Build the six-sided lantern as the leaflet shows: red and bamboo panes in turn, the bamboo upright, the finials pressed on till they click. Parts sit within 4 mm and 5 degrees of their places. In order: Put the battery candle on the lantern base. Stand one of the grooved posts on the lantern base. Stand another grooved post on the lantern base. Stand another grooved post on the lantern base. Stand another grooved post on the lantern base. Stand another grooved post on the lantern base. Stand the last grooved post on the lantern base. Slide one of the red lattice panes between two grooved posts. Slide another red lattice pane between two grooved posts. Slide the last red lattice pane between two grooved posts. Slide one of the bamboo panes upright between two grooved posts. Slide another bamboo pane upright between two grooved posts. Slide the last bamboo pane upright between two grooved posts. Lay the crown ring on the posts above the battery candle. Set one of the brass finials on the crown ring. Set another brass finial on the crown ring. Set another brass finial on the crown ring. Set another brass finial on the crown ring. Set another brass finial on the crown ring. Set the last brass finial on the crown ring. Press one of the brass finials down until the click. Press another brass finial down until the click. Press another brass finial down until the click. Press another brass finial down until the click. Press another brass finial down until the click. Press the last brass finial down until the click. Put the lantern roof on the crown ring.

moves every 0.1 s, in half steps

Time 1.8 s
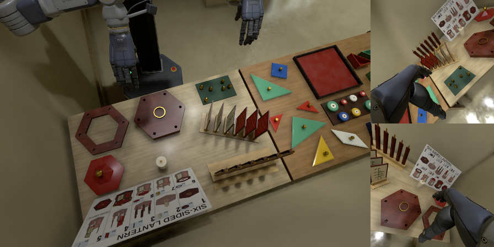C571 R459650353500600500508500400096t515488623i521606624m504606625r487607622l472604602e379615379 L556651400500600500492500600096t515512623i521394624m504394625r487393622l472396602e564664466

R498498502 L498498502
R498496502 L498496502
R498490502e500492500 L498488502e500490498
R498480502e500480500 L498478502e500480500
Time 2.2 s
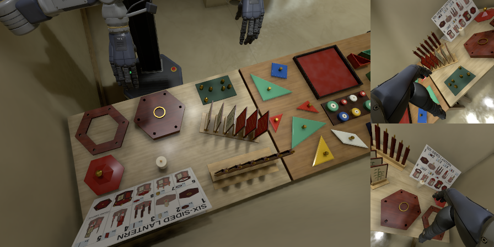C571 R459648353500600500508500400096t515488623i521606624m504606625r487607622l472604602e379614379 L556649400500600500492500600096t515512623i521394624m504394625r487393622l472396602e564663466

R498470504e500472500 L498470504e498472500
R498462504e500464500 L498462504e498464500
R498454502e500458500 L496454502e500456498
R498448502e502454500 L496448502e504450498
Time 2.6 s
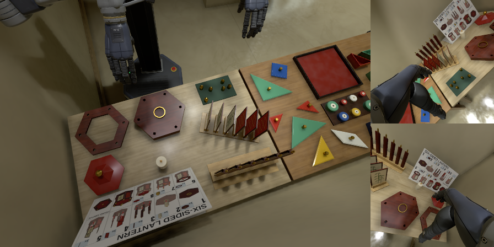C571 R459639353500600500508500400096t515488623i521606624m504606625r487607622l472604602e379606379 L556640400500600500492500600096t515512623i521394624m504394625r487393622l472396602e564655466

R498446502e502454500 L498446502e505450492
R498454502e500458500 L498452502e502456496
R498458502e500460500 L498458502e500458500
R496458504e500460500 L498458502e500460500
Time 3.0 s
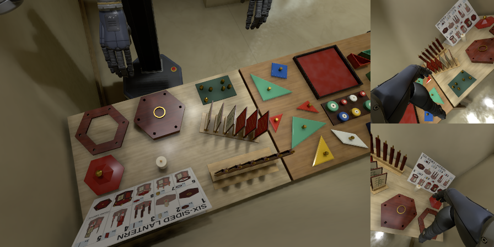C571 R459629353500600500508500400096t515488623i521606624m504606625r487607622l472604602e380596379 L556630400500600500492500600096t515512623i521394624m504394625r487393622l472396602e565644466

R496456504e500458500 L498456502e500460498
R498456502e500458500 L498456504e500460496
R498460502e500460500 L498458504e500460498
R498458502e500460500 L498458502e500460498
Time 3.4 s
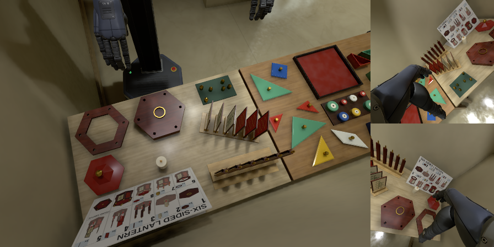C571 R459620353500600500508500400096t515488623i521606624m504606625r487607622l472604602e379587379 L556621400500600500492500600096t515512623i521394624m504394625r487393622l472396602e564635466

R498458502e500460500 L498458502e500460500
R498458502e500460500 L496456502e500460498
R498458504e500460500 L496456502e500458498
R496458504e500460500 L498458502e500458502
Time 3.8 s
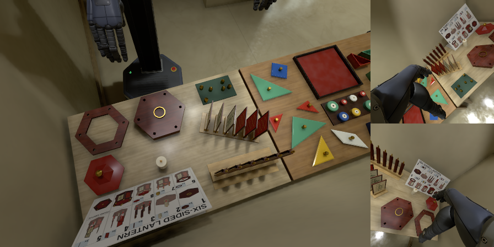C571 R459611353500600500508500400096t515488623i521606624m504606625r487607622l472604602e380578379 L556612400500600500492500600096t515512623i521394624m504394625r487393622l472396602e565626465

R496458502e500460500 L498460504e500458504
R498460502e500460500 L498458504e500460502
R498458502e502460500 L498456502e500460496
R498456502e502460500 L498456502e501460494
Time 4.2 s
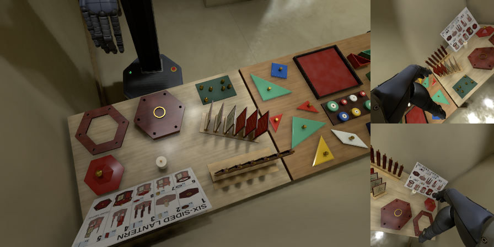C571 R459602353500600500508500400096t515488623i521606624m504606625r487607622l472604602e379569379 L556603400500600500492500600096t515512623i521394624m504394625r487393622l472396602e564617466

R498456502e500460500 L496458502e500460496
R498460504e500460500 L496460502e500460502
R496460504e500460500 L496458502e500460502
R496460504e500460500 L498458504e500460502
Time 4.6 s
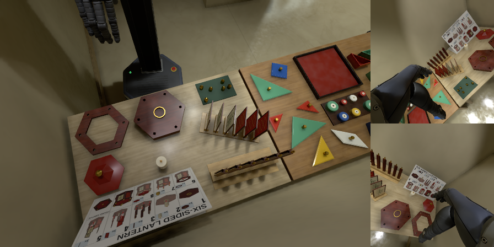C571 R459593353500600500508500400096t515488623i521606624m504606625r487607622l472604602e379560379 L556594400500600500492500600096t515512623i521394624m504394625r487393622l472396602e564608466

R498464502e500464500 L498464504e498464502
R498474502e500470498 L498474502e494474501
R498484502e500482498 L498484502e496484500
hold
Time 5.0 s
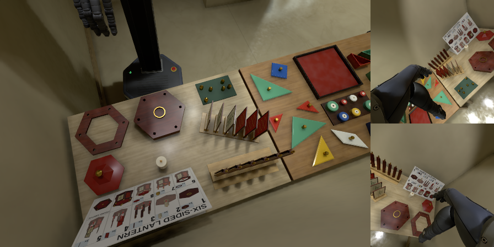C571 R459588353500600500508500400096t515488623i521606624m504606625r487607622l472604602e379553379 L556589400500600500492500600096t515512623i521394624m504394625r487393622l472396602e564602467

hold
hold
hold
L496496504
hold
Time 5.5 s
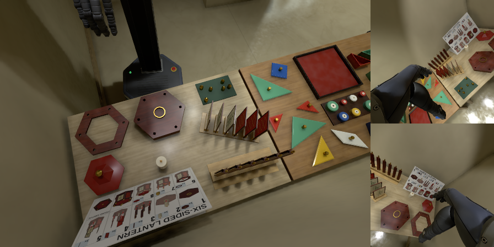C571 R459588353500600500508500400096t515488623i521606624m504606625r487607622l472604602e379553379 L556589400500600500492500600096t515512623i521394624m504394625r487393622l472396602e564602466

hold
L498502504
L499508506502498502500
L501516508506496503500
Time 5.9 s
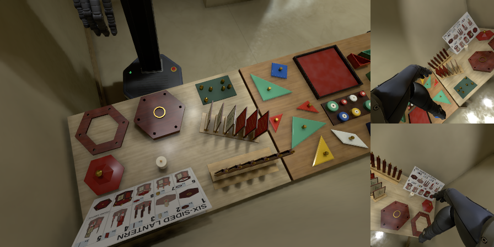C571 R459588353500600500508500400096t515488623i521606624m504606625r487607622l472604602e379553379 L556591401499600501491499600096t515512623i521394624m504394625r487393622l472396602e563603467

L501522510508496503500e495504514
L501526510508494505500e494506520
L501532514507494507500e490510521
L501538516509494507500e490512523
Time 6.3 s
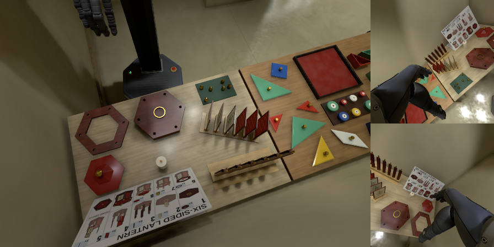C571 R459588353500600500508500400096t515488623i521606624m504606625r487607622l472604602e379553379 L557597403494600508487492599096t515512623i521394624m504394625r487393622l472396602e562605471

L500542518509492507500e486516525
L498548520511490509500e484518527
L496554524513492511500e481518529
L494558526513492511500e477520530
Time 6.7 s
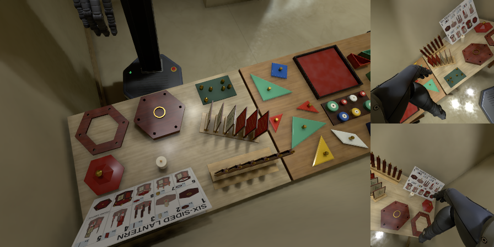C571 R459588353500600500508500400096t515488623i521606624m504606625r487607622l472604602e379553379 L557609408486598516482481597096t515512623i521394624m504394625r487393622l472396602e558609477

L490560527515490511500e475520532
L483564529515490513500e473522532
L479568530515490515500e469524533
L473570532515490517500e465524533
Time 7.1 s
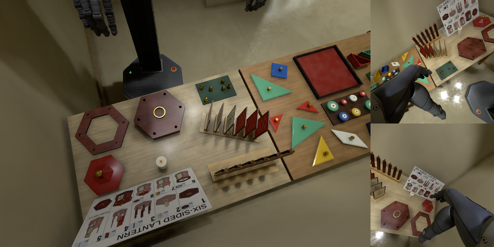C571 R459588353500600500508500400096t515488623i521606624m504606625r487607622l472604602e379553379 L553624414474593526477468592096t515512623i521394624m504394625r487393622l472396602e551614485

L467570531515492517500e461524533
L459570531513492517500e457526530
L451570530512492519500e453528528
L443568527512492521500e452528526
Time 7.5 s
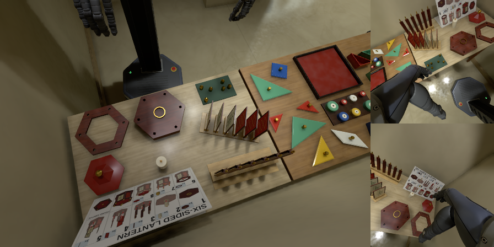C571 R459588353500600500508500400096t515488623i521606624m504606625r487607622l472604602e379553379 L543640420459585533477456587096t515512623i521394624m504394625r487393622l472396602e542620492

L438564523510492521500e450526522
L430560518508494523500e446526517
L423556511506494523500e443526513
L415548505504496522500
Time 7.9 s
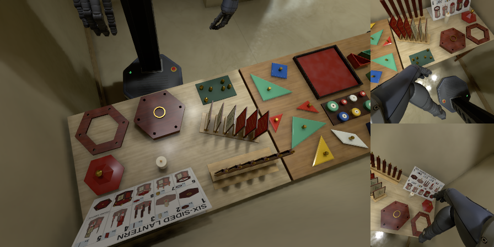C571 R459588353500600500508500400096t515488623i521606624m504606625r487607622l472604602e379553379 L527652423443574535482447583096t515512623i521394624m504394625r487393622l472396602e529626496

L410540498502498524500
L409532490500498524500
L407524482498498522500e443526489
L404514472494498522500e439528483
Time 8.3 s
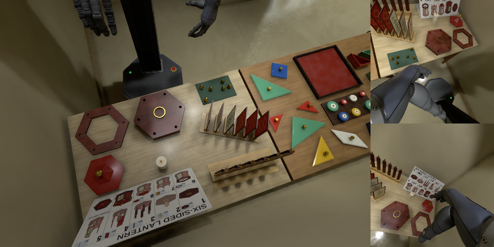C571 R459588353500600500508500400096t515488623i521606624m504606625r487607622l472604602e379553379 L509658421431564534489445583096t515512623i521394624m504394625r487393622l472396602e516631496

L405504464492500519500e442528477
L409494458488500519500e446526469
L414484450487502517500e449524465
L418474445485502515500e455522458
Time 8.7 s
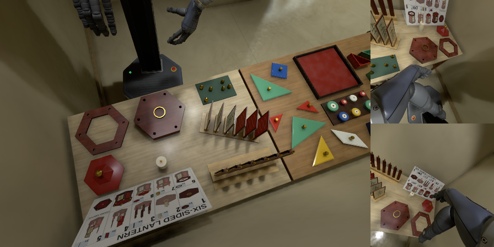C571 R459588353500600500508500400096t515488623i521606624m504606625r487607622l472604602e379553379 L487657409422556530499452587096t515512623i521394624m504394625r487393622l472396602e504637490

R498498504 L425466441483502513500e460520454
L431458440479502510500e466518453
L439450437477502508500e472516447
L447446437477502506500e479514444
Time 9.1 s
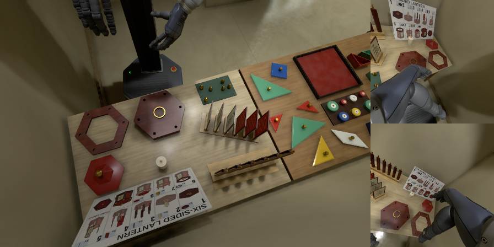C571 R459588353500600500508500400096t515488623i521606624m504606625r487607622l472604602e379553379 L472647395419554523503466594096t515512623i521394624m504394625r487393622l472396602e497641479

L453444440476504502500e487512443
L461442442474504498500e495510441
L469440445474502496500
L476442450476502494500
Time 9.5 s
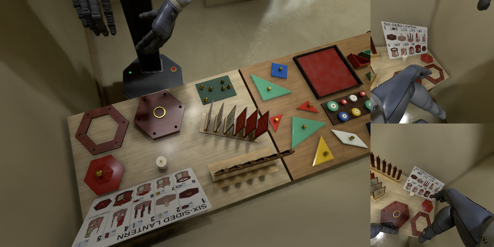C571 R459588353500600500508500400096t515488623i521606624m504606625r487607622l472604602e379553379 L465636383420558515505481598096t515512623i521394624m504394625r487393622l472396602e496643467

L480444456477504492500e517502443
L485446461475502488500e527500446
L493452463475500484500e533498449
L493460469479504484500e536494453
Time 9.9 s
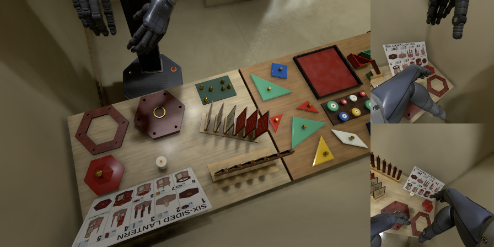C571 R459588353500600500508500400096t515488623i521606624m504606625r487607622l472604602e379553379 L462624372427568504507501600096t515512623i521394624m504394625r487393622l472396602e501643455

L498466474481504482500e542490457
L502474478482502480500e547490464
L505482484484500479500e551488468
L509488489486500479500e552486474
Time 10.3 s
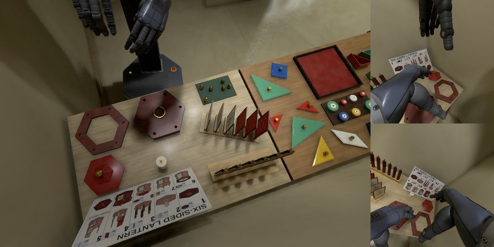C571 R459588353500600500508500400096t515488623i521606624m504606625r487607622l472604602e379553379 L464620367439579496509512599096t515512623i521394624m504394625r487393622l472396602e511641446

L511494491488502477500e554482479
L513502493490502477500e556480483
L516510497492502477500e555480489
L520516500494500475500e555478495
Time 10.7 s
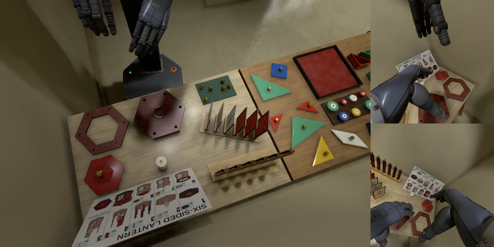C571 R459588353500600500508500400096t515488623i521606624m504606625r487607622l472604602e379553379 L467621365452587491512517598096t515512623i521394624m504394625r487393622l472396602e523637443

R500498502 L522522502496500476500e554476499
L524526506498500478500e552476502
L525528508498500478500e550476506
L529530511500500478500e547474508
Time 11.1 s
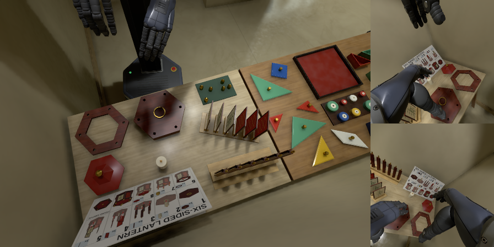C571 R459588353500600500508500400096t515488623i521606624m504606625r487607622l472604602e379553379 L474628365470595489516516597096t515512623i521394624m504394625r487393622l472396602e534632444

L529532515502502480500e545474510
L529534517504500482500e541476512
L529534517504500482500e537476513
L529532519505500484500e533476515
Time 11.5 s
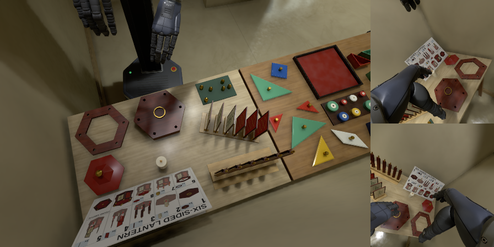C571 R459588353500600500508500400096t515488623i521606624m504606625r487607622l472604602e379553379 L481635368481598491517512598096t515512623i521394624m504394625r487393622l472396602e543627447

L527532518505500484500e531476515
L527530518505500486500e527478514
L524528520505500488500e525480514
L522526520505498490500e521482512
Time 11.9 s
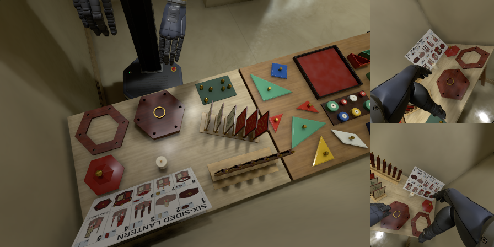C571 R459588353500600500508500400096t515488623i521606624m504606625r487607622l472604602e379553379 L488642373492600496518506598096t515512623i521394624m504394625r487393622l472396602e549622451

L521522518505498490500e517484510
L519518518505500490500e513486509
L515516515505500492500e513488507
L511514513e509490507
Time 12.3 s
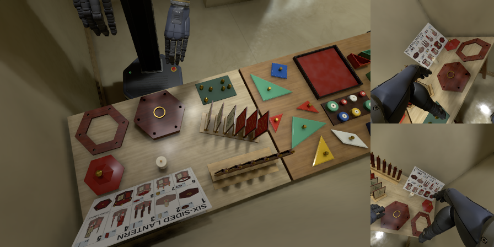C571 R459588353500600500508500400096t515488623i521606624m504606625r487607622l472604602e379553379 L492647376498600499518501598096t515512623i521394624m504394625r487393622l472396602e552619454

L507510511502500496500
L505506508
hold
L500500504
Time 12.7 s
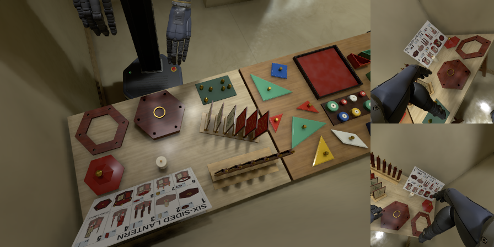C571 R459588353500600500508500400096t515488623i521606624m504606625r487607622l472604602e379553379 L493648377499600500518500598096t515512623i521394624m504394625r487393622l472396602e553618456

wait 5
L496498504
hold
L498498504
hold
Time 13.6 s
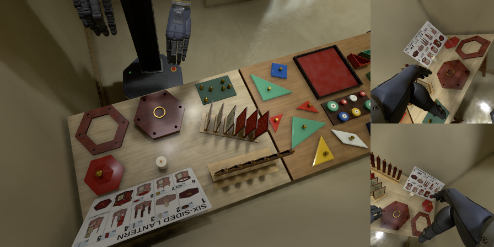C571 R459588353500600500508500400096t515488623i521606624m504606625r487607622l472604602e379553379 L493648377499600500518500598096t515512623i521394624m504394625r487393622l472396602e553618456

hold
B501500501
B505502504
B513504509
B523507515
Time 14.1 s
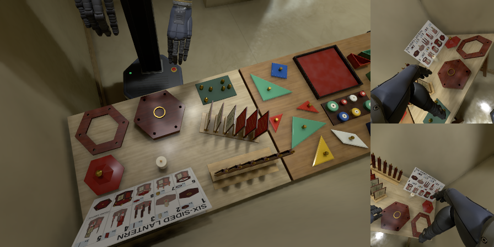C571 R461587352500600500510500400096t515488623i521606624m504606625r487607622l472604602e382553375 L495647376500600500517501599096t515512623i521394624m504394625r487393622l472396602e554618455

B531510521
L505504492502500500500 B538513526
B544514530
L502500500 B548516533
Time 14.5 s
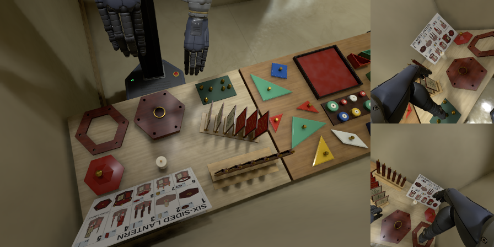C571 R477588337500600500517500401096t515488623i521606624m504606625r487607622l472604602e396553356 L509648364500600500509500600096t515512623i521394624m504394625r487393622l472396602e562618447

B550517535
B551518536
B551517535
B549516534
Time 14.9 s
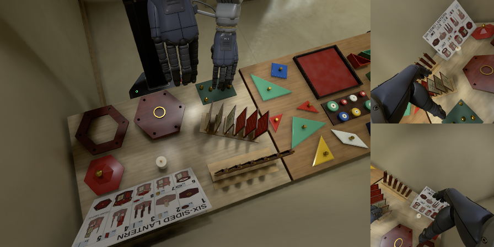C571 R502588320500600500528500404096t515488623i521606624m504606625r487607622l472604602e419553330 L531648351500600500498500600096t515512623i521394624m504394625r487393622l472396602e575618439

B545515532
B540513528
B533511523
B526509518
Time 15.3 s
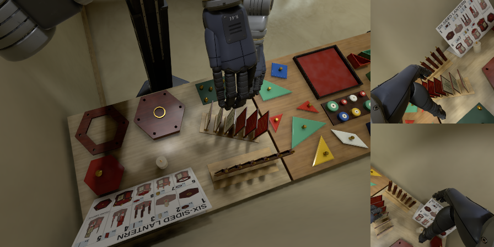C571 R524588308499600500536501407096t515488623i521606624m504606625r487607622l472604602e440553311 L550648341499600500489499599096t515512623i521394624m504394625r487393622l472396602e585618434

B518506513
B509502507
hold
hold
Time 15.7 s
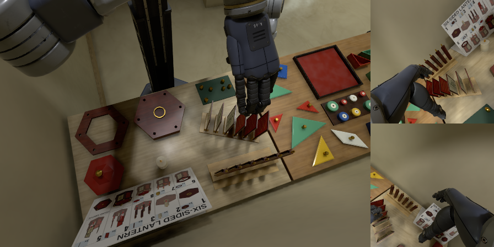C571 R530588306499600500538500408096t515488623i521606624m504606625r487607622l472604602e446553306 L555648340499600500487500599096t515512623i521394624m504394625r487393622l472396602e588618433

hold
hold
hold
hold
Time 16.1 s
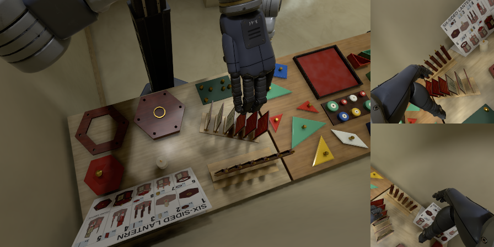C571 R529588306500600500538500408096t515488623i521606624m504606625r487607622l472604602e446553306 L554648340500600500487500599096t515512623i521394624m504394625r487393622l472396602e588618432

Lr500502501
L496498504i501500500m501500500r500525500l501510505
R494496505 Li502500500m502500500r501555484l504540505
Lr502560458l507562484
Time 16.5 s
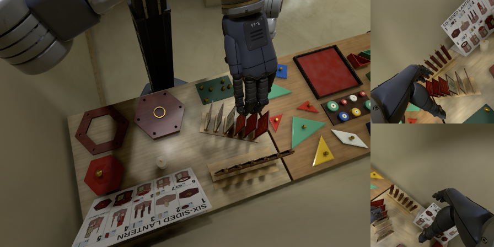C571 R529588306500600500538500408096t515488623i521606624m504606625r487607622l472604602e446553306 L554648340499600500487500599096t515512623i522395624m505394625r488420621l473409608e588618432

Li502500500r502539446l506553457
R498500500 Lr501514461l503526456
Lr501502483l500503472
Ll500500492
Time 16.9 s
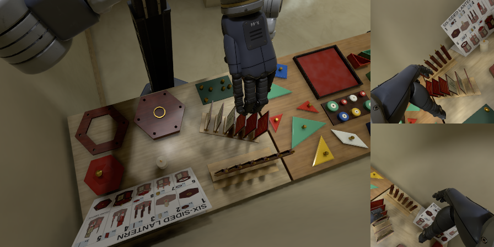C571 R529588306500600500538500408096t515488623i521606624m504606625r487607622l472604602e446553306 L554648340499600500487500599096t515512623i524395624m506394625r490460568l478462564e588618432

Lr500500498l501500498
Re508524497 Ll501500498
Re518546496
Re520556496
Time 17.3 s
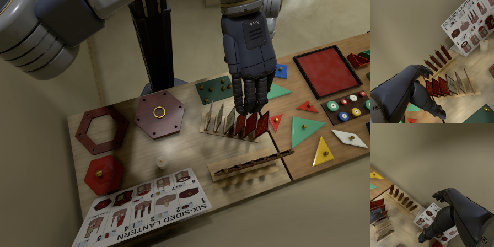C571 R529588306500600500538500408096t515488623i521606624m504606625r487607622l472604602e447558306 L554648340499600500487500599096t515512623i524395624m506394625r490460566l479461561e588618432

Re518540500
hold
hold
hold
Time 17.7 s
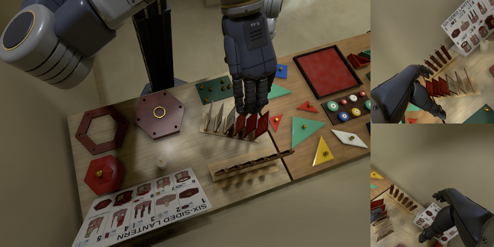C571 R529588306500600500538500408096t515488623i521606624m504606625r487607622l472604602e449563306 L554648340499600500487500599096t515512623i524395624m506394625r490460566l479461560e588619432

hold
hold
R482498496500494500500e474494496 Lt500497501i500503501m500501500
R463502491500486500500e442488493 L496498500t500487503i499509503m500507501r500499499l500499498
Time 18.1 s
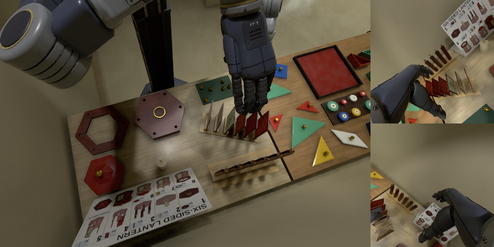C571 R528588306500600500540500408096t515488623i521606624m504606625r487607622l472604602e447562305 L554648340499600500487500599096t515512623i524395624m506394625r490460566l479461560e588618432

R429516484500472500500e398514491 L483498492500502500500t500493501i500510501m500507500r501500500l500500499
R400536477500460500500e364552498 L466500481500504500500t500488500i500512500m500511500
R378568469500452498500e334588522 L439502459500508500500t500492499m500511499r500500501
R367598464500446500500e321614555 L415506438500510500500t500494501i500499500m500503500
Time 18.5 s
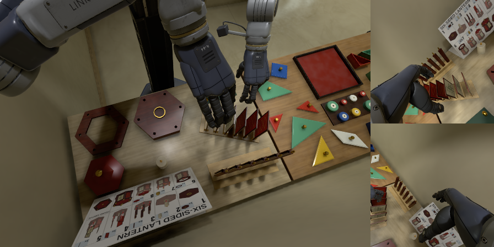C571 R509596301500600500564500423096t515488623i521606624m504606625r487607622l472604602e419572306 L548648335499600500490500600075t515498625i524409626m506406625r491460566l479461559e587620424

R367616464500446500500e334622588 L402518427500512498500t501472498i499512500m500515499r499500498l500499499
R370624467500446500500e360616612 L396534425500514500500t500498500i500503500m500503500r499500500l500500501
R374624469500446500500e385586621 L394552425498514500500t500486499i500507500m500508499r500500499l501500500
R378622471500448500500e420564612 L398566427498514500500t499513499i501496499m500497500r500500501
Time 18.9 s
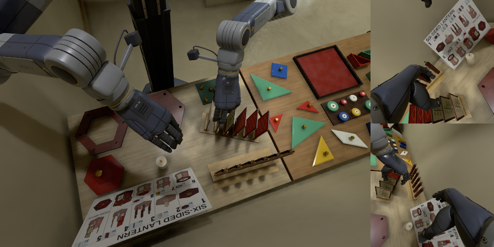C571 R484620294500600500587500450096t515488623i521606624m504606625r487607622l472604602e387596329 L528654320500600501499499600055t516485625i523415626m506414625r490460565l478461559e580623399

R380622470498450500500e452554594 L400576427498514500500
R380624468498450502500 L400586425498514502500t500510500
R382622468498450502500 L398590423496514502500e427492415
R388614470498450502500 L394592421496514500500e415482410
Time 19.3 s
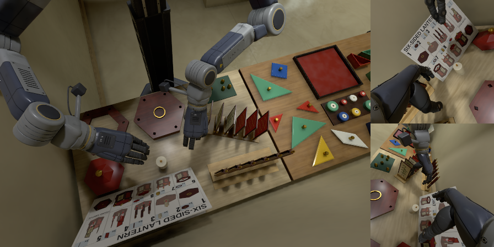C571 R455650286501600501599499490096t515488623i521606624m504606625r487607622l472604602e381606345 L503674301500600501511499599067t515494624i524412625m506412625r490460566l479461559e565623380

R410592478498458502500 L396584421498514500500e401476415
R441560487498472500500 L402570427498514502500e392474426
R468530495498486502500 L423548443496510502500e404474448
R490508501500494502500 L451526462496506502500e428480470
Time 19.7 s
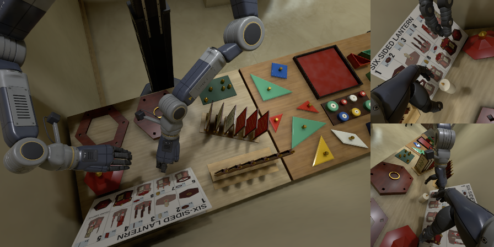C571 R440665282501600500599499512096t515488623i521606624m504606625r487607622l472604602e382608345 L482690286501600502520498598067t515494625i524412625m506412625r490460566l479461559e543617363

R500498504 L478512480496504502500e457488484
L495504494
hold
hold
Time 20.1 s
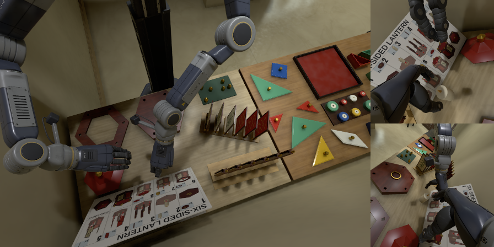C571 R440665282501600500599499513096t515488623i521606624m504606625r487607622l472604602e383608344 L478692283500600500522500598067t515494625i524412625m506412625r490460566l479461559e538616362

hold
hold
hold
R501496506 L506498504
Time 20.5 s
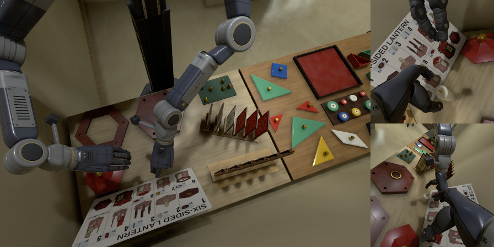C571 R440665282501600500599499513096t515488623i521606624m504606625r487607622l472604602e383608344 L478692283500600500522500598067t515494625i524412625m506412625r490460566l479461559e538616362

hold
hold
hold
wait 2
Ri501500500r500492501l500499501
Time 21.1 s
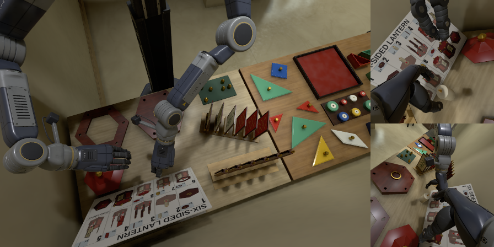C571 R440665282501600500599499513096t515488623i521606624m504606625r487607622l472604602e383608344 L479692283500600500522500598067t515494625i524412625m506412625r490460566l479461559e539616362

Ri502500500m501500500r500462496l502480507
Rm502500500r502437471l505448499
Ri502500500m502500500r502446450l507437471
Rr502472451l505457452
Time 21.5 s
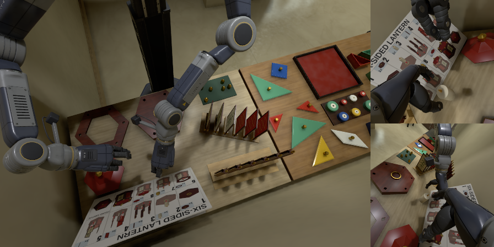C571 R440665282500600500599499513096t515488623i523605624m506606625r489545596l477553601e383608344 L479692283500600500522500598067t515494625i524412625m506412625r490460566l479461559e539616362

Rr501495472l502486460
Rl500500484
Rr500501497l501500498
Rr500500498l501500498 L500502504
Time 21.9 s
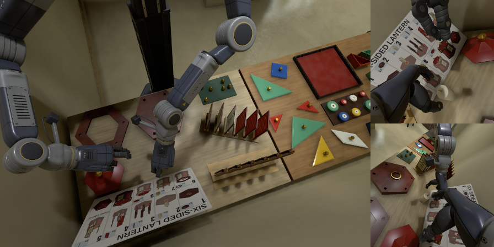C571 R440665282501600500599499513096t515488623i524605624m506606625r490540568l478538563e383608344 L479692283500600500522500598067t515494625i524412625m506412625r490460566l479461559e539616362

L497512506
Rl500501497 L497526506
L498538504
L500544504t500496499i500505500m500505500
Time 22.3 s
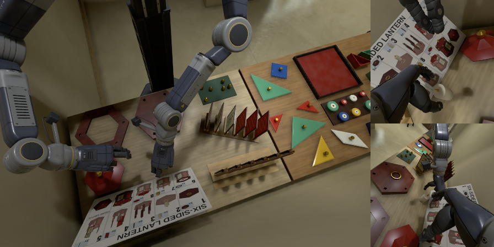C571 R440665282500600500599499513096t515488623i524605624m506606625r490540566l479539560e383608344 L478697283500600500522500598067t515494625i524412625m506412625r490460566l479461559e535617362

L502542504
L502534504t500496500
L502526504t500494500i500504500m500503500
L502516504t500499500i500501500m501500500
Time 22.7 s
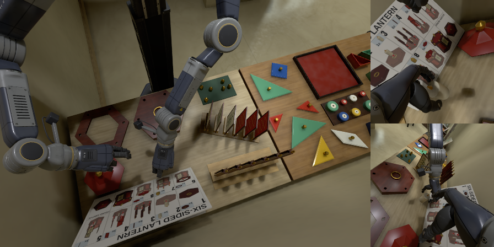C571 R440665282500600500599499513096t515488623i524605624m506606625r490540566l479539560e383608344 L478706283500600500522500598057t515489624i524417625m506417625r490460566l479461559e529618363

hold
Li500499500m500499500
Lt500496500i500504500m500504500
Lt500488500i500512500m500512500
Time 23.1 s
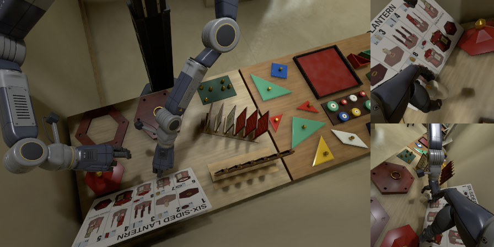C571 R440665282500600500599499513096t515488623i524605624m506606625r490540566l479539560e383608344 L478706283500600500522500598053t515487624i524419625m506419625r490460566l479461559e528618363

Lt500488500i500512500
Lt500493500i500507500
Lt500496500i499501500m500500499
Lt501487497i499504499m500504498r500500497l500500498
Lt502479495i499508498m499507497
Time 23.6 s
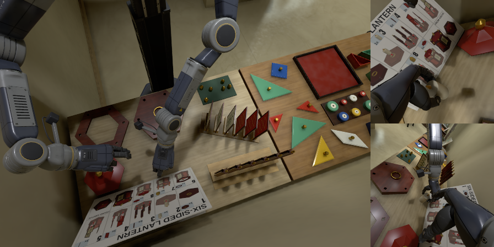C571 R440665282501600500599499513096t515488623i524605624m506606625r490540566l479539560e383608344 L478706283500600500522500598040t515481624i524427625m507426625r490460566l479461559e528618363

Lm499508498r500500497l501500497
Lt501480495i499512497m499511497r500500497
Li499512498l501499498
Lr500500497l500500498
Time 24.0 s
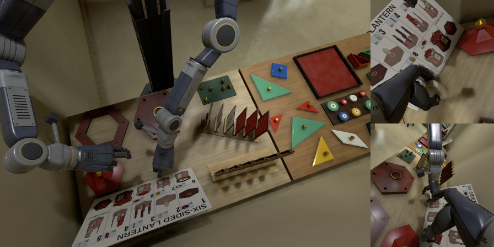C571 R440665282501600500599499513096t515488623i524605624m506606625r490540566l479539560e383608344 L478706283500600500522500598037t515479624i524427625m506426625r490460561l479460555e528618363

Lr500500497l500500498
hold
Lr500499497l500499498
hold
L500496504
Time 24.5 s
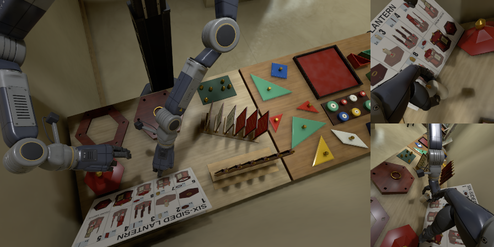C571 R440665282501600500599499513096t515488623i524605624m506606625r490540566l479539560e383608344 L478706283500600500522500598037t515479624i524427625m506427625r490460558l479460553e528618363

Lm500510498r500499499l500499499
hold
hold
Rt500504501i500497501m500498500 L502482504r500499499l500499499
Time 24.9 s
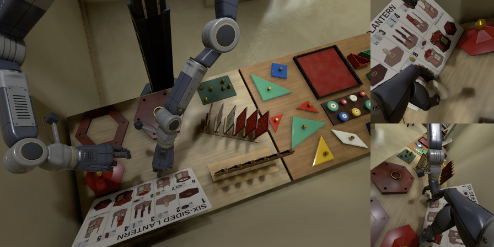C571 R440665282501600500599499513096t515488623i524605624m506606625r490540566l479539560e383608344 L478706283500600500522500598037t515479624i524427625m506427625r490459557l478459552e528618363

Rt500514504i499490503m500493501r500500498l500500498 L501464506
Rt500503501i500496501m500498500r501500500l501500500 L501442510
Rt500519503i499487501m500489500r500500498l500500498 L500430522e556494499
Rt500498499i500501499m500498499r500500501l500500501 L500442548500502500500
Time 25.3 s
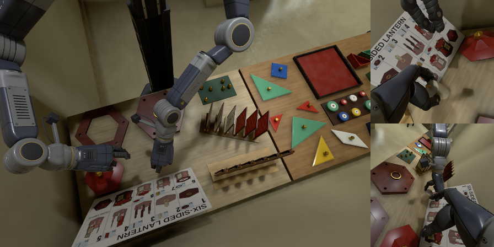C571 R440665282501600500599499513080t515501626i523594627m506598626r490540565l479539558e383608344 L478694286500600499522501598037t515479624i524427625m506427625r490458556l478458551e538618363

Rt500508501i500499500m500495500r499500500l500500499 L497466578502504500500
Rt501525499i500490501m500487500r500501499l500500499 L495488610502506500500
R500498504t500499499i500498499m500496500r500500501l500500501 L493496630500506500500e548546566
Rt500493498 L492500640500506500500e540546576
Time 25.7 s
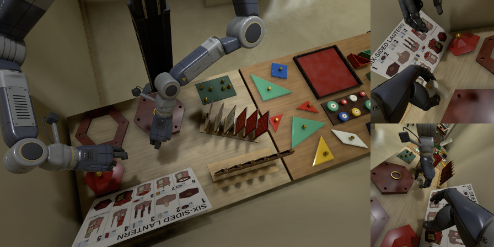C571 R440665282501600500599499513064t515511626i523590626m506590626r490540565l478539559e383608344 L477691310500600499526501597037t515479624i524427625m506427625r490458556l478458551e550626374

Rt500490499i500505499m500499500r500500501l501500501 L490500640502506500500e529544581
Rt501518499i500492501m500487499r500500498l501500498 L491502630502506500500e521540578
Rt500501499i500495500m500497500r500500501l501500500 L492502612500506500500e516530570
Rt499498499i500498499r500500501 L493500582
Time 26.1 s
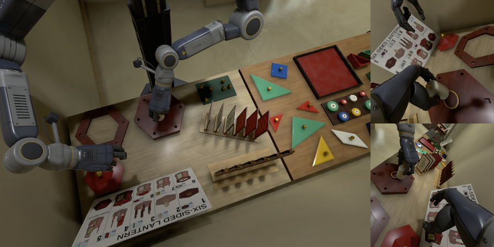C571 R440665282501600500599499513059t516512625i523587626m506585625r490540565l479539559e383608344 L475691336499600499529501596037t515479624i524427625m506427625r490458556l478458551e556634392

Rt499494499i500504499m500503500l500500501 L496500552502504500500
Rt500496500i500501500m500502500 L500502526
Rt500498500 L501500508
Lt500480496r499499500
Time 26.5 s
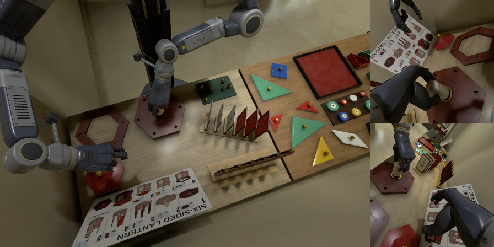C571 R440665282501600500599499513069t515505625i523589626m506589625r490540566l479539559e383608344 L475691340499600500531500595037t515479624i524427625m506427625r490458556l478458551e557635396

hold
hold
hold
R502498504 L502500504
L502502502
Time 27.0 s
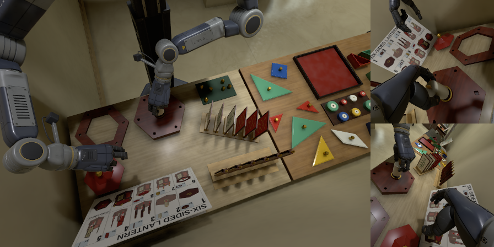C571 R440665282500600500599499513069t515505625i523589626m506589625r490540566l479539559e383608344 L475691340499600500531500595037t514479624i524428625m506427625r490457556l478458551e557635395

hold
hold
hold
L502504504
L502510504502500500500
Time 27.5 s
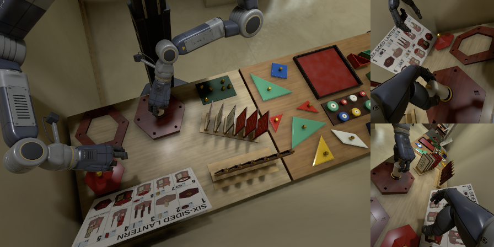C571 R440665282500600500599499513069t515505625i523589626m506589625r490540566l479539559e383608344 L475692340499600500531500595037t514479624i524428625m506427625r490457556l478458551e557635396

L502510502
L502510502
L502512504t502479495i498511498m501510497
L502514504
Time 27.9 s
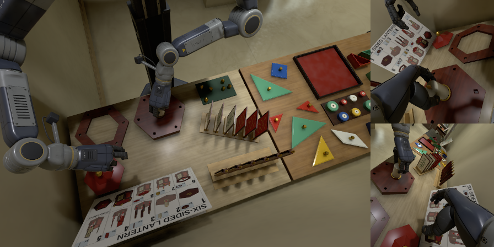C571 R440665282501600500599499513069t515505625i523589626m506589625r490540566l479539559e383608344 L475695340499600501531499595037t514479624i524428625m506427625r490457556l478458551e556636396

L502512502
L502512502
L502508502
hold
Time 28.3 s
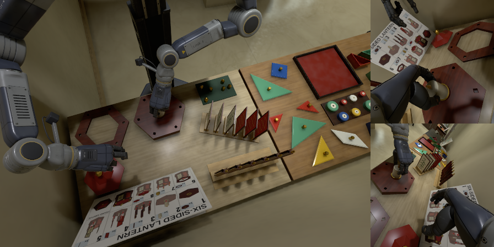C571 R440665282501600500599499513069t515505625i523589626m506589625r490540566l479539559e383608344 L475697340499600501531499595037t514479624i524427626m507427625r490457556l478458551e556636397

hold
Lt502484497i499508498m499508498
Lt501495499i500503499m500503499
L500500502t500501500i500499500m500499500
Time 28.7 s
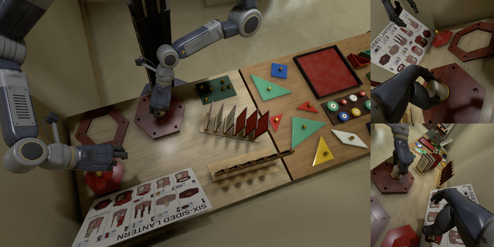C571 R440665282500600500599499513069t515505625i523589626m506589625r490540566l479539559e383608344 L475697340499600501531499595038t515480624i524427625m507427625r490457556l478458551e556636397

Lt499502500i500498500m501498500
Lt499503500i500496500m500496500
Lt500503500i500496500m500495500
Lt500509500i500491500m500491500r500501502l501502502
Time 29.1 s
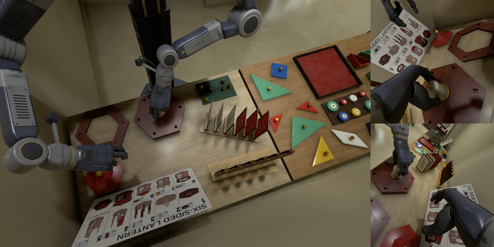C571 R440665282501600500599499513069t515505625i523589626m506589625r490540566l479539559e383608344 L475697340499600501531499595046t514484625i524423625m507422625r490457556l478458551e555636397

Lt501507500m500494500r500502506l501503504
Li500495500r500501504l500501504
Lm499499500r500501503l500501503
Lr500500502
Ll501500502
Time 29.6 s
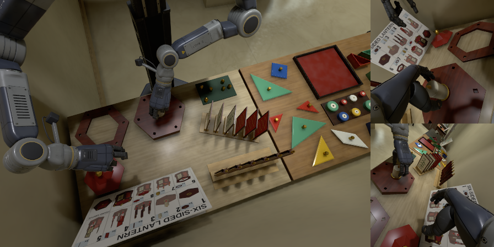C571 R440665282501600500599499513069t515505625i523589626m506589625r490540566l479539559e383608344 L475697340499600501531499595058t515490625i524417625m506417625r490459562l478461556e555636397

Lr500500502l501500502
Lr500500502
Lr500500502l500500502
Rt500502500i500497500m500498500 L502496502r500500502
Rt500506500i500498500m500497500r500500499 L502484502l500500502
Rt501522499i500490500m500489499r500500497l500500498 L502466502t500496500i500504500m500504500r500501502
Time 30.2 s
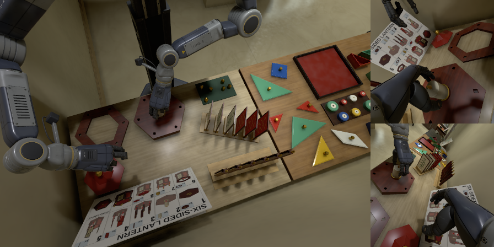C571 R440665282501600500599499513065t515507625i523587626m506587625r490540566l479539559e383608344 L475696340499600501531499595058t515490625i524417625m506417625r490459565l478461559e556636397

Rt500501500i500501500m500499500r499500500l500500501 L502436502t500488500i500512500m500512500l501500501e511492487
Rt501517497i500490499m500490498r500500499l500500499 L504408500500498502500i500512500m500512500e514488479
Rt500494500i500498500m500500501r500500502l500500501 L516390495t500489500i500507500m500507500e516484477
Rt500499500i500498500m500497501 L537388487500496500500t500495499i499503499m500502499r500500499l500500499e522482478
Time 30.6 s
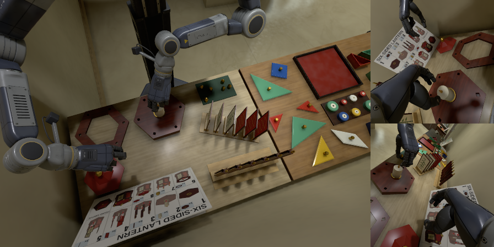C571 R440665282501600500599499513043t516521624i523579625m506579624r490540565l478539559e383608344 L476678339498600501530499595035t515479625i524428625m506428625r490460566l479461560e559634393

Ri500499500m500500501 L566408476500492498500t500499500i500503500m500503500r500499500l500501500e535480489
Rt500501500i500496500m500496500 L591436464500488498500t500498499l500500499e548478504
Rt501512498i500494499m500494498r500500499l501500499 L608466453500486500500t501490498i500506499m500506499r500499498l500500498e559478519
Rt500503500i500497500m500497500r500500499l501500500 L619488450500484500500t500498500i500501500m500501500r500501500l501500500e560478529
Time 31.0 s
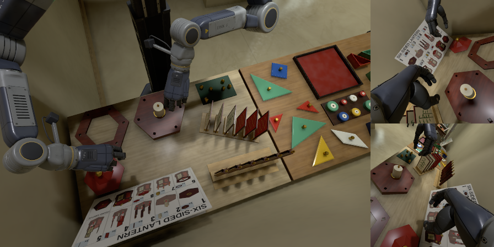C571 R440665282501600500599499513046t515516624i523578626m506578625r490540566l478539559e383608344 L491663333499600501523499597030t515476624i524431625m506431625r490459566l478461559e569629394

Rt500509499i500495499m500495499 L623498450500484500500t499501501i500499500m500499500r500501500e553476533
Rt501521495i499487498m500488497r500500498l500500498 L623500448500484498500t499505501e548476530
Rt500501500i500499500m500499500r500500501l500500501 L621500448500484498500l500500501e542476524
Rt501514496i500492499m500492498r500500499l500500499 L621500448498484500500e539474517
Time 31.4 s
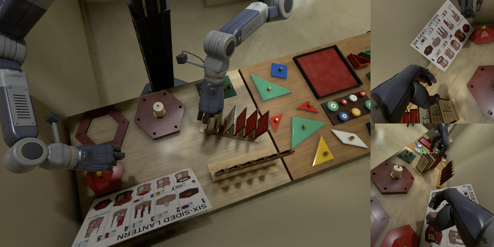C571 R440665282500600500599499513018t516535622i523567624m506567623r490540565l479539558e383608344 L521663319499600501510499600029t515475624i524431625m506431625r490460566l479461559e579624401

Rt499490503i501502501m500502502r500500501l500500502 L623498448498484500500
Rt500506499i500496500m500496500r500500499l500500499 L623498448500484500500
Rt499490503i501503501m500503502r500500501l500500501 L623498448500484500500
L621498448498484498500e523472492
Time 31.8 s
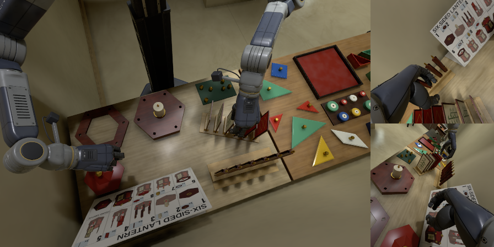C571 R440665282500600500599499513020t516532623i523567625m506567624r490540565l478539559e383608344 L548663307499600501498499600030t515476624i524431625m506430625r490460566l479461560e586618402

L621498448498482498500e521468484
L621500448498482498500e518470477
L621500448498484500500e515470471
L619498450498486500500
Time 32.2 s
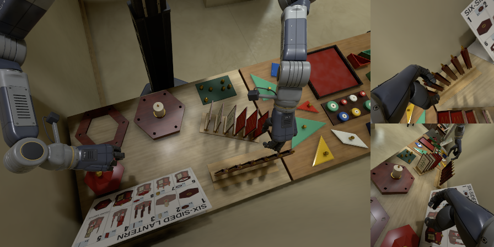C571 R440665282500600500599500513029t515525625i524570625m506569625r490540566l478539560e383608344 L575663295499600500485499599030t515476624i524431625m506430625r490460566l479461560e590612398

L610498455498486498500
L594498462500486498500
L565498473500490500500
L540498483498494500500
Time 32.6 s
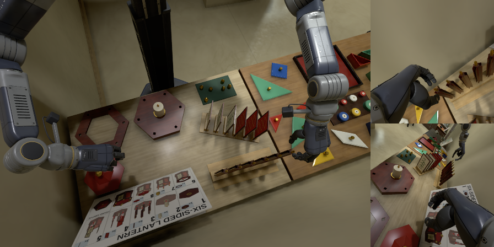C571 R440665282500600500599500513030t515525625i524570625m506569625r490540566l478539560e382608345 L595663286499600501476499597030t515476624i524431625m506430625r490460566l479461560e591606391

R500498504 L519500494498498498500
hold
hold
hold
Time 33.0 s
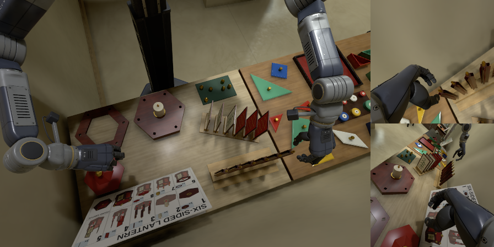C571 R440665282500600500599500513030t515525625i524570625m506569625r490540566l478539560e382608345 L598663285500600500475500597030t515476624i524431625m506430625r490460566l479461560e590606389

hold
hold
L498498502
R500500500 L496498502
hold
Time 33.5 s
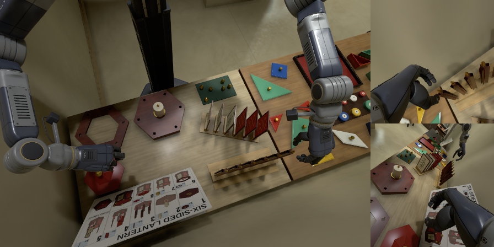C571 R440665282500600500599500513030t515525625i524570625m506569625r490540566l478539560e383608344 L597663285500600500475500597030t515476624i524431625m506430625r490460566l479461560e590606389

hold
L500498504
hold
L500508504
L500524504
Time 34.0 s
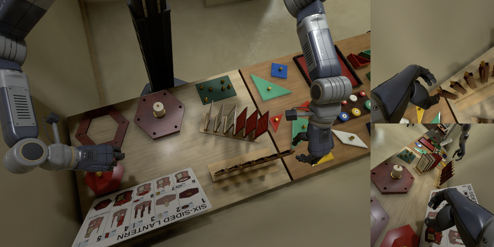C571 R440665282500600500599500513030t515525625i524570625m506569625r490540566l478539560e383608344 L597664285500600500475500597030t515476624i524431625m506430625r490460566l479461560e590606389

L500544502e489508491
L500560502
L500566502t500498500i500501500
L500560504r500499499l500499499
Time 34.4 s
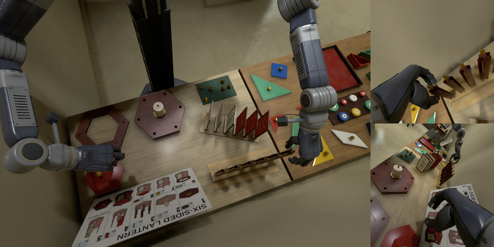C571 R440665282500600500599500513030t515525625i524570625m506569625r490540566l478539560e383608344 L597677285500600500475500597029t515475624i524431625m506430625r490460566l479461560e587610388

L500548504m500501500r500499500
R500498504 L500534504t500499500r500500499
L500520504t500499500r500500501
L500506502t500499500i500501500r500500499
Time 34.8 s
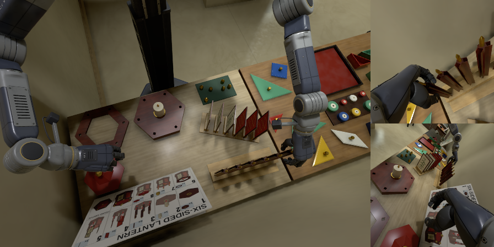C571 R440665282500600500599500513030t515525625i524570625m506569625r490540566l478539560e383608344 L597684285500600500475500597027t515474624i524432625m506431625r490460565l478460559e584612387

Lt500499500l501500499
Lt500499500r500500501l501501501
Lt500499500m500501500r500500499l500501500
Lt500496500i500504500m500504500r500500501l500500501
Lm500504500
Lt500496500i500504500m500504500
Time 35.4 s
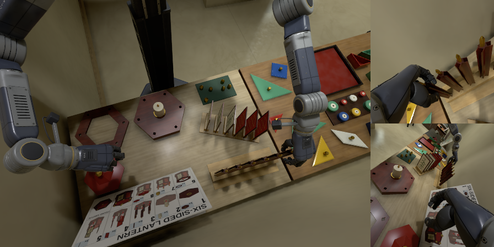C571 R440665282500600500599499513030t515525625i524570625m506569625r490540566l478539560e383608344 L597684285500600500475500597022t515471624i524434625m506434625r490460565l479461559e584612386

Lt500497500i500505500m500504500
Lt500497500m500504500
Lt500497500i500505500m500504500
Lt500496500i500505500m500505500
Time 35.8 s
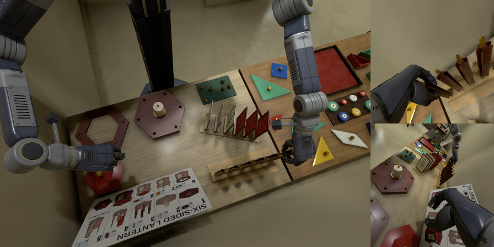C571 R440665282500600500599499513030t515525625i524570625m506569625r490540566l478539560e383608344 L597684285500600500475500597012t515467624i524440625m506439625r490460566l479461559e584612386

Li500505500
Lt500501500m501500500
Lt500498499i499500499m500500499r500500499l500500499
hold
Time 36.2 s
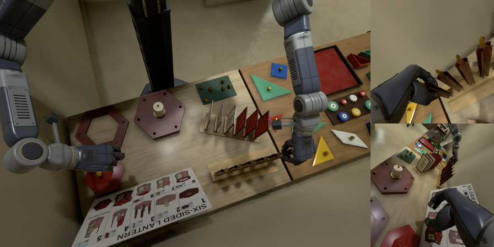C571 R440665282500600500599499513030t515525625i524570625m506569625r490540566l478539560e383608344 L597684285500600500475500597010t515467625i524443626m507440625r490460566l479461559e584612386

L500494504r500500498l500500498
L500484504
L500470502
L500456502
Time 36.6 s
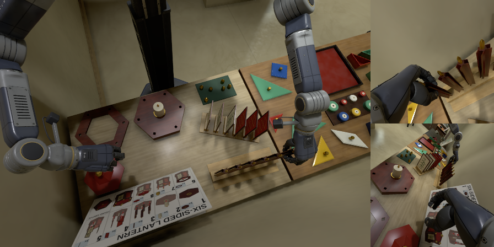C571 R440665282500600500599500513030t515525625i524570625m506569625r490540566l478539560e383608344 L597681285500600500475500597010t515466624i523442625m506440625r490460564l478461558e585612387

L500456504e516484503
L500466504e514484501
L500478502
L500490502
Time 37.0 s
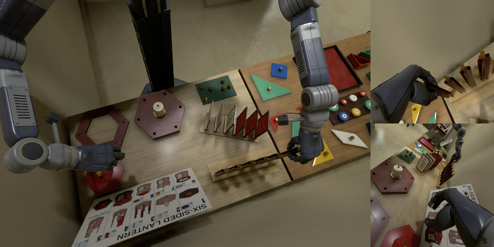C571 R440665282500600500599499513030t515525625i524570625m506569625r490540566l478539560e383608344 L597674285500600500475500597010t515466624i523442625m506440625r490460564l478461557e588609388

hold
hold
L500494502
L500488502
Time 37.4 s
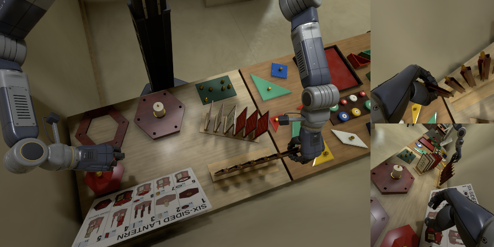C571 R440665282500600500599500513030t515525625i524570625m506569625r490540566l478539560e383608344 L597673285500600500475500597010t515466624i523442625m506440625r490460564l478461557e588609388

L500474504
L500458504
L500436504500502500500
L497418506
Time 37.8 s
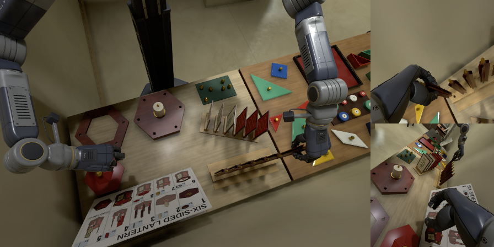C571 R440665282500600500599500513030t515525625i524570625m506569625r490540566l478539560e383608344 L597665285500600500476500597010t515466624i523442625m506440625r490460564l478461557e590607390

L495410514500506500500e525466508
L490408523500510500500e529464517
L482420541500518500500
L471438560500528502500
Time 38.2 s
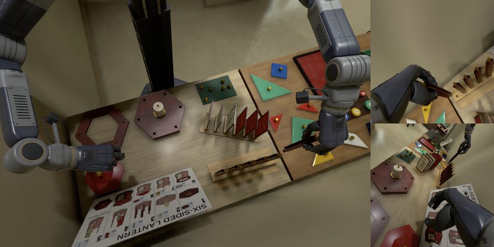C571 R440665282500600500599499513030t515525625i524570625m506569625r490540566l478539560e383608344 L595646290501600500483501599010t515466624i523442625m506440625r490460564l478461557e596601395

L457462581502540502500
L446480594502548500500e514510571
L433492601500554500500e508516575
L423496604500558502500e498520572
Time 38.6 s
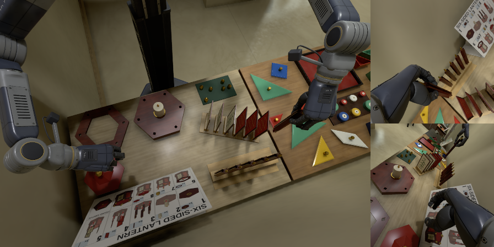C571 R440665282500600500599499513030t515525625i524570625m506569625r490540566l478539560e383608344 L583640309501600499517500598010t515466624i523442625m506440625r490460564l478461557e599603411

L411500601502560502500e493520560
L404500594502562502500e492516547
L398502586502562502500e493514532
L393502579502560500500e495510516
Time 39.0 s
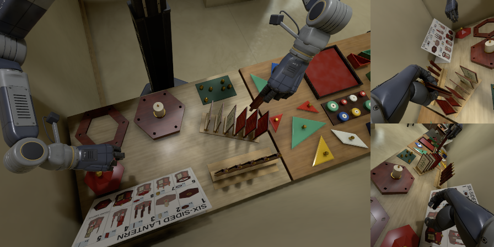C571 R440665282500600500599500513030t515525625i524570625m506569625r490540566l478539560e383608344 L563640329500600499559500581010t515466624i523442625m506440625r490460564l478461557e597607422

L386502570502560500500e496508498
L382500564500560502500e498504482
L377500556500560502500
L375500550502560500500
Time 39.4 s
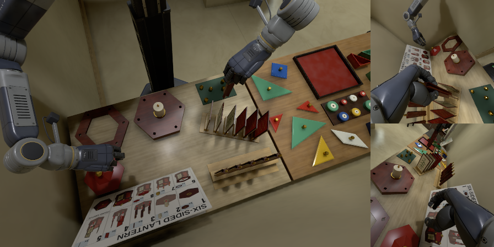C571 R440665282500600500599500513030t515525625i524570625m506569625r490540566l478539560e383608344 L538640343501600499588500547010t515466624i523442625m506440625r490460564l478461557e597608419

L372500541502560500500
L373500535502560502500
L371500531500558502500e468496383
L369504527500558502500e453494373
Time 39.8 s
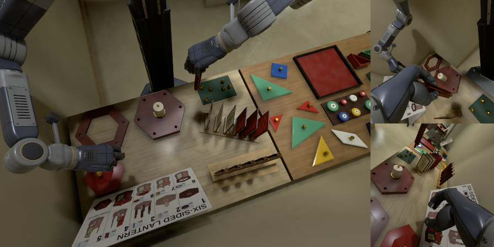C571 R440665282500600500599500513030t515525625i524570625m506569625r490540566l478539560e383608344 L510640351501600500600499504010t515466624i523442625m506440625r490460564l478461557e592608397

L370516523500558502500e431498374
L370530519500558502500e410502380
L372548517500558502500e395506395
L376564513498556502500e383510414
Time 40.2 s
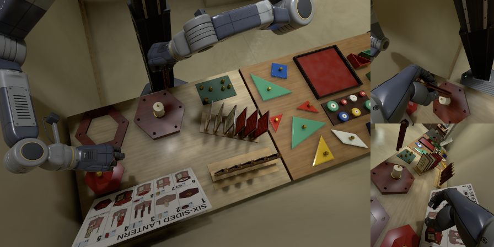C571 R440665282500600500599500513030t515525625i524570625m506569625r490540566l478539560e383608344 L482647355500600501592500460010t515466624i523442625m506440625r490460564l478461557e574608370

L391574513498548502500e383512438
L407578510500542502500e391514459
L431570508500532502500e412512474
L453556506498522502500
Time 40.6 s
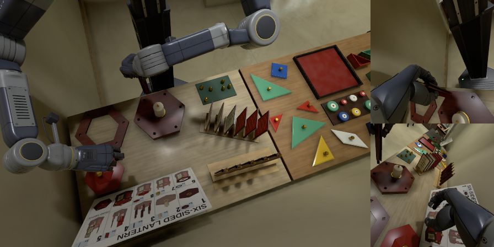C571 R440665282500600500599499513030t515525625i524570625m506569625r490540566l478539560e383608344 L460663357501600501574500433010t515466624i523442625m506440625r490460564l478461557e550610360

L474540502498512502500
L488530501
L498522502
L502516502500500500500
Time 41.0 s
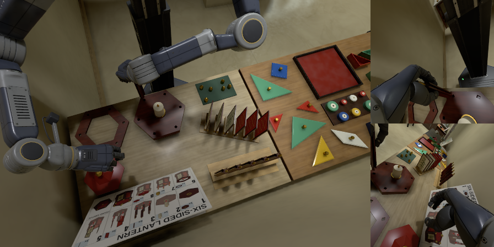C571 R440665282500600500599499513030t515525625i524570625m506569625r490540566l478539560e383608344 L456671357500600500570500429010t515466624i523442625m506440625r490460564l478461557e545612360

L502514502
L500512502
L502510502
L502508502
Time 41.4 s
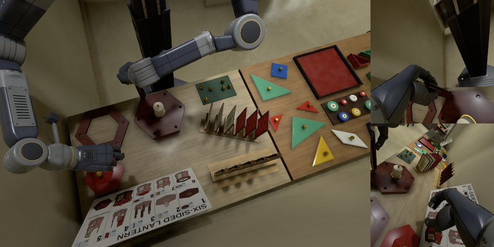C571 R440665282501600500599499513030t515525625i524570625m506569625r490540566l478539560e383608344 L456673357500600500570500429010t515466624i523442625m506440625r490460564l478461557e544613361

L502506502
hold
hold
hold
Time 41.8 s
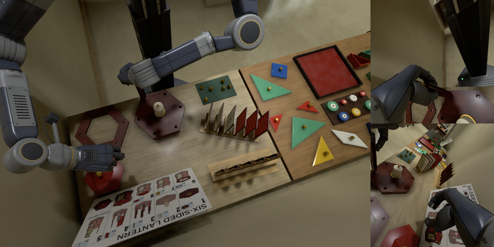C571 R440665282500600500599499513030t515525625i524570625m506569625r490540566l478539560e383608344 L457674356500600500570500429010t515466624i523442625m506440625r490460564l478461557e544614361

hold
hold
L502498504
L504496504
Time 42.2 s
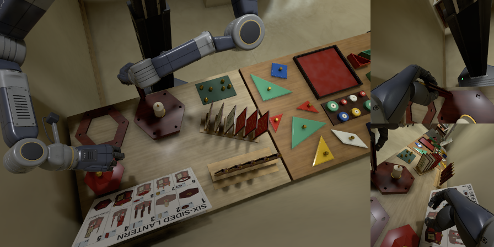C571 R440665282501600500599499513030t515525625i524570625m506569625r490540566l478539560e383608344 L457674357500600500570500429010t515466624i523442625m506440625r490460564l478461557e544614361

hold
L502498502
hold
hold
L500500504
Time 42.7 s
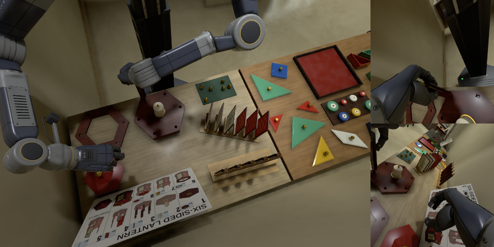C571 R440665282501600500599499513030t515525625i524570625m506569625r490540566l478539560e383608344 L457674357500600500570500429010t515466624i523442625m506440625r490460564l478461557e544614361

L500502504
L500504504498502500500
L500506502
L500506502
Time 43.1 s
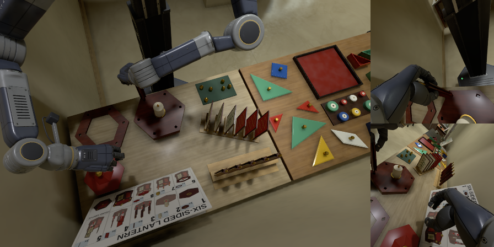C571 R440665282500600500599499513030t515525625i524570625m506569625r490540566l478539560e383608344 L456675357500600499569499428010t515466624i523442625m506440625r490460564l478461557e543614361

L502506504
L502508504
L502512502
L502514502
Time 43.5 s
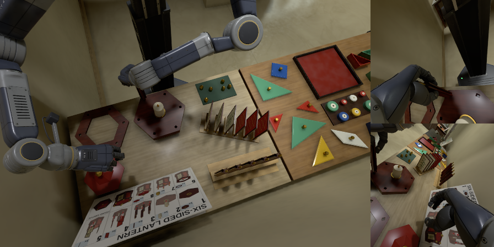C571 R440665282500600500599499513030t515525625i524570625m506569625r490540566l478539560e383608344 L456677357500600500570500428010t515466624i523442625m506440625r490460564l478461557e543615361

L502514504
L500508504
hold
hold
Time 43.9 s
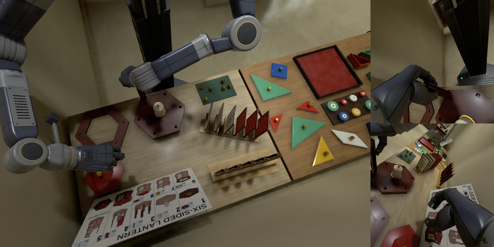C571 R440665282500600500599499513030t515525625i524570625m506569625r490540566l478539560e383608344 L456679357500600500569500428010t515466624i523442625m506440625r490460564l478461557e543616362

hold
L502506502
L502514502
L502518502e494500499
L502516502t499499500m500501500
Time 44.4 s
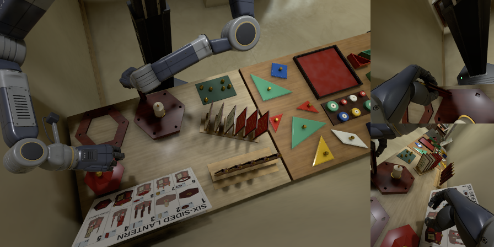C571 R440665282500600500599499513030t515525625i524570625m506569625r490540566l478539560e383608344 L456682357500600500569500428010t515466624i523442625m506440625r490460564l478461557e542616362

L502510502t500499500
Lt500501500i500499500m500499500
Lt500502500i500497500m500497500
Lt500504500i500496500m500496500
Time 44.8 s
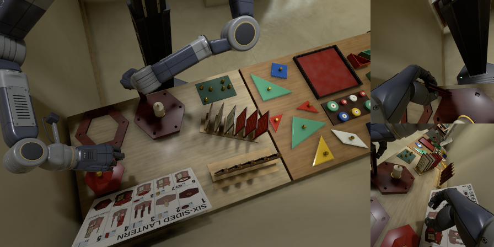C571 R440665282500600500599499513030t515525625i524570625m506569625r490540566l478539560e383608344 L456683357500600499569500428012t515467624i523441625m506439625r490460564l478461557e542616363

Lt500505500i500495500m500495500
Lt500506500i500493500m500494500r500500501l500500501
Lr500500502
Lt500503500l500500502
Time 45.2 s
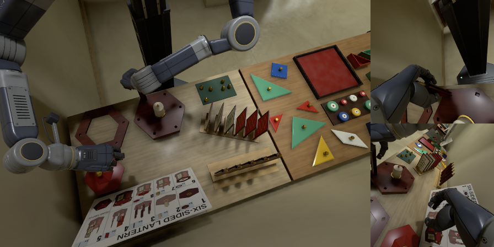C571 R440665282501600500599499513030t515525625i524570625m506569625r490540566l478539560e383608344 L456684357500600500570500428025t515473624i523434625m506433625r490460565l478461558e542616363

Ll501500501
Li500499500
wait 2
L500486504
L502466504
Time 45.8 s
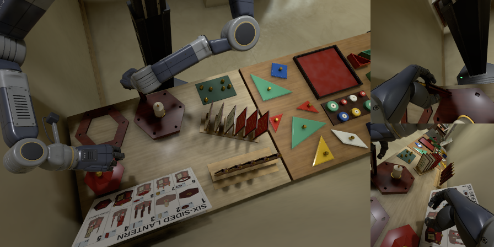C571 R440665282501600500599499513030t515525625i524570625m506569625r490540566l478539560e383608344 L456682357500600500569500428027t515474624i523432625m506432625r490460566l479461559e542616362

L502438502
L502418502e512470479
L502420502e510468477
L502436502t500501500i500499500m500499500e506474482
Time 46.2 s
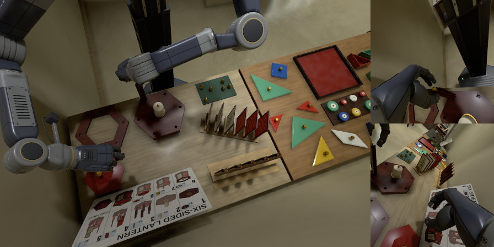C571 R440665282500600500599499513030t515525625i524570625m506569625r490540566l478539560e383608344 L457667357500600499569499428027t515474624i523432625m506432625r490460566l479461559e545611359

L500462502
L504484500502498500500
L521496494502490500500
L540498481500478500500
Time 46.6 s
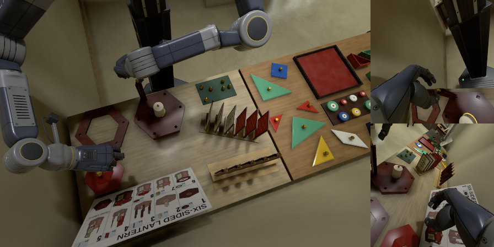C571 R440665282501600500599499513030t515525625i524570625m506569625r490540566l478539560e383608344 L458662356500600500572500430029t515475624i523431625m506431625r490460566l479461559e547609358

L569500464500460500500
L593500450500446500500e596512548
L607500443500438500500e601510561
L612498439500436500500e592510572
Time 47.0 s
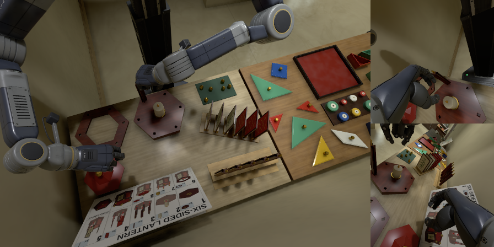C571 R440665282501600500599499513030t515525625i524570625m506569625r490540566l478539560e383608344 L477662345500600500592500462029t515475624i523431625m506431625r490460566l479461559e567612369

L614498438500434500500e578510577
L614500438500432500500e566508574
L614500438500432498500
L614500436500434498500
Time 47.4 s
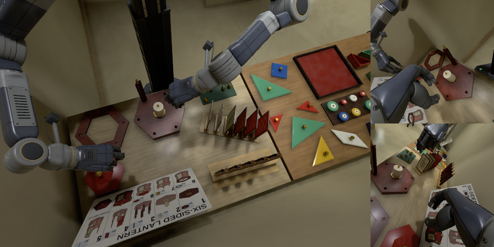C571 R440665282501600500599499513030t515525625i524570625m506569625r490540566l478539560e383608344 L501662331500600500599500512029t515475624i523431625m506431625r490460566l479461559e582614386

L614498436498434498500
L616500436498434500500e524500548
L616498438500434500500e519496538
L614498438500432498500e512496525
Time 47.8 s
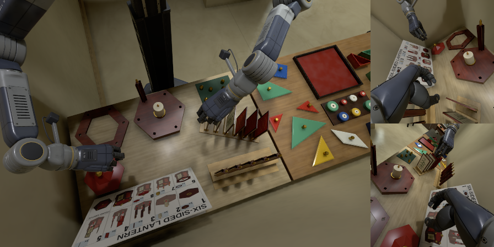C571 R440665282501600500599499513030t515525625i524570625m506569625r490540566l478539560e383608344 L527662316499600500581500559029t515475624i523431625m506431625r490460566l479461559e587615397

L612500435498432498500e509498515
L614500436498434498500e506498504
L614498438500434500500e503496494
L614498438500432500500e499492484
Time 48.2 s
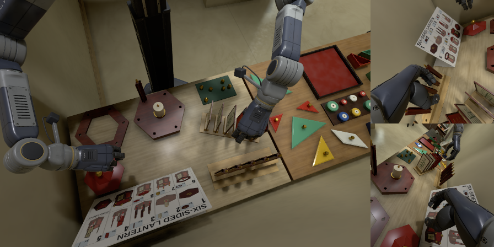C571 R440665282500600500599499513030t515525625i524570625m506569625r490540566l478539560e383608344 L552662302499600500542500591029t515475624i523431625m506431625r490460566l479461559e589614399

L612498435498432498500e496488472
L610498435498434498500e495486461
L599500442500440500500e492484455
L587500449500448498500e490482455
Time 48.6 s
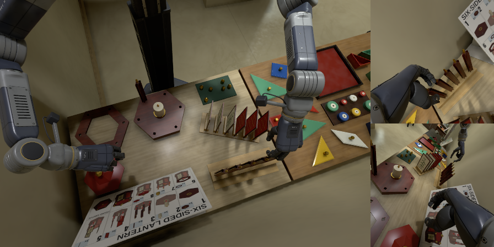C571 R440665282500600500599500513030t515525625i524570625m506569625r490540566l478539560e383608344 L576662288499600500493499600029t515475624i523431625m506431625r490460566l479461559e588611392

L561500465498464498500e491484463
L536502479498478498500
L515502493500490498500
hold
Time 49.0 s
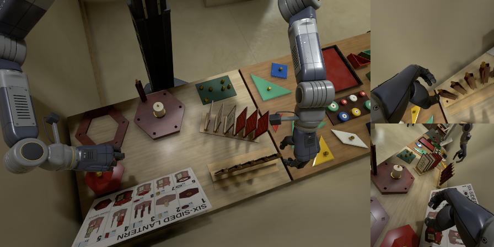C571 R440665282500600500599500513030t515525625i524570625m506569625r490540566l478539560e383608345 L585663282500600500474500597029t515475624i523431625m506431625r490460566l479461559e587609386

L498498502
L498498502498500500500
hold
L500500502500500500500
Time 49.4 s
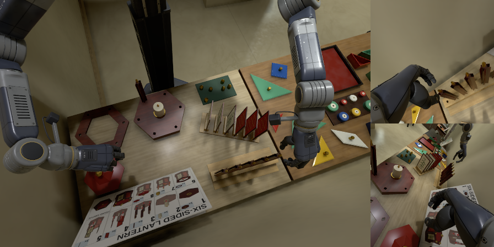C571 R440665282500600500599499513030t515525625i524570625m506569625r490540566l478539560e383608344 L585663282500600500474500596029t515475624i523431625m506431625r490460566l479461559e586609387

hold
hold
L500514504
L500534504
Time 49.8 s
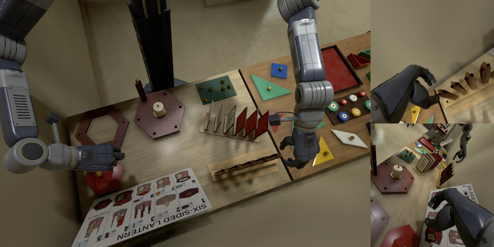C571 R440665282500600500599499513030t515525625i524570625m506569625r490540566l478539560e383608344 L585664282500600500474500596029t515475624i523431625m506431625r490460566l479461559e586609386

L500556504500502500500
L500566502t500499500i500502500m500502500
L500564502t500498500i500499500m500501500r500500499
L500554502500502500500i500502500m500502500r500500501
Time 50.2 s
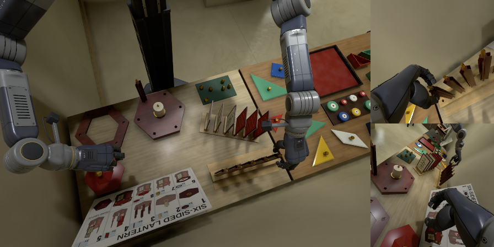C571 R440665282500600500599500513030t515525625i524570625m506569625r490540566l478539560e383608344 L585677282500600500475500597027t515475624i523432625m506432625r490460566l479461559e582613385

L502542504t500498500i500499500r500500499
L500528504t501500500i500501500r500500501
L500512504t500501500
L500502504t500501500
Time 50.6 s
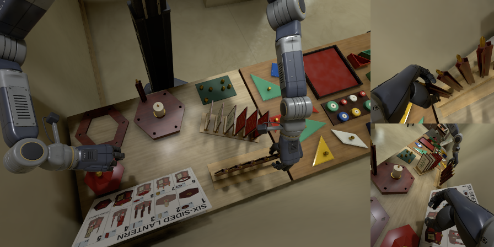C571 R440665282500600500599500513030t515525625i524570625m506569625r490540566l478539560e383608344 L585684282500600500475499597026t515473624i523432625m506433625r490460566l479461559e580615384

hold
Lt500496500i500503500m500504500
Lt500495500m500505500
Li500504500
Lt500496500i500504500m500505500
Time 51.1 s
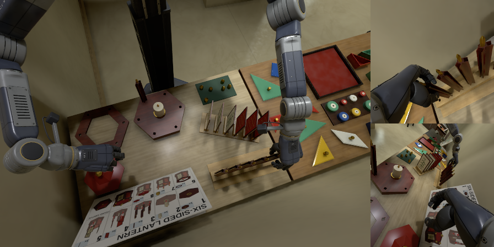C571 R440665282500600500599499513030t515525625i524570625m506569625r490540566l478539560e383608344 L585684282500600500475500597018t515470624i523435625m506437625r490460566l479461559e580615384

Lt500496500m500505500
Lt500496500i500504500m500505500
Lt500496500i500504500m500505500
Lt500496500i500504500m500505500
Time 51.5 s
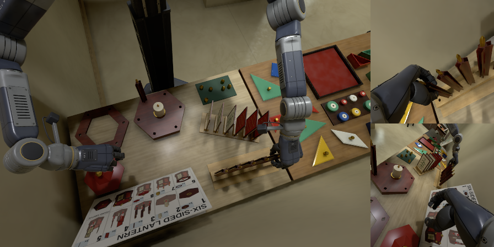C571 R440665282500600500599499513030t515525625i524570625m506569625r490540566l478539560e383608344 L585684282500600500475500597010t515466625i524439625m506443625r490460566l479461559e580615384

Lt500499500i500499500m500501500
Lt500498499i500499500m500500499r500500499
Lr500500498l500500499
L500490502t500497499i500501500
L500478502r500500498l500500498e510490499
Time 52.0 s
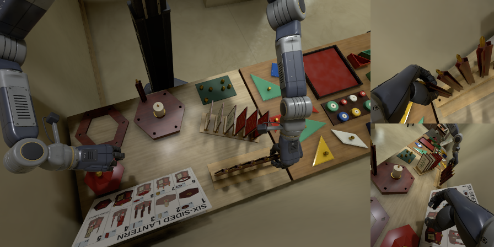C571 R440665282500600500599499513030t515525625i524570625m506569625r490540566l478539560e383608344 L585684282500600501475499597010t515466624i524439625m506443625r490460565l479461558e580615384

L502462502e516486501
L502454504e514486503
L500460504e510488503
L500472502
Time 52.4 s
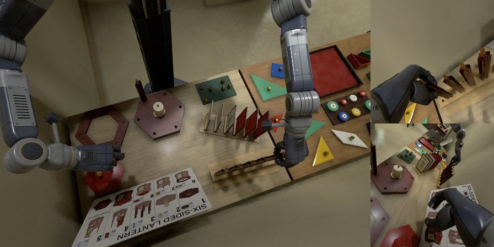C571 R440665282500600500599499513030t515525625i524570625m506569625r490540566l478539560e383608345 L585676282500600500475500597010t515466624i524439626m506443625r490460564l479461557e583613386

L500484502
hold
hold
L500494502
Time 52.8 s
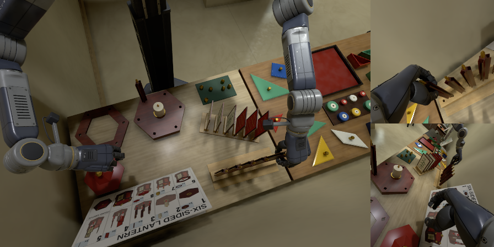C571 R440665282500600500599499513030t515525625i524570625m506569625r490540566l478539560e383608344 L585674282500600501475499597010t515466624i524439626m506443625r490460564l479461557e584612386

L500488502
L500472502
L500456504
L497434508500502500500
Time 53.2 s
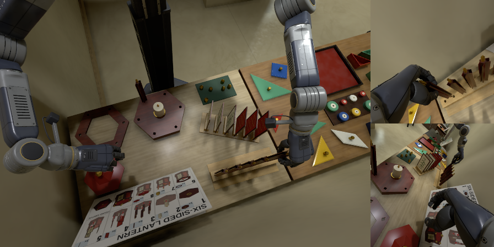C571 R440665282500600500599499513030t515525625i524570625m506569625r490540566l478539560e383608344 L585668282500600500475500597010t515466624i524439626m506443625r490460564l479461557e585611386

L495414516500504500500e525476510
L485404529500508500500e531474519
L476408544500512500500e530478529
L458422563500520500500e526490542
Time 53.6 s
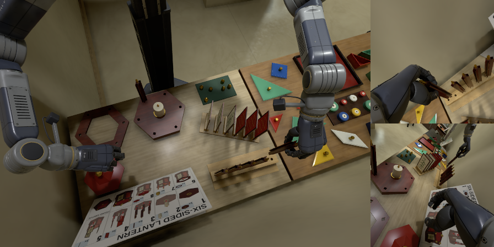C571 R440665282500600500599499513030t515525625i524570625m506569625r490540566l478539560e382608344 L583651286500600500480500598010t515466624i524439626m506443625r490460564l479461557e591606391

L443442579500528502500e520502552
L424466588500532502500e511514557
L410482591500536502500e503520554
L396494585502538502500e498522542
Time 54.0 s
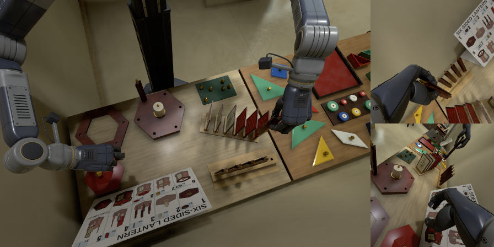C571 R440665282500600500599500513030t515525625i524570625m506569625r490540566l478539560e383608344 L567640305500600499504501600010t515466624i524439626m506443625r490460564l479461557e594609404

L385498576502538502500e494520526
L376502564500538502500e490516505
L371502551500540502500
L366500541500540502500
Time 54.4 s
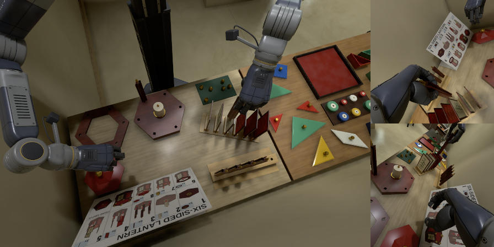C571 R440665282500600500599499513030t515525625i524570625m506569625r490540566l478539560e383608344 L541640319499600499532502595010t515466624i524439626m506443625r490460564l479461557e592613406

L365500531500538502500
L366500523500538500500e474498428
L364500518500538500500e469492415
L364500516500538502500e457492412
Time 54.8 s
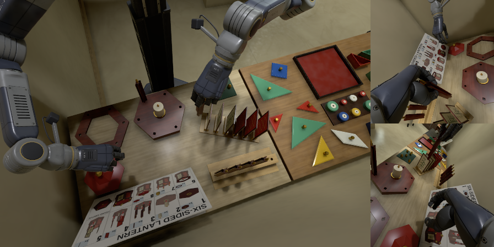C571 R440665282500600500599500513030t515525625i524570625m506569625r490540566l478539560e383608344 L511640324499600499558501581010t515466624i524439626m506443625r490460564l479461557e586613391

L364504514502538502500e447492411
L364512512500538502500e437494416
L366524515498536504500e428498428
L370544519500536504500
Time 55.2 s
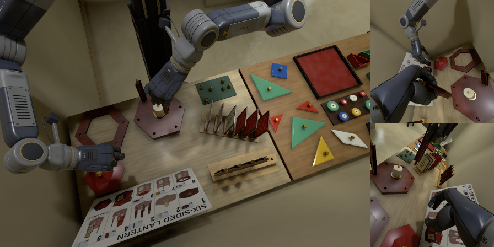C571 R440665282500600500599500513030t515525625i524570625m506569625r490540566l478539560e383608344 L481643326498600500579502562010t515466624i524439626m506443625r490460564l479461557e573611372

L378564522500534502500
L396576523498530502500
L416580521498524502500
L442572517500516502500e454516494
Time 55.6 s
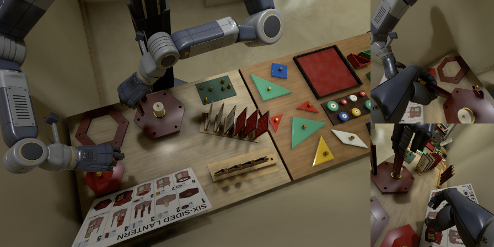C571 R440665282500600500599499513030t515525625i524570625m506569625r490540566l478539560e383608344 L457659331498600501591502542010t515466624i524439626m506443625r490460564l479461557e556615365

L465560513500510502500e470512499
L483544507498506502500e484512505
L494530505e492510505
L500522504
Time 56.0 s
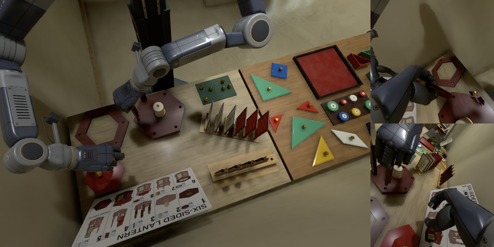C571 R440665282500600500599499513030t515525625i524570625m506569625r490540566l478539560e383608344 L452669332497600501593502537010t515466624i524439626m506443625r490460564l479461557e552617366

L502516502
L502514502
L502512502
L502510504
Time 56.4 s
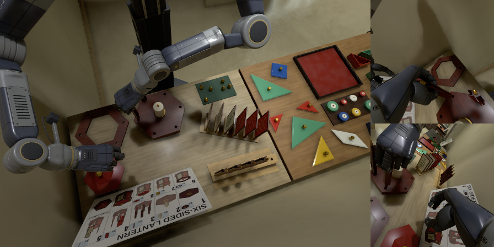C571 R440665282501600500599499513030t515525625i524570625m506569625r490540566l478539560e383608344 L452673332497600500593503537010t515466624i524439626m506443625r490460564l479461557e551618367

L502508504
L502504502
hold
hold
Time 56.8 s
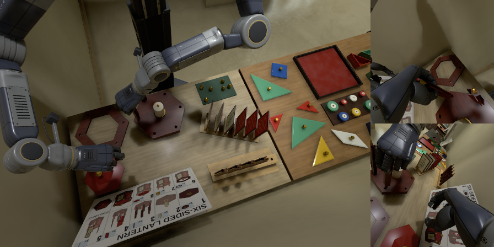C571 R440665282500600500599499513030t515525625i524570625m506569625r490540566l478539560e383608344 L452674332497600500593503537010t515466624i524439626m506443625r490460564l479461557e551619367

L500500504
hold
L502502504
L502504504
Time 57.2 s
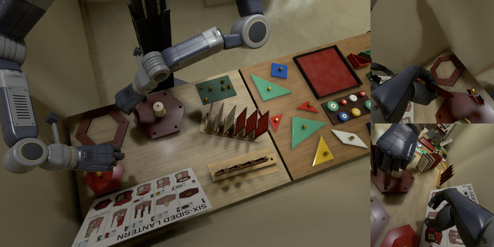C571 R440665282501600500599499513030t515525625i524570625m506569625r490540566l478539560e383608344 L451675332497600500593503537010t515466624i524439626m506443625r490460564l479461557e551619367

L502506504
L500506504500498500500
L500508504
L500512502
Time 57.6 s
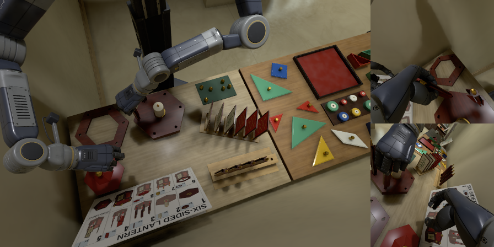C571 R440665282500600500599499513030t515525625i524570625m506569625r490540566l478539560e383608344 L451677333497600500592502538010t515466624i524439626m506443625r490460564l479461557e550620368

L502514502
L502514502
L502508502
hold
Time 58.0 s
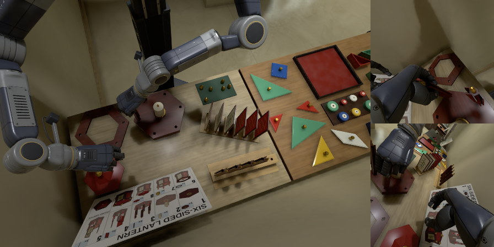C571 R440665282500600500599499513030t515525625i524570625m506569625r490540566l478539560e383608344 L451679332497600500592502538010t515466624i524439626m506443625r490460564l479461557e550621369

hold
L502506504
L502512504
L502516502
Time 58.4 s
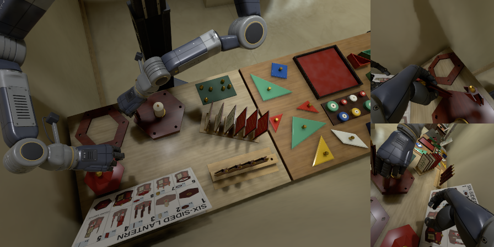C571 R440665282500600500599499513030t515525625i524570625m506569625r490540566l478539560e383608344 L451681332497600500592502538010t515466624i524439626m506443625r490460564l479461557e550621369

L502516502t500499500
Li500501500m500501500
L500502504t500501500i500499500m500499500
Lt500502500i500497500m500497500
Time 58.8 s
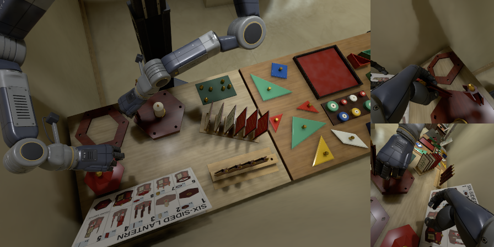C571 R440665282500600500599499513030t515525625i524570625m506569625r490540566l478539560e383608344 L451683333497600500592502538011t515466625i524439626m506442625r490460564l479461557e549622370

L502500502t500504500i500496500m500496500
Lt500505500i500495500m500494500
Lt500507500i500495500m500492500r500500501l500500501
Lm500493500r500500502l500500502
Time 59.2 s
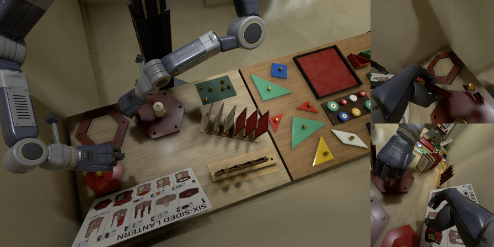C571 R440665282500600500599499513030t515525625i524570625m506569625r490540566l478539560e383608344 L451683332497600500592502538024t515473625i524433626m506435625r490460564l479461558e549622370

hold
hold
hold
hold
L502484502
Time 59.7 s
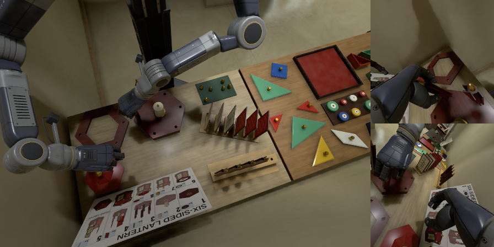C571 R440665282501600500599499513030t515525625i524570625m506569625r490540566l478539560e383608344 L452683332497600501592502538028t515475625i524432626m506432625r490460566l478461559e549622370

L502466502e507486489
L502438502e510478481
L502418504e512474479
L500420504e508474479
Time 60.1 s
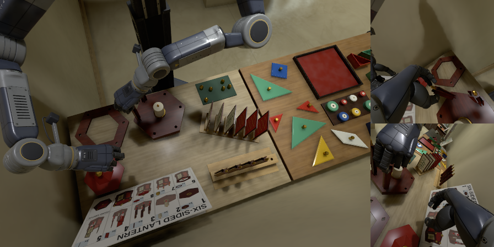C571 R440665282500600500599499513030t515525625i524570625m506569625r490540566l478539560e383608344 L452669332497600500592503538028t515475625i524432626m506432625r490460566l478461559e552618367

L500436504t500501500i500499500m500499500
L502462504
L504482500
L521494494500494500500
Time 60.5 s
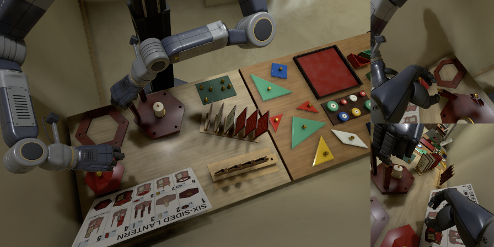C571 R440665282501600500599499513030t515525625i524570625m506569625r490540566l478539560e383608344 L452662332497600500592502538029t515475625i524431626m506431625r490460566l478461559e552615364

L541498485500486500500
L570500474500476500500
L594500462500468500500e557510537
L610500455500464500500e561508543
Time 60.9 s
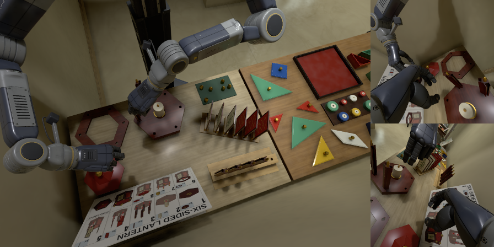C571 R440665282501600500599499513030t515525625i524570625m506569625r490540566l478539560e383608344 L469662325497600500583503556029t515475625i524431626m506431625r490460566l478461559e562617370

L619498452500460498500e556508547
L619498450500460498500e548506548
L619500450500460498500e542504544
L619500450500460498500e537502539
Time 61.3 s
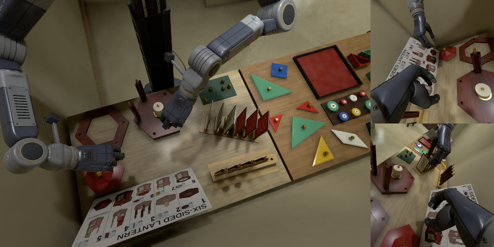C571 R440665282501600500599499513030t515525625i524570625m506569625r490540566l478539560e383608344 L495662313498600499562502578029t515475625i524431626m506431625r490460566l478461559e573619381

L619498450500460498500e529500535
L621498448500458498500e524498528
L621500450500458498500e520496522
L621500450500460498500e519492514
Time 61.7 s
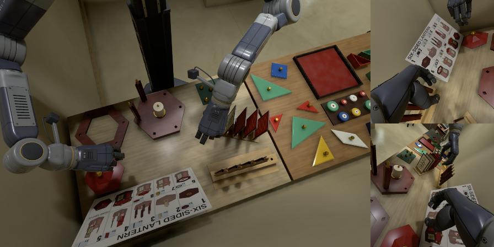C571 R440665282500600500599499513030t515525625i524570625m506569625r490540566l478539560e383608344 L521662302499600499535501594029t515475625i524431626m506431625r490460566l478461559e579619388

L621498450500460498500e515490507
L619498450500460500500e512490501
L619498450500460500500e509486493
L621498450500458498500e507482485
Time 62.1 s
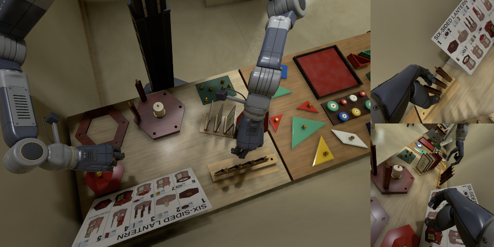C571 R440665282500600500599499513030t515525625i524570625m506569625r490540566l478539560e383608344 L548662290499600500504500600029t515475625i524431626m506431625r490460566l478461559e582616389

L617500452500460498500e504480478
L606500455500464498500e502480474
L592500462498468498500e500480472
L565502473498478498500
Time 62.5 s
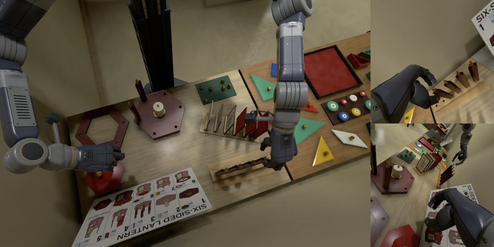C571 R440665282500600500599500513030t515525625i524570625m506569625r490540566l478539560e383608344 L570662280500600500478500598029t515475625i524431626m506431625r490460566l478461559e583612384

L537502485498486500500
L516502495
hold
hold
hold
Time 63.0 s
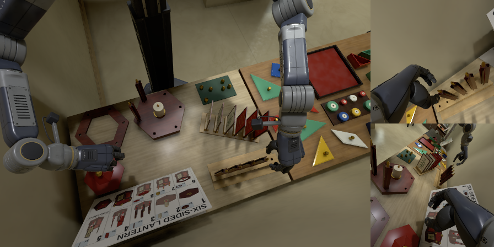C571 R440665282500600500599499513030t515525625i524570625m506569625r490540566l478539560e382608345 L573663279500600500474500597029t515475625i524431626m506431625r490460566l478461559e582611382

hold
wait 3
L500516504
L500536504
L500554504
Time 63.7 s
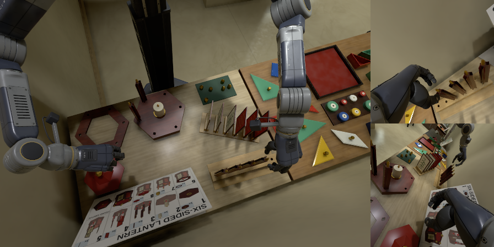C571 R440665282500600500599499513030t515525625i524570625m506569625r490540566l478539560e383608344 L573667279500600500475500597029t515475625i524431626m506431625r490460566l478461559e581612383

L500566502t500498500i500501500m500501500
L500564502t500497500i500502500r500500499
L500554504500502500500t500499500i500501500r500500501
L502540504i500501500m500501500
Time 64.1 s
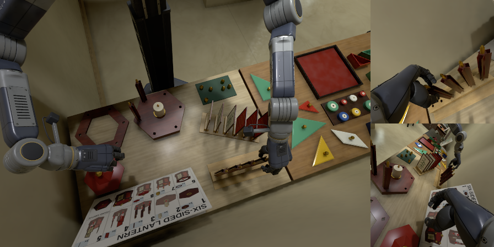C571 R440665282500600500599499513030t515525625i524570625m506569625r490540566l478539560e383608344 L573680279500600500475500597026t515473625i524432626m506432625r490460565l478461559e577616382

L502526504m500501500r500500501
L500512502
hold
hold
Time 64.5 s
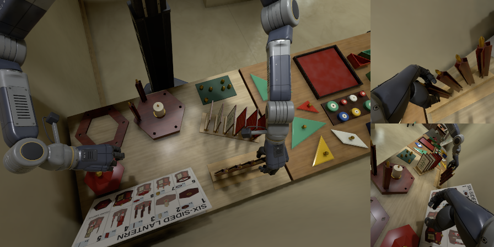C571 R440665282500600500599499513030t515525625i524570625m506569625r490540566l478539560e383608344 L573684279500600500476500597026t515474625i524432626m506432625r490460566l478461559e576617381

Lt500495500i500505500m500504500
Li500506500m500505500
Lt500495500i500506500m500505500
Lt500495500i500506500m500505500
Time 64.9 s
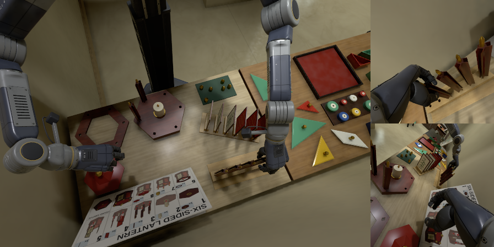C571 R440665282500600500599499513030t515525625i524570625m506569625r490540566l478539560e383608344 L573684279500600500476500597016t515469625i524438626m506437625r490460566l478461559e576617382

Lt500495500i500506500m500505500
Lt500495500i500506500m500505500
Lt500497500i500507500m500505500
Lt500498499i499503499m500501499
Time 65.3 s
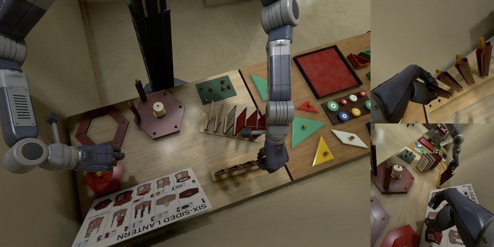C571 R440665282500600500599499513030t515525625i524570625m506569625r490540566l478539560e383608344 L573684279500600500476500597009t515467625i525444626m506442626r490460566l478461559e576617382

L500498504t500496499m500501499r500500499
L500490504i499500499r500500498l500500499e506492497
L502478504
L502462502r500499498
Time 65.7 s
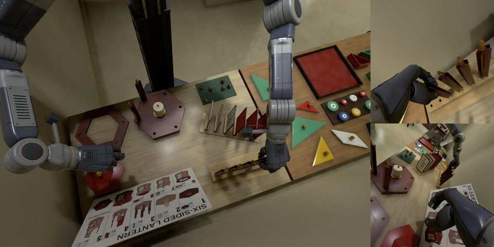C571 R440665282500600500599499513030t515525625i524570625m506569625r490540566l478539560e383608344 L573682279500600500475500597009t515466625i524443626m506441626r490460565l478461558e577616382

L500454502
L500460502
L500472504
L500484504
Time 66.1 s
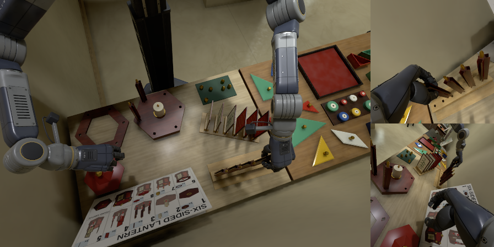C571 R440665282500600500599499513030t515525625i524570625m506569625r490540566l478539560e383608344 L573674279500600500475500597009t515466625i524443626m506441626r490459564l478461558e579615383

L502494502
hold
hold
L500494502
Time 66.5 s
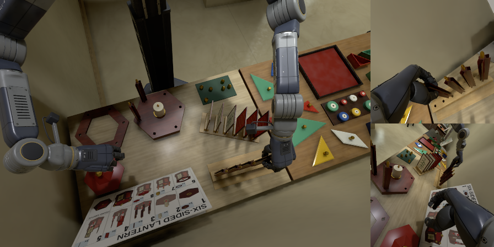C571 R440665282500600500599499513030t515525625i524570625m506569625r490540566l478539560e383608344 L573674279500600500476500597009t515466625i524443626m506441626r490459564l478461558e579614383

L500488504
L497474508500504500500
L497458514500508500500
L492434525500518500500e529482519
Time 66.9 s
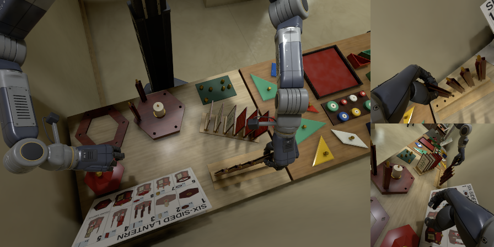C571 R440665282500600500599499513030t515525625i524570625m506569625r490540566l478539560e383608344 L572667281500600500480500598009t515466625i524443626m506441626r490459564l478461558e581614384

L485416539500532500500e538476527
L477408554500546500500e541476536
L468408566502558500500
L459422575502568500500
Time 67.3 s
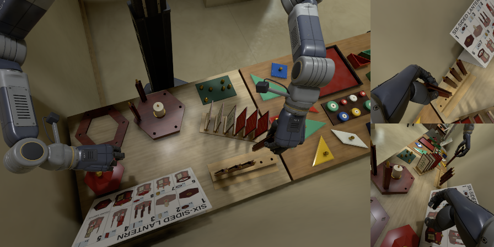C571 R440665282500600500599499513030t515525625i524570625m506569625r490540566l478539560e383608344 L566648292501600500517500599009t515466625i524443626m506441626r490459564l478461558e589609392

L453440578500574502500
L447462578500576502500
L441478575502578500500e511492513
L436490573502578500500e506492503
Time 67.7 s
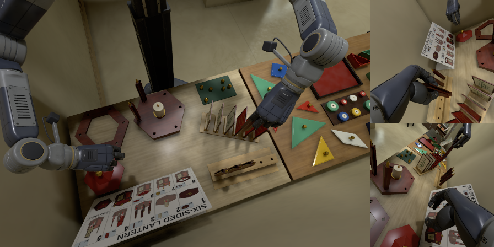C571 R440665282500600500599500513030t515525625i524570625m506569625r490540566l478539560e383608344 L555640308501600500567500574009t515466625i524443626m506441626r490459564l478461558e593607398

L432496570502578502500e501496494
L430500566502578502500
L426500564502580500500
L424500562502580500500
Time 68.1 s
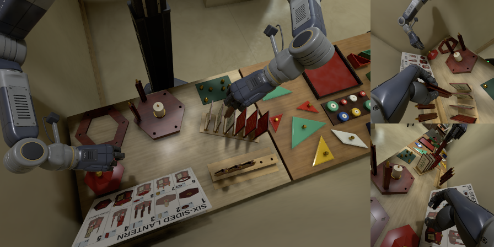C571 R440665282500600500599500513030t515525625i524570625m506569625r490540566l478539560e383608344 L539640322501600500597499524009t515466625i524443626m506441626r490459564l478461558e593607396

L423500560502578502500e486490455
L423500558502576502500e482486448
L423500556500576500500e475488442
L421504555500576500500e465490435
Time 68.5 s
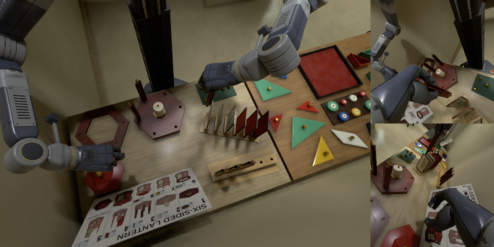C571 R440665282500600500599500513030t515525625i524570625m506569625r490540566l478539560e383608344 L522641334501600500594499466009t515466625i524443626m506441626r490459564l478461558e589605385

L421506553502576500500e458490432
L421514553502576500500e448492431
L421524553500576500500e439496435
L423540556500576500500e429502438
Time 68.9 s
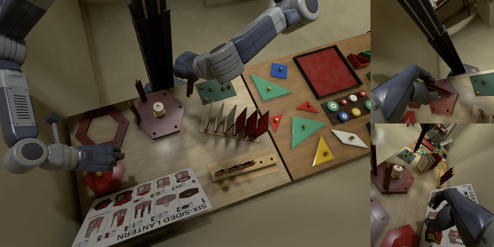C571 R440665282500600500599500513030t515525625i524570625m506569625r490540566l478539560e383608344 L505645345501600500560499420009t515466625i524443626m506441626r490459564l478461558e578603370

L425552556500576500500e421504443
L427560556500574500500e412508450
L429564554500572502500e407510458
L437562551500564502500e410510468
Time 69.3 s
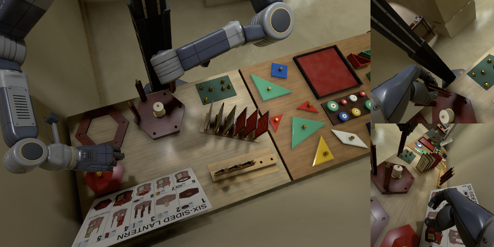C571 R440665282500600500599499513030t515525625i524570625m506569625r490540566l478539560e383608344 L488659357500600500508500400009t515466625i524443626m506441626r490459564l478461558e559605359

L448554546500556500500e418508477
L461544537500544500500e433506486
L474534528500530502500
L487526517500518502500
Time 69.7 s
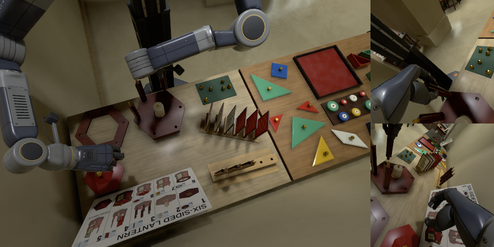C571 R440665282501600500599499513030t515525625i524570625m506569625r490540566l478539560e383608344 L480668363500600500479500402009t515466625i524443626m506441626r490459564l478461558e544607356

L493520509500508500500
L497516506
L502516504
L502514502
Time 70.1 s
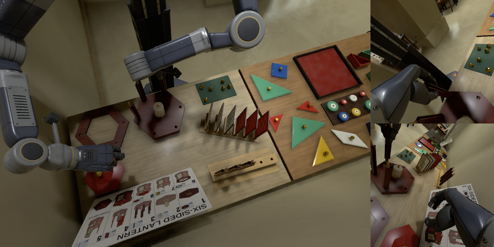C571 R440665282500600500599499513030t515525625i524570625m506569625r490540566l478539560e383608344 L480672364501600500477500403009t515466625i524443626m506441626r490459564l478461558e541608356

L500512502
L500512504
L502510504
L502504502
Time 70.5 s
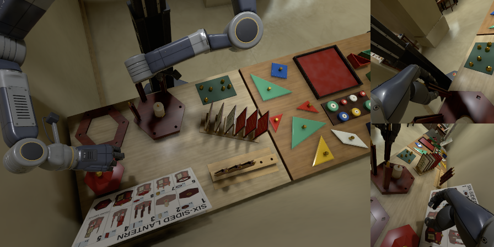C571 R440665282501600500599499513030t515525625i524570625m506569625r490540566l478539560e383608344 L480674364501600500477500403009t515466625i524443626m506441626r490459564l478461558e541609357

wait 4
L502498502
hold
hold
L502500502
hold
L502504504
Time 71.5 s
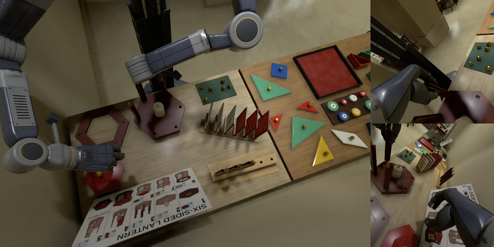C571 R440665282500600500599499513030t515525625i524570625m506569625r490540566l478539560e383608344 L480675364501600500477500403009t515466625i524443626m506441626r490459564l478461558e541609357

L502506504500502500500
L500504504
L500504502
L502510502
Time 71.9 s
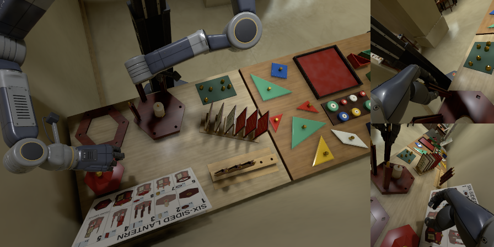C571 R440665282500600500599499513030t515525625i524570625m506569625r490540566l478539560e383608344 L480676364501600500476500403009t515466625i524443626m506441626r490459564l478461558e540610357

L502514502
L502514504
L500514504
hold
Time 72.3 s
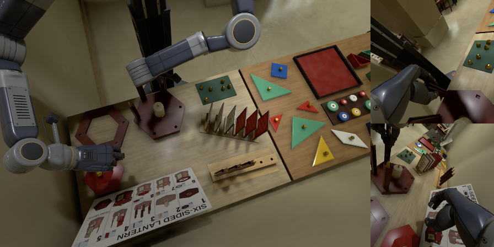C571 R440665282500600500599499513030t515525625i524570625m506569625r490540566l478539560e383608344 L480679364501600500476500403009t515466625i524443626m506441626r490459564l478461558e540611358

hold
L502498502
hold
L502500502
L502506502
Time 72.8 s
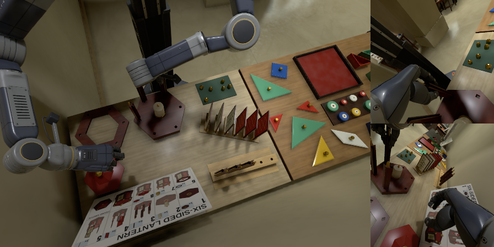C571 R440665282500600500599499513030t515525625i524570625m506569625r490540566l478539560e383608344 L480680364501600500476500403009t515466625i524443626m506441626r490459564l478461558e540611358

L502514502
L502516504
L500516504t501497499l500500499e496498498
L500510502t500499500i500501500m500501500l500500499e496496498
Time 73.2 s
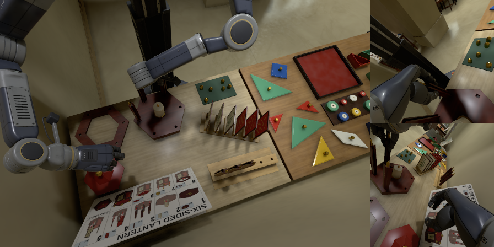C571 R440665282500600500599499513030t515525625i524570625m506569625r490540566l478539560e383608344 L480683364501600500476500403009t515466625i524443626m506441626r490459564l478461558e539612358

Lt500501500i500499500m500499500l500500501
L502500502t500502500i500498500m500498500l500500501
L502500504t500503500i500496500m500496500
Lt500505500i500495500m500495500
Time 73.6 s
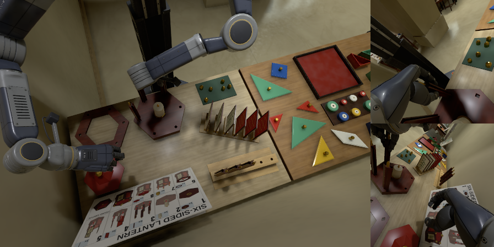C571 R440665282500600500599499513030t515525625i524570625m506569625r490540566l478539560e383608344 L480683364501600500476500403014t515469625i524441626m506438626r490459564l478461558e539611358

Lt500508500i500490500m500492500r500500501
Lt500506499m500495499r500500502l501500501
Lt500503499
Lm500499500r500501501
Lr500501501
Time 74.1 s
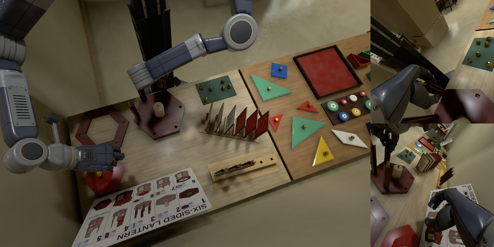C571 R440665282501600500599499513030t515525625i524570625m506569625r490540566l478539560e383608344 L480683364501600500476500403028t515475624i524431626m506431625r490460566l479461559e539612359

hold
hold
L502484502
L502466502
L502438502
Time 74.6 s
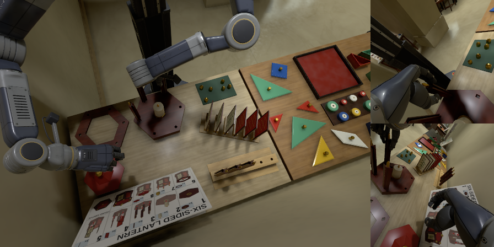C571 R440665282501600500599499513030t515525625i524570625m506569625r490540566l478539560e383608344 L480678364501600500476500403028t515475624i524431626m506431625r490460566l479461559e540611358

L502416502
L500420502e512470483
L500438504t500501501m500499500e507472485
L502464502
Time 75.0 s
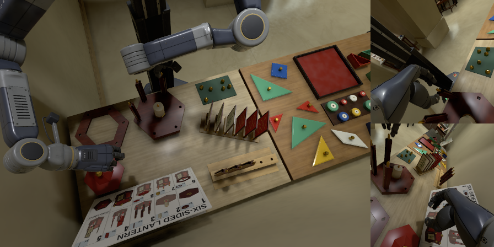C571 R440665282500600500599499513030t515525625i524570625m506569625r490540566l478539560e383608344 L480664364500600500476500403029t515475624i524431626m506431625r490460566l479461559e542605355

L504486498500496500500t500501500i500499499
L513498489500484500500
L526500478500468500500
L541500461500450500500
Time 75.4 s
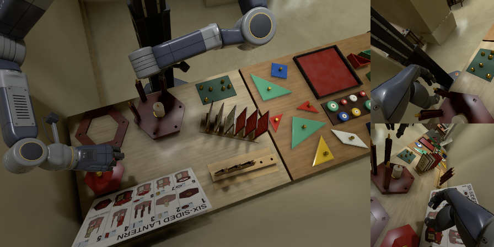C571 R440665282501600500599499513030t515525625i524570625m506569625r490540566l478539560e383608344 L484662360501600500493500400030t515476624i524431625m506430626r490460566l479461559e547605356

L553500448498436500500
L557500441498428500500e579508535
L559498439500424500500e575506541
L559498439500424500500e568510546
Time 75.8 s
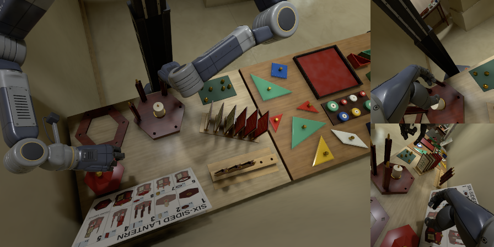C571 R440665282500600500599499513030t515525625i524570625m506569625r490540566l478539560e383608344 L496662346501600500547500412030t515476624i524430625m506430626r490460566l479461559e564608364

L559500439500424500500e560512549
L557500439498424500500e552512549
L559498439498424500500e544512548
L559498439498424500500e538512547
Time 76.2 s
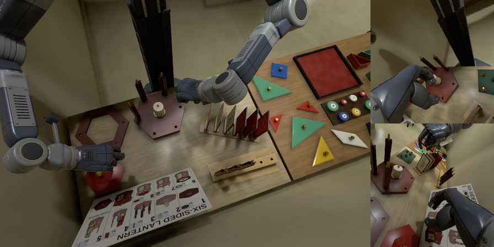C571 R440665282501600500599499513030t515525625i524570625m506569625r490540566l478539560e383608344 L509662332501600500588500452030t515476624i524430625m506430626r490460566l479461559e576611375

L559500439500424500500e532510545
L559500439500426500500e526510542
L559498439498426500500e521510538
L559498439498424500500e517510536
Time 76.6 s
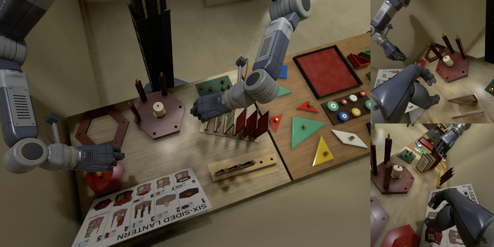C571 R440665282501600500599499513030t515525625i524570625m506569625r490540566l478539560e383608344 L522662318500600501600500508030t515476624i524430625m506430626r490460566l479461559e582613384

L559498441498424500500e513508531
L559500441498424500500e510506525
L557500439498424500500
L557498439500424500500
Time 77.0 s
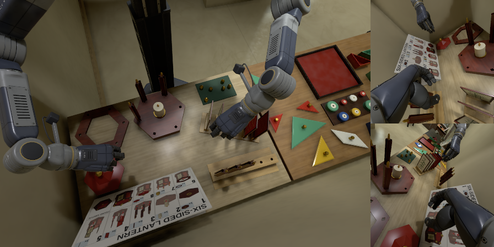C571 R440665282500600500599500513030t515525625i524570625m506569625r490540566l478539560e383608344 L535662304500600500579500561030t515476624i524430625m506430626r490460566l479461559e584614390

L557498439500424498500
L557500439498424498500
L557500439498424500500e493496483
L557498439500424500500e490492473
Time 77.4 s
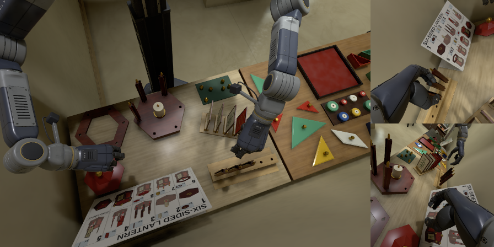C571 R440665282500600500599500513030t515525625i524570625m506569625r490540566l478539560e383608344 L548662290499600500532500595030t515476624i524430625m506430626r490460566l479461559e583615389

L557498439500424498500e483492462
L553498442498428498500e478492458
L546500450498436498500e474488456
L533502465500454498500
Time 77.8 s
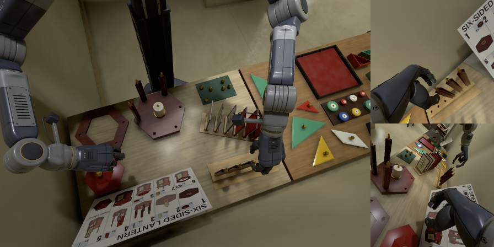C571 R440665282500600500599499513030t515525625i524570625m506569625r490540566l478539560e383608344 L559662278499600500483500598030t515476624i524430625m506430626r490460566l479461559e579613381

L520502480500472498500
L509502493
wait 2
L500498504500500500500
hold
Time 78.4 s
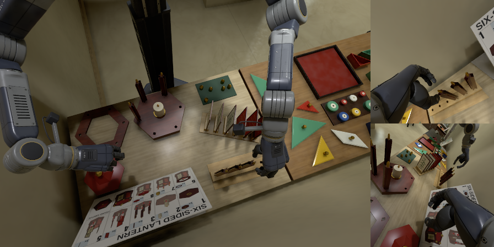C571 R440665282500600500599499513030t515525625i524570625m506569625r490540566l478539560e383608345 L561663276500600500474500597030t515476624i524430625m506430626r490460566l479461559e577612377

L500508502
L500524502
L500544504
L502560504
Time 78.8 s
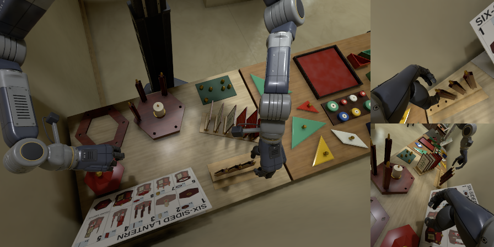C571 R440665282500600500599499513030t515525625i524570625m506569625r490540566l478539560e383608344 L561668276500600500474500597030t515476624i524430625m506430626r490460566l479461559e576613378

L502566504498502500500t500498499m500502499
L502560504r500500499l500500499
L500548504t500499500m500501500r499500500l500501500
L500534504500500500500t500499500r500500499l500500499
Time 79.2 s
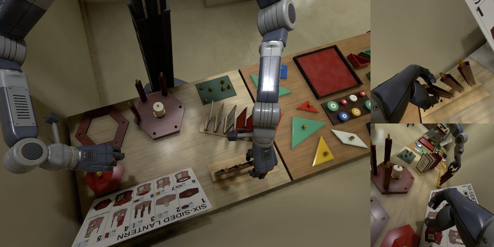C571 R440665282500600500599499513030t515525625i524570625m506569625r490540566l478539560e383608344 L561681276500600500475500597028t515474624i524430625m506432625r490460566l479461559e572617378

L502520504r500499499e497498494
Lr500499498
Ll500500499
L500498504
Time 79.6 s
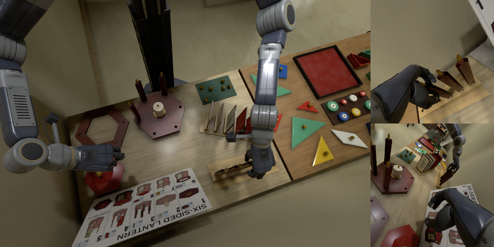C571 R440665282501600500599499513030t515525625i524570625m506569625r490540566l478539560e383608344 L561684276500600500475500597028t515474624i524430625m506432625r490459564l478461558e571617377

Lt500497501i500504501m500505500r500501502l500500501
hold
Li500505500m500505500r500500502
Lt500495500i500507500m500505500
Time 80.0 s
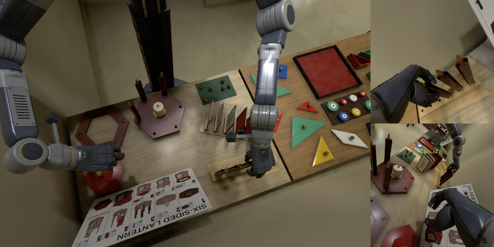C571 R440665282500600500599499513030t515525625i524570625m506569625r490540566l478539560e383608344 L561684276500600500475500597021t515471625i524434626m506436625r490460566l478461559e571617377

Lt500495500i500507500m500505500
Lt500495500i500506500m500505500
Lt500495500i500507500m500505500
Lt500499500i500507500m500505500
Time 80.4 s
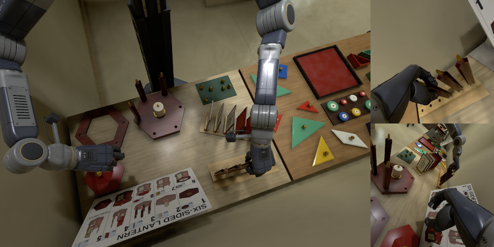C571 R440665282500600500599499513030t515525625i524570625m506569625r490540566l478539560e383608344 L561684276500600500475500597010t515467625i524441626m506442626r490460566l478461559e571617377

Lt500497499i499502499m500501499
Lr500500499l501500499
L502494502r500500498
L500484502
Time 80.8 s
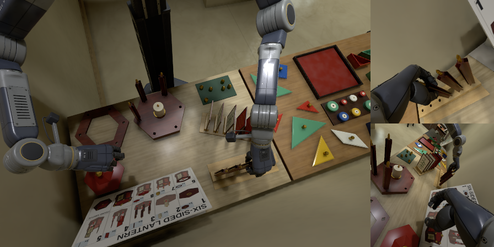C571 R440665282500600500599499513030t515525625i524570625m506569625r490540566l478539560e383608344 L561683276500600500475500597009t515466625i524442626m506442625r490460565l479461558e571617377

L500470502l500500499
L502458504
L502456504
L502464502
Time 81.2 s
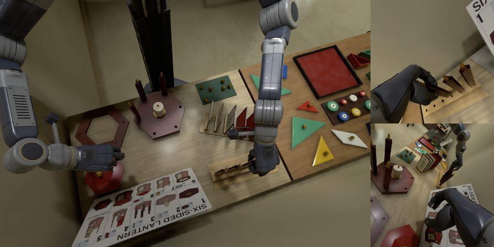C571 R440665282500600500599499513030t515525625i524570625m506569625r490540566l478539560e383608344 L561675276500600500475500597009t515466625i524442626m506442625r490460564l479461558e574616378

L502478502
hold
hold
hold
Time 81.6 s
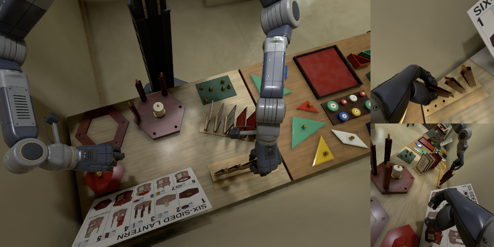C571 R440665282500600500599499513030t515525625i524570625m506569625r490540566l478539560e383608344 L561674276500600500475500597009t515466625i524442626m506442625r490460564l479461558e574615378

L500496504
hold
L499492510500502500500
L496488520
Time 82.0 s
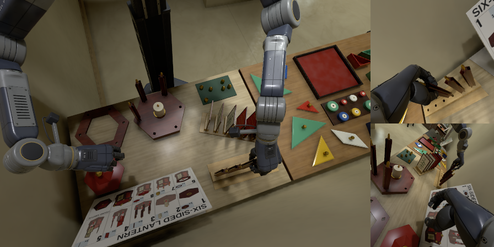C571 R440665282500600500599499513030t515525625i524570625m506569625r490540566l478539560e383608344 L561673277500600500476500597009t515466625i524442626m506442625r490460564l479461558e575615379

L487486537500504500500e516508525
L477482554500506500500e519514540
L462478571500510500500e514524551
L443480581500512500500e505530555
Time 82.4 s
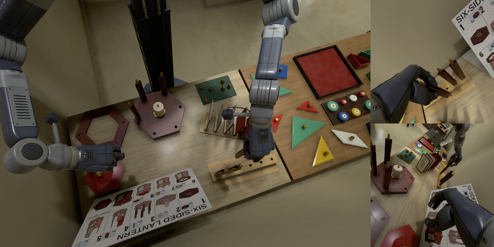C571 R440665282501600500599499513030t515525625i524570625m506569625r490540566l478539560e383608344 L554669289500600500482500598009t515466625i524442626m506442625r490460564l479461558e578619388

L421484580500514500500e496528544
L402488570502516500500
L383494550502516500500
L373498531502516500500
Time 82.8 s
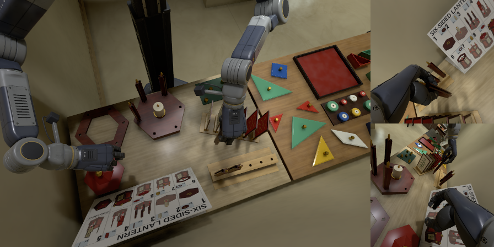C571 R440665282500600500599499513030t515525625i524570625m506569625r490540566l478539560e383608344 L531667302500600500493500600009t515466625i524442626m506442625r490460564l479461558e575625394

L368498517502518502500e464500453
L367498507502518502500e461492438
L367500505500516500500e450490433
L369498509500516500500e443490435
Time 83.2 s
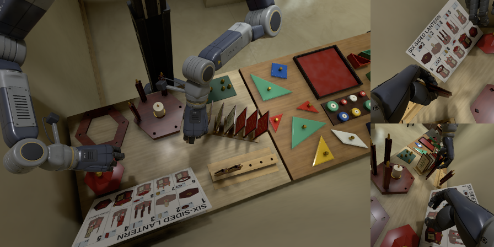C571 R440665282500600500599500513030t515525625i524570625m506569625r490540566l478539560e383608344 L502667303500600501506499600009t515466625i524442626m506442625r490460564l479461558e565625382

L374498517500516502500e443490445
L381498528500514502500e441492457
L398498539500512502500e448496469
L418500545500512502500e459500482
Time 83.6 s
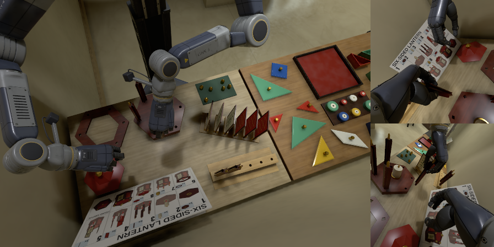C571 R440665282501600500599499513030t515525625i524570625m506569625r490540566l478539560e383608344 L477667309500600501516499599009t515466625i524442626m506442625r490460564l479461558e553623372

L442504541500510500500e471502491
L463508535500506500500e480504498
L480512524500504502500
L493514515
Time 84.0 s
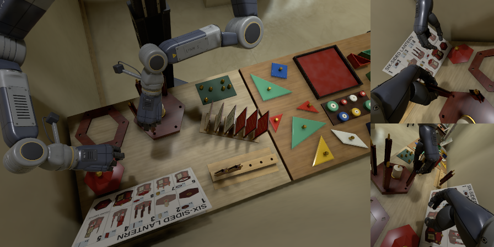C571 R440665282500600500599499513030t515525625i524570625m506569625r490540566l478539560e383608344 L469669316499600501521499598009t515466625i524442626m506442625r490460564l479461558e548624372

L499514508
L502514504
L500514502
L502514502
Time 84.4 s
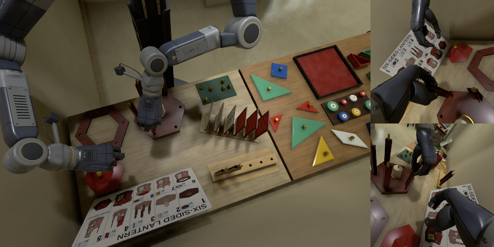C571 R440665282500600500599499513030t515525625i524570625m506569625r490540566l478539560e383608344 L469673316499600501521499598009t515466625i524442626m506442625r490460564l479461558e548625373

L502510502
L502508502
hold
hold
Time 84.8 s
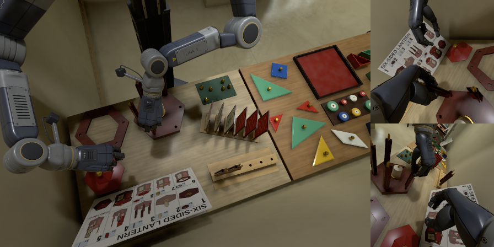C571 R440665282500600500599499513030t515525625i524570625m506569625r490540566l478539560e383608344 L469674316499600501521499598009t515466625i524442626m506442625r490460564l479461558e548626374

hold
L502500502
L502502502
L502504502
L502504502
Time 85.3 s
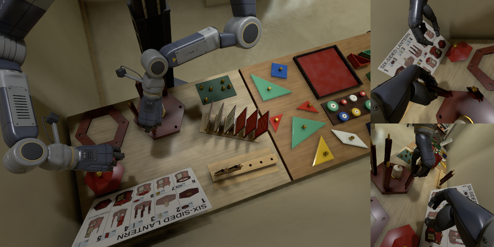C571 R440665282501600500599499513030t515525625i524570625m506569625r490540566l478539560e383608344 L470675316499600501521499598009t515466625i524442626m506442625r490460564l479461558e548626374

L502506502
L502506504
L502508504
L502512502
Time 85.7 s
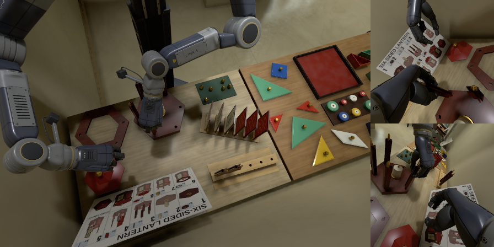C571 R440665282501600500599499513030t515525625i524570625m506569625r490540566l478539560e383608344 L470677316499600501521499598009t515466625i524442626m506442625r490460564l479461558e548627375

L500516502
L500514504
L502506504
L502500502
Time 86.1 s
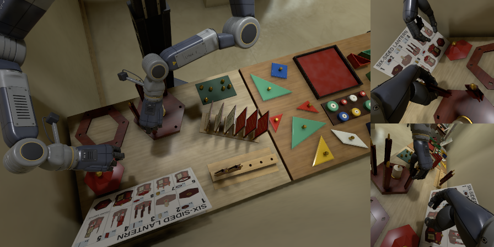C571 R440665282500600500599499513030t515525625i524570625m506569625r490540566l478539560e383608344 L470680316499600502521499598009t515466625i524442626m506442625r490460564l479461558e548627375

hold
hold
L502506502
L502512502
L500516504e498498496
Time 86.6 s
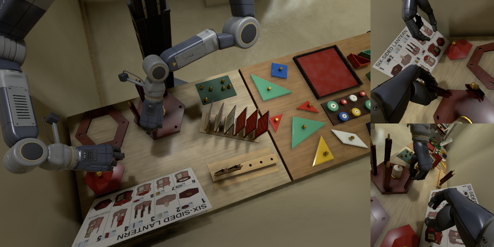C571 R440665282500600500599499513030t515525625i524570625m506569625r490540566l478539560e383608344 L470681316499600501521499598009t515466625i524442626m506442625r490460564l479461558e547628376

L500514504r500500499
L502508502t500499500i500501500m500501500r500500499
Lt500501500i500499500m500499500r500500501
L502500502t500502500i500498500m500498500r500500501
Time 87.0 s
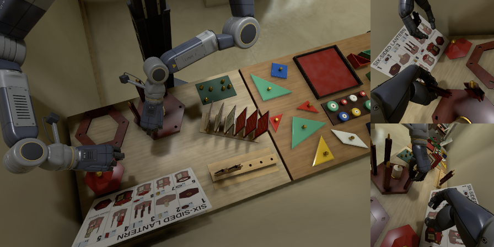C571 R440665282501600500599499513030t515525625i524570625m506569625r490540566l478539560e383608344 L470683316499600501521499598010t515467625i524442626m506441625r490460564l479461558e547627376

Lt500504500i500496500m500496500
Lt500505500i500495500m500495500
Lt500507500i500492500m500492500l500500501
Lt500505500r500500501
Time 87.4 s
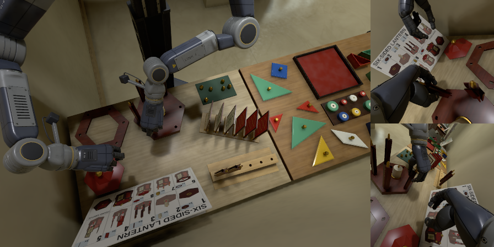C571 R440665282500600500599499513030t515525625i524570625m506569625r490540566l478539560e383608344 L470683316499600501521499598021t515472625i524436626m506436625r490460564l479461558e547627375

Ll500500502
Lr500500501
hold
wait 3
L502484504
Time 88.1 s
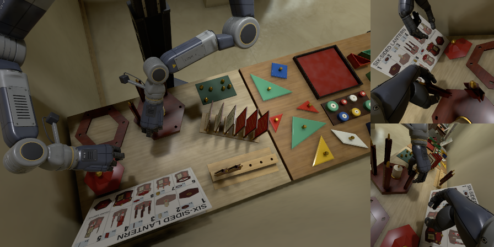C571 R440665282500600500599499513030t515525625i524570625m506569625r490540566l478539560e383608344 L470683316499600501521499598028t515475625i524432626m506432625r490460566l478461560e547627375

L502466504
L502438502
L500418502
L500420502e504476472
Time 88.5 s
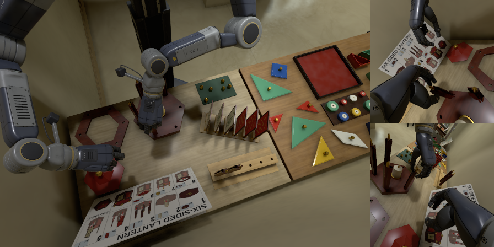C571 R440665282500600500599499513030t515525625i524570625m506569625r490540566l478539560e383608344 L470671316499600501521499598028t515475625i524432626m506432625r490460566l478461560e548626373

R504498502 L502436502
R514494501498506500500 L504462504
R530492499498514500500 L505484506500502498500
R556490497500524500500 L523496510500508498500
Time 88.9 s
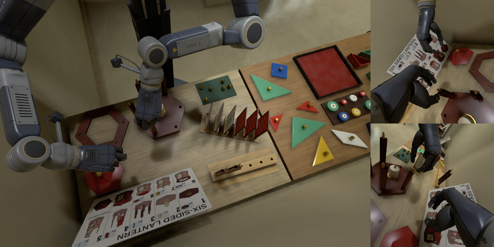C571 R443664282501600500600499508030t515525625i524570625m506569625r490540566l478539560e383609345 L470662316500600501521499598028t515475625i524432626m506432625r490460566l478461560e549623370

R585488493500534500500 L546498520500516500500
R609490489500544502500e524508478 L577500533500528500500e579512557
R623494489500552502500e531506469 L603500543500536500500e600506577
R625496489500554500500e541510461 L614500546500540502500e609494588
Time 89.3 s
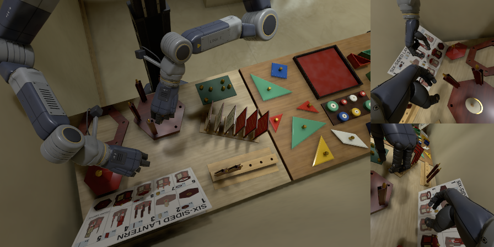C571 R464663279499600500597501476030t515525625i524570625m506569625r490540566l478539560e388611340 L485662322500600501539499592028t515475625i524432626m506432625r490460566l478461560e565625382

R623498489498552498500e552512456 L616500548500542500500e609476588
R622498486498552500500 L620498548500542500500e609452586
R624498487498554500500 L622498551500544500500e607430583
R626500485498556500500 L626500551500544500500
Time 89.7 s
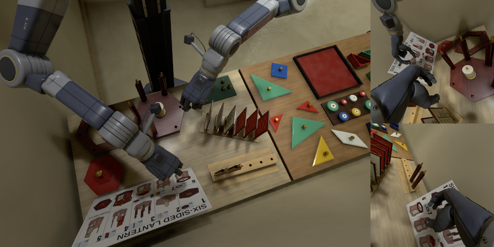C571 R491663276500600500581501441030t515525625i524570625m506569625r490540566l478539560e402613329 L511662332500600500566500575028t515475625i524432626m506432625r490460566l478461560e588616402

R626500485498556500500 L626502551502544498500
R626498485498556500500 L626500551502544500500
R624498487498554500500e642488462 L626502549500544500500
R613500488498550500500e639476470 L615506544500540500500
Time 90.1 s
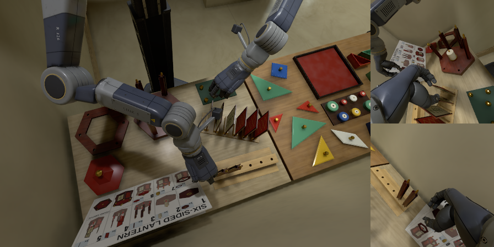C571 R519663272500600501550500414030t515525625i524570625m506569625r490540566l478539560e430614320 L538663343500600500587500550028t515475625i524432626m506432625r490460566l478461560e601600420

R597498488498544500500e632470483 L599510539500536500500
R569498492500534500500 L572510528500528500500
R543498494500522500500 L543508518500518498500
R516500497 L517504508502508498500
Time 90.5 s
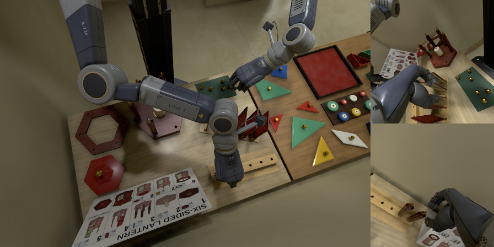C571 R536663270500600501527501404030t515525625i524570625m506569625r490540566l478539560e452609318 L555665349500600499595501530028t515475625i524432626m506432625r490460566l478461560e601598427

R500498500498504500500
R496498500
L498498502
hold
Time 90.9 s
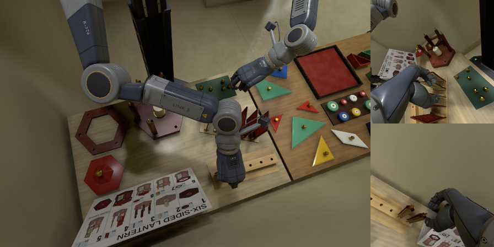C571 R537663270500600500525500403030t515525625i524570625m506569625r490540566l478539560e454609318 L556665349500600500595500530028t515475625i524432626m506432625r490460566l478461560e601598426

hold
hold
hold
R494498501 L494500499
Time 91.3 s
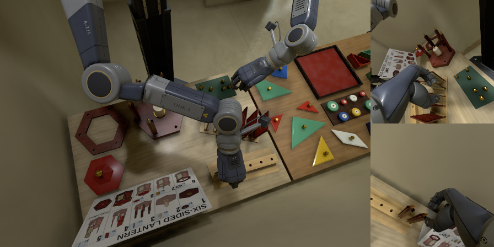C571 R537663270500600500525500403030t515525625i524570625m506569625r490540566l478539560e454609318 L556665350500600500595500530028t515475625i524432626m506432625r490460566l478461560e601598426

R492498501 L492500499
hold
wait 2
Li500499500
Lt500506501i500491502m500496501r500501503
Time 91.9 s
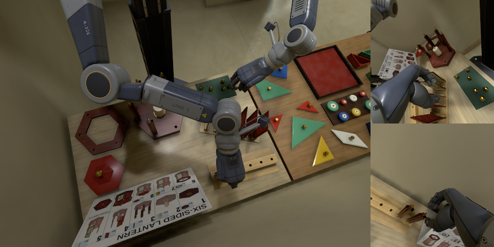C571 R536663270500600500525500403030t515525625i524570625m506569625r490540566l478539560e453609318 L555665349500600500595500530028t515475625i524431626m506432625r490460566l478461560e601598426

Lt500519502i499478502m499484502r500502518l502504509
Lt500530500i498472500m498472502r497482546l500495534
Lt500531497i497474497m498471500r496443552l496465548
Li498483496m498477497r496438537l490437533
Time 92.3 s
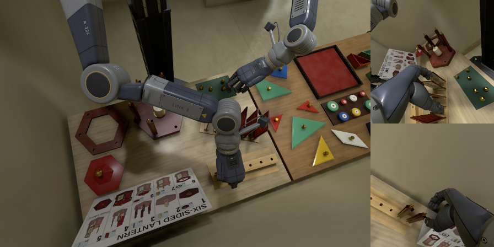C571 R536663270500600500525500403030t515525625i524570625m506569625r490540566l478539560e453609318 L555665349500600500595500530090t515506625i522400626m505402627r487429620l477445604e601598426

Lm499488498r500451510l492445511
Lr501479498l498469496
Lm500498500r501491498l501487495
Li500499500
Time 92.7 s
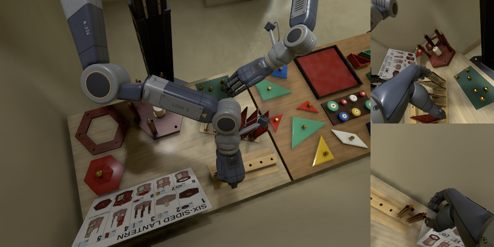C571 R536663270500600500525500403030t515525625i524570625m506569625r490540566l478539560e453609318 L555665349500600500595500530096t515512623i521395624m504394626r487395622l472399604e601598426

Ll500496498
hold
hold
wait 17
R496516502 Lt500498501i500503501m500502500r500502500l500502501
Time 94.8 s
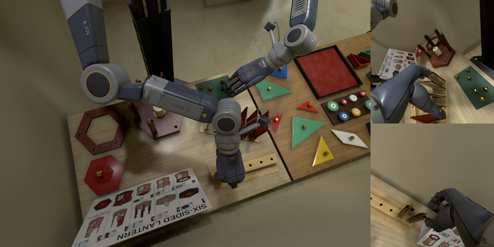C571 R536663270500600500525500403030t515525625i524570625m506569625r490540566l478539560e453609318 L555665349500600500595500530096t515512623i521394624m504394625r487394622l472396602e601598426

R498534502 Lt500496502i500505502m500504500r500504500l500503502
R498554502 Lt500493502m500501500r500504500
R498566502t500502500 Lm500499500r500505500l500503502
R498566502t500504499i499499500m500499500r500500499l501500499 Lt500497500i500503500m500505500
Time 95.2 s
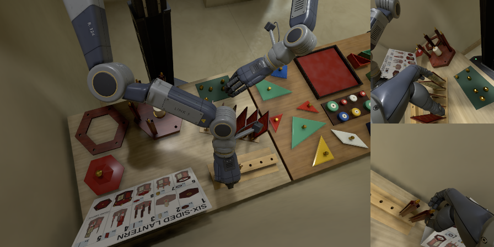C571 R536676270500600500525500403029t515526625i524570625m506569625r490540566l478539560e455612321 L555665349500600500595500530093t515506625i521400626m504395625r487399622l472399604e601598426

R498556502t500501500i500498500m500498500r500501500l501500500 Lt500496500m500504500r500505500l500503502
R496540502i500498500r500500501 Li500500499m500505500l500503501
R496526502r500500501 Lm500504500
R496512502 Li500496498
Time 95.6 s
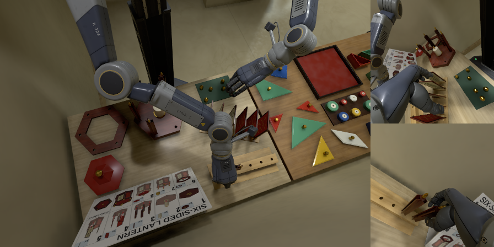C571 R536684270500600500525500403026t515526625i524568625m506568625r490540566l479539560e457614324 L555665349500600500595500530084t515502625i521405627m504402625r487403622l473406607e601598426

R498502502500498498500 Lt500501500i500494498m500499500
Lt500498500i500493498m500499500
R496498502500500500500t500505500i500496500m500496500 Li500494498m500503500r500503500l499498499
Rt500506500i500495500m500495500 Li500503499
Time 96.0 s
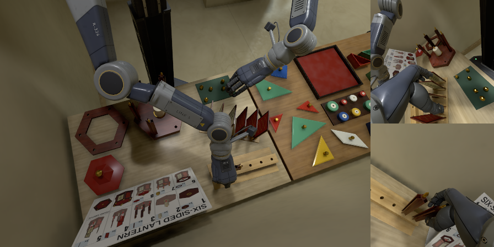C571 R536684270500600500526500403023t515528625i524566625m506566625r490540566l479539560e457614324 L555665349500600500595500530083t515501625i521402627m504403625r487404621l473407608e601598426

R498498502t500506500m500495500 Li500499499m500500499r500501500l499497499
Rt500505500i500495500m500495500 Lt500499500i500496499m500499500l500497499
Rt500505500i500495500m500495500 Li500500499m500501500r500501500
Rt500505500i500495500m500495500 Lr500501500
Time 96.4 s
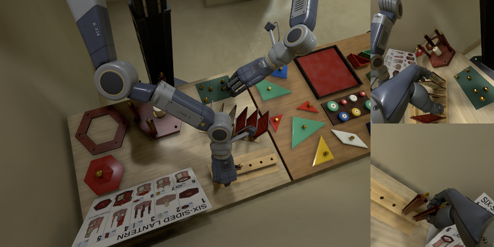C571 R537684270500600500526500403011t515534625i524560625m506560625r490540566l479539560e457614324 L555665349500600500595500530081t515500625i521403626m504404625r487405621l473405607e601598426

Rt500505500i500495500m500495500 Li500503499
Rt500503499i499499500m500499500r500500499 Lt500501500i500500499
Rm500500499r500500498l500500499 Lt500499500i500499500m500501500r500502500l500502501
R498490502i499500499e501492492 Lt500498500i500504500m500503500
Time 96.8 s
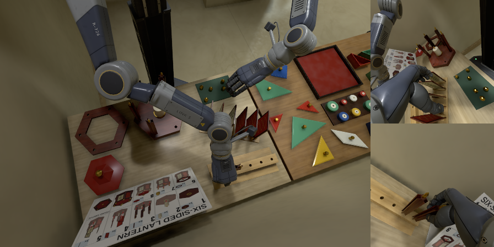C571 R537684270500600500526500403009t515535625i524560626m506559626r490540565l479539559e457614324 L555665349500600500595500530079t515500625i521404625m504406625r488407621l473405607e601598426

R498478502r500500498l500500498 Lt500499500i500502500m500501500r500504500l500504502
R496462500 Li500502500
R496454502 Lt500497500i500505500m500505500r500505500l500504501
R498458502 Ll500503501
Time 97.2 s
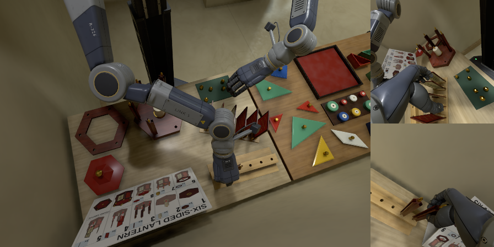C571 R537676270500600500526500403009t515535625i524560625m506559625r490540564l479539557e455613322 L555665349500600500595500530073t515497625i521409625m504409625r488411621l473410609e601598426

R498472502 Li500505500m500505500
R498486502 Lt500497500i500503500m500503500
Lt500500499i500501500m499500500
Lt500499500i500501500m500501500
R496498502 Lt500498500
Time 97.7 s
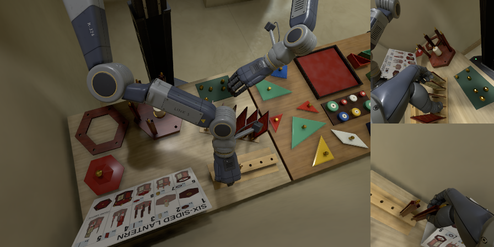C571 R537674270500600500526500403009t515535625i524560625m506559625r490540564l479539557e455612321 L555665349500600500595500530066t515494624i520413625m504413625r488413621l473411609e601598426

Li500502500r500503500l500502500
Lt500497500i501503500m500503500
R498496502 Li500502500m500501500l500502500
Li500501500m500501500
Lt500499500i500501500m500501500
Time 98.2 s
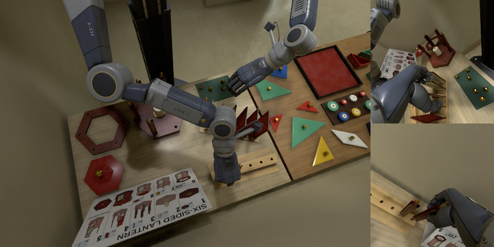C571 R537673270500600500526500403009t515535625i524560625m506559625r490540564l479539557e454612321 L555665349500600500595500530062t515492624i521415625m504415625r488416621l473414609e601598426

Lt500498500i500502500
R496498502 Lr500503500l500502500
R494496505 Lt500498500
R489492511500498500500 Lt500495500i500504500m500505500r500504500l500504500
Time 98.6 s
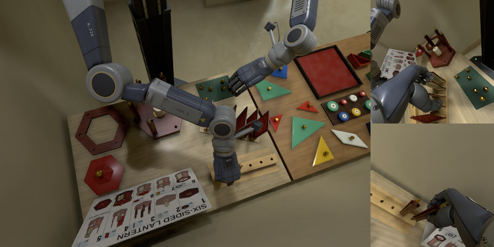C571 R536673270500600500526500403009t515535625i524560625m506559625r490540564l479539557e454612321 L555665349500600500595500530058t515490625i521417625m504416625r488418621l473416609e601598426

R480486522500494500500 Li500504500r500503500
R469482535500490500500 Lt500496500i500505500m500505500r500505500l500504500
R455480552500484500500e433520504 Lt500496500i500504500m500505500l500503500
R442480567500480500500e419524511 Lt500498500i500501500m500501500r500505500l500505500
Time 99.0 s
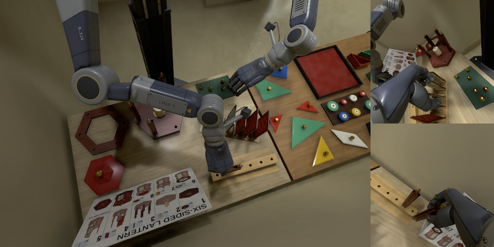C571 R529669279500600500535500406009t515535625i524560625m506559625r490540564l479539557e444616322 L555665349500600500595500530047t515485625i521423625m504422625r488423622l473421609e601598426

R431482578500476498500e408532524 Lt500498500i500501500m500501500
R424486588502474500500e404536538 Lt500496500i500505500m500505500r500505500l500504500
R420492595502472500500e403532550 Lt500495500i500505500r500503500l500503500
R421496598500472500500e403526558 Li500505500m500505500r500505500l500504500
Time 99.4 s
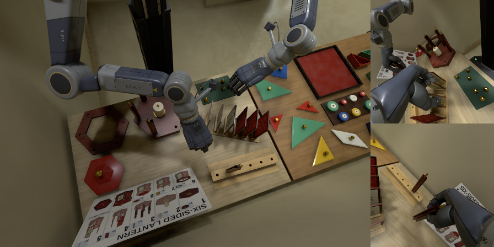C571 R513667298501600500553499415009t515535625i524560625m506559625r490540564l479539557e422623330 L555665349500600500595500530038t515481625i521427625m504427625r488428622l472425609e601598426

R424498596500472500500e407514558 Lt500495500i500505500m500505500l500504500
R426500590502474500500e409500552 Lt500495500i500505500m500505500r500505500l500504500
R433502579502476500500 Li500505500m500505500l500504500
R444502567502478502500 Lt499495500i500505500m500505500r500504500l500505500
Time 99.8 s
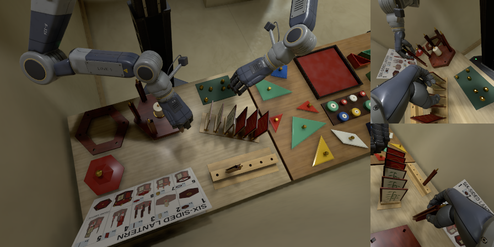C571 R498667316502600500567498426009t515535625i524560625m506559625r490540564l479539557e402624342 L555665349500600500595500530028t516476625i521433625m504433625r488433622l472430609e601598426

R457506553502484502500 Lt499495500i500504500m500504500r500503500
R469510537502490502500 Lt500495500i500503500m500503500r500503500l500503500
R480514522502494500500 Lt500498500
R491516511 Lt500498500i500501500m500501500
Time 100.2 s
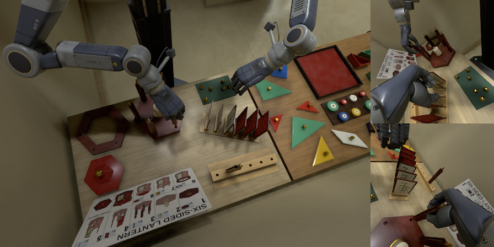C571 R493668323501600500572499431009t515535625i524560625m506559625r490540564l479539557e394620346 L555665349500600500595500530020t515471625i521436625m504436625r488436622l472434610e601598426

R496516504
R498516502
R498514502
R498512502
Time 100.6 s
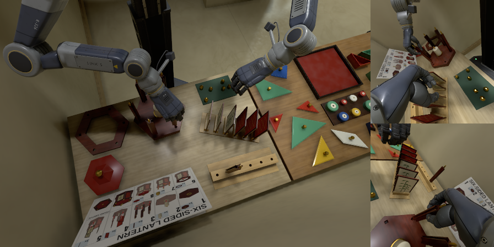C571 R492672323501600501572500431009t515535625i524560625m506559625r490540564l479539557e393621346 L555665349500600500595500530018t515470625i521437625m504436625r488436622l472434610e601598426

R498512502
R500510502
R500504502
hold
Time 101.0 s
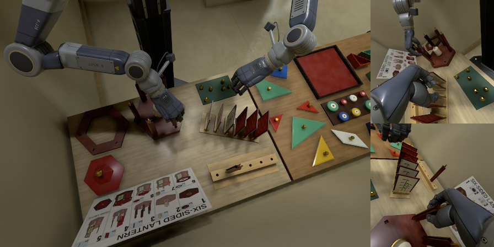C571 R492674324501600501572500431009t515535625i524560625m506559625r490540564l479539557e393621347 L555665349500600500595500530018t515470625i521437625m504436625r488436622l472434610e601598426

hold
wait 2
R500500502 L500498502
hold
hold
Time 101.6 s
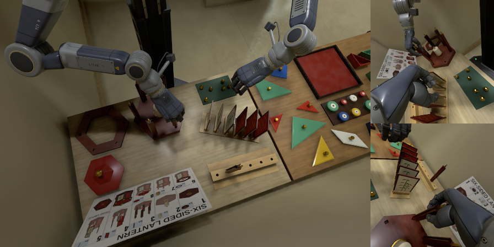C571 R493674324501600501572500431009t515535625i524560625m506559625r490540564l479539557e394621347 L555665349500600500595500530018t515470625i521437625m504436625r488436622l472434610e601598426

hold
hold
R500502502
R500504500
R500506500
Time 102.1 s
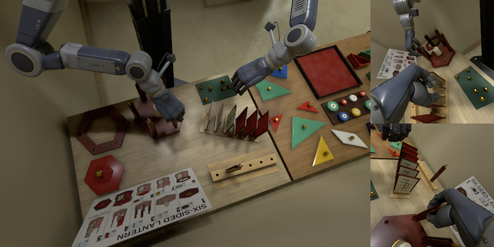C571 R493675323501600501572500431009t515535625i524560625m506559625r490540564l479539557e394621347 L555665349500600500595500530018t515470625i521437625m504436625r488436622l472434610e601598426

R498506502
R498506502
R498508502
R498512502
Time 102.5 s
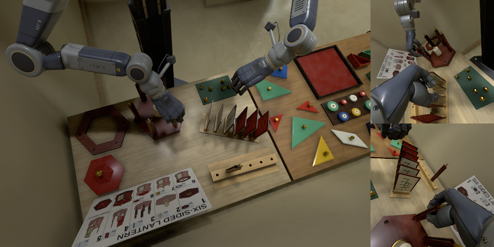C571 R493677323501600501572500431009t515535625i524560625m506559625r490540564l479539557e394622347 L555665349500600500595500530018t515470625i521437625m504436625r488436622l472434610e601598426

R498514502
R500514502
R500508502
hold
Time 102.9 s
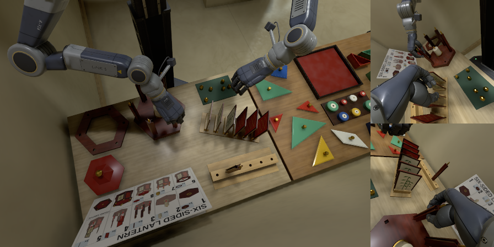C571 R493679323501600501572500431009t515535625i524560625m506559625r490540564l479539557e394622348 L555665349500600500595500530018t515470625i521437625m504436625r488436622l472434610e601598426

hold
R498506502
R498514502
R498518502
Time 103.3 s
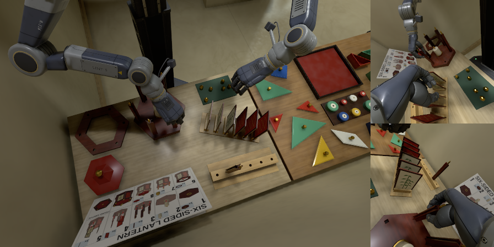C571 R493682323501600501572500431009t515535625i524560625m506559625r490540564l479539557e394623348 L555665349500600500595500530018t515470625i521437625m504436625r488436622l472434610e601598426

R498516502t500501500
R498510502i500499500
Rt500499500i500501500m500501500
Rt500498500i500503500m500503500
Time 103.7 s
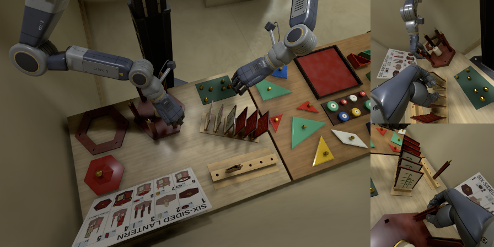C571 R493684323501600501572500431010t515535625i524560626m506559625r490540564l479539557e394623349 L555665349500600500595500530018t515470625i521437625m504436625r488436622l472434610e601598426

Rt500496500i500504500m500504500
Rt500495500i500505500m500505500
Rt500492500i500506500m500507500r500500501l500500501
Rr500500502
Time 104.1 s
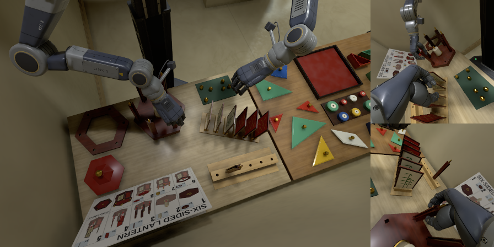C571 R493684323501600501572500431024t515528625i524567625m506566625r490540564l479539558e394623349 L555665349500600500595500530018t515470625i521437625m504436625r488436622l472434610e601598426

Rl500500502
hold
hold
hold
R500486502
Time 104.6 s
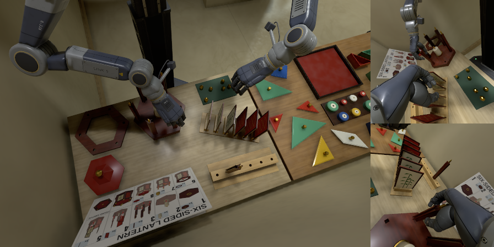C571 R493684323501600501572500431028t515525625i524568625m506568625r490540566l479539559e394623349 L555665349500600500595500530018t515470625i521437625m504436625r488436622l472434610e601598426

R500468502
R498442502
R498422502
R498422502
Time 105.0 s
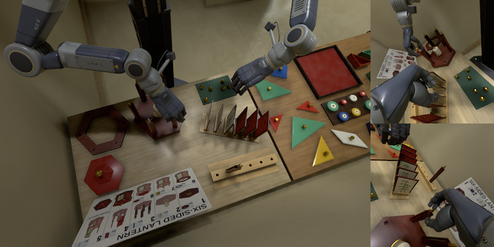C571 R493672323501600501572499431028t515525625i524568625m506568625r490540566l479539559e394621346 L555665349500600500595500530018t515470625i521437625m504436625r488436622l472434610e601598426

R498434502t500499500i500501500m500501500
R498458502
R502482500
R513494491500502500500
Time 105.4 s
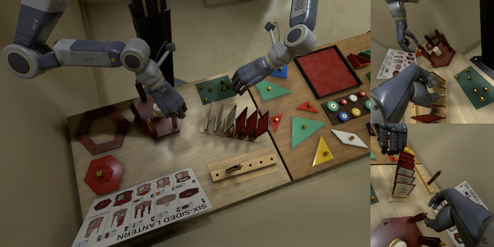C571 R493662323501600501572500431030t515524625i524569625m506569625r490540566l479539559e394620344 L555665349500600500595500530018t515470625i521437625m504436625r488436622l472434610e601598426

R526498476500508500500
R548500456498514500500e565524473
R568500438498520502500e588524461
R581500427500524502500e604516453
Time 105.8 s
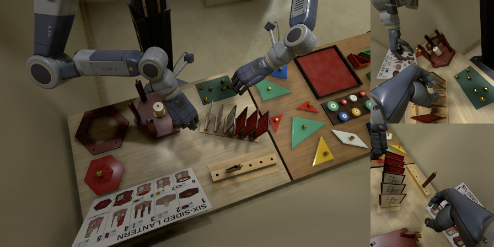C571 R503662314501600500565500424030t515524625i524569625m506569625r490540566l479539559e407624338 L555665349500600500595500530018t515470625i521437625m504436625r488436622l472434610e601598426

R589502419500526500500e609500445
R594500416498528500500e612482439
R594498416498528500500e613468443
R594496416498528498500e613458451
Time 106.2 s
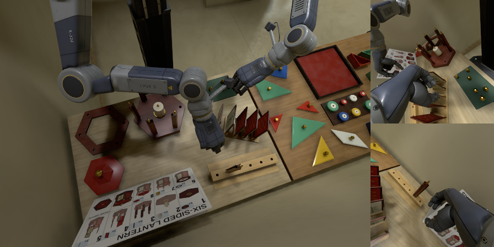C571 R523663296499600501549501413030t515524625i524569625m506569625r490540566l479539559e432621326 L556665349500600500595500530018t515470625i521437625m504436625r488436622l472434610e601598426

R594496416496528498500e616450462
R589496419496526498500e616448476
R581496427498524498500e611446489
R561496443498518498500
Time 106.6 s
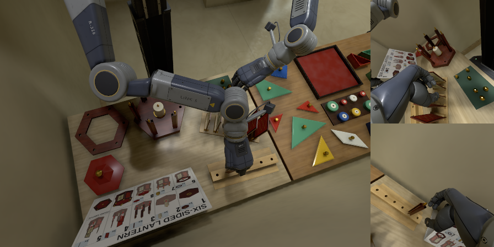C571 R545663277499600501529501404030t515524625i524569625m506569625r490540566l479539559e457610321 L556665349500600500595500530018t515470625i521437625m504436625r488436622l472434610e601598426

R540496459496512498500
R518498477
R503500490498502500500
hold
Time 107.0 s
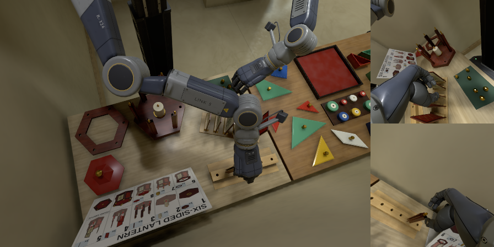C571 R549663273500600500526501403030t515524625i524569625m506569625r490540566l479539559e466606322 L556665349500600500595500530018t515470625i521437625m504436625r488436622l472434610e601598426

hold
hold
hold
R498516502
R496534502
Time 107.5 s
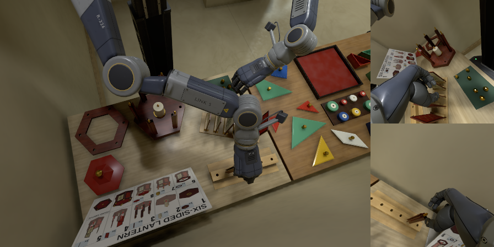C571 R549664273500600500526500403030t515524625i524569625m506569625r490540566l479539559e466606322 L556665349500600500595500530018t515470625i521437625m504436625r488436622l472434610e601598426

R496554502
R496564500t500502500i500499500
R496564502t501504499m500499500r500500499l500500499
R496554502t500502500i500498500m500498500r500500501l501500500
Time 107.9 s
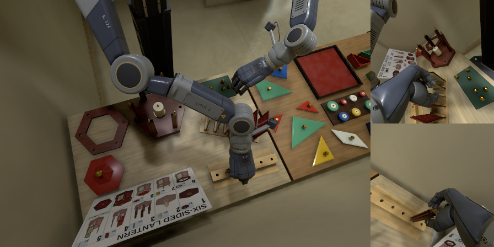C571 R549678273499600500526500403028t515526625i524569625m506569625r490540566l479539559e469609326 L556665349500600500595500530018t515470625i521437625m504436625r488436622l472434610e601598426

R498538502
R496526502t500499500r500500501l500500501
R496514502
hold
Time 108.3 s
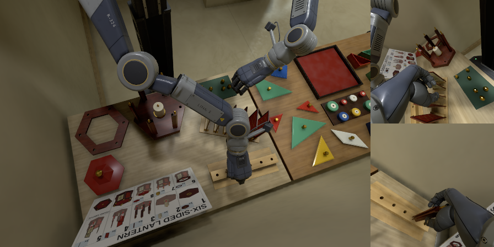C571 R549684273500600500526500403026t515526624i524567625m506567625r490540566l479539560e472610328 L556665349500600500595500530018t515470625i521437625m504436625r488436622l472434610e601598426

hold
Rt500504500i500495500m500496500
Rt500505500m500495500
Ri500494500m500495500
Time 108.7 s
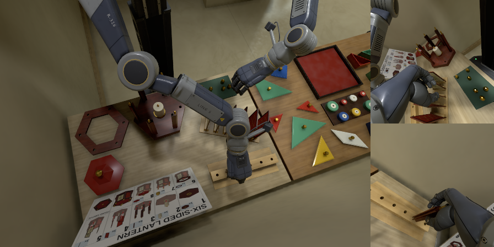C571 R549684273500600500526500403019t515530624i524563626m506564625r490540566l478539560e472610328 L556665349500600500595500530018t515470625i521437625m504436625r488436622l472434610e601598426

Rt500504500i500494500m500495500
Rt500504500i500494500m500495500
Rt500504500i500494500m500495500
Rt500504500i500494500m500495500
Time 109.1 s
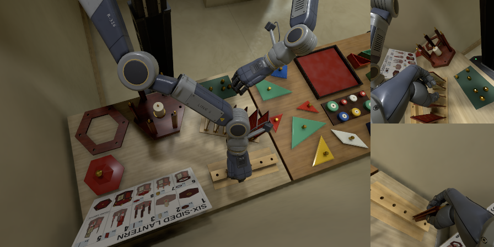C571 R549684273500600500526500403010t515533625i524557626m506559626r490540566l478539560e472610328 L556665349500600500595500530018t515470625i521437625m504436625r488436622l472434610e601598426

Rt500499500i500494500m501500500
R496498502t500503499i499499499m500499499r500500499l500500499
Rr500500498
R496498502l501500498
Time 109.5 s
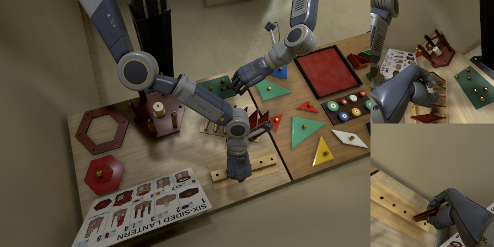C571 R549684273500600500526500403010t515533625i524556626m506558625r490540565l478539559e472610328 L556665349500600500595500530018t515470625i521437625m504436625r488436622l472434610e601598426

R498488502r500501498
R498476502
R496462502
R496454502
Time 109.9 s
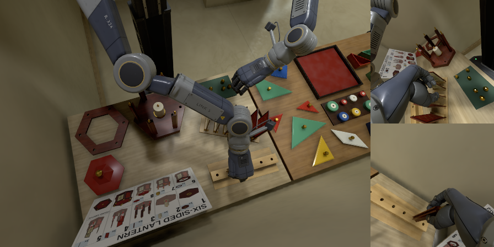C571 R549679273500600500526500403010t515533624i523556625m506559625r490541564l479539558e470610327 L556665349500600500595500530018t515470625i521437625m504436625r488436622l472434610e601598426

R496460502e489488483
R496472502
R498484502
hold
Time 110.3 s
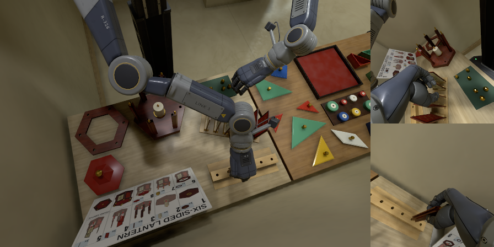C571 R549674273500600500526500403010t515533624i523556625m506559625r490541564l479539558e468608324 L556665349500600500595500530018t515470625i521437625m504436625r488436622l472434610e601598426

hold
R496498502
hold
hold
R496496502
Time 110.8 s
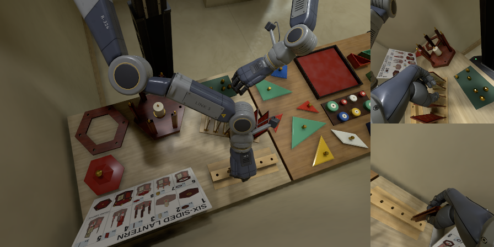C571 R549674273500600500526500403010t515533624i523556625m506559625r490541564l479539558e468608324 L556665349500600500595500530018t515470625i521437625m504436625r488436622l472434610e601598426

R490494505500496498500
R481490508500492500500
R464484517500482500500
R449480528500472500500
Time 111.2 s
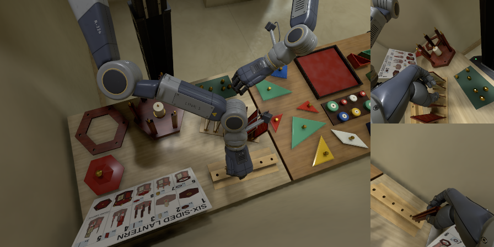C571 R544671275500600500535500406010t515533624i523556625m506559625r490541564l479539558e460611322 L556665349500600500595500530018t515470625i521437625m504436625r488436622l472434610e601598426

R432480544500460500500
R418480561500450500500e379536506
R415484581500442500500e372532519
R417488597500436500500e379526530
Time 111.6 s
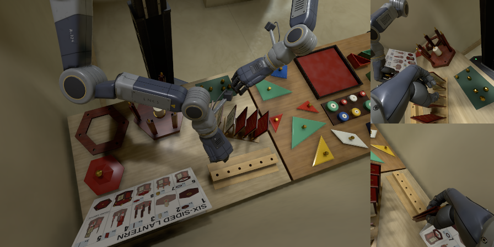C571 R527668290500600499568499427010t515533624i523556625m506559625r490541564l479539558e434619324 L555665349500600500595500530018t515470625i521437625m504436625r488436622l472434610e601598426

R426492610500432500500e391516535
R434496617502430500500e403504532
R441498621502430502500e416490523
R445500624500432502500e427478510
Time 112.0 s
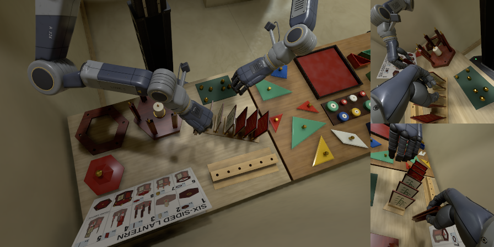C571 R513667315501600498595499470010t515533624i523556625m506559625r490541564l479539558e412621331 L555665349500600500595500530018t515470625i521437625m504436625r488436622l472434610e601598426

R447502622502434502500
R450502618502436502500
R455502607502440500500
R458504591502448500500
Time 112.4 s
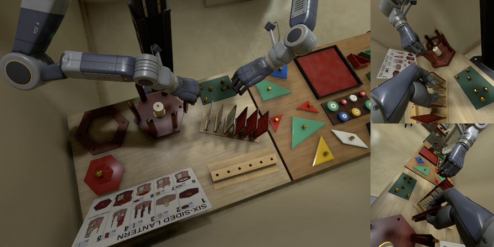C571 R503667339501600499599499515010t515533624i523556625m506559625r490541564l479539558e400615332 L555665349500600500595500530018t515470625i521437625m504436625r488436622l472434610e601598426

R464506567502462502500
R474510546502474502500
R484514527500484500500
R491516513500492500500
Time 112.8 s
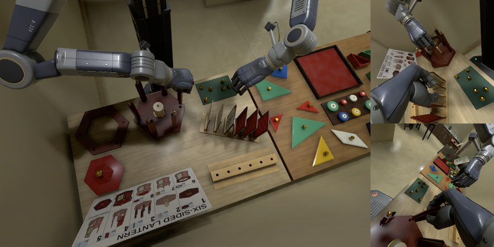C571 R499669347501600499595499532010t515533624i523556625m506559625r490541564l479539558e397611330 L555665349500600500595500530018t515470625i521437625m504436625r488436622l472434610e602598426

R496516506
R498516504
R498514502
R498514500
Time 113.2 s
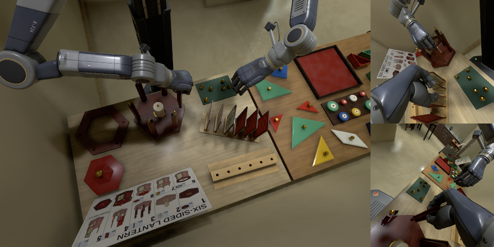C571 R498673348501600499594499533010t515533624i523556625m506559625r490541564l479539558e398611331 L555665349500600500595500530018t515470625i521437625m504436625r488436622l472434610e602598426

R498512500
R500510502
hold
hold
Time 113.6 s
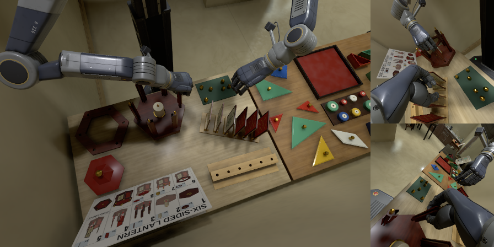C571 R498675348501600499594499533010t515533624i523556625m506559625r490541564l479539558e398612331 L555665349500600500595500530018t515470625i521437625m504436625r488436622l472434610e601598426

hold
R498500500
R498502500
R498504500
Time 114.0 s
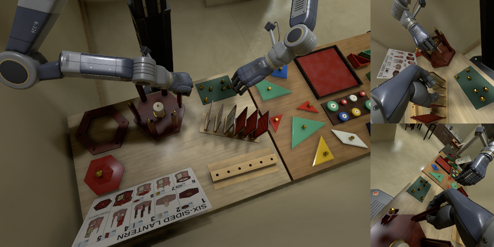C571 R498675348501600499594499533010t515533624i523556625m506559625r490541564l479539558e398612331 L555665349500600500595500530018t515470625i521437625m504436625r488436622l472434610e601598426

R500506500
R500506502
R500506502
R498508502
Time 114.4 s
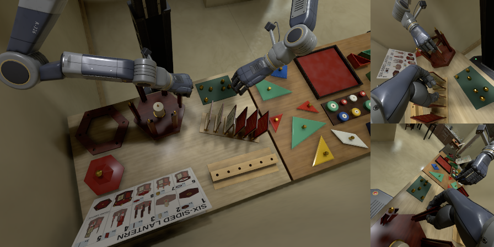C571 R499677347501600499594499533010t515533624i523556625m506559625r490541564l479539558e398612331 L555665349500600500595500530018t515470625i521437625m504436625r488436622l472434610e601598426

R498512502
R498516502
R498516502
R498510500
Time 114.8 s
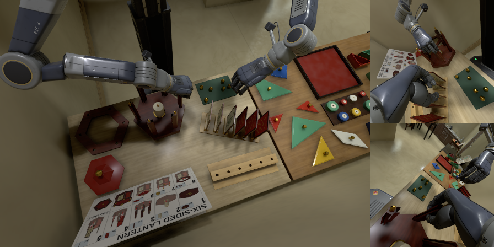C571 R499680348501600499594499533009t515533624i523556625m506559625r490541564l479539558e399613332 L555665349500600500595500530018t515470625i521437625m504436625r488436622l472434610e601598426

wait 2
R498500502
R498498502
R498492502
R500486502
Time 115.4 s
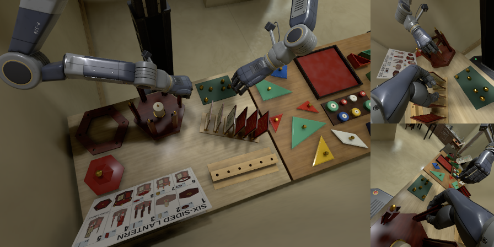C571 R498679347501600499594500533009t515533624i523556625m506559625r490541564l479539558e398613332 L555665349500600500595500530018t515470625i521437625m504436625r488436622l472434610e602598426

R500488502
hold
hold
hold
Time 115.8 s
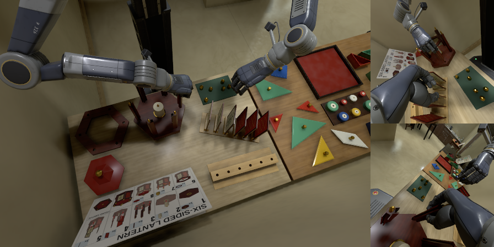C571 R499678347501600499594499533009t515533624i523556625m506559625r490541564l479539558e398613332 L555665349500600500595500530018t515470625i521437625m504436625r488436622l472434610e601598426

hold
R498500502
R498502504
R498504504
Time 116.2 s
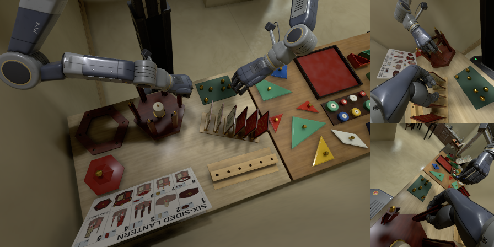C571 R498678348501600499594499533009t515533624i523556625m506559625r490541564l479539558e398613332 L555665349500600500595500530018t515470625i521437625m504436625r488436622l472434610e601598426

hold
R498502502
R498508502
R500514502
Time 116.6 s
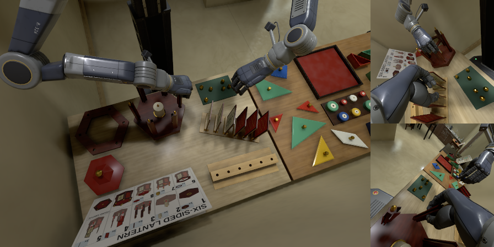C571 R498680348501600499594499533009t515533624i523556625m506559625r490541564l479539558e398613332 L555665349500600500595500530018t515470625i521437625m504436625r488436622l472434610e601598426

R500514502
R498514504
R498508504
R498502502
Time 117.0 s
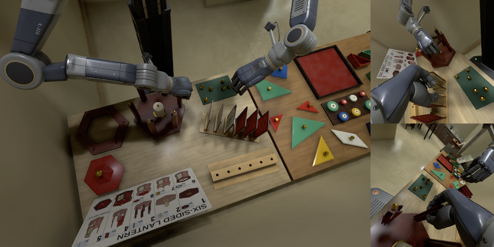C571 R498683348501600499594499533009t515533624i523556625m506559625r490541564l479539558e399614333 L555665349500600500595500530018t515470625i521437625m504436625r488436622l472434610e601598426

hold
hold
R500506502
R500512502
R498516502
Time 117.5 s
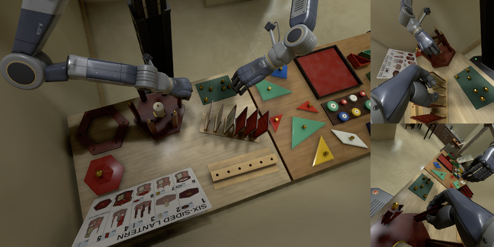C571 R498684348501600499594499533009t515533624i523556625m506559625r490541564l479539558e399615333 L555665349500600500595500530018t515470625i521437625m504436625r488436622l472434610e601598426

R498514502t500502500i500499500
R498510502t500501500m500499500
Rt500499500i500501500m500501500
Rt500498500i500502500m500502500
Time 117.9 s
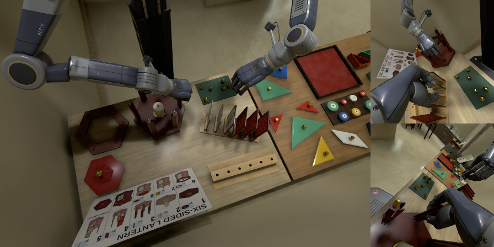C571 R498686348501600499594499533011t515532625i524557626m506559626r490541564l479539558e399615333 L555665349500600500595500530018t515470625i521437625m504436625r488436622l472434610e601598426

Rt500496500i500504500m500504500
Rt500495500i500505500m500505500
Rt500494500i500510500m500508500r500500501l500500501
Rr500500502
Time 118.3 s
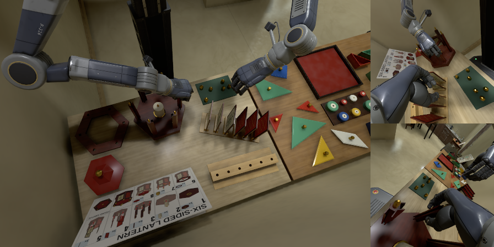C571 R498686348501600499594499533024t515526625i524564626m506566625r490541564l479539558e399615333 L555665349500600500595500530018t515470625i521437625m504436625r488436622l472434610e601598426

hold
Rl500500501
hold
hold
Rr500499500
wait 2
Rt500501500e499508512
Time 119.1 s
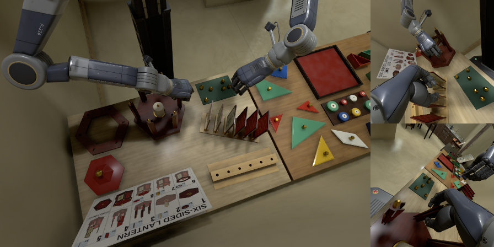C571 R498686348501600499594499533029t515525625i524568626m506569625r490540566l479539559e399615333 L555665349500600500595500530018t515470625i521437625m504436625r488436622l472434610e601598426

Re495530540
Re495548564
Re500552574
Re505548577
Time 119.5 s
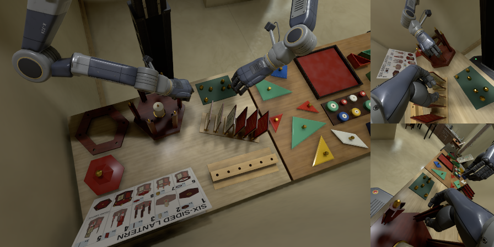C571 R498686348501600499594499533028t515526625i524568626m506569625r490540566l479539559e398624345 L555665349500600500595500530018t515470625i521437625m504436625r488436622l472434610e601598426

Re512546575
Re518542574
Re524538572
Re526532567
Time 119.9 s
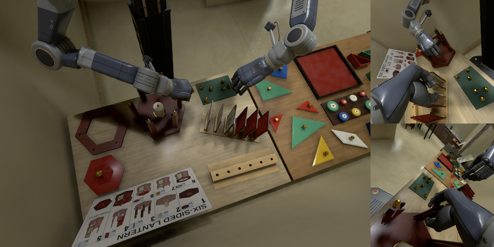C571 R498686348501600499594499533028t515526625i524568626m506569625r490540566l479539559e401633362 L555665349500600500595500530018t515470625i521437625m504436625r488436622l472434610e601598426

hold
hold
hold
R498498500 L500500500
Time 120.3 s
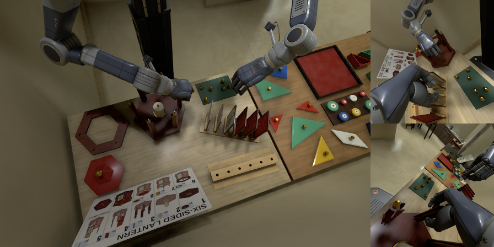C571 R498686348501600499594499533028t515526625i524568626m506569625r490540566l479539559e403635366 L556665349500600500595500530018t515470625i521437625m504436625r488436622l472434610e602598426

R498486500e505502506 L509500493500506500500
R500466502 L519500484500514500500
R500438502 L539504465500524500500
R498416502 L559510447500534500500
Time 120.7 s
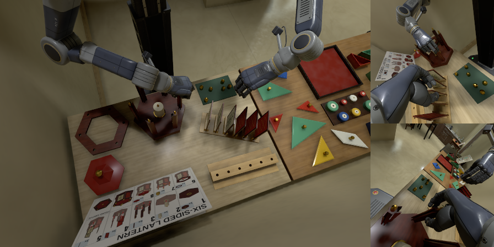C571 R498681348501600499594499533028t515526625i524568626m506569625r490540566l479539559e404635366 L559665346500600500597500523018t515470625i521437625m504436625r488436622l472434610e602598420

R498420500e520510502 L570518436500540500500
R500432502e528514506 L574524432498544498500
R498450502 L570526438498542498500
R498472502 L559524447500536500500
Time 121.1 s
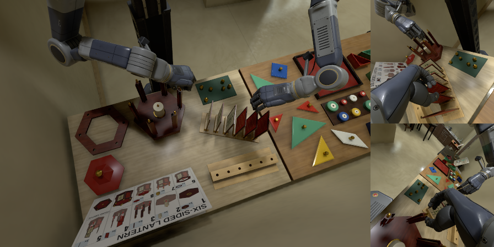C571 R499664348501600499594499533028t515526625i524568626m506569625r490540566l479539559e408637367 L576671331500600500599500488018t515470625i521437625m504437625r488436622l472434610e598597396

R494488499 L550522456500530500500
R485494491500502500500 L539516469498522498500
R472498474 L526510480498514498500
R452500452500504500500
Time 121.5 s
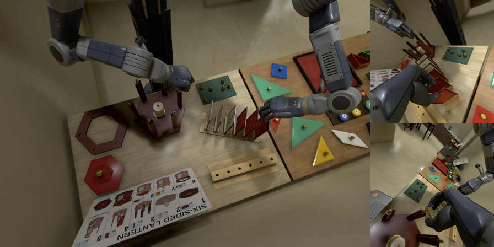C571 R497662346501600499595499532028t515526625i524568626m506569625r490540566l479539559e407636366 L584674323499600500596501472018t515470625i521437625m504437625r488436622l472434610e589597379

R434502430500508500500e474488500 L502500500500502498500
R419500415500508500500e474486498
R414500406500508500500 L500498502
R412500404500510500500
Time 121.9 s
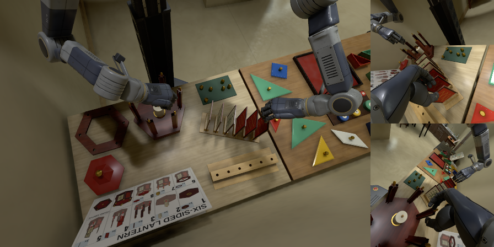C571 R480662327501600499596499527028t515526625i524568626m506569625r490540566l479539559e400633366 L586675323500600500595500470018t515470625i521437625m504437625r488436622l472434610e588596378

R412500404500510502500
R412500404500508502500
R412500404500508502500
R412500404500510500500
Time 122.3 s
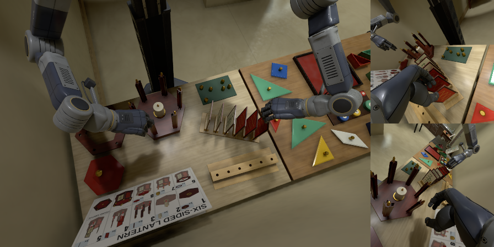C571 R460662305500600500598500520028t515526625i524568626m506569625r490540566l479539559e394627359 L585675322500600500595500470018t515470625i521437625m504437625r488436622l472434610e588596378

R416502408500508500500e476462452
R423508417500508502500e480462452
R434512428500508502500
R454510450
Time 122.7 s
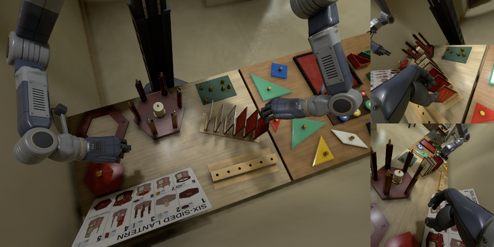C571 R443664286500600501599500514028t515526625i524568626m506569625r490540566l479539559e390620349 L585675322500600500595500470018t515470625i521437625m504437625r488436622l472434610e589596378

R474506472498502500500
R489502491
R498500502
R500500504
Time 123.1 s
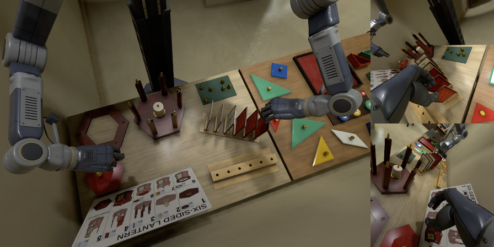C571 R440665282500600500599500513028t515526625i524568626m506569625r490540566l479539559e390619347 L585675322500600500595500470018t515470625i521437625m504437625r488436622l472434610e589596378

hold
hold
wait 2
R502498504
hold
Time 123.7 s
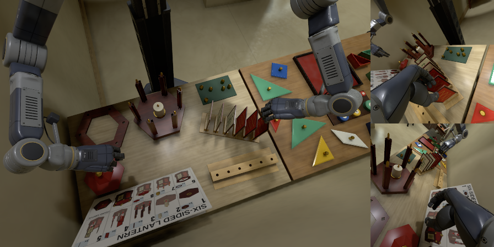C571 R440665282500600500599500513028t515526625i524568626m506569625r490540566l479539559e391619347 L585675322500600500595500470018t515470625i521437625m504437625r488436622l472434610e589596378

hold
hold
Rt500498500i500503501
Rt500490501i500513502m500507501r499500504l500499502
Rt500476501i499526501m499520502r499503528l501498516
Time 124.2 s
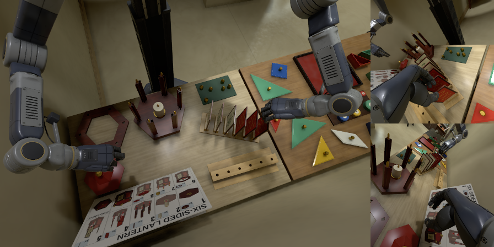C571 R440665282500600500599500513039t515520625i524576627m506572626r490539568l479538561e391619347 L585675322500600500595500470018t515470625i521437625m504437625r488436622l472434610e589596378

Rt500468499i498531499m498531501r496531553l499512540
Rt501472497i497523497m498528499r496558550l494545546
Ri498513497m499519498r497558528l492566526
Rr501540504l492554503
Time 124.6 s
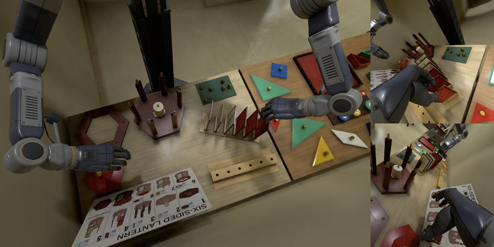C571 R440665282500600500599500513096t515490624i521603625m504602626r486589624l474577610e391619347 L585675322500600500595500470018t515470625i521437625m504437625r488436622l472434610e589596378

Rm500504499r501518498l499523494
Rl500508496
hold
hold
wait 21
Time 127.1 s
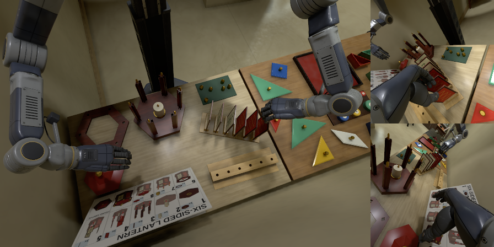C571 R440665282500600500599500513096t515488623i521605624m504606625r487606622l471605602e391619347 L585675322500600500595500470018t515470625i521437625m504437625r488436622l472434610e589596378

Rt500502501i500498501m500497500r500498500l500498501 L500512504
Rt500504501i500496501m500496500r500496500l501497502 L500524504t500497500i500503500m500503500r500503500l500503500
R500500502m500495500 L498532502t500495499i500502500m500501500
Rt500505501i500495500m500496500r500497500 L500536502t500497500i500503500m500503500
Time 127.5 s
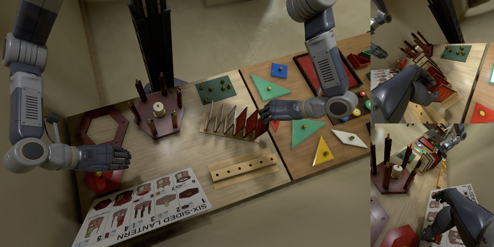C571 R440665282500600500599500513096t515491624i521602625m504603625r487603622l472602603e391619347 L586678322500600500595500470015t515469625i521438625m504438625r488438622l472436610e586598375

Rt499505501i500498500m500499500r500497500l500497502 L500532502t500496499
Rt499507501i500497500m500499500 L498522502t500501500i501500500m500501500
Rt500501500i500499500m500498500l500498501 L498510504t500501500i501500500
Ri500499500
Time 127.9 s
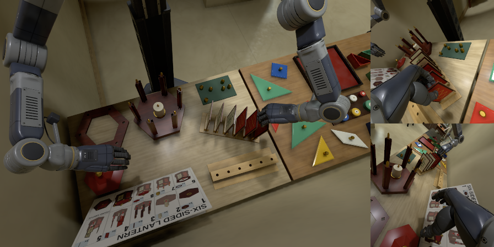C571 R440665282500600500599500513086t515498625i521598625m504600625r487600622l472598606e391619347 L585685322500600500595500470011t515466624i521439625m504439625r488439621l472437609e580601371

Ri500501500
Rt500501500i500498500m500497500r500497500l500499500 Lt500497500i499504500m500505500r500504500l500505500
Rt500504501i500497501m500499501 Lt500496500i499505500r500505500l500506500
Rt500502500i500498500m500498500 Lt500496500i500505500m500505500r500505500l500506500
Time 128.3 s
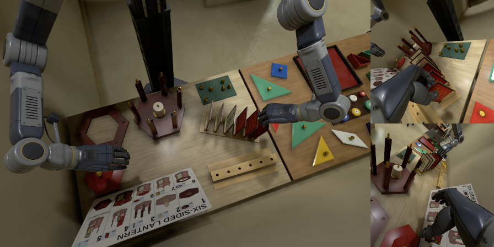C571 R440665282500600500599500513086t515496625i521597625m504598625r487599622l473596607e391619347 L586685322500600500595500470009t515465624i521441626m504442626r488441622l472439610e580601371

Rt500504500i500498500 Lt500496500i500505500m500506500r500505500l501506500
Rt500503500i500499500 Lt500496500i500505500m500505500r500505500
Rt500499500i500501500 Lt500500499i500502500m500501500r500506500l501505500
Lt500496499i500502499m500500499
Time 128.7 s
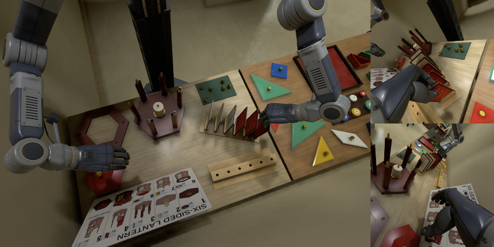C571 R440665282500600500599500513081t515500625i521595626m504597625r487597622l473594607e391619347 L586685322500600500595500470001t515463625i521446626m504447626r488448622l473447610e580601371

Lt500496498
Rt500501500i500498500m500497500r500497500l499502499 Lt500493499i500503499m500502499l500503499
Rt500503500i500499500m500499500 L498488504t500494499
Rt500501500i500498500m500497500l499500500 L498476504
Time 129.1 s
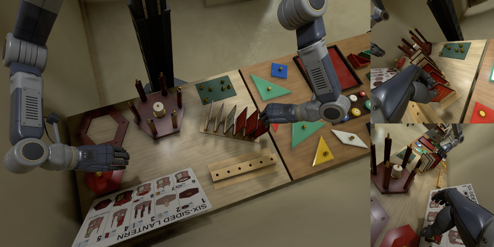C571 R440665282500600500599500513080t515499625i521595626m504595625r487595622l473592608e391619347 L585684322500600500595500470001t515462625i521446626m504447625r487449622l473451609e581600372

Rt500503500i500497500m500497500r500497500 L500460504e532476521
Rt500502500i500499500m500498500r500495500l499499500 L499452506e534474523
Rt500501500i500498500m500497500r500497500 L499456506e525480518
Rt500502500i500496500m500496500r500497500 L500468504
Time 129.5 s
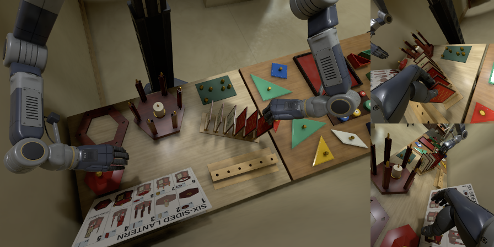C571 R440665282500600500599500513076t515502625i521593626m504592625r487591622l473588609e391619347 L586675322500600500595500470001t515462625i521446626m504447625r488450622l473451609e589596377

Rt500503500i500496500 L500484504
hold
Rt500501500i501500500
Rt500502500i500499500m500499500 L498498502
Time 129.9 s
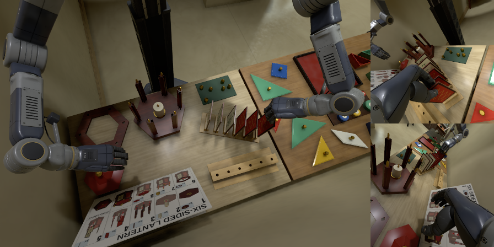C571 R440665282500600500599500513070t515504625i521589626m504589625r487590622l473587610e391619347 L586673322500600500595500470001t515462625i521446626m504447625r488450622l473451609e590595378

Rt500503500i500497500m500497500r500497500l500501500
L498494504
Rt500501500i500499500m500499500r500496500l500499499 L500490504
Rt500503500i500499500m500499500 L500476502
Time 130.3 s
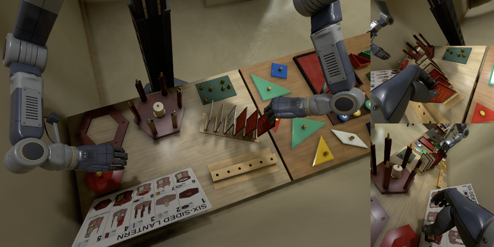C571 R440665282500600500599500513065t515507625i521587626m504586625r487587622l473587610e390619347 L586672322500600500595500470001t515462625i521446626m504447625r488450622l473451609e590595379

Rt500499500i500501500 L500460502
Rt500502500i500498500m500499500 L500438504
Rm500498500 L496418504
Ri500499500m500499500 L490400505e527452518
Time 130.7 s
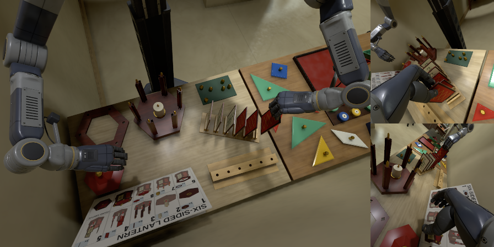C571 R440665282500600500599500513062t515508625i521585626m504585625r487585622l473586609e391619347 L585660322500600500595500470001t515462625i521446626m504447625r488450622l473451609e594590382

Rt500503500i500499500m500499500 L481390506e525448518
Rt500500499 L463390511e522450520
Rt500503500i500498500m500499500 L443398513500500500500e518458520
Rt500501500i500499500 L420416517500502500500e513468517
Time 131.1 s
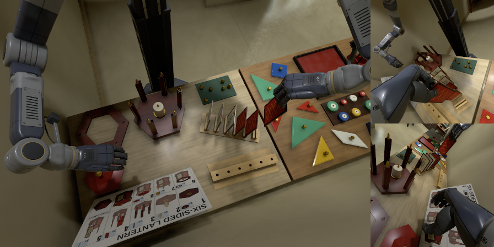C571 R440665282500600500599500513060t515510624i521584626m504585625r487585622l473586609e391619347 L578636324500600500595499470001t515462625i521446626m504447625r488450622l473451609e600579388

Rt500499500 L402436520e505482506
L388460522500502500500e500492498
L379478526500502500500i499504498m500501500e497498492
L375490525500502500500e491506483
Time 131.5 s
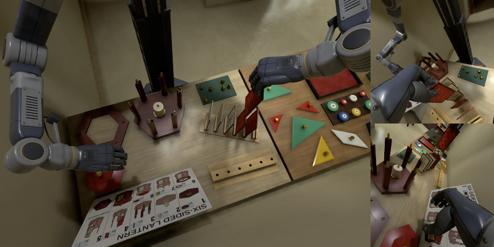C571 R440665282500600500599500513060t515509624i521584626m504584625r487585622l473586609e391619347 L554627328501600500595499468001t515462625i521446626m504447625r488450622l473451609e601576389

L373496525e484506471
L373500525500502502500e479506462
L375500525e474506456
L377500526500502500500e466502447
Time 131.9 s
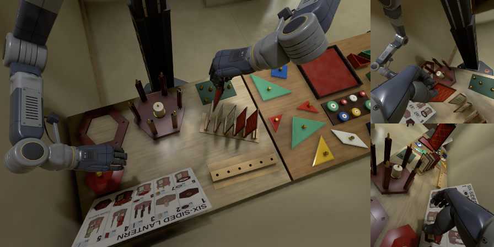C571 R440665282500600500599500513060t515509624i521584626m504584625r487585622l473586609e391619347 L526626333501600500594499467001t515462625i521446625m504447626r488450622l473451609e597577381

L383500526e463496445
L396500523498502500500e458498446
L412500519e462500455
L435500514500502502500e469502465
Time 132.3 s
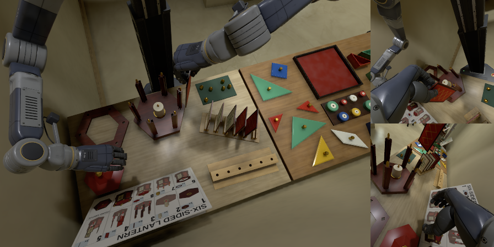C571 R440665282500600500599500513060t515509624i521584626m504584625r487585622l473586609e391619347 L503627337503600499594497466001t515462625i521446625m504447626r488450622l473451609e588576369

L457502512e476504476
L477504508e489504489
L490506505
L498506504
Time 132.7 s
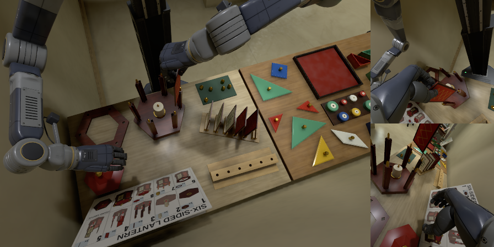C571 R440665282500600500599500513060t515509624i521584626m504584625r487585622l473586609e391619347 L496628339502600500594498465001t515462625i521446625m504447626r488450622l473451609e585576366

L500506504
L502506502
L502504502
L502502502
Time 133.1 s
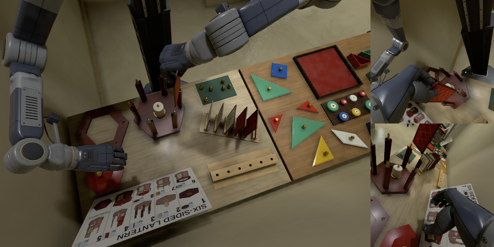C571 R440665282500600500599500513060t515509624i521584626m504584625r487585622l473586609e391619347 L496629339502600500594498465001t515462625i521446625m504447626r488450622l473451609e584577366

L502502504
L502502504
hold
hold
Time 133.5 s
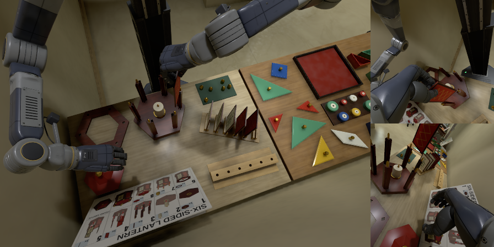C571 R440665282500600500599500513060t515509624i521584626m504584625r487585622l473586609e391619347 L496630339502600500594498465001t515462625i521446625m504447626r488450622l473451609e584577366

hold
hold
L502498504
R502496504 L504498504
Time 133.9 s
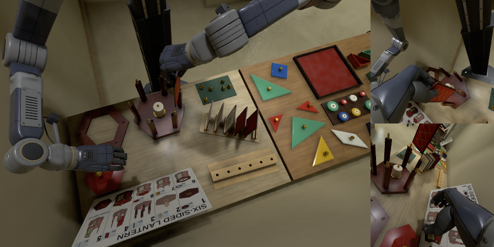C571 R440665282500600500599500513060t515509624i521584626m504584625r487585622l473586609e391619347 L496630339502600500594498465001t515462625i521446625m504447626r488450622l473451609e585577366

Li500503499
hold
hold
L500500504498500500500
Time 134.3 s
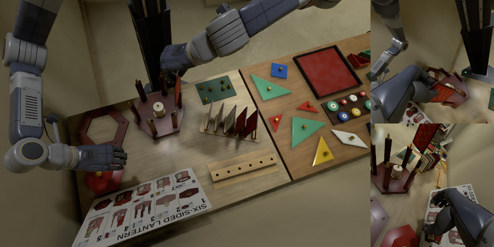C571 R440665282500600500599500513060t515509624i521584626m504584625r487585622l473586609e391619347 L496629339502600500594498465001t515462625i521445626m504447626r488450622l473451609e585577366

L502502504496500500500
L502508504496500500500
L501514506494502501500
L501520506494502501500
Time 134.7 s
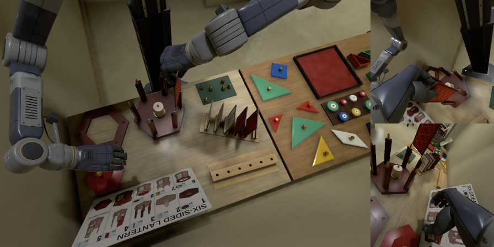C571 R440665282500600500599500513060t515509624i521584626m504584625r487585622l473586609e391619347 L496631339502600496593497465001t515462625i521445626m504447626r488450622l473451609e585578367

L502524504
L502522504498500500500
L502516504
Le498496498
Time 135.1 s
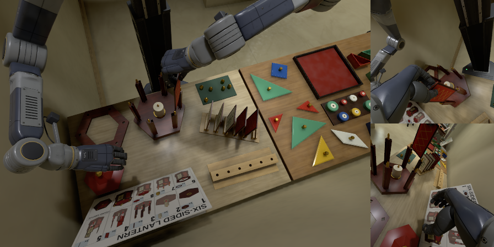C571 R440665282500600500599500513060t515509624i521584626m504584625r487585622l473586609e391619347 L496636339501600495593497464001t515462625i521445626m504447626r488450622l473451609e586581368

hold
hold
hold
L500500502
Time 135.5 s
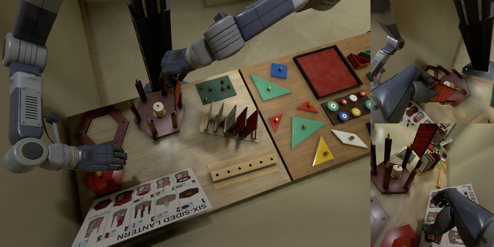C571 R440665282500600500599500513060t515509624i521584626m504584625r487585622l473586609e391619347 L496636339502600495593497464001t515462625i521445626m504447626r488450622l473451609e586580367

hold
hold
L502502504
hold
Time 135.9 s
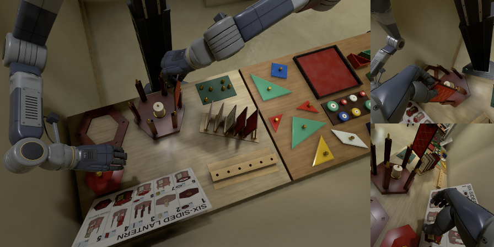C571 R440665282500600500599500513060t515509624i521584626m504584625r487585622l473586609e391619347 L496637339501600495593497464001t515462625i521445626m504447626r488450622l473451609e585580367

L502502504500502502500
L502508502
L502514502
L500518504
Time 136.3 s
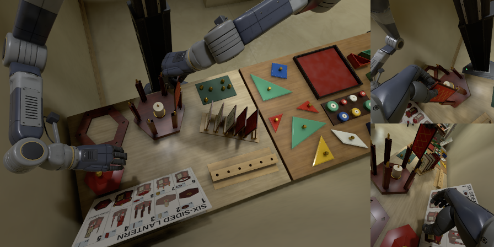C571 R440665282500600500599500513060t515509624i521584626m504584625r487585622l473586609e391619347 L496639339501600495593498464001t515462625i521445626m504447626r488450622l473451609e585582368

L500518504
L502510504
hold
hold
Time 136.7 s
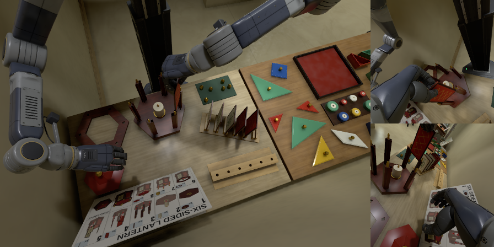C571 R440665282500600500599500513060t515509624i521584626m504584625r487585622l473586609e391619347 L496641339501600495593498464001t515462625i521445626m504447626r488450622l473451609e585584368

hold
L502514502m500502499
L502532502
L500554502e494522501
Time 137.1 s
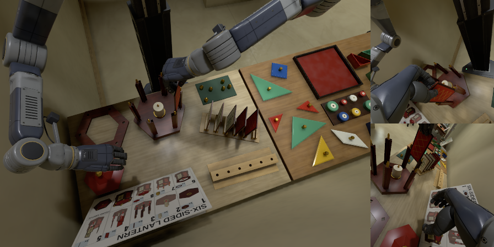C571 R440665282500600500599500513060t515509624i521584626m504584625r487585622l473586609e391619347 L496646339501600495593498464001t515462625i521445626m504447626r488450622l473451609e585586368

L500568502
L502574504
L502574504
L502576502e488536505
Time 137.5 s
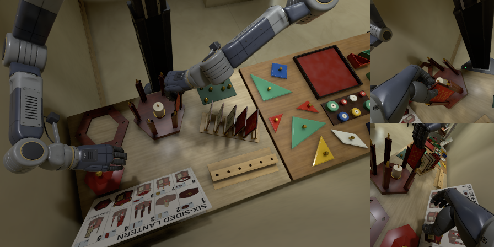C571 R440665282500600500599500513060t515509624i521584626m504584625r487585622l473586609e391619347 L496663339501600495593498464001t515462625i521445626m504447626r488450622l473451609e583594370

L502574504
L502560502
R502498502 L500544502
L502532504
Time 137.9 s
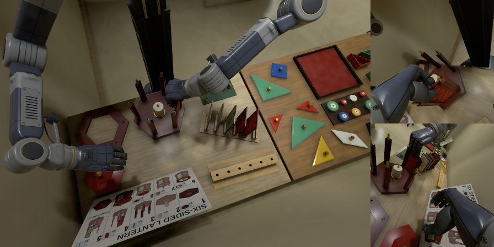C571 R440665282500600500599500513060t515509624i521584626m504584625r487585622l473586609e391619347 L496675339501600495593498463001t515462625i521445626m504447626r488450622l473451609e580601371

L502524504t499496498i500502499
L502512502t500499500i500501500m500501500
L500502502t500501500i500499500m500499500r500499500l500499500
Lt500502500i500498500m500497500r500497500l500498500
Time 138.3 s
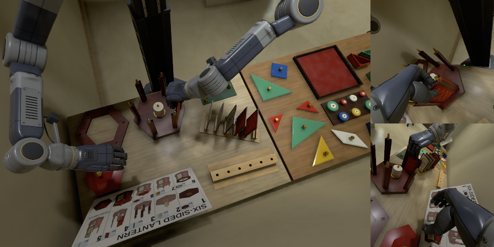C571 R440665282500600500599500513060t515509624i521584626m504584625r487585622l473586609e391619347 L496678339501600495593498464002t515463625i521445626m504447626r488450622l473451609e579602371

Lt500503500i500496500m500496500r500496500l500496500
Lt500504500i500495500m500495500r500495500l499495500
Lt500505500i500495500m500493500r500490500l499490500
Lt500503500r500491500
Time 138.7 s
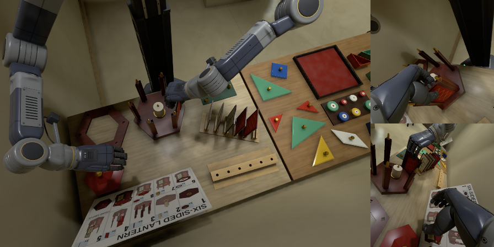C571 R440665282500600500599500513060t515509624i521584626m504584625r487585622l473586609e391619347 L496678339501600495593498464011t515467625i521440626m504442626r488444622l472445609e579602371

Ll499492501
Ll501495500
hold
Ll501498500
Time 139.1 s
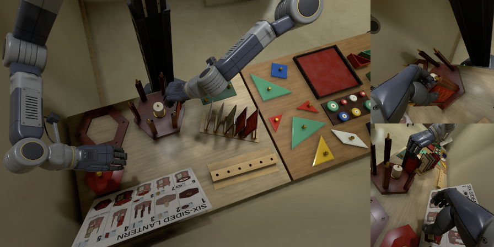C571 R440665282500600500599500513060t515509624i521584626m504584625r487585622l473586609e391619347 L496678339501600495593498464015t515469625i521438626m504438626r488437622l472436609e579602371

hold
hold
L502484502e504486494
L502470502
L502458504
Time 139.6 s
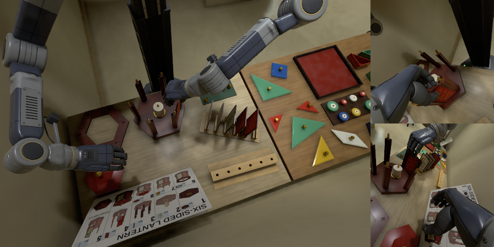C571 R440665282500600500599500513060t515509624i521584626m504584625r487585622l473586609e391619347 L496673339501600495593498464015t515469625i521438626m504438626r488437622l472436609e580600370

L502454504t500501500i500498500m500498500r500499500l500499500
L504468502
L508488501i500499500m500499500
L528498496500498500500l500499500
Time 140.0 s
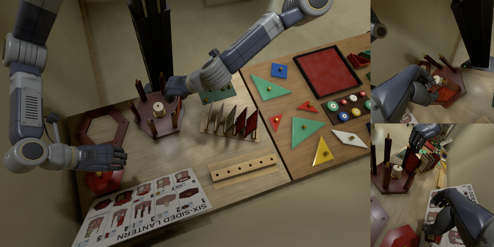C571 R440665282500600500599500513060t515509624i521584626m504584625r487585622l473586609e391619347 L497668339501600495593498464018t515469625i521437626m504436626r488437622l472435609e582597371

L555498493e526492522
L587498487502498500500e537490535
L614500482502498500500e540492546
L626500479502496500500e538492547
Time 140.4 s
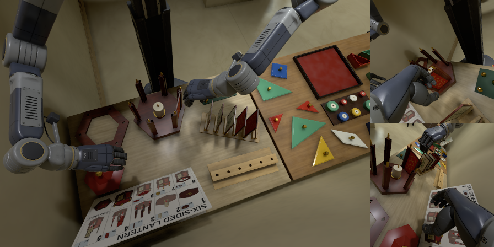C571 R440665282500600500599500513060t515509624i521584626m504584625r487585622l473586609e391619347 L514668336500600496594498465017t515469625i521437626m504437626r488437622l472434609e589596378

L630500477502496500500e531492541
L630502477502496500500e523492532
L630506477504496498500e516492523
L630514477e507496511
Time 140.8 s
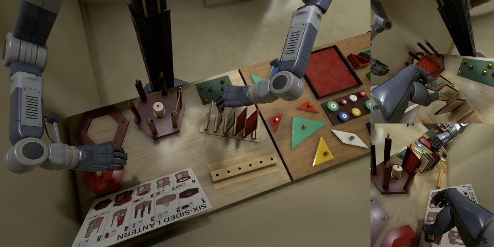C571 R440665282500600500599500513060t515509624i521584626m504584625r487585622l473586609e391619347 L547669330500600498595499468017t515469625i521437626m504437626r488437622l472434609e595594387

L628520479502498500500e498502496
L618522480502498500500e491502487
L602522483502498498500e486500479
L571516488502498498500
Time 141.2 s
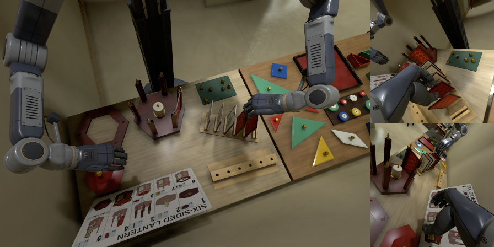C571 R440665282500600500599500513060t515509624i521584626m504584625r487585622l473586609e391619347 L571674325500600500595500470017t515469625i521437626m504437626r488437622l472434609e594594385

L543508494
L518504500
hold
hold
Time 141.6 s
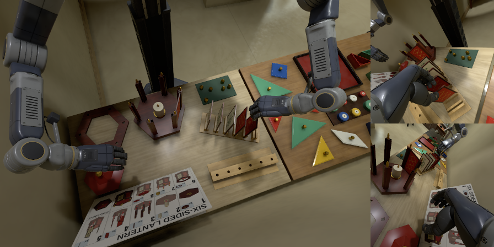C571 R440665282500600500599500513060t515509624i521584626m504584625r487585622l473586609e391619347 L575675325500600500595500470017t515469625i521437626m504437626r488437622l472434609e593595383

L500498502
hold
Le494510499
Le492524505
Le489530507
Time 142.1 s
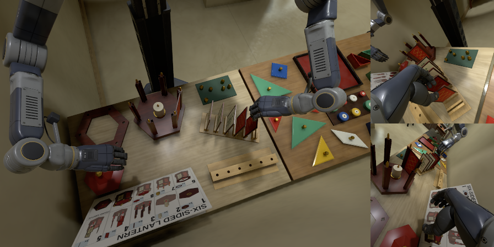C571 R440665282500600500599500513060t515509624i521584626m504584625r487585622l473586609e391619347 L575675324500600500595500470017t515469625i521437626m504437626r488437622l472434609e592597384

Le488528505
hold
hold
hold
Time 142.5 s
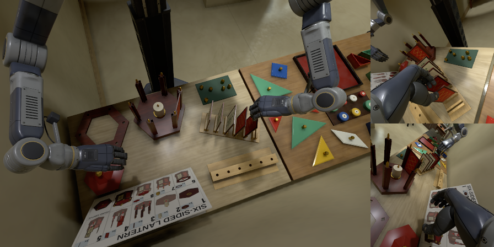C571 R440665282500600500599500513060t515509624i521584626m504584625r487585622l473586609e391619347 L575675325500600500596500470017t515469625i521437626m504437626r488437622l472434609e591601385

L500512502
L500526502t500498500i500501500m500501500r500503500l500503500
L500534502t500494498i500503499m500502499
L500534502t500497500i500503500m500503500
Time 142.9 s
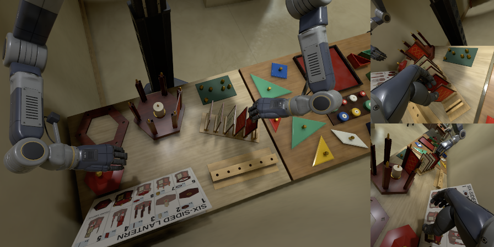C571 R440665282500600500599500513060t515509624i521584626m504584625r487585622l473586609e391619347 L575678324500600500595500470016t515469625i521437626m504437626r488438622l472435609e589603383

L500530504t500495499i500502500m500501500
L500522502i500501500
L500512502t500501500m500501500
Lm500501500
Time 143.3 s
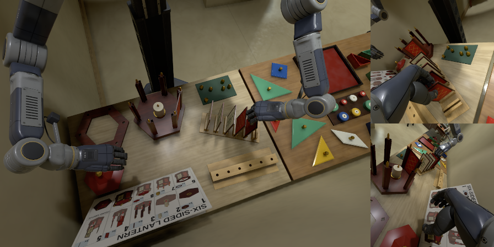C571 R440665282500600500599500513060t515509624i521584626m504584625r487585622l473586609e391619347 L575685324500600500595500470009t515464624i521440625m504439625r488439622l472437609e586605381

hold
Lt500497500i500503500m500504500r500505500l500505500
L500498504t500496500i500504500m500505500r500506500
Lt500496500i500504500m500505500r500506500l501506500
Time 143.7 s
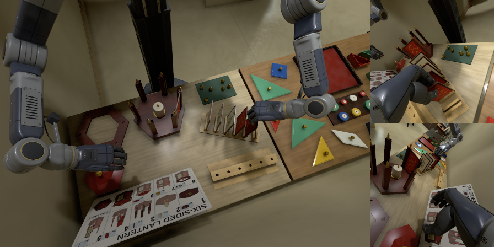C571 R440665282500600500599500513060t515509624i521584626m504584625r487585622l473586609e391619347 L575685324500600500595500470004t515463624i521443625m504443626r488444622l472441609e586605382

Lt500496500i500504500m500505500r500506500l501506500
Lt500496500i500504500m500505500
Lt500499500i500501500m500501500r500504500l500504500
Lt500496498i500501499m500500499
hold
L500498502t500493498i500504499m500503499r500502499l500503500
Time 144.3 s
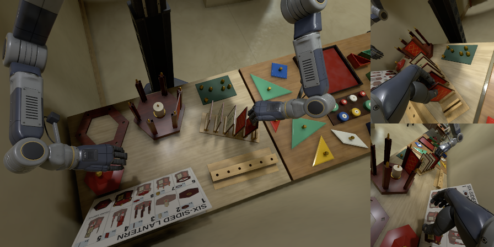C571 R440665282500600500599500513060t515509624i521584626m504584625r487585622l473586609e391619347 L575685324500600500595500470001t515462624i521445625m504446625r487449623l472447609e586605382

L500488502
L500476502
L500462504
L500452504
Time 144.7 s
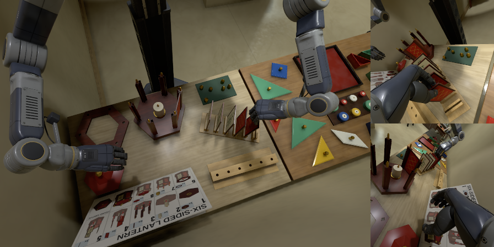C571 R440665282500600500599500513060t515509624i521584626m504584625r487585622l473586609e391619347 L575681324500600500595500470001t515462625i521446625m504447626r487449622l472450609e588603383

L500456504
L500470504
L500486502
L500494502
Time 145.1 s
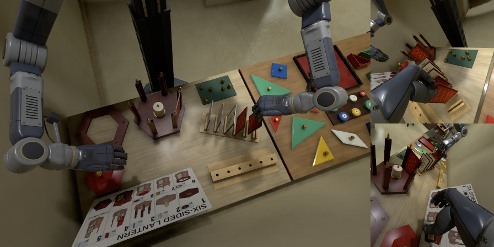C571 R440665282500600500599500513060t515509624i521584626m504584625r487585622l473586609e391619347 L575674325500600500595500470000t515462625i521445626m504447626r487450622l472450609e591601385

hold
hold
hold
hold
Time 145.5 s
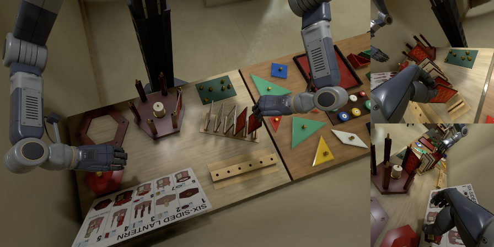C571 R440665282500600500599500513060t515509624i521584626m504584625r487585622l473586609e391619347 L575673325500600500595500470000t515462625i521445626m504447626r487450622l472450609e591601385

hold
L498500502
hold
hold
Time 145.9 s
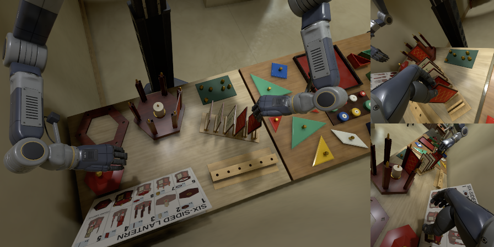C571 R440665282500600500599500513060t515509624i521584626m504584625r487585622l473586609e391619347 L575674324500600500595500470000t515462625i521445626m504447626r487450622l472450609e591602385

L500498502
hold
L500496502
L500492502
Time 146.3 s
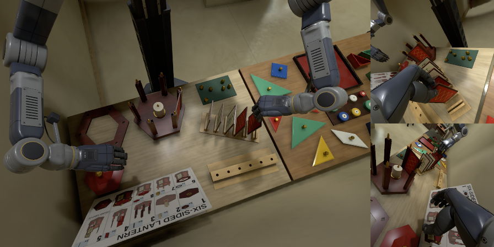C571 R440665282500600500599500513060t515509624i521584626m504584625r487585622l473586609e391619347 L575673324500600500595500470000t515462625i521445626m504447626r487450622l472450609e591601385

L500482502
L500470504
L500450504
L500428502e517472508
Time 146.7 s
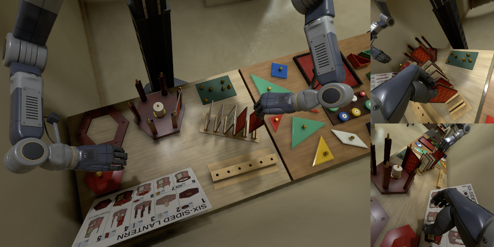C571 R440665282500600500599500513060t515509624i521584626m504584625r487585622l473586609e391619347 L575667324500600500595500470000t515462625i521445626m504447626r487450622l472450609e593599387

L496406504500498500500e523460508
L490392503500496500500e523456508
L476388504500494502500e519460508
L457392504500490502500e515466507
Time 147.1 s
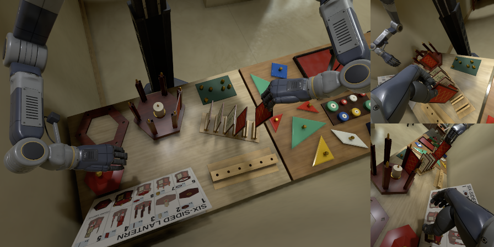C571 R440665282500600500599500513060t515509624i521584626m504584625r487585622l473586609e391619347 L572645324500600499596500473000t515462625i521445626m504447626r487450622l472450609e598591389

L435408504500486502500e511474507
L415428505498480502500
L397450503498474502500
L383470504498470502500
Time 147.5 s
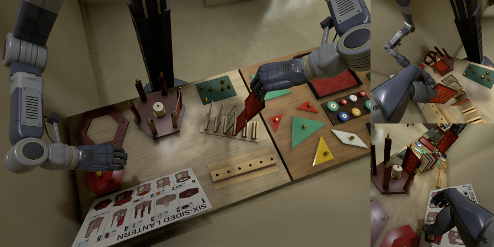C571 R440665282500600500599500513060t515509624i521584626m504584625r487585622l473586609e391619347 L555628325500600498599500487000t515462625i521445626m504447626r487450622l472450609e600588391

L375486505498470502500e493510491
L371494507496470502500e490504481
L369498505496468502500e484504471
L369500505496468502500e479502460
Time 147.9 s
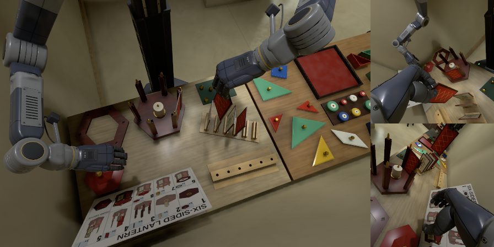C571 R440665282500600500599500513060t515509624i521584626m504584625r487585622l473586609e391619347 L530626325500600496600500507000t515462625i521445626m504447626r487450622l472450609e598589388

L371500505496468500500e472494447
L371500505496468500500e463486435
L369500505496468502500e450482423
L369500505496468502500e435480416
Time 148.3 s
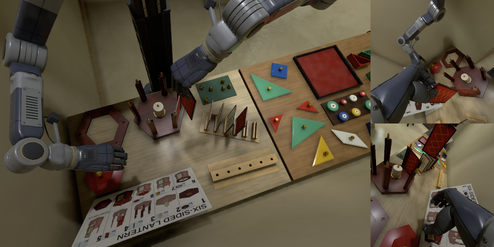C571 R440665282500600500599500513060t515509624i521584626m504584625r487585622l473586609e391619347 L498626326501600494594501533000t515462625i521445626m504447626r487450622l472450609e589586373

L373500505496468500500
L375500503496470500500
L385500504496472500500
L399500503496474500500e401490441
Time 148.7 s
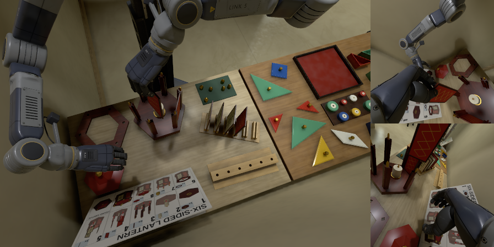C571 R440665282500600500599500513060t515509624i521584626m504584625r487585622l473586609e391619347 L471626327503600493585501553000t515462625i521445626m504447626r487450622l472450609e569583356

L419502503496478500500
L444502503498484500500
L466502503498490500500
L484504503
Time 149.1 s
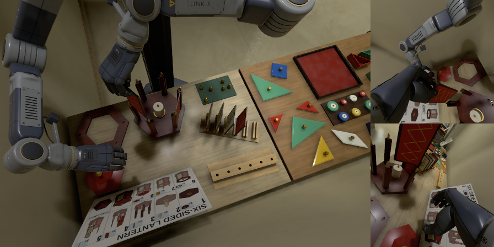C571 R440665282500600500599500513060t515509624i521584626m504584625r487585622l473586609e391619347 L457627327505600492578501563000t515462625i521445626m504447626r487450622l472450609e554582349

L496506504
L500506504
L500506504
L500506504
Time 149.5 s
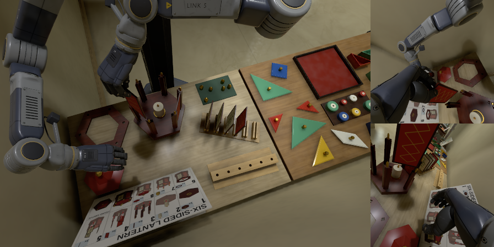C571 R440665282500600500599500513060t515509624i521584626m504584625r487585622l473586609e391619347 L457628327505600492577502563000t515462625i521445626m504447626r487450622l472450609e553583349

hold
L502502502
L502502502
hold
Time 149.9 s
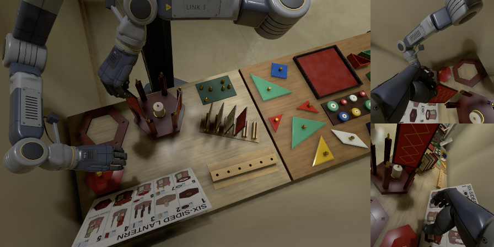C571 R440665282500600500599500513060t515509624i521584626m504584625r487585622l473586609e391619347 L456629326505600492577502563000t515462625i521445626m504447626r487450622l472450609e553584349

hold
hold
hold
hold
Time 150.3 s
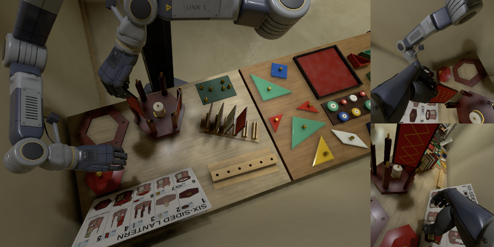C571 R440665282500600500599500513060t515509624i521584626m504584625r487585622l473586609e391619347 L456629326505600492577502563000t515462625i521445626m504447626r487450622l472450609e553584349

L504498504
hold
hold
hold
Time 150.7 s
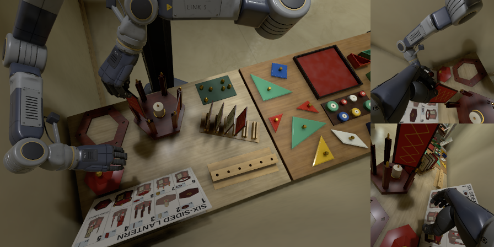C571 R440665282500600500599500513060t515509624i521584626m504584625r487585622l473586609e391619347 L457629327505600492577502563000t515462625i521445626m504447626r487450622l472450609e554584349

hold
L502502504
L502506502
L502512502502498500500
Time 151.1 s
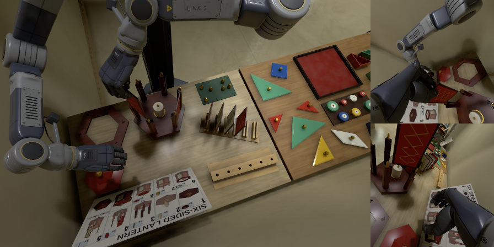C571 R440665282500600500599500513060t515509624i521584626m504584625r487585622l473586609e391619347 L457630326505600492577501563000t515462625i521445626m504447626r487450622l472450609e554584349

L502518502
L502520504
L502518504
L502514502e502504502
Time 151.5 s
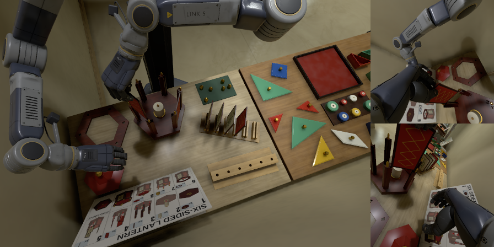C571 R440665282500600500599500513060t515509624i521584626m504584625r487585622l473586609e391619347 L457634327505600493577501564000t515462625i521445626m504447626r487450622l472450609e554587350

Le502498500
hold
hold
hold
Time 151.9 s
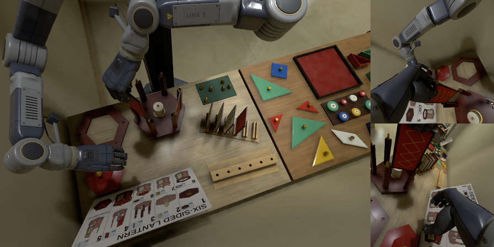C571 R440665282500600500599500513060t515509624i521584626m504584625r487585622l473586609e391619347 L457635326505600493577501564000t515462625i521445626m504447626r487450622l472450609e554587350

hold
L500500504
L500500504502502500500
hold
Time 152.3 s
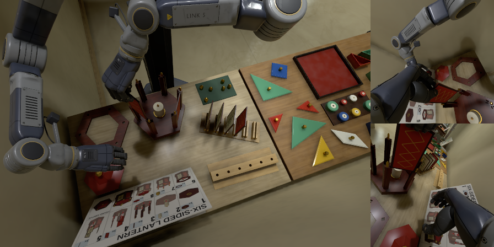C571 R440665282500600500599500513060t515509624i521584626m504584625r487585622l473586609e391619347 L457635327505600494577500563000t515462625i521445626m504447626r487450622l472450609e554587350

hold
hold
L500504502
L500510502
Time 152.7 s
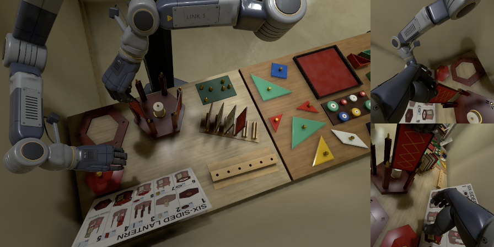C571 R440665282500600500599500513060t515509624i521584626m504584625r487585622l473586609e391619347 L457636326505600494577500563000t515462625i521445626m504447626r487450622l472450609e554587350

L502516504
L502516504
L502510502
hold
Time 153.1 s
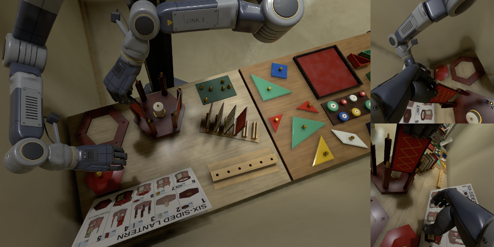C571 R440665282500600500599500513060t515509624i521584626m504584625r487585622l473586609e391619347 L457639326505600494577500563000t515462625i521445626m504447626r487450622l472450609e554589350

hold
hold
L502514504
L502532504
L502552502e499524508
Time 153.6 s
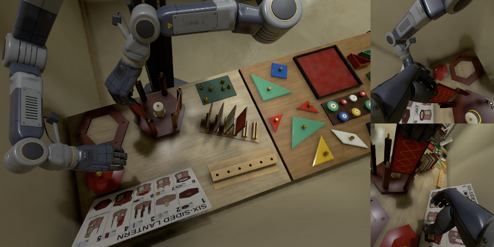C571 R440665282500600500599500513060t515509624i521584626m504584625r487585622l473586609e391619347 L457643327505600494577500563000t515462625i521445626m504447626r487450622l472450609e554591351

L502568502e499530510
L502574504e497536514
L502576504e497538516
L500574504e495538516
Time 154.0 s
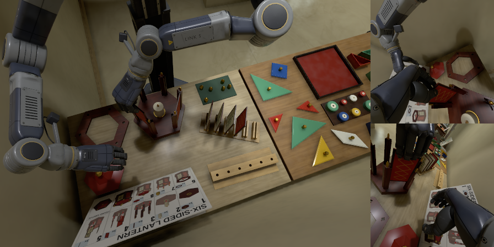C571 R440665282500600500599500513060t515509624i521584626m504584625r487585622l473586609e391619347 L457659326505600494577500563000t515462625i521445626m504447626r487450622l472450609e553598354

L500572504e493536515
L502560504e493528513
L502546502
L500534504
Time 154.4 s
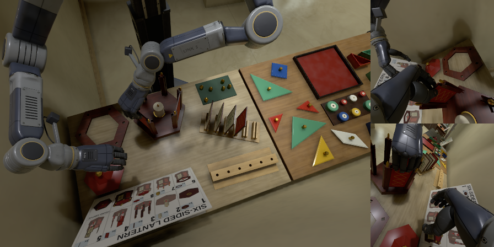C571 R440665282500600500599500513060t515509624i521584626m504584625r487585622l473586609e391619347 L457672327505600494577500563000t515462625i521445626m504447626r487450622l472450609e551605357

L500522502t501495499m500501500
L502512502t500498500i500501500m500501500r500501500
Lt500501500i500499500m500499500r500499500l500499500
Lt500502500i500498500m500498500r500497500l500497500
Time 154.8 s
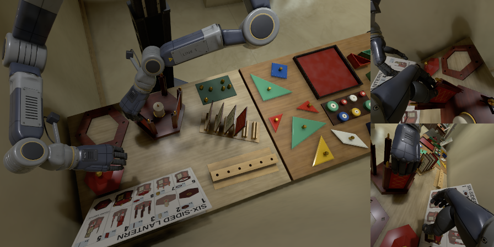C571 R440665282500600500599500513060t515509624i521584626m504584625r487585622l473586609e391619347 L457675326505600494577500563001t515463625i522445626m504447626r487450622l472450609e551607358

Lt500503500i500496500m500496500r500496500l500496500
Lt500504500i500495500m500495500r500495500l500495500
Lt500505500i500495500m500492500r500490500l500490500
Ll500492500
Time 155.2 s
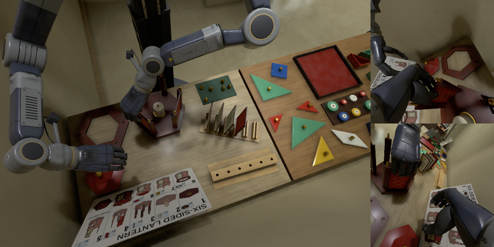C571 R440665282500600500599500513060t515509624i521584626m504584625r487585622l473586609e391619347 L457676326505600494577500563011t515467625i521440626m504442626r487444622l472444609e551607358

Lm500496500l500493500
Ll500496500
Lt500500499l500497500
hold
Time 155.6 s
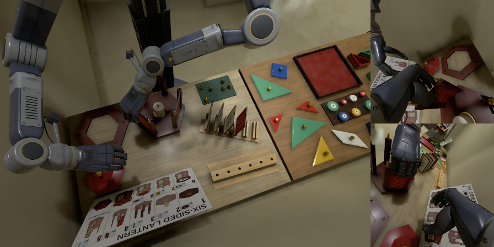C571 R440665282500600500599500513060t515509624i521584626m504584625r487585622l473586609e391619347 L457676326505600494577500563015t515468624i522438626m504438626r487438622l472436609e551607358

hold
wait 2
L502484504
L502466504t500501501i500498500m500499500r500499500l500499500
L502448502
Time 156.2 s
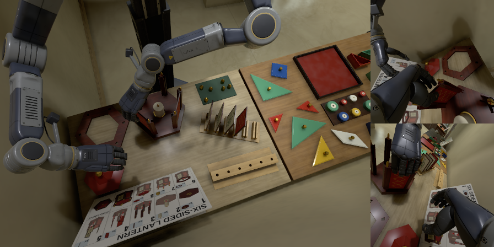C571 R440665282500600500599500513060t515509624i521584626m504584625r487585622l473586609e391619347 L457672327505600494577500563016t515469624i522438626m504438626r487437622l472435609e552606357

L506438503500502500500l500499500e512464483
L524452502500506500500
L548474502502512500500
L580490503502522502500
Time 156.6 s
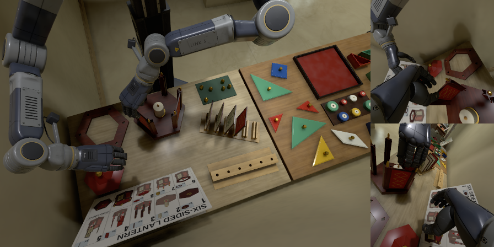C571 R440665282500600500599500513060t515509624i521584626m504584625r487585622l473586609e391619347 L460663327504600494579500561018t515470625i522436626m504437626r487437622l472435609e558599356

L608496503502528502500e600450529
L622500502502530500500
L622500502502532500500
L618500502504532500500
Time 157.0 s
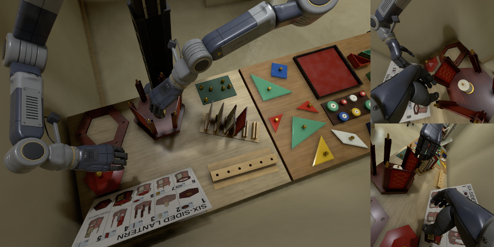C571 R440665282500600500599500513060t515509624i521584626m504584625r487585622l473586609e391619347 L486662327502600494592500540018t515470625i522436626m504437626r487437622l472434609e580587364

L612500502504528500500
L612500502502528500500
L622500502502534500500
L632504503504536500500
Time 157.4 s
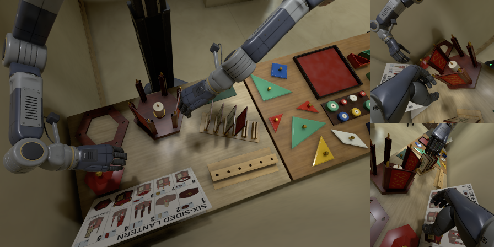C571 R440665282500600500599500513060t515509624i521584626m504584625r487585622l473586609e391619347 L512662327501600496598500519018t515470625i522436626m504437626r487437622l472434609e593587379

L634512504504536500500e525524554
L634522502504538500500e513514533
L635532500504538498500e503514516
L628540501502536498500e494516499
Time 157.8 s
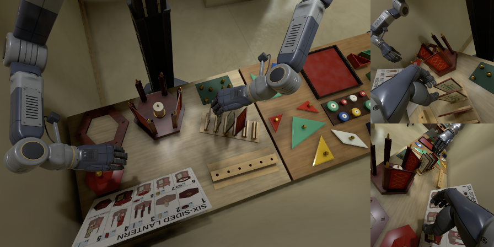C571 R440665282500600500599500513060t515509624i521584626m504584625r487585622l473586609e391619347 L541667327499600498600501492018t515470625i522436626m504437626r487437622l472434609e597591388

L618540502502532498500e489512487
L598534502502526498500e486508477
L566522502502518498500
L538512503502512496500
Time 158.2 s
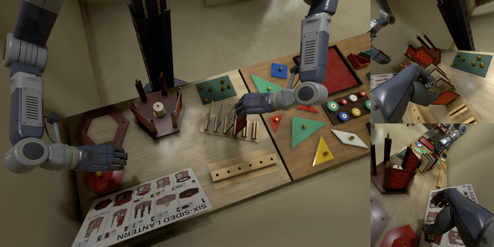C571 R440665282500600500599500513060t515509624i521584626m504584625r487585622l473586609e391619347 L562674327498600500596502473018t515470625i522436626m504437626r487437622l472434609e595593386

L516504501
hold
L500500502
hold
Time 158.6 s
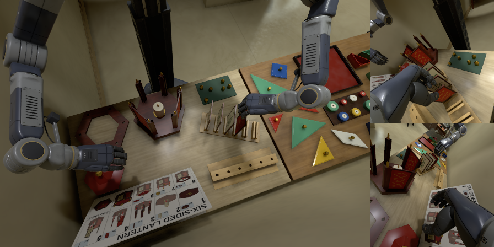C571 R440665282500600500599500513060t515509624i521584626m504584625r487585622l473586609e391619347 L564675327500600500596500471018t515470625i522436626m504437626r487437622l472434609e594593385

hold
hold
hold
L498500502
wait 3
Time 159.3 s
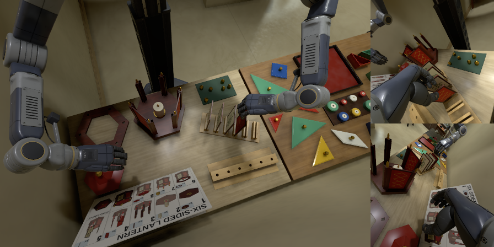C571 R440665282500600500599500513060t515509624i521584626m504584625r487585622l473586609e391619347 L564675327500600500596500471018t515470625i522436626m504437626r487437622l472434609e594594384

L500512502
L500524502t500498499i499501499m500501499r500503500l500503500
L500532502t500493498i499504499m500502499
L500534502t500497500i500503500m500503500
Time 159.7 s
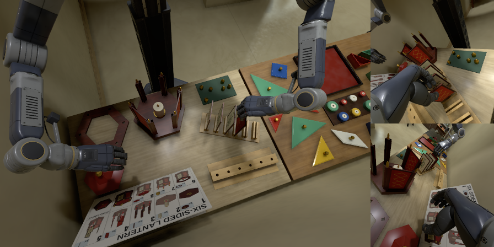C571 R440665282500600500599500513060t515509624i521584626m504584625r487585622l473586609e391619347 L564680327500600500596500471014t515467624i521438625m504438625r487439622l472437609e593596384

L500530502t500496499i500502500m500501500
L500524504
Lt500501500m500501500
L498502502m500501500
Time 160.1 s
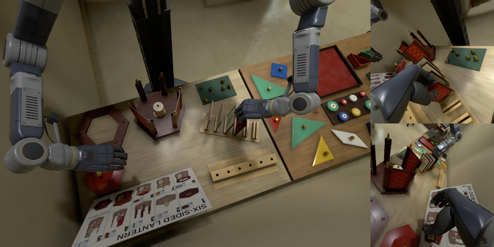C571 R440665282500600500599500513060t515509624i521584626m504584625r487585622l473586609e391619347 L564685327500600500596500471009t515464623i521440625m504439625r487440622l472437609e591599383

Lt500503501
Lt500497500i500504500m500505500r500506500l500506500
Lt500496500
Li500504500m500505500r500506500l501506500
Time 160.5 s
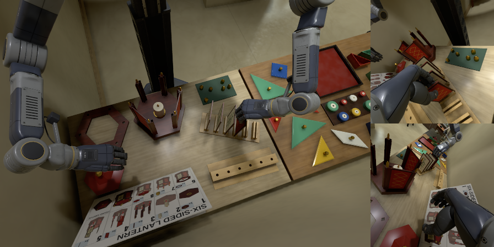C571 R440665282500600500599500513060t515509624i521584626m504584625r487585622l473586609e391619347 L564685326500600500596500471006t515464624i521442625m504443625r487444622l472442609e590599382

Lt500497500i500504500m500505500r500505499l501505500
Lt500497500i500504500m500505500
Lt500501500i500505500
Lt500497499i500501499m500500499r500503500l500503500
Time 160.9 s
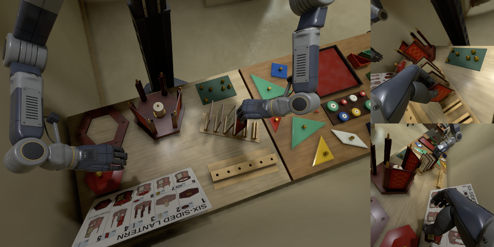C571 R440665282500600500599500513060t515509624i521584626m504584625r487585622l473586609e391619347 L564685326500600500596500471001t515463625i521446626m504447626r487448621l473446610e590599383

Lt500495498
L502494504t500493498i500501499m501501499r500504500l500503500
L502484504m501502500r501501500e506486499
L500470502r501502499e510478501
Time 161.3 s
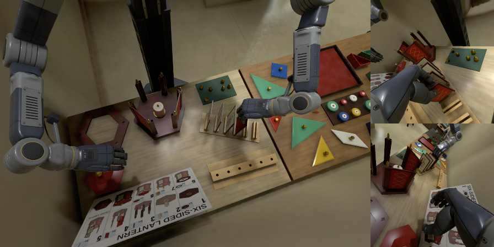C571 R440665282500600500599500513060t515509624i521584626m504584625r487585622l473586609e391619347 L564683327500600500596500471001t515462624i521446625m504447625r487450622l472450610e591598383

L500456502r501503499e514476505
L500452502r500502499e513478507
L500462502e510482505
L500478504i500503499e504490500
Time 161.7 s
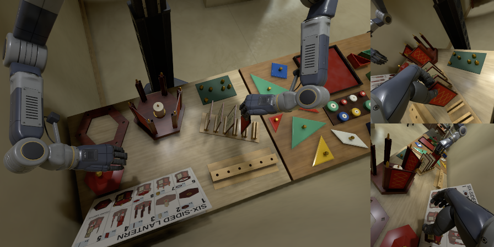C571 R440665282500600500599500513060t515509624i521584626m504584625r487585622l473586609e391619347 L564675327500600500596500471001t515462624i521445625m504448626r487451622l473450610e594593384

hold
hold
L500500502
hold
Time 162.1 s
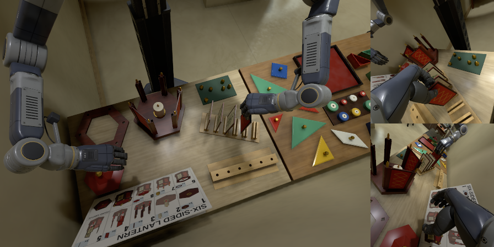C571 R440665282500600500599500513060t515509624i521584626m504584625r487585622l473586609e391619347 L564674327500600500596500471001t515462624i521445625m504448626r487451622l473450610e595593385

L500496502
L500492502
L500482502
L500468504
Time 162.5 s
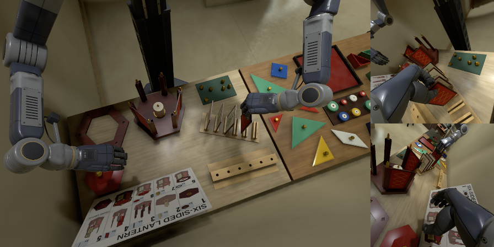C571 R440665282500600500599500513060t515509624i521584626m504584625r487585622l473586609e391619347 L564672326500600500596500471001t515462624i521445625m504448626r487451622l473450610e595592385

L498448504t501495499m500502499
L498426504498502500500e516462503
L489406507498504502500e518450504
L477390512500508502500e516442503
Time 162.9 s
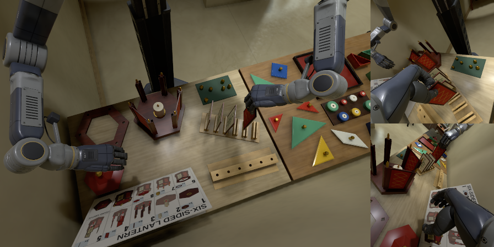C571 R440665282500600500599500513060t515509624i521584626m504584625r487585622l473586609e391619347 L563657327500600500595500469001t516462624i521445625m504448625r487451622l473450610e599584387

L460386517500514500500e510444499
L440392525502522500500e503450492
L419408533502530502500e494460479
L400430540502536504500e485470467
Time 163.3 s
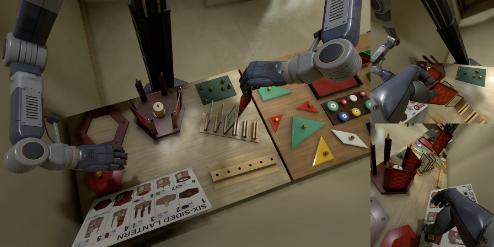C571 R440665282500600500599500513060t515509624i521584626m504584625r487585622l473586609e391619347 L551634332499600500589501454001t516462624i521445625m504448625r487451622l473450610e600573386

L388452545502540504500e476478454
L382472546502542502500e465488441
L377486548502544502500e454498432
L377494548500544504500e440506425
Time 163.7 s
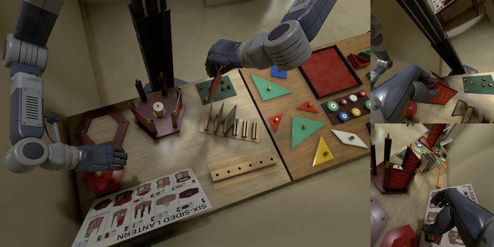C571 R440665282500600500599500513060t515509624i521584626m504584625r487585622l473586609e390619347 L528627340498600501573502432001t516462624i521445625m504448625r487451622l473450610e593569374

L377498548502544504500e428510422
L379500550502544502500e416508421
L379500548502544502500e404506424
L384498546502542502500e392510430
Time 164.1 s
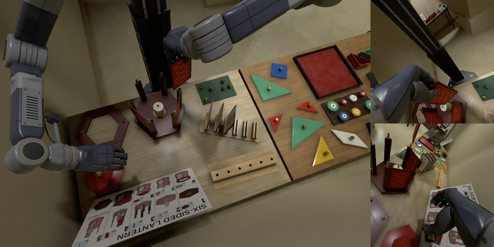C571 R440665282500600500599500513060t515509624i521584626m504584625r487585622l473586609e390620347 L498627351498600504542504409001t516462624i521445625m504448625r487451622l473450610e575570357

L392498543502538504500t499495499e394508445
L406502540502534502500e397506457
L427502534500528502500e414504471
L448500526500520502500
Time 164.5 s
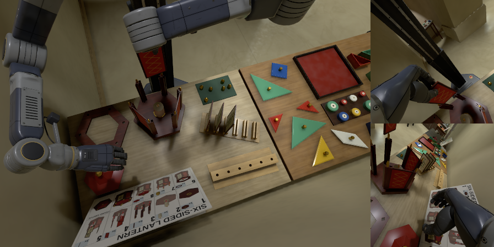C571 R440665282500600500599500513060t515509624i521584626m504584625r487585622l473586609e391619347 L477627359498600506517506402001t516462625i521445625m504448625r487451622l473450610e552572347

L467502515500512502500
L483506509500506502500
L494506505
L500506504
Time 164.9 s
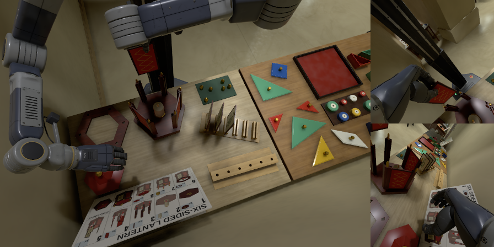C571 R440665282500600500599500513060t515509624i521584626m504584625r487585622l473586609e391619347 L472628361497600506511506401001t516462625i521445625m504448625r487451622l473450610e546573346

L502506504
L502504504
L502504502500502500500
L502504502
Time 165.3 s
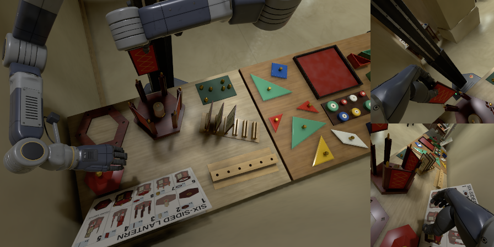C571 R440665282500600500599500513060t515509624i521584626m504584625r487585622l473586609e391619347 L472629361497600506511506401001t516462625i521445625m504448625r487451622l473450610e546574346

L502502504500500500500
hold
hold
hold
hold
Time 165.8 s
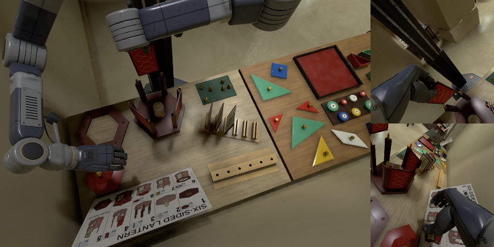C571 R440665282500600500599500513060t515509624i521584626m504584625r487585622l473586609e391619347 L472629361497600506511506401001t516462625i521445625m504448625r487451622l473450610e546574346

hold
hold
hold
L502500504498500500500
L502502504496500502500
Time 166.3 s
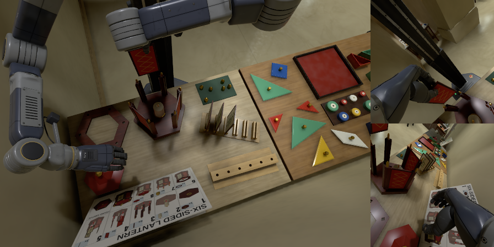C571 R440665282500600500599500513060t515509624i521584626m504584625r487585622l473586609e391619347 L472630361497600505511505401001t516462625i521445625m504448625r487451622l473450610e546574346

L501506506494500501500
L501512506494500501500
L501520506494500501500
L502524504494500501500e500502500
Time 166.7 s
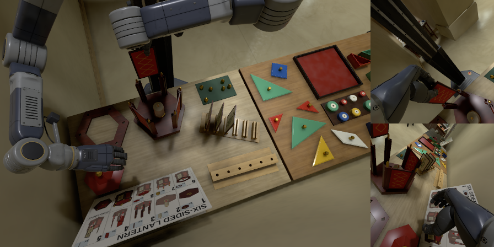C571 R440665282500600500599500513060t515509624i521584626m504584625r487585622l473586609e391619347 L472633362496600501511501401001t516462625i521445625m504448625r487451622l473450610e547575346

L502520504
L502514504
L502508504
hold
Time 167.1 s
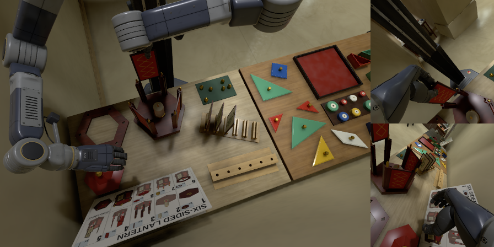C571 R440665282500600500599500513060t515509624i521584626m504584625r487585622l473586609e391619347 L472636362496600500511500401001t516462625i521445625m504448625r487451622l473450610e547575346

hold
hold
hold
hold
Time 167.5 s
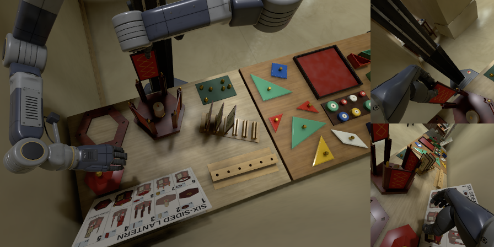C571 R440665282500600500599500513060t515509624i521584626m504584625r487585622l473586609e391619347 L472636362496600500511500401001t516462625i521445625m504448625r487451622l473450610e547575346

L500500502
L502502502
L502502504
L502502504
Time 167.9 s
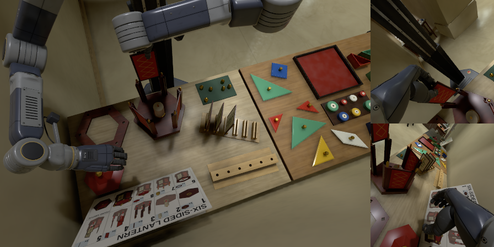C571 R440665282500600500599500513060t515509624i521584626m504584625r487585622l473586609e391619347 L472636362496600500511500401001t516462625i521445625m504448625r487451622l473450610e547576346

L502508504
L502516502
L502518502
L502516504
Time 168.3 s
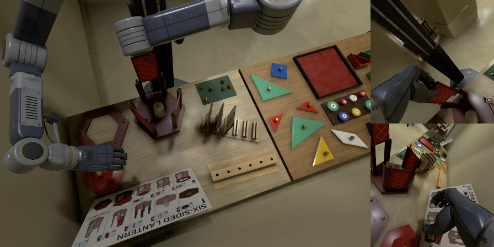C571 R440665282500600500599500513060t515509624i521584626m504584625r487585622l473586609e391619347 L472640362496600500511500401001t516462625i521445625m504448625r487451622l473450610e547577346

L502510504
hold
hold
hold
L500514502
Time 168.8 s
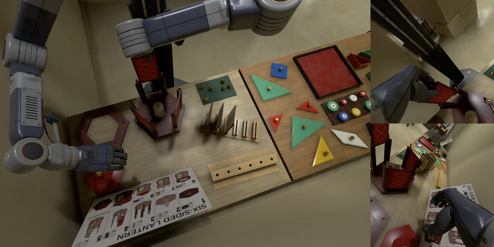C571 R440665282500600500599500513060t515509624i521584626m504584625r487585622l473586609e391619347 L472641362496600500511500401001t516462625i521445625m504448625r487451622l473450610e547578346

L500532502e496514502
L502552504e496524504
L502568504e494534505
L502576504e488536505
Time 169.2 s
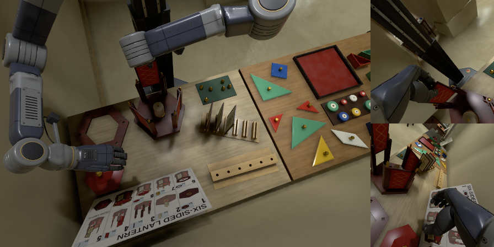C571 R440665282500600500599500513060t515509624i521584626m504584625r487585622l473586609e391619347 L472652362496600500511500401001t516462625i521445625m504448625r487451622l473450610e546584347

L502576502e487536507
L502574502e487538509
L500572504e485536509
L500562502
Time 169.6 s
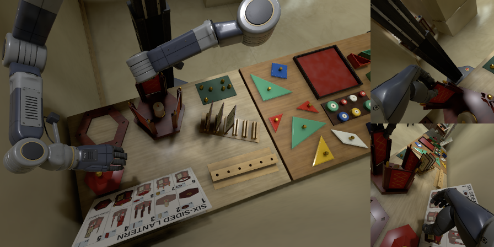C571 R440665282500600500599500513060t515509624i521584626m504584625r487585622l473586609e391619347 L472666362496600500511500401001t516462625i521445625m504448625r487451622l473450610e542592349

L502546502
L502532502
L502522504t499496499i500502500
L502512504t500499500i500501500m500501500
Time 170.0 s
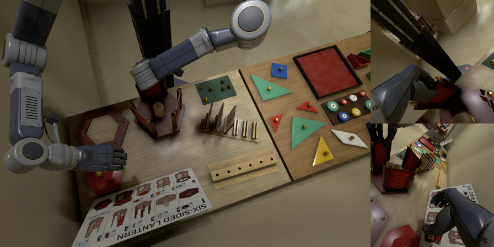C571 R440665282500600500599500513060t515509624i521584626m504584625r487585622l473586609e391619347 L472677362496600500511500401001t516462625i521445626m504448625r487451622l473450610e541596350

Lt500501500i500499500m500499500r500499500l500499500
Lt500502500i500498500m500498500r500497500l500497500
Lt500503500i500496500m500496500r500496500l500496500
Lt500504500i500495500m500495500r500495500l500495500
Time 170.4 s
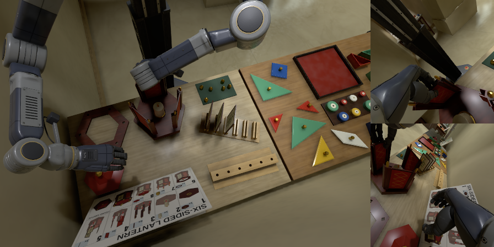C571 R440665282500600500599500513060t515509624i521584626m504584625r487585622l473586609e391619347 L472677362496600500511500401005t516464625i521443626m504446625r487448621l473448609e541597350

Lt500505500i500495500m500492500r500490500l500489500
Lr500490500l500491500
Lr500493500l500493500
Lt499500500l500497500
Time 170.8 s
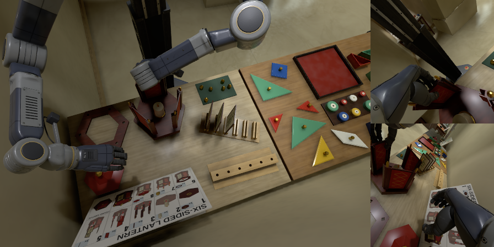C571 R440665282500600500599500513060t515509624i521584626m504584625r487585622l473586609e391619347 L472677362496600500511500401015t516469625i521438626m504438625r487438621l473437609e541597350

Ll500498500
hold
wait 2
L500484502
L500466502e505480492
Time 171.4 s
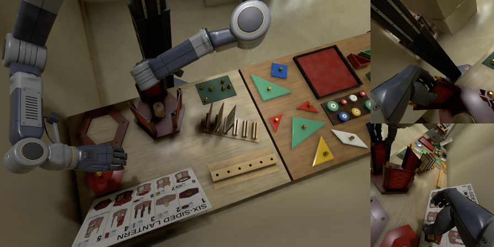C571 R440665282500600500599500513060t515509624i521584626m504584625r487585622l473586609e391619347 L472677362496600500511500401015t515468625i521438626m504438626r487438621l473436610e541596350

L502444502e511466489
L502432504e513462489
L502446502
L504468502t500501500i500499500m500499500r500498500l500499500
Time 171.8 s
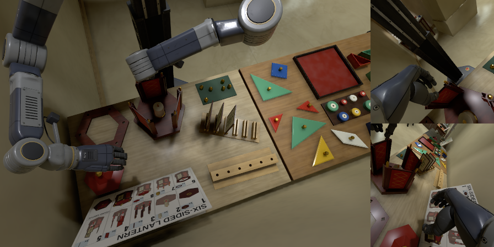C571 R440665282500600500599500513060t515509624i521584626m504584625r487585622l473586609e391619347 L472664362496600500511500401015t515468625i521438626m504438626r487438621l472436610e544589348

L512486499502496500500
L525496492500490500500
L552500482500478500500
L581500471500468500500e590494524
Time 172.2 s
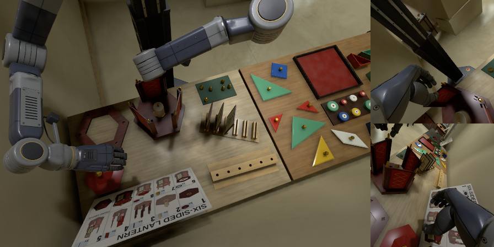C571 R440665282500600500599500513060t515509624i521584626m504584625r487585622l473586609e391619347 L477662359496600500519500402017t515469625i521437626m504437626r487436621l472435610e552589350

L606500461500458498500e613488540
L620498456500452498500e618488554
L626500455500450498500e611492566
L625500452500448498500e598490571
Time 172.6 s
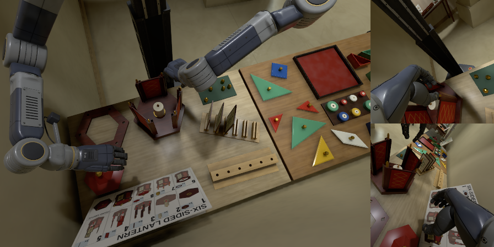C571 R440665282500600500599500513060t515509624i521584626m504584625r487585622l473586609e391619347 L503662349497600499552500414017t515469625i521437626m504437626r487436621l472435610e577586361

L625502452502448498500e582492571
L625506452502450498500e566494568
L625518452500450498500e551502563
L623530452500450498500
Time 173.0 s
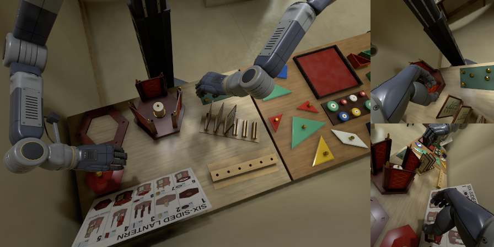C571 R440665282500600500599500513060t515509624i521584626m504584625r487585622l473586609e391619347 L530664338498600499580501441017t515469625i521437626m504437626r487436621l472435610e592585377

L614542458502454498500
L600546462502460498500
L570538474500472498500e501518512
L541524485498482498500
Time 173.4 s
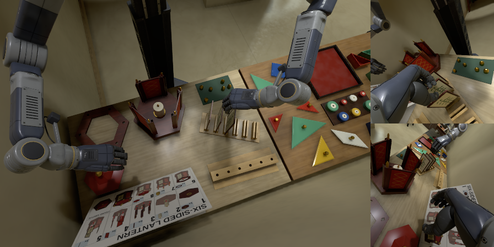C571 R440665282500600500599500513060t515509624i521584626m504584625r487585622l473586609e391619347 L551673330499600500594501467017t515469625i521437626m504437626r487436621l472435610e595591384

L517510493
hold
hold
L500498502
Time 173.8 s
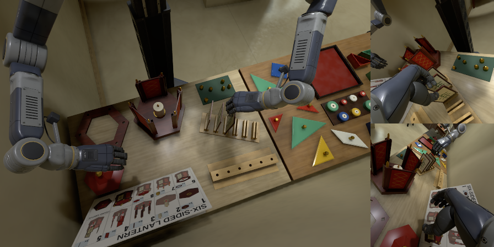C571 R440665282500600500599500513060t515509624i521584626m504584625r487585622l473586609e391619347 L553675329500600500596500470017t515469625i521437626m504437626r487436621l472435610e595591384

hold
Le495522508
Le490546517
Le486554521
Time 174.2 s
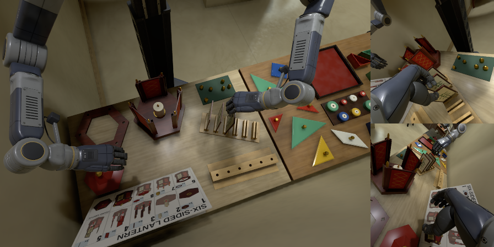C571 R440665282500600500599500513060t515509624i521584626m504584625r487585622l473586609e391619347 L554675329500600500595500470017t515469625i521437626m504437626r487436621l472435610e594596386

Le482554519
Le477554516
Le473552514
Le471550510
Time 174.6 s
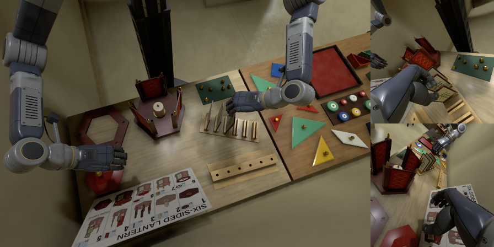C571 R440665282500600500599500513060t515509624i521584626m504584625r487585622l473586609e391619347 L554675329500600500595500470017t515469625i521437626m504437626r487436621l472435610e590608391

Le467548507
Le465544505
Le470534501
hold
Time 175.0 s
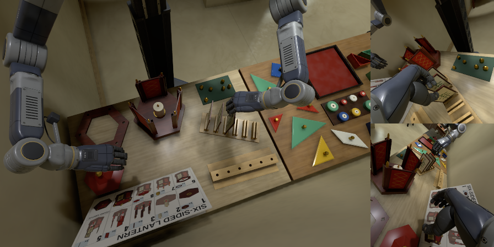C571 R440665282500600500599500513060t515509624i521584626m504584625r487585622l473586609e391619347 L554675329500600500596500470017t515469625i521437626m504437626r487436621l472435610e583617393

hold
hold
L500512502
L500524504t500497499i500502499r500503500l500503500
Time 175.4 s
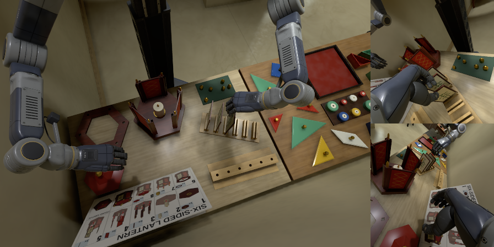C571 R440665282500600500599500513060t515509624i521584626m504584625r487585622l473586609e391619347 L554676329500600500595500470017t515469625i521437626m504437626r487436621l472435610e582618393

L500532504i500503500m500503500
L500534502500498498500
L498530502
L498524504500500500500
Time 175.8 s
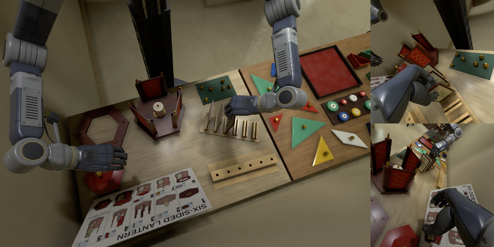C571 R440665282500600500599500513060t515509624i521584626m504584625r487585622l473586609e391619347 L553682329501600500596499471012t515467624i521440626m504439626r487439621l472437610e580620392

L500512502
L502502502
hold
Lt500497500i500506500m500505500r500504500l500505500
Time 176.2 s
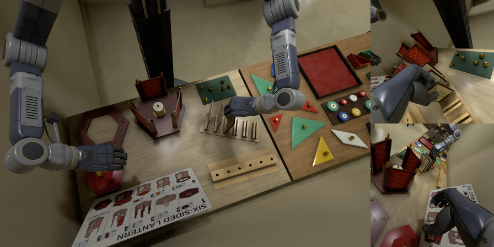C571 R440665282500600500599500513060t515509624i521584626m504584625r487585622l473586609e391619347 L553685329500600500596500471011t515467624i521440626m504440626r487439621l472438610e580620392

Lt500496500r500505500l500506500
Lt500496500i500507499m500506499l500506500
Lt500496500i499506499m500506499r500505500l500506500
L500498502t500496500i499502499m500505500r500505500
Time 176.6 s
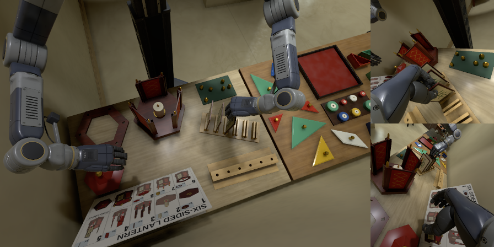C571 R440665282500600500599500513060t515509624i521584626m504584625r487585622l473586609e391619347 L553685329500600500596500471002t515463624i521446626m504446625r487444621l472444610e580620392

L500488502t501497499i499503499m500499500r500508500l500505500
L500476502t501496498
L502462502t501494498i500505499m500501499r501505500l501504499
L502454504t500494498r501501500
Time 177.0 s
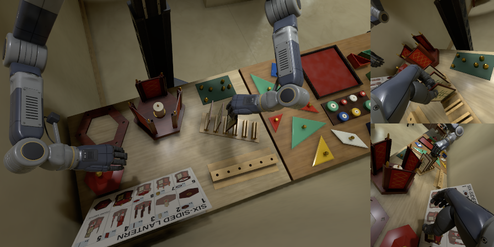C571 R440665282500600500599500513060t515509624i521584626m504584625r487585622l473586609e391619347 L553680329501600500596499471001t515463624i521447626m504446625r487450622l472450610e581619392

L500458504r501502499
L500470502
L500484502r500501499
hold
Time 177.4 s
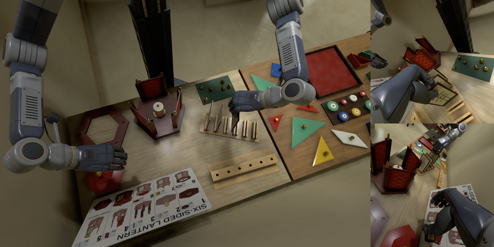C571 R440665282500600500599500513060t515509624i521584626m504584625r487585622l473586609e391619347 L553673329500600500596500471001t515463624i521447626m504448625r488451622l473451609e582618393

hold
hold
hold
hold
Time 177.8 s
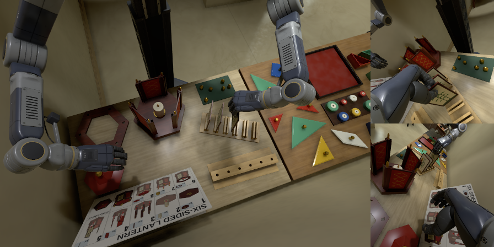C571 R440665282500600500599500513060t515509624i521584626m504584625r487585622l473586609e391619347 L553673329500600500596500471001t515463624i521447626m504448625r487451622l473451609e582618393

L498500502
hold
hold
hold
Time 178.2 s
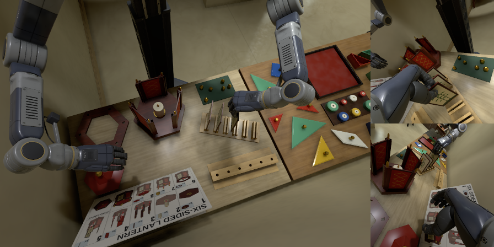C571 R440665282500600500599500513060t515509624i521584626m504584625r487585622l473586609e391619347 L553673329500600500596500471001t515463624i521447626m504448625r487451622l473451609e582618393

L500494502
L500488502
L500474502
L500458504
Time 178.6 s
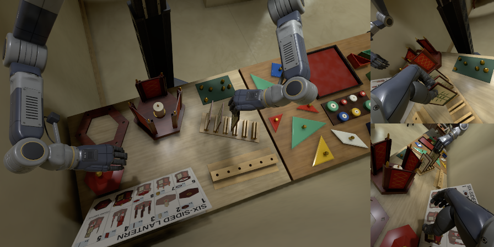C571 R440665282500600500599500513060t515509624i521584626m504584625r487585622l473586609e391619347 L553669329500600500596500471001t515463624i521447626m504448625r487451622l473451609e583618393

L498436504e516480497
L491416507500496500500e520476496
L479396512500490502500
L466386517500484502500t499494499r500499500e524474504
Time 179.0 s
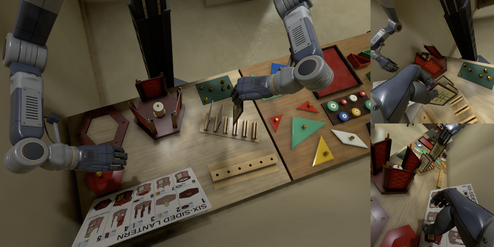C571 R440665282500600500599500513060t515509624i521584626m504584625r487585622l473586609e391619347 L550650330500600500597500476001t515463624i521447626m504448625r487451622l473451609e586614393

L443388527500476502500e525472508
L423398538500468502500e515490513
L404420546500460504500e498512518
L391442551499454506500e488524517
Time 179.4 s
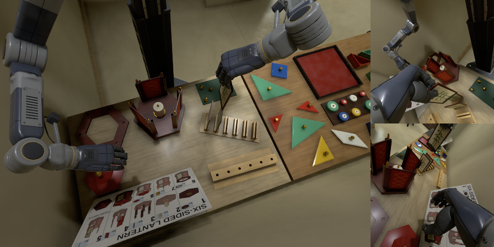C571 R440665282500600500599500513060t515509624i521584626m504584625r487585622l473586609e391619347 L535631337499600499600501497001t515463625i521447626m504448625r487449622l473451609e590612396

L383464554499450506500
L381482558500448504500e463546509
L383492556500450504500e454546498
L387496553498452504500
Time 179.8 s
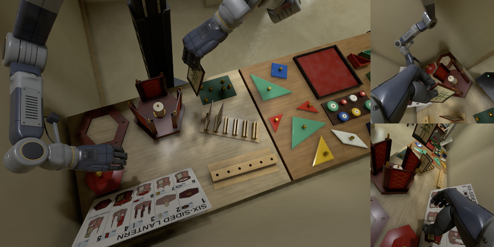C571 R440665282500600500599500513060t515509624i521584626m504584625r487585622l473586609e391619347 L506626349497600497592504538001t515463625i521447626m504448625r487449622l473451609e582620398

L398498547498456504500
L412498543498462504500
L435500533498470504500
L456502522498478504500
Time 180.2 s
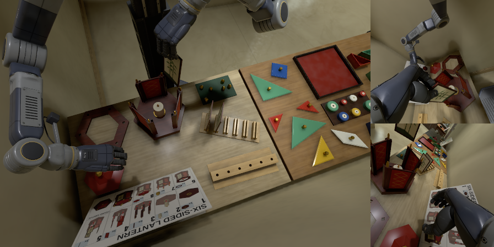C571 R440665282500600500599500513060t515509624i521584626m504584625r487585622l473586609e391619347 L488626357496600494580507560001t515463625i521447626m504448625r487449622l473451609e573624389

L477504514498488502500
L489506509500494500500
L497506506
L502506504
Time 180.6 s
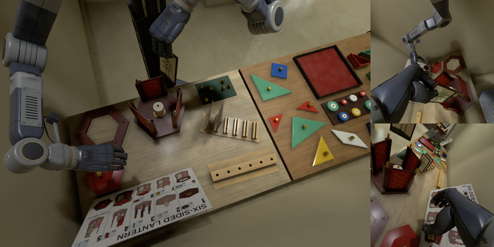C571 R440665282500600500599500513060t515509624i521584626m504584625r487585622l473586609e391619347 L486628358496600494577507564001t515463625i521447626m504448625r487449622l473451609e569626388

L502506502
L502506502
L502504502
L502504502
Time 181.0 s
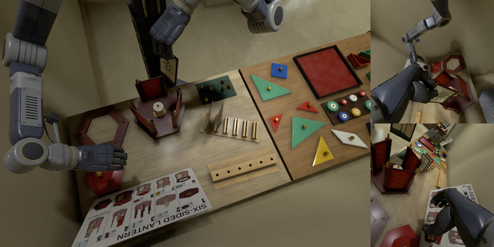C571 R440665282500600500599500513060t515509624i521584626m504584625r487585622l473586609e391619347 L486629358496600494577507563001t515463625i521447626m504448625r487449622l473451609e569626389

hold
hold
hold
hold
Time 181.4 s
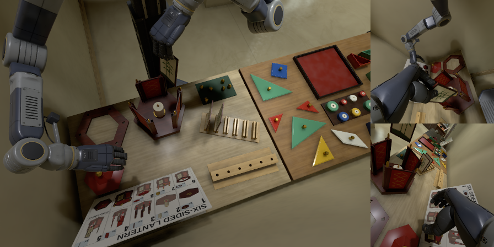C571 R440665282500600500599500513060t515509624i521584626m504584625r487585622l473586609e391619347 L486629358496600494577507563001t515463625i521447626m504448625r487449622l473451609e570627390

hold
L502498504
hold
hold
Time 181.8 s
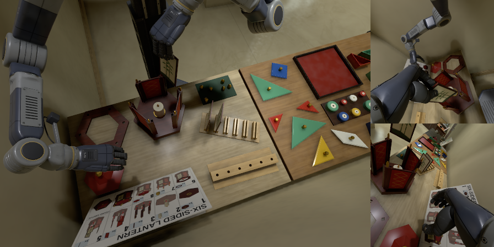C571 R440665282500600500599500513060t515509624i521584626m504584625r487585622l473586609e391619347 L486629358496600494577507563001t515463625i521447626m504448625r487449622l473451609e570627390

L502500502500498498500
L500502502500498496500
L500508502503496494500
L500514504503496492500
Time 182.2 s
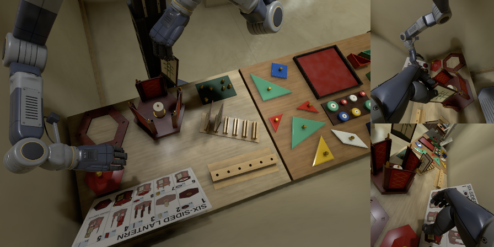C571 R440665282500600500599500513060t515509624i521584626m504584625r487585622l473586609e391619347 L486631358500600495576503565001t515463625i521447626m504448625r487449622l473451609e569626388

L500520504503496492500
L500522504503498494500
L500520504
L502516504
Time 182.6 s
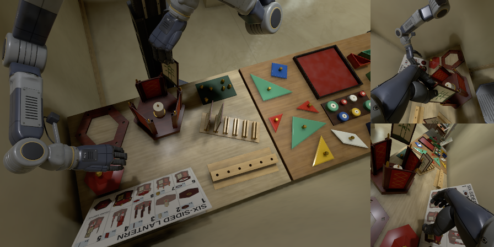C571 R440665282500600500599500513060t515509624i521584626m504584625r487585622l473586609e391619347 L486635358503600497575500566001t515463625i521447626m504448625r487449622l473451609e568627388

L502508504
hold
hold
L502500502
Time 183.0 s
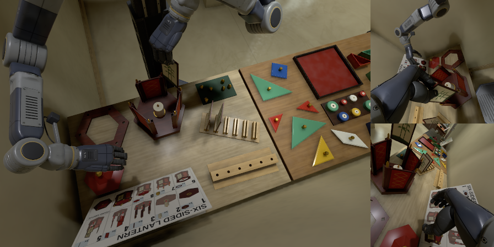C571 R440665282500600500599500513060t515509624i521584626m504584625r487585622l473586609e391619347 L486636358503600497575500566001t515463625i521447626m504448625r487449622l473451609e568627390

hold
L502500502500498500500
L502502504
hold
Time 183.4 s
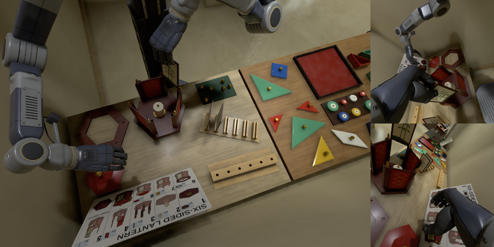C571 R440665282500600500599500513060t515509624i521584626m504584625r487585622l473586609e391619347 L486636358503600497574500567001t515463625i521447626m504448625r487449622l473451609e568627390

L500502502
L500508502
L502516504
L502518504
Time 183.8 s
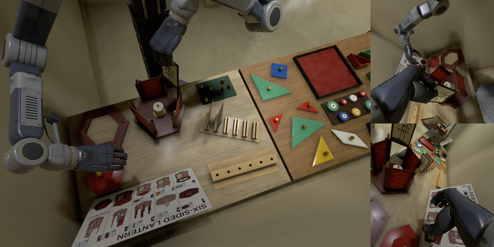C571 R440665282500600500599500513060t515509624i521584626m504584625r487585622l473586609e391619347 L486639358503600497574500567001t515463625i521447626m504448625r487449622l473451609e569628392

L502516502
L502510502
hold
hold
hold
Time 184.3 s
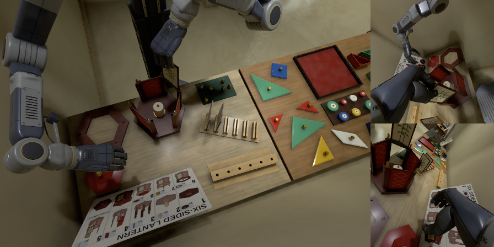C571 R440665282500600500599500513060t515509624i521584626m504584625r487585622l473586609e391619347 L486641358503600497574500567001t515463625i521447626m504448625r487449622l473451609e569629394

L500514504
L502532504
L502552504e522498530
L502568502
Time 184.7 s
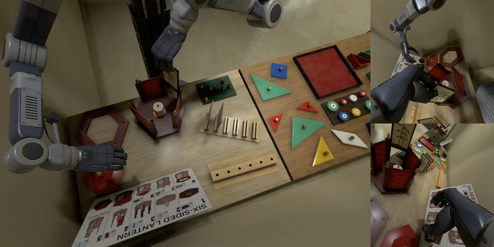C571 R440665282500600500599500513060t515509624i521584626m504584625r487585622l473586609e391619347 L486647358503600497574500567001t515463625i521447626m504448625r487449622l473451609e572629398

L502576502
L502576502
L502574504
L502572504
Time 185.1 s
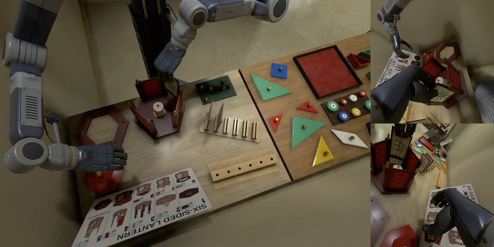C571 R440665282500600500599500513060t515509624i521584626m504584625r487585622l473586609e391619347 L486664358503600497574500567001t515463625i521447626m504448625r487449622l473451609e576628404

L500560502
L500546502
L502534504
L502524504t500495498i500503499
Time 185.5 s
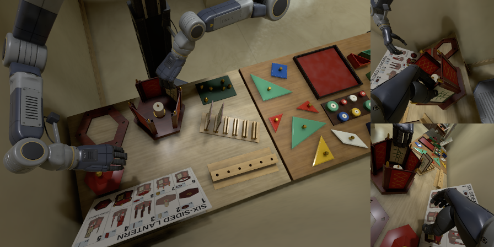C571 R440665282500600500599500513060t515509624i521584626m504584625r487585622l473586609e391619347 L486676358503600497574500567001t515463625i521447626m504448625r487449622l473451609e577627406

L500512502t500498500i500501500
Lt500501500i500499500m500499500r500499500l500499500
Lt500502500i500498500m500497500r500497500l500498500
Lt500503500i500496500m500496500r500496500l500496500
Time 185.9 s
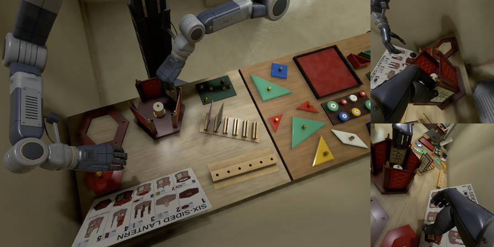C571 R440665282500600500599500513060t515509624i521584626m504584625r487585622l473586609e391619347 L486677358503600497574500567003t515464625i521446626m504447625r487448622l473450609e577628406

Lt500504500i500495500m500495500r500495500l499495500
Lt500505499i500492499m500493500r500490500l499489500
Lt500503499i500495499r500492500
Lt500501499l499492500
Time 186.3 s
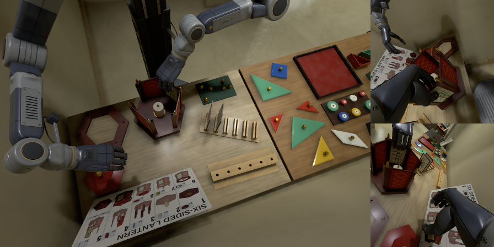C571 R440665282500600500599500513060t515509624i521584626m504584625r487585622l473586609e391619347 L486677358503600497574500567013t515468625i521440626m504440625r487441622l472443609e577628406

Ll501495500
Lt500499500
hold
hold
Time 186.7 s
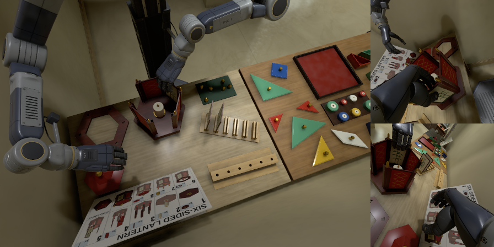C571 R440665282500600500599500513060t515509624i521584626m504584625r487585622l473586609e391619347 L486677358503600497574500567015t515468624i521438625m504438625r487437622l473436609e577628406

L502484502
L502468502t500502500i500499500m500498500r500499500l500498501
L502446504
L504432502500502500500i500499500m500499500l500499500
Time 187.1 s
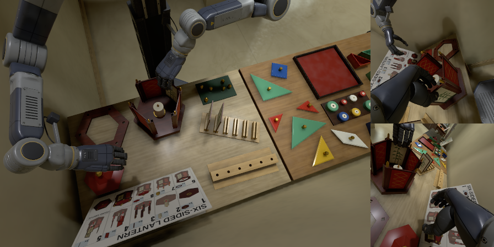C571 R440665282500600500599500513060t515509624i521584626m504584625r487585622l473586609e391619347 L486670358503600497574500567017t515469624i521438625m504437625r487437622l473434609e577627405

L516446495500508500500
L533470487500518500500
L560488475502532500500e566430480
L581498463502544500500e582398475
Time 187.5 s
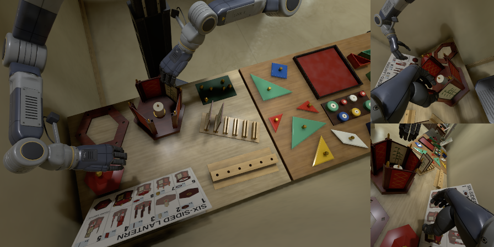C571 R440665282500600500599500513060t515509624i521584626m504584625r487585622l473586609e391619347 L493663355503600497583499556018t515470624i521437625m504437625r487436622l473434609e585619401

L590500458502546502500e577384470
L590498458502546502500e556394475
L588498459502546502500e533426485
L590502458502550500500e515464491
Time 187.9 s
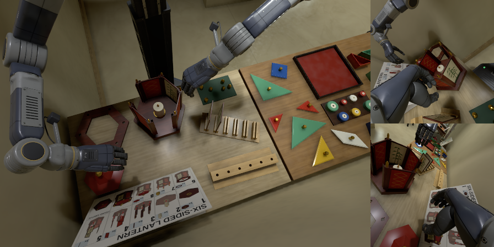C571 R440665282500600500599500513060t515509624i521584626m504584625r487585622l473586609e391619347 L513663345502600498597499524018t515470624i521437625m504437625r487436622l473434609e598597397

L596506456504554500500e499490486
L596520456504554502500e488504475
L592546456502552502500e478512458
L575554464502544500500
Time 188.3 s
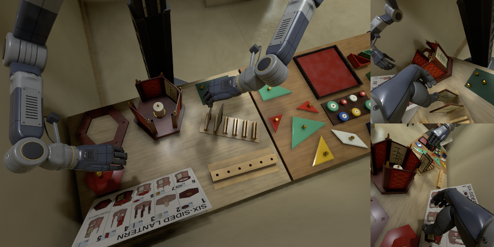C571 R440665282500600500599500513060t515509624i521584626m504584625r487585622l473586609e391619347 L534668335500600499599500485018t515470624i521437625m504437625r487436622l473434609e596597392

L550544478502530500500
L527528490500516500500
hold
hold
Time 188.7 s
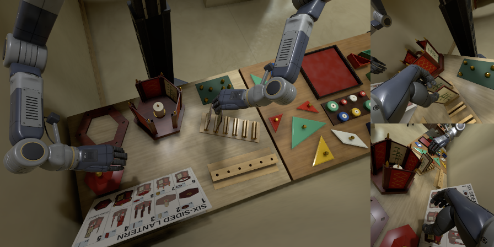C571 R440665282500600500599500513060t515509624i521584626m504584625r487585622l473586609e391619347 L541675331499600501596501470018t515470624i521437625m504437625r487436622l473434609e593599387

hold
L502502502
L502514502
L500526502t500497500i500503500m500503500r500503500l500503500
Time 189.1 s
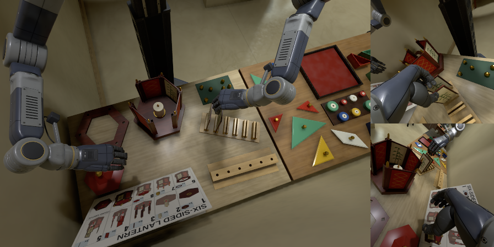C571 R440665282500600500599500513060t515509624i521584626m504584625r487585622l473586609e391619347 L541675331500600500596500471018t515470624i521437625m504437625r487436622l473434609e593600387

L500532502i500502500m500501500
L500534504i500502500m500502500
L502530504498500498500t501497500i500501500e491508493
L502522504t501497499i500502499
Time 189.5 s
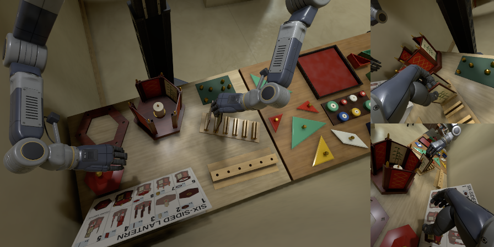C571 R440665282500600500599500513060t515509624i521584626m504584625r487585622l473586609e391619347 L541682332500600500596500471013t515467624i521439625m504439625r487439622l473437609e590603386

L500512502t500499500i500501500
Lt500501500
Li500499501
Lt500498500i500503500m500504500r500505500l500503500
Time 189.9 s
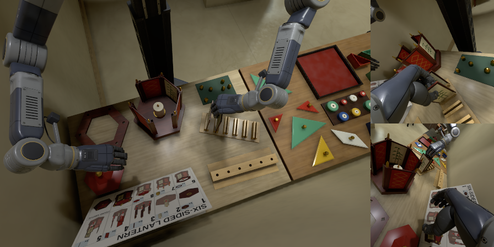C571 R440665282500600500599500513060t515509624i521584626m504584625r487585622l473586609e391619347 L541685331501600500596499470012t515467624i521440626m504439625r487439622l473437609e590604386

Lt500496500i500505500m500505500r500506500l500504500
Li500506500m500505500r500506500l500504500
Lt500497500i500505500m500505500r500506500l500504500
Lt500497500i500506500m500505500l500504500
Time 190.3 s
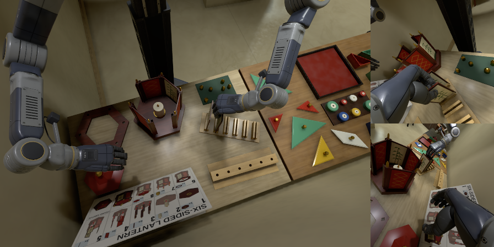C571 R440665282500600500599500513060t515509624i521584626m504584625r487585622l473586609e391619347 L541685331501600500596499471002t515463624i521445626m504446625r487447622l472443609e590604386

Lt500501500i500501499m500505500l500504500
Lt500497499i499503499m500499500r500503499l500506500
Lt500496498
L500498504t500493498i500503499m500499499r500504500l500505500
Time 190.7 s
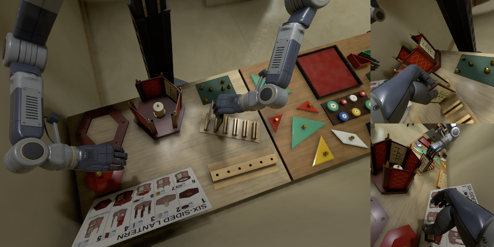C571 R440665282500600500599500513060t515509624i521584626m504584625r487585622l473586609e391619347 L541685331501600500596499471002t515463624i521446626m504446625r487450622l472449609e590604386

L500488504i500504499m500501499r500501500
L502476502t500495499
L500462502m500501500r501502499
L500454502
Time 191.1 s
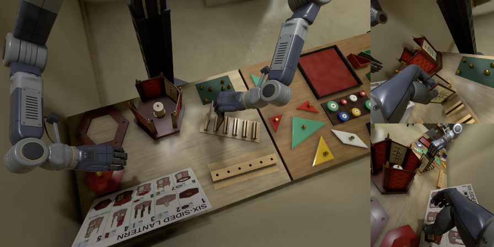C571 R440665282500600500599500513060t515509624i521584626m504584625r487585622l473586609e391619347 L541680332501600500596499471001t515463624i521447626m504447625r487450622l472451609e591602387

L502458502
L500470504e508482497
L500484502
hold
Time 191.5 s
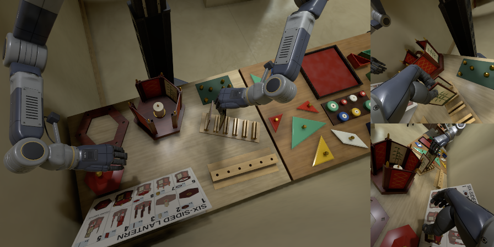C571 R440665282500600500599500513060t515509624i521584626m504584625r487585622l473586609e391619347 L541673332501600500596499470001t515463624i521447626m504447625r487451622l472451609e594598387

hold
hold
hold
L500494504
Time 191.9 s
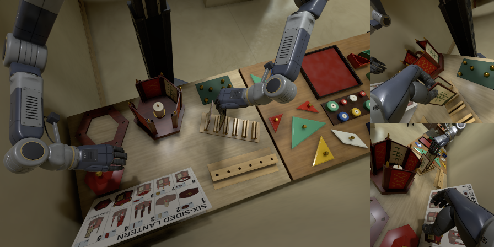C571 R440665282500600500599500513060t515509624i521584626m504584625r487585622l473586609e391619347 L541673332501600500596499471001t515463624i521447626m504447625r488451622l472451609e594598387

L500488504
L500474502
L500456502
L500428502e514466499
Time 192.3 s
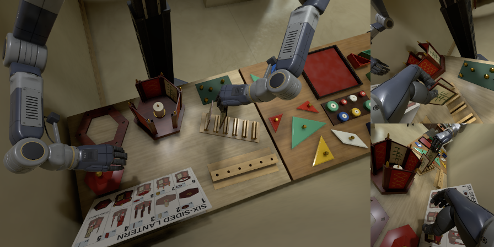C571 R440665282500600500599500513060t515509624i521584626m504584625r487585622l473586609e391619347 L541666332501600500596499471001t515463624i521447626m504447625r488451622l472451609e595596387

L496406504e518454500
L485390507e516446495
L471384508e511448491
L449388512e504450482
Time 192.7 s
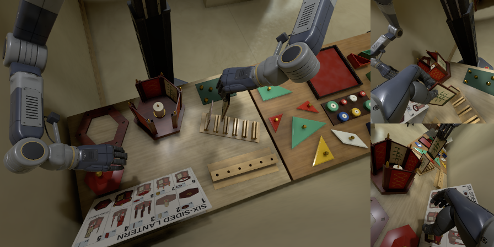C571 R440665282500600500599500513060t515509624i521584626m504584625r487585622l473586609e391619347 L536642332501600499596499471001t515463624i521447626m504447625r488451622l472451609e599585387

L424402518502502502500e494456471
L402428522e482466456
L384450524500502502500e469482445
L371472527500502502500e457490436
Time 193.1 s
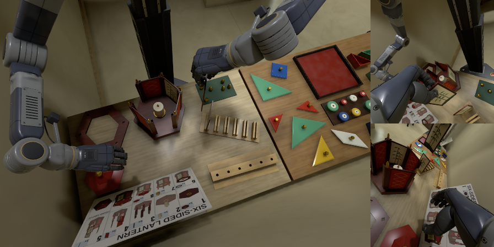C571 R440665282500600500599500513060t515509624i521584626m504584625r487585622l473586609e391619347 L514627337500600500595500469001t515463624i521447626m504447625r488451622l472451609e595577379

L367486529500502502500e446492429
L365496531500502502500e436492426
L365498529500502502500e422496425
L367500529500502502500e412498428
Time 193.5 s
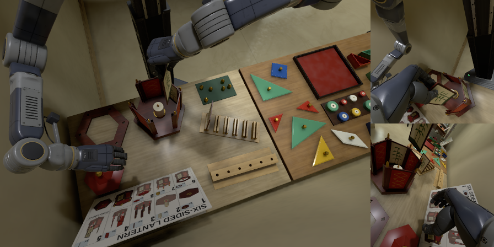C571 R440665282500600500599500513060t515509624i521584626m504584625r487585622l473586609e391619347 L488627342500600501594500467001t515463624i521447626m504447625r488451622l472451609e581575362

L371500527500502502500e409496436
L386502524500502502500e412496448
L402502522e421498461
L426502518e434496472
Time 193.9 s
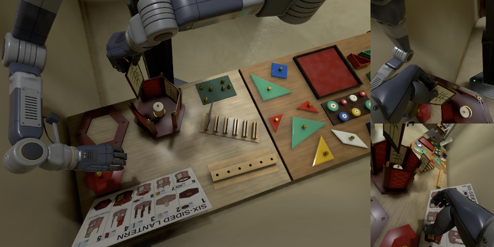C571 R440665282500600500599500513060t515509624i521584626m504584625r487585622l473586609e391619347 L460627347499600501594501466001t515463624i521447626m504447625r488451622l472451609e561573350

L451504512
L473504508500502502500
L488504505
L496506504
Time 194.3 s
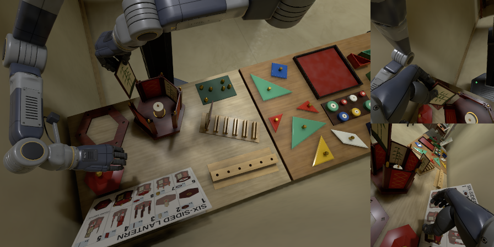C571 R440665282500600500599500513060t515509624i521584626m504584625r487585622l473586609e391619347 L454628348499600501594502465001t515463624i521447626m504447625r488451622l472451609e554574348

L500506504
L502506504
L502504502
L502504502
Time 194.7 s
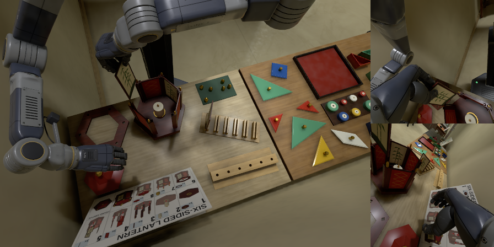C571 R440665282500600500599500513060t515509624i521584626m504584625r487585622l473586609e391619347 L454629348499600501594502465001t515463624i521447626m504447625r488451622l472451609e554575348

hold
hold
L502500504
hold
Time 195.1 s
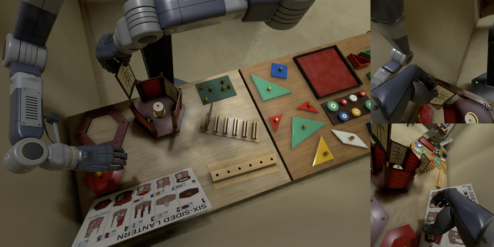C571 R440665282500600500599500513060t515509624i521584626m504584625r487585622l473586609e391619347 L454630348499600501594502465001t515463624i521447626m504447625r488451622l472451609e554575348

hold
hold
L502502504
L502508504500500502500
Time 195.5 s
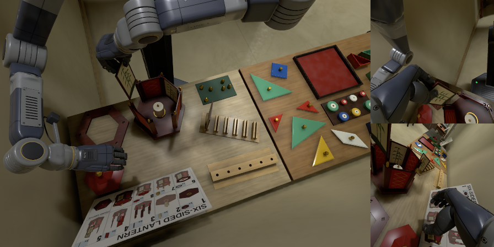C571 R440665282500600500599500513060t515509624i521584626m504584625r487585622l473586609e391619347 L454630348498600501594502465001t515463624i521447626m504447625r488451622l472451609e554575348

L502514504500500504500
L502518502
L502522502
L502522504e502510502
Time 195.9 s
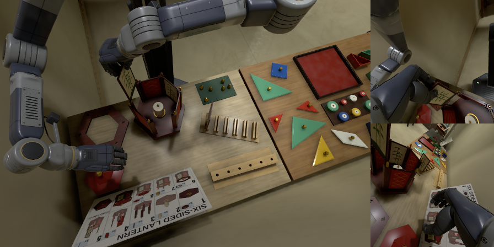C571 R440665282500600500599500513060t515509624i521584626m504584625r487585622l473586609e391619347 L454635348497600501594503465001t515463624i521447626m504447625r488451622l472451609e555579348

L502516504e498502500
L502508502
hold
hold
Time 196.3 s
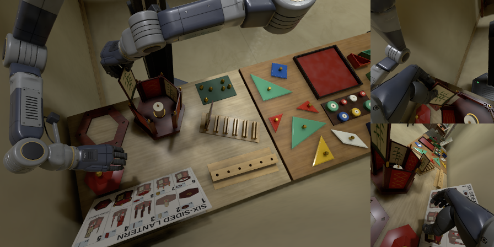C571 R440665282500600500599500513060t515509624i521584626m504584625r487585622l473586609e391619347 L454637348497600501594503465001t515463624i521447626m504447625r488451622l472451609e555579348

hold
hold
hold
L500500504
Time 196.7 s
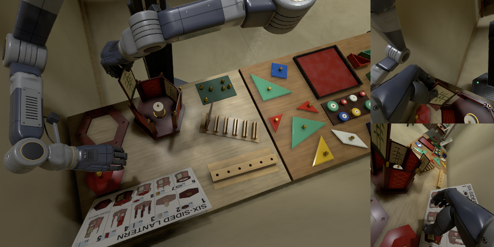C571 R440665282500600500599500513060t515509624i521584626m504584625r487585622l473586609e391619347 L454637348497600501594503465001t515463624i521447626m504447625r488451622l472451609e555579349

hold
hold
L502502502
L502508502
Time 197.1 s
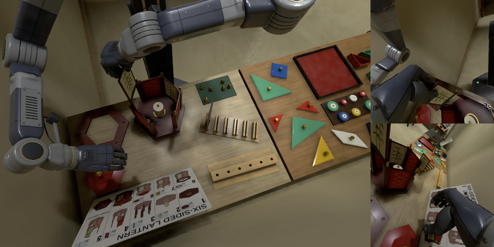C571 R440665282500600500599500513060t515509624i521584626m504584625r487585622l473586609e391619347 L454637348497600501594503465001t515463624i521447626m504447625r488451622l472451609e555579348

L502514502
L502518504
L502518504
L502510502
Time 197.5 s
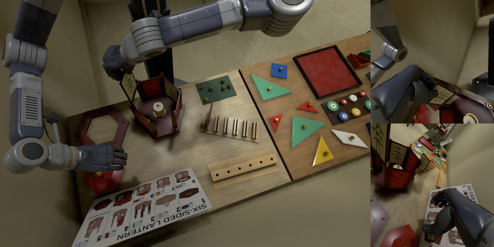C571 R440665282500600500599500513060t515509624i521584626m504584625r487585622l473586609e391619347 L454641348497600501594503465001t515463624i521447626m504447625r488451622l472451609e554582349

hold
hold
hold
L500514504
L500532504
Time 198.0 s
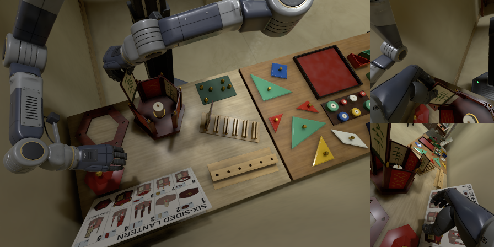C571 R440665282500600500599500513060t515509624i521584626m504584625r487585622l473586609e391619347 L454641348497600501594503465001t515463624i521447626m504447625r488451622l472451609e554583349

L502552504e496528506
L502568502e493534507
L502574502e489540509
L502576504e489544511
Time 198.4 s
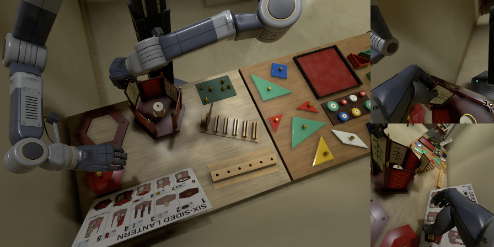C571 R440665282500600500599500513060t515509624i521584626m504584625r487585622l473586609e391619347 L454656348497600501594503465001t515463624i521447626m504447625r488451622l472451609e553590351

L502576504e487542511
L502572504
L502560502
L502546502
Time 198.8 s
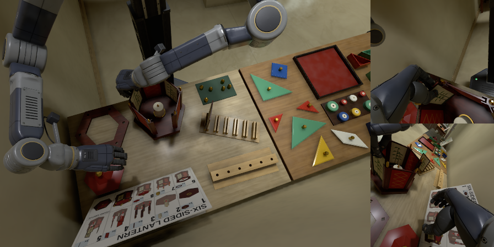C571 R440665282500600500599500513060t515509624i521584626m504584625r487585622l473586609e391619347 L454671349497600502594503465001t515463624i521447626m504447625r488451622l472451609e551599353

L502532502
L500522504t501496499i500503499r500501500
L500512504t500499500i500501500r500501500
Lt500501500i500499500m500499500r500499500l500499500
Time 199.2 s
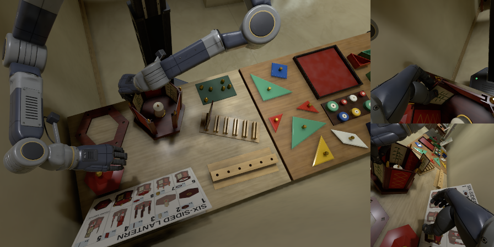C571 R440665282500600500599500513060t515509624i521584626m504584625r487585622l473586609e391619347 L454678349497600501594503465001t516463624i521446626m504447625r487451622l472451609e549603355

Lt499502500i500498500m500497500r500497500l500497500
Lt500503500i500497500m500496500r500496500l500496500
Lt500504500i500495500m500495500r500495500l500495500
Lt500504500i500492500m500494501r500488500l500490500
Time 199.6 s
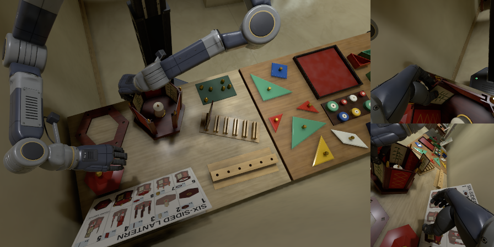C571 R440665282500600500599500513060t515509624i521584626m504584625r487585622l473586609e391619347 L454678348497600501594503465008t515466625i521443626m504444625r487447622l472447609e549603355

Lt500502500i500494499m500495500r500490500l500489500
Li500497499l500492500
Lm500498500l500495500
hold
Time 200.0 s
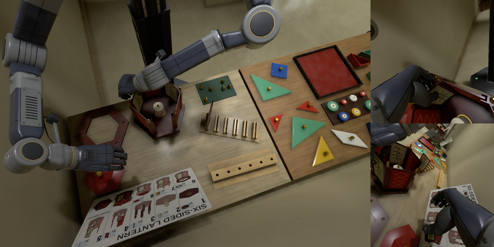C571 R440665282500600500599500513060t515509624i521584626m504584625r487585622l473586609e391619347 L454678348497600501594503465015t516469625i521438625m504439625r487437622l472436609e549603355

hold
L502484502e501486492
L502464502t499501500i500499500m500498500r500499499l500499500
L502442502
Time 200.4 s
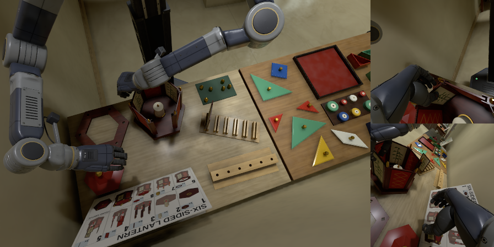C571 R440665282500600500599500513060t515509624i521584626m504584625r487585622l473586609e391619347 L454672348497600501594503465016t515469624i521438625m504437625r487437622l472435609e550600354

L506430503m500499500
L522446498t500501500r500499500e525468494
L545470494
L577488489500498498500
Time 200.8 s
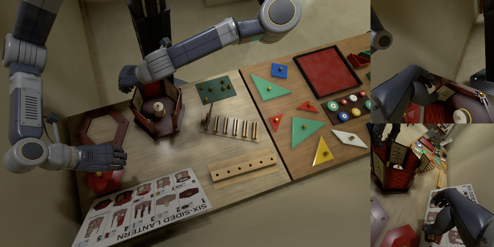C571 R440665282500600500599500513060t515509624i521584626m504584625r487585622l473586609e391619347 L461663347497600501594503465018t515470624i521437625m504437625r487436621l472434609e556594353

L606494483e583494535
L626498479500498498500e594494548
L634500477500496498500e593494558
L636500478500496498500e585494563
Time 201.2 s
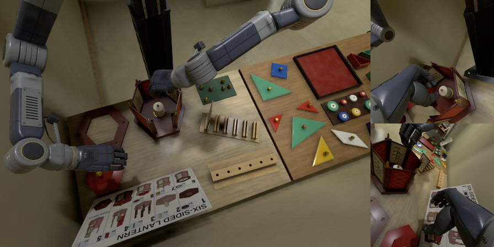C571 R440665282500600500599500513060t515509624i521584626m504584625r487585622l473586609e391619347 L485662342498600501595502467018t515470624i521437625m504437625r487436621l472434609e576593363

L637500476e573490562
L637504476500498498500e561492561
L632510477500496496500e549498558
L618532480e532508547
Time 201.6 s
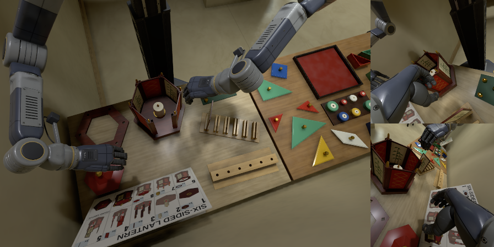C571 R440665282500600500599500513060t515509624i521584626m504584625r487585622l473586609e391619347 L518664336499600500595501470018t515470624i521437625m504437625r487436621l472434609e591591378

L600552482498498498500e515518531
L565552490
L535540495500500498500
L514522499
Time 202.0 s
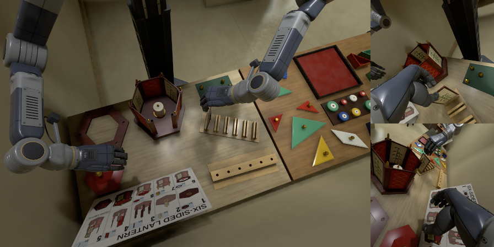C571 R440665282500600500599500513060t515509624i521584626m504584625r487585622l473586609e391619347 L530674334500600500596500471018t515470624i521437625m504437625r487436621l472434609e593596383

hold
hold
hold
hold
hold
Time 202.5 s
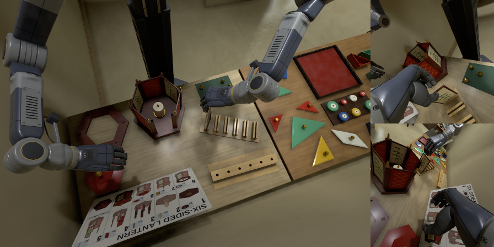C571 R440665282500600500599500513060t515509624i521584626m504584625r487585622l473586609e391619347 L530675334500600500596500470018t515470624i521437625m504437625r487436621l472434609e592596383

L500512502
L500526502t500497500i500503500m500503500r500503500l500503500
L502534502t501495499i500502500m500501500
L502534502t500497500i500502500m500502500
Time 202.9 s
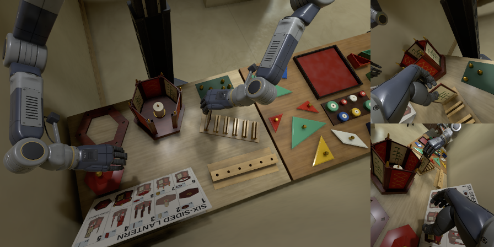C571 R440665282500600500599500513060t515509624i521584626m504584625r487585622l473586609e391619347 L531680334500600500596500471013t515467624i521439625m504438625r487439621l472437609e591599383

L500530504t500496499i500501500e488512495
L500524504t500501500i500499500m499500500e492506495
Lt500501500i499500500m500501500
hold
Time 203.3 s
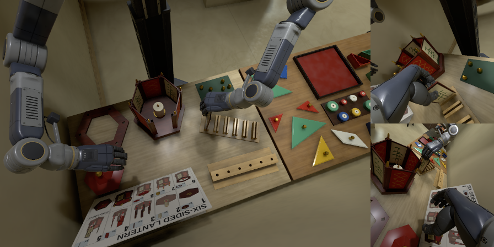C571 R440665282500600500599500513060t515509624i521584626m504584625r487585622l473586609e391619347 L530685334500600500596500470012t515466624i521439625m504439625r487439621l472437609e589601382

L502498502t500497500i500504500m500504500r500503500l500504500
Li500505500m500505500r500504500l500505500
Lt500496500m500505500r500504500l501505500
L500500502t500497500i500505500m500505500r500504500l501505500
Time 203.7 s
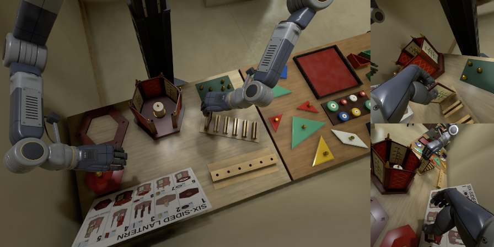C571 R440665282500600500599500513060t515509624i521584626m504584625r487585622l473586609e391619347 L531685334500600500596500470004t515463624i521444625m504444625r487443621l472442609e589601382

Lt500497500i500505500m500505500r500504500l500505500
Lt500497500i500505500m500505500r500505500l500504500
Lt500498499i500501499m500500499r500506500l500504500
Lt500496498
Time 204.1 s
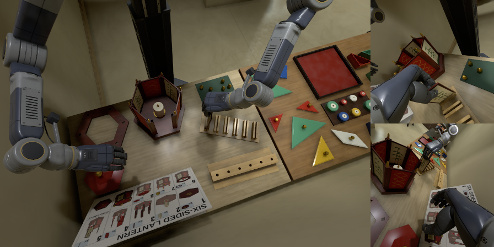C571 R440665282500600500599500513060t515509624i521584626m504584625r487585622l473586609e391619347 L530685334500600500596500470001t515463624i521446626m504447625r487449622l472448609e589601382

L502498502
L500488502t500494499i500504499m500502500r500501500l500503500
L500476502
L500462504
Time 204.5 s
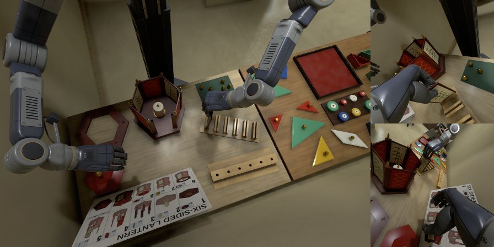C571 R440665282500600500599500513060t515509624i521584626m504584625r487585622l473586609e391619347 L530681334500600500596500470001t515462624i521446626m504447625r487449622l472451609e590600382

L502452504r501502499
L502458502
L500470502e506482497
L500484502
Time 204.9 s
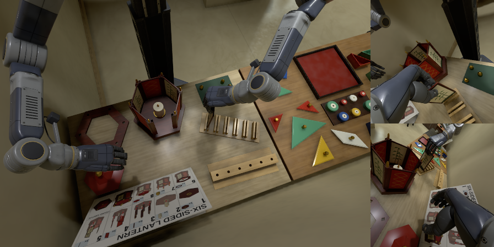C571 R440665282500600500599500513060t515509624i521584626m504584625r487585622l473586609e391619347 L530673334500600500596500470001t515462625i521446626m504448625r488450622l472451609e592596383

hold
hold
L500496502500498500500r499500500
L498488502500496500500
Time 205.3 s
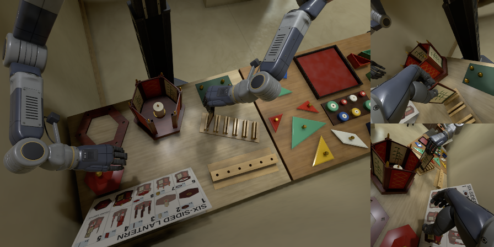C571 R440665282500600500599500513060t515509624i521584626m504584625r487585622l473586609e391619347 L530673334500600500596500471001t515462625i521446626m504448625r487450622l472451609e593595383

L494472501500492500500
L488456499498486500500
L474432494498474500500e518462506
L463408491500460500500e520448504
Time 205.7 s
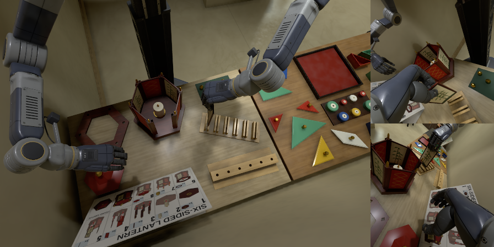C571 R440665282500600500599500513060t515509624i521584626m504584625r487585622l473586609e391619347 L527663332500600499598499483001t515462625i521446626m504447625r487450622l472451609e595590384

L451390488500444500500r501501500e520436504
L441384485498434500500e516418497
L441396485500432500500e505406484
L441414485500434502500e488392471
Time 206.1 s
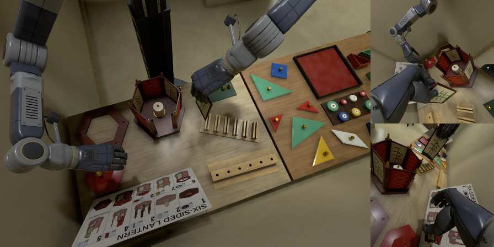C571 R440665282500600500599500513060t515509624i521584626m504584625r487585622l473586609e391619347 L514638328501600499594499534001t515462625i521446626m504447625r488450622l472451609e598572383

L445434487500440502500e469382461
L451454490500446502500
L453470492500448502500e455436460
L453476492500446502500e462496457
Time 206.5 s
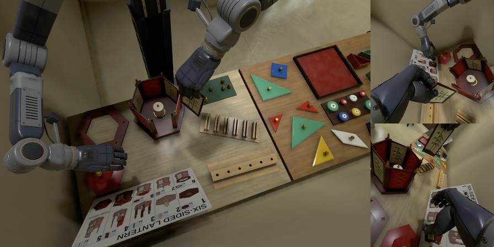C571 R440665282500600500599500513060t515509624i521584626m504584625r487585622l473586609e391619347 L504629326502600499577499564001t515462625i521446626m504447625r488450622l472451609e590551375

L449482488500442500500e463546445
L447490483500436500500e444552431
L441494481498430500500e420530423
L435496480498426500500e391518418
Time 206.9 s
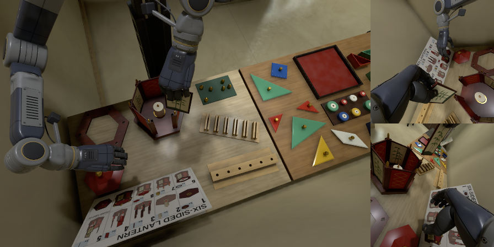C571 R440665282500600500599500513060t515509624i521584626m504584625r487585622l473586609e391619347 L491627321502600500533500594001t515462625i521446626m504447625r488450622l472451609e578559361

L437498483498428500500e384512428
L443500485498436500500e386506446
L457504492500450500500
L472502496500464500500
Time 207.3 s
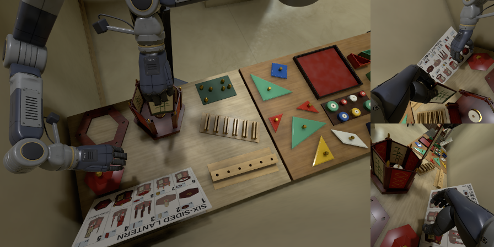C571 R440665282500600500599500513060t515509624i521584626m504584625r487585622l473586609e390620347 L479627318502600500491500600001t515462625i521446626m504447625r488450622l472451609e555561348

L486502497500478500500t501495498m501502499
L494506499500490500500
L498506502498496500500
L500504502
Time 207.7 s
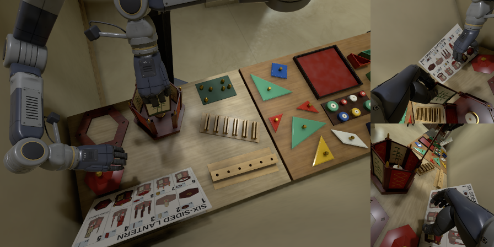C571 R440665282500600500599500513060t515509624i521584626m504584625r487585622l473586609e390619347 L477628317502600500483501598001t516462624i521446626m505448625r488450622l472451609e549562347

L500504504500500500500
L500506504
L502504504
L502502504
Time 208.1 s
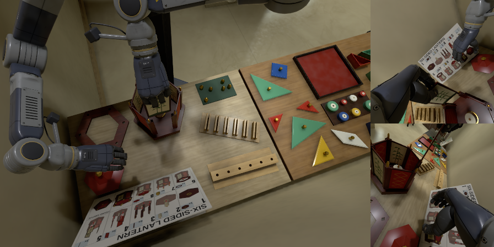C571 R440665282500600500599500513060t515509624i521584626m504584625r487585622l473586609e390619347 L477629317502600500483500598001t516462624i521446626m505448625r488450622l472451609e549563346

L502502504
hold
hold
L502500502
L502502504498500498500
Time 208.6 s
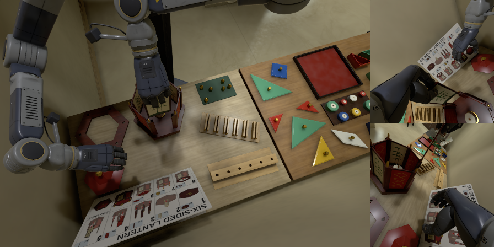C571 R440665282500600500599500513060t515509624i521584626m504584625r487585622l473586609e390619347 L477630317502600500483500599001t516462624i521446626m505448625r488450622l472451609e549564346

L504506504
L502512504496500496500
L502520504
L502526504498498498500
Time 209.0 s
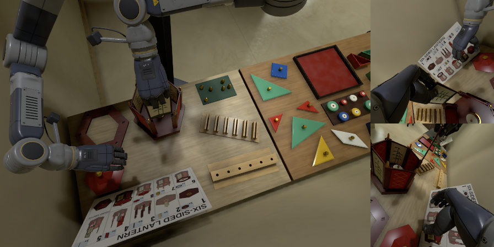C571 R440665282500600500599500513060t515509624i521584626m504584625r487585622l473586609e390619347 L477633318505600498483503598001t516462624i521446626m505448625r488450622l472451609e547565346

L502522502e496508498
L502516504e496502500
Re498500496 L502508504
hold
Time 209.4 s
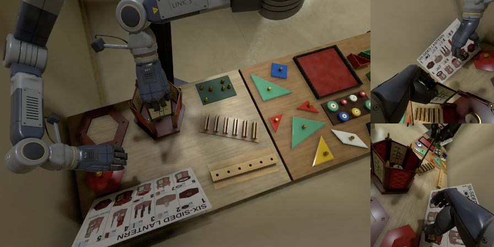C571 R440665282500600500599500513060t515509624i521584626m504584625r487585622l473586609e390619347 L478637318505600498482503598001t516462624i521446626m505448625r488450622l472451609e546566346

hold
Lt500495499i500503499r500502499
hold
L502498502498502500500
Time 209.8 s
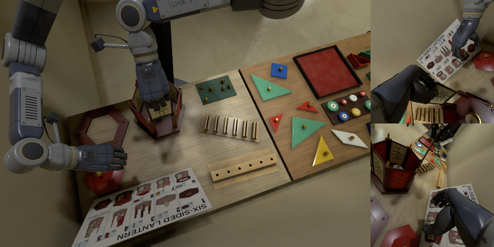C571 R440665282500600500599500513060t515509624i521584626m504584625r487585622l473586609e390619347 L478637318505600498482503598001t516463624i521446626m505448625r487451622l472451609e546566346

hold
L502500504496502498500
L502500504494502497500
hold
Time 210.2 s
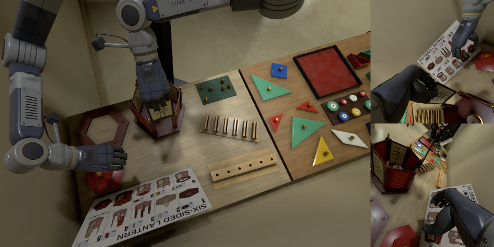C571 R440665282500600500599500513060t515509624i521584626m504584625r487585622l473586609e390619347 L478637318506600496483505598001t516463625i521446626m505448625r487451622l472451609e546566346

L502498504498500500500
L502498504498500500500
hold
hold
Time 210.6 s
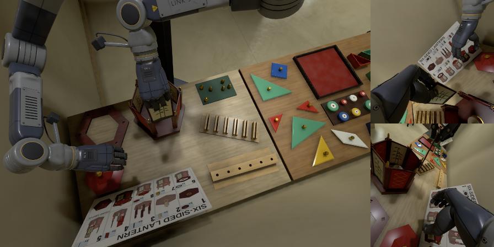C571 R440665282500600500599500513060t515509624i521584626m504584625r487585622l473586609e390619347 L478637318506600494484507598001t516463625i521446626m505448625r487451622l472451609e546566346

L502498502500502500500
L502498502502502502500
L502498502504502502500
L502498502506504503500
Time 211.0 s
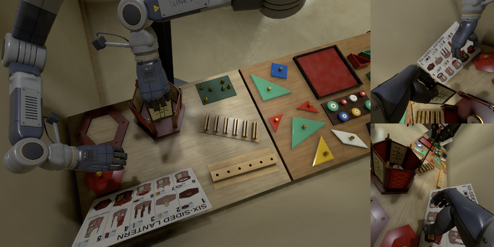C571 R440665282500600500599500513060t515509624i521584626m504584625r487585622l473586609e390619347 L478637317506600495485505599001t516463625i521446626m505448625r487451622l472451609e547566346

hold
L502498502504502502500
hold
hold
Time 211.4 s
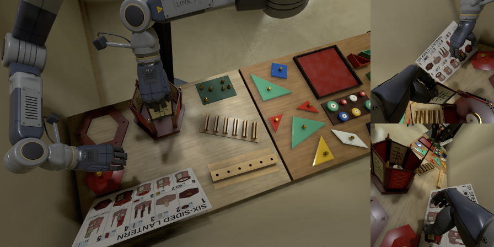C571 R440665282500600500599500513060t515509624i521584626m504584625r487585622l473586609e390619347 L478637317504600498487502599001t516463625i521446626m505448625r487451622l472451609e549566346

hold
hold
L500500504500498500500
hold
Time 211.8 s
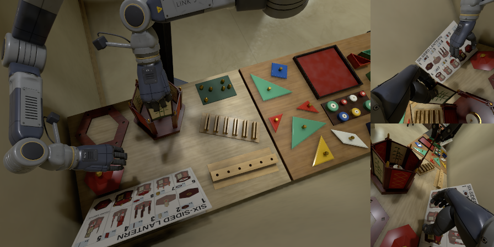C571 R440665282500600500599500513060t515509624i521584626m504584625r487585622l473586609e390619347 L478637317504600498486502599001t516463625i521446626m505448625r487451622l472451609e548566346

L502500504502498502500
hold
L502502504
L502510504
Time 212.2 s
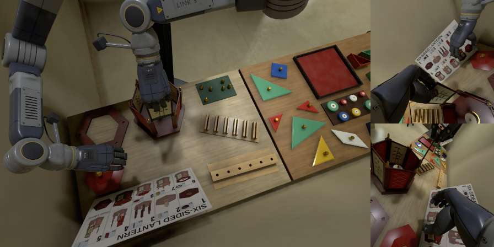C571 R440665282500600500599500513060t515509624i521584626m504584625r487585622l473586609e390619347 L478637318503600499485501599001t516463625i521446626m505448625r487451622l472451609e549566346

L502516504
L502518502
L500516502
L502510502
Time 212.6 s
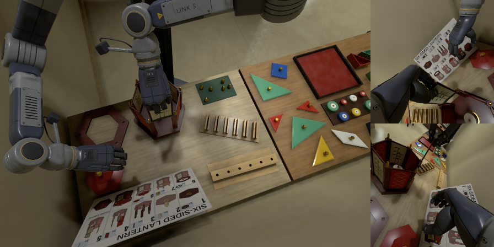C571 R440665282500600500599500513060t515509624i521584626m504584625r487585622l473586609e390619347 L478641318503600500485501599001t516463625i521446626m505448625r487451622l472451609e548569346

L502502504
hold
hold
L502514504
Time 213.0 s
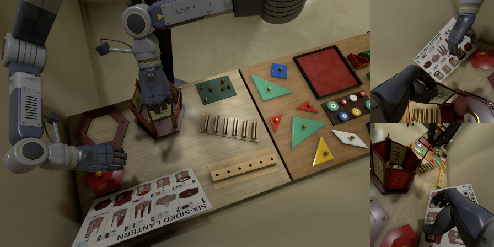C571 R440665282500600500599500513060t515509624i521584626m504584625r487585622l473586609e390619347 L478642318503600499485501599001t516463625i521446626m505448625r487451622l472451609e548569346

L502532502
L502554502e490524499
L500568502
L502574502
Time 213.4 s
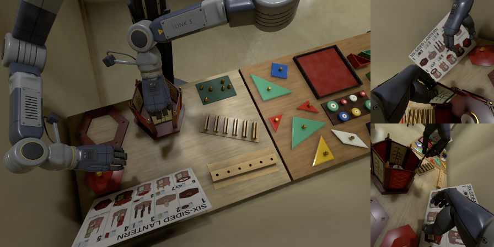C571 R440665282500600500599500513060t515509624i521584626m504584625r487585622l473586609e390619347 L478655318503600500485501599001t516463625i521446626m505448625r487451622l472451609e546575346

L502574504e486542503
L502574504e484542505
L502572504e483544507
L502560504e486532505
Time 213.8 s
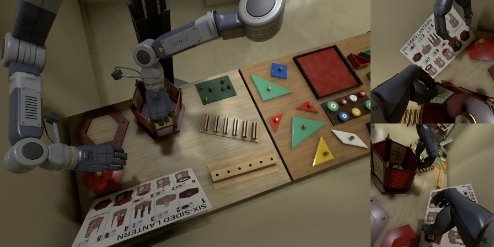C571 R440665282500600500599500513060t515509624i521584626m504584625r487585622l473586609e390618347 L478671318503600500485501599001t516463625i521446626m505448625r487451622l472451609e543584347

L500546502
L502532502
L502522504t500495499r501500500
L502510502t500498500i500501500m500501500r500500501
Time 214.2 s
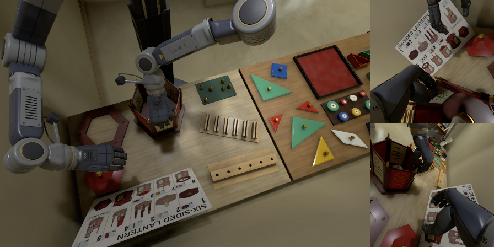C571 R440665282500600500599500513060t515509624i521584626m504584625r487585622l473586609e390619347 L478677318503600499485501599001t516463625i521446626m505448625r488451622l472451609e542589348

L502504502t500501500i500499500m500499500r500499500l500499500
Lt500502500i500498500m500497500r499498500l500497500
Lt500504500i500496500m500496500r500496499l500496500
Lt500505500i500495500m500495500r500495500l499495500
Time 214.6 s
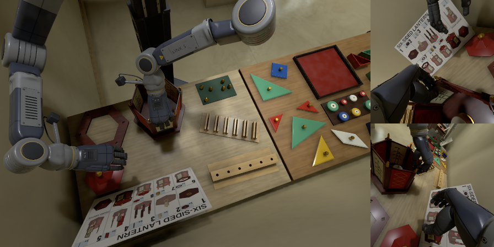C571 R440665282500600500599500513060t515509624i521584626m504584625r487585622l473586609e390619347 L478678318503600499485501599006t516466625i522443626m505445625r487448621l472448609e542589348

Li500494500m500493500r500490500l500487500
Lr500490500l501492500
Lt499500499r500493500l501492500
Ll500496500
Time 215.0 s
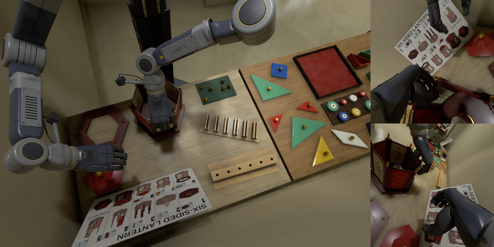C571 R440665282500600500599500513060t515509624i521584626m504584625r487585622l473586609e390619347 L478678318503600499485501599015t515468624i522438626m505439625r487438621l473438609e542589348

hold
hold
hold
hold
Le511528511
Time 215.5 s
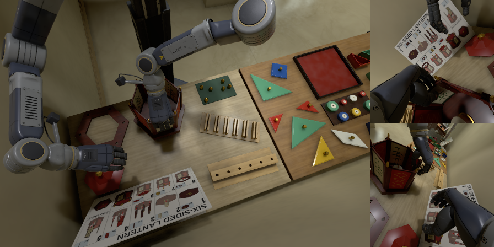C571 R440665282500600500599500513060t515509624i521584626m504584625r487585622l473586609e390619347 L478678318503600499485501599014t515468624i522438626m505439625r487438621l472435609e542589348

L500498504e524558524
Le527570532
Le523572538
L502500502e517570542
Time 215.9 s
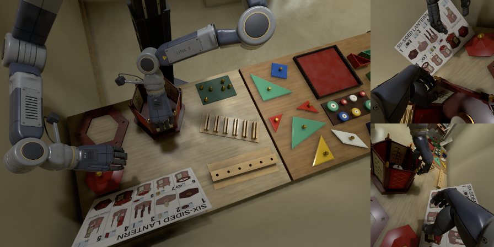C571 R440665282500600500599500513060t515509624i521584626m504584625r487585622l473586609e390619347 L478678318503600500485501599014t515468624i522438626m505439625r487438621l472435609e547603355

Le510568545
Le504566549
Le498558546
hold
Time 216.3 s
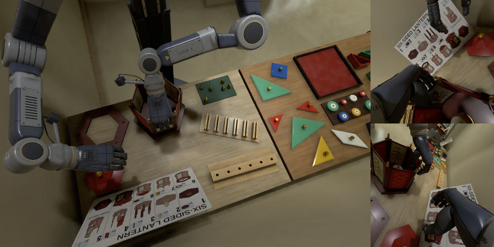C571 R440665282500600500599500513060t515509624i521584626m504584625r487585622l473586609e390619347 L478678318503600500485501599014t515468624i522438626m505439625r487438621l472435609e548617365

hold
hold
L502484502
L502466502
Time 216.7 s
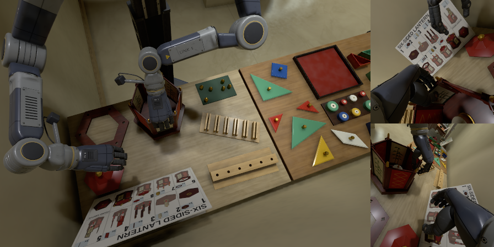C571 R440665282500600500599500513060t515509624i521584626m504584625r487585622l473586609e390619347 L478676318503600499485501599014t515468624i522438626m505439625r487438621l472435609e549618365

L502444504
L504430504
L514440503500506500500
L530462505500514500500
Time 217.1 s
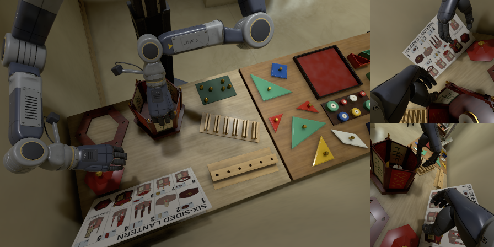C571 R440665282500600500599500513060t515509624i521584626m504584625r487585622l473586609e390619347 L480663318503600499489501599014t515468624i522438626m505439625r487438622l472435609e551615364

L560482503500528500500
L590494504500540500500e614482546
L612498508502550502500e637464566
L624500511502556502500e640444578
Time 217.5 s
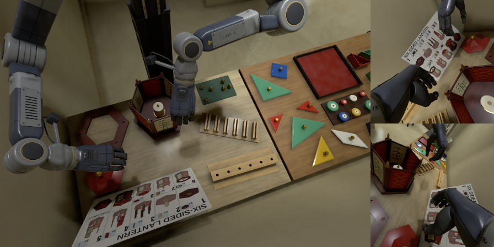C571 R440665282500600500599500513060t515509624i521584626m504584625r487585622l473586609e390619347 L500662318502600499521501598014t515468624i522438626m505439625r487438622l472435609e574611373

L630500509502560502500e630418579
L628500509502562500500e609390566
L606498507500550500500e575386541
L580498503500536502500
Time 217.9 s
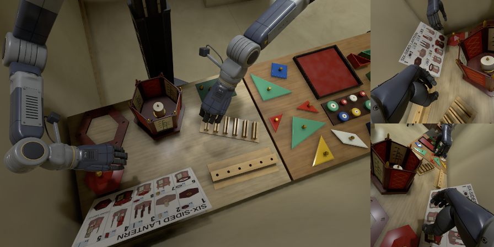C571 R440665282500600500599500513060t515509624i521584626m504584625r487585622l473586609e390619347 L524662320501600499558500582014t515468624i522438626m505439625r487438622l472435609e597590387

L564498501502530502500
L564498500500528500500
L568498502500530500500e515494533
L570500504500532500500e513552557
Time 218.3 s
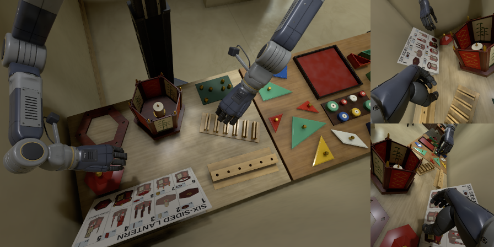C571 R440665282500600500599500513060t515509624i521584626m504584625r487585622l473586609e390619347 L537662320501600499572500569014t515468624i522438626m505439625r487438621l472435609e602578392

L568500508500534500500e503578556
L572502508502536500500e492576542
L584506505502542500500e486562521
L590512506500544500500e488534497
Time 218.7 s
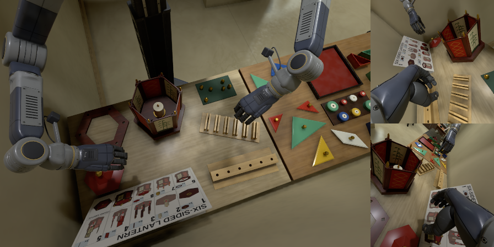C571 R440665282500600500599500513060t515509624i521584626m504584625r487585622l473586609e390619347 L556663321500600500590500544014t515468624i522438626m505439625r487438622l472435609e601593402

L568512506500536500500
L542506504500524500500
L520502504
hold
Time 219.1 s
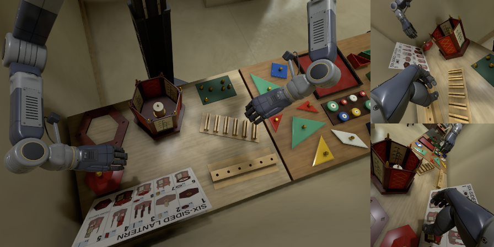C571 R440665282500600500599500513060t515509624i521584626m504584625r487585622l473586609e390619347 L565665321499600500595501530014t515468624i522438626m505439625r487438622l472435609e600595400

hold
hold
hold
hold
L500500500
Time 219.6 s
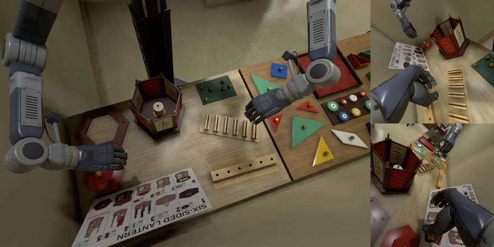C571 R440665282500600500599500513060t515509624i521584626m504584625r487585622l473586609e390619347 L565665321500600500595500530014t515468624i522438626m505439625r487438622l472435609e600595400

hold
L498500502
hold
hold
hold
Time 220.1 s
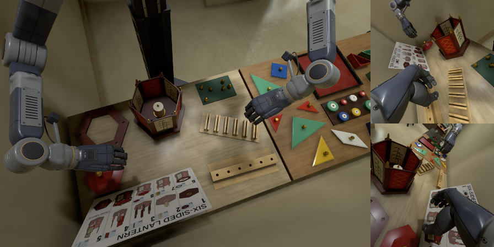C571 R440665282500600500599500513060t515509624i521584626m504584625r487585622l473586609e390619347 L564665321500600500595500530014t515468624i522438626m505439625r487438622l472435609e600595400

B496499500
B484498500
B469496499
B456495499
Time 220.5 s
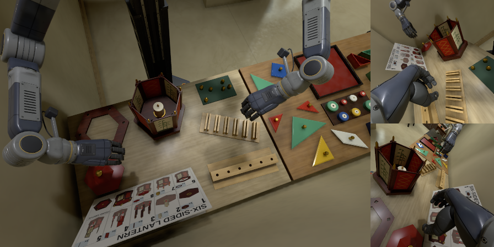C571 R436666289500600501599500513060t515509624i521584626m504584625r487585622l473586609e387619353 L561666327499600500595500530014t515468624i522438626m505439625r487438622l472435609e597595406

B448494499
B445494499
B448494498
B457495499
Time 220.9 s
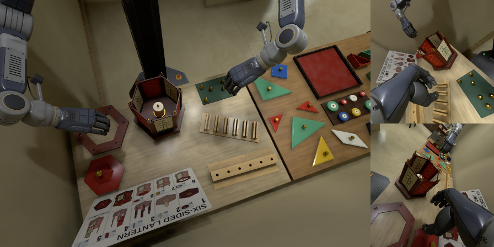C571 R423664312501600500599500512060t515509624i521584626m504584625r487585622l473586609e375619374 L547664350500600499595500530014t515468624i522438626m505439625r487438622l472435609e586595425

B471496499
B487498500
hold
hold
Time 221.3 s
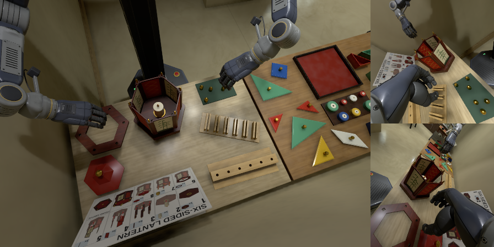C571 R421665315500600500599500512060t515509624i521584626m504584625r487585622l473586609e371619380 L545665353500600500595500530014t515468624i522438626m505439625r487438622l472435609e581595432

hold
hold
hold
hold
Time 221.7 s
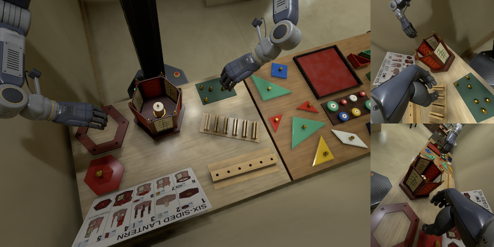C571 R421665315500600500599500512060t515509624i521584626m504584625r487585622l473586609e371619381 L545665354500600500595500530014t515468624i522438626m505439625r487438622l472435609e582595432

hold
hold
hold
hold
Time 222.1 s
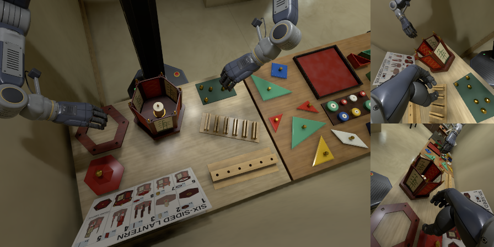C571 R421665315500600500599500512060t515509624i521584626m504584625r487585622l473586609e371619380 L545665353500600500595500530014t515468624i522438626m505439625r487438622l472435609e581595432

Lt500503501i500496501m499498500
Lt500515503i500483503m500489503r501506497l501503499
Lt500530502i501468501m500473503r502522477l505517490
Lt500538499i502463498m502463501r502524459l507525474
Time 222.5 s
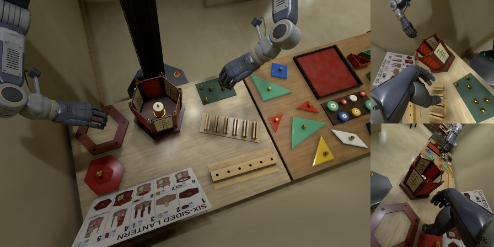C571 R421665315500600500599500512060t515509624i521584626m504584625r487585622l473586609e371619381 L545665354500600500595500530042t515481627i522421629m504427628r488447616l474441607e581595432

Lt500531496i502473495m502466497r501512455l506521458
Li501486497r501502470l502509462
hold
Ll500499494
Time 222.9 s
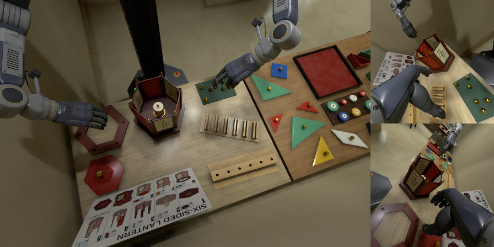C571 R421665315500600500599500512060t515509624i521584626m504584625r487585622l473586609e371619381 L545665353500600500595500530096t515512623i524394624m506394625r490461570l479461561e581595432

Lr500500498l500500498
Lr500500498
hold
Lr500500498l500500499
Re516514499
Re528524502 Lr500499499
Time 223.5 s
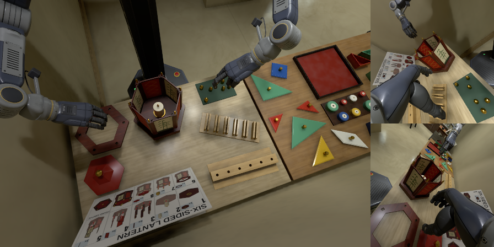C571 R421665315500600500599500512060t515509624i521584626m504584625r487585622l473586609e373620381 L545665353500600500595500530096t515512623i524394624m506393625r490461567l479461560e581595432

Lr500499499
hold
hold
hold
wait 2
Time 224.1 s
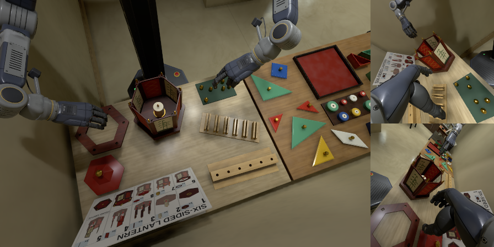C571 R421665315500600500599500512060t515509624i521584626m504584625r487585622l473586609e375622381 L545665353500600500595500530096t515512623i524394624m506393625r490460566l479461560e581595432

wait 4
R502500504500502500500
R509506509500510500500
R519518516500520500500
R532548525500536500500
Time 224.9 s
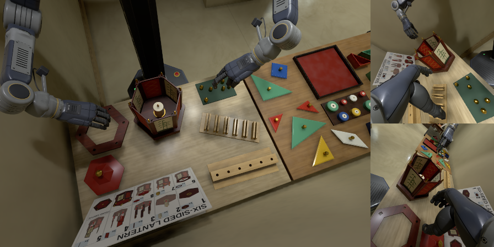C571 R423667317500600500600500504060t515509624i521584626m504584625r487585622l473586609e376625385 L545665353500600500595500530096t515512623i524394624m506393625r490460566l479461560e581595432

R542578530500546500500
R536608523498536500500
R521626514498522500500
R509628507
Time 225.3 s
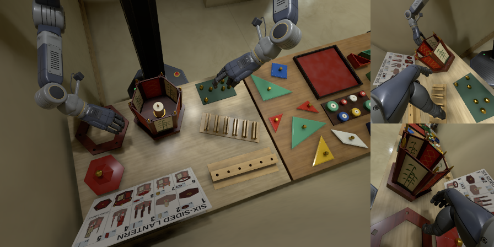C571 R430693321500600500597500477060t515509624i521584626m504584625r487585622l473586609e387635398 L546665354500600500595500530096t515512623i524394624m506393625r490460566l479461560e581595432

R502614502500502502500
R498582502
R498548502
R498520504
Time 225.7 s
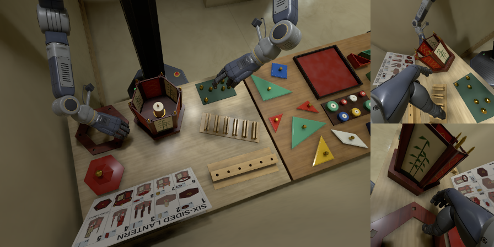C571 R430709321499600500597501477060t515509624i521584626m504584625r487585622l473586609e390637396 L545665353500600500595500530096t515512623i524394624m506393625r490460566l479461560e581595432

R500504502
R500498502
hold
hold
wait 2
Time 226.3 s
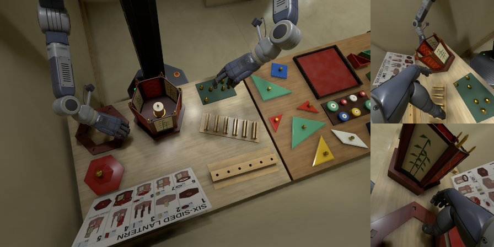C571 R430709321499600500597501477060t515509624i521584626m504584625r487585622l473586609e391637396 L545665353500600500595500530096t515512623i524394624m506393625r490460566l479461560e581595432

R498498500
hold
hold
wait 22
R500512504 Lt500498501i500502501m500503500
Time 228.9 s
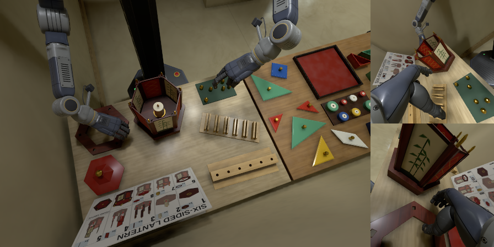C571 R430709321499600500597501477060t515509624i521584626m504584625r487585622l473586609e391636396 L545665353500600500595500530096t515512623i524394624m506393625r490460566l479461560e581595432

R501526506500500498500i500501500r500498500l500498500 Lt500495501i500504501m500505500
R501534506t500508500i500497500m500498500 Lt500491503i500505502m500502501
R500534504t500502500i500498500r500498500 Lt500484503i500507502m500504501r500500498l500499498
R500530502t500511499i500495499m500497499 Lt500497500i500501499m500504500r499500500l500499500
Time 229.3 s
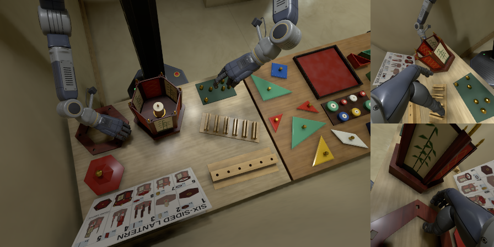C571 R430716322500600500597500477054t515513624i521582626m504583625r487583622l473584609e392637394 L545665353500600500595500530090t515504625i523401626m506397626r490460566l479461559e581595432

R500522502t500498500i500500499m499500500
R500510502i500501500 Lt500501500i500498499r500500501
Lt501486502i500505502m500507501r500499498l501500498
Lt500501500i500502500m500503500r501500500l501500500
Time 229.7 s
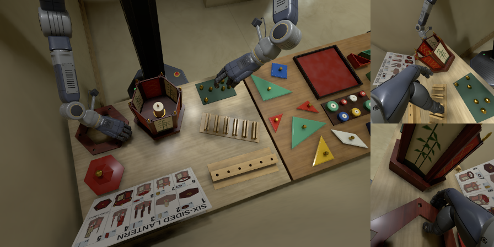C571 R430719321500600500597500477055t515512624i521582625m504582625r487583622l473584609e392636393 L545665353500600500595500530083t515500626i523401626m506402625r490460566l479460559e581595432

Rt500504500i500496500m500496500r500496500l500494500 Lt500493501i500508500m500506500r500500498l500500498
Rt500512500i500488500m500488500r500488500l500487500 Lt500507498i500499499m500499500r500500501l500500501
Ri500488500m500488500r500488500l500487500 Lt500500499m500502500
Rt500511500i500488500m500488500r500488500l500489500 Lt500489500i500503501m500507500r500500498l500500499
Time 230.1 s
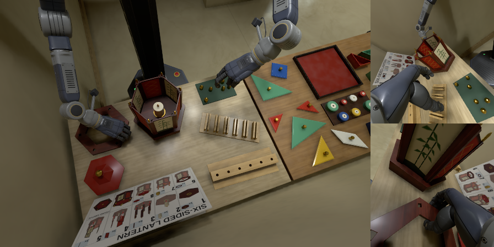C571 R431719321500600500597500477038t515520625i521573626m504574626r487574622l473573609e392636393 L545665353500600500595500530079t515499626i523405626m506405626r490460565l479461559e581595432

Rt500500499i500499500m501500500r500494500l500497500 Lt500503500i500499500m500500499r500500501l500500501
Rt501511498i500496499m501499499r500498499 Lt500506499i500499499m500496500
Rt502523494i500492497m501497498r500497499
R498500502t502530491i500487496m500493497
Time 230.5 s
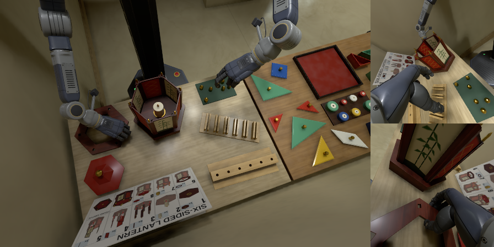C571 R430719321500600500597500477036t515520624i521571625m504572625r487571622l473570609e392636393 L545665353500600500595500530082t515502625i523404626m506405626r490460566l478461560e581595432

R500496502t502528492 Lt500500499i500502500m500502500
R500484502t502528492i499485497m500491498l500498500e490498503 Lt500498500
R500472502r501495499 Lt500490501i500506501m500506500r500500497l501500498
R500464502 Lt500498500i501500500m501500500r500501500l501500500
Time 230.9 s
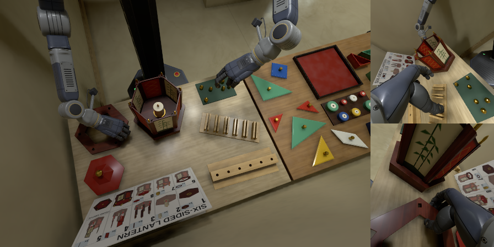C571 R430717321500600500597500477035t516521624i521572625m504572625r487571622l473569609e391636394 L545665353500600500595500530080t515501625i523406626m506406626r490460566l478461560e581595432

R500464502t502529491 Lt500491501i500505501m500504500r500500499l500500499
R500474502 Lt500502499i500500499m500500499r500500501l500500501
Lt500495500i500502500m500505499l500501500
Lt501485499i499507500m500509499r500499498l500500498
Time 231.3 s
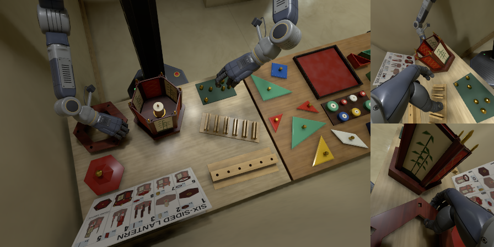C571 R431712322501600500597499477035t517521624i520571625m504571625r488570622l473568609e391637396 L545665353500600500595500530071t515496625i524409626m506410625r490460566l479461559e581595432

Lt500502500i500499500m500499501r500500501l501500500
R498494502 Lt500504500i500501500m500499501r500500501l500500501
R498482502t500529491i500485496 Lt499508499
R500464502500500502500 Lt500500499i500502499m500502499
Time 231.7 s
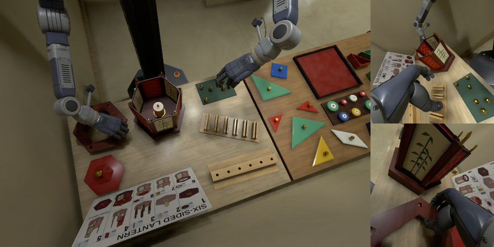C571 R430710321501600500597499477035t517521624i520571625m504571625r488570622l473568609e390637396 L545665353500600500595500530068t515495625i523411626m506411626r490460566l479461560e581595432

R500430502 Li500500499
R500400504e483494511 Lt501489500i500505500m500508499r500500497l501499498
R500378502e478490504 Lt500498500i500502500m500501500r499500500l501500500
R500368502e474486494 Lt500490500i500507500m500504500r500500499l500500499
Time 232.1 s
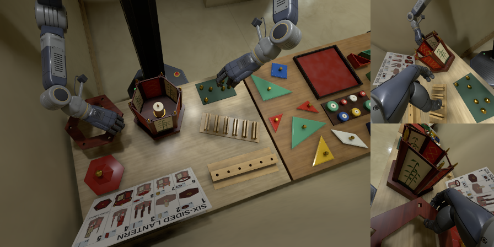C571 R431691321501600500597499477035t516521624i520571625m504571625r488570622l473568609e388636399 L545665353500600500595500530057t516488624i523415625m506417625r490460565l479461559e581595432

R500366502e469482481 Lt499500500i500503500m500502501r500500501l500500501
R504376504e470480473 Lt500495500i500503500m500503500
R523406508e480484472 Lt501486498i500507500m500508499r500500498l500500498
R547436514500498502500t499529491m500493498e494490473 Lt500497500i500505500m500505500r500500501l501500500
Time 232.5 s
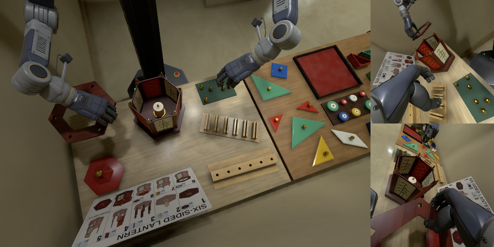C571 R431667322500600499597499477035t516521624i520571625m504571625r488570622l473568609e382633395 L545665353500600500595500530051t515485624i523418625m506419625r490460565l479461559e581595432

R580466523500496504500e512498475 Li500501500m500501500r500500501l500500501
R608488527500496504500e524504474 Lt500496500i500504500m500503500r500499500l501500500
R626498533500496504500e531504467 Lt499500500i500503500m500503500r500500501l500500501
R631498535498496504500e534502457 Lt500495499m500503500r500500499l500500499
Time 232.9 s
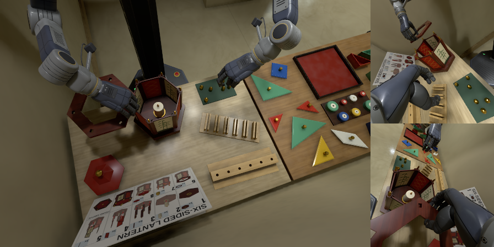C571 R454661327498600500598502480035t515521624i520571625m504571625r488571622l473568609e387633390 L545665353500600500595500530037t515477624i523425625m506425625r490459565l479461559e581595432

R633498536498496504500e539496447 Lt501487497i500507499m500507499r500500498l500500498
R631496535498496504500e544490437 Lt500498500i500505500m500504500r500500501l500500501
R624496533498496504500e550484434 Lm500504501r500500501l500500501
R614498530e553482438 Lt500500501i500501500m500501500r500500501
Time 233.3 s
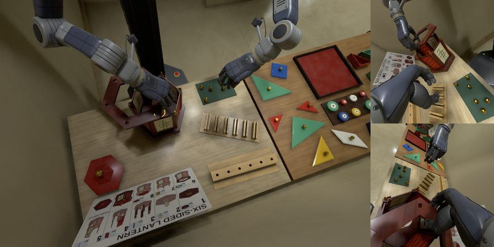C571 R483661335496600498598504483035t515521624i520571625m504571625r488571622l473568609e397632377 L545665353500600500595500530028t515473623i523430625m506430625r490460566l478461559e581595432

R586498521500498502500e546484452 Lt500502501m500501500
R557498515e535488467 Lt501492499i500504500m500504499r500500499l501500499
R525500508e517494483 Lt500503501i500500501m500500501r500500501l501500500
R506502503 Lr500500501
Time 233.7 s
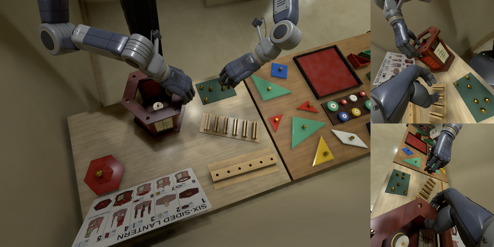C571 R497661338495600498599505484035t515521624i520571625m504571625r488571622l473568609e405629370 L546665353500600500595500530023t516471624i523433625m506433625r490460565l479461559e581595432

Li500498500
Lm500499500
hold
hold
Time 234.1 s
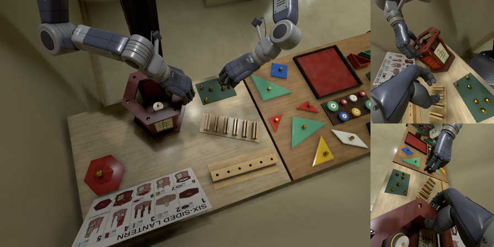C571 R497662338495600498599504484035t515521624i520571625m504571625r488571622l473568609e405629370 L545665353500600500595500530030t515476625i523431625m506431625r490460566l479461560e581595432

R498498502
hold
R496498502498498502500
L496496504
R496498502500500502500
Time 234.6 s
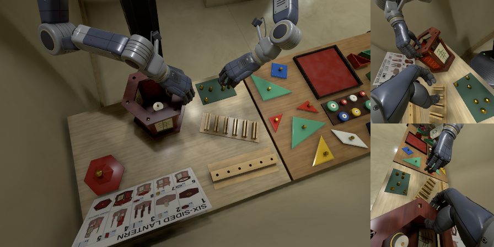C571 R497662338495600497599504485035t515521624i520571625m504571625r488571622l473568609e404629371 L545665354500600500595500530030t515476625i523431625m506431625r490460566l479461560e582595432

hold
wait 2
R498498504
R498500504498502502500
R498502504498504504500
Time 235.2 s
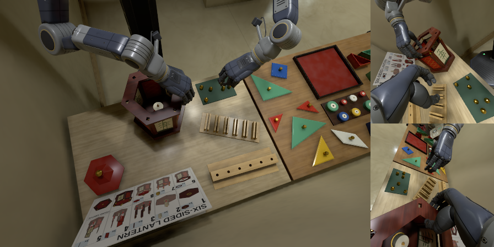C571 R497662338495600497599505484035t515521624i520571625m504571625r488571622l473568609e404630371 L545665354500600500595500530030t515476625i523431625m506431625r490460566l479461560e582595432

R500502504498504504500
R500502504
R500500504498502502500
hold
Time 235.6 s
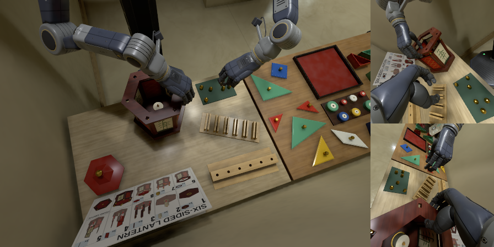C571 R497663338494600496598505481035t515521624i520571625m504571625r488571622l473568609e405630371 L545665354500600500595500530030t515476625i523431625m506431625r490460566l479461560e582595432

hold
hold
R498500502500500502500
R498502502
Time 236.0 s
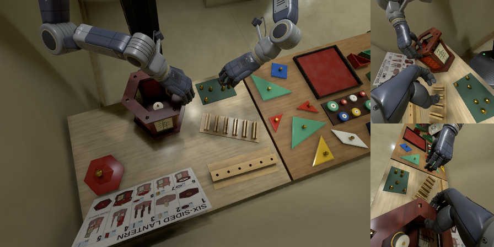C571 R497664338493600495598506481035t515521624i520571625m504571625r488571622l473568609e405630372 L545665354500600500595500530030t515476625i523431625m506431625r490460566l479461560e582595432

R498508504
R498512504
R498514502
R498512500
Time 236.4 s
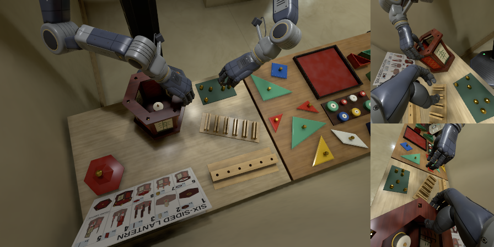C571 R497666338493600495598506481035t515521624i520571625m504571625r488571622l473568609e405631373 L545665354500600500595500530030t515476625i523431625m506431625r490460566l479461560e582595432

R498506502
hold
hold
hold
R498502502
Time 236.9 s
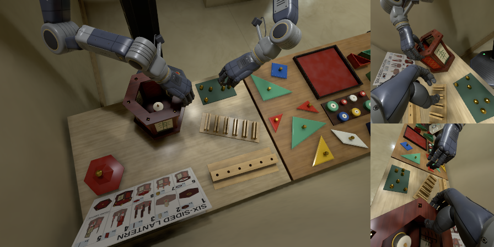C571 R497667338493600495598506481035t515521624i520571625m504571625r488571622l473568609e405631373 L545665354500600500595500530030t515476625i523431625m506431625r490460566l479461560e582595432

R498508502
R498510502
R496510502t500523494i500490498m501495499r500497499
R496506502t500508499i500496500m500498500r500499500
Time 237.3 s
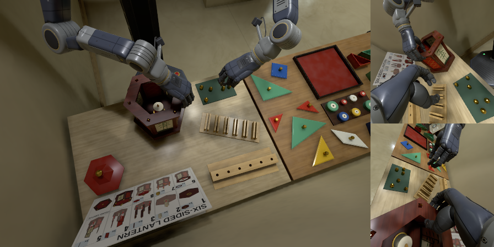C571 R497670338493600495598506481035t515521624i520571625m504571625r488571622l473568609e405632374 L545665354500600500595500530030t515476625i523431625m506431625r490460566l479461560e582595432

R498502502t500499500i500501500m500501500r500501500l500501500
R498500502500500500500t500498500i500502500m500502500r500502500l500503500
Rt500497500i500503500m500503500r500504500l500504500
Rt500497500i500504500m500504500r500505500l500505500
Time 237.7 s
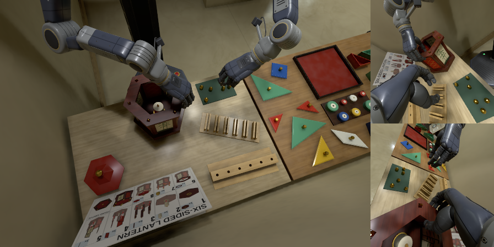C571 R497670338493600495598506481041t515517625i521574625m504574626r487574622l473571609e405632375 L545665354500600500595500530030t515476625i523431625m506431625r490460566l479461560e582595432

Rt500493500i500508500m500507500r500508500l500510500
Rt500495500i500506500
Rt500497500l500507500
Rl500504500
Rt500501500
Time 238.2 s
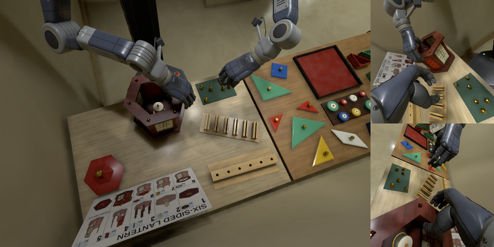C571 R497670338493600495598506481053t515512625i521580625m504580626r487581622l472581609e405632375 L545665354500600500595500530030t515476625i523431625m506431625r490460566l479461560e582595432

hold
hold
R498484502 L483506507500496500500
R498464502t500505500i500496500m500495500r500496500l500495500 L465518511500490500500
R496436500t500505499i500498500m500498499r500495500 L442544517500482500500
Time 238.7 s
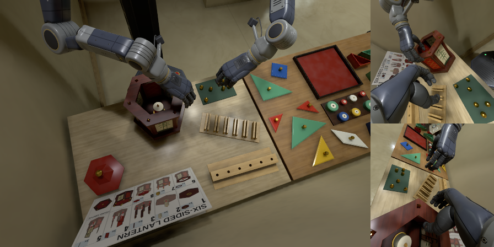C571 R497667338493600495598506481051t515514625i521580625m504579626r487580622l472582609e405631373 L542667355500600500594500533030t515476625i523431625m506431625r490460566l479461560e581597433

R492410497500504500500t501514498i500493499m500496499e500472458 L430572522500478500500e487536513
R475398486500512500500t500503500i500498500m500499500l500499500e494468457 L440602519500482500500e476550504
R455400468500522500500t500511498i500493499m500495499e487472467 L463620511500488500500e462564495
R430426448502536498500t499495501i500501501m500499501e475484488 L482620504e455566490
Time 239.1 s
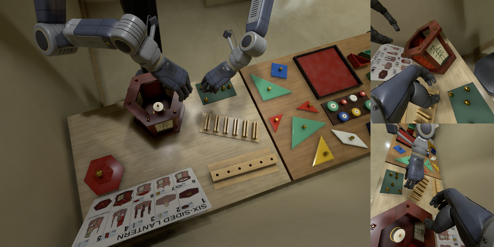C571 R492646335493600496596505472037t516523624i521574625m504576625r487576622l472578609e403626366 L530688358499600501589500545030t515476625i523431625m506431625r490460566l479461560e576607435

R411454434502548498500e465496507 L494608501e453558488
R398478427500554498500e462504521 L498576502e463542489
R394492425500556498500e466508527 L498546504e477524492
R392498422500556498500e472508524 L500520504
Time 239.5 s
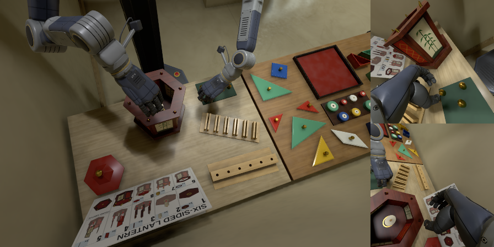C571 R474640321494600499581504442041t515519625i521576626m504575626r487576622l472578609e395626370 L530705358499600501589500546030t515476625i523431625m506431625r490460566l479461560e568617432

R394500423500556498500e476504518
R396500423500556498500e479500512
R396500423498556498500e484494505
R394498423498556498500e484492499
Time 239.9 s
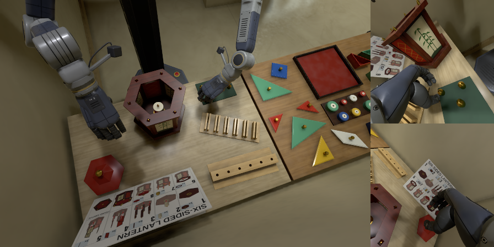C571 R448640301497600501545503411042t515519625i521576626m504575626r487576622l472578609e391626373 L530707358499600500589500546030t515476625i523431625m506431625r490460566l479461560e568617432

R394498423498556498500e487488491
R394498423498556498500e489484483
R396498425498556498500e492480479
R406498432496552500500e494478475
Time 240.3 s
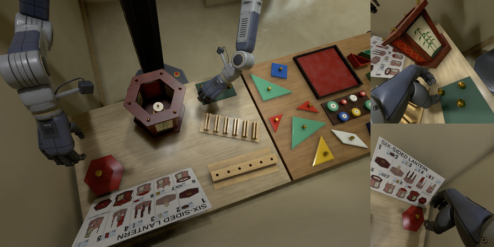C571 R425640284500600502504502400042t515519625i521576626m504575626r487576622l472578609e388623370 L530706358500600500589500546030t515476625i523431625m506431625r490460566l479461560e568617433

R421498443496544500500
R445498459498530500500
R468498477498518502500
R485498491498508502500
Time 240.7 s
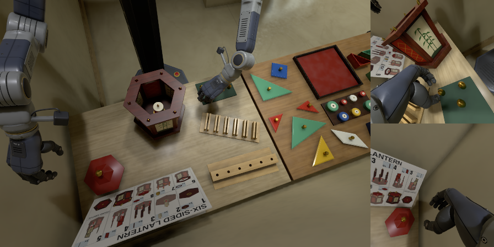C571 R412640274500600500479500402042t515519625i521576626m504575626r487576622l472578609e388620366 L530707358500600500589500546030t515476625i523431625m506431625r490460566l479461560e568617433

hold
R500498502500500500500
hold
hold
R502498504
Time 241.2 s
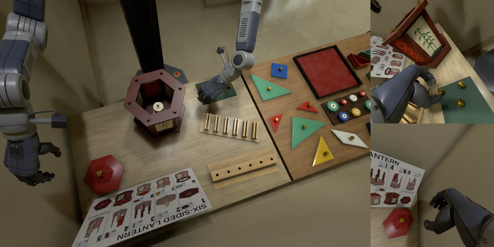C571 R411640273500600500478500402042t515519625i521576626m504575626r487576622l472578609e388619366 L530706358499600500589500546030t515476625i523431625m506431625r490460566l479461560e568617433

hold
L502498500
hold
hold
hold
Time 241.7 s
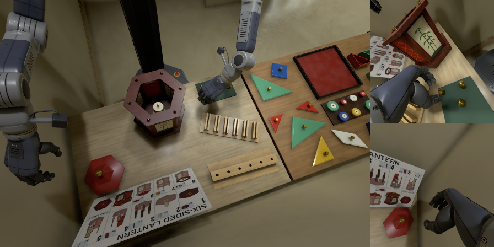C571 R411640273500600500478500402042t515519625i521576626m504575626r487576622l472578609e388619366 L530706358499600500589500546030t515476625i523431625m506431625r490460566l479461560e568617432

L500512504
L500526504t500498499
L500534504498500498500t500493499i500502500m500502500r500500499l500500499
L500536504t500498500r499500500l499500500
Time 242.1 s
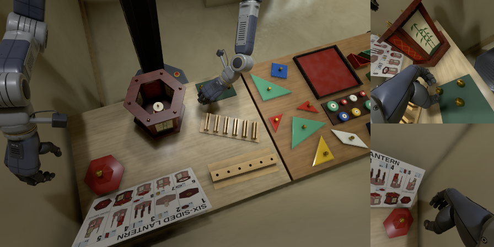C571 R411640273500600500478500402042t515519625i521576626m504575626r487576622l472578609e388619366 L530711358500600500589500546027t515474624i523431625m506431625r490460566l479461559e565620432

L500530504t500496499m500502499r500500499l500500499
L500522502t500502500m500501500r500500501l500500501
L500512500
hold
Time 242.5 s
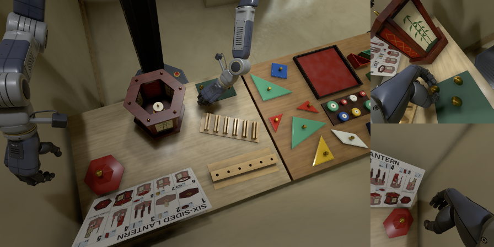C571 R411640273500600500478500402042t515519625i521576626m504575626r487576622l472578609e388619366 L530717358500600500589500546024t515472624i523433625m506433625r490460566l479461560e562622430

L500498502
Lt500497500i500504500m500504500
Lt500492500i500508500m500508500r500500499
Lt500496499i500502499m500502499r500500498l500500499
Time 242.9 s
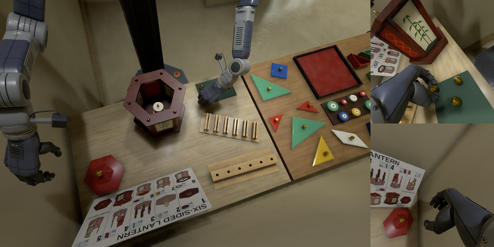C571 R411640273500600500478500402042t515519625i521576626m504575626r487576622l472578609e388619366 L530717358500600500589500546016t515469624i524438625m506438625r490460566l479461560e562622431

Lt500495499i500502499m500502499r500500497l501500497
Lt500495499i500502499m500502499r500500497
Lt500496500i500503500r500500497l501500497
Lt500498500m500502500r500500497l500500498
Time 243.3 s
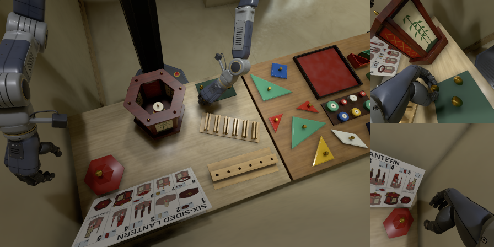C571 R411640273500600500478500402042t515519625i521576626m504575626r487576622l472578609e388619366 L530717358500600500589500546013t515467624i524438625m506439625r490460563l479461557e562622431

Lr500499498
Lt500497499l500499499
Lr500499499l500499499
hold
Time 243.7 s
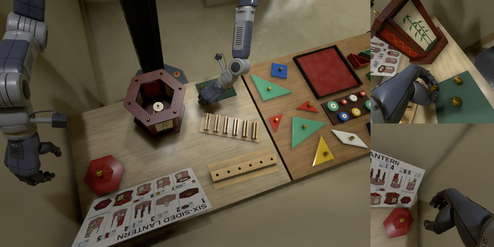C571 R411640273500600500478500402042t515519625i521576626m504575626r487576622l472578609e388619366 L530717358500600500589500546013t515467624i524438625m506439625r490459561l479460555e562622431

L500496504
L500484504
L500468502e520482502
L500438500t501496499e536466507
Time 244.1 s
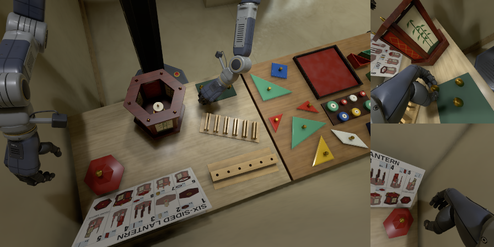C571 R411640273500600500478500402042t515519625i521576626m504575626r487576622l472578609e388619366 L530712358501600499589500546013t515467624i524438625m506439625r490459561l479460555e564621432

L502408500e547454514
L502388504l500500499e553444517
L498376504i499503499r500500499e551436512
L490370501t501496499m500502499e546432504
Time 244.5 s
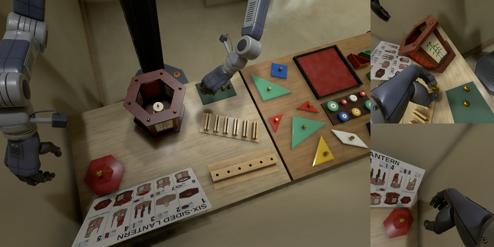C571 R411640274500600500478500402042t515519625i521576626m504575626r487576622l472578609e388619366 L530690358501600499589500546013t515467624i524438625m506439625r490459560l478460554e576608435

L480370496e537432493
L455382488e522440474
L428398478e508446451
L402426470e490458425
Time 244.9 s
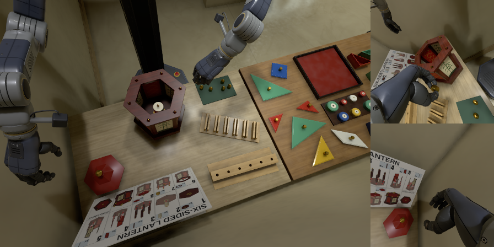C571 R411640274500600500478500402042t515519625i521576626m504575626r487576622l472578609e388619366 L521665355501600499589500546013t515467624i523438625m506439624r490459560l478460554e581595430

L385454464e472474409
L375478461e454488402
L375492461e440494403
L377498461e430498408
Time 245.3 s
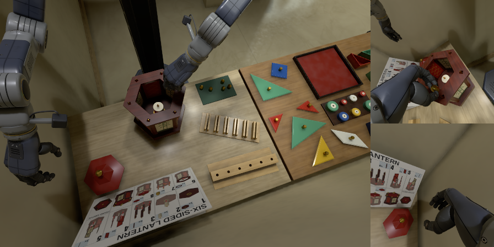C571 R411640273500600500478500402042t515519625i521576626m504575626r487576622l472578609e388619366 L494658346501600500589499545013t515467624i523438625m506439624r490459560l478460554e572590409

L377500463e419502413
L377500463e411500418
L381500464e404500428
L390500466e407502442
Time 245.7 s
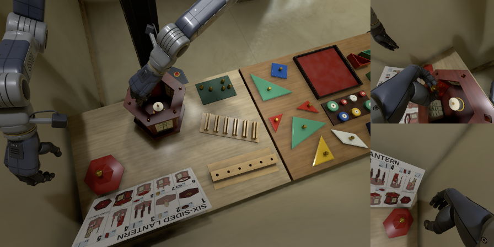C571 R411640273500600500478500402042t515519625i521576626m504575626r487576622l472578609e388619366 L464659337501600500589499545013t516467624i523438625m506439624r490459560l478460554e553590391

L406500472e415502457
L435498480e438502473
L465498489e463502487
L486498497
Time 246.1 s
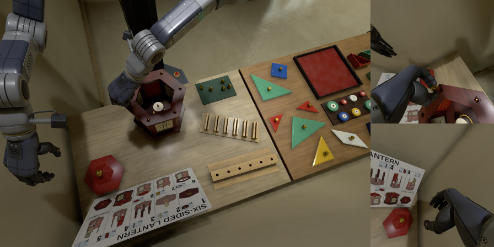C571 R411640273500600500478500402042t515519625i521576626m504575626r487576622l472578609e388619366 L451659332501600500589499546013t516467624i523438625m506439624r490459560l478460554e539590384

hold
hold
hold
hold
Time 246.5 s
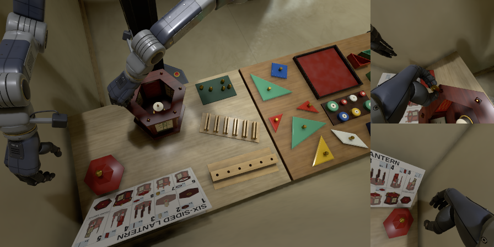C571 R411640273500600500478500402042t515519625i521576626m504575626r487576622l472578609e388619366 L451659332500600500589500546013t516467624i523438625m506439624r490459560l478460554e538590384

hold
hold
hold
L504498504
hold
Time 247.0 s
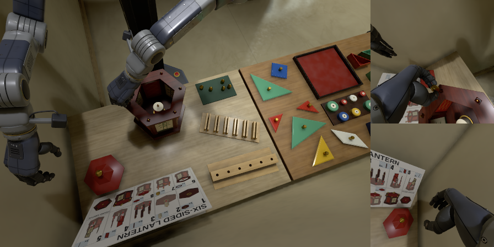C571 R411640273500600500478500402042t515519625i521576626m504575626r487576622l472578609e388619366 L451659332500600500589500546013t516467624i523438625m506439624r490459560l478460554e539590384

Lt500495499m500501501r500499499
hold
L500502504
L500508504500500504500
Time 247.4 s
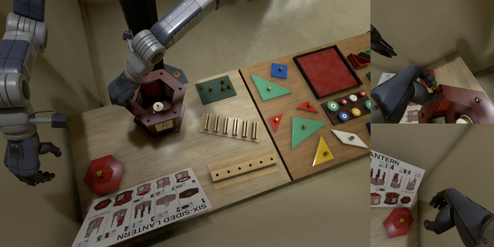C571 R411640273500600500478500402042t515519625i521576626m504575626r487576622l472578609e388619366 L451659332500600500589500546013t515466624i523438625m506439626r490458559l478460554e539590384

L502514504
L504518504
L502518504
L500514504
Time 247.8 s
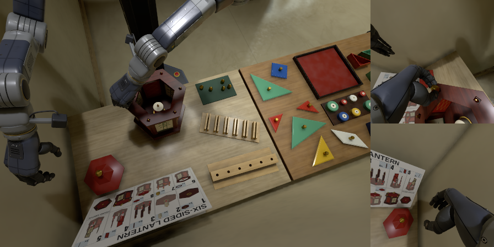C571 R411640273500600500478500402042t515519625i521576626m504575626r487576622l472578609e388619366 L451662332499600500589501546013t515466624i523438625m506439626r490458559l478460554e538593385

L500512504
L502512504
L502510504m500502499
hold
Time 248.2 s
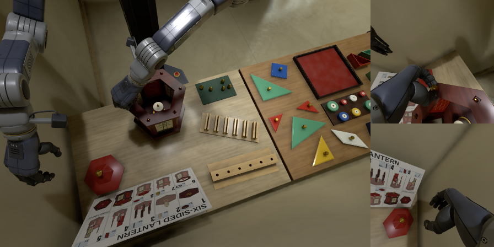C571 R411640273500600500478500402042t515519625i521576626m504575626r487576622l472578609e388619366 L451666333499600500589501546013t515466624i523438625m506439626r490458559l478460554e538595386

hold
Lt501497499i500502500m500501499
Lt500499500i500501500
Lt500501500i500499500m500499500
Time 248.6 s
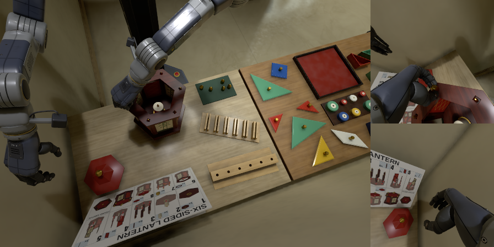C571 R411640273500600500478500402042t515519625i521576626m504575626r487576622l472578609e388619366 L451666333499600499589501546013t515467624i524438625m506439625r490458559l478460554e538595386

Lt500502500i500498500m500498501
Lt500503500i500496500m500496501
Lt500504500i500496500m500496500
Li500498500m500496500
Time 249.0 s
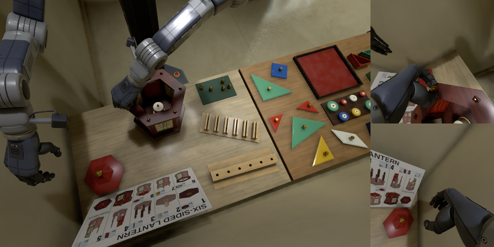C571 R411640273500600500478500402042t515519625i521576626m504575626r487576622l472578609e388619366 L451666333499600500589501546018t515469624i524435625m506437626r490458559l478460554e538595386

Lr500500502l500500502
Lt500502500m500498500r499500503l500500503
Lr499499504
L502498502i500499500r500500502
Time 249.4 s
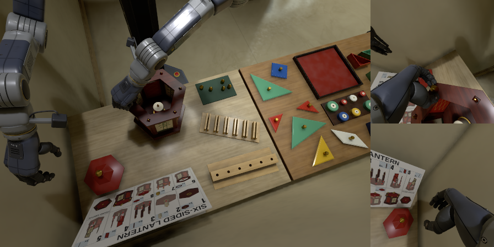C571 R411640273500600500478500402042t515519625i521576626m504575626r487576622l472578609e388619366 L451666333499600500589501546024t515473624i523434625m506433626r490458562l478460557e538595386

Lr500500502l500500502
hold
L500496504r500500502
L500484504r500501501
L502470504r500501501l501501501e504480494
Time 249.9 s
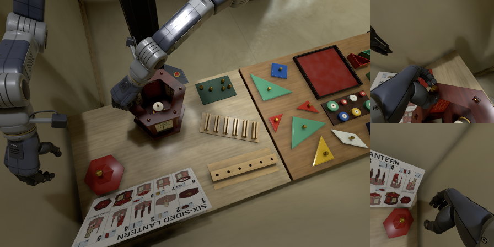C571 R411640273500600500478500402042t515519625i521576626m504575626r487576622l472578609e388619366 L451665333499600500589501546025t515473624i524433625m506433626r490458564l478460558e538594386

L502462502r500501501
L502462502t500503500i500498500m500498499
L506474504r500501501
L513490511m500498500
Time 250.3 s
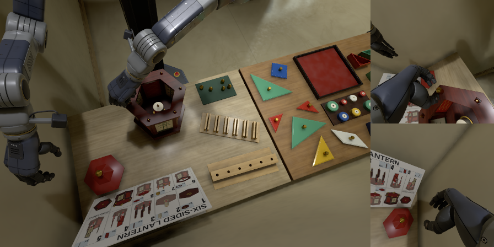C571 R411640273500600500478500402042t515519625i521576626m504575626r487576622l472578609e388619366 L451658333499600499589501546028t514475624i524432625m506432625r490459565l479461559e540590385

L534498523
L559500537e558498525
L586500552e581496541
L605498563e595498560
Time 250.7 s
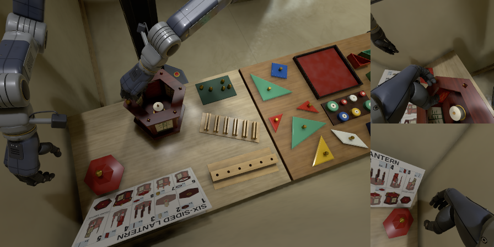C571 R411640273500600500478500402042t515519625i521576626m504575626r487576622l472578609e388620366 L463658340499600499589501546030t514476624i524431625m506430625r490460566l479461559e552589391

L615498568e598500577
L616498570e593494586
L614500570502500498500
L614506570
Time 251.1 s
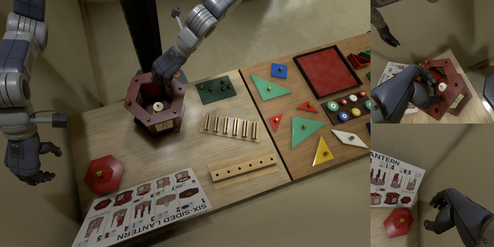C571 R411640274500600500478500402042t515519625i521576626m504575626r487576622l472578609e388619366 L488658354499600499589502546030t514476624i524431625m506430625r490460566l479461559e573588410

L614524570e561506612
L614548570e546514616
L611580566500500498500e525534611
L599606559e504552597
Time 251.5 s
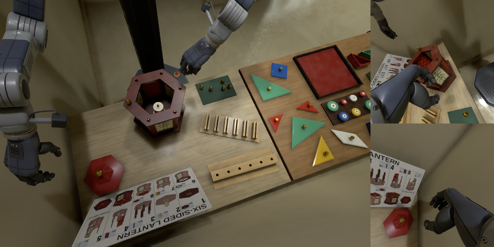C571 R411640274500600500478500402042t515519625i521576626m504575626r487576622l472578609e388619366 L513668369499600499589501546030t514476624i524431625m506430625r490460566l479461559e584592436

L574622545e484566565
L548628530e471572536
L523620516e463570511
L507604507
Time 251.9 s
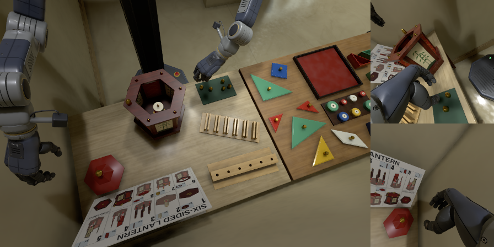C571 R411640274500600500478500402042t515519625i521576626m504575626r487576622l472578609e388619366 L524692375499600500589501546030t514476624i524431625m506430625r490460566l479461559e578607447

L500574502
L500542502
L500518502500500498500
hold
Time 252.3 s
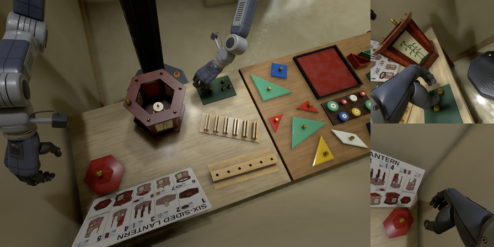C571 R411640273500600500478500402042t515519625i521576626m504575626r487576622l472578609e388619366 L525706376500600500589500546030t514476624i524431625m506430625r490460566l479461559e573615446

hold
hold
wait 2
L500498500
hold
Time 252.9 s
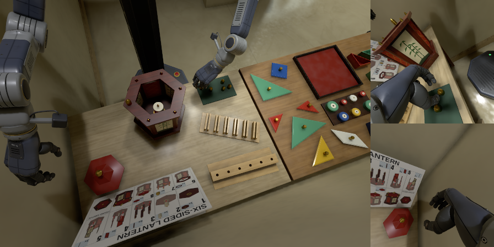C571 R411640273500600500478500402042t515519625i521576626m504575626r487576622l472578609e388619366 L525706375500600500589500546030t514476624i524431625m506430625r490460566l479461559e573615446

hold
hold
L500512502
L500526502
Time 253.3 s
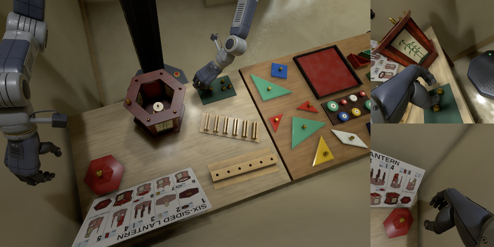C571 R411640273500600500478500402042t515519625i521576626m504575626r487576622l472578609e388619366 L525707375500600500589500546030t514476624i524431625m506430625r490460566l479461559e573615446

L500534502t501495499i500502499m500502499r500500499l500500499
L500534502t501498500i500502500m500502500r500500501l501500500
L498530502t501496500i500501500m500502500r500500499e485516491
L498522502t500496499i500501500m500502499r500500497l500500498
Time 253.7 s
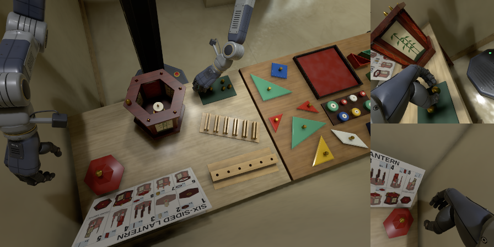C571 R411640273500600500478500402042t515519625i521576626m504575626r487576622l472578609e388619366 L525715375500600500589500546025t515473624i524433625m506432625r490460566l479461559e569620445

L500512502t500501500i500499500m500500501r500500501l500500501
Li500500501m500500501r500500501l500500501
Lm500499501
Lt500498500i500503500m500505499
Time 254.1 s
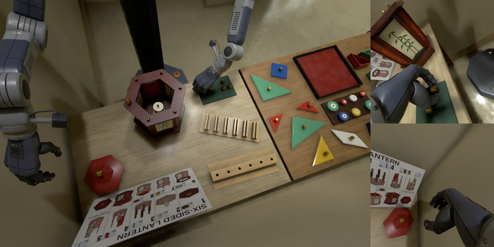C571 R411640273500600500478500402042t515519625i521576626m504575626r487576622l472578609e388619366 L525716375500600500589500546026t515474624i524432626m506433626r490460566l479461560e568621444

Lt500490501i500507500m500506500
Lm500506500
Lt500497500i500506500m500505500
Lt500499499i500502499m500502499
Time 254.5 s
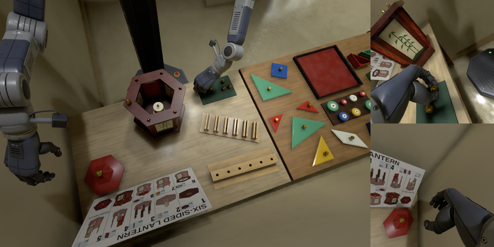C571 R411640273500600500478500402042t515519625i521576626m504575626r487576622l472578609e388619366 L525716375500600500589500546014t515467625i524438626m506438626r490460566l479461560e568620444

Lt500495498i500503499m500503499r500500499l500500499
Lt501492498r500500497l500500497
Lm500502499
Li499503499m500503498r500500497
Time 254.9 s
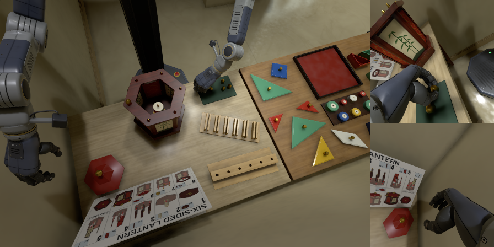C571 R411640273500600500478500402042t515519625i521576626m504575626r487576622l472578609e388619366 L525716375500600500589500546012t515466624i524439626m506439626r490460563l478461557e568620444

Lr500500497l501499498
Lt500495499l501499498
L500496502m500503499r500499498l501499498
L500484502
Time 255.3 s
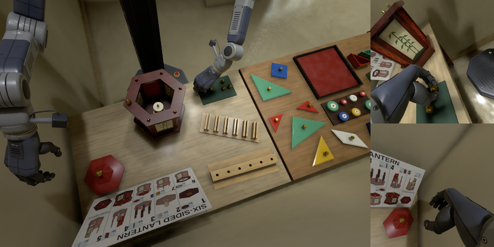C571 R411640273500600500478500402042t515519625i521576626m504575626r487576622l472578609e388619366 L525716375500600500589500546012t515467625i524439625m507439625r490459561l479460555e568620444

L500464502
L500432500r500499498l500500499e536460503
L500404502e548440502
L500380502e552426502
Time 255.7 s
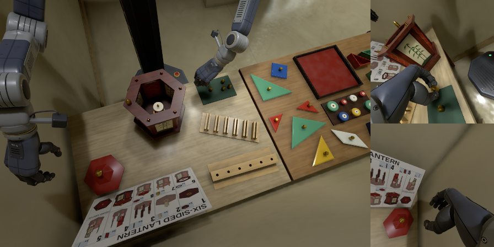C571 R411640273500600500478500402042t515519625i521576626m504575626r487576622l472578609e388619366 L525702375500600500589500546012t515467625i524439625m507439625r490459559l479460554e575612446

L496368498e548420498
L481364482e538422479
L463368463e526428454
L439384439e507442418
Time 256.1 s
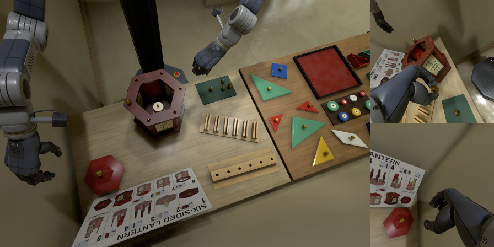C571 R411640274500600500478500402042t515519625i521576626m504575626r487576622l472578609e388619366 L519670369501600500589500546012t515467625i524439625m507439625r490458559l479460554e584595441

L421404419e485458390
L410436408e466472379
L408466402e446488377
L406486402e430502384
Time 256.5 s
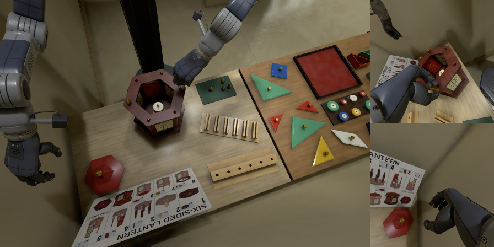C571 R411640273500600500478500402042t515519625i521576626m504575626r487576622l472578609e388619366 L500658348501600500589499546012t515467625i524439625m507439625r490458559l479460554e577588416

R500498504 L406496404e419508395
L408500406e408510404
L410502406e399512415
L417502413e396512429
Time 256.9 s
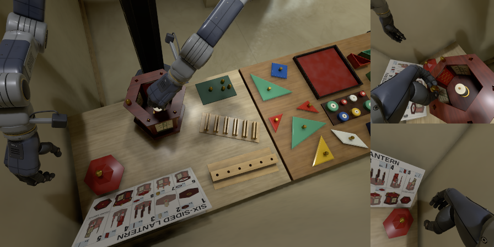C571 R411640273500600500478500402042t515519625i521576626m504575626r487576622l472578609e388620366 L479658327500600501589499546012t515467625i524439625m507439625r490458559l479460554e557589394

L430502424e402510445
L452502446e425506463
L475502468e452504480
L493500485
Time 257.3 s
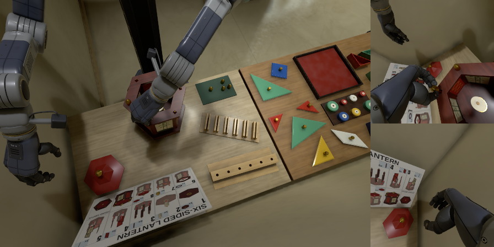C571 R411640273500600500478500402042t515519625i521576626m504575626r487576622l472578609e388619366 L469658316500600501589499546012t515467625i524439625m507439625r490458559l479460554e541590385

hold
hold
hold
hold
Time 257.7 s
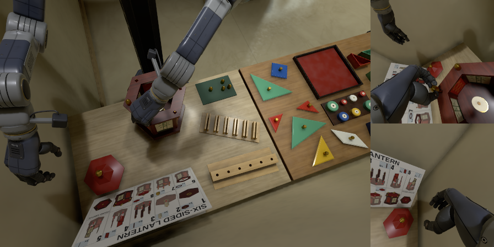C571 R411640273500600500478500402042t515519625i521576626m504575626r487576622l472578609e388619366 L469658316500600500589500546012t515467625i524439625m507439625r490458559l479460554e540590385

Lt501494498
hold
hold
hold
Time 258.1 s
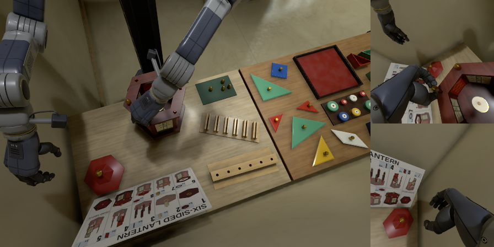C571 R411640273500600500478500402042t515519625i521576626m504575626r487576622l472578609e388619366 L469659316500600500589500546012t515467624i524439625m507439625r490458559l479460554e540590385

L504504504
L502512504500502502500
L502518504
L500520504
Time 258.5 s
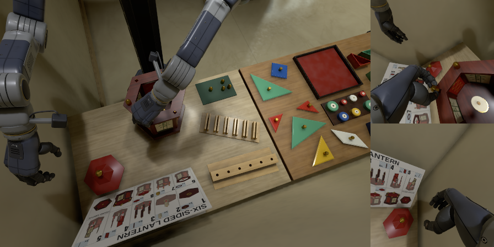C571 R411640273500600500478500402042t515519625i521576626m504575626r487576622l472578609e388619366 L470662316499600500589500545012t515467624i524439625m507439625r490458559l479460554e540592386

L502516504
L502514504
L502512504
L502510504
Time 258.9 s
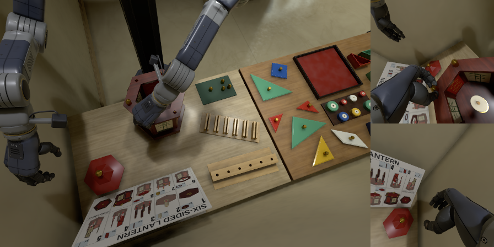C571 R411640273500600500478500402042t515519625i521576626m504575626r487576622l472578609e388619366 L470665316500600500589500545012t515467624i524439625m507439625r490458559l479460554e539594386

L502506502
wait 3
Lt500497500i500501500m500501500
Lt500501500i500501500m500501500
Lt500501500i500498500m500498500
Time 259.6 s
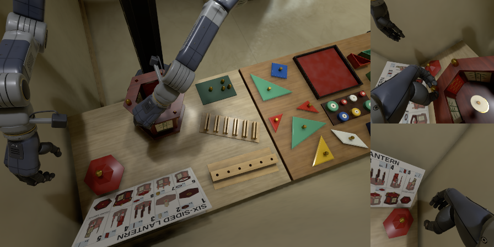C571 R411640273500600500478500402042t515519625i521576626m504575626r487576622l472578609e388619366 L470666316499600500589500545014t515468625i524439626m507439625r490458559l479460554e538595386

Lt500503500i500497500m500497500
Lt500503500i500495500m500495500
Lt500504500i500496500
Li500497500r500500502l500500502
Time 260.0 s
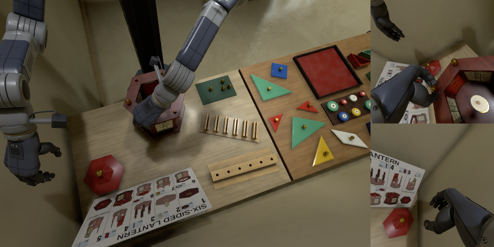C571 R411640273500600500478500402042t515519625i521576626m504575626r487576622l472578609e388619366 L470666316500600500589500545022t515471625i524434625m507434625r490458559l479460554e538595386

Lt500502500r500501505l500502503
hold
Lr500501505l501501503
Lr500500502
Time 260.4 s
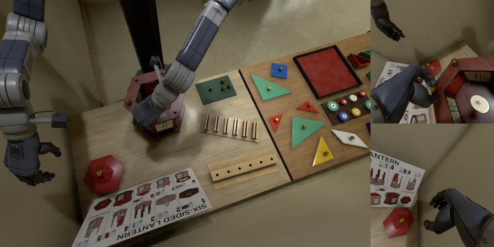C571 R411640273500600500478500402042t515519625i521576626m504575626r487576622l472578609e388619366 L470666316500600500589500545024t515473624i524433626m507434625r490460565l479461557e538595386

Lr500500502
Ll500500501
Ll500500501
Ll500500501
L502490504
L502476504
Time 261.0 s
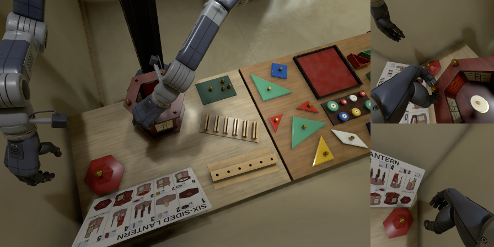C571 R411640273500600500478500402042t515519625i521576626m504575626r487576622l472578609e388619366 L470665316500600500589500545024t515473625i524433626m507434625r490460566l479461559e538594386

L502464504
L500460504e510476497
L503470506t500503500i500497500m500497500e510478497
L507484509
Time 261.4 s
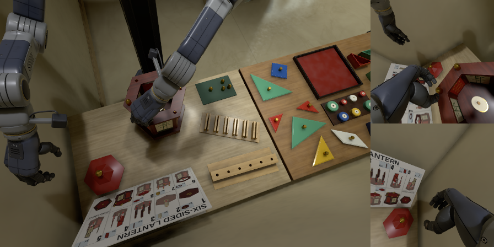C571 R411640273500600500478500402042t515519625i521576626m504575626r487576622l472578609e388620366 L470658316500600500589500545027t515474625i524432626m507432625r490460566l479461559e541590385

L524494520i500498500
L549498536
L576500553
L601500561e589502560
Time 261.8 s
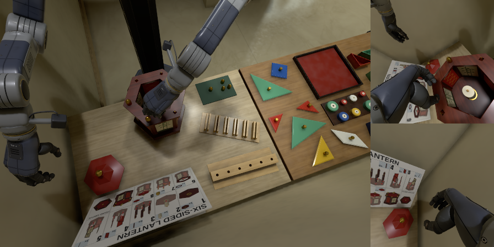C571 R411640273500600500478500402042t515519625i521576626m504575626r487576622l472578609e388620366 L482658324500600500589501545030t515476625i524431626m507431625r490460566l479461559e552590391

L615498566e592498572
L621500567500500500500e585504582
L621512567e573516589
L617530568e560522593
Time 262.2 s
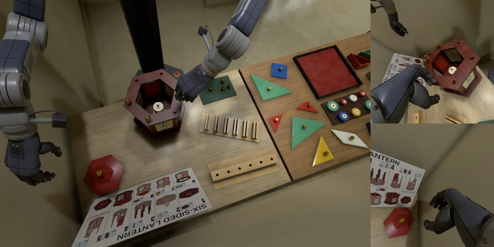C571 R411640274500600500478500402042t515519625i521576626m504575626r487576622l472578609e388619366 L508659338499600499589501546030t515476625i524431626m507431625r490460566l479461559e572591410

L612560578e544534594
L605592587e527552601
L592616598e511562603
L575628607e495566600
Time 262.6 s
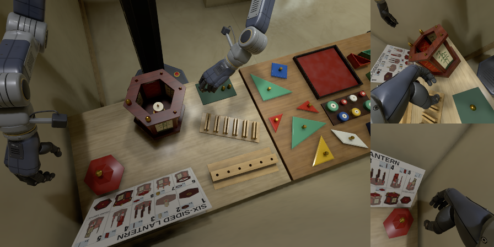C571 R411640273500600500478500402042t515519625i521576626m504575626r487576622l472578609e388619366 L530681358499600499589501546030t515476625i524431626m507431625r490460566l479461559e579602433

L552626599e483562583
L531616581
L515592554
L506560525
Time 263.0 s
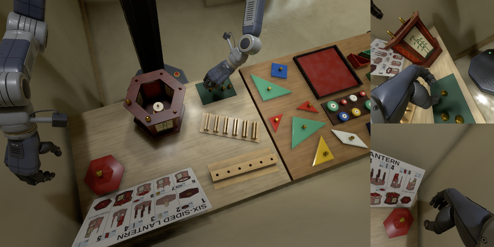C571 R411640274500600500478500402042t515519625i521576626m504575626r487576622l472578609e388619366 L536704373499600499589501546030t515476625i524431626m507431625r490460566l479461559e573615448

L501532508
L500512502500500498500
hold
hold
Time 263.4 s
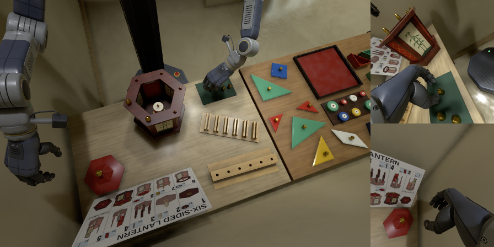C571 R411640273500600500478500402042t515519625i521576626m504575626r487576622l472578609e388619366 L536707373500600500589500546030t515476625i524431626m507431625r490460566l479461559e572617448

hold
hold
hold
L498498500
hold
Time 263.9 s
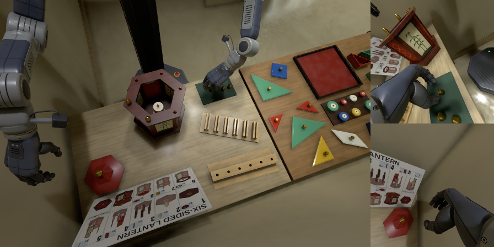C571 R411640273500600500478500402042t515519625i521576626m504575626r487576622l472578609e388619366 L536707373500600500589500546030t515476625i524431626m507431625r490460566l479461559e572617448

L500498502
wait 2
L500512502
L500524502t500498500i500501500m500501500
L500532502t501494499i500503499m500503499r500500499l500499499e485514485
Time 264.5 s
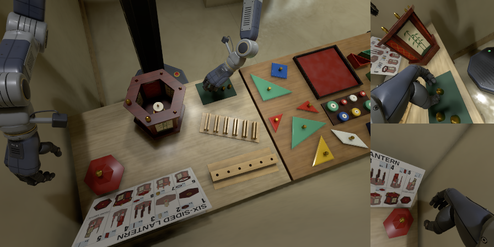C571 R411640274500600500478500402042t515519625i521576626m504575626r487576622l472578609e388619366 L536709373500600500589500546029t515475625i524431626m507431625r490460566l479461559e570618447

L500536502t500499500i500501500m500501500r499500500l500500501e485514483
L500532502i500501500m500501500l500500501
L498522502t500502500r500500501l500500501
L500510502
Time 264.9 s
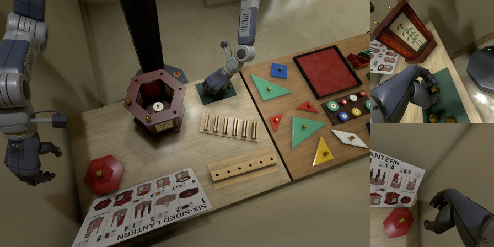C571 R411640273500600500478500402042t515519625i521576626m504575626r487576622l472578609e388619366 L536716373500600500589500546026t515474624i524432625m507432625r490460566l479461560e567621445

L500502502
hold
Lt500496500i500504500m500504500
Lt500489500i500511500m500511500
Lt500496499i500502499m500502499r500500499l500500499
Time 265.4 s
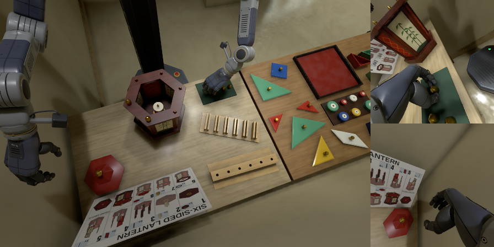C571 R411640273500600500478500402042t515519625i521576626m504575626r487576622l472578609e388619366 L536717373500600500589500546022t515472624i524435625m507435625r490460566l479461560e567621445

Lt500499500i500503500m500502500r499500500l501500500
Lt500499500i500502500m499502500
Lt500494499i499505499m499505499r500500498l500500499
Lr500500497l500500497
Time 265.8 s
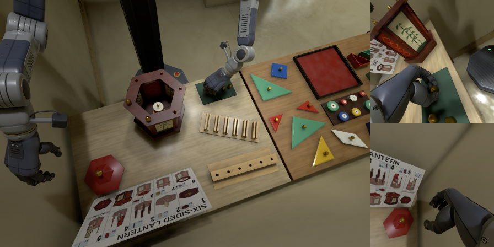C571 R411640273500600500478500402042t515519625i521576626m504575626r487576622l472578609e388619366 L536716373500600500589500546013t515468624i524440626m506440625r490460566l479461559e567621445

Lm500503499
Lt500495499i500502500r500500497l501500497
Lr500500497l501499498
Li500503500
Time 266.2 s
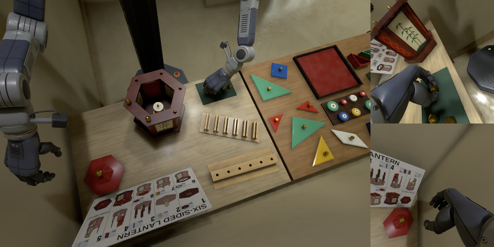C571 R411640273500600500478500402042t515519625i521576626m504575626r487576622l472578609e388619366 L536716373500600500589500546013t515468624i524440625m506440625r490460562l479461556e567621445

L500496502r500499498l500499499
L500484502
L500464502
L500430502
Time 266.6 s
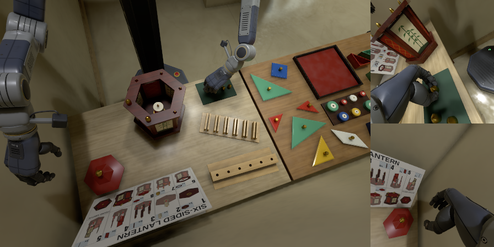C571 R411640273500600500478500402042t515519625i521576626m504575626r487576622l472578609e388619366 L536713373500600500589500546012t515468624i524440626m506440625r490459560l479460555e569620446

L494400501e545446514
L476378498e550432504
L451368492r500499499l500500499e547428490
L415362485e537430463
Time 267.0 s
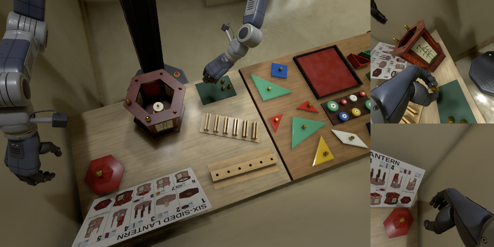C571 R411640274500600500478500402042t515519625i521576626m504575626r487576622l472578609e388619366 L531688372500600499589500546012t515468624i524441626m506440625r490459560l478460554e579606448

L387366480e524434434
L370382477e508446410
L364406474e487462394
L362440476e466484387
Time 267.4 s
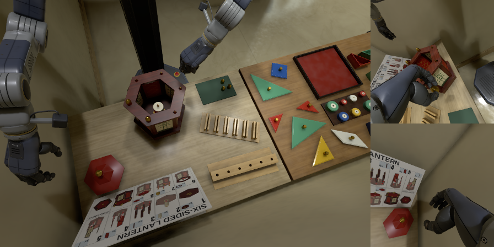C571 R411640273500600500478500402042t515519625i521576626m504575626r487576622l472578609e388619366 L504662366501600500589500545012t515468624i524441626m506440625r490458559l478460554e582593430

L364470476e445504387
L364488476e429516392
L368496477e416520400
L377500479e413520414
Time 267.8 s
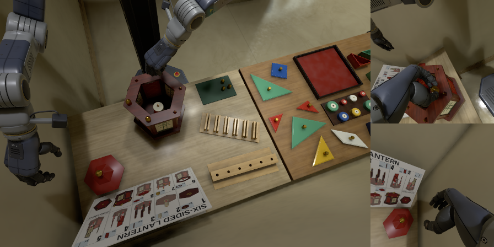C571 R411640273500600500478500402042t515519625i521576626m504575626r487576622l472578609e388619366 L475658360501600500589499545012t515468624i524441626m506440625r490458559l478460554e567595406

L391500483e418514431
L423500487
L456500494
L484500499
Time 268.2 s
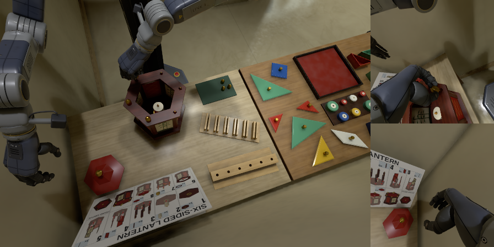C571 R411640273500600500478500402042t515519625i521576626m504575626r487576622l472578609e388619366 L456658357501600500589500545012t515468624i524441626m506440625r490458559l478460554e553597395

L498500502
hold
hold
hold
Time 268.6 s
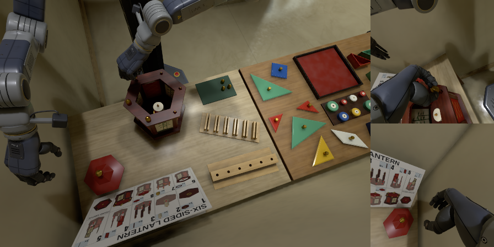C571 R411640273500600500478500402042t515519625i521576626m504575626r487576622l472578609e388619366 L456659357500600500589500546012t515468624i524441626m506440625r490458559l478460554e552598394

hold
hold
hold
hold
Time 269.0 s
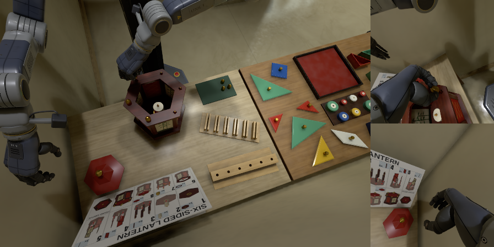C571 R411640273500600500478500402042t515519625i521576626m504575626r487576622l472578609e388619366 L456659357500600500589500546012t515468624i524441626m506440625r490458559l478460554e553598394

L504506504
L502512504500500502500
L502516502
L502520502
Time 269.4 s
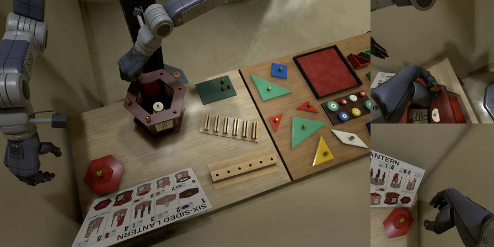C571 R411640273500600500478500402042t515519625i521576626m504575626r487576622l472578609e388619366 L456662357499600500589501546012t515468624i524441626m506440625r490458559l478460554e553599395

L500518502
L500514504
L502512504
L502512504
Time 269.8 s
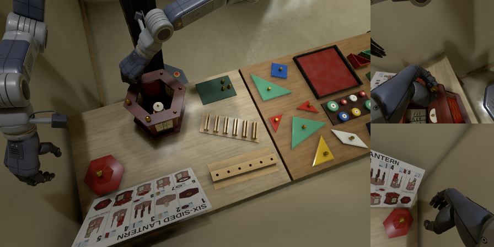C571 R411640273500600500478500402042t515519625i521576626m504575626r487576622l472578609e388619366 L456665357499600500589501546012t515468624i524441626m506440625r490458559l478460554e552601396

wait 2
L502500502
hold
Lt501496499m500502499
Lt500499500i500501500m500501500
Lt500501500i500499500m500499500
Lt500502500i500498500m500498500
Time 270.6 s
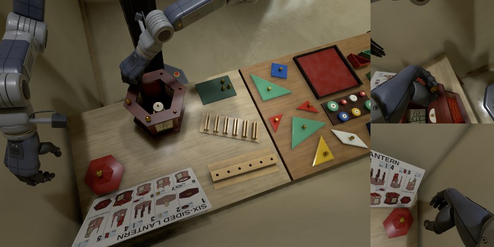C571 R411640273500600500478500402042t515519625i521576626m504575626r487576622l472578609e388619366 L456666357499600500589501546014t515469625i524440626m506440626r490458559l478460554e552602396

Lt500503500i500496500m500496500
Lt500504500i500495500m500495500
Li500494500m500495500r500501503l500500502
Lr500501505l500500503
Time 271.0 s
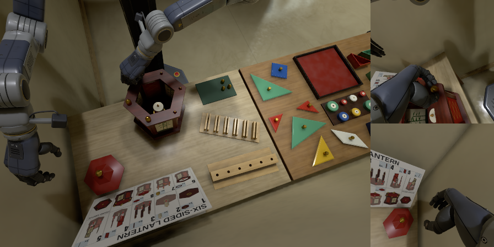C571 R411640273500600500478500402042t515519625i521576626m504575626r487576622l472578609e388619366 L456666357499600500589501546023t515473625i524435626m506435625r490458560l478460554e552602396

Li500498500
Lr500501503
Lr500500502l500500502
Lr500500502
Lr500500501
hold
Ll501501501
L500496504
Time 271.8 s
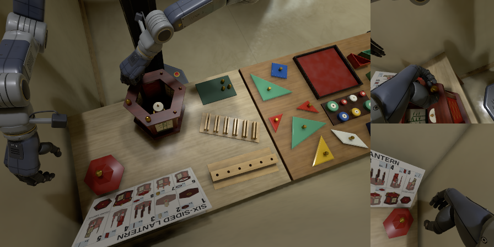C571 R411640273500600500478500402042t515519625i521576626m504575626r487576622l472578609e388619366 L456666357499600500589501546025t515473624i524433626m506433625r490460566l478460559e552602396

L500484504
L502470502
L502462502e505478490
L502464504t500502500i500498500m500498500e505476490
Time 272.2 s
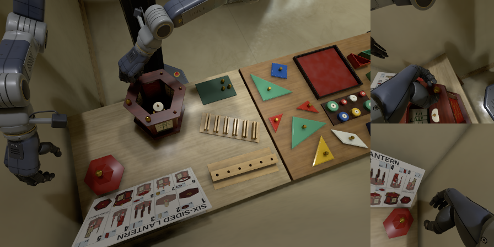C571 R411640273500600500478500402042t515519625i521576626m504575626r487576622l472578609e388620366 L456662357499600500589501546025t515473624i524433626m506433625r490460566l479461559e553599395

L506476504
L515492507m500498500
L541500514500502500500
L570500522500504500500
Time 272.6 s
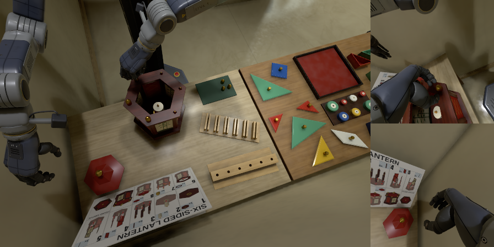C571 R411640273500600500478500402042t515519625i521576626m504575626r487576622l472578609e388619366 L460658358499600500589501545029t515475624i524431626m506431625r490460566l479461559e557597397

L600498531500506500500e575486563
L619498536500506500500e585478580
L629500539500506500500e580478593
L631504539502508498500e571484604
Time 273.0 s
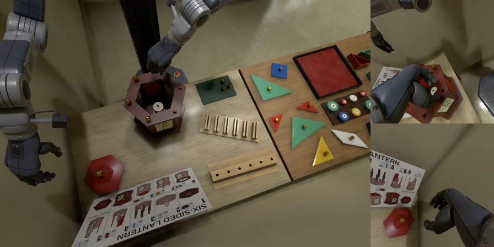C571 R411640273500600500478500402042t515519625i521576626m504575626r487576622l472578609e388620366 L485658365499600499591501541029t515475624i524431626m506431625r490460566l479461559e574594415

L631522539502508498500e555494609
L629546539500508498500e539506610
L629578537500506500500e517528604
L631606537502506500500e498546592
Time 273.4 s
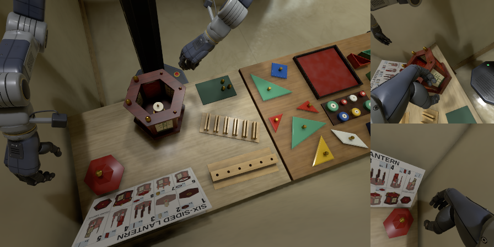C571 R411640274500600500478500402042t515519625i521576626m504575626r487576622l472578609e388619366 L513668373499600500593501537029t515475624i524431626m506431625r490460566l479461559e583596440

L631624537500508498500e484556575
L629628537500510498500e473558552
L617622536500508498500e472554528
L602606531498506498500e471546506
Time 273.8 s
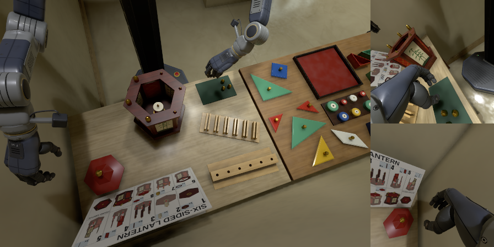C571 R411640274500600500478500402042t515519625i521576626m504575626r487576622l472578609e388619366 L541695381499600500595501532029t515475624i524431626m506431625r490460566l479461559e578608452

L574576522500506498500
L545544516
L519520508
hold
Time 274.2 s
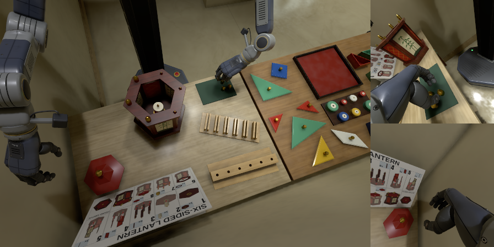C571 R411640273500600500478500402042t515519625i521576626m504575626r487576622l472578609e388619366 L552707384499600501595501530029t515475624i524431626m506431625r490460566l479461559e574613452

hold
hold
hold
hold
L500498498
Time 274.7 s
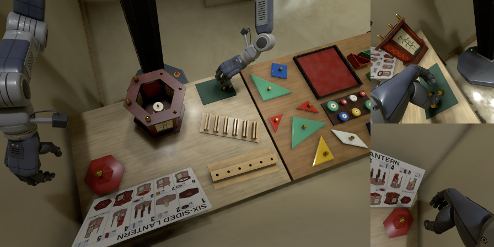C571 R411640273500600500478500402042t515519625i521576626m504575626r487576622l472578609e388619366 L552707384500600501595500530029t515475624i524431626m506431625r490460566l479461559e575613452

hold
hold
hold
Le496508504
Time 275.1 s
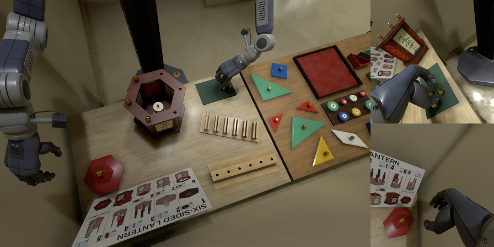C571 R411640273500600500478500402042t515519625i521576626m504575626r487576622l472578609e388619366 L552706384500600501595500530029t515475624i524431626m506431625r490460566l479461559e575613451

Le483522511
Le473532516
Le469536513
Le467536511
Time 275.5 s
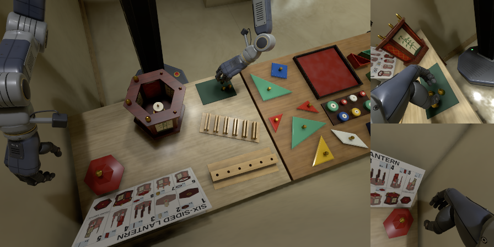C571 R411640274500600500478500402042t515519625i521576626m504575626r487576622l472578609e388619366 L552706384500600500595500530029t515475624i524431626m506431625r490460566l479461559e570619454

hold
L500500502e488510501
hold
hold
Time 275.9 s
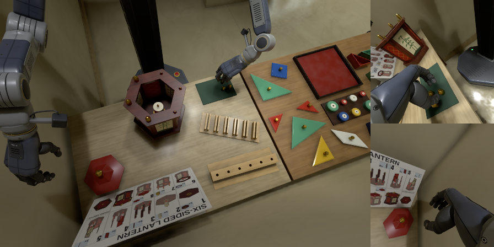C571 R411640273500600500478500402042t515519625i521576626m504575626r487576622l472578609e388619366 L552707384500600500595500530029t515475624i524431626m506431625r490460566l479461559e566623455

hold
L498512502
L498524502498500498500t501498500i500502500m500501500
L498532502m500502500
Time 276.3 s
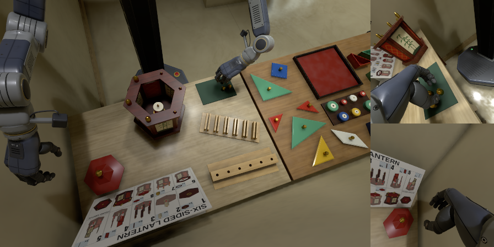C571 R411640274500600500478500402042t515519625i521576626m504575626r487576622l472578609e388619366 L552709384500600500595500530029t515475624i524431626m506431625r490460566l479461559e565624455

L500534502t500499500
L500530502
L500522502
L500512502
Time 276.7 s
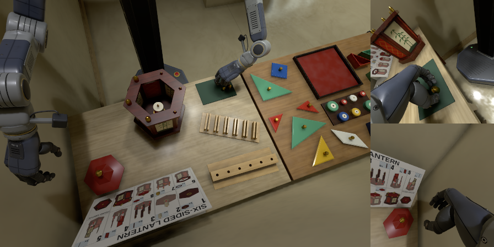C571 R411640273500600500478500402042t515519625i521576626m504575626r487576622l472578609e388619366 L552716384501600500595500530026t515474624i524433626m506433625r490460566l479461559e563626452

hold
hold
Lt500496500i500506500m500504500
Lt500489500i500507500m500510500
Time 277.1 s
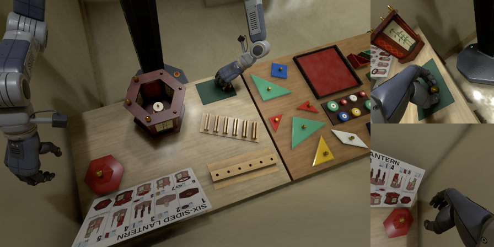C571 R411640274500600500478500402042t515519625i521576626m504575626r487576622l472578609e388619366 L552716384501600500595499530024t515473624i524434626m506433625r490460566l479461559e563626451

Lt500492500i500507500m500505500
Li500506500m500506500
Lt500498499i499503499m500502499
Lt501495498i499504498m500503498r500500498l500500498
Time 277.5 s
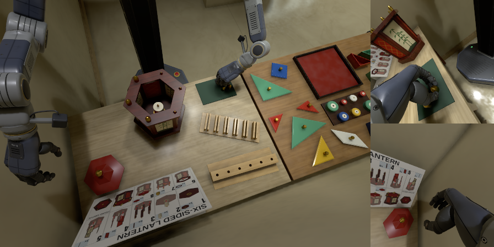C571 R411640273500600500478500402042t515519625i521576626m504575626r487576622l472578609e388619366 L552716384501600500595499530013t515468625i524440626m506440626r490460566l479461559e563626451

Lt501495498i499502498m500501498r500500497
Li500501499m500501499l500500497
Lr500500497
Lt500496499i499502500l500499498
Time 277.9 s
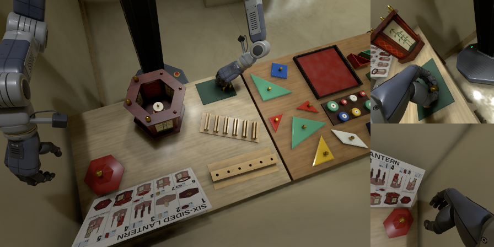C571 R411640273500600500478500402042t515519625i521576626m504575626r487576622l472578609e388619366 L552717384501600500595499530013t515467624i524439625m506439625r490460562l478461556e563626451

hold
L500496502
L500486502
L500468502
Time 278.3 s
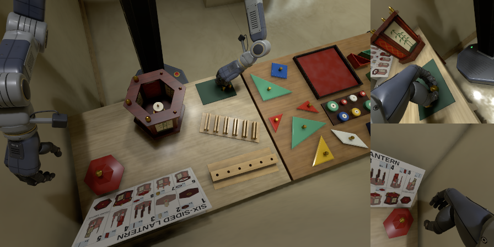C571 R411640273500600500478500402042t515519625i521576626m504575626r487576622l472578609e388619366 L552714384501600500596499530013t515467624i524439626m506439625r490460561l478460555e563626452

L500440502e522480522
L498412500e530470529
L491390493e532466527
L479376482e533464515
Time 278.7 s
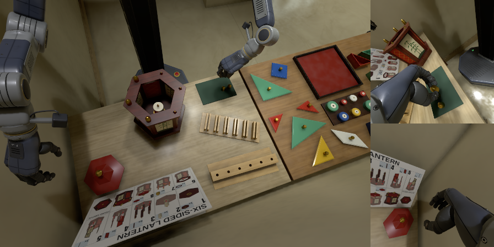C571 R411640274500600500478500402042t515519625i521576626m504575626r487576622l472578609e388619366 L551698383501600499595499530013t515467624i524439626m506439625r490460561l478460555e569620458

L459372462500496502500i500503499r500499499e533464491
L441372443500494502500t500495499i500504499l501500499
L424382425500494500500r500499498
L413396414500492500500m500502499e520470409
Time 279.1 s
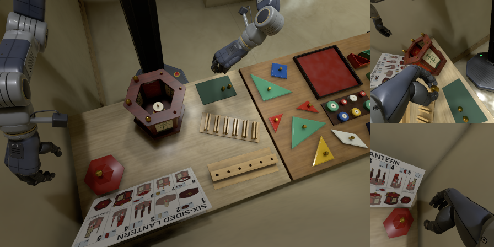C571 R411640274500600500478500402042t515519625i521576626m504575626r487576622l472578609e388619366 L537668368501600500594499534012t515467624i524440626m506439625r490459560l479460554e575613452

L407424410500492500500i499503499l500500499e507472394
L407450410500492500500e491480391
L409476410500492502500e475486391
L411494410498492502500e463490394
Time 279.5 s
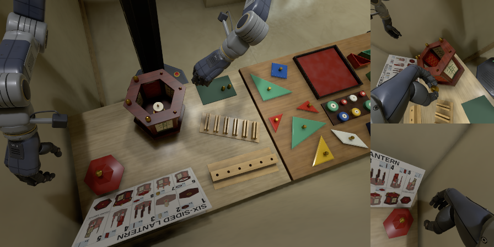C571 R411640273500600500478500402042t515519625i521576626m504575626r487576622l472578609e388619366 L519658351501600500593499538012t514467624i524440626m506439625r490459559l479460554e574608429

L411500410498490500500e453490398
L413500412498490500500e442488401
L421502419498492500500e439486412
L434502432498494500500e442486429
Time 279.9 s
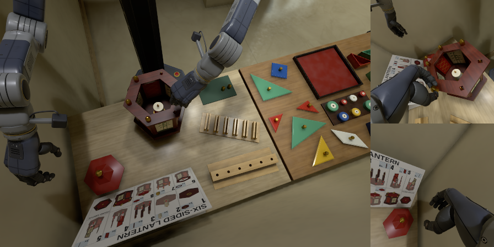C571 R411640273500600500478500402042t515519625i521576626m504575626r487576622l472578609e388619366 L498658329501600500590499544012t514467624i524440626m506439625r490459559l479460554e562604407

L454502454e456490452
L476502472498496502500e472494472
L493500489i500502499m500502500
Lt501496499m500501500
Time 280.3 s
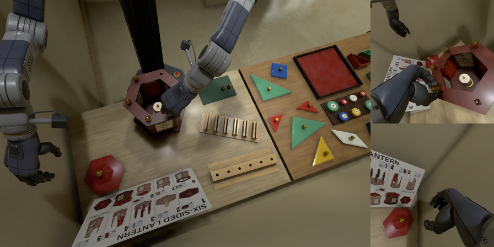C571 R411640273500600500478500402042t515519625i521576626m504575626r487576622l472578609e388620366 L493658323500600500589500546012t514467624i524440625m506439625r490459559l479460554e556603400

Lr500500501l500500501
hold
hold
hold
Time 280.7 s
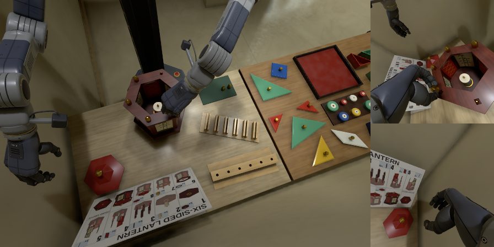C571 R411640273500600500478500402042t515519625i521576626m504575626r487576622l472578609e388619366 L493658323500600500589500546013t515467624i524440625m506439625r490459560l478460554e556603400

L502500504
hold
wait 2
L502502504
L502506504498500500500
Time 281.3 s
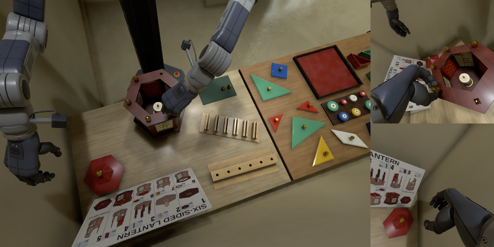C571 R411640273500600500478500402042t515519625i521576626m504575626r487576622l472578609e388619366 L493659324500600500589500546013t515467624i524440625m506439625r490459560l478460554e556603400

L504516502
L502524502
L502522502
L502514504
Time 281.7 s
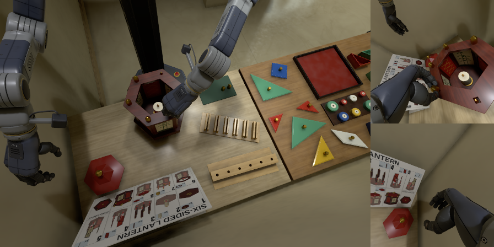C571 R411640273500600500478500402042t515519625i521576626m504575626r487576622l472578609e388619366 L493663323500600499589500546013t515467624i524440625m506439625r490459560l478460554e555605401

L500512504
L500512504
hold
hold
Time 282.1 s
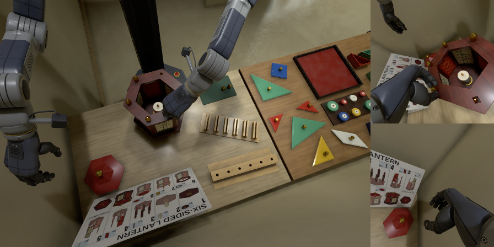C571 R411640273500600500478500402042t515519625i521576626m504575626r487576622l472578609e388619366 L493666324500600499589500546013t515467624i524440625m506439625r490459560l478460554e554606401

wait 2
Lt501497499
Lt500499500i500501500m500501500
Lt500501500i500499500m500499500
Lt500502500i500498500m500497500
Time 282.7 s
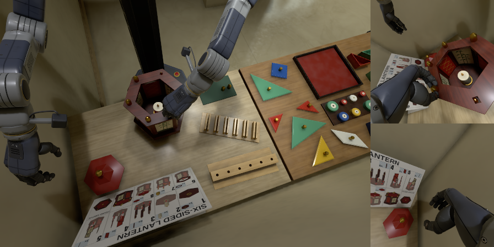C571 R411640273500600500478500402042t515519625i521576626m504575626r487576622l472578609e388619366 L493666324500600499589500546014t515468624i524439626m506439625r490459560l478460554e554606401

Lt500503500i500496500m500496500
Lt500504500i500495500m500495500
Lt500504500r500500502l500500502
Lr500502503l501502503
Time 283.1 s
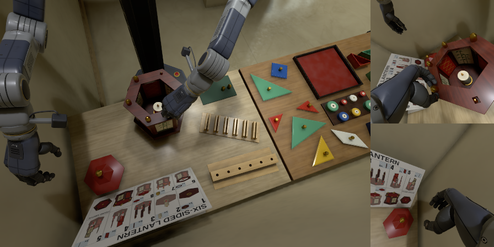C571 R411640273500600500478500402042t515519625i521576626m504575626r487576622l472578609e388619366 L493666324500600499589500546023t515473624i524434625m506433625r490459561l478460555e554606401

Lr500501504l500501504
Li499499500r500501503
Ll500500502
Lr500500502
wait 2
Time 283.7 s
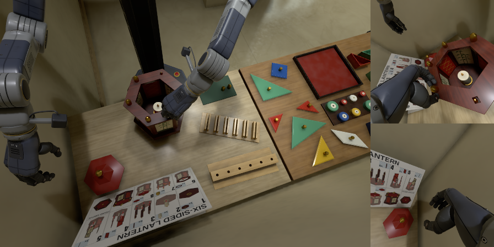C571 R411640273500600500478500402042t515519625i521576626m504575626r487576622l472578609e388619366 L493666324500600499589500546025t515473624i523433625m506433625r490460566l479461559e554606401

L502484502
L502470502
L502462504
L502464504t500502500i500498500m500498500
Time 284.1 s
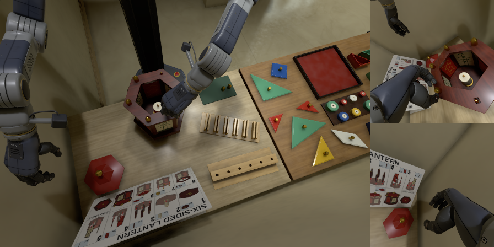C571 R411640273500600500478500402042t515519625i521576626m504575626r487576622l472578609e388619366 L493660324500600499589500546025t515473624i523433625m506433625r490460566l479461559e556605401

L505476506500498500500
L511490511500496500500m500498500
L528498526500488500500e530500525
L548500544500480500500e548504550
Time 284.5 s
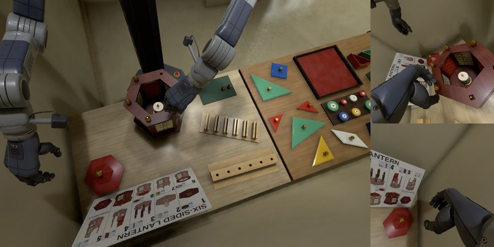C571 R411640273500600500478500402042t515519625i521576626m504575626r487576622l472578609e388620366 L497658327501600499586500551029t514475624i523431625m506431625r490460566l479461559e560604404

L573500564500470500500e561514582
L589504580500462500500e563522606
L599526587502458500500e550532623
L601550587502458500500e529538633
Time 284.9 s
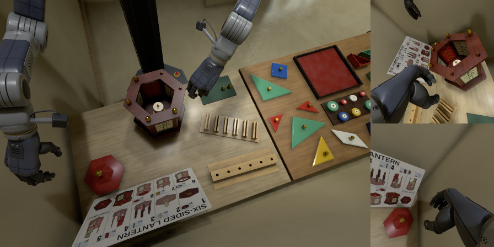C571 R411640274500600500478500402042t515519625i521576626m504575626r487576622l472578609e388620366 L514660341501600499570500571029t514475624i523431625m506431625r490460566l479461559e572609426

L601582589502458500500e506548641
L601606587500458500500e484550639
L599622587500458500500e467546630
L597626585502458500500e457536609
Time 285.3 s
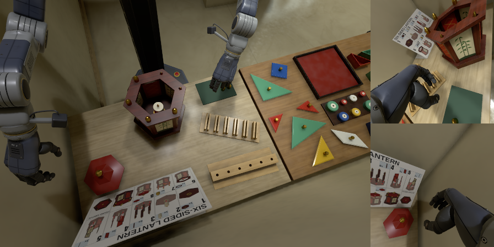C571 R411640274500600500478500402042t515519625i521576626m504575626r487576622l472578609e388619366 L539686363500600499541501591029t514475624i523431625m506431625r490460566l479461559e570619457

L586618574502464500500e457526577
L569602558500472498500e468518547
L543572538500482498500e480512522
L522542522500490500500
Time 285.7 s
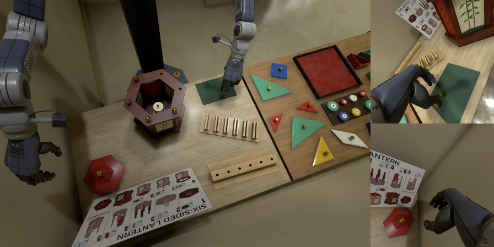C571 R411640274500600500478500402042t515519625i521576626m504575626r487576622l472578609e388619366 L551705373500600499523500597029t514475624i523431625m506431625r490460566l479461559e562623470

L509518509
hold
L500500502
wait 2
L500510502
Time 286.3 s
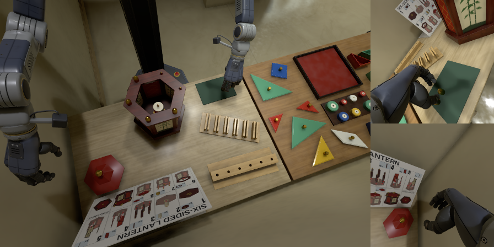C571 R411640274500600500478500402042t515519625i521576626m504575626r487576622l472578609e388619366 L552707374500600499522500597029t514475624i523431625m506431625r490460566l479461559e562624470

L500524502t501499500i500501500m500501500
L500532502t501494499i500503499m500503499r500500499l500500499
L500536502t501499500i500501500m500501500r499500500l501500500
L498530502m500501500
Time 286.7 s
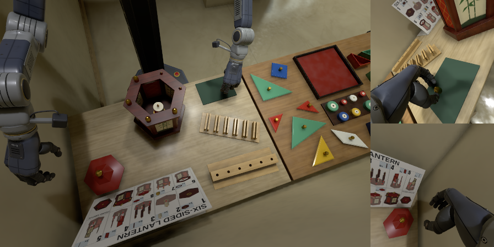C571 R411640273500600500478500402042t515519625i521576626m504575626r487576622l472578609e388619366 L552713374500600500522500597024t515472624i523433625m506433625r490460566l479461559e561625467

L500522502l500500501
L500512502t500501500
hold
hold
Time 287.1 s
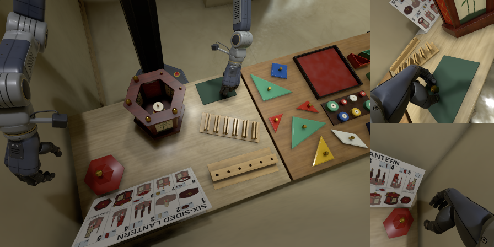C571 R411640273500600500478500402042t515519625i521576626m504575626r487576622l472578609e388619366 L552717374500600500522500597026t515474624i523432625m506433625r490460566l478461560e560626466

Lt500496500i500504500m500504500
Lt500492500i500509500m500508500
Lt500496499i500502499m500502499r500500499l501500499
Lt500499500i500503500m500503500r501500500l501500500
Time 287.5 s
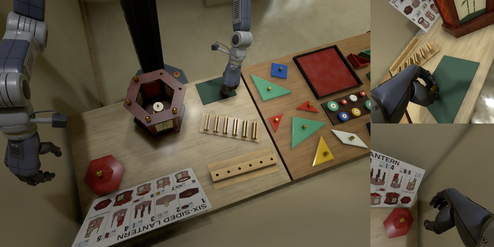C571 R411640273500600500478500402042t515519625i521576626m504575626r487576622l472578609e388619366 L552717374500600500522500597016t515469624i524437625m506438625r490460566l479461559e560626466

Li500501500
Lt500496499i500504499m500504499r500500499l500500499
Lt500495499i500504499m500503499r500500497l500500497
hold
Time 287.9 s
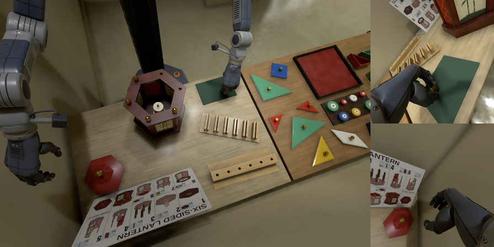C571 R411640273500600500478500402042t515519625i521576626m504575626r487576622l472578609e388619366 L552717374500600500522500597013t515468624i524439625m506440625r490460564l479461558e560626466

Lr500500497l501500497
Lr500500497l501499498
Ll500499498
Lt501496499r500499498
Ll500499498
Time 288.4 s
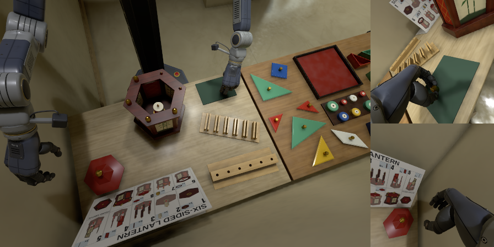C571 R411640273500600500478500402042t515519625i521576626m504575626r487576622l472578609e388619366 L552717374500600500522500597013t515468624i524439625m506440625r490460560l479460555e560626466

hold
Li499503499r499499499
hold
L498498500
hold
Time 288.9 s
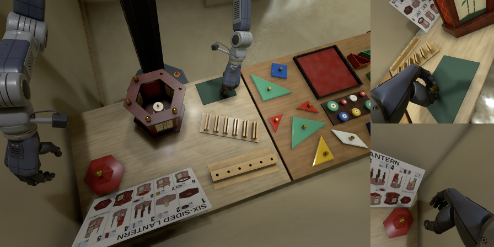C571 R411640273500600500478500402042t515519625i521576626m504575626r487576622l472578609e388619366 L552716374500600500522500597013t515468624i524440625m506440625r490459559l479459553e560626466

hold
hold
L500484502
L500464502
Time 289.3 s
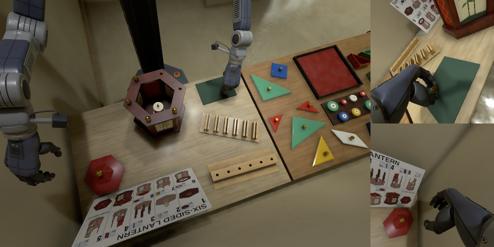C571 R411640273500600500478500402042t515519625i521576626m504575626r487576622l472578609e388619366 L552714374500600500522500597013t515468624i524440625m506440625r490459559l479459553e560626466

L500436502
L496410502
L486386501502504500500
L468372497502510500500
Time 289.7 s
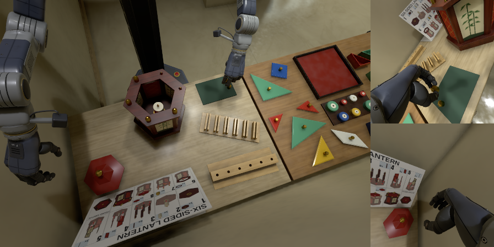C571 R411640274500600500478500402042t515519625i521576626m504575626r487576622l472578609e388619366 L550693373500600500524500597013t515468624i524440625m506440625r490459559l479459553e563622472

L438368493500522500500
L411372490500532500500
L387382486500540500500
L373400485500544500500
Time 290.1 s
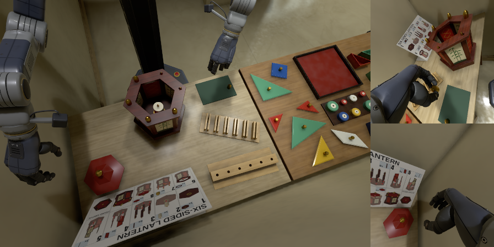C571 R411640274500600500478500402042t515519625i521576626m504575626r487576622l472578609e388619366 L529666371501600500548500588013t515468624i524440625m506440625r490459559l479459553e570616467

L367430487502546500500
L367458487502546500500e510498388
L369480485500544502500e496498383
L373494485500544502500
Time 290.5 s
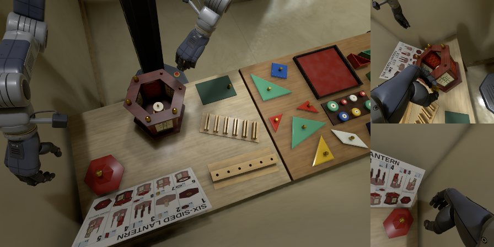C571 R411640273500600500478500402042t515519625i521576626m504575626r487576622l472578609e388619366 L501658367501600501575499567013t515468624i524440625m506440625r490459559l479459553e572616444

L383500488500542502500
L396500491498536502500
L426500494498524502500
L456498498498514502500
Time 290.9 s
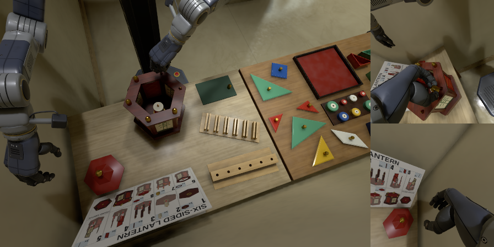C571 R411640273500600500478500402042t515519625i521576626m504575626r487576622l472578609e388619366 L481659364501600500588499547013t515468624i524440625m506440625r490459559l479459553e565616424

L482498500500506502500
L498500502500502500500
hold
hold
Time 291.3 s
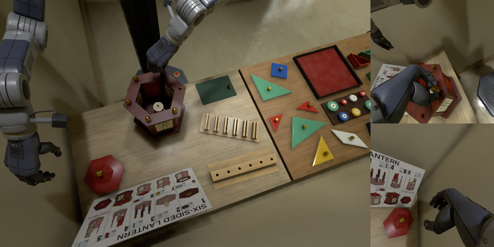C571 R411640273500600500478500402042t515519625i521576626m504575626r487576622l472578609e388619366 L480659364501600500589499546013t515468624i524440625m506440625r490459559l479459553e564616422

hold
hold
L500504504498500502500
L500512504
L502518502498500502500
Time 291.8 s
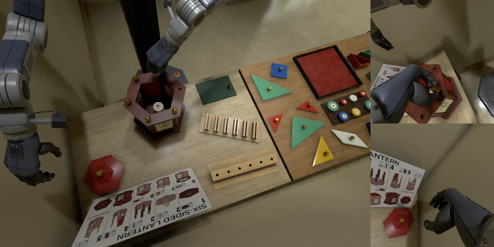C571 R411640273500600500478500402042t515519625i521576626m504575626r487576622l472578609e388619366 L480660364500600500589500546013t515468624i524440625m506440625r490459559l479459553e564617423

L502520502
L502518502
L502516502
L500512502
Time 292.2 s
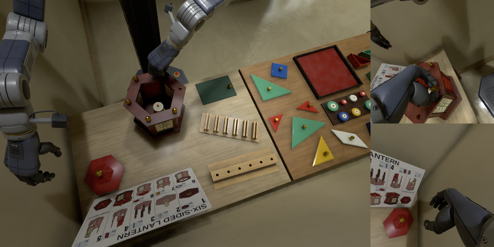C571 R411640273500600500478500402042t515519625i521576626m504575626r487576622l472578609e388619366 L480664364500600499589501546013t515468624i524440625m506440625r490459559l479459553e563618425

L500510504
L500506504
L502502502
hold
hold
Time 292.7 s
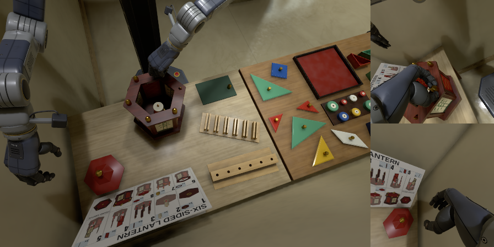C571 R411640273500600500478500402042t515519625i521576626m504575626r487576622l472578609e388619366 L480666364500600499589501546013t515468624i524440625m506440625r490459559l479459553e563619425

hold
hold
L502500504
Le504494496
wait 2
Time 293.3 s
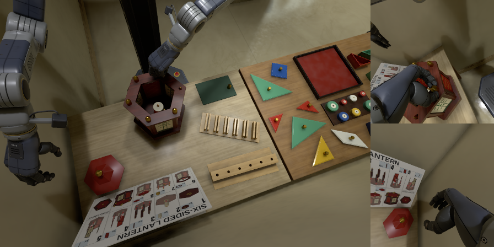C571 R411640273500600500478500402042t515519625i521576626m504575626r487576622l472578609e388619366 L480666364500600499589501546013t515468624i524440625m506440625r490459559l479459553e564618425

Li500502500
Lt500499500i500501500m500501500
Lt500501500i500499500m500499500
Lt500502500i500498500m500498500
Lt500504500i500496500m500496500
hold
Lt500502500i500497500m500496500r500500502l500500501
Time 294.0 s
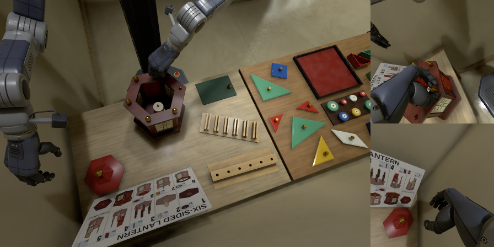C571 R411640273500600500478500402042t515519625i521576626m504575626r487576622l472578609e388619366 L480666364500600499589501546020t515472624i524436625m506436625r490459559l479459553e563618425

Lt500501500i500498500l500502503
Li500498500m500498500
Lr500500502l501501503
Lr500500502l501501502
Lt500501500r500500502l501500502
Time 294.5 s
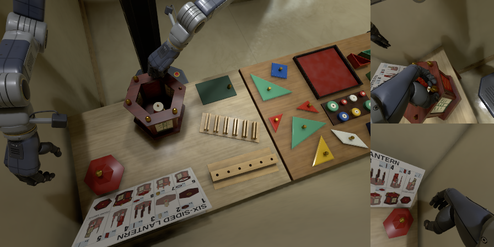C571 R411640273500600500478500402042t515519625i521576626m504575626r487576622l472578609e388619366 L480666364500600499589501546023t515472624i524434625m506434625r490459563l479461557e563618425

Lr500500502l500500502
Lr500500502
L500486502
L500470502r500501501l500500501
L502462504r500501501
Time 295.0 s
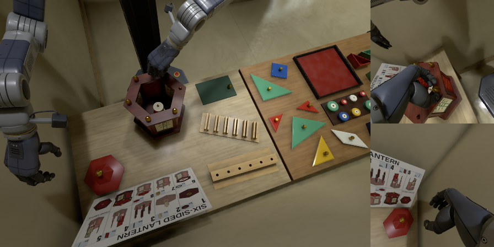C571 R411640273500600500478500402042t515519625i521576626m504575626r487576622l472578609e388619366 L480663364500600499589501546024t515473624i524433625m506434625r490459565l478461559e564617424

L502462504t500503500i500497500m500497500
L504476504
L512490503
L536498507
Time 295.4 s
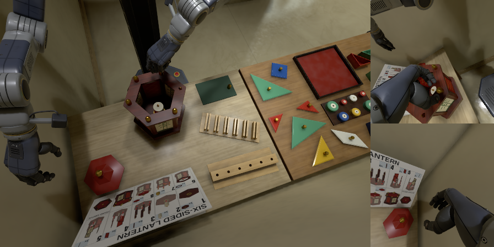C571 R411640273500600500478500402042t515519625i521576626m504575626r487576622l472578609e388619366 L481658364500600499589501546030t515476624i524431625m506431625r490460566l478461560e565616423

L563500513
L593502518e541484564
L617506520
L629524521
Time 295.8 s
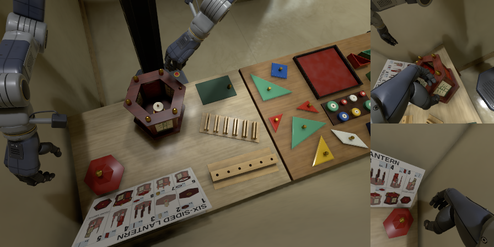C571 R411640273500600500478500402042t515519625i521576626m504575626r487576622l472578609e388620366 L500658367499600499589501546030t515476624i524431625m506431625r490460566l478461560e573613438

L630550523
L629582521502500498500
L629608521
L629622521e483518533
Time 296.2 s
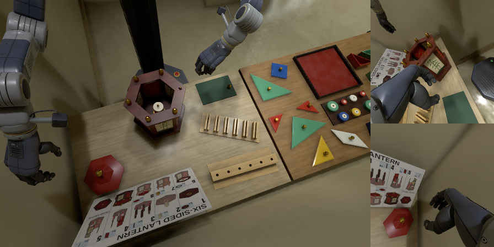C571 R411640274500600500478500402042t515519625i521576626m504575626r487576622l472578609e388619366 L528675372499600500589501546030t515476624i524431625m506431625r490460566l478461560e573615455

L629626521e483520511
L619618520500502498500e481522488
L601602519e482520472
L571572514e488512471
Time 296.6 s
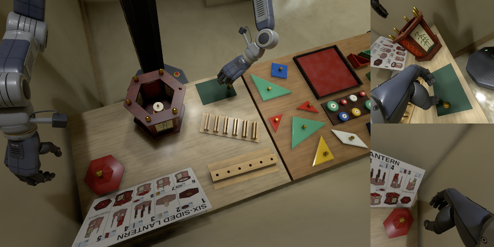C571 R411640273500600500478500402042t515519625i521576626m504575626r487576622l472578609e388619366 L554701376499600500589501546030t515476624i524431625m506431625r490460566l478461560e569619454

L543544510
L520518506
L506504503
hold
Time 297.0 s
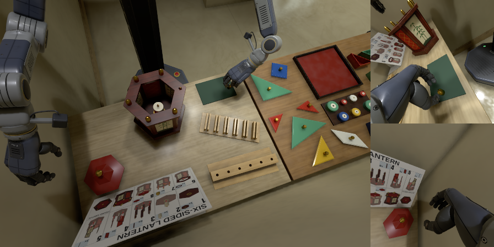C571 R411640273500600500478500402042t515519625i521576626m504575626r487576622l472578609e388619366 L560707377500600500589500546030t515476624i524431625m506431625r490460566l478461560e568621451

hold
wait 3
L498498502
hold
hold
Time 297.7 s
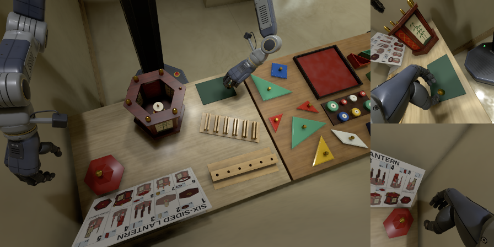C571 R411640273500600500478500402042t515519625i521576626m504575626r487576622l472578609e388619366 L560707376500600500589500546030t515476624i524431625m506431625r490460566l478461560e568621451

L500512502
L500524502t500498500i500502500m500502500
L498532502t500496500m500501500r500500499l501500499
L498536502t500498500m500502500r501500500l501500500
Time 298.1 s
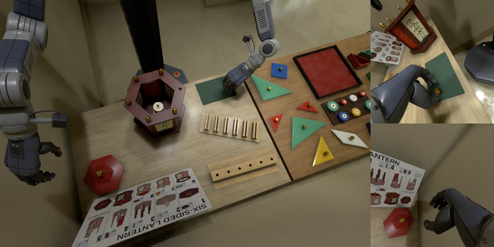C571 R411640273500600500478500402042t515519625i521576626m504575626r487576622l472578609e388619366 L560712376500600500589500546026t515474624i524432625m506432625r490460566l479461559e567622449

L500532502t500497500i500502500r500500499
L500522502t500501500i499500500m500499500r500500501
L500510502i499500500m500500501
Li500499500
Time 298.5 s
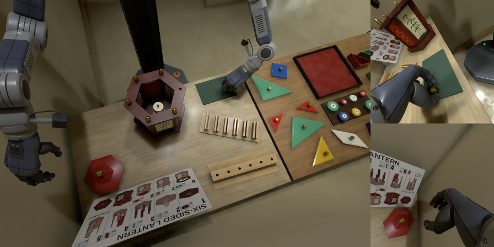C571 R411640273500600500478500402042t515519625i521576626m504575626r487576622l472578609e388619366 L560717376500600500589500546026t515474624i523433625m506432626r490460566l479461560e564624446

Li501500500m500501500
Lt500497500i501504500m500505499
Lt500489500i500511500m500506499
Li500508500m500505500
Lt500497500i500506500m500504500
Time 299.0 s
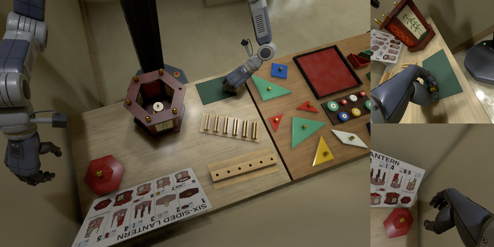C571 R411640273500600500478500402042t515519625i521576626m504575626r487576622l472578609e388619366 L560717377500600500589500546014t515467624i524440626m506438625r490460566l479461560e564624446

Lt500503500i500501499m500504500
Lt501497499i499504499m500501499r500500499
Lt501492498r500500497l500500498
Lt501493499l500500497
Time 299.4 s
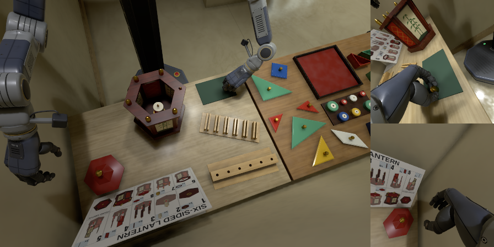C571 R411640273500600500478500402042t515519625i521576626m504575626r487576622l472578609e388619366 L560716377500600500589500546013t515468624i524441626m507439625r490460565l479461559e564624446

Lr500500497
Lt501496499m500501500r500500497l500499498
Lr500499498
L500496502r500499498l500499498
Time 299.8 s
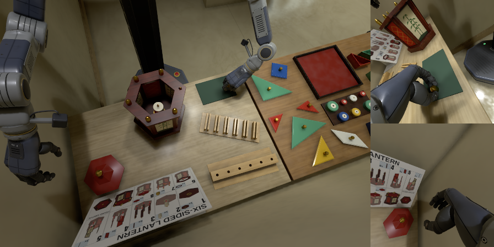C571 R411640273500600500478500402042t515519625i521576626m504575626r487576622l472578609e388619366 L560716377500600500589500546013t515467624i524440626m507438625r490460562l479460556e564624446

L500484502
L498468500
L494436497m500502499e526478526
L486408495e533468533
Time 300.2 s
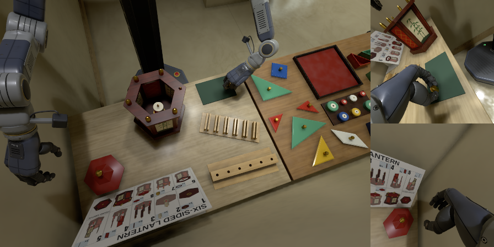C571 R411640273500600500478500402042t515519625i521576626m504575626r487576622l472578609e388619366 L559709376500600500589500546013t515467624i524440626m507438625r490459561l478460555e567622450

L463386487t501495499r500499499e534464529
L438374475e531464515
L411368462l500499499e529464490
L390370450i499504499e527464462
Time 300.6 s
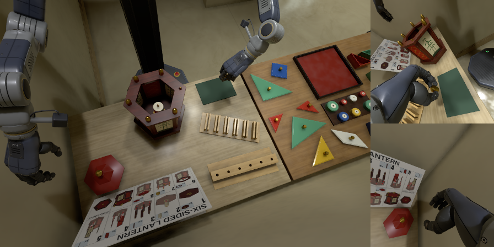C571 R411640274500600500478500402042t515519625i521576626m504575626r487576622l472578609e388619366 L547683370501600500589499546013t515467624i524440626m507438625r490458560l478460554e574614454

L378380445r500500499e522466436
L378398445e513470419
L378428447e498478407
L382456450e482488402
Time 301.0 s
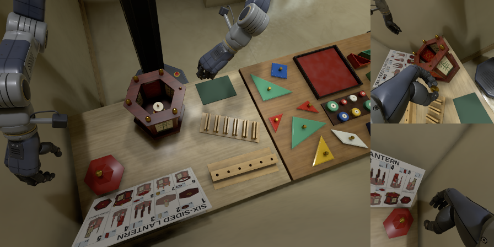C571 R411640273500600500478500402042t515519625i521576626m504575626r487576622l472578609e388619366 L524662360501600500589499545013t515467624i524441626m507438625r490458559l478459554e577607437

L391480455e472494409
L407494460e467498421
L434498472
L461500485
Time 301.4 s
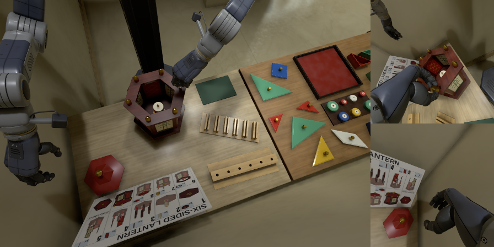C571 R411640273500600500478500402042t515519625i521576626m504575626r487576622l472578609e388619366 L500658349501600500589499545013t515467624i524441626m507438625r490458559l478459554e571606420

L484500495
hold
hold
hold
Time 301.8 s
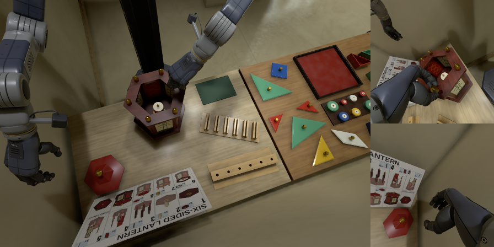C571 R411640273500600500478500402042t515519625i521576626m504575626r487576622l472578609e388619366 L498658348500600500589500546013t515467624i524441626m507438625r490458559l478459554e570606419

hold
hold
L500504502500500502500
L502512502
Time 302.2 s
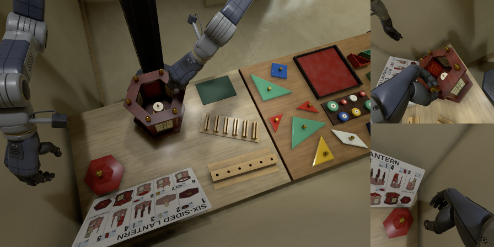C571 R411640273500600500478500402042t515519625i521576626m504575626r487576622l472578609e388619366 L498659348499600500589500546013t515467624i524441626m507438625r490458559l478459554e570606419

L502516504500500502500
L502518504
L502518502
L500516502
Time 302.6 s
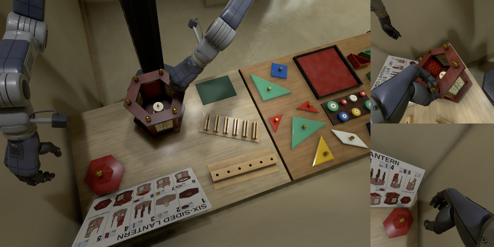C571 R411640273500600500478500402042t515519625i521576626m504575626r487576622l472578609e388619366 L498663348499600500589501546013t515467624i524441626m507438625r490458559l478459554e569609420

L500514502500500500500
L500512504
L500506504
hold
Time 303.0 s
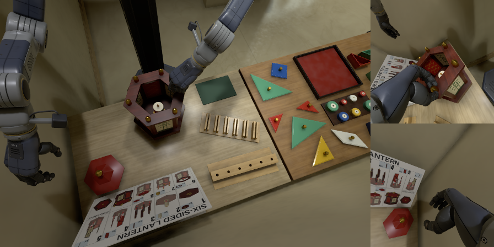C571 R411640273500600500478500402042t515519625i521576626m504575626r487576622l472578609e388619366 L498666348499600500589501546013t515467624i524441626m507438625r490458559l478459554e568610420

hold
hold
Lt500497499i500502499m500501500
Lt500499500i500501500m500501500
Lt500502500i500498500m500498500
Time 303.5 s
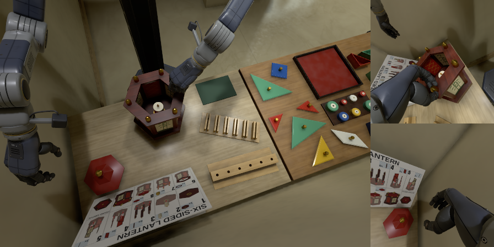C571 R411640273500600500478500402042t515519625i521576626m504575626r487576622l472578609e388619366 L498666348499600500589501546014t514468625i524440626m507438625r490458559l478459554e568610420

Lt500503500i500497500m500497500
Lt500504500i500496500m500495500
Lt500504500i500493500m500496500r500500502l500500501
Li500495500m500498500r500501504l501502503
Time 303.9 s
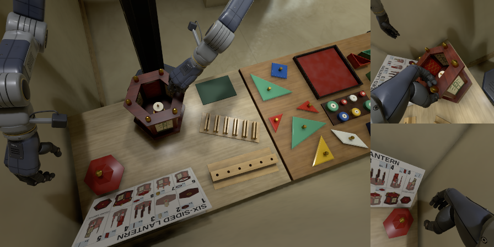C571 R411640273500600500478500402042t515519625i521576626m504575626r487576622l472578609e388619366 L498666348499600500589501546023t514472625i524435626m507433625r490458560l478459554e568610420

Lr500501505
Lt501501500r500501504l500501504
Ll500500502
Lr500500502l500500502
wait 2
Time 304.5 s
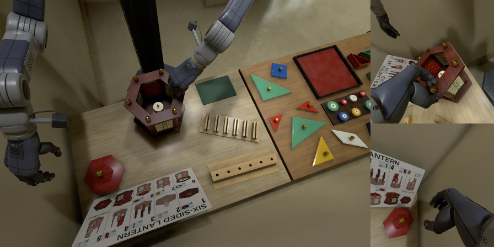C571 R411640273500600500478500402042t515519625i521576626m504575626r487576622l472578609e388619366 L498666348499600500589501546025t515473624i524433626m507433625r490460565l479461559e568610420

L502480502l500500501
L502460502e511478489
L502452502
L500456504
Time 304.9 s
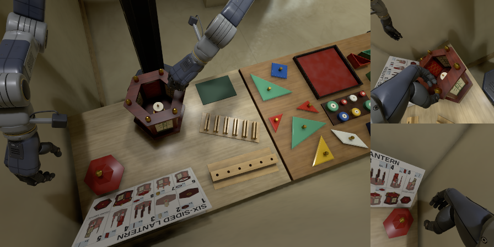C571 R411640273500600500478500402042t515519625i521576626m504575626r487576622l472578609e388620366 L498660348499600500589501546025t515473624i524433626m507433625r490459566l478461560e570607419

L500472504
hold
hold
hold
Lt504498500i500496500m500499501
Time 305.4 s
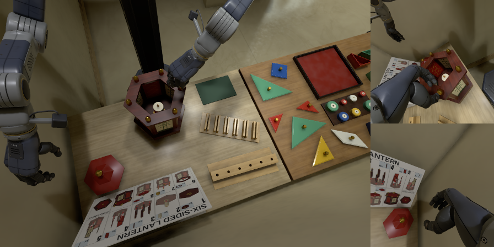C571 R411640273500600500478500402042t515519625i521576626m504575626r487576622l472578609e388619366 L498656348499600500589501546025t515473624i524433626m507433625r490459566l478461560e571605419

Lt527487497i502475500m500486504r500501507l501500501
Lt546467485i503447490m500460504r498493532l500499516
Lt547450469i502437477m499431489r494453553l493478540
Lt523441457i500453476m498436479r491408534l483436537
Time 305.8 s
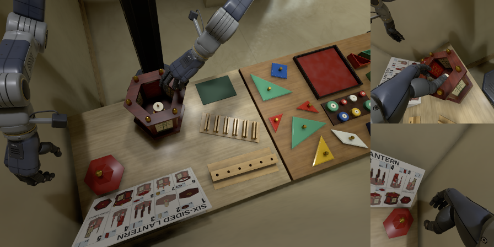C571 R411640273500600500478500402042t515519625i521576626m504575626r487576622l472578609e388619366 L498656348499600500589501546044t567436605i527375613m506379625r486438613l477453590e571605419

Lt498451461m498460479r492408504l478421510
Lt487471478i500491492m498484488r499443482l486439488
Li501494494m499491491r501482487l496476487
Lt493497500i501496495m500493493r501490491l502492492
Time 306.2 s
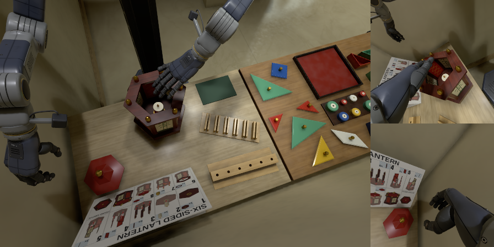C571 R411640273500600500478500402042t515519625i521576626m504575626r487576622l472578609e388619366 L498656348499600500589501546028t559398575i527358599m504351606r483361603l459381590e571605419

L494500503500502502500t496498499r500494494l501496496
L483504507498508504500t498499499i500498497r500495495
L461514513495516510500t499500500i500498497m500499499r500499498
L436522521492526517500t501500500l500500499
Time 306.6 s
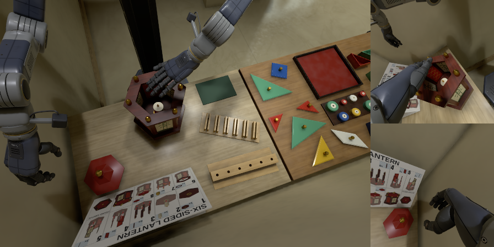C571 R411640273500600500478500402042t515519625i521576626m504575626r487576622l472578609e388619366 L492658349493600498592507538028t555396575i527359600m505347602r482355598l460377585e569608419

L413530527492534523500t500499500l500499498
L397536529492540527500e447546483
L389538531493544532500l500498498e434544474
L389538529495546532500e422542469
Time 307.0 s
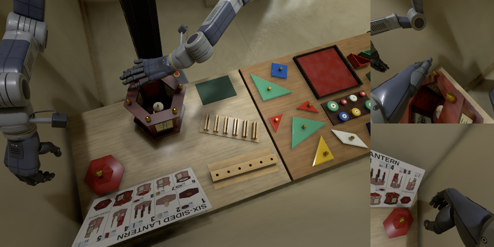C571 R411640273500600500478500402042t515519625i521576626m504575626r487576622l472578609e388619366 L472665354474597498596526511028t555396574i526359600m505347602r482355597l460378586e558618416

L397536527497542530500e419532465
L414532525500534526500l500499498e427520466
L438530517500526518500
L465532511499516510500l500500499
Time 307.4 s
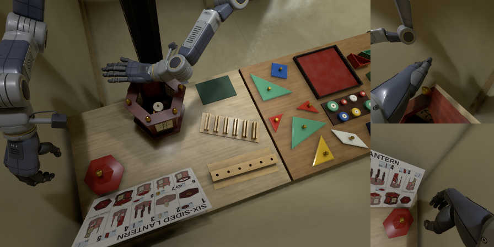C571 R411640273500600500478500402042t515519625i521576626m504575626r487576622l472578609e388619366 L451673359457590508589544485027t555396574i526359600m505347602r482355597l460376584e542623408

L485536507499506506500l500501501
L496542506
L502542504
L504532502
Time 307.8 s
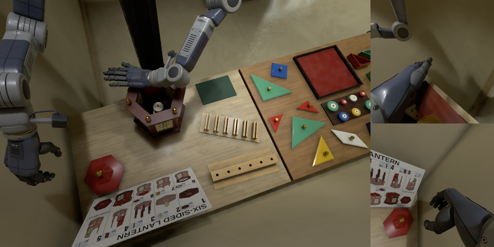C571 R411640273500600500478500402042t515519625i521576626m504575626r487576622l472578609e388619366 L449682360455589509588546484027t555396574i526359600m505347602r482355597l460377585e536625408

L504524502
L506524504
L505528506
hold
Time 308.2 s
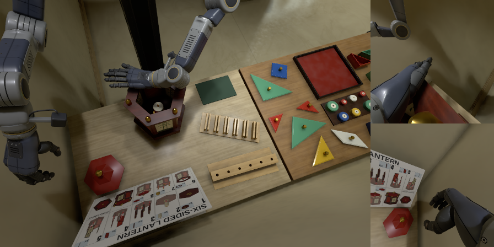C571 R411640274500600500478500402042t515519625i521576626m504575626r487576622l472578609e388619366 L449683360456589508588545483027t555396574i526359600m505347602r482355597l460377585e535625408

hold
hold
hold
L503510506
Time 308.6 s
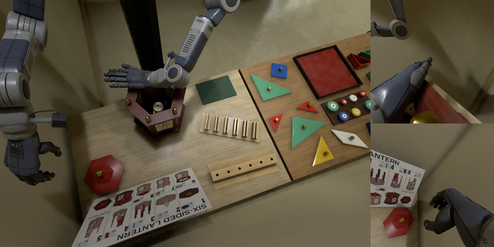C571 R411640274500600500478500402042t515519625i521576626m504575626r487576622l472578609e388619366 L449683359456590507588544483027t555396574i526359600m505347602r482355597l460377585e535625408

L501494506
L500470504e514494497
L500448502e520488496
L500448496500496502500e516488497
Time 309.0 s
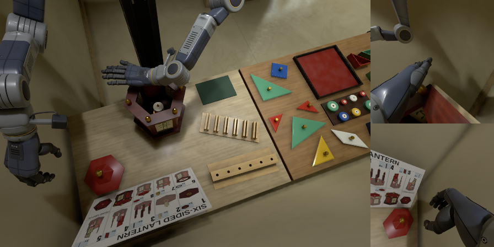C571 R411640273500600500478500402042t515519625i521576626m504575626r487576622l472578609e388619366 L449675359456589508588545484027t555396574i526359600m505347602r482355597l460377585e538624407

L497464484500488502500e508492497
L490480455500472502500
L484492426500458500500
L480498408500448500500
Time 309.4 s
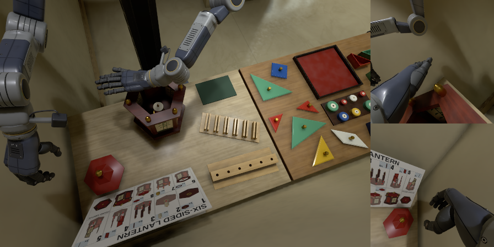C571 R411640274500600500478500402042t515519625i521576626m504575626r487576622l472578609e388619366 L446672346455589498589545505028t555396574i526359600m505347602r482355597l460377585e538623407

L480502406500446500500
L484506428498458500500e479498486
L492514457498474500500e481500490
L498532482498488500500e476508500
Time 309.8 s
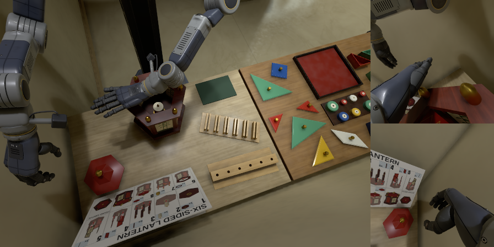C571 R411640273500600500478500402042t515519625i521576626m504575626r487576622l472578609e388620366 L443675332457589486585545529028t555396574i526359600m505347602r482355597l460377585e534623404

L500546498498496502500e469512505
L500544504e474510504
L502534504
L504524504
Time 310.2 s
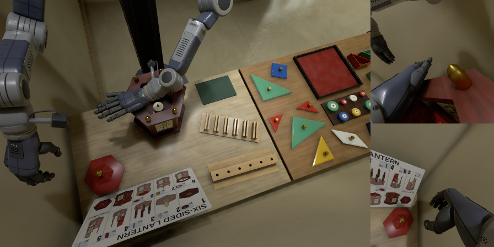C571 R411640274500600500478500402042t515519625i521576626m504575626r487576622l472578609e388619366 L443682331457589485584546529028t555396574i526359600m505347602r482355597l460377585e529625405

L505528506
L503526508
L505526508
hold
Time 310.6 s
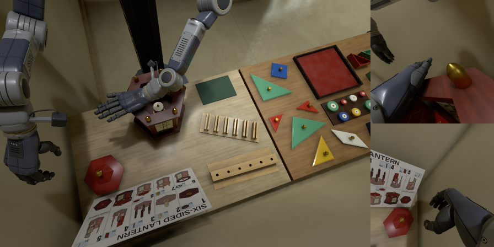C571 R411640274500600500478500402042t515519625i521576626m504575626r487576622l472578609e388619366 L443683331458589485584545529028t555396574i526359600m505347602r482355597l460377585e528625405

hold
hold
L503512508
L501494508
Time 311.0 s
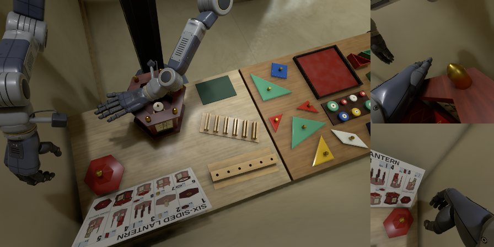C571 R411640274500600500478500402042t515519625i521576626m504575626r487576622l472578609e388619366 L444682331458590485585544529028t555396574i526359600m505347602r482355597l460377585e528625405

L501472506
L502450502500498504500
L506446499500494502500
L517460491500490502500
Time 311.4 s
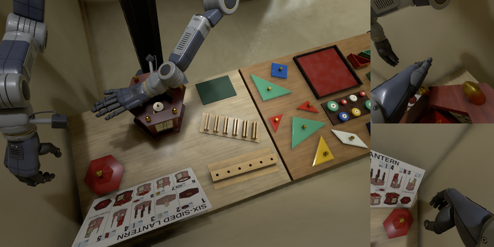C571 R411640273500600500478500402042t515519625i521576626m504575626r487576622l472578609e388619366 L444674330458589484583545532028t555396574i526359600m505347602r482355597l460377585e533624405

L537478469500476502500e524490502
L555492448500460500500e526492504
L568498434500452500500e526492502
L570500434498450500500
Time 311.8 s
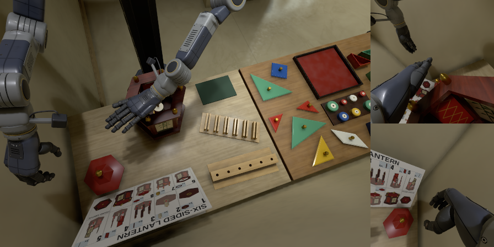C571 R411640273500600500478500402042t515519625i521576626m504575626r487576622l472578609e388619366 L457672318464589472570545555028t555396574i526359600m505347602r482355597l460377585e539622406

L552506450498462500500
L530514473498476500500
L513532489
L504544500
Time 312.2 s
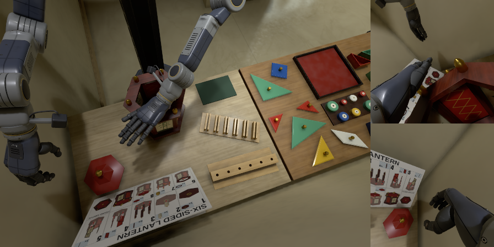C571 R411640273500600500478500402042t515519625i521576626m504575626r487576622l472578609e388620366 L463678311469589467561545565028t555396574i526359600m505347602r482355597l460377585e538623406

L499544506500500500500
L501532506
L501524506
L503528508
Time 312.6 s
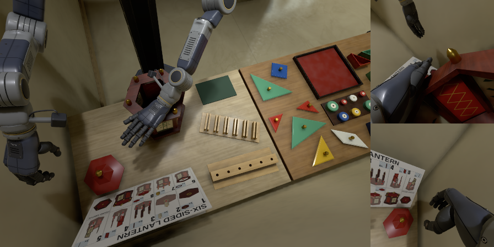C571 R411640274500600500478500402042t515519625i521576626m504575626r487576622l472578609e388619366 L463682311469589466560546565028t555396574i526359600m505347602r482355597l460377585e532627409

L503528510
hold
hold
hold
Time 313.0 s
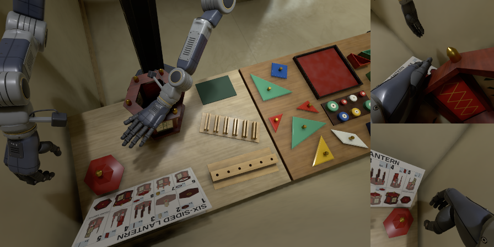C571 R411640274500600500478500402042t515519625i521576626m504575626r487576622l472578609e388619366 L463683311470589466561545565028t555396574i526359600m505347602r482355597l460377585e532626408

hold
L501512512
L499496510
L497472508e526486496
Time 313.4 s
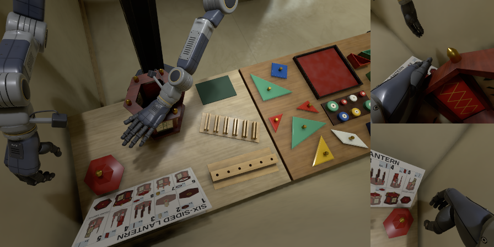C571 R411640273500600500478500402042t515519625i521576626m504575626r487576622l472578609e388619366 L463682311471590467561544566028t555396574i526359600m505347602r482355597l460377585e533626407

L499450506e541472487
L507444509e543470490
L519456516e540478497
L544474522
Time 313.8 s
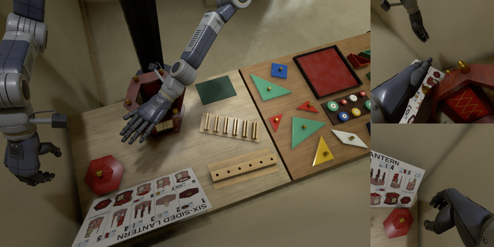C571 R411640273500600500478500402042t515519625i521576626m504575626r487576622l472578609e388620366 L465673312469589467561545565028t555396574i526359600m505347602r482355597l460377585e543620405

L570490528
L586498531
L586500529e533516555
L564508524
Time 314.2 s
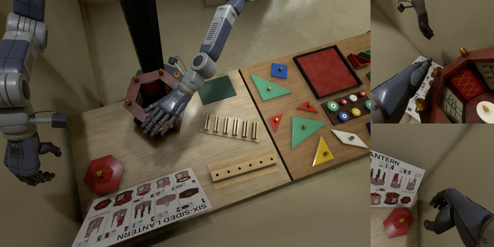C571 R411640273500600500478500402042t515519625i521576626m504575626r487576622l472578609e388619366 L484672318469589466560546565028t555396574i526359600m505347602r482355597l460377585e552623417

L537520515
L515536507
L506546504
L500542504
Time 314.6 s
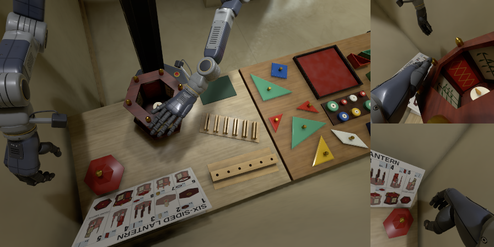C571 R411640273500600500478500402042t515519625i521576626m504575626r487576622l472578609e388619366 L487680319469589467561546565028t555396574i526359600m505347602r482355597l460377585e548628422

L500532504
L502524504
L503528508
hold
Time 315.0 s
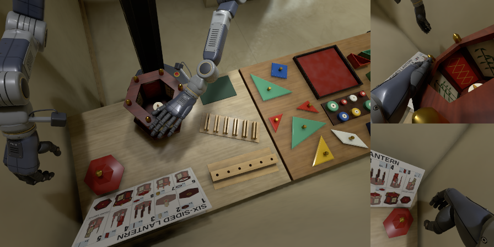C571 R411640274500600500478500402042t515519625i521576626m504575626r487576622l472578609e388619366 L487682319469589466560546565028t555396574i526359600m505347602r482355597l460377585e545629421

L501526508
hold
hold
hold
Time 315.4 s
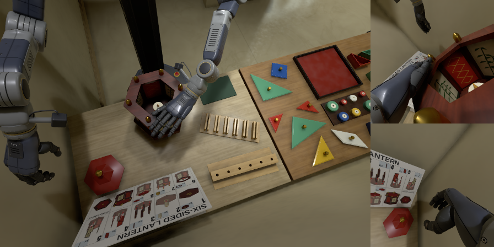C571 R411640274500600500478500402042t515519625i521576626m504575626r487576622l472578609e388619366 L487683319470589466561545566028t555396574i526359600m505347602r482355597l460377585e546629421

L497510508
L497494506
L498472502e518490500
L500450504
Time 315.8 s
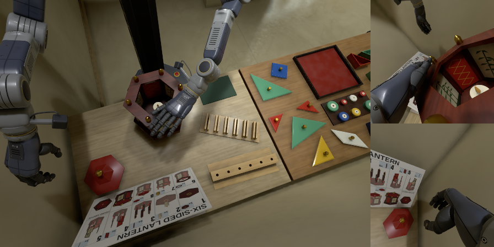C571 R411640273500600500478500402042t515519625i521576626m504575626r487576622l472578609e388619366 L487679319470590467561545566028t555396574i526359600m505347602r482355597l460377585e548627421

L501446514498502502500
L504458528500508502500
L509476555500520502500
L513492579500530500500
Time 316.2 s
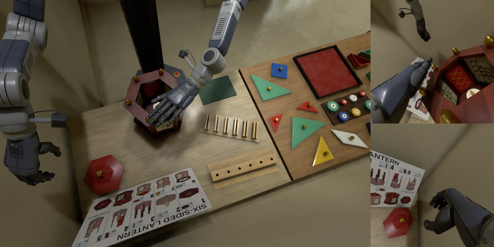C571 R411640274500600500478500402042t515519625i521576626m504575626r487576622l472578609e388619366 L488672325467589469565545561028t555396574i526359600m505347602r482355597l460377585e555625424

L516500594500534500500e515510554
L518502596500536500500e518506550
L514508573500528500500
L508520547502518500500
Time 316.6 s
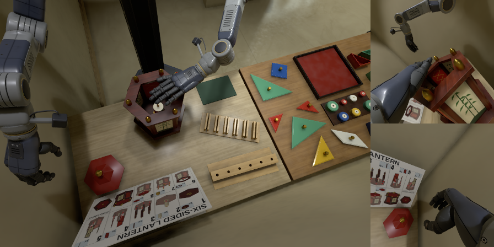C571 R411640274500600500478500402042t515519625i521576626m504575626r487576622l472578609e388620366 L491673344460589477578546542028t555396574i526359600m505347602r482355597l460377585e557628436

L504536524
L501548510502504500500
L500544504
L502532502
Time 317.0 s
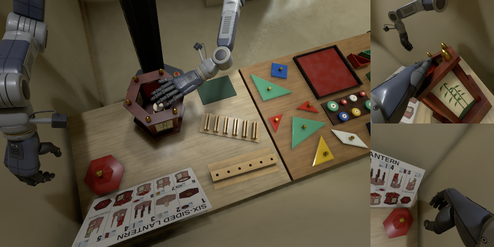C571 R411640273500600500478500402042t515519625i521576626m504575626r487576622l472578609e388619366 L491682346459589479579546541028t555396574i526359600m505347602r482355597l460377585e554630437

L502524504
L503528506
Le494502496
L502526504
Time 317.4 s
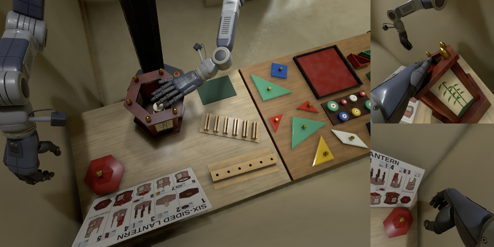C571 R411640274500600500478500402042t515519625i521576626m504575626r487576622l472578609e388619366 L491683346461589479580545541028t555396574i526359600m505347602r482355597l460377585e553630436

hold
hold
hold
L500512504
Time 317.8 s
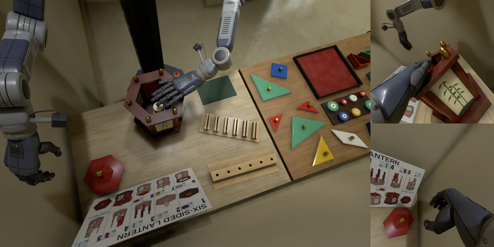C571 R411640274500600500478500402042t515519625i521576626m504575626r487576622l472578609e388619366 L491683346461590479580544541028t555396574i526359600m505347602r482355597l460377585e554630436

L500496504
L500474502
L500454502e516490505
L493448507500496502500e519488510
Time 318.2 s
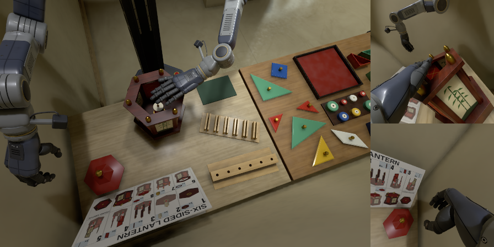C571 R411640273500600500478500402042t515519625i521576626m504575626r487576622l472578609e388619366 L491676346460590480580545541028t555396574i526359600m505347602r482355597l460377585e556629436

L485458517500490502500e512494519
L469478533500480500500e502506544
L452494546500468500500e493514560
L444498547498466500500
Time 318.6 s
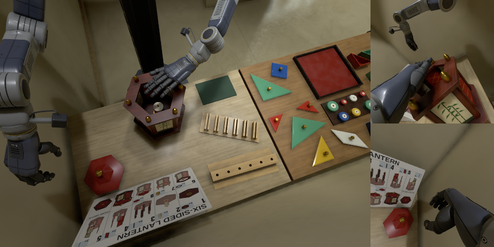C571 R411640274500600500478500402042t515519625i521576626m504575626r487576622l472578609e388619366 L483672353465590473571545555028t555396574i526359600m505347602r482355597l460377585e557630445

L448498546498468500500
L454502542500472502500e448532564
L463510529500480502500
L477520516500486500500
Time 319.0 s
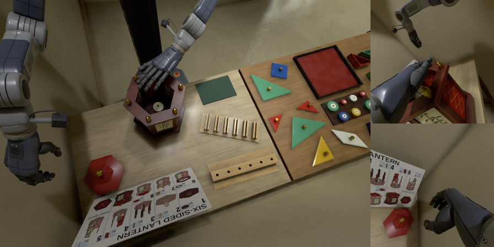C571 R411640274500600500478500402042t515519625i521576626m504575626r487576622l472578609e388619366 L475673359469589466560546566028t555396574i526359600m505347602r482355597l460377585e548635458

L491538511
L499546506
L502542504
L504530504
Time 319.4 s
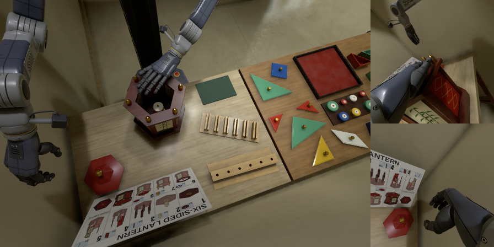C571 R411640273500600500478500402042t515519625i521576626m504575626r487576622l472578609e388619366 L473682360470589466558546568028t555396574i526359600m505347602r482355597l460377585e548635458

L503524506
L503528506
hold
L501526506
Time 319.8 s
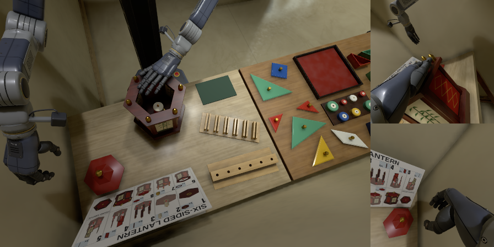C571 R411640274500600500478500402042t515519625i521576626m504575626r487576622l472578609e388619366 L474682360471589465558545568028t555396574i526359600m505347602r482355597l460377585e548635457

hold
hold
hold
hold
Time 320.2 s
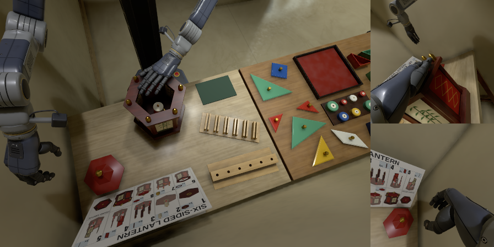C571 R411640274500600500478500402042t515519625i521576626m504575626r487576622l472578609e388619366 L474683360472589465558545568028t555396574i526359600m505347602r482355597l460377585e547636458

R516504499 L497510510
R528516496 L497488510
R528544496 L496448506
R518570500 L498404504e482504523
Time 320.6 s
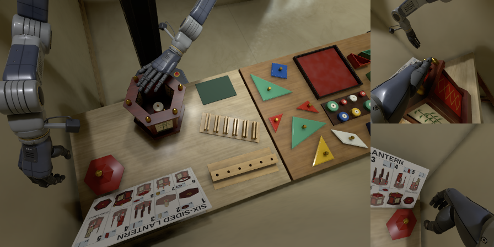C571 R416647272500600500478500402042t515519625i521576626m504575626r487576622l472578609e390621366 L474675360471590466558545568028t555396574i526359600m505347602r482355597l460377585e546636460

R508600505 L509376509500500500500e476506522
R499620506 L525366512502498496500e479506510
R499632506 L557376515507496493500e486506501
R502632502 L587394519513496491500e493504493
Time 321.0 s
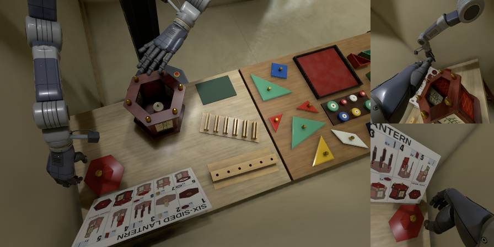C571 R416670273500600501478501402042t515519625i521576626m504575626r487576622l472578609e394627372 L480651362474591468559541570028t555396574i526359600m505347602r482355597l460377585e542637462

R502624502 L612426526517494487500e515494493
R502608502 L628458529519492486500e540482499
R502576504 L634482532519492486500e558472507
R500544502 L634494534519494486500e561464513
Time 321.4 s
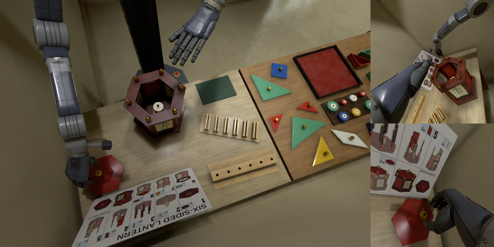C571 R416694273500600501478501402042t515519625i521576626m504575626r487576622l472578609e397629373 L510640369486597481558524578028t555396574i526359600m505347602r482355597l460377585e549634463

R500518502 L634498534521494486500
L632500531521492486500
L620500526519492486500
R498500502 L604500523517494487500
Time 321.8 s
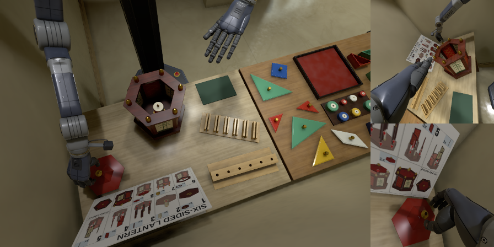C571 R417696273500600500478500402042t515519625i521576626m504575626r487576622l472578609e398629372 L538640376497600495555506583028t555396574i526359600m505347602r482355597l460377585e561626467

L575500516513496491500
L545500512506496495500
L519498508502498496500
hold
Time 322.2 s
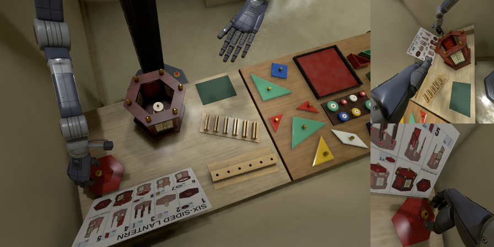C571 R416696273500600500478500402042t515519625i521576626m504575626r487576622l472578609e398629373 L547640378500600500554500584028t555396574i526359600m505347602r482355597l460377585e565622468

L498500502
hold
R500498502
hold
R500504502
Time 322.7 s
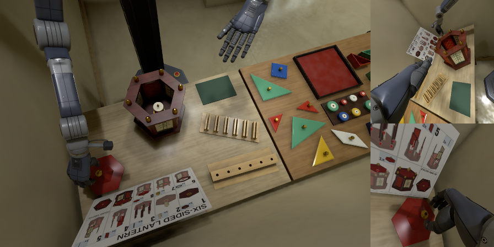C571 R416696273500600500478500402042t515519625i521576626m504575626r487576622l472578609e398629373 L547640378500600500554500584028t555396574i526359600m505347602r482355597l460377585e565622468

R500518502
R500530502t500503499i500497499m500498499r500497500l500497500
R502536504t501508499i500495499m500497499
R502534502t500503500i500498500m500499500
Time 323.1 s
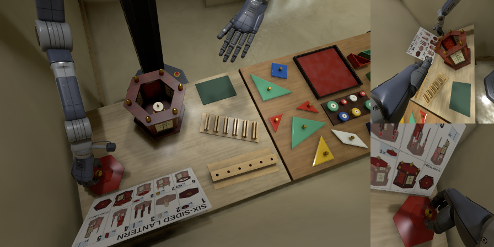C571 R417703273500600500478500402035t515523624i521572625m504573625r487573622l472575609e400629371 L547640378500600500554500584028t555396574i526359600m505347602r482355597l460377585e565622468

R500528502t500506500i500497500m500498500
R500516502t500498500i501500500m500499500
R500506504t500498500
Ri500501500
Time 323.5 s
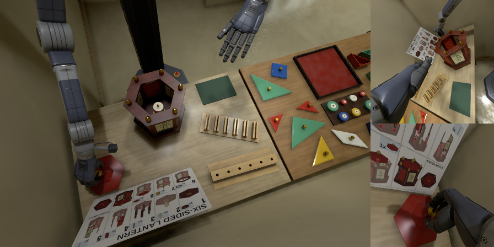C571 R417706273500600500478500402034t515523624i521572625m504572625r488573622l472575609e401628370 L547640378500600500554500584028t555396574i526359600m505347602r482355597l460377585e565622468

hold
Rt500508500i500492500m500492500r500491500l500491500
Rt500511500i500489500m500488500r500487500l500488500
Rt500511500i500489500m500488500r500488500l500488500
Rt500500499i500500499m500501500r500496499l500496500
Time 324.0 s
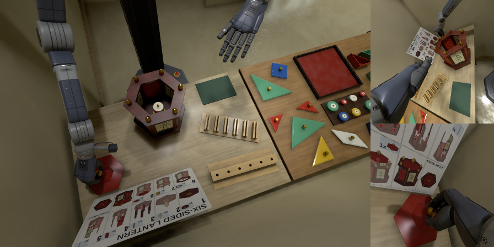C571 R417706273500600500478500402020t515529625i521565626m504563626r487562622l472564609e401629370 L547640378500600500554500584028t555396574i526359600m505347602r482355597l460377585e565622468

Rt501505498i500499498m500503499
Rt501508497i500498498r500502500
Rt501505499
Rt501505499i499495500m500499500r500499500l501499500
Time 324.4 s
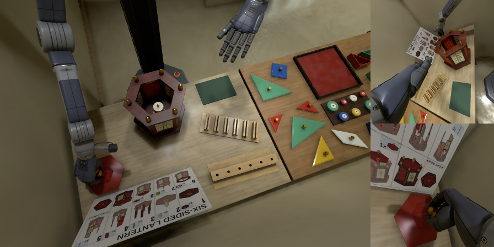C571 R417706273500600500478500402021t515530624i521566625m504565625r487562622l472563609e401629370 L547640378500600500554500584028t555396574i526359600m505347602r482355597l460377585e565622468

hold
Rt501505499
Rt501507499i500494499m500498500r500499500l500499500
Rr500499500
Rt501508498i500494498l500499500
R502498502t501510497i500493498m500497499r500498500l500499500
Rl500499500
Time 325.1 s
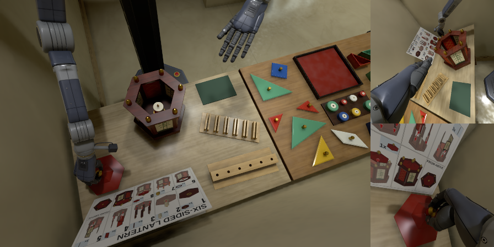C571 R417706273500600500478500402020t515530624i521565625m504564625r487560621l473562609e401629370 L547640378500600500554500584028t555396574i526359600m505347602r482355597l460377585e565622468

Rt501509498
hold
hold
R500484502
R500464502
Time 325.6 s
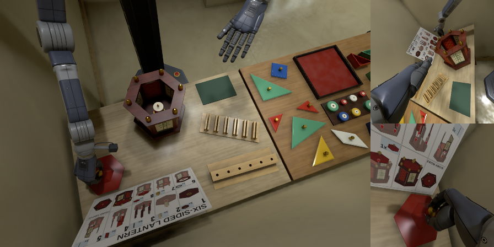C571 R417706273500600500478500402019t515530624i521565625m504563625r487558621l473561609e401629371 L547640378500600500554500584028t555396574i526359600m505347602r482355597l460377585e565622468

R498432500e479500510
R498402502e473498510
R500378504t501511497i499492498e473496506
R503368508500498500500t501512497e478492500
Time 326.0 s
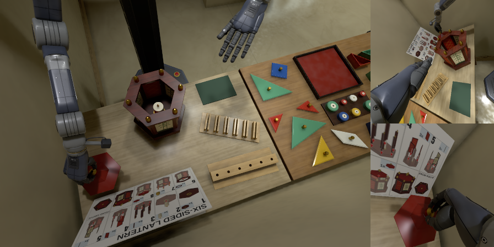C571 R417686273500600500478500402019t515530624i521565625m504563625r487558621l473561609e396629374 L546640378500600500554500584028t555396574i526359600m505347602r482355597l460377585e565622468

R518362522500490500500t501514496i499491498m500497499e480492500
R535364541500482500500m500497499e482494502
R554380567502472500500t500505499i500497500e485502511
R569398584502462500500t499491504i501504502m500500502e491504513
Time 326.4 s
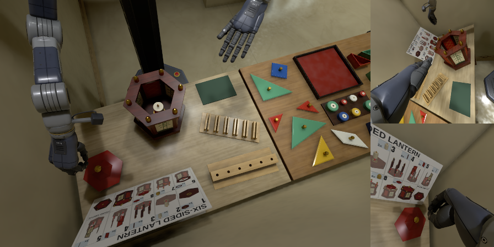C571 R424658281500600499490499400000t516543620i520556624m504560624r487558621l473561609e392629376 L547640378500600500554500584028t555396574i526359600m505347602r482355597l460377585e565622468

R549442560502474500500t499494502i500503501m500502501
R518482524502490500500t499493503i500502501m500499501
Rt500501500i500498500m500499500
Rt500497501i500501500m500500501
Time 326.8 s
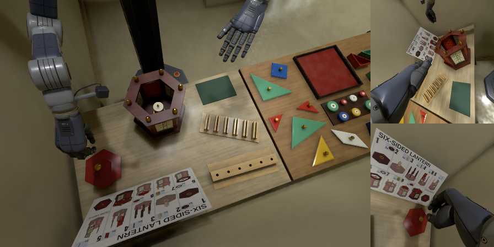C571 R431650289500600500502500400008t515536624i521559625m504560625r487558621l473561609e391629377 L547640378500600500554500584028t555396574i526359600m505347602r482355597l460377585e565622468

R496500500500500500500t500491500i500507500m500506500r500508500l500508500
R486502495500502500500t500482501i500516501m500515500r500515500l499515500
R473514488500504500500i500515501m500514500r500515500l500515500
R454536474500506500500t500490500i500510500r500511500l500510500
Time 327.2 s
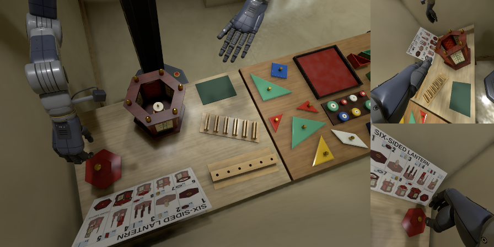C571 R428652287500600500501500400034t515523625i521571626m504572625r487571621l472574609e391629377 L547640378500600500554500584028t555396574i526359600m505347602r482355597l460377585e565622468

R441560463500508498500r500505500
R443586465500508498500t500498500
R456606474500506500500e503508512
R475616486e509510513
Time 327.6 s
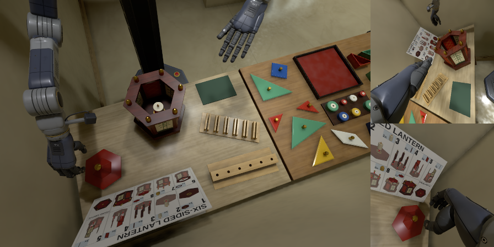C571 R416670280500600501496501400042t515518624i521575625m504575625r487576621l472578609e391630379 L546640378500600500554500584028t555396574i526359600m505347602r482355597l460377585e565622468

R490614497e513510511
R500602502
R502582504
R500554504
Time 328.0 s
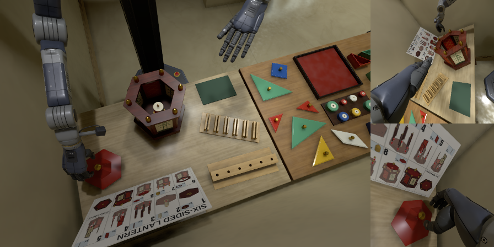C571 R415692279500600501496501400042t515518625i521575625m504575625r487576621l472578609e394632380 L547640378500600500554500584028t555396574i526359600m505347602r482355597l460377585e565622468

R500532502
R500512502
hold
hold
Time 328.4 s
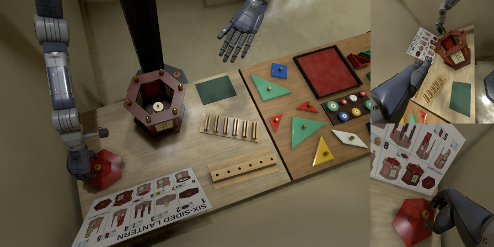C571 R415696279500600501495501400042t515518625i521575625m504575625r487576621l472578609e395632380 L547640378500600500554500584028t555396574i526359600m505347602r482355597l460377585e565622468

hold
R500512502
R500526500t500503500i500497500m500497500r500497500l500497500
R500534500498500500500t500507499m500498500
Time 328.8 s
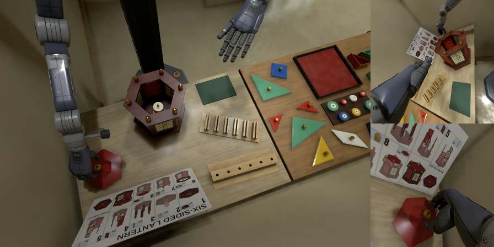C571 R415700279500600501495501400040t515519625i521574625m504574625r487575621l472576609e395632379 L547640378500600500554500584028t555396574i526359600m505347602r482355597l460377585e565622468

R498536502t500503500m500498500
R498532504t500507499i500497500m500498500
R500522502t500499500i500499500m500499500
R500510502i500501500
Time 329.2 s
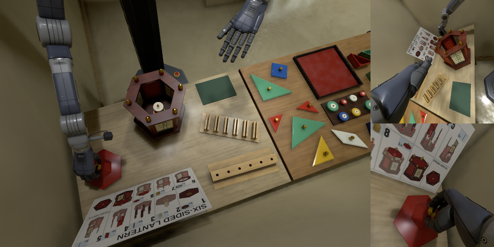C571 R415706279500600500495500400032t515524624i521571625m504572625r487573621l472575609e397632378 L547640378500600500554500584028t555396574i526359600m505347602r482355597l460377585e565622468

R500502502i500501500
hold
Rt500503500i500496500m500495500r500496500l500496500
Rt500511500i500488500m500488500r500488500l500488500
Rm500488500l500488500
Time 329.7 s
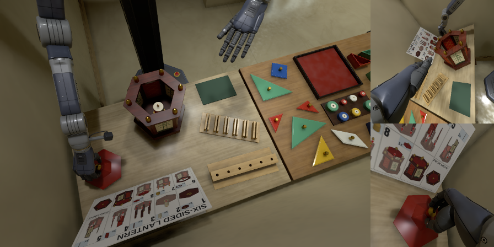C571 R415706279500600500495500400027t515525624i521568625m504567626r487569622l472571609e397632378 L547640378500600500554500584028t555396574i526359600m505347602r482355597l460377585e565622468

Rt500510500m500494500l501494500
Rt500502499i500497499m500499499r500494500l501494500
Rt501511497i500493498m500498498
Rt502518493i499489496m500495497
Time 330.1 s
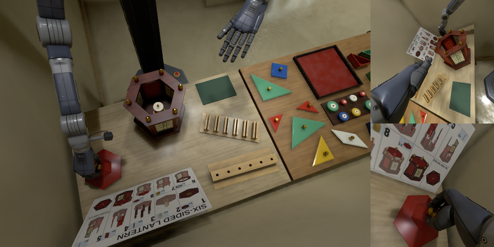C571 R415706279500600500495500400020t515528625i521564626m504563625r487559622l473561610e397632378 L547640378500600500554500584028t555396574i526359600m505347602r482355597l460377585e565622468

Rt502521493i499488496
Rt502521493i499486496m501493498r500498500l500499500
hold
hold
R500484502
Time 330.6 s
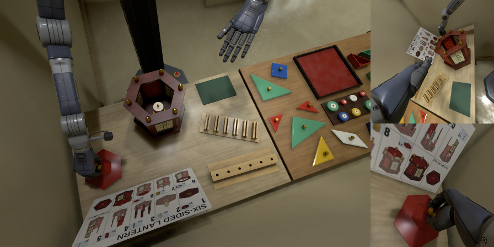C571 R415706279500600500495500400018t515530624i521564626m504562625r487556622l473559610e397632378 L547640378500600500554500584028t555396574i526359600m505347602r482355597l460377585e565622468

R500466502
R498444502
R498430502e483498507
R500424502e482494502
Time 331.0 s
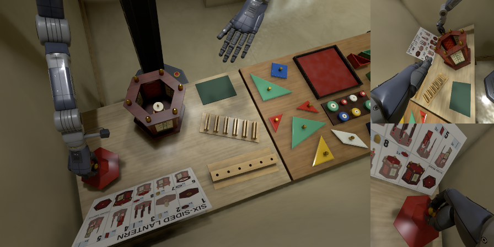C571 R415696279500600500495500400018t515530624i521564626m504562626r487556622l473559610e395632380 L547640378500600500554500584028t555396574i526359600m505347602r482355597l460377585e565622468

R500424502
R500426502
R502426504
R515426517500496500500
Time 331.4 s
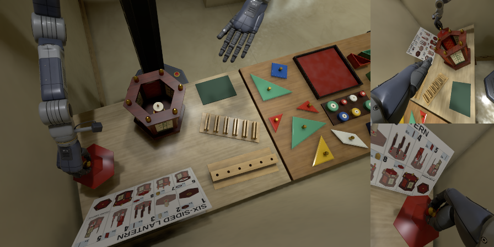C571 R415680279500600500495500400018t515530624i521564626m504562626r487556622l473559610e392632381 L547640378500600500554500584028t555396574i526359600m505347602r482355597l460377585e565622468

R529424531500490500500
R540426544500484500500
R548426552502482500500e493502509
R550426554502482500500e492500505
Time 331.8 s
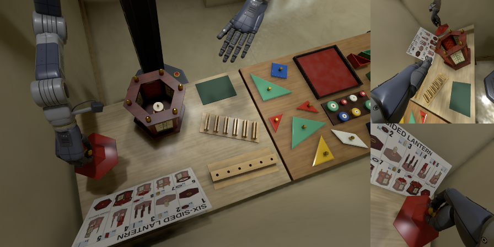C571 R423664287500600500506500400018t515530624i521564626m504562626r487556622l473559610e392633384 L547640378500600500554500584028t555396574i526359600m505347602r482355597l460377585e565622468

R550426554500482500500e494498499
R550430554500482498500
R550436552502482500500
R552456553502480500500
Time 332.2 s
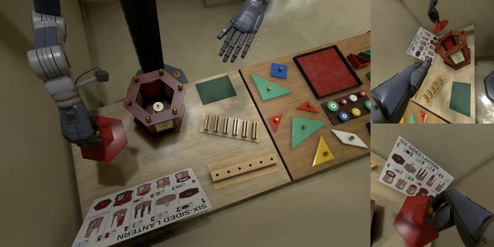C571 R434649299500600499519500402018t515530624i521564626m504562626r487556622l473559610e391633384 L547640378500600500554500584028t555396574i526359600m505347602r482355597l460377585e565622468

R550478554500480500500
R550492554500482500500
R550496554502482500500
R550498554502482500500e509508511
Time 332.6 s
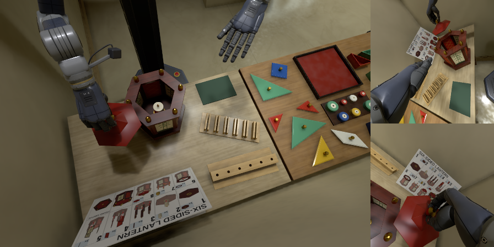C571 R445646310500600500533500406018t515530624i521564626m504562626r487556622l473559610e394635387 L547640378500600500554500584028t555396574i526359600m505347602r482355597l460377585e565622468

R550498552500482498500e509508513
R548498552500482498500e511508513
R550498554500482500500e511508511
R550498554500482500500
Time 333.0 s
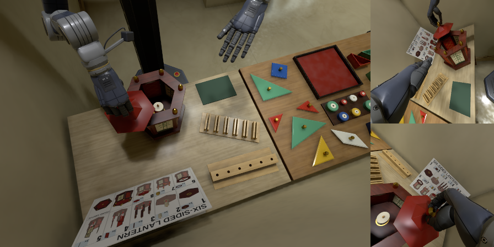C571 R457646322500600500545500411018t515530624i521564626m504562626r487556622l473559610e396637390 L547640378500600500554500584028t555396574i526359600m505347602r482355597l460377585e565622468

R550498552500482500500
R548498552502482500500
R548500554502482500500
R548500552500482498500
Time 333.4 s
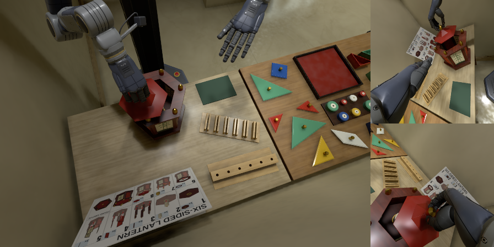C571 R468646333500600500557500418018t515530624i521564626m504562626r487556622l473559610e400638392 L547640378500600500554500584028t555396574i526359600m505347602r482355597l460377585e565622468

R542498548500484498500e506502499
R527496534500490500500
R513498517500494500500
R503508506
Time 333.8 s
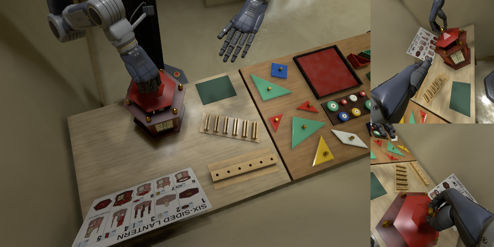C571 R474646340500600500564500423018t515530624i521564626m504562626r487556622l473559610e401639391 L547640378500600500554500584028t555396574i526359600m505347602r482355597l460377585e565622468

R500514502
R498508502
hold
hold
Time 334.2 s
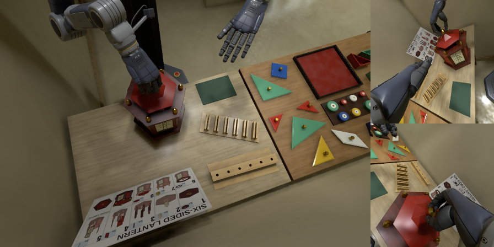C571 R475648340500600500564500423018t515530624i521564626m504562626r487556622l473559610e401639394 L547640378500600500554500584028t555396574i526359600m505347602r482355597l460377585e565622468

R498498502
hold
hold
R496500502
hold
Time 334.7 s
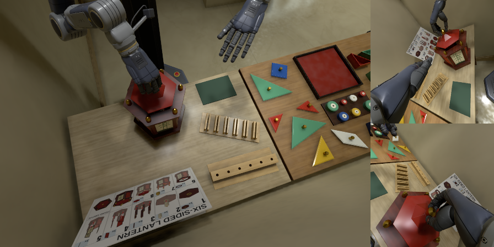C571 R475649340500600500564500423018t515530624i521564626m504562626r487556622l473559610e401639394 L547640378500600500554500584028t555396574i526359600m505347602r482355597l460377585e565622468

hold
Rt503520494i499485495
hold
hold
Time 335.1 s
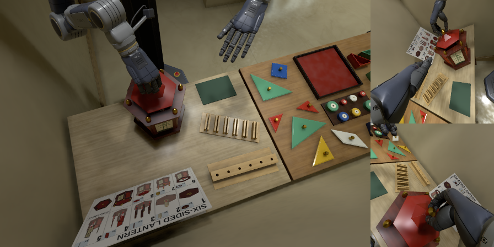C571 R475649340500600500564500423018t515530624i521564626m504562626r487556622l473559610e401640394 L547640378500600500554500584028t555396574i526359600m505347602r482355597l460377585e565622468

hold
R498500500498502498500
R496504500498504498500
R496508502498504498500
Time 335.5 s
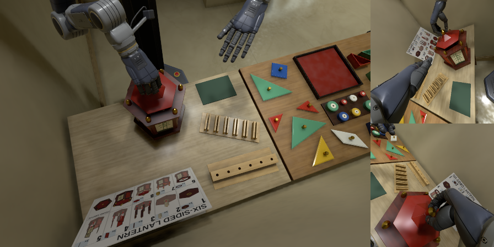C571 R474649340501600499563499422018t515530624i521564626m504562626r487556622l473559610e402640396 L547640378500600500554500584028t555396574i526359600m505347602r482355597l460377585e565622468

R498512502498504498500
R498516502
R498514502
R498510502
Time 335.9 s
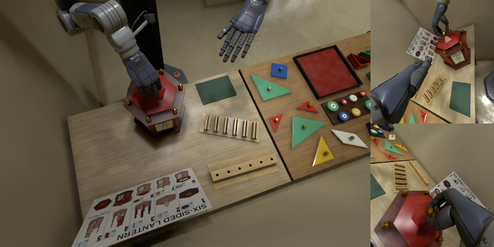C571 R474652340502600499562498421018t515530624i521564626m504562626r487556622l473559610e404642402 L547640378500600500554500584028t555396574i526359600m505347602r482355597l460377585e565622468

R498504502
hold
hold
R498500502
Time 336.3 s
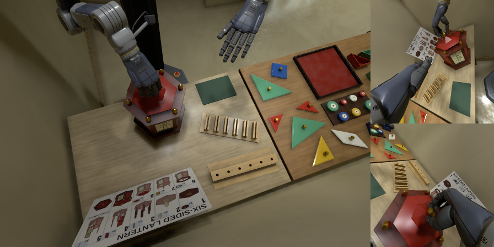C571 R474653340502600499562498421018t515530624i521564626m504562626r487556622l473559610e404642403 L547640378500600500554500584028t555396574i526359600m505347602r482355597l460377585e565622468

R498504502500498502500
R496512502
R498518502
R498512504
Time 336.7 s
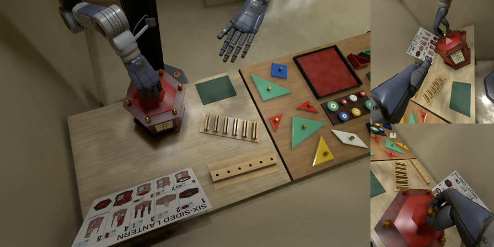C571 R474656340501600499562498422018t515530624i521564626m504562626r487556622l473559610e406642405 L547640378500600500554500584028t555396574i526359600m505347602r482355597l460377585e565622468

R498504504
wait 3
Rt502515495i499489496m500496498
R498500502t500505499i500496499m500499500
Rt500499500i500501500m500501500r500501500l500501500
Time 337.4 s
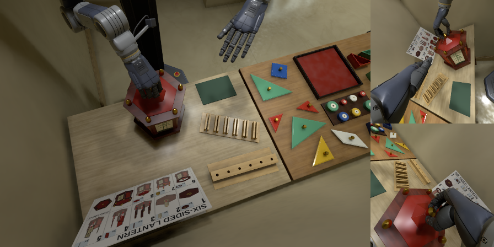C571 R474656340501600499562498422020t515529624i521565626m504563626r487556622l473559610e406642407 L547640378500600500554500584028t555396574i526359600m505347602r482355597l460377585e565622468

Rt500498500i500502500m500502500r500503500l500503500
Rt500497500i500503500m500503500r500504500l500504500
Rt500496500i500504500m500504500r500505500l500505500
Rt500493500i500507500m500509500r500511500l500510500
R498500502t500495500r500512500l500510500
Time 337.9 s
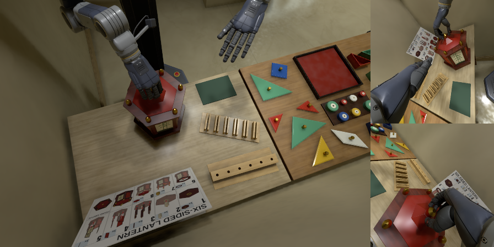C571 R474656340501600499562498422027t515525624i521568626m504566626r487561622l473564610e406642407 L547640378500600500554500584028t555396574i526359600m505347602r482355597l460377585e565622468

Ri500503500r500510500l500510500
Ri500500499
Rm500500499
hold
hold
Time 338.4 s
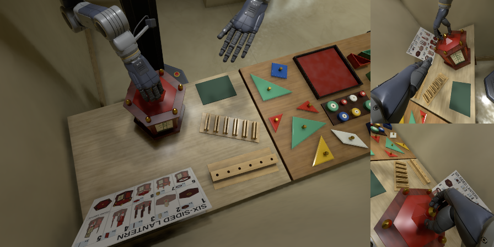C571 R474656340501600499562498422036t515521624i521572625m504573625r487573622l472575610e406642407 L547640378500600500554500584028t555396574i526359600m505347602r482355597l460377585e565622468

hold
R496484502
R496464502
R496436502
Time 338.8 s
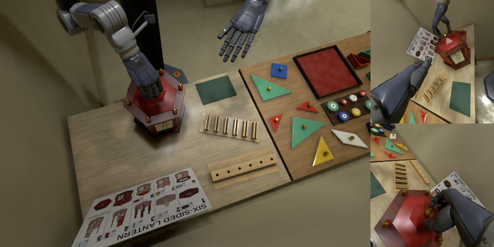C571 R474651340501600499562498422036t515521624i521572625m504573625r487573622l472575610e404642402 L547640378500600500554500584028t555396574i526359600m505347602r482355597l460377585e565622468

R492414497e469468395
R479418490e474466407
R456436478500498500500
R425464463
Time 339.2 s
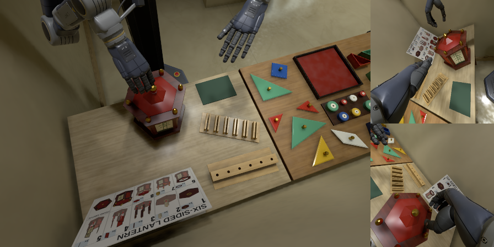C571 R467635336501600498563498422036t515521624i521572625m504573625r487573622l473575610e398635385 L547640378500600500554500584028t555396574i526359600m505347602r482355597l460377585e565622468

R400486449
R385498442502498500500
R381500438e457488512
R389500440e456482502
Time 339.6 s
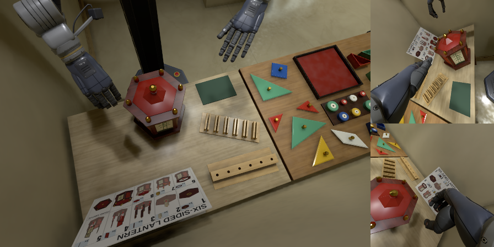C571 R443635323501600499564499423036t515521624i521572625m504573625r487573622l472575610e390634389 L547640378500600500554500584028t555396574i526359600m505347602r482355597l460377585e565622468

R402500447500500502500
R429500464
R458498480
R481498492
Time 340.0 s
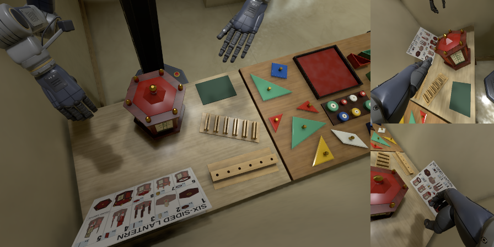C571 R430635316501600500564499423036t515521624i521572625m504573625r487573622l472575610e385632388 L546640378500600500554500584028t555396574i526359600m505347602r482355597l460377585e565622468

hold
hold
hold
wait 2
R502500504
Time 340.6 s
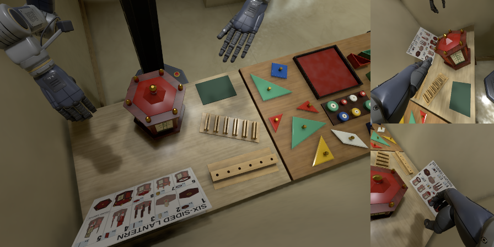C571 R429635315500600499564499423036t515521624i521572625m504573625r487573622l473575610e384631388 L547640378500600500554500584028t555396574i526359600m505347602r482355597l460377585e565622468

hold
R502498502
hold
hold
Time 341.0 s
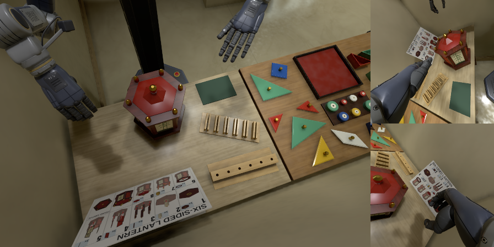C571 R430635316500600499564499423036t515521624i521572625m504573625r487573622l473575610e384632388 L547640378500600500554500584028t555396574i526359600m505347602r482355597l460377585e565622468

hold
hold
hold
hold
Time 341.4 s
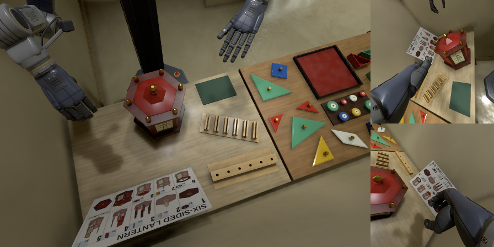C571 R430635316500600499564499423036t515521624i521572625m504573625r487573622l473575610e384631388 L547640378500600500554500584028t555396574i526359600m505347602r482355597l460377585e565622468

hold
hold
hold
hold
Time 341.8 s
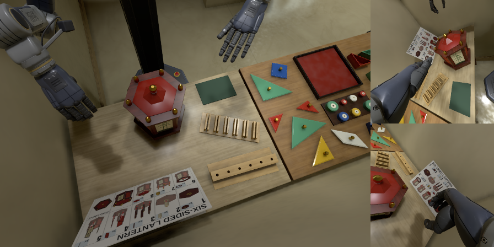C571 R430635316500600499564499423036t515521624i521572625m504573625r487573622l473575610e384631388 L547640378500600500554500584028t555396574i526359600m505347602r482355597l460377585e565622468

done
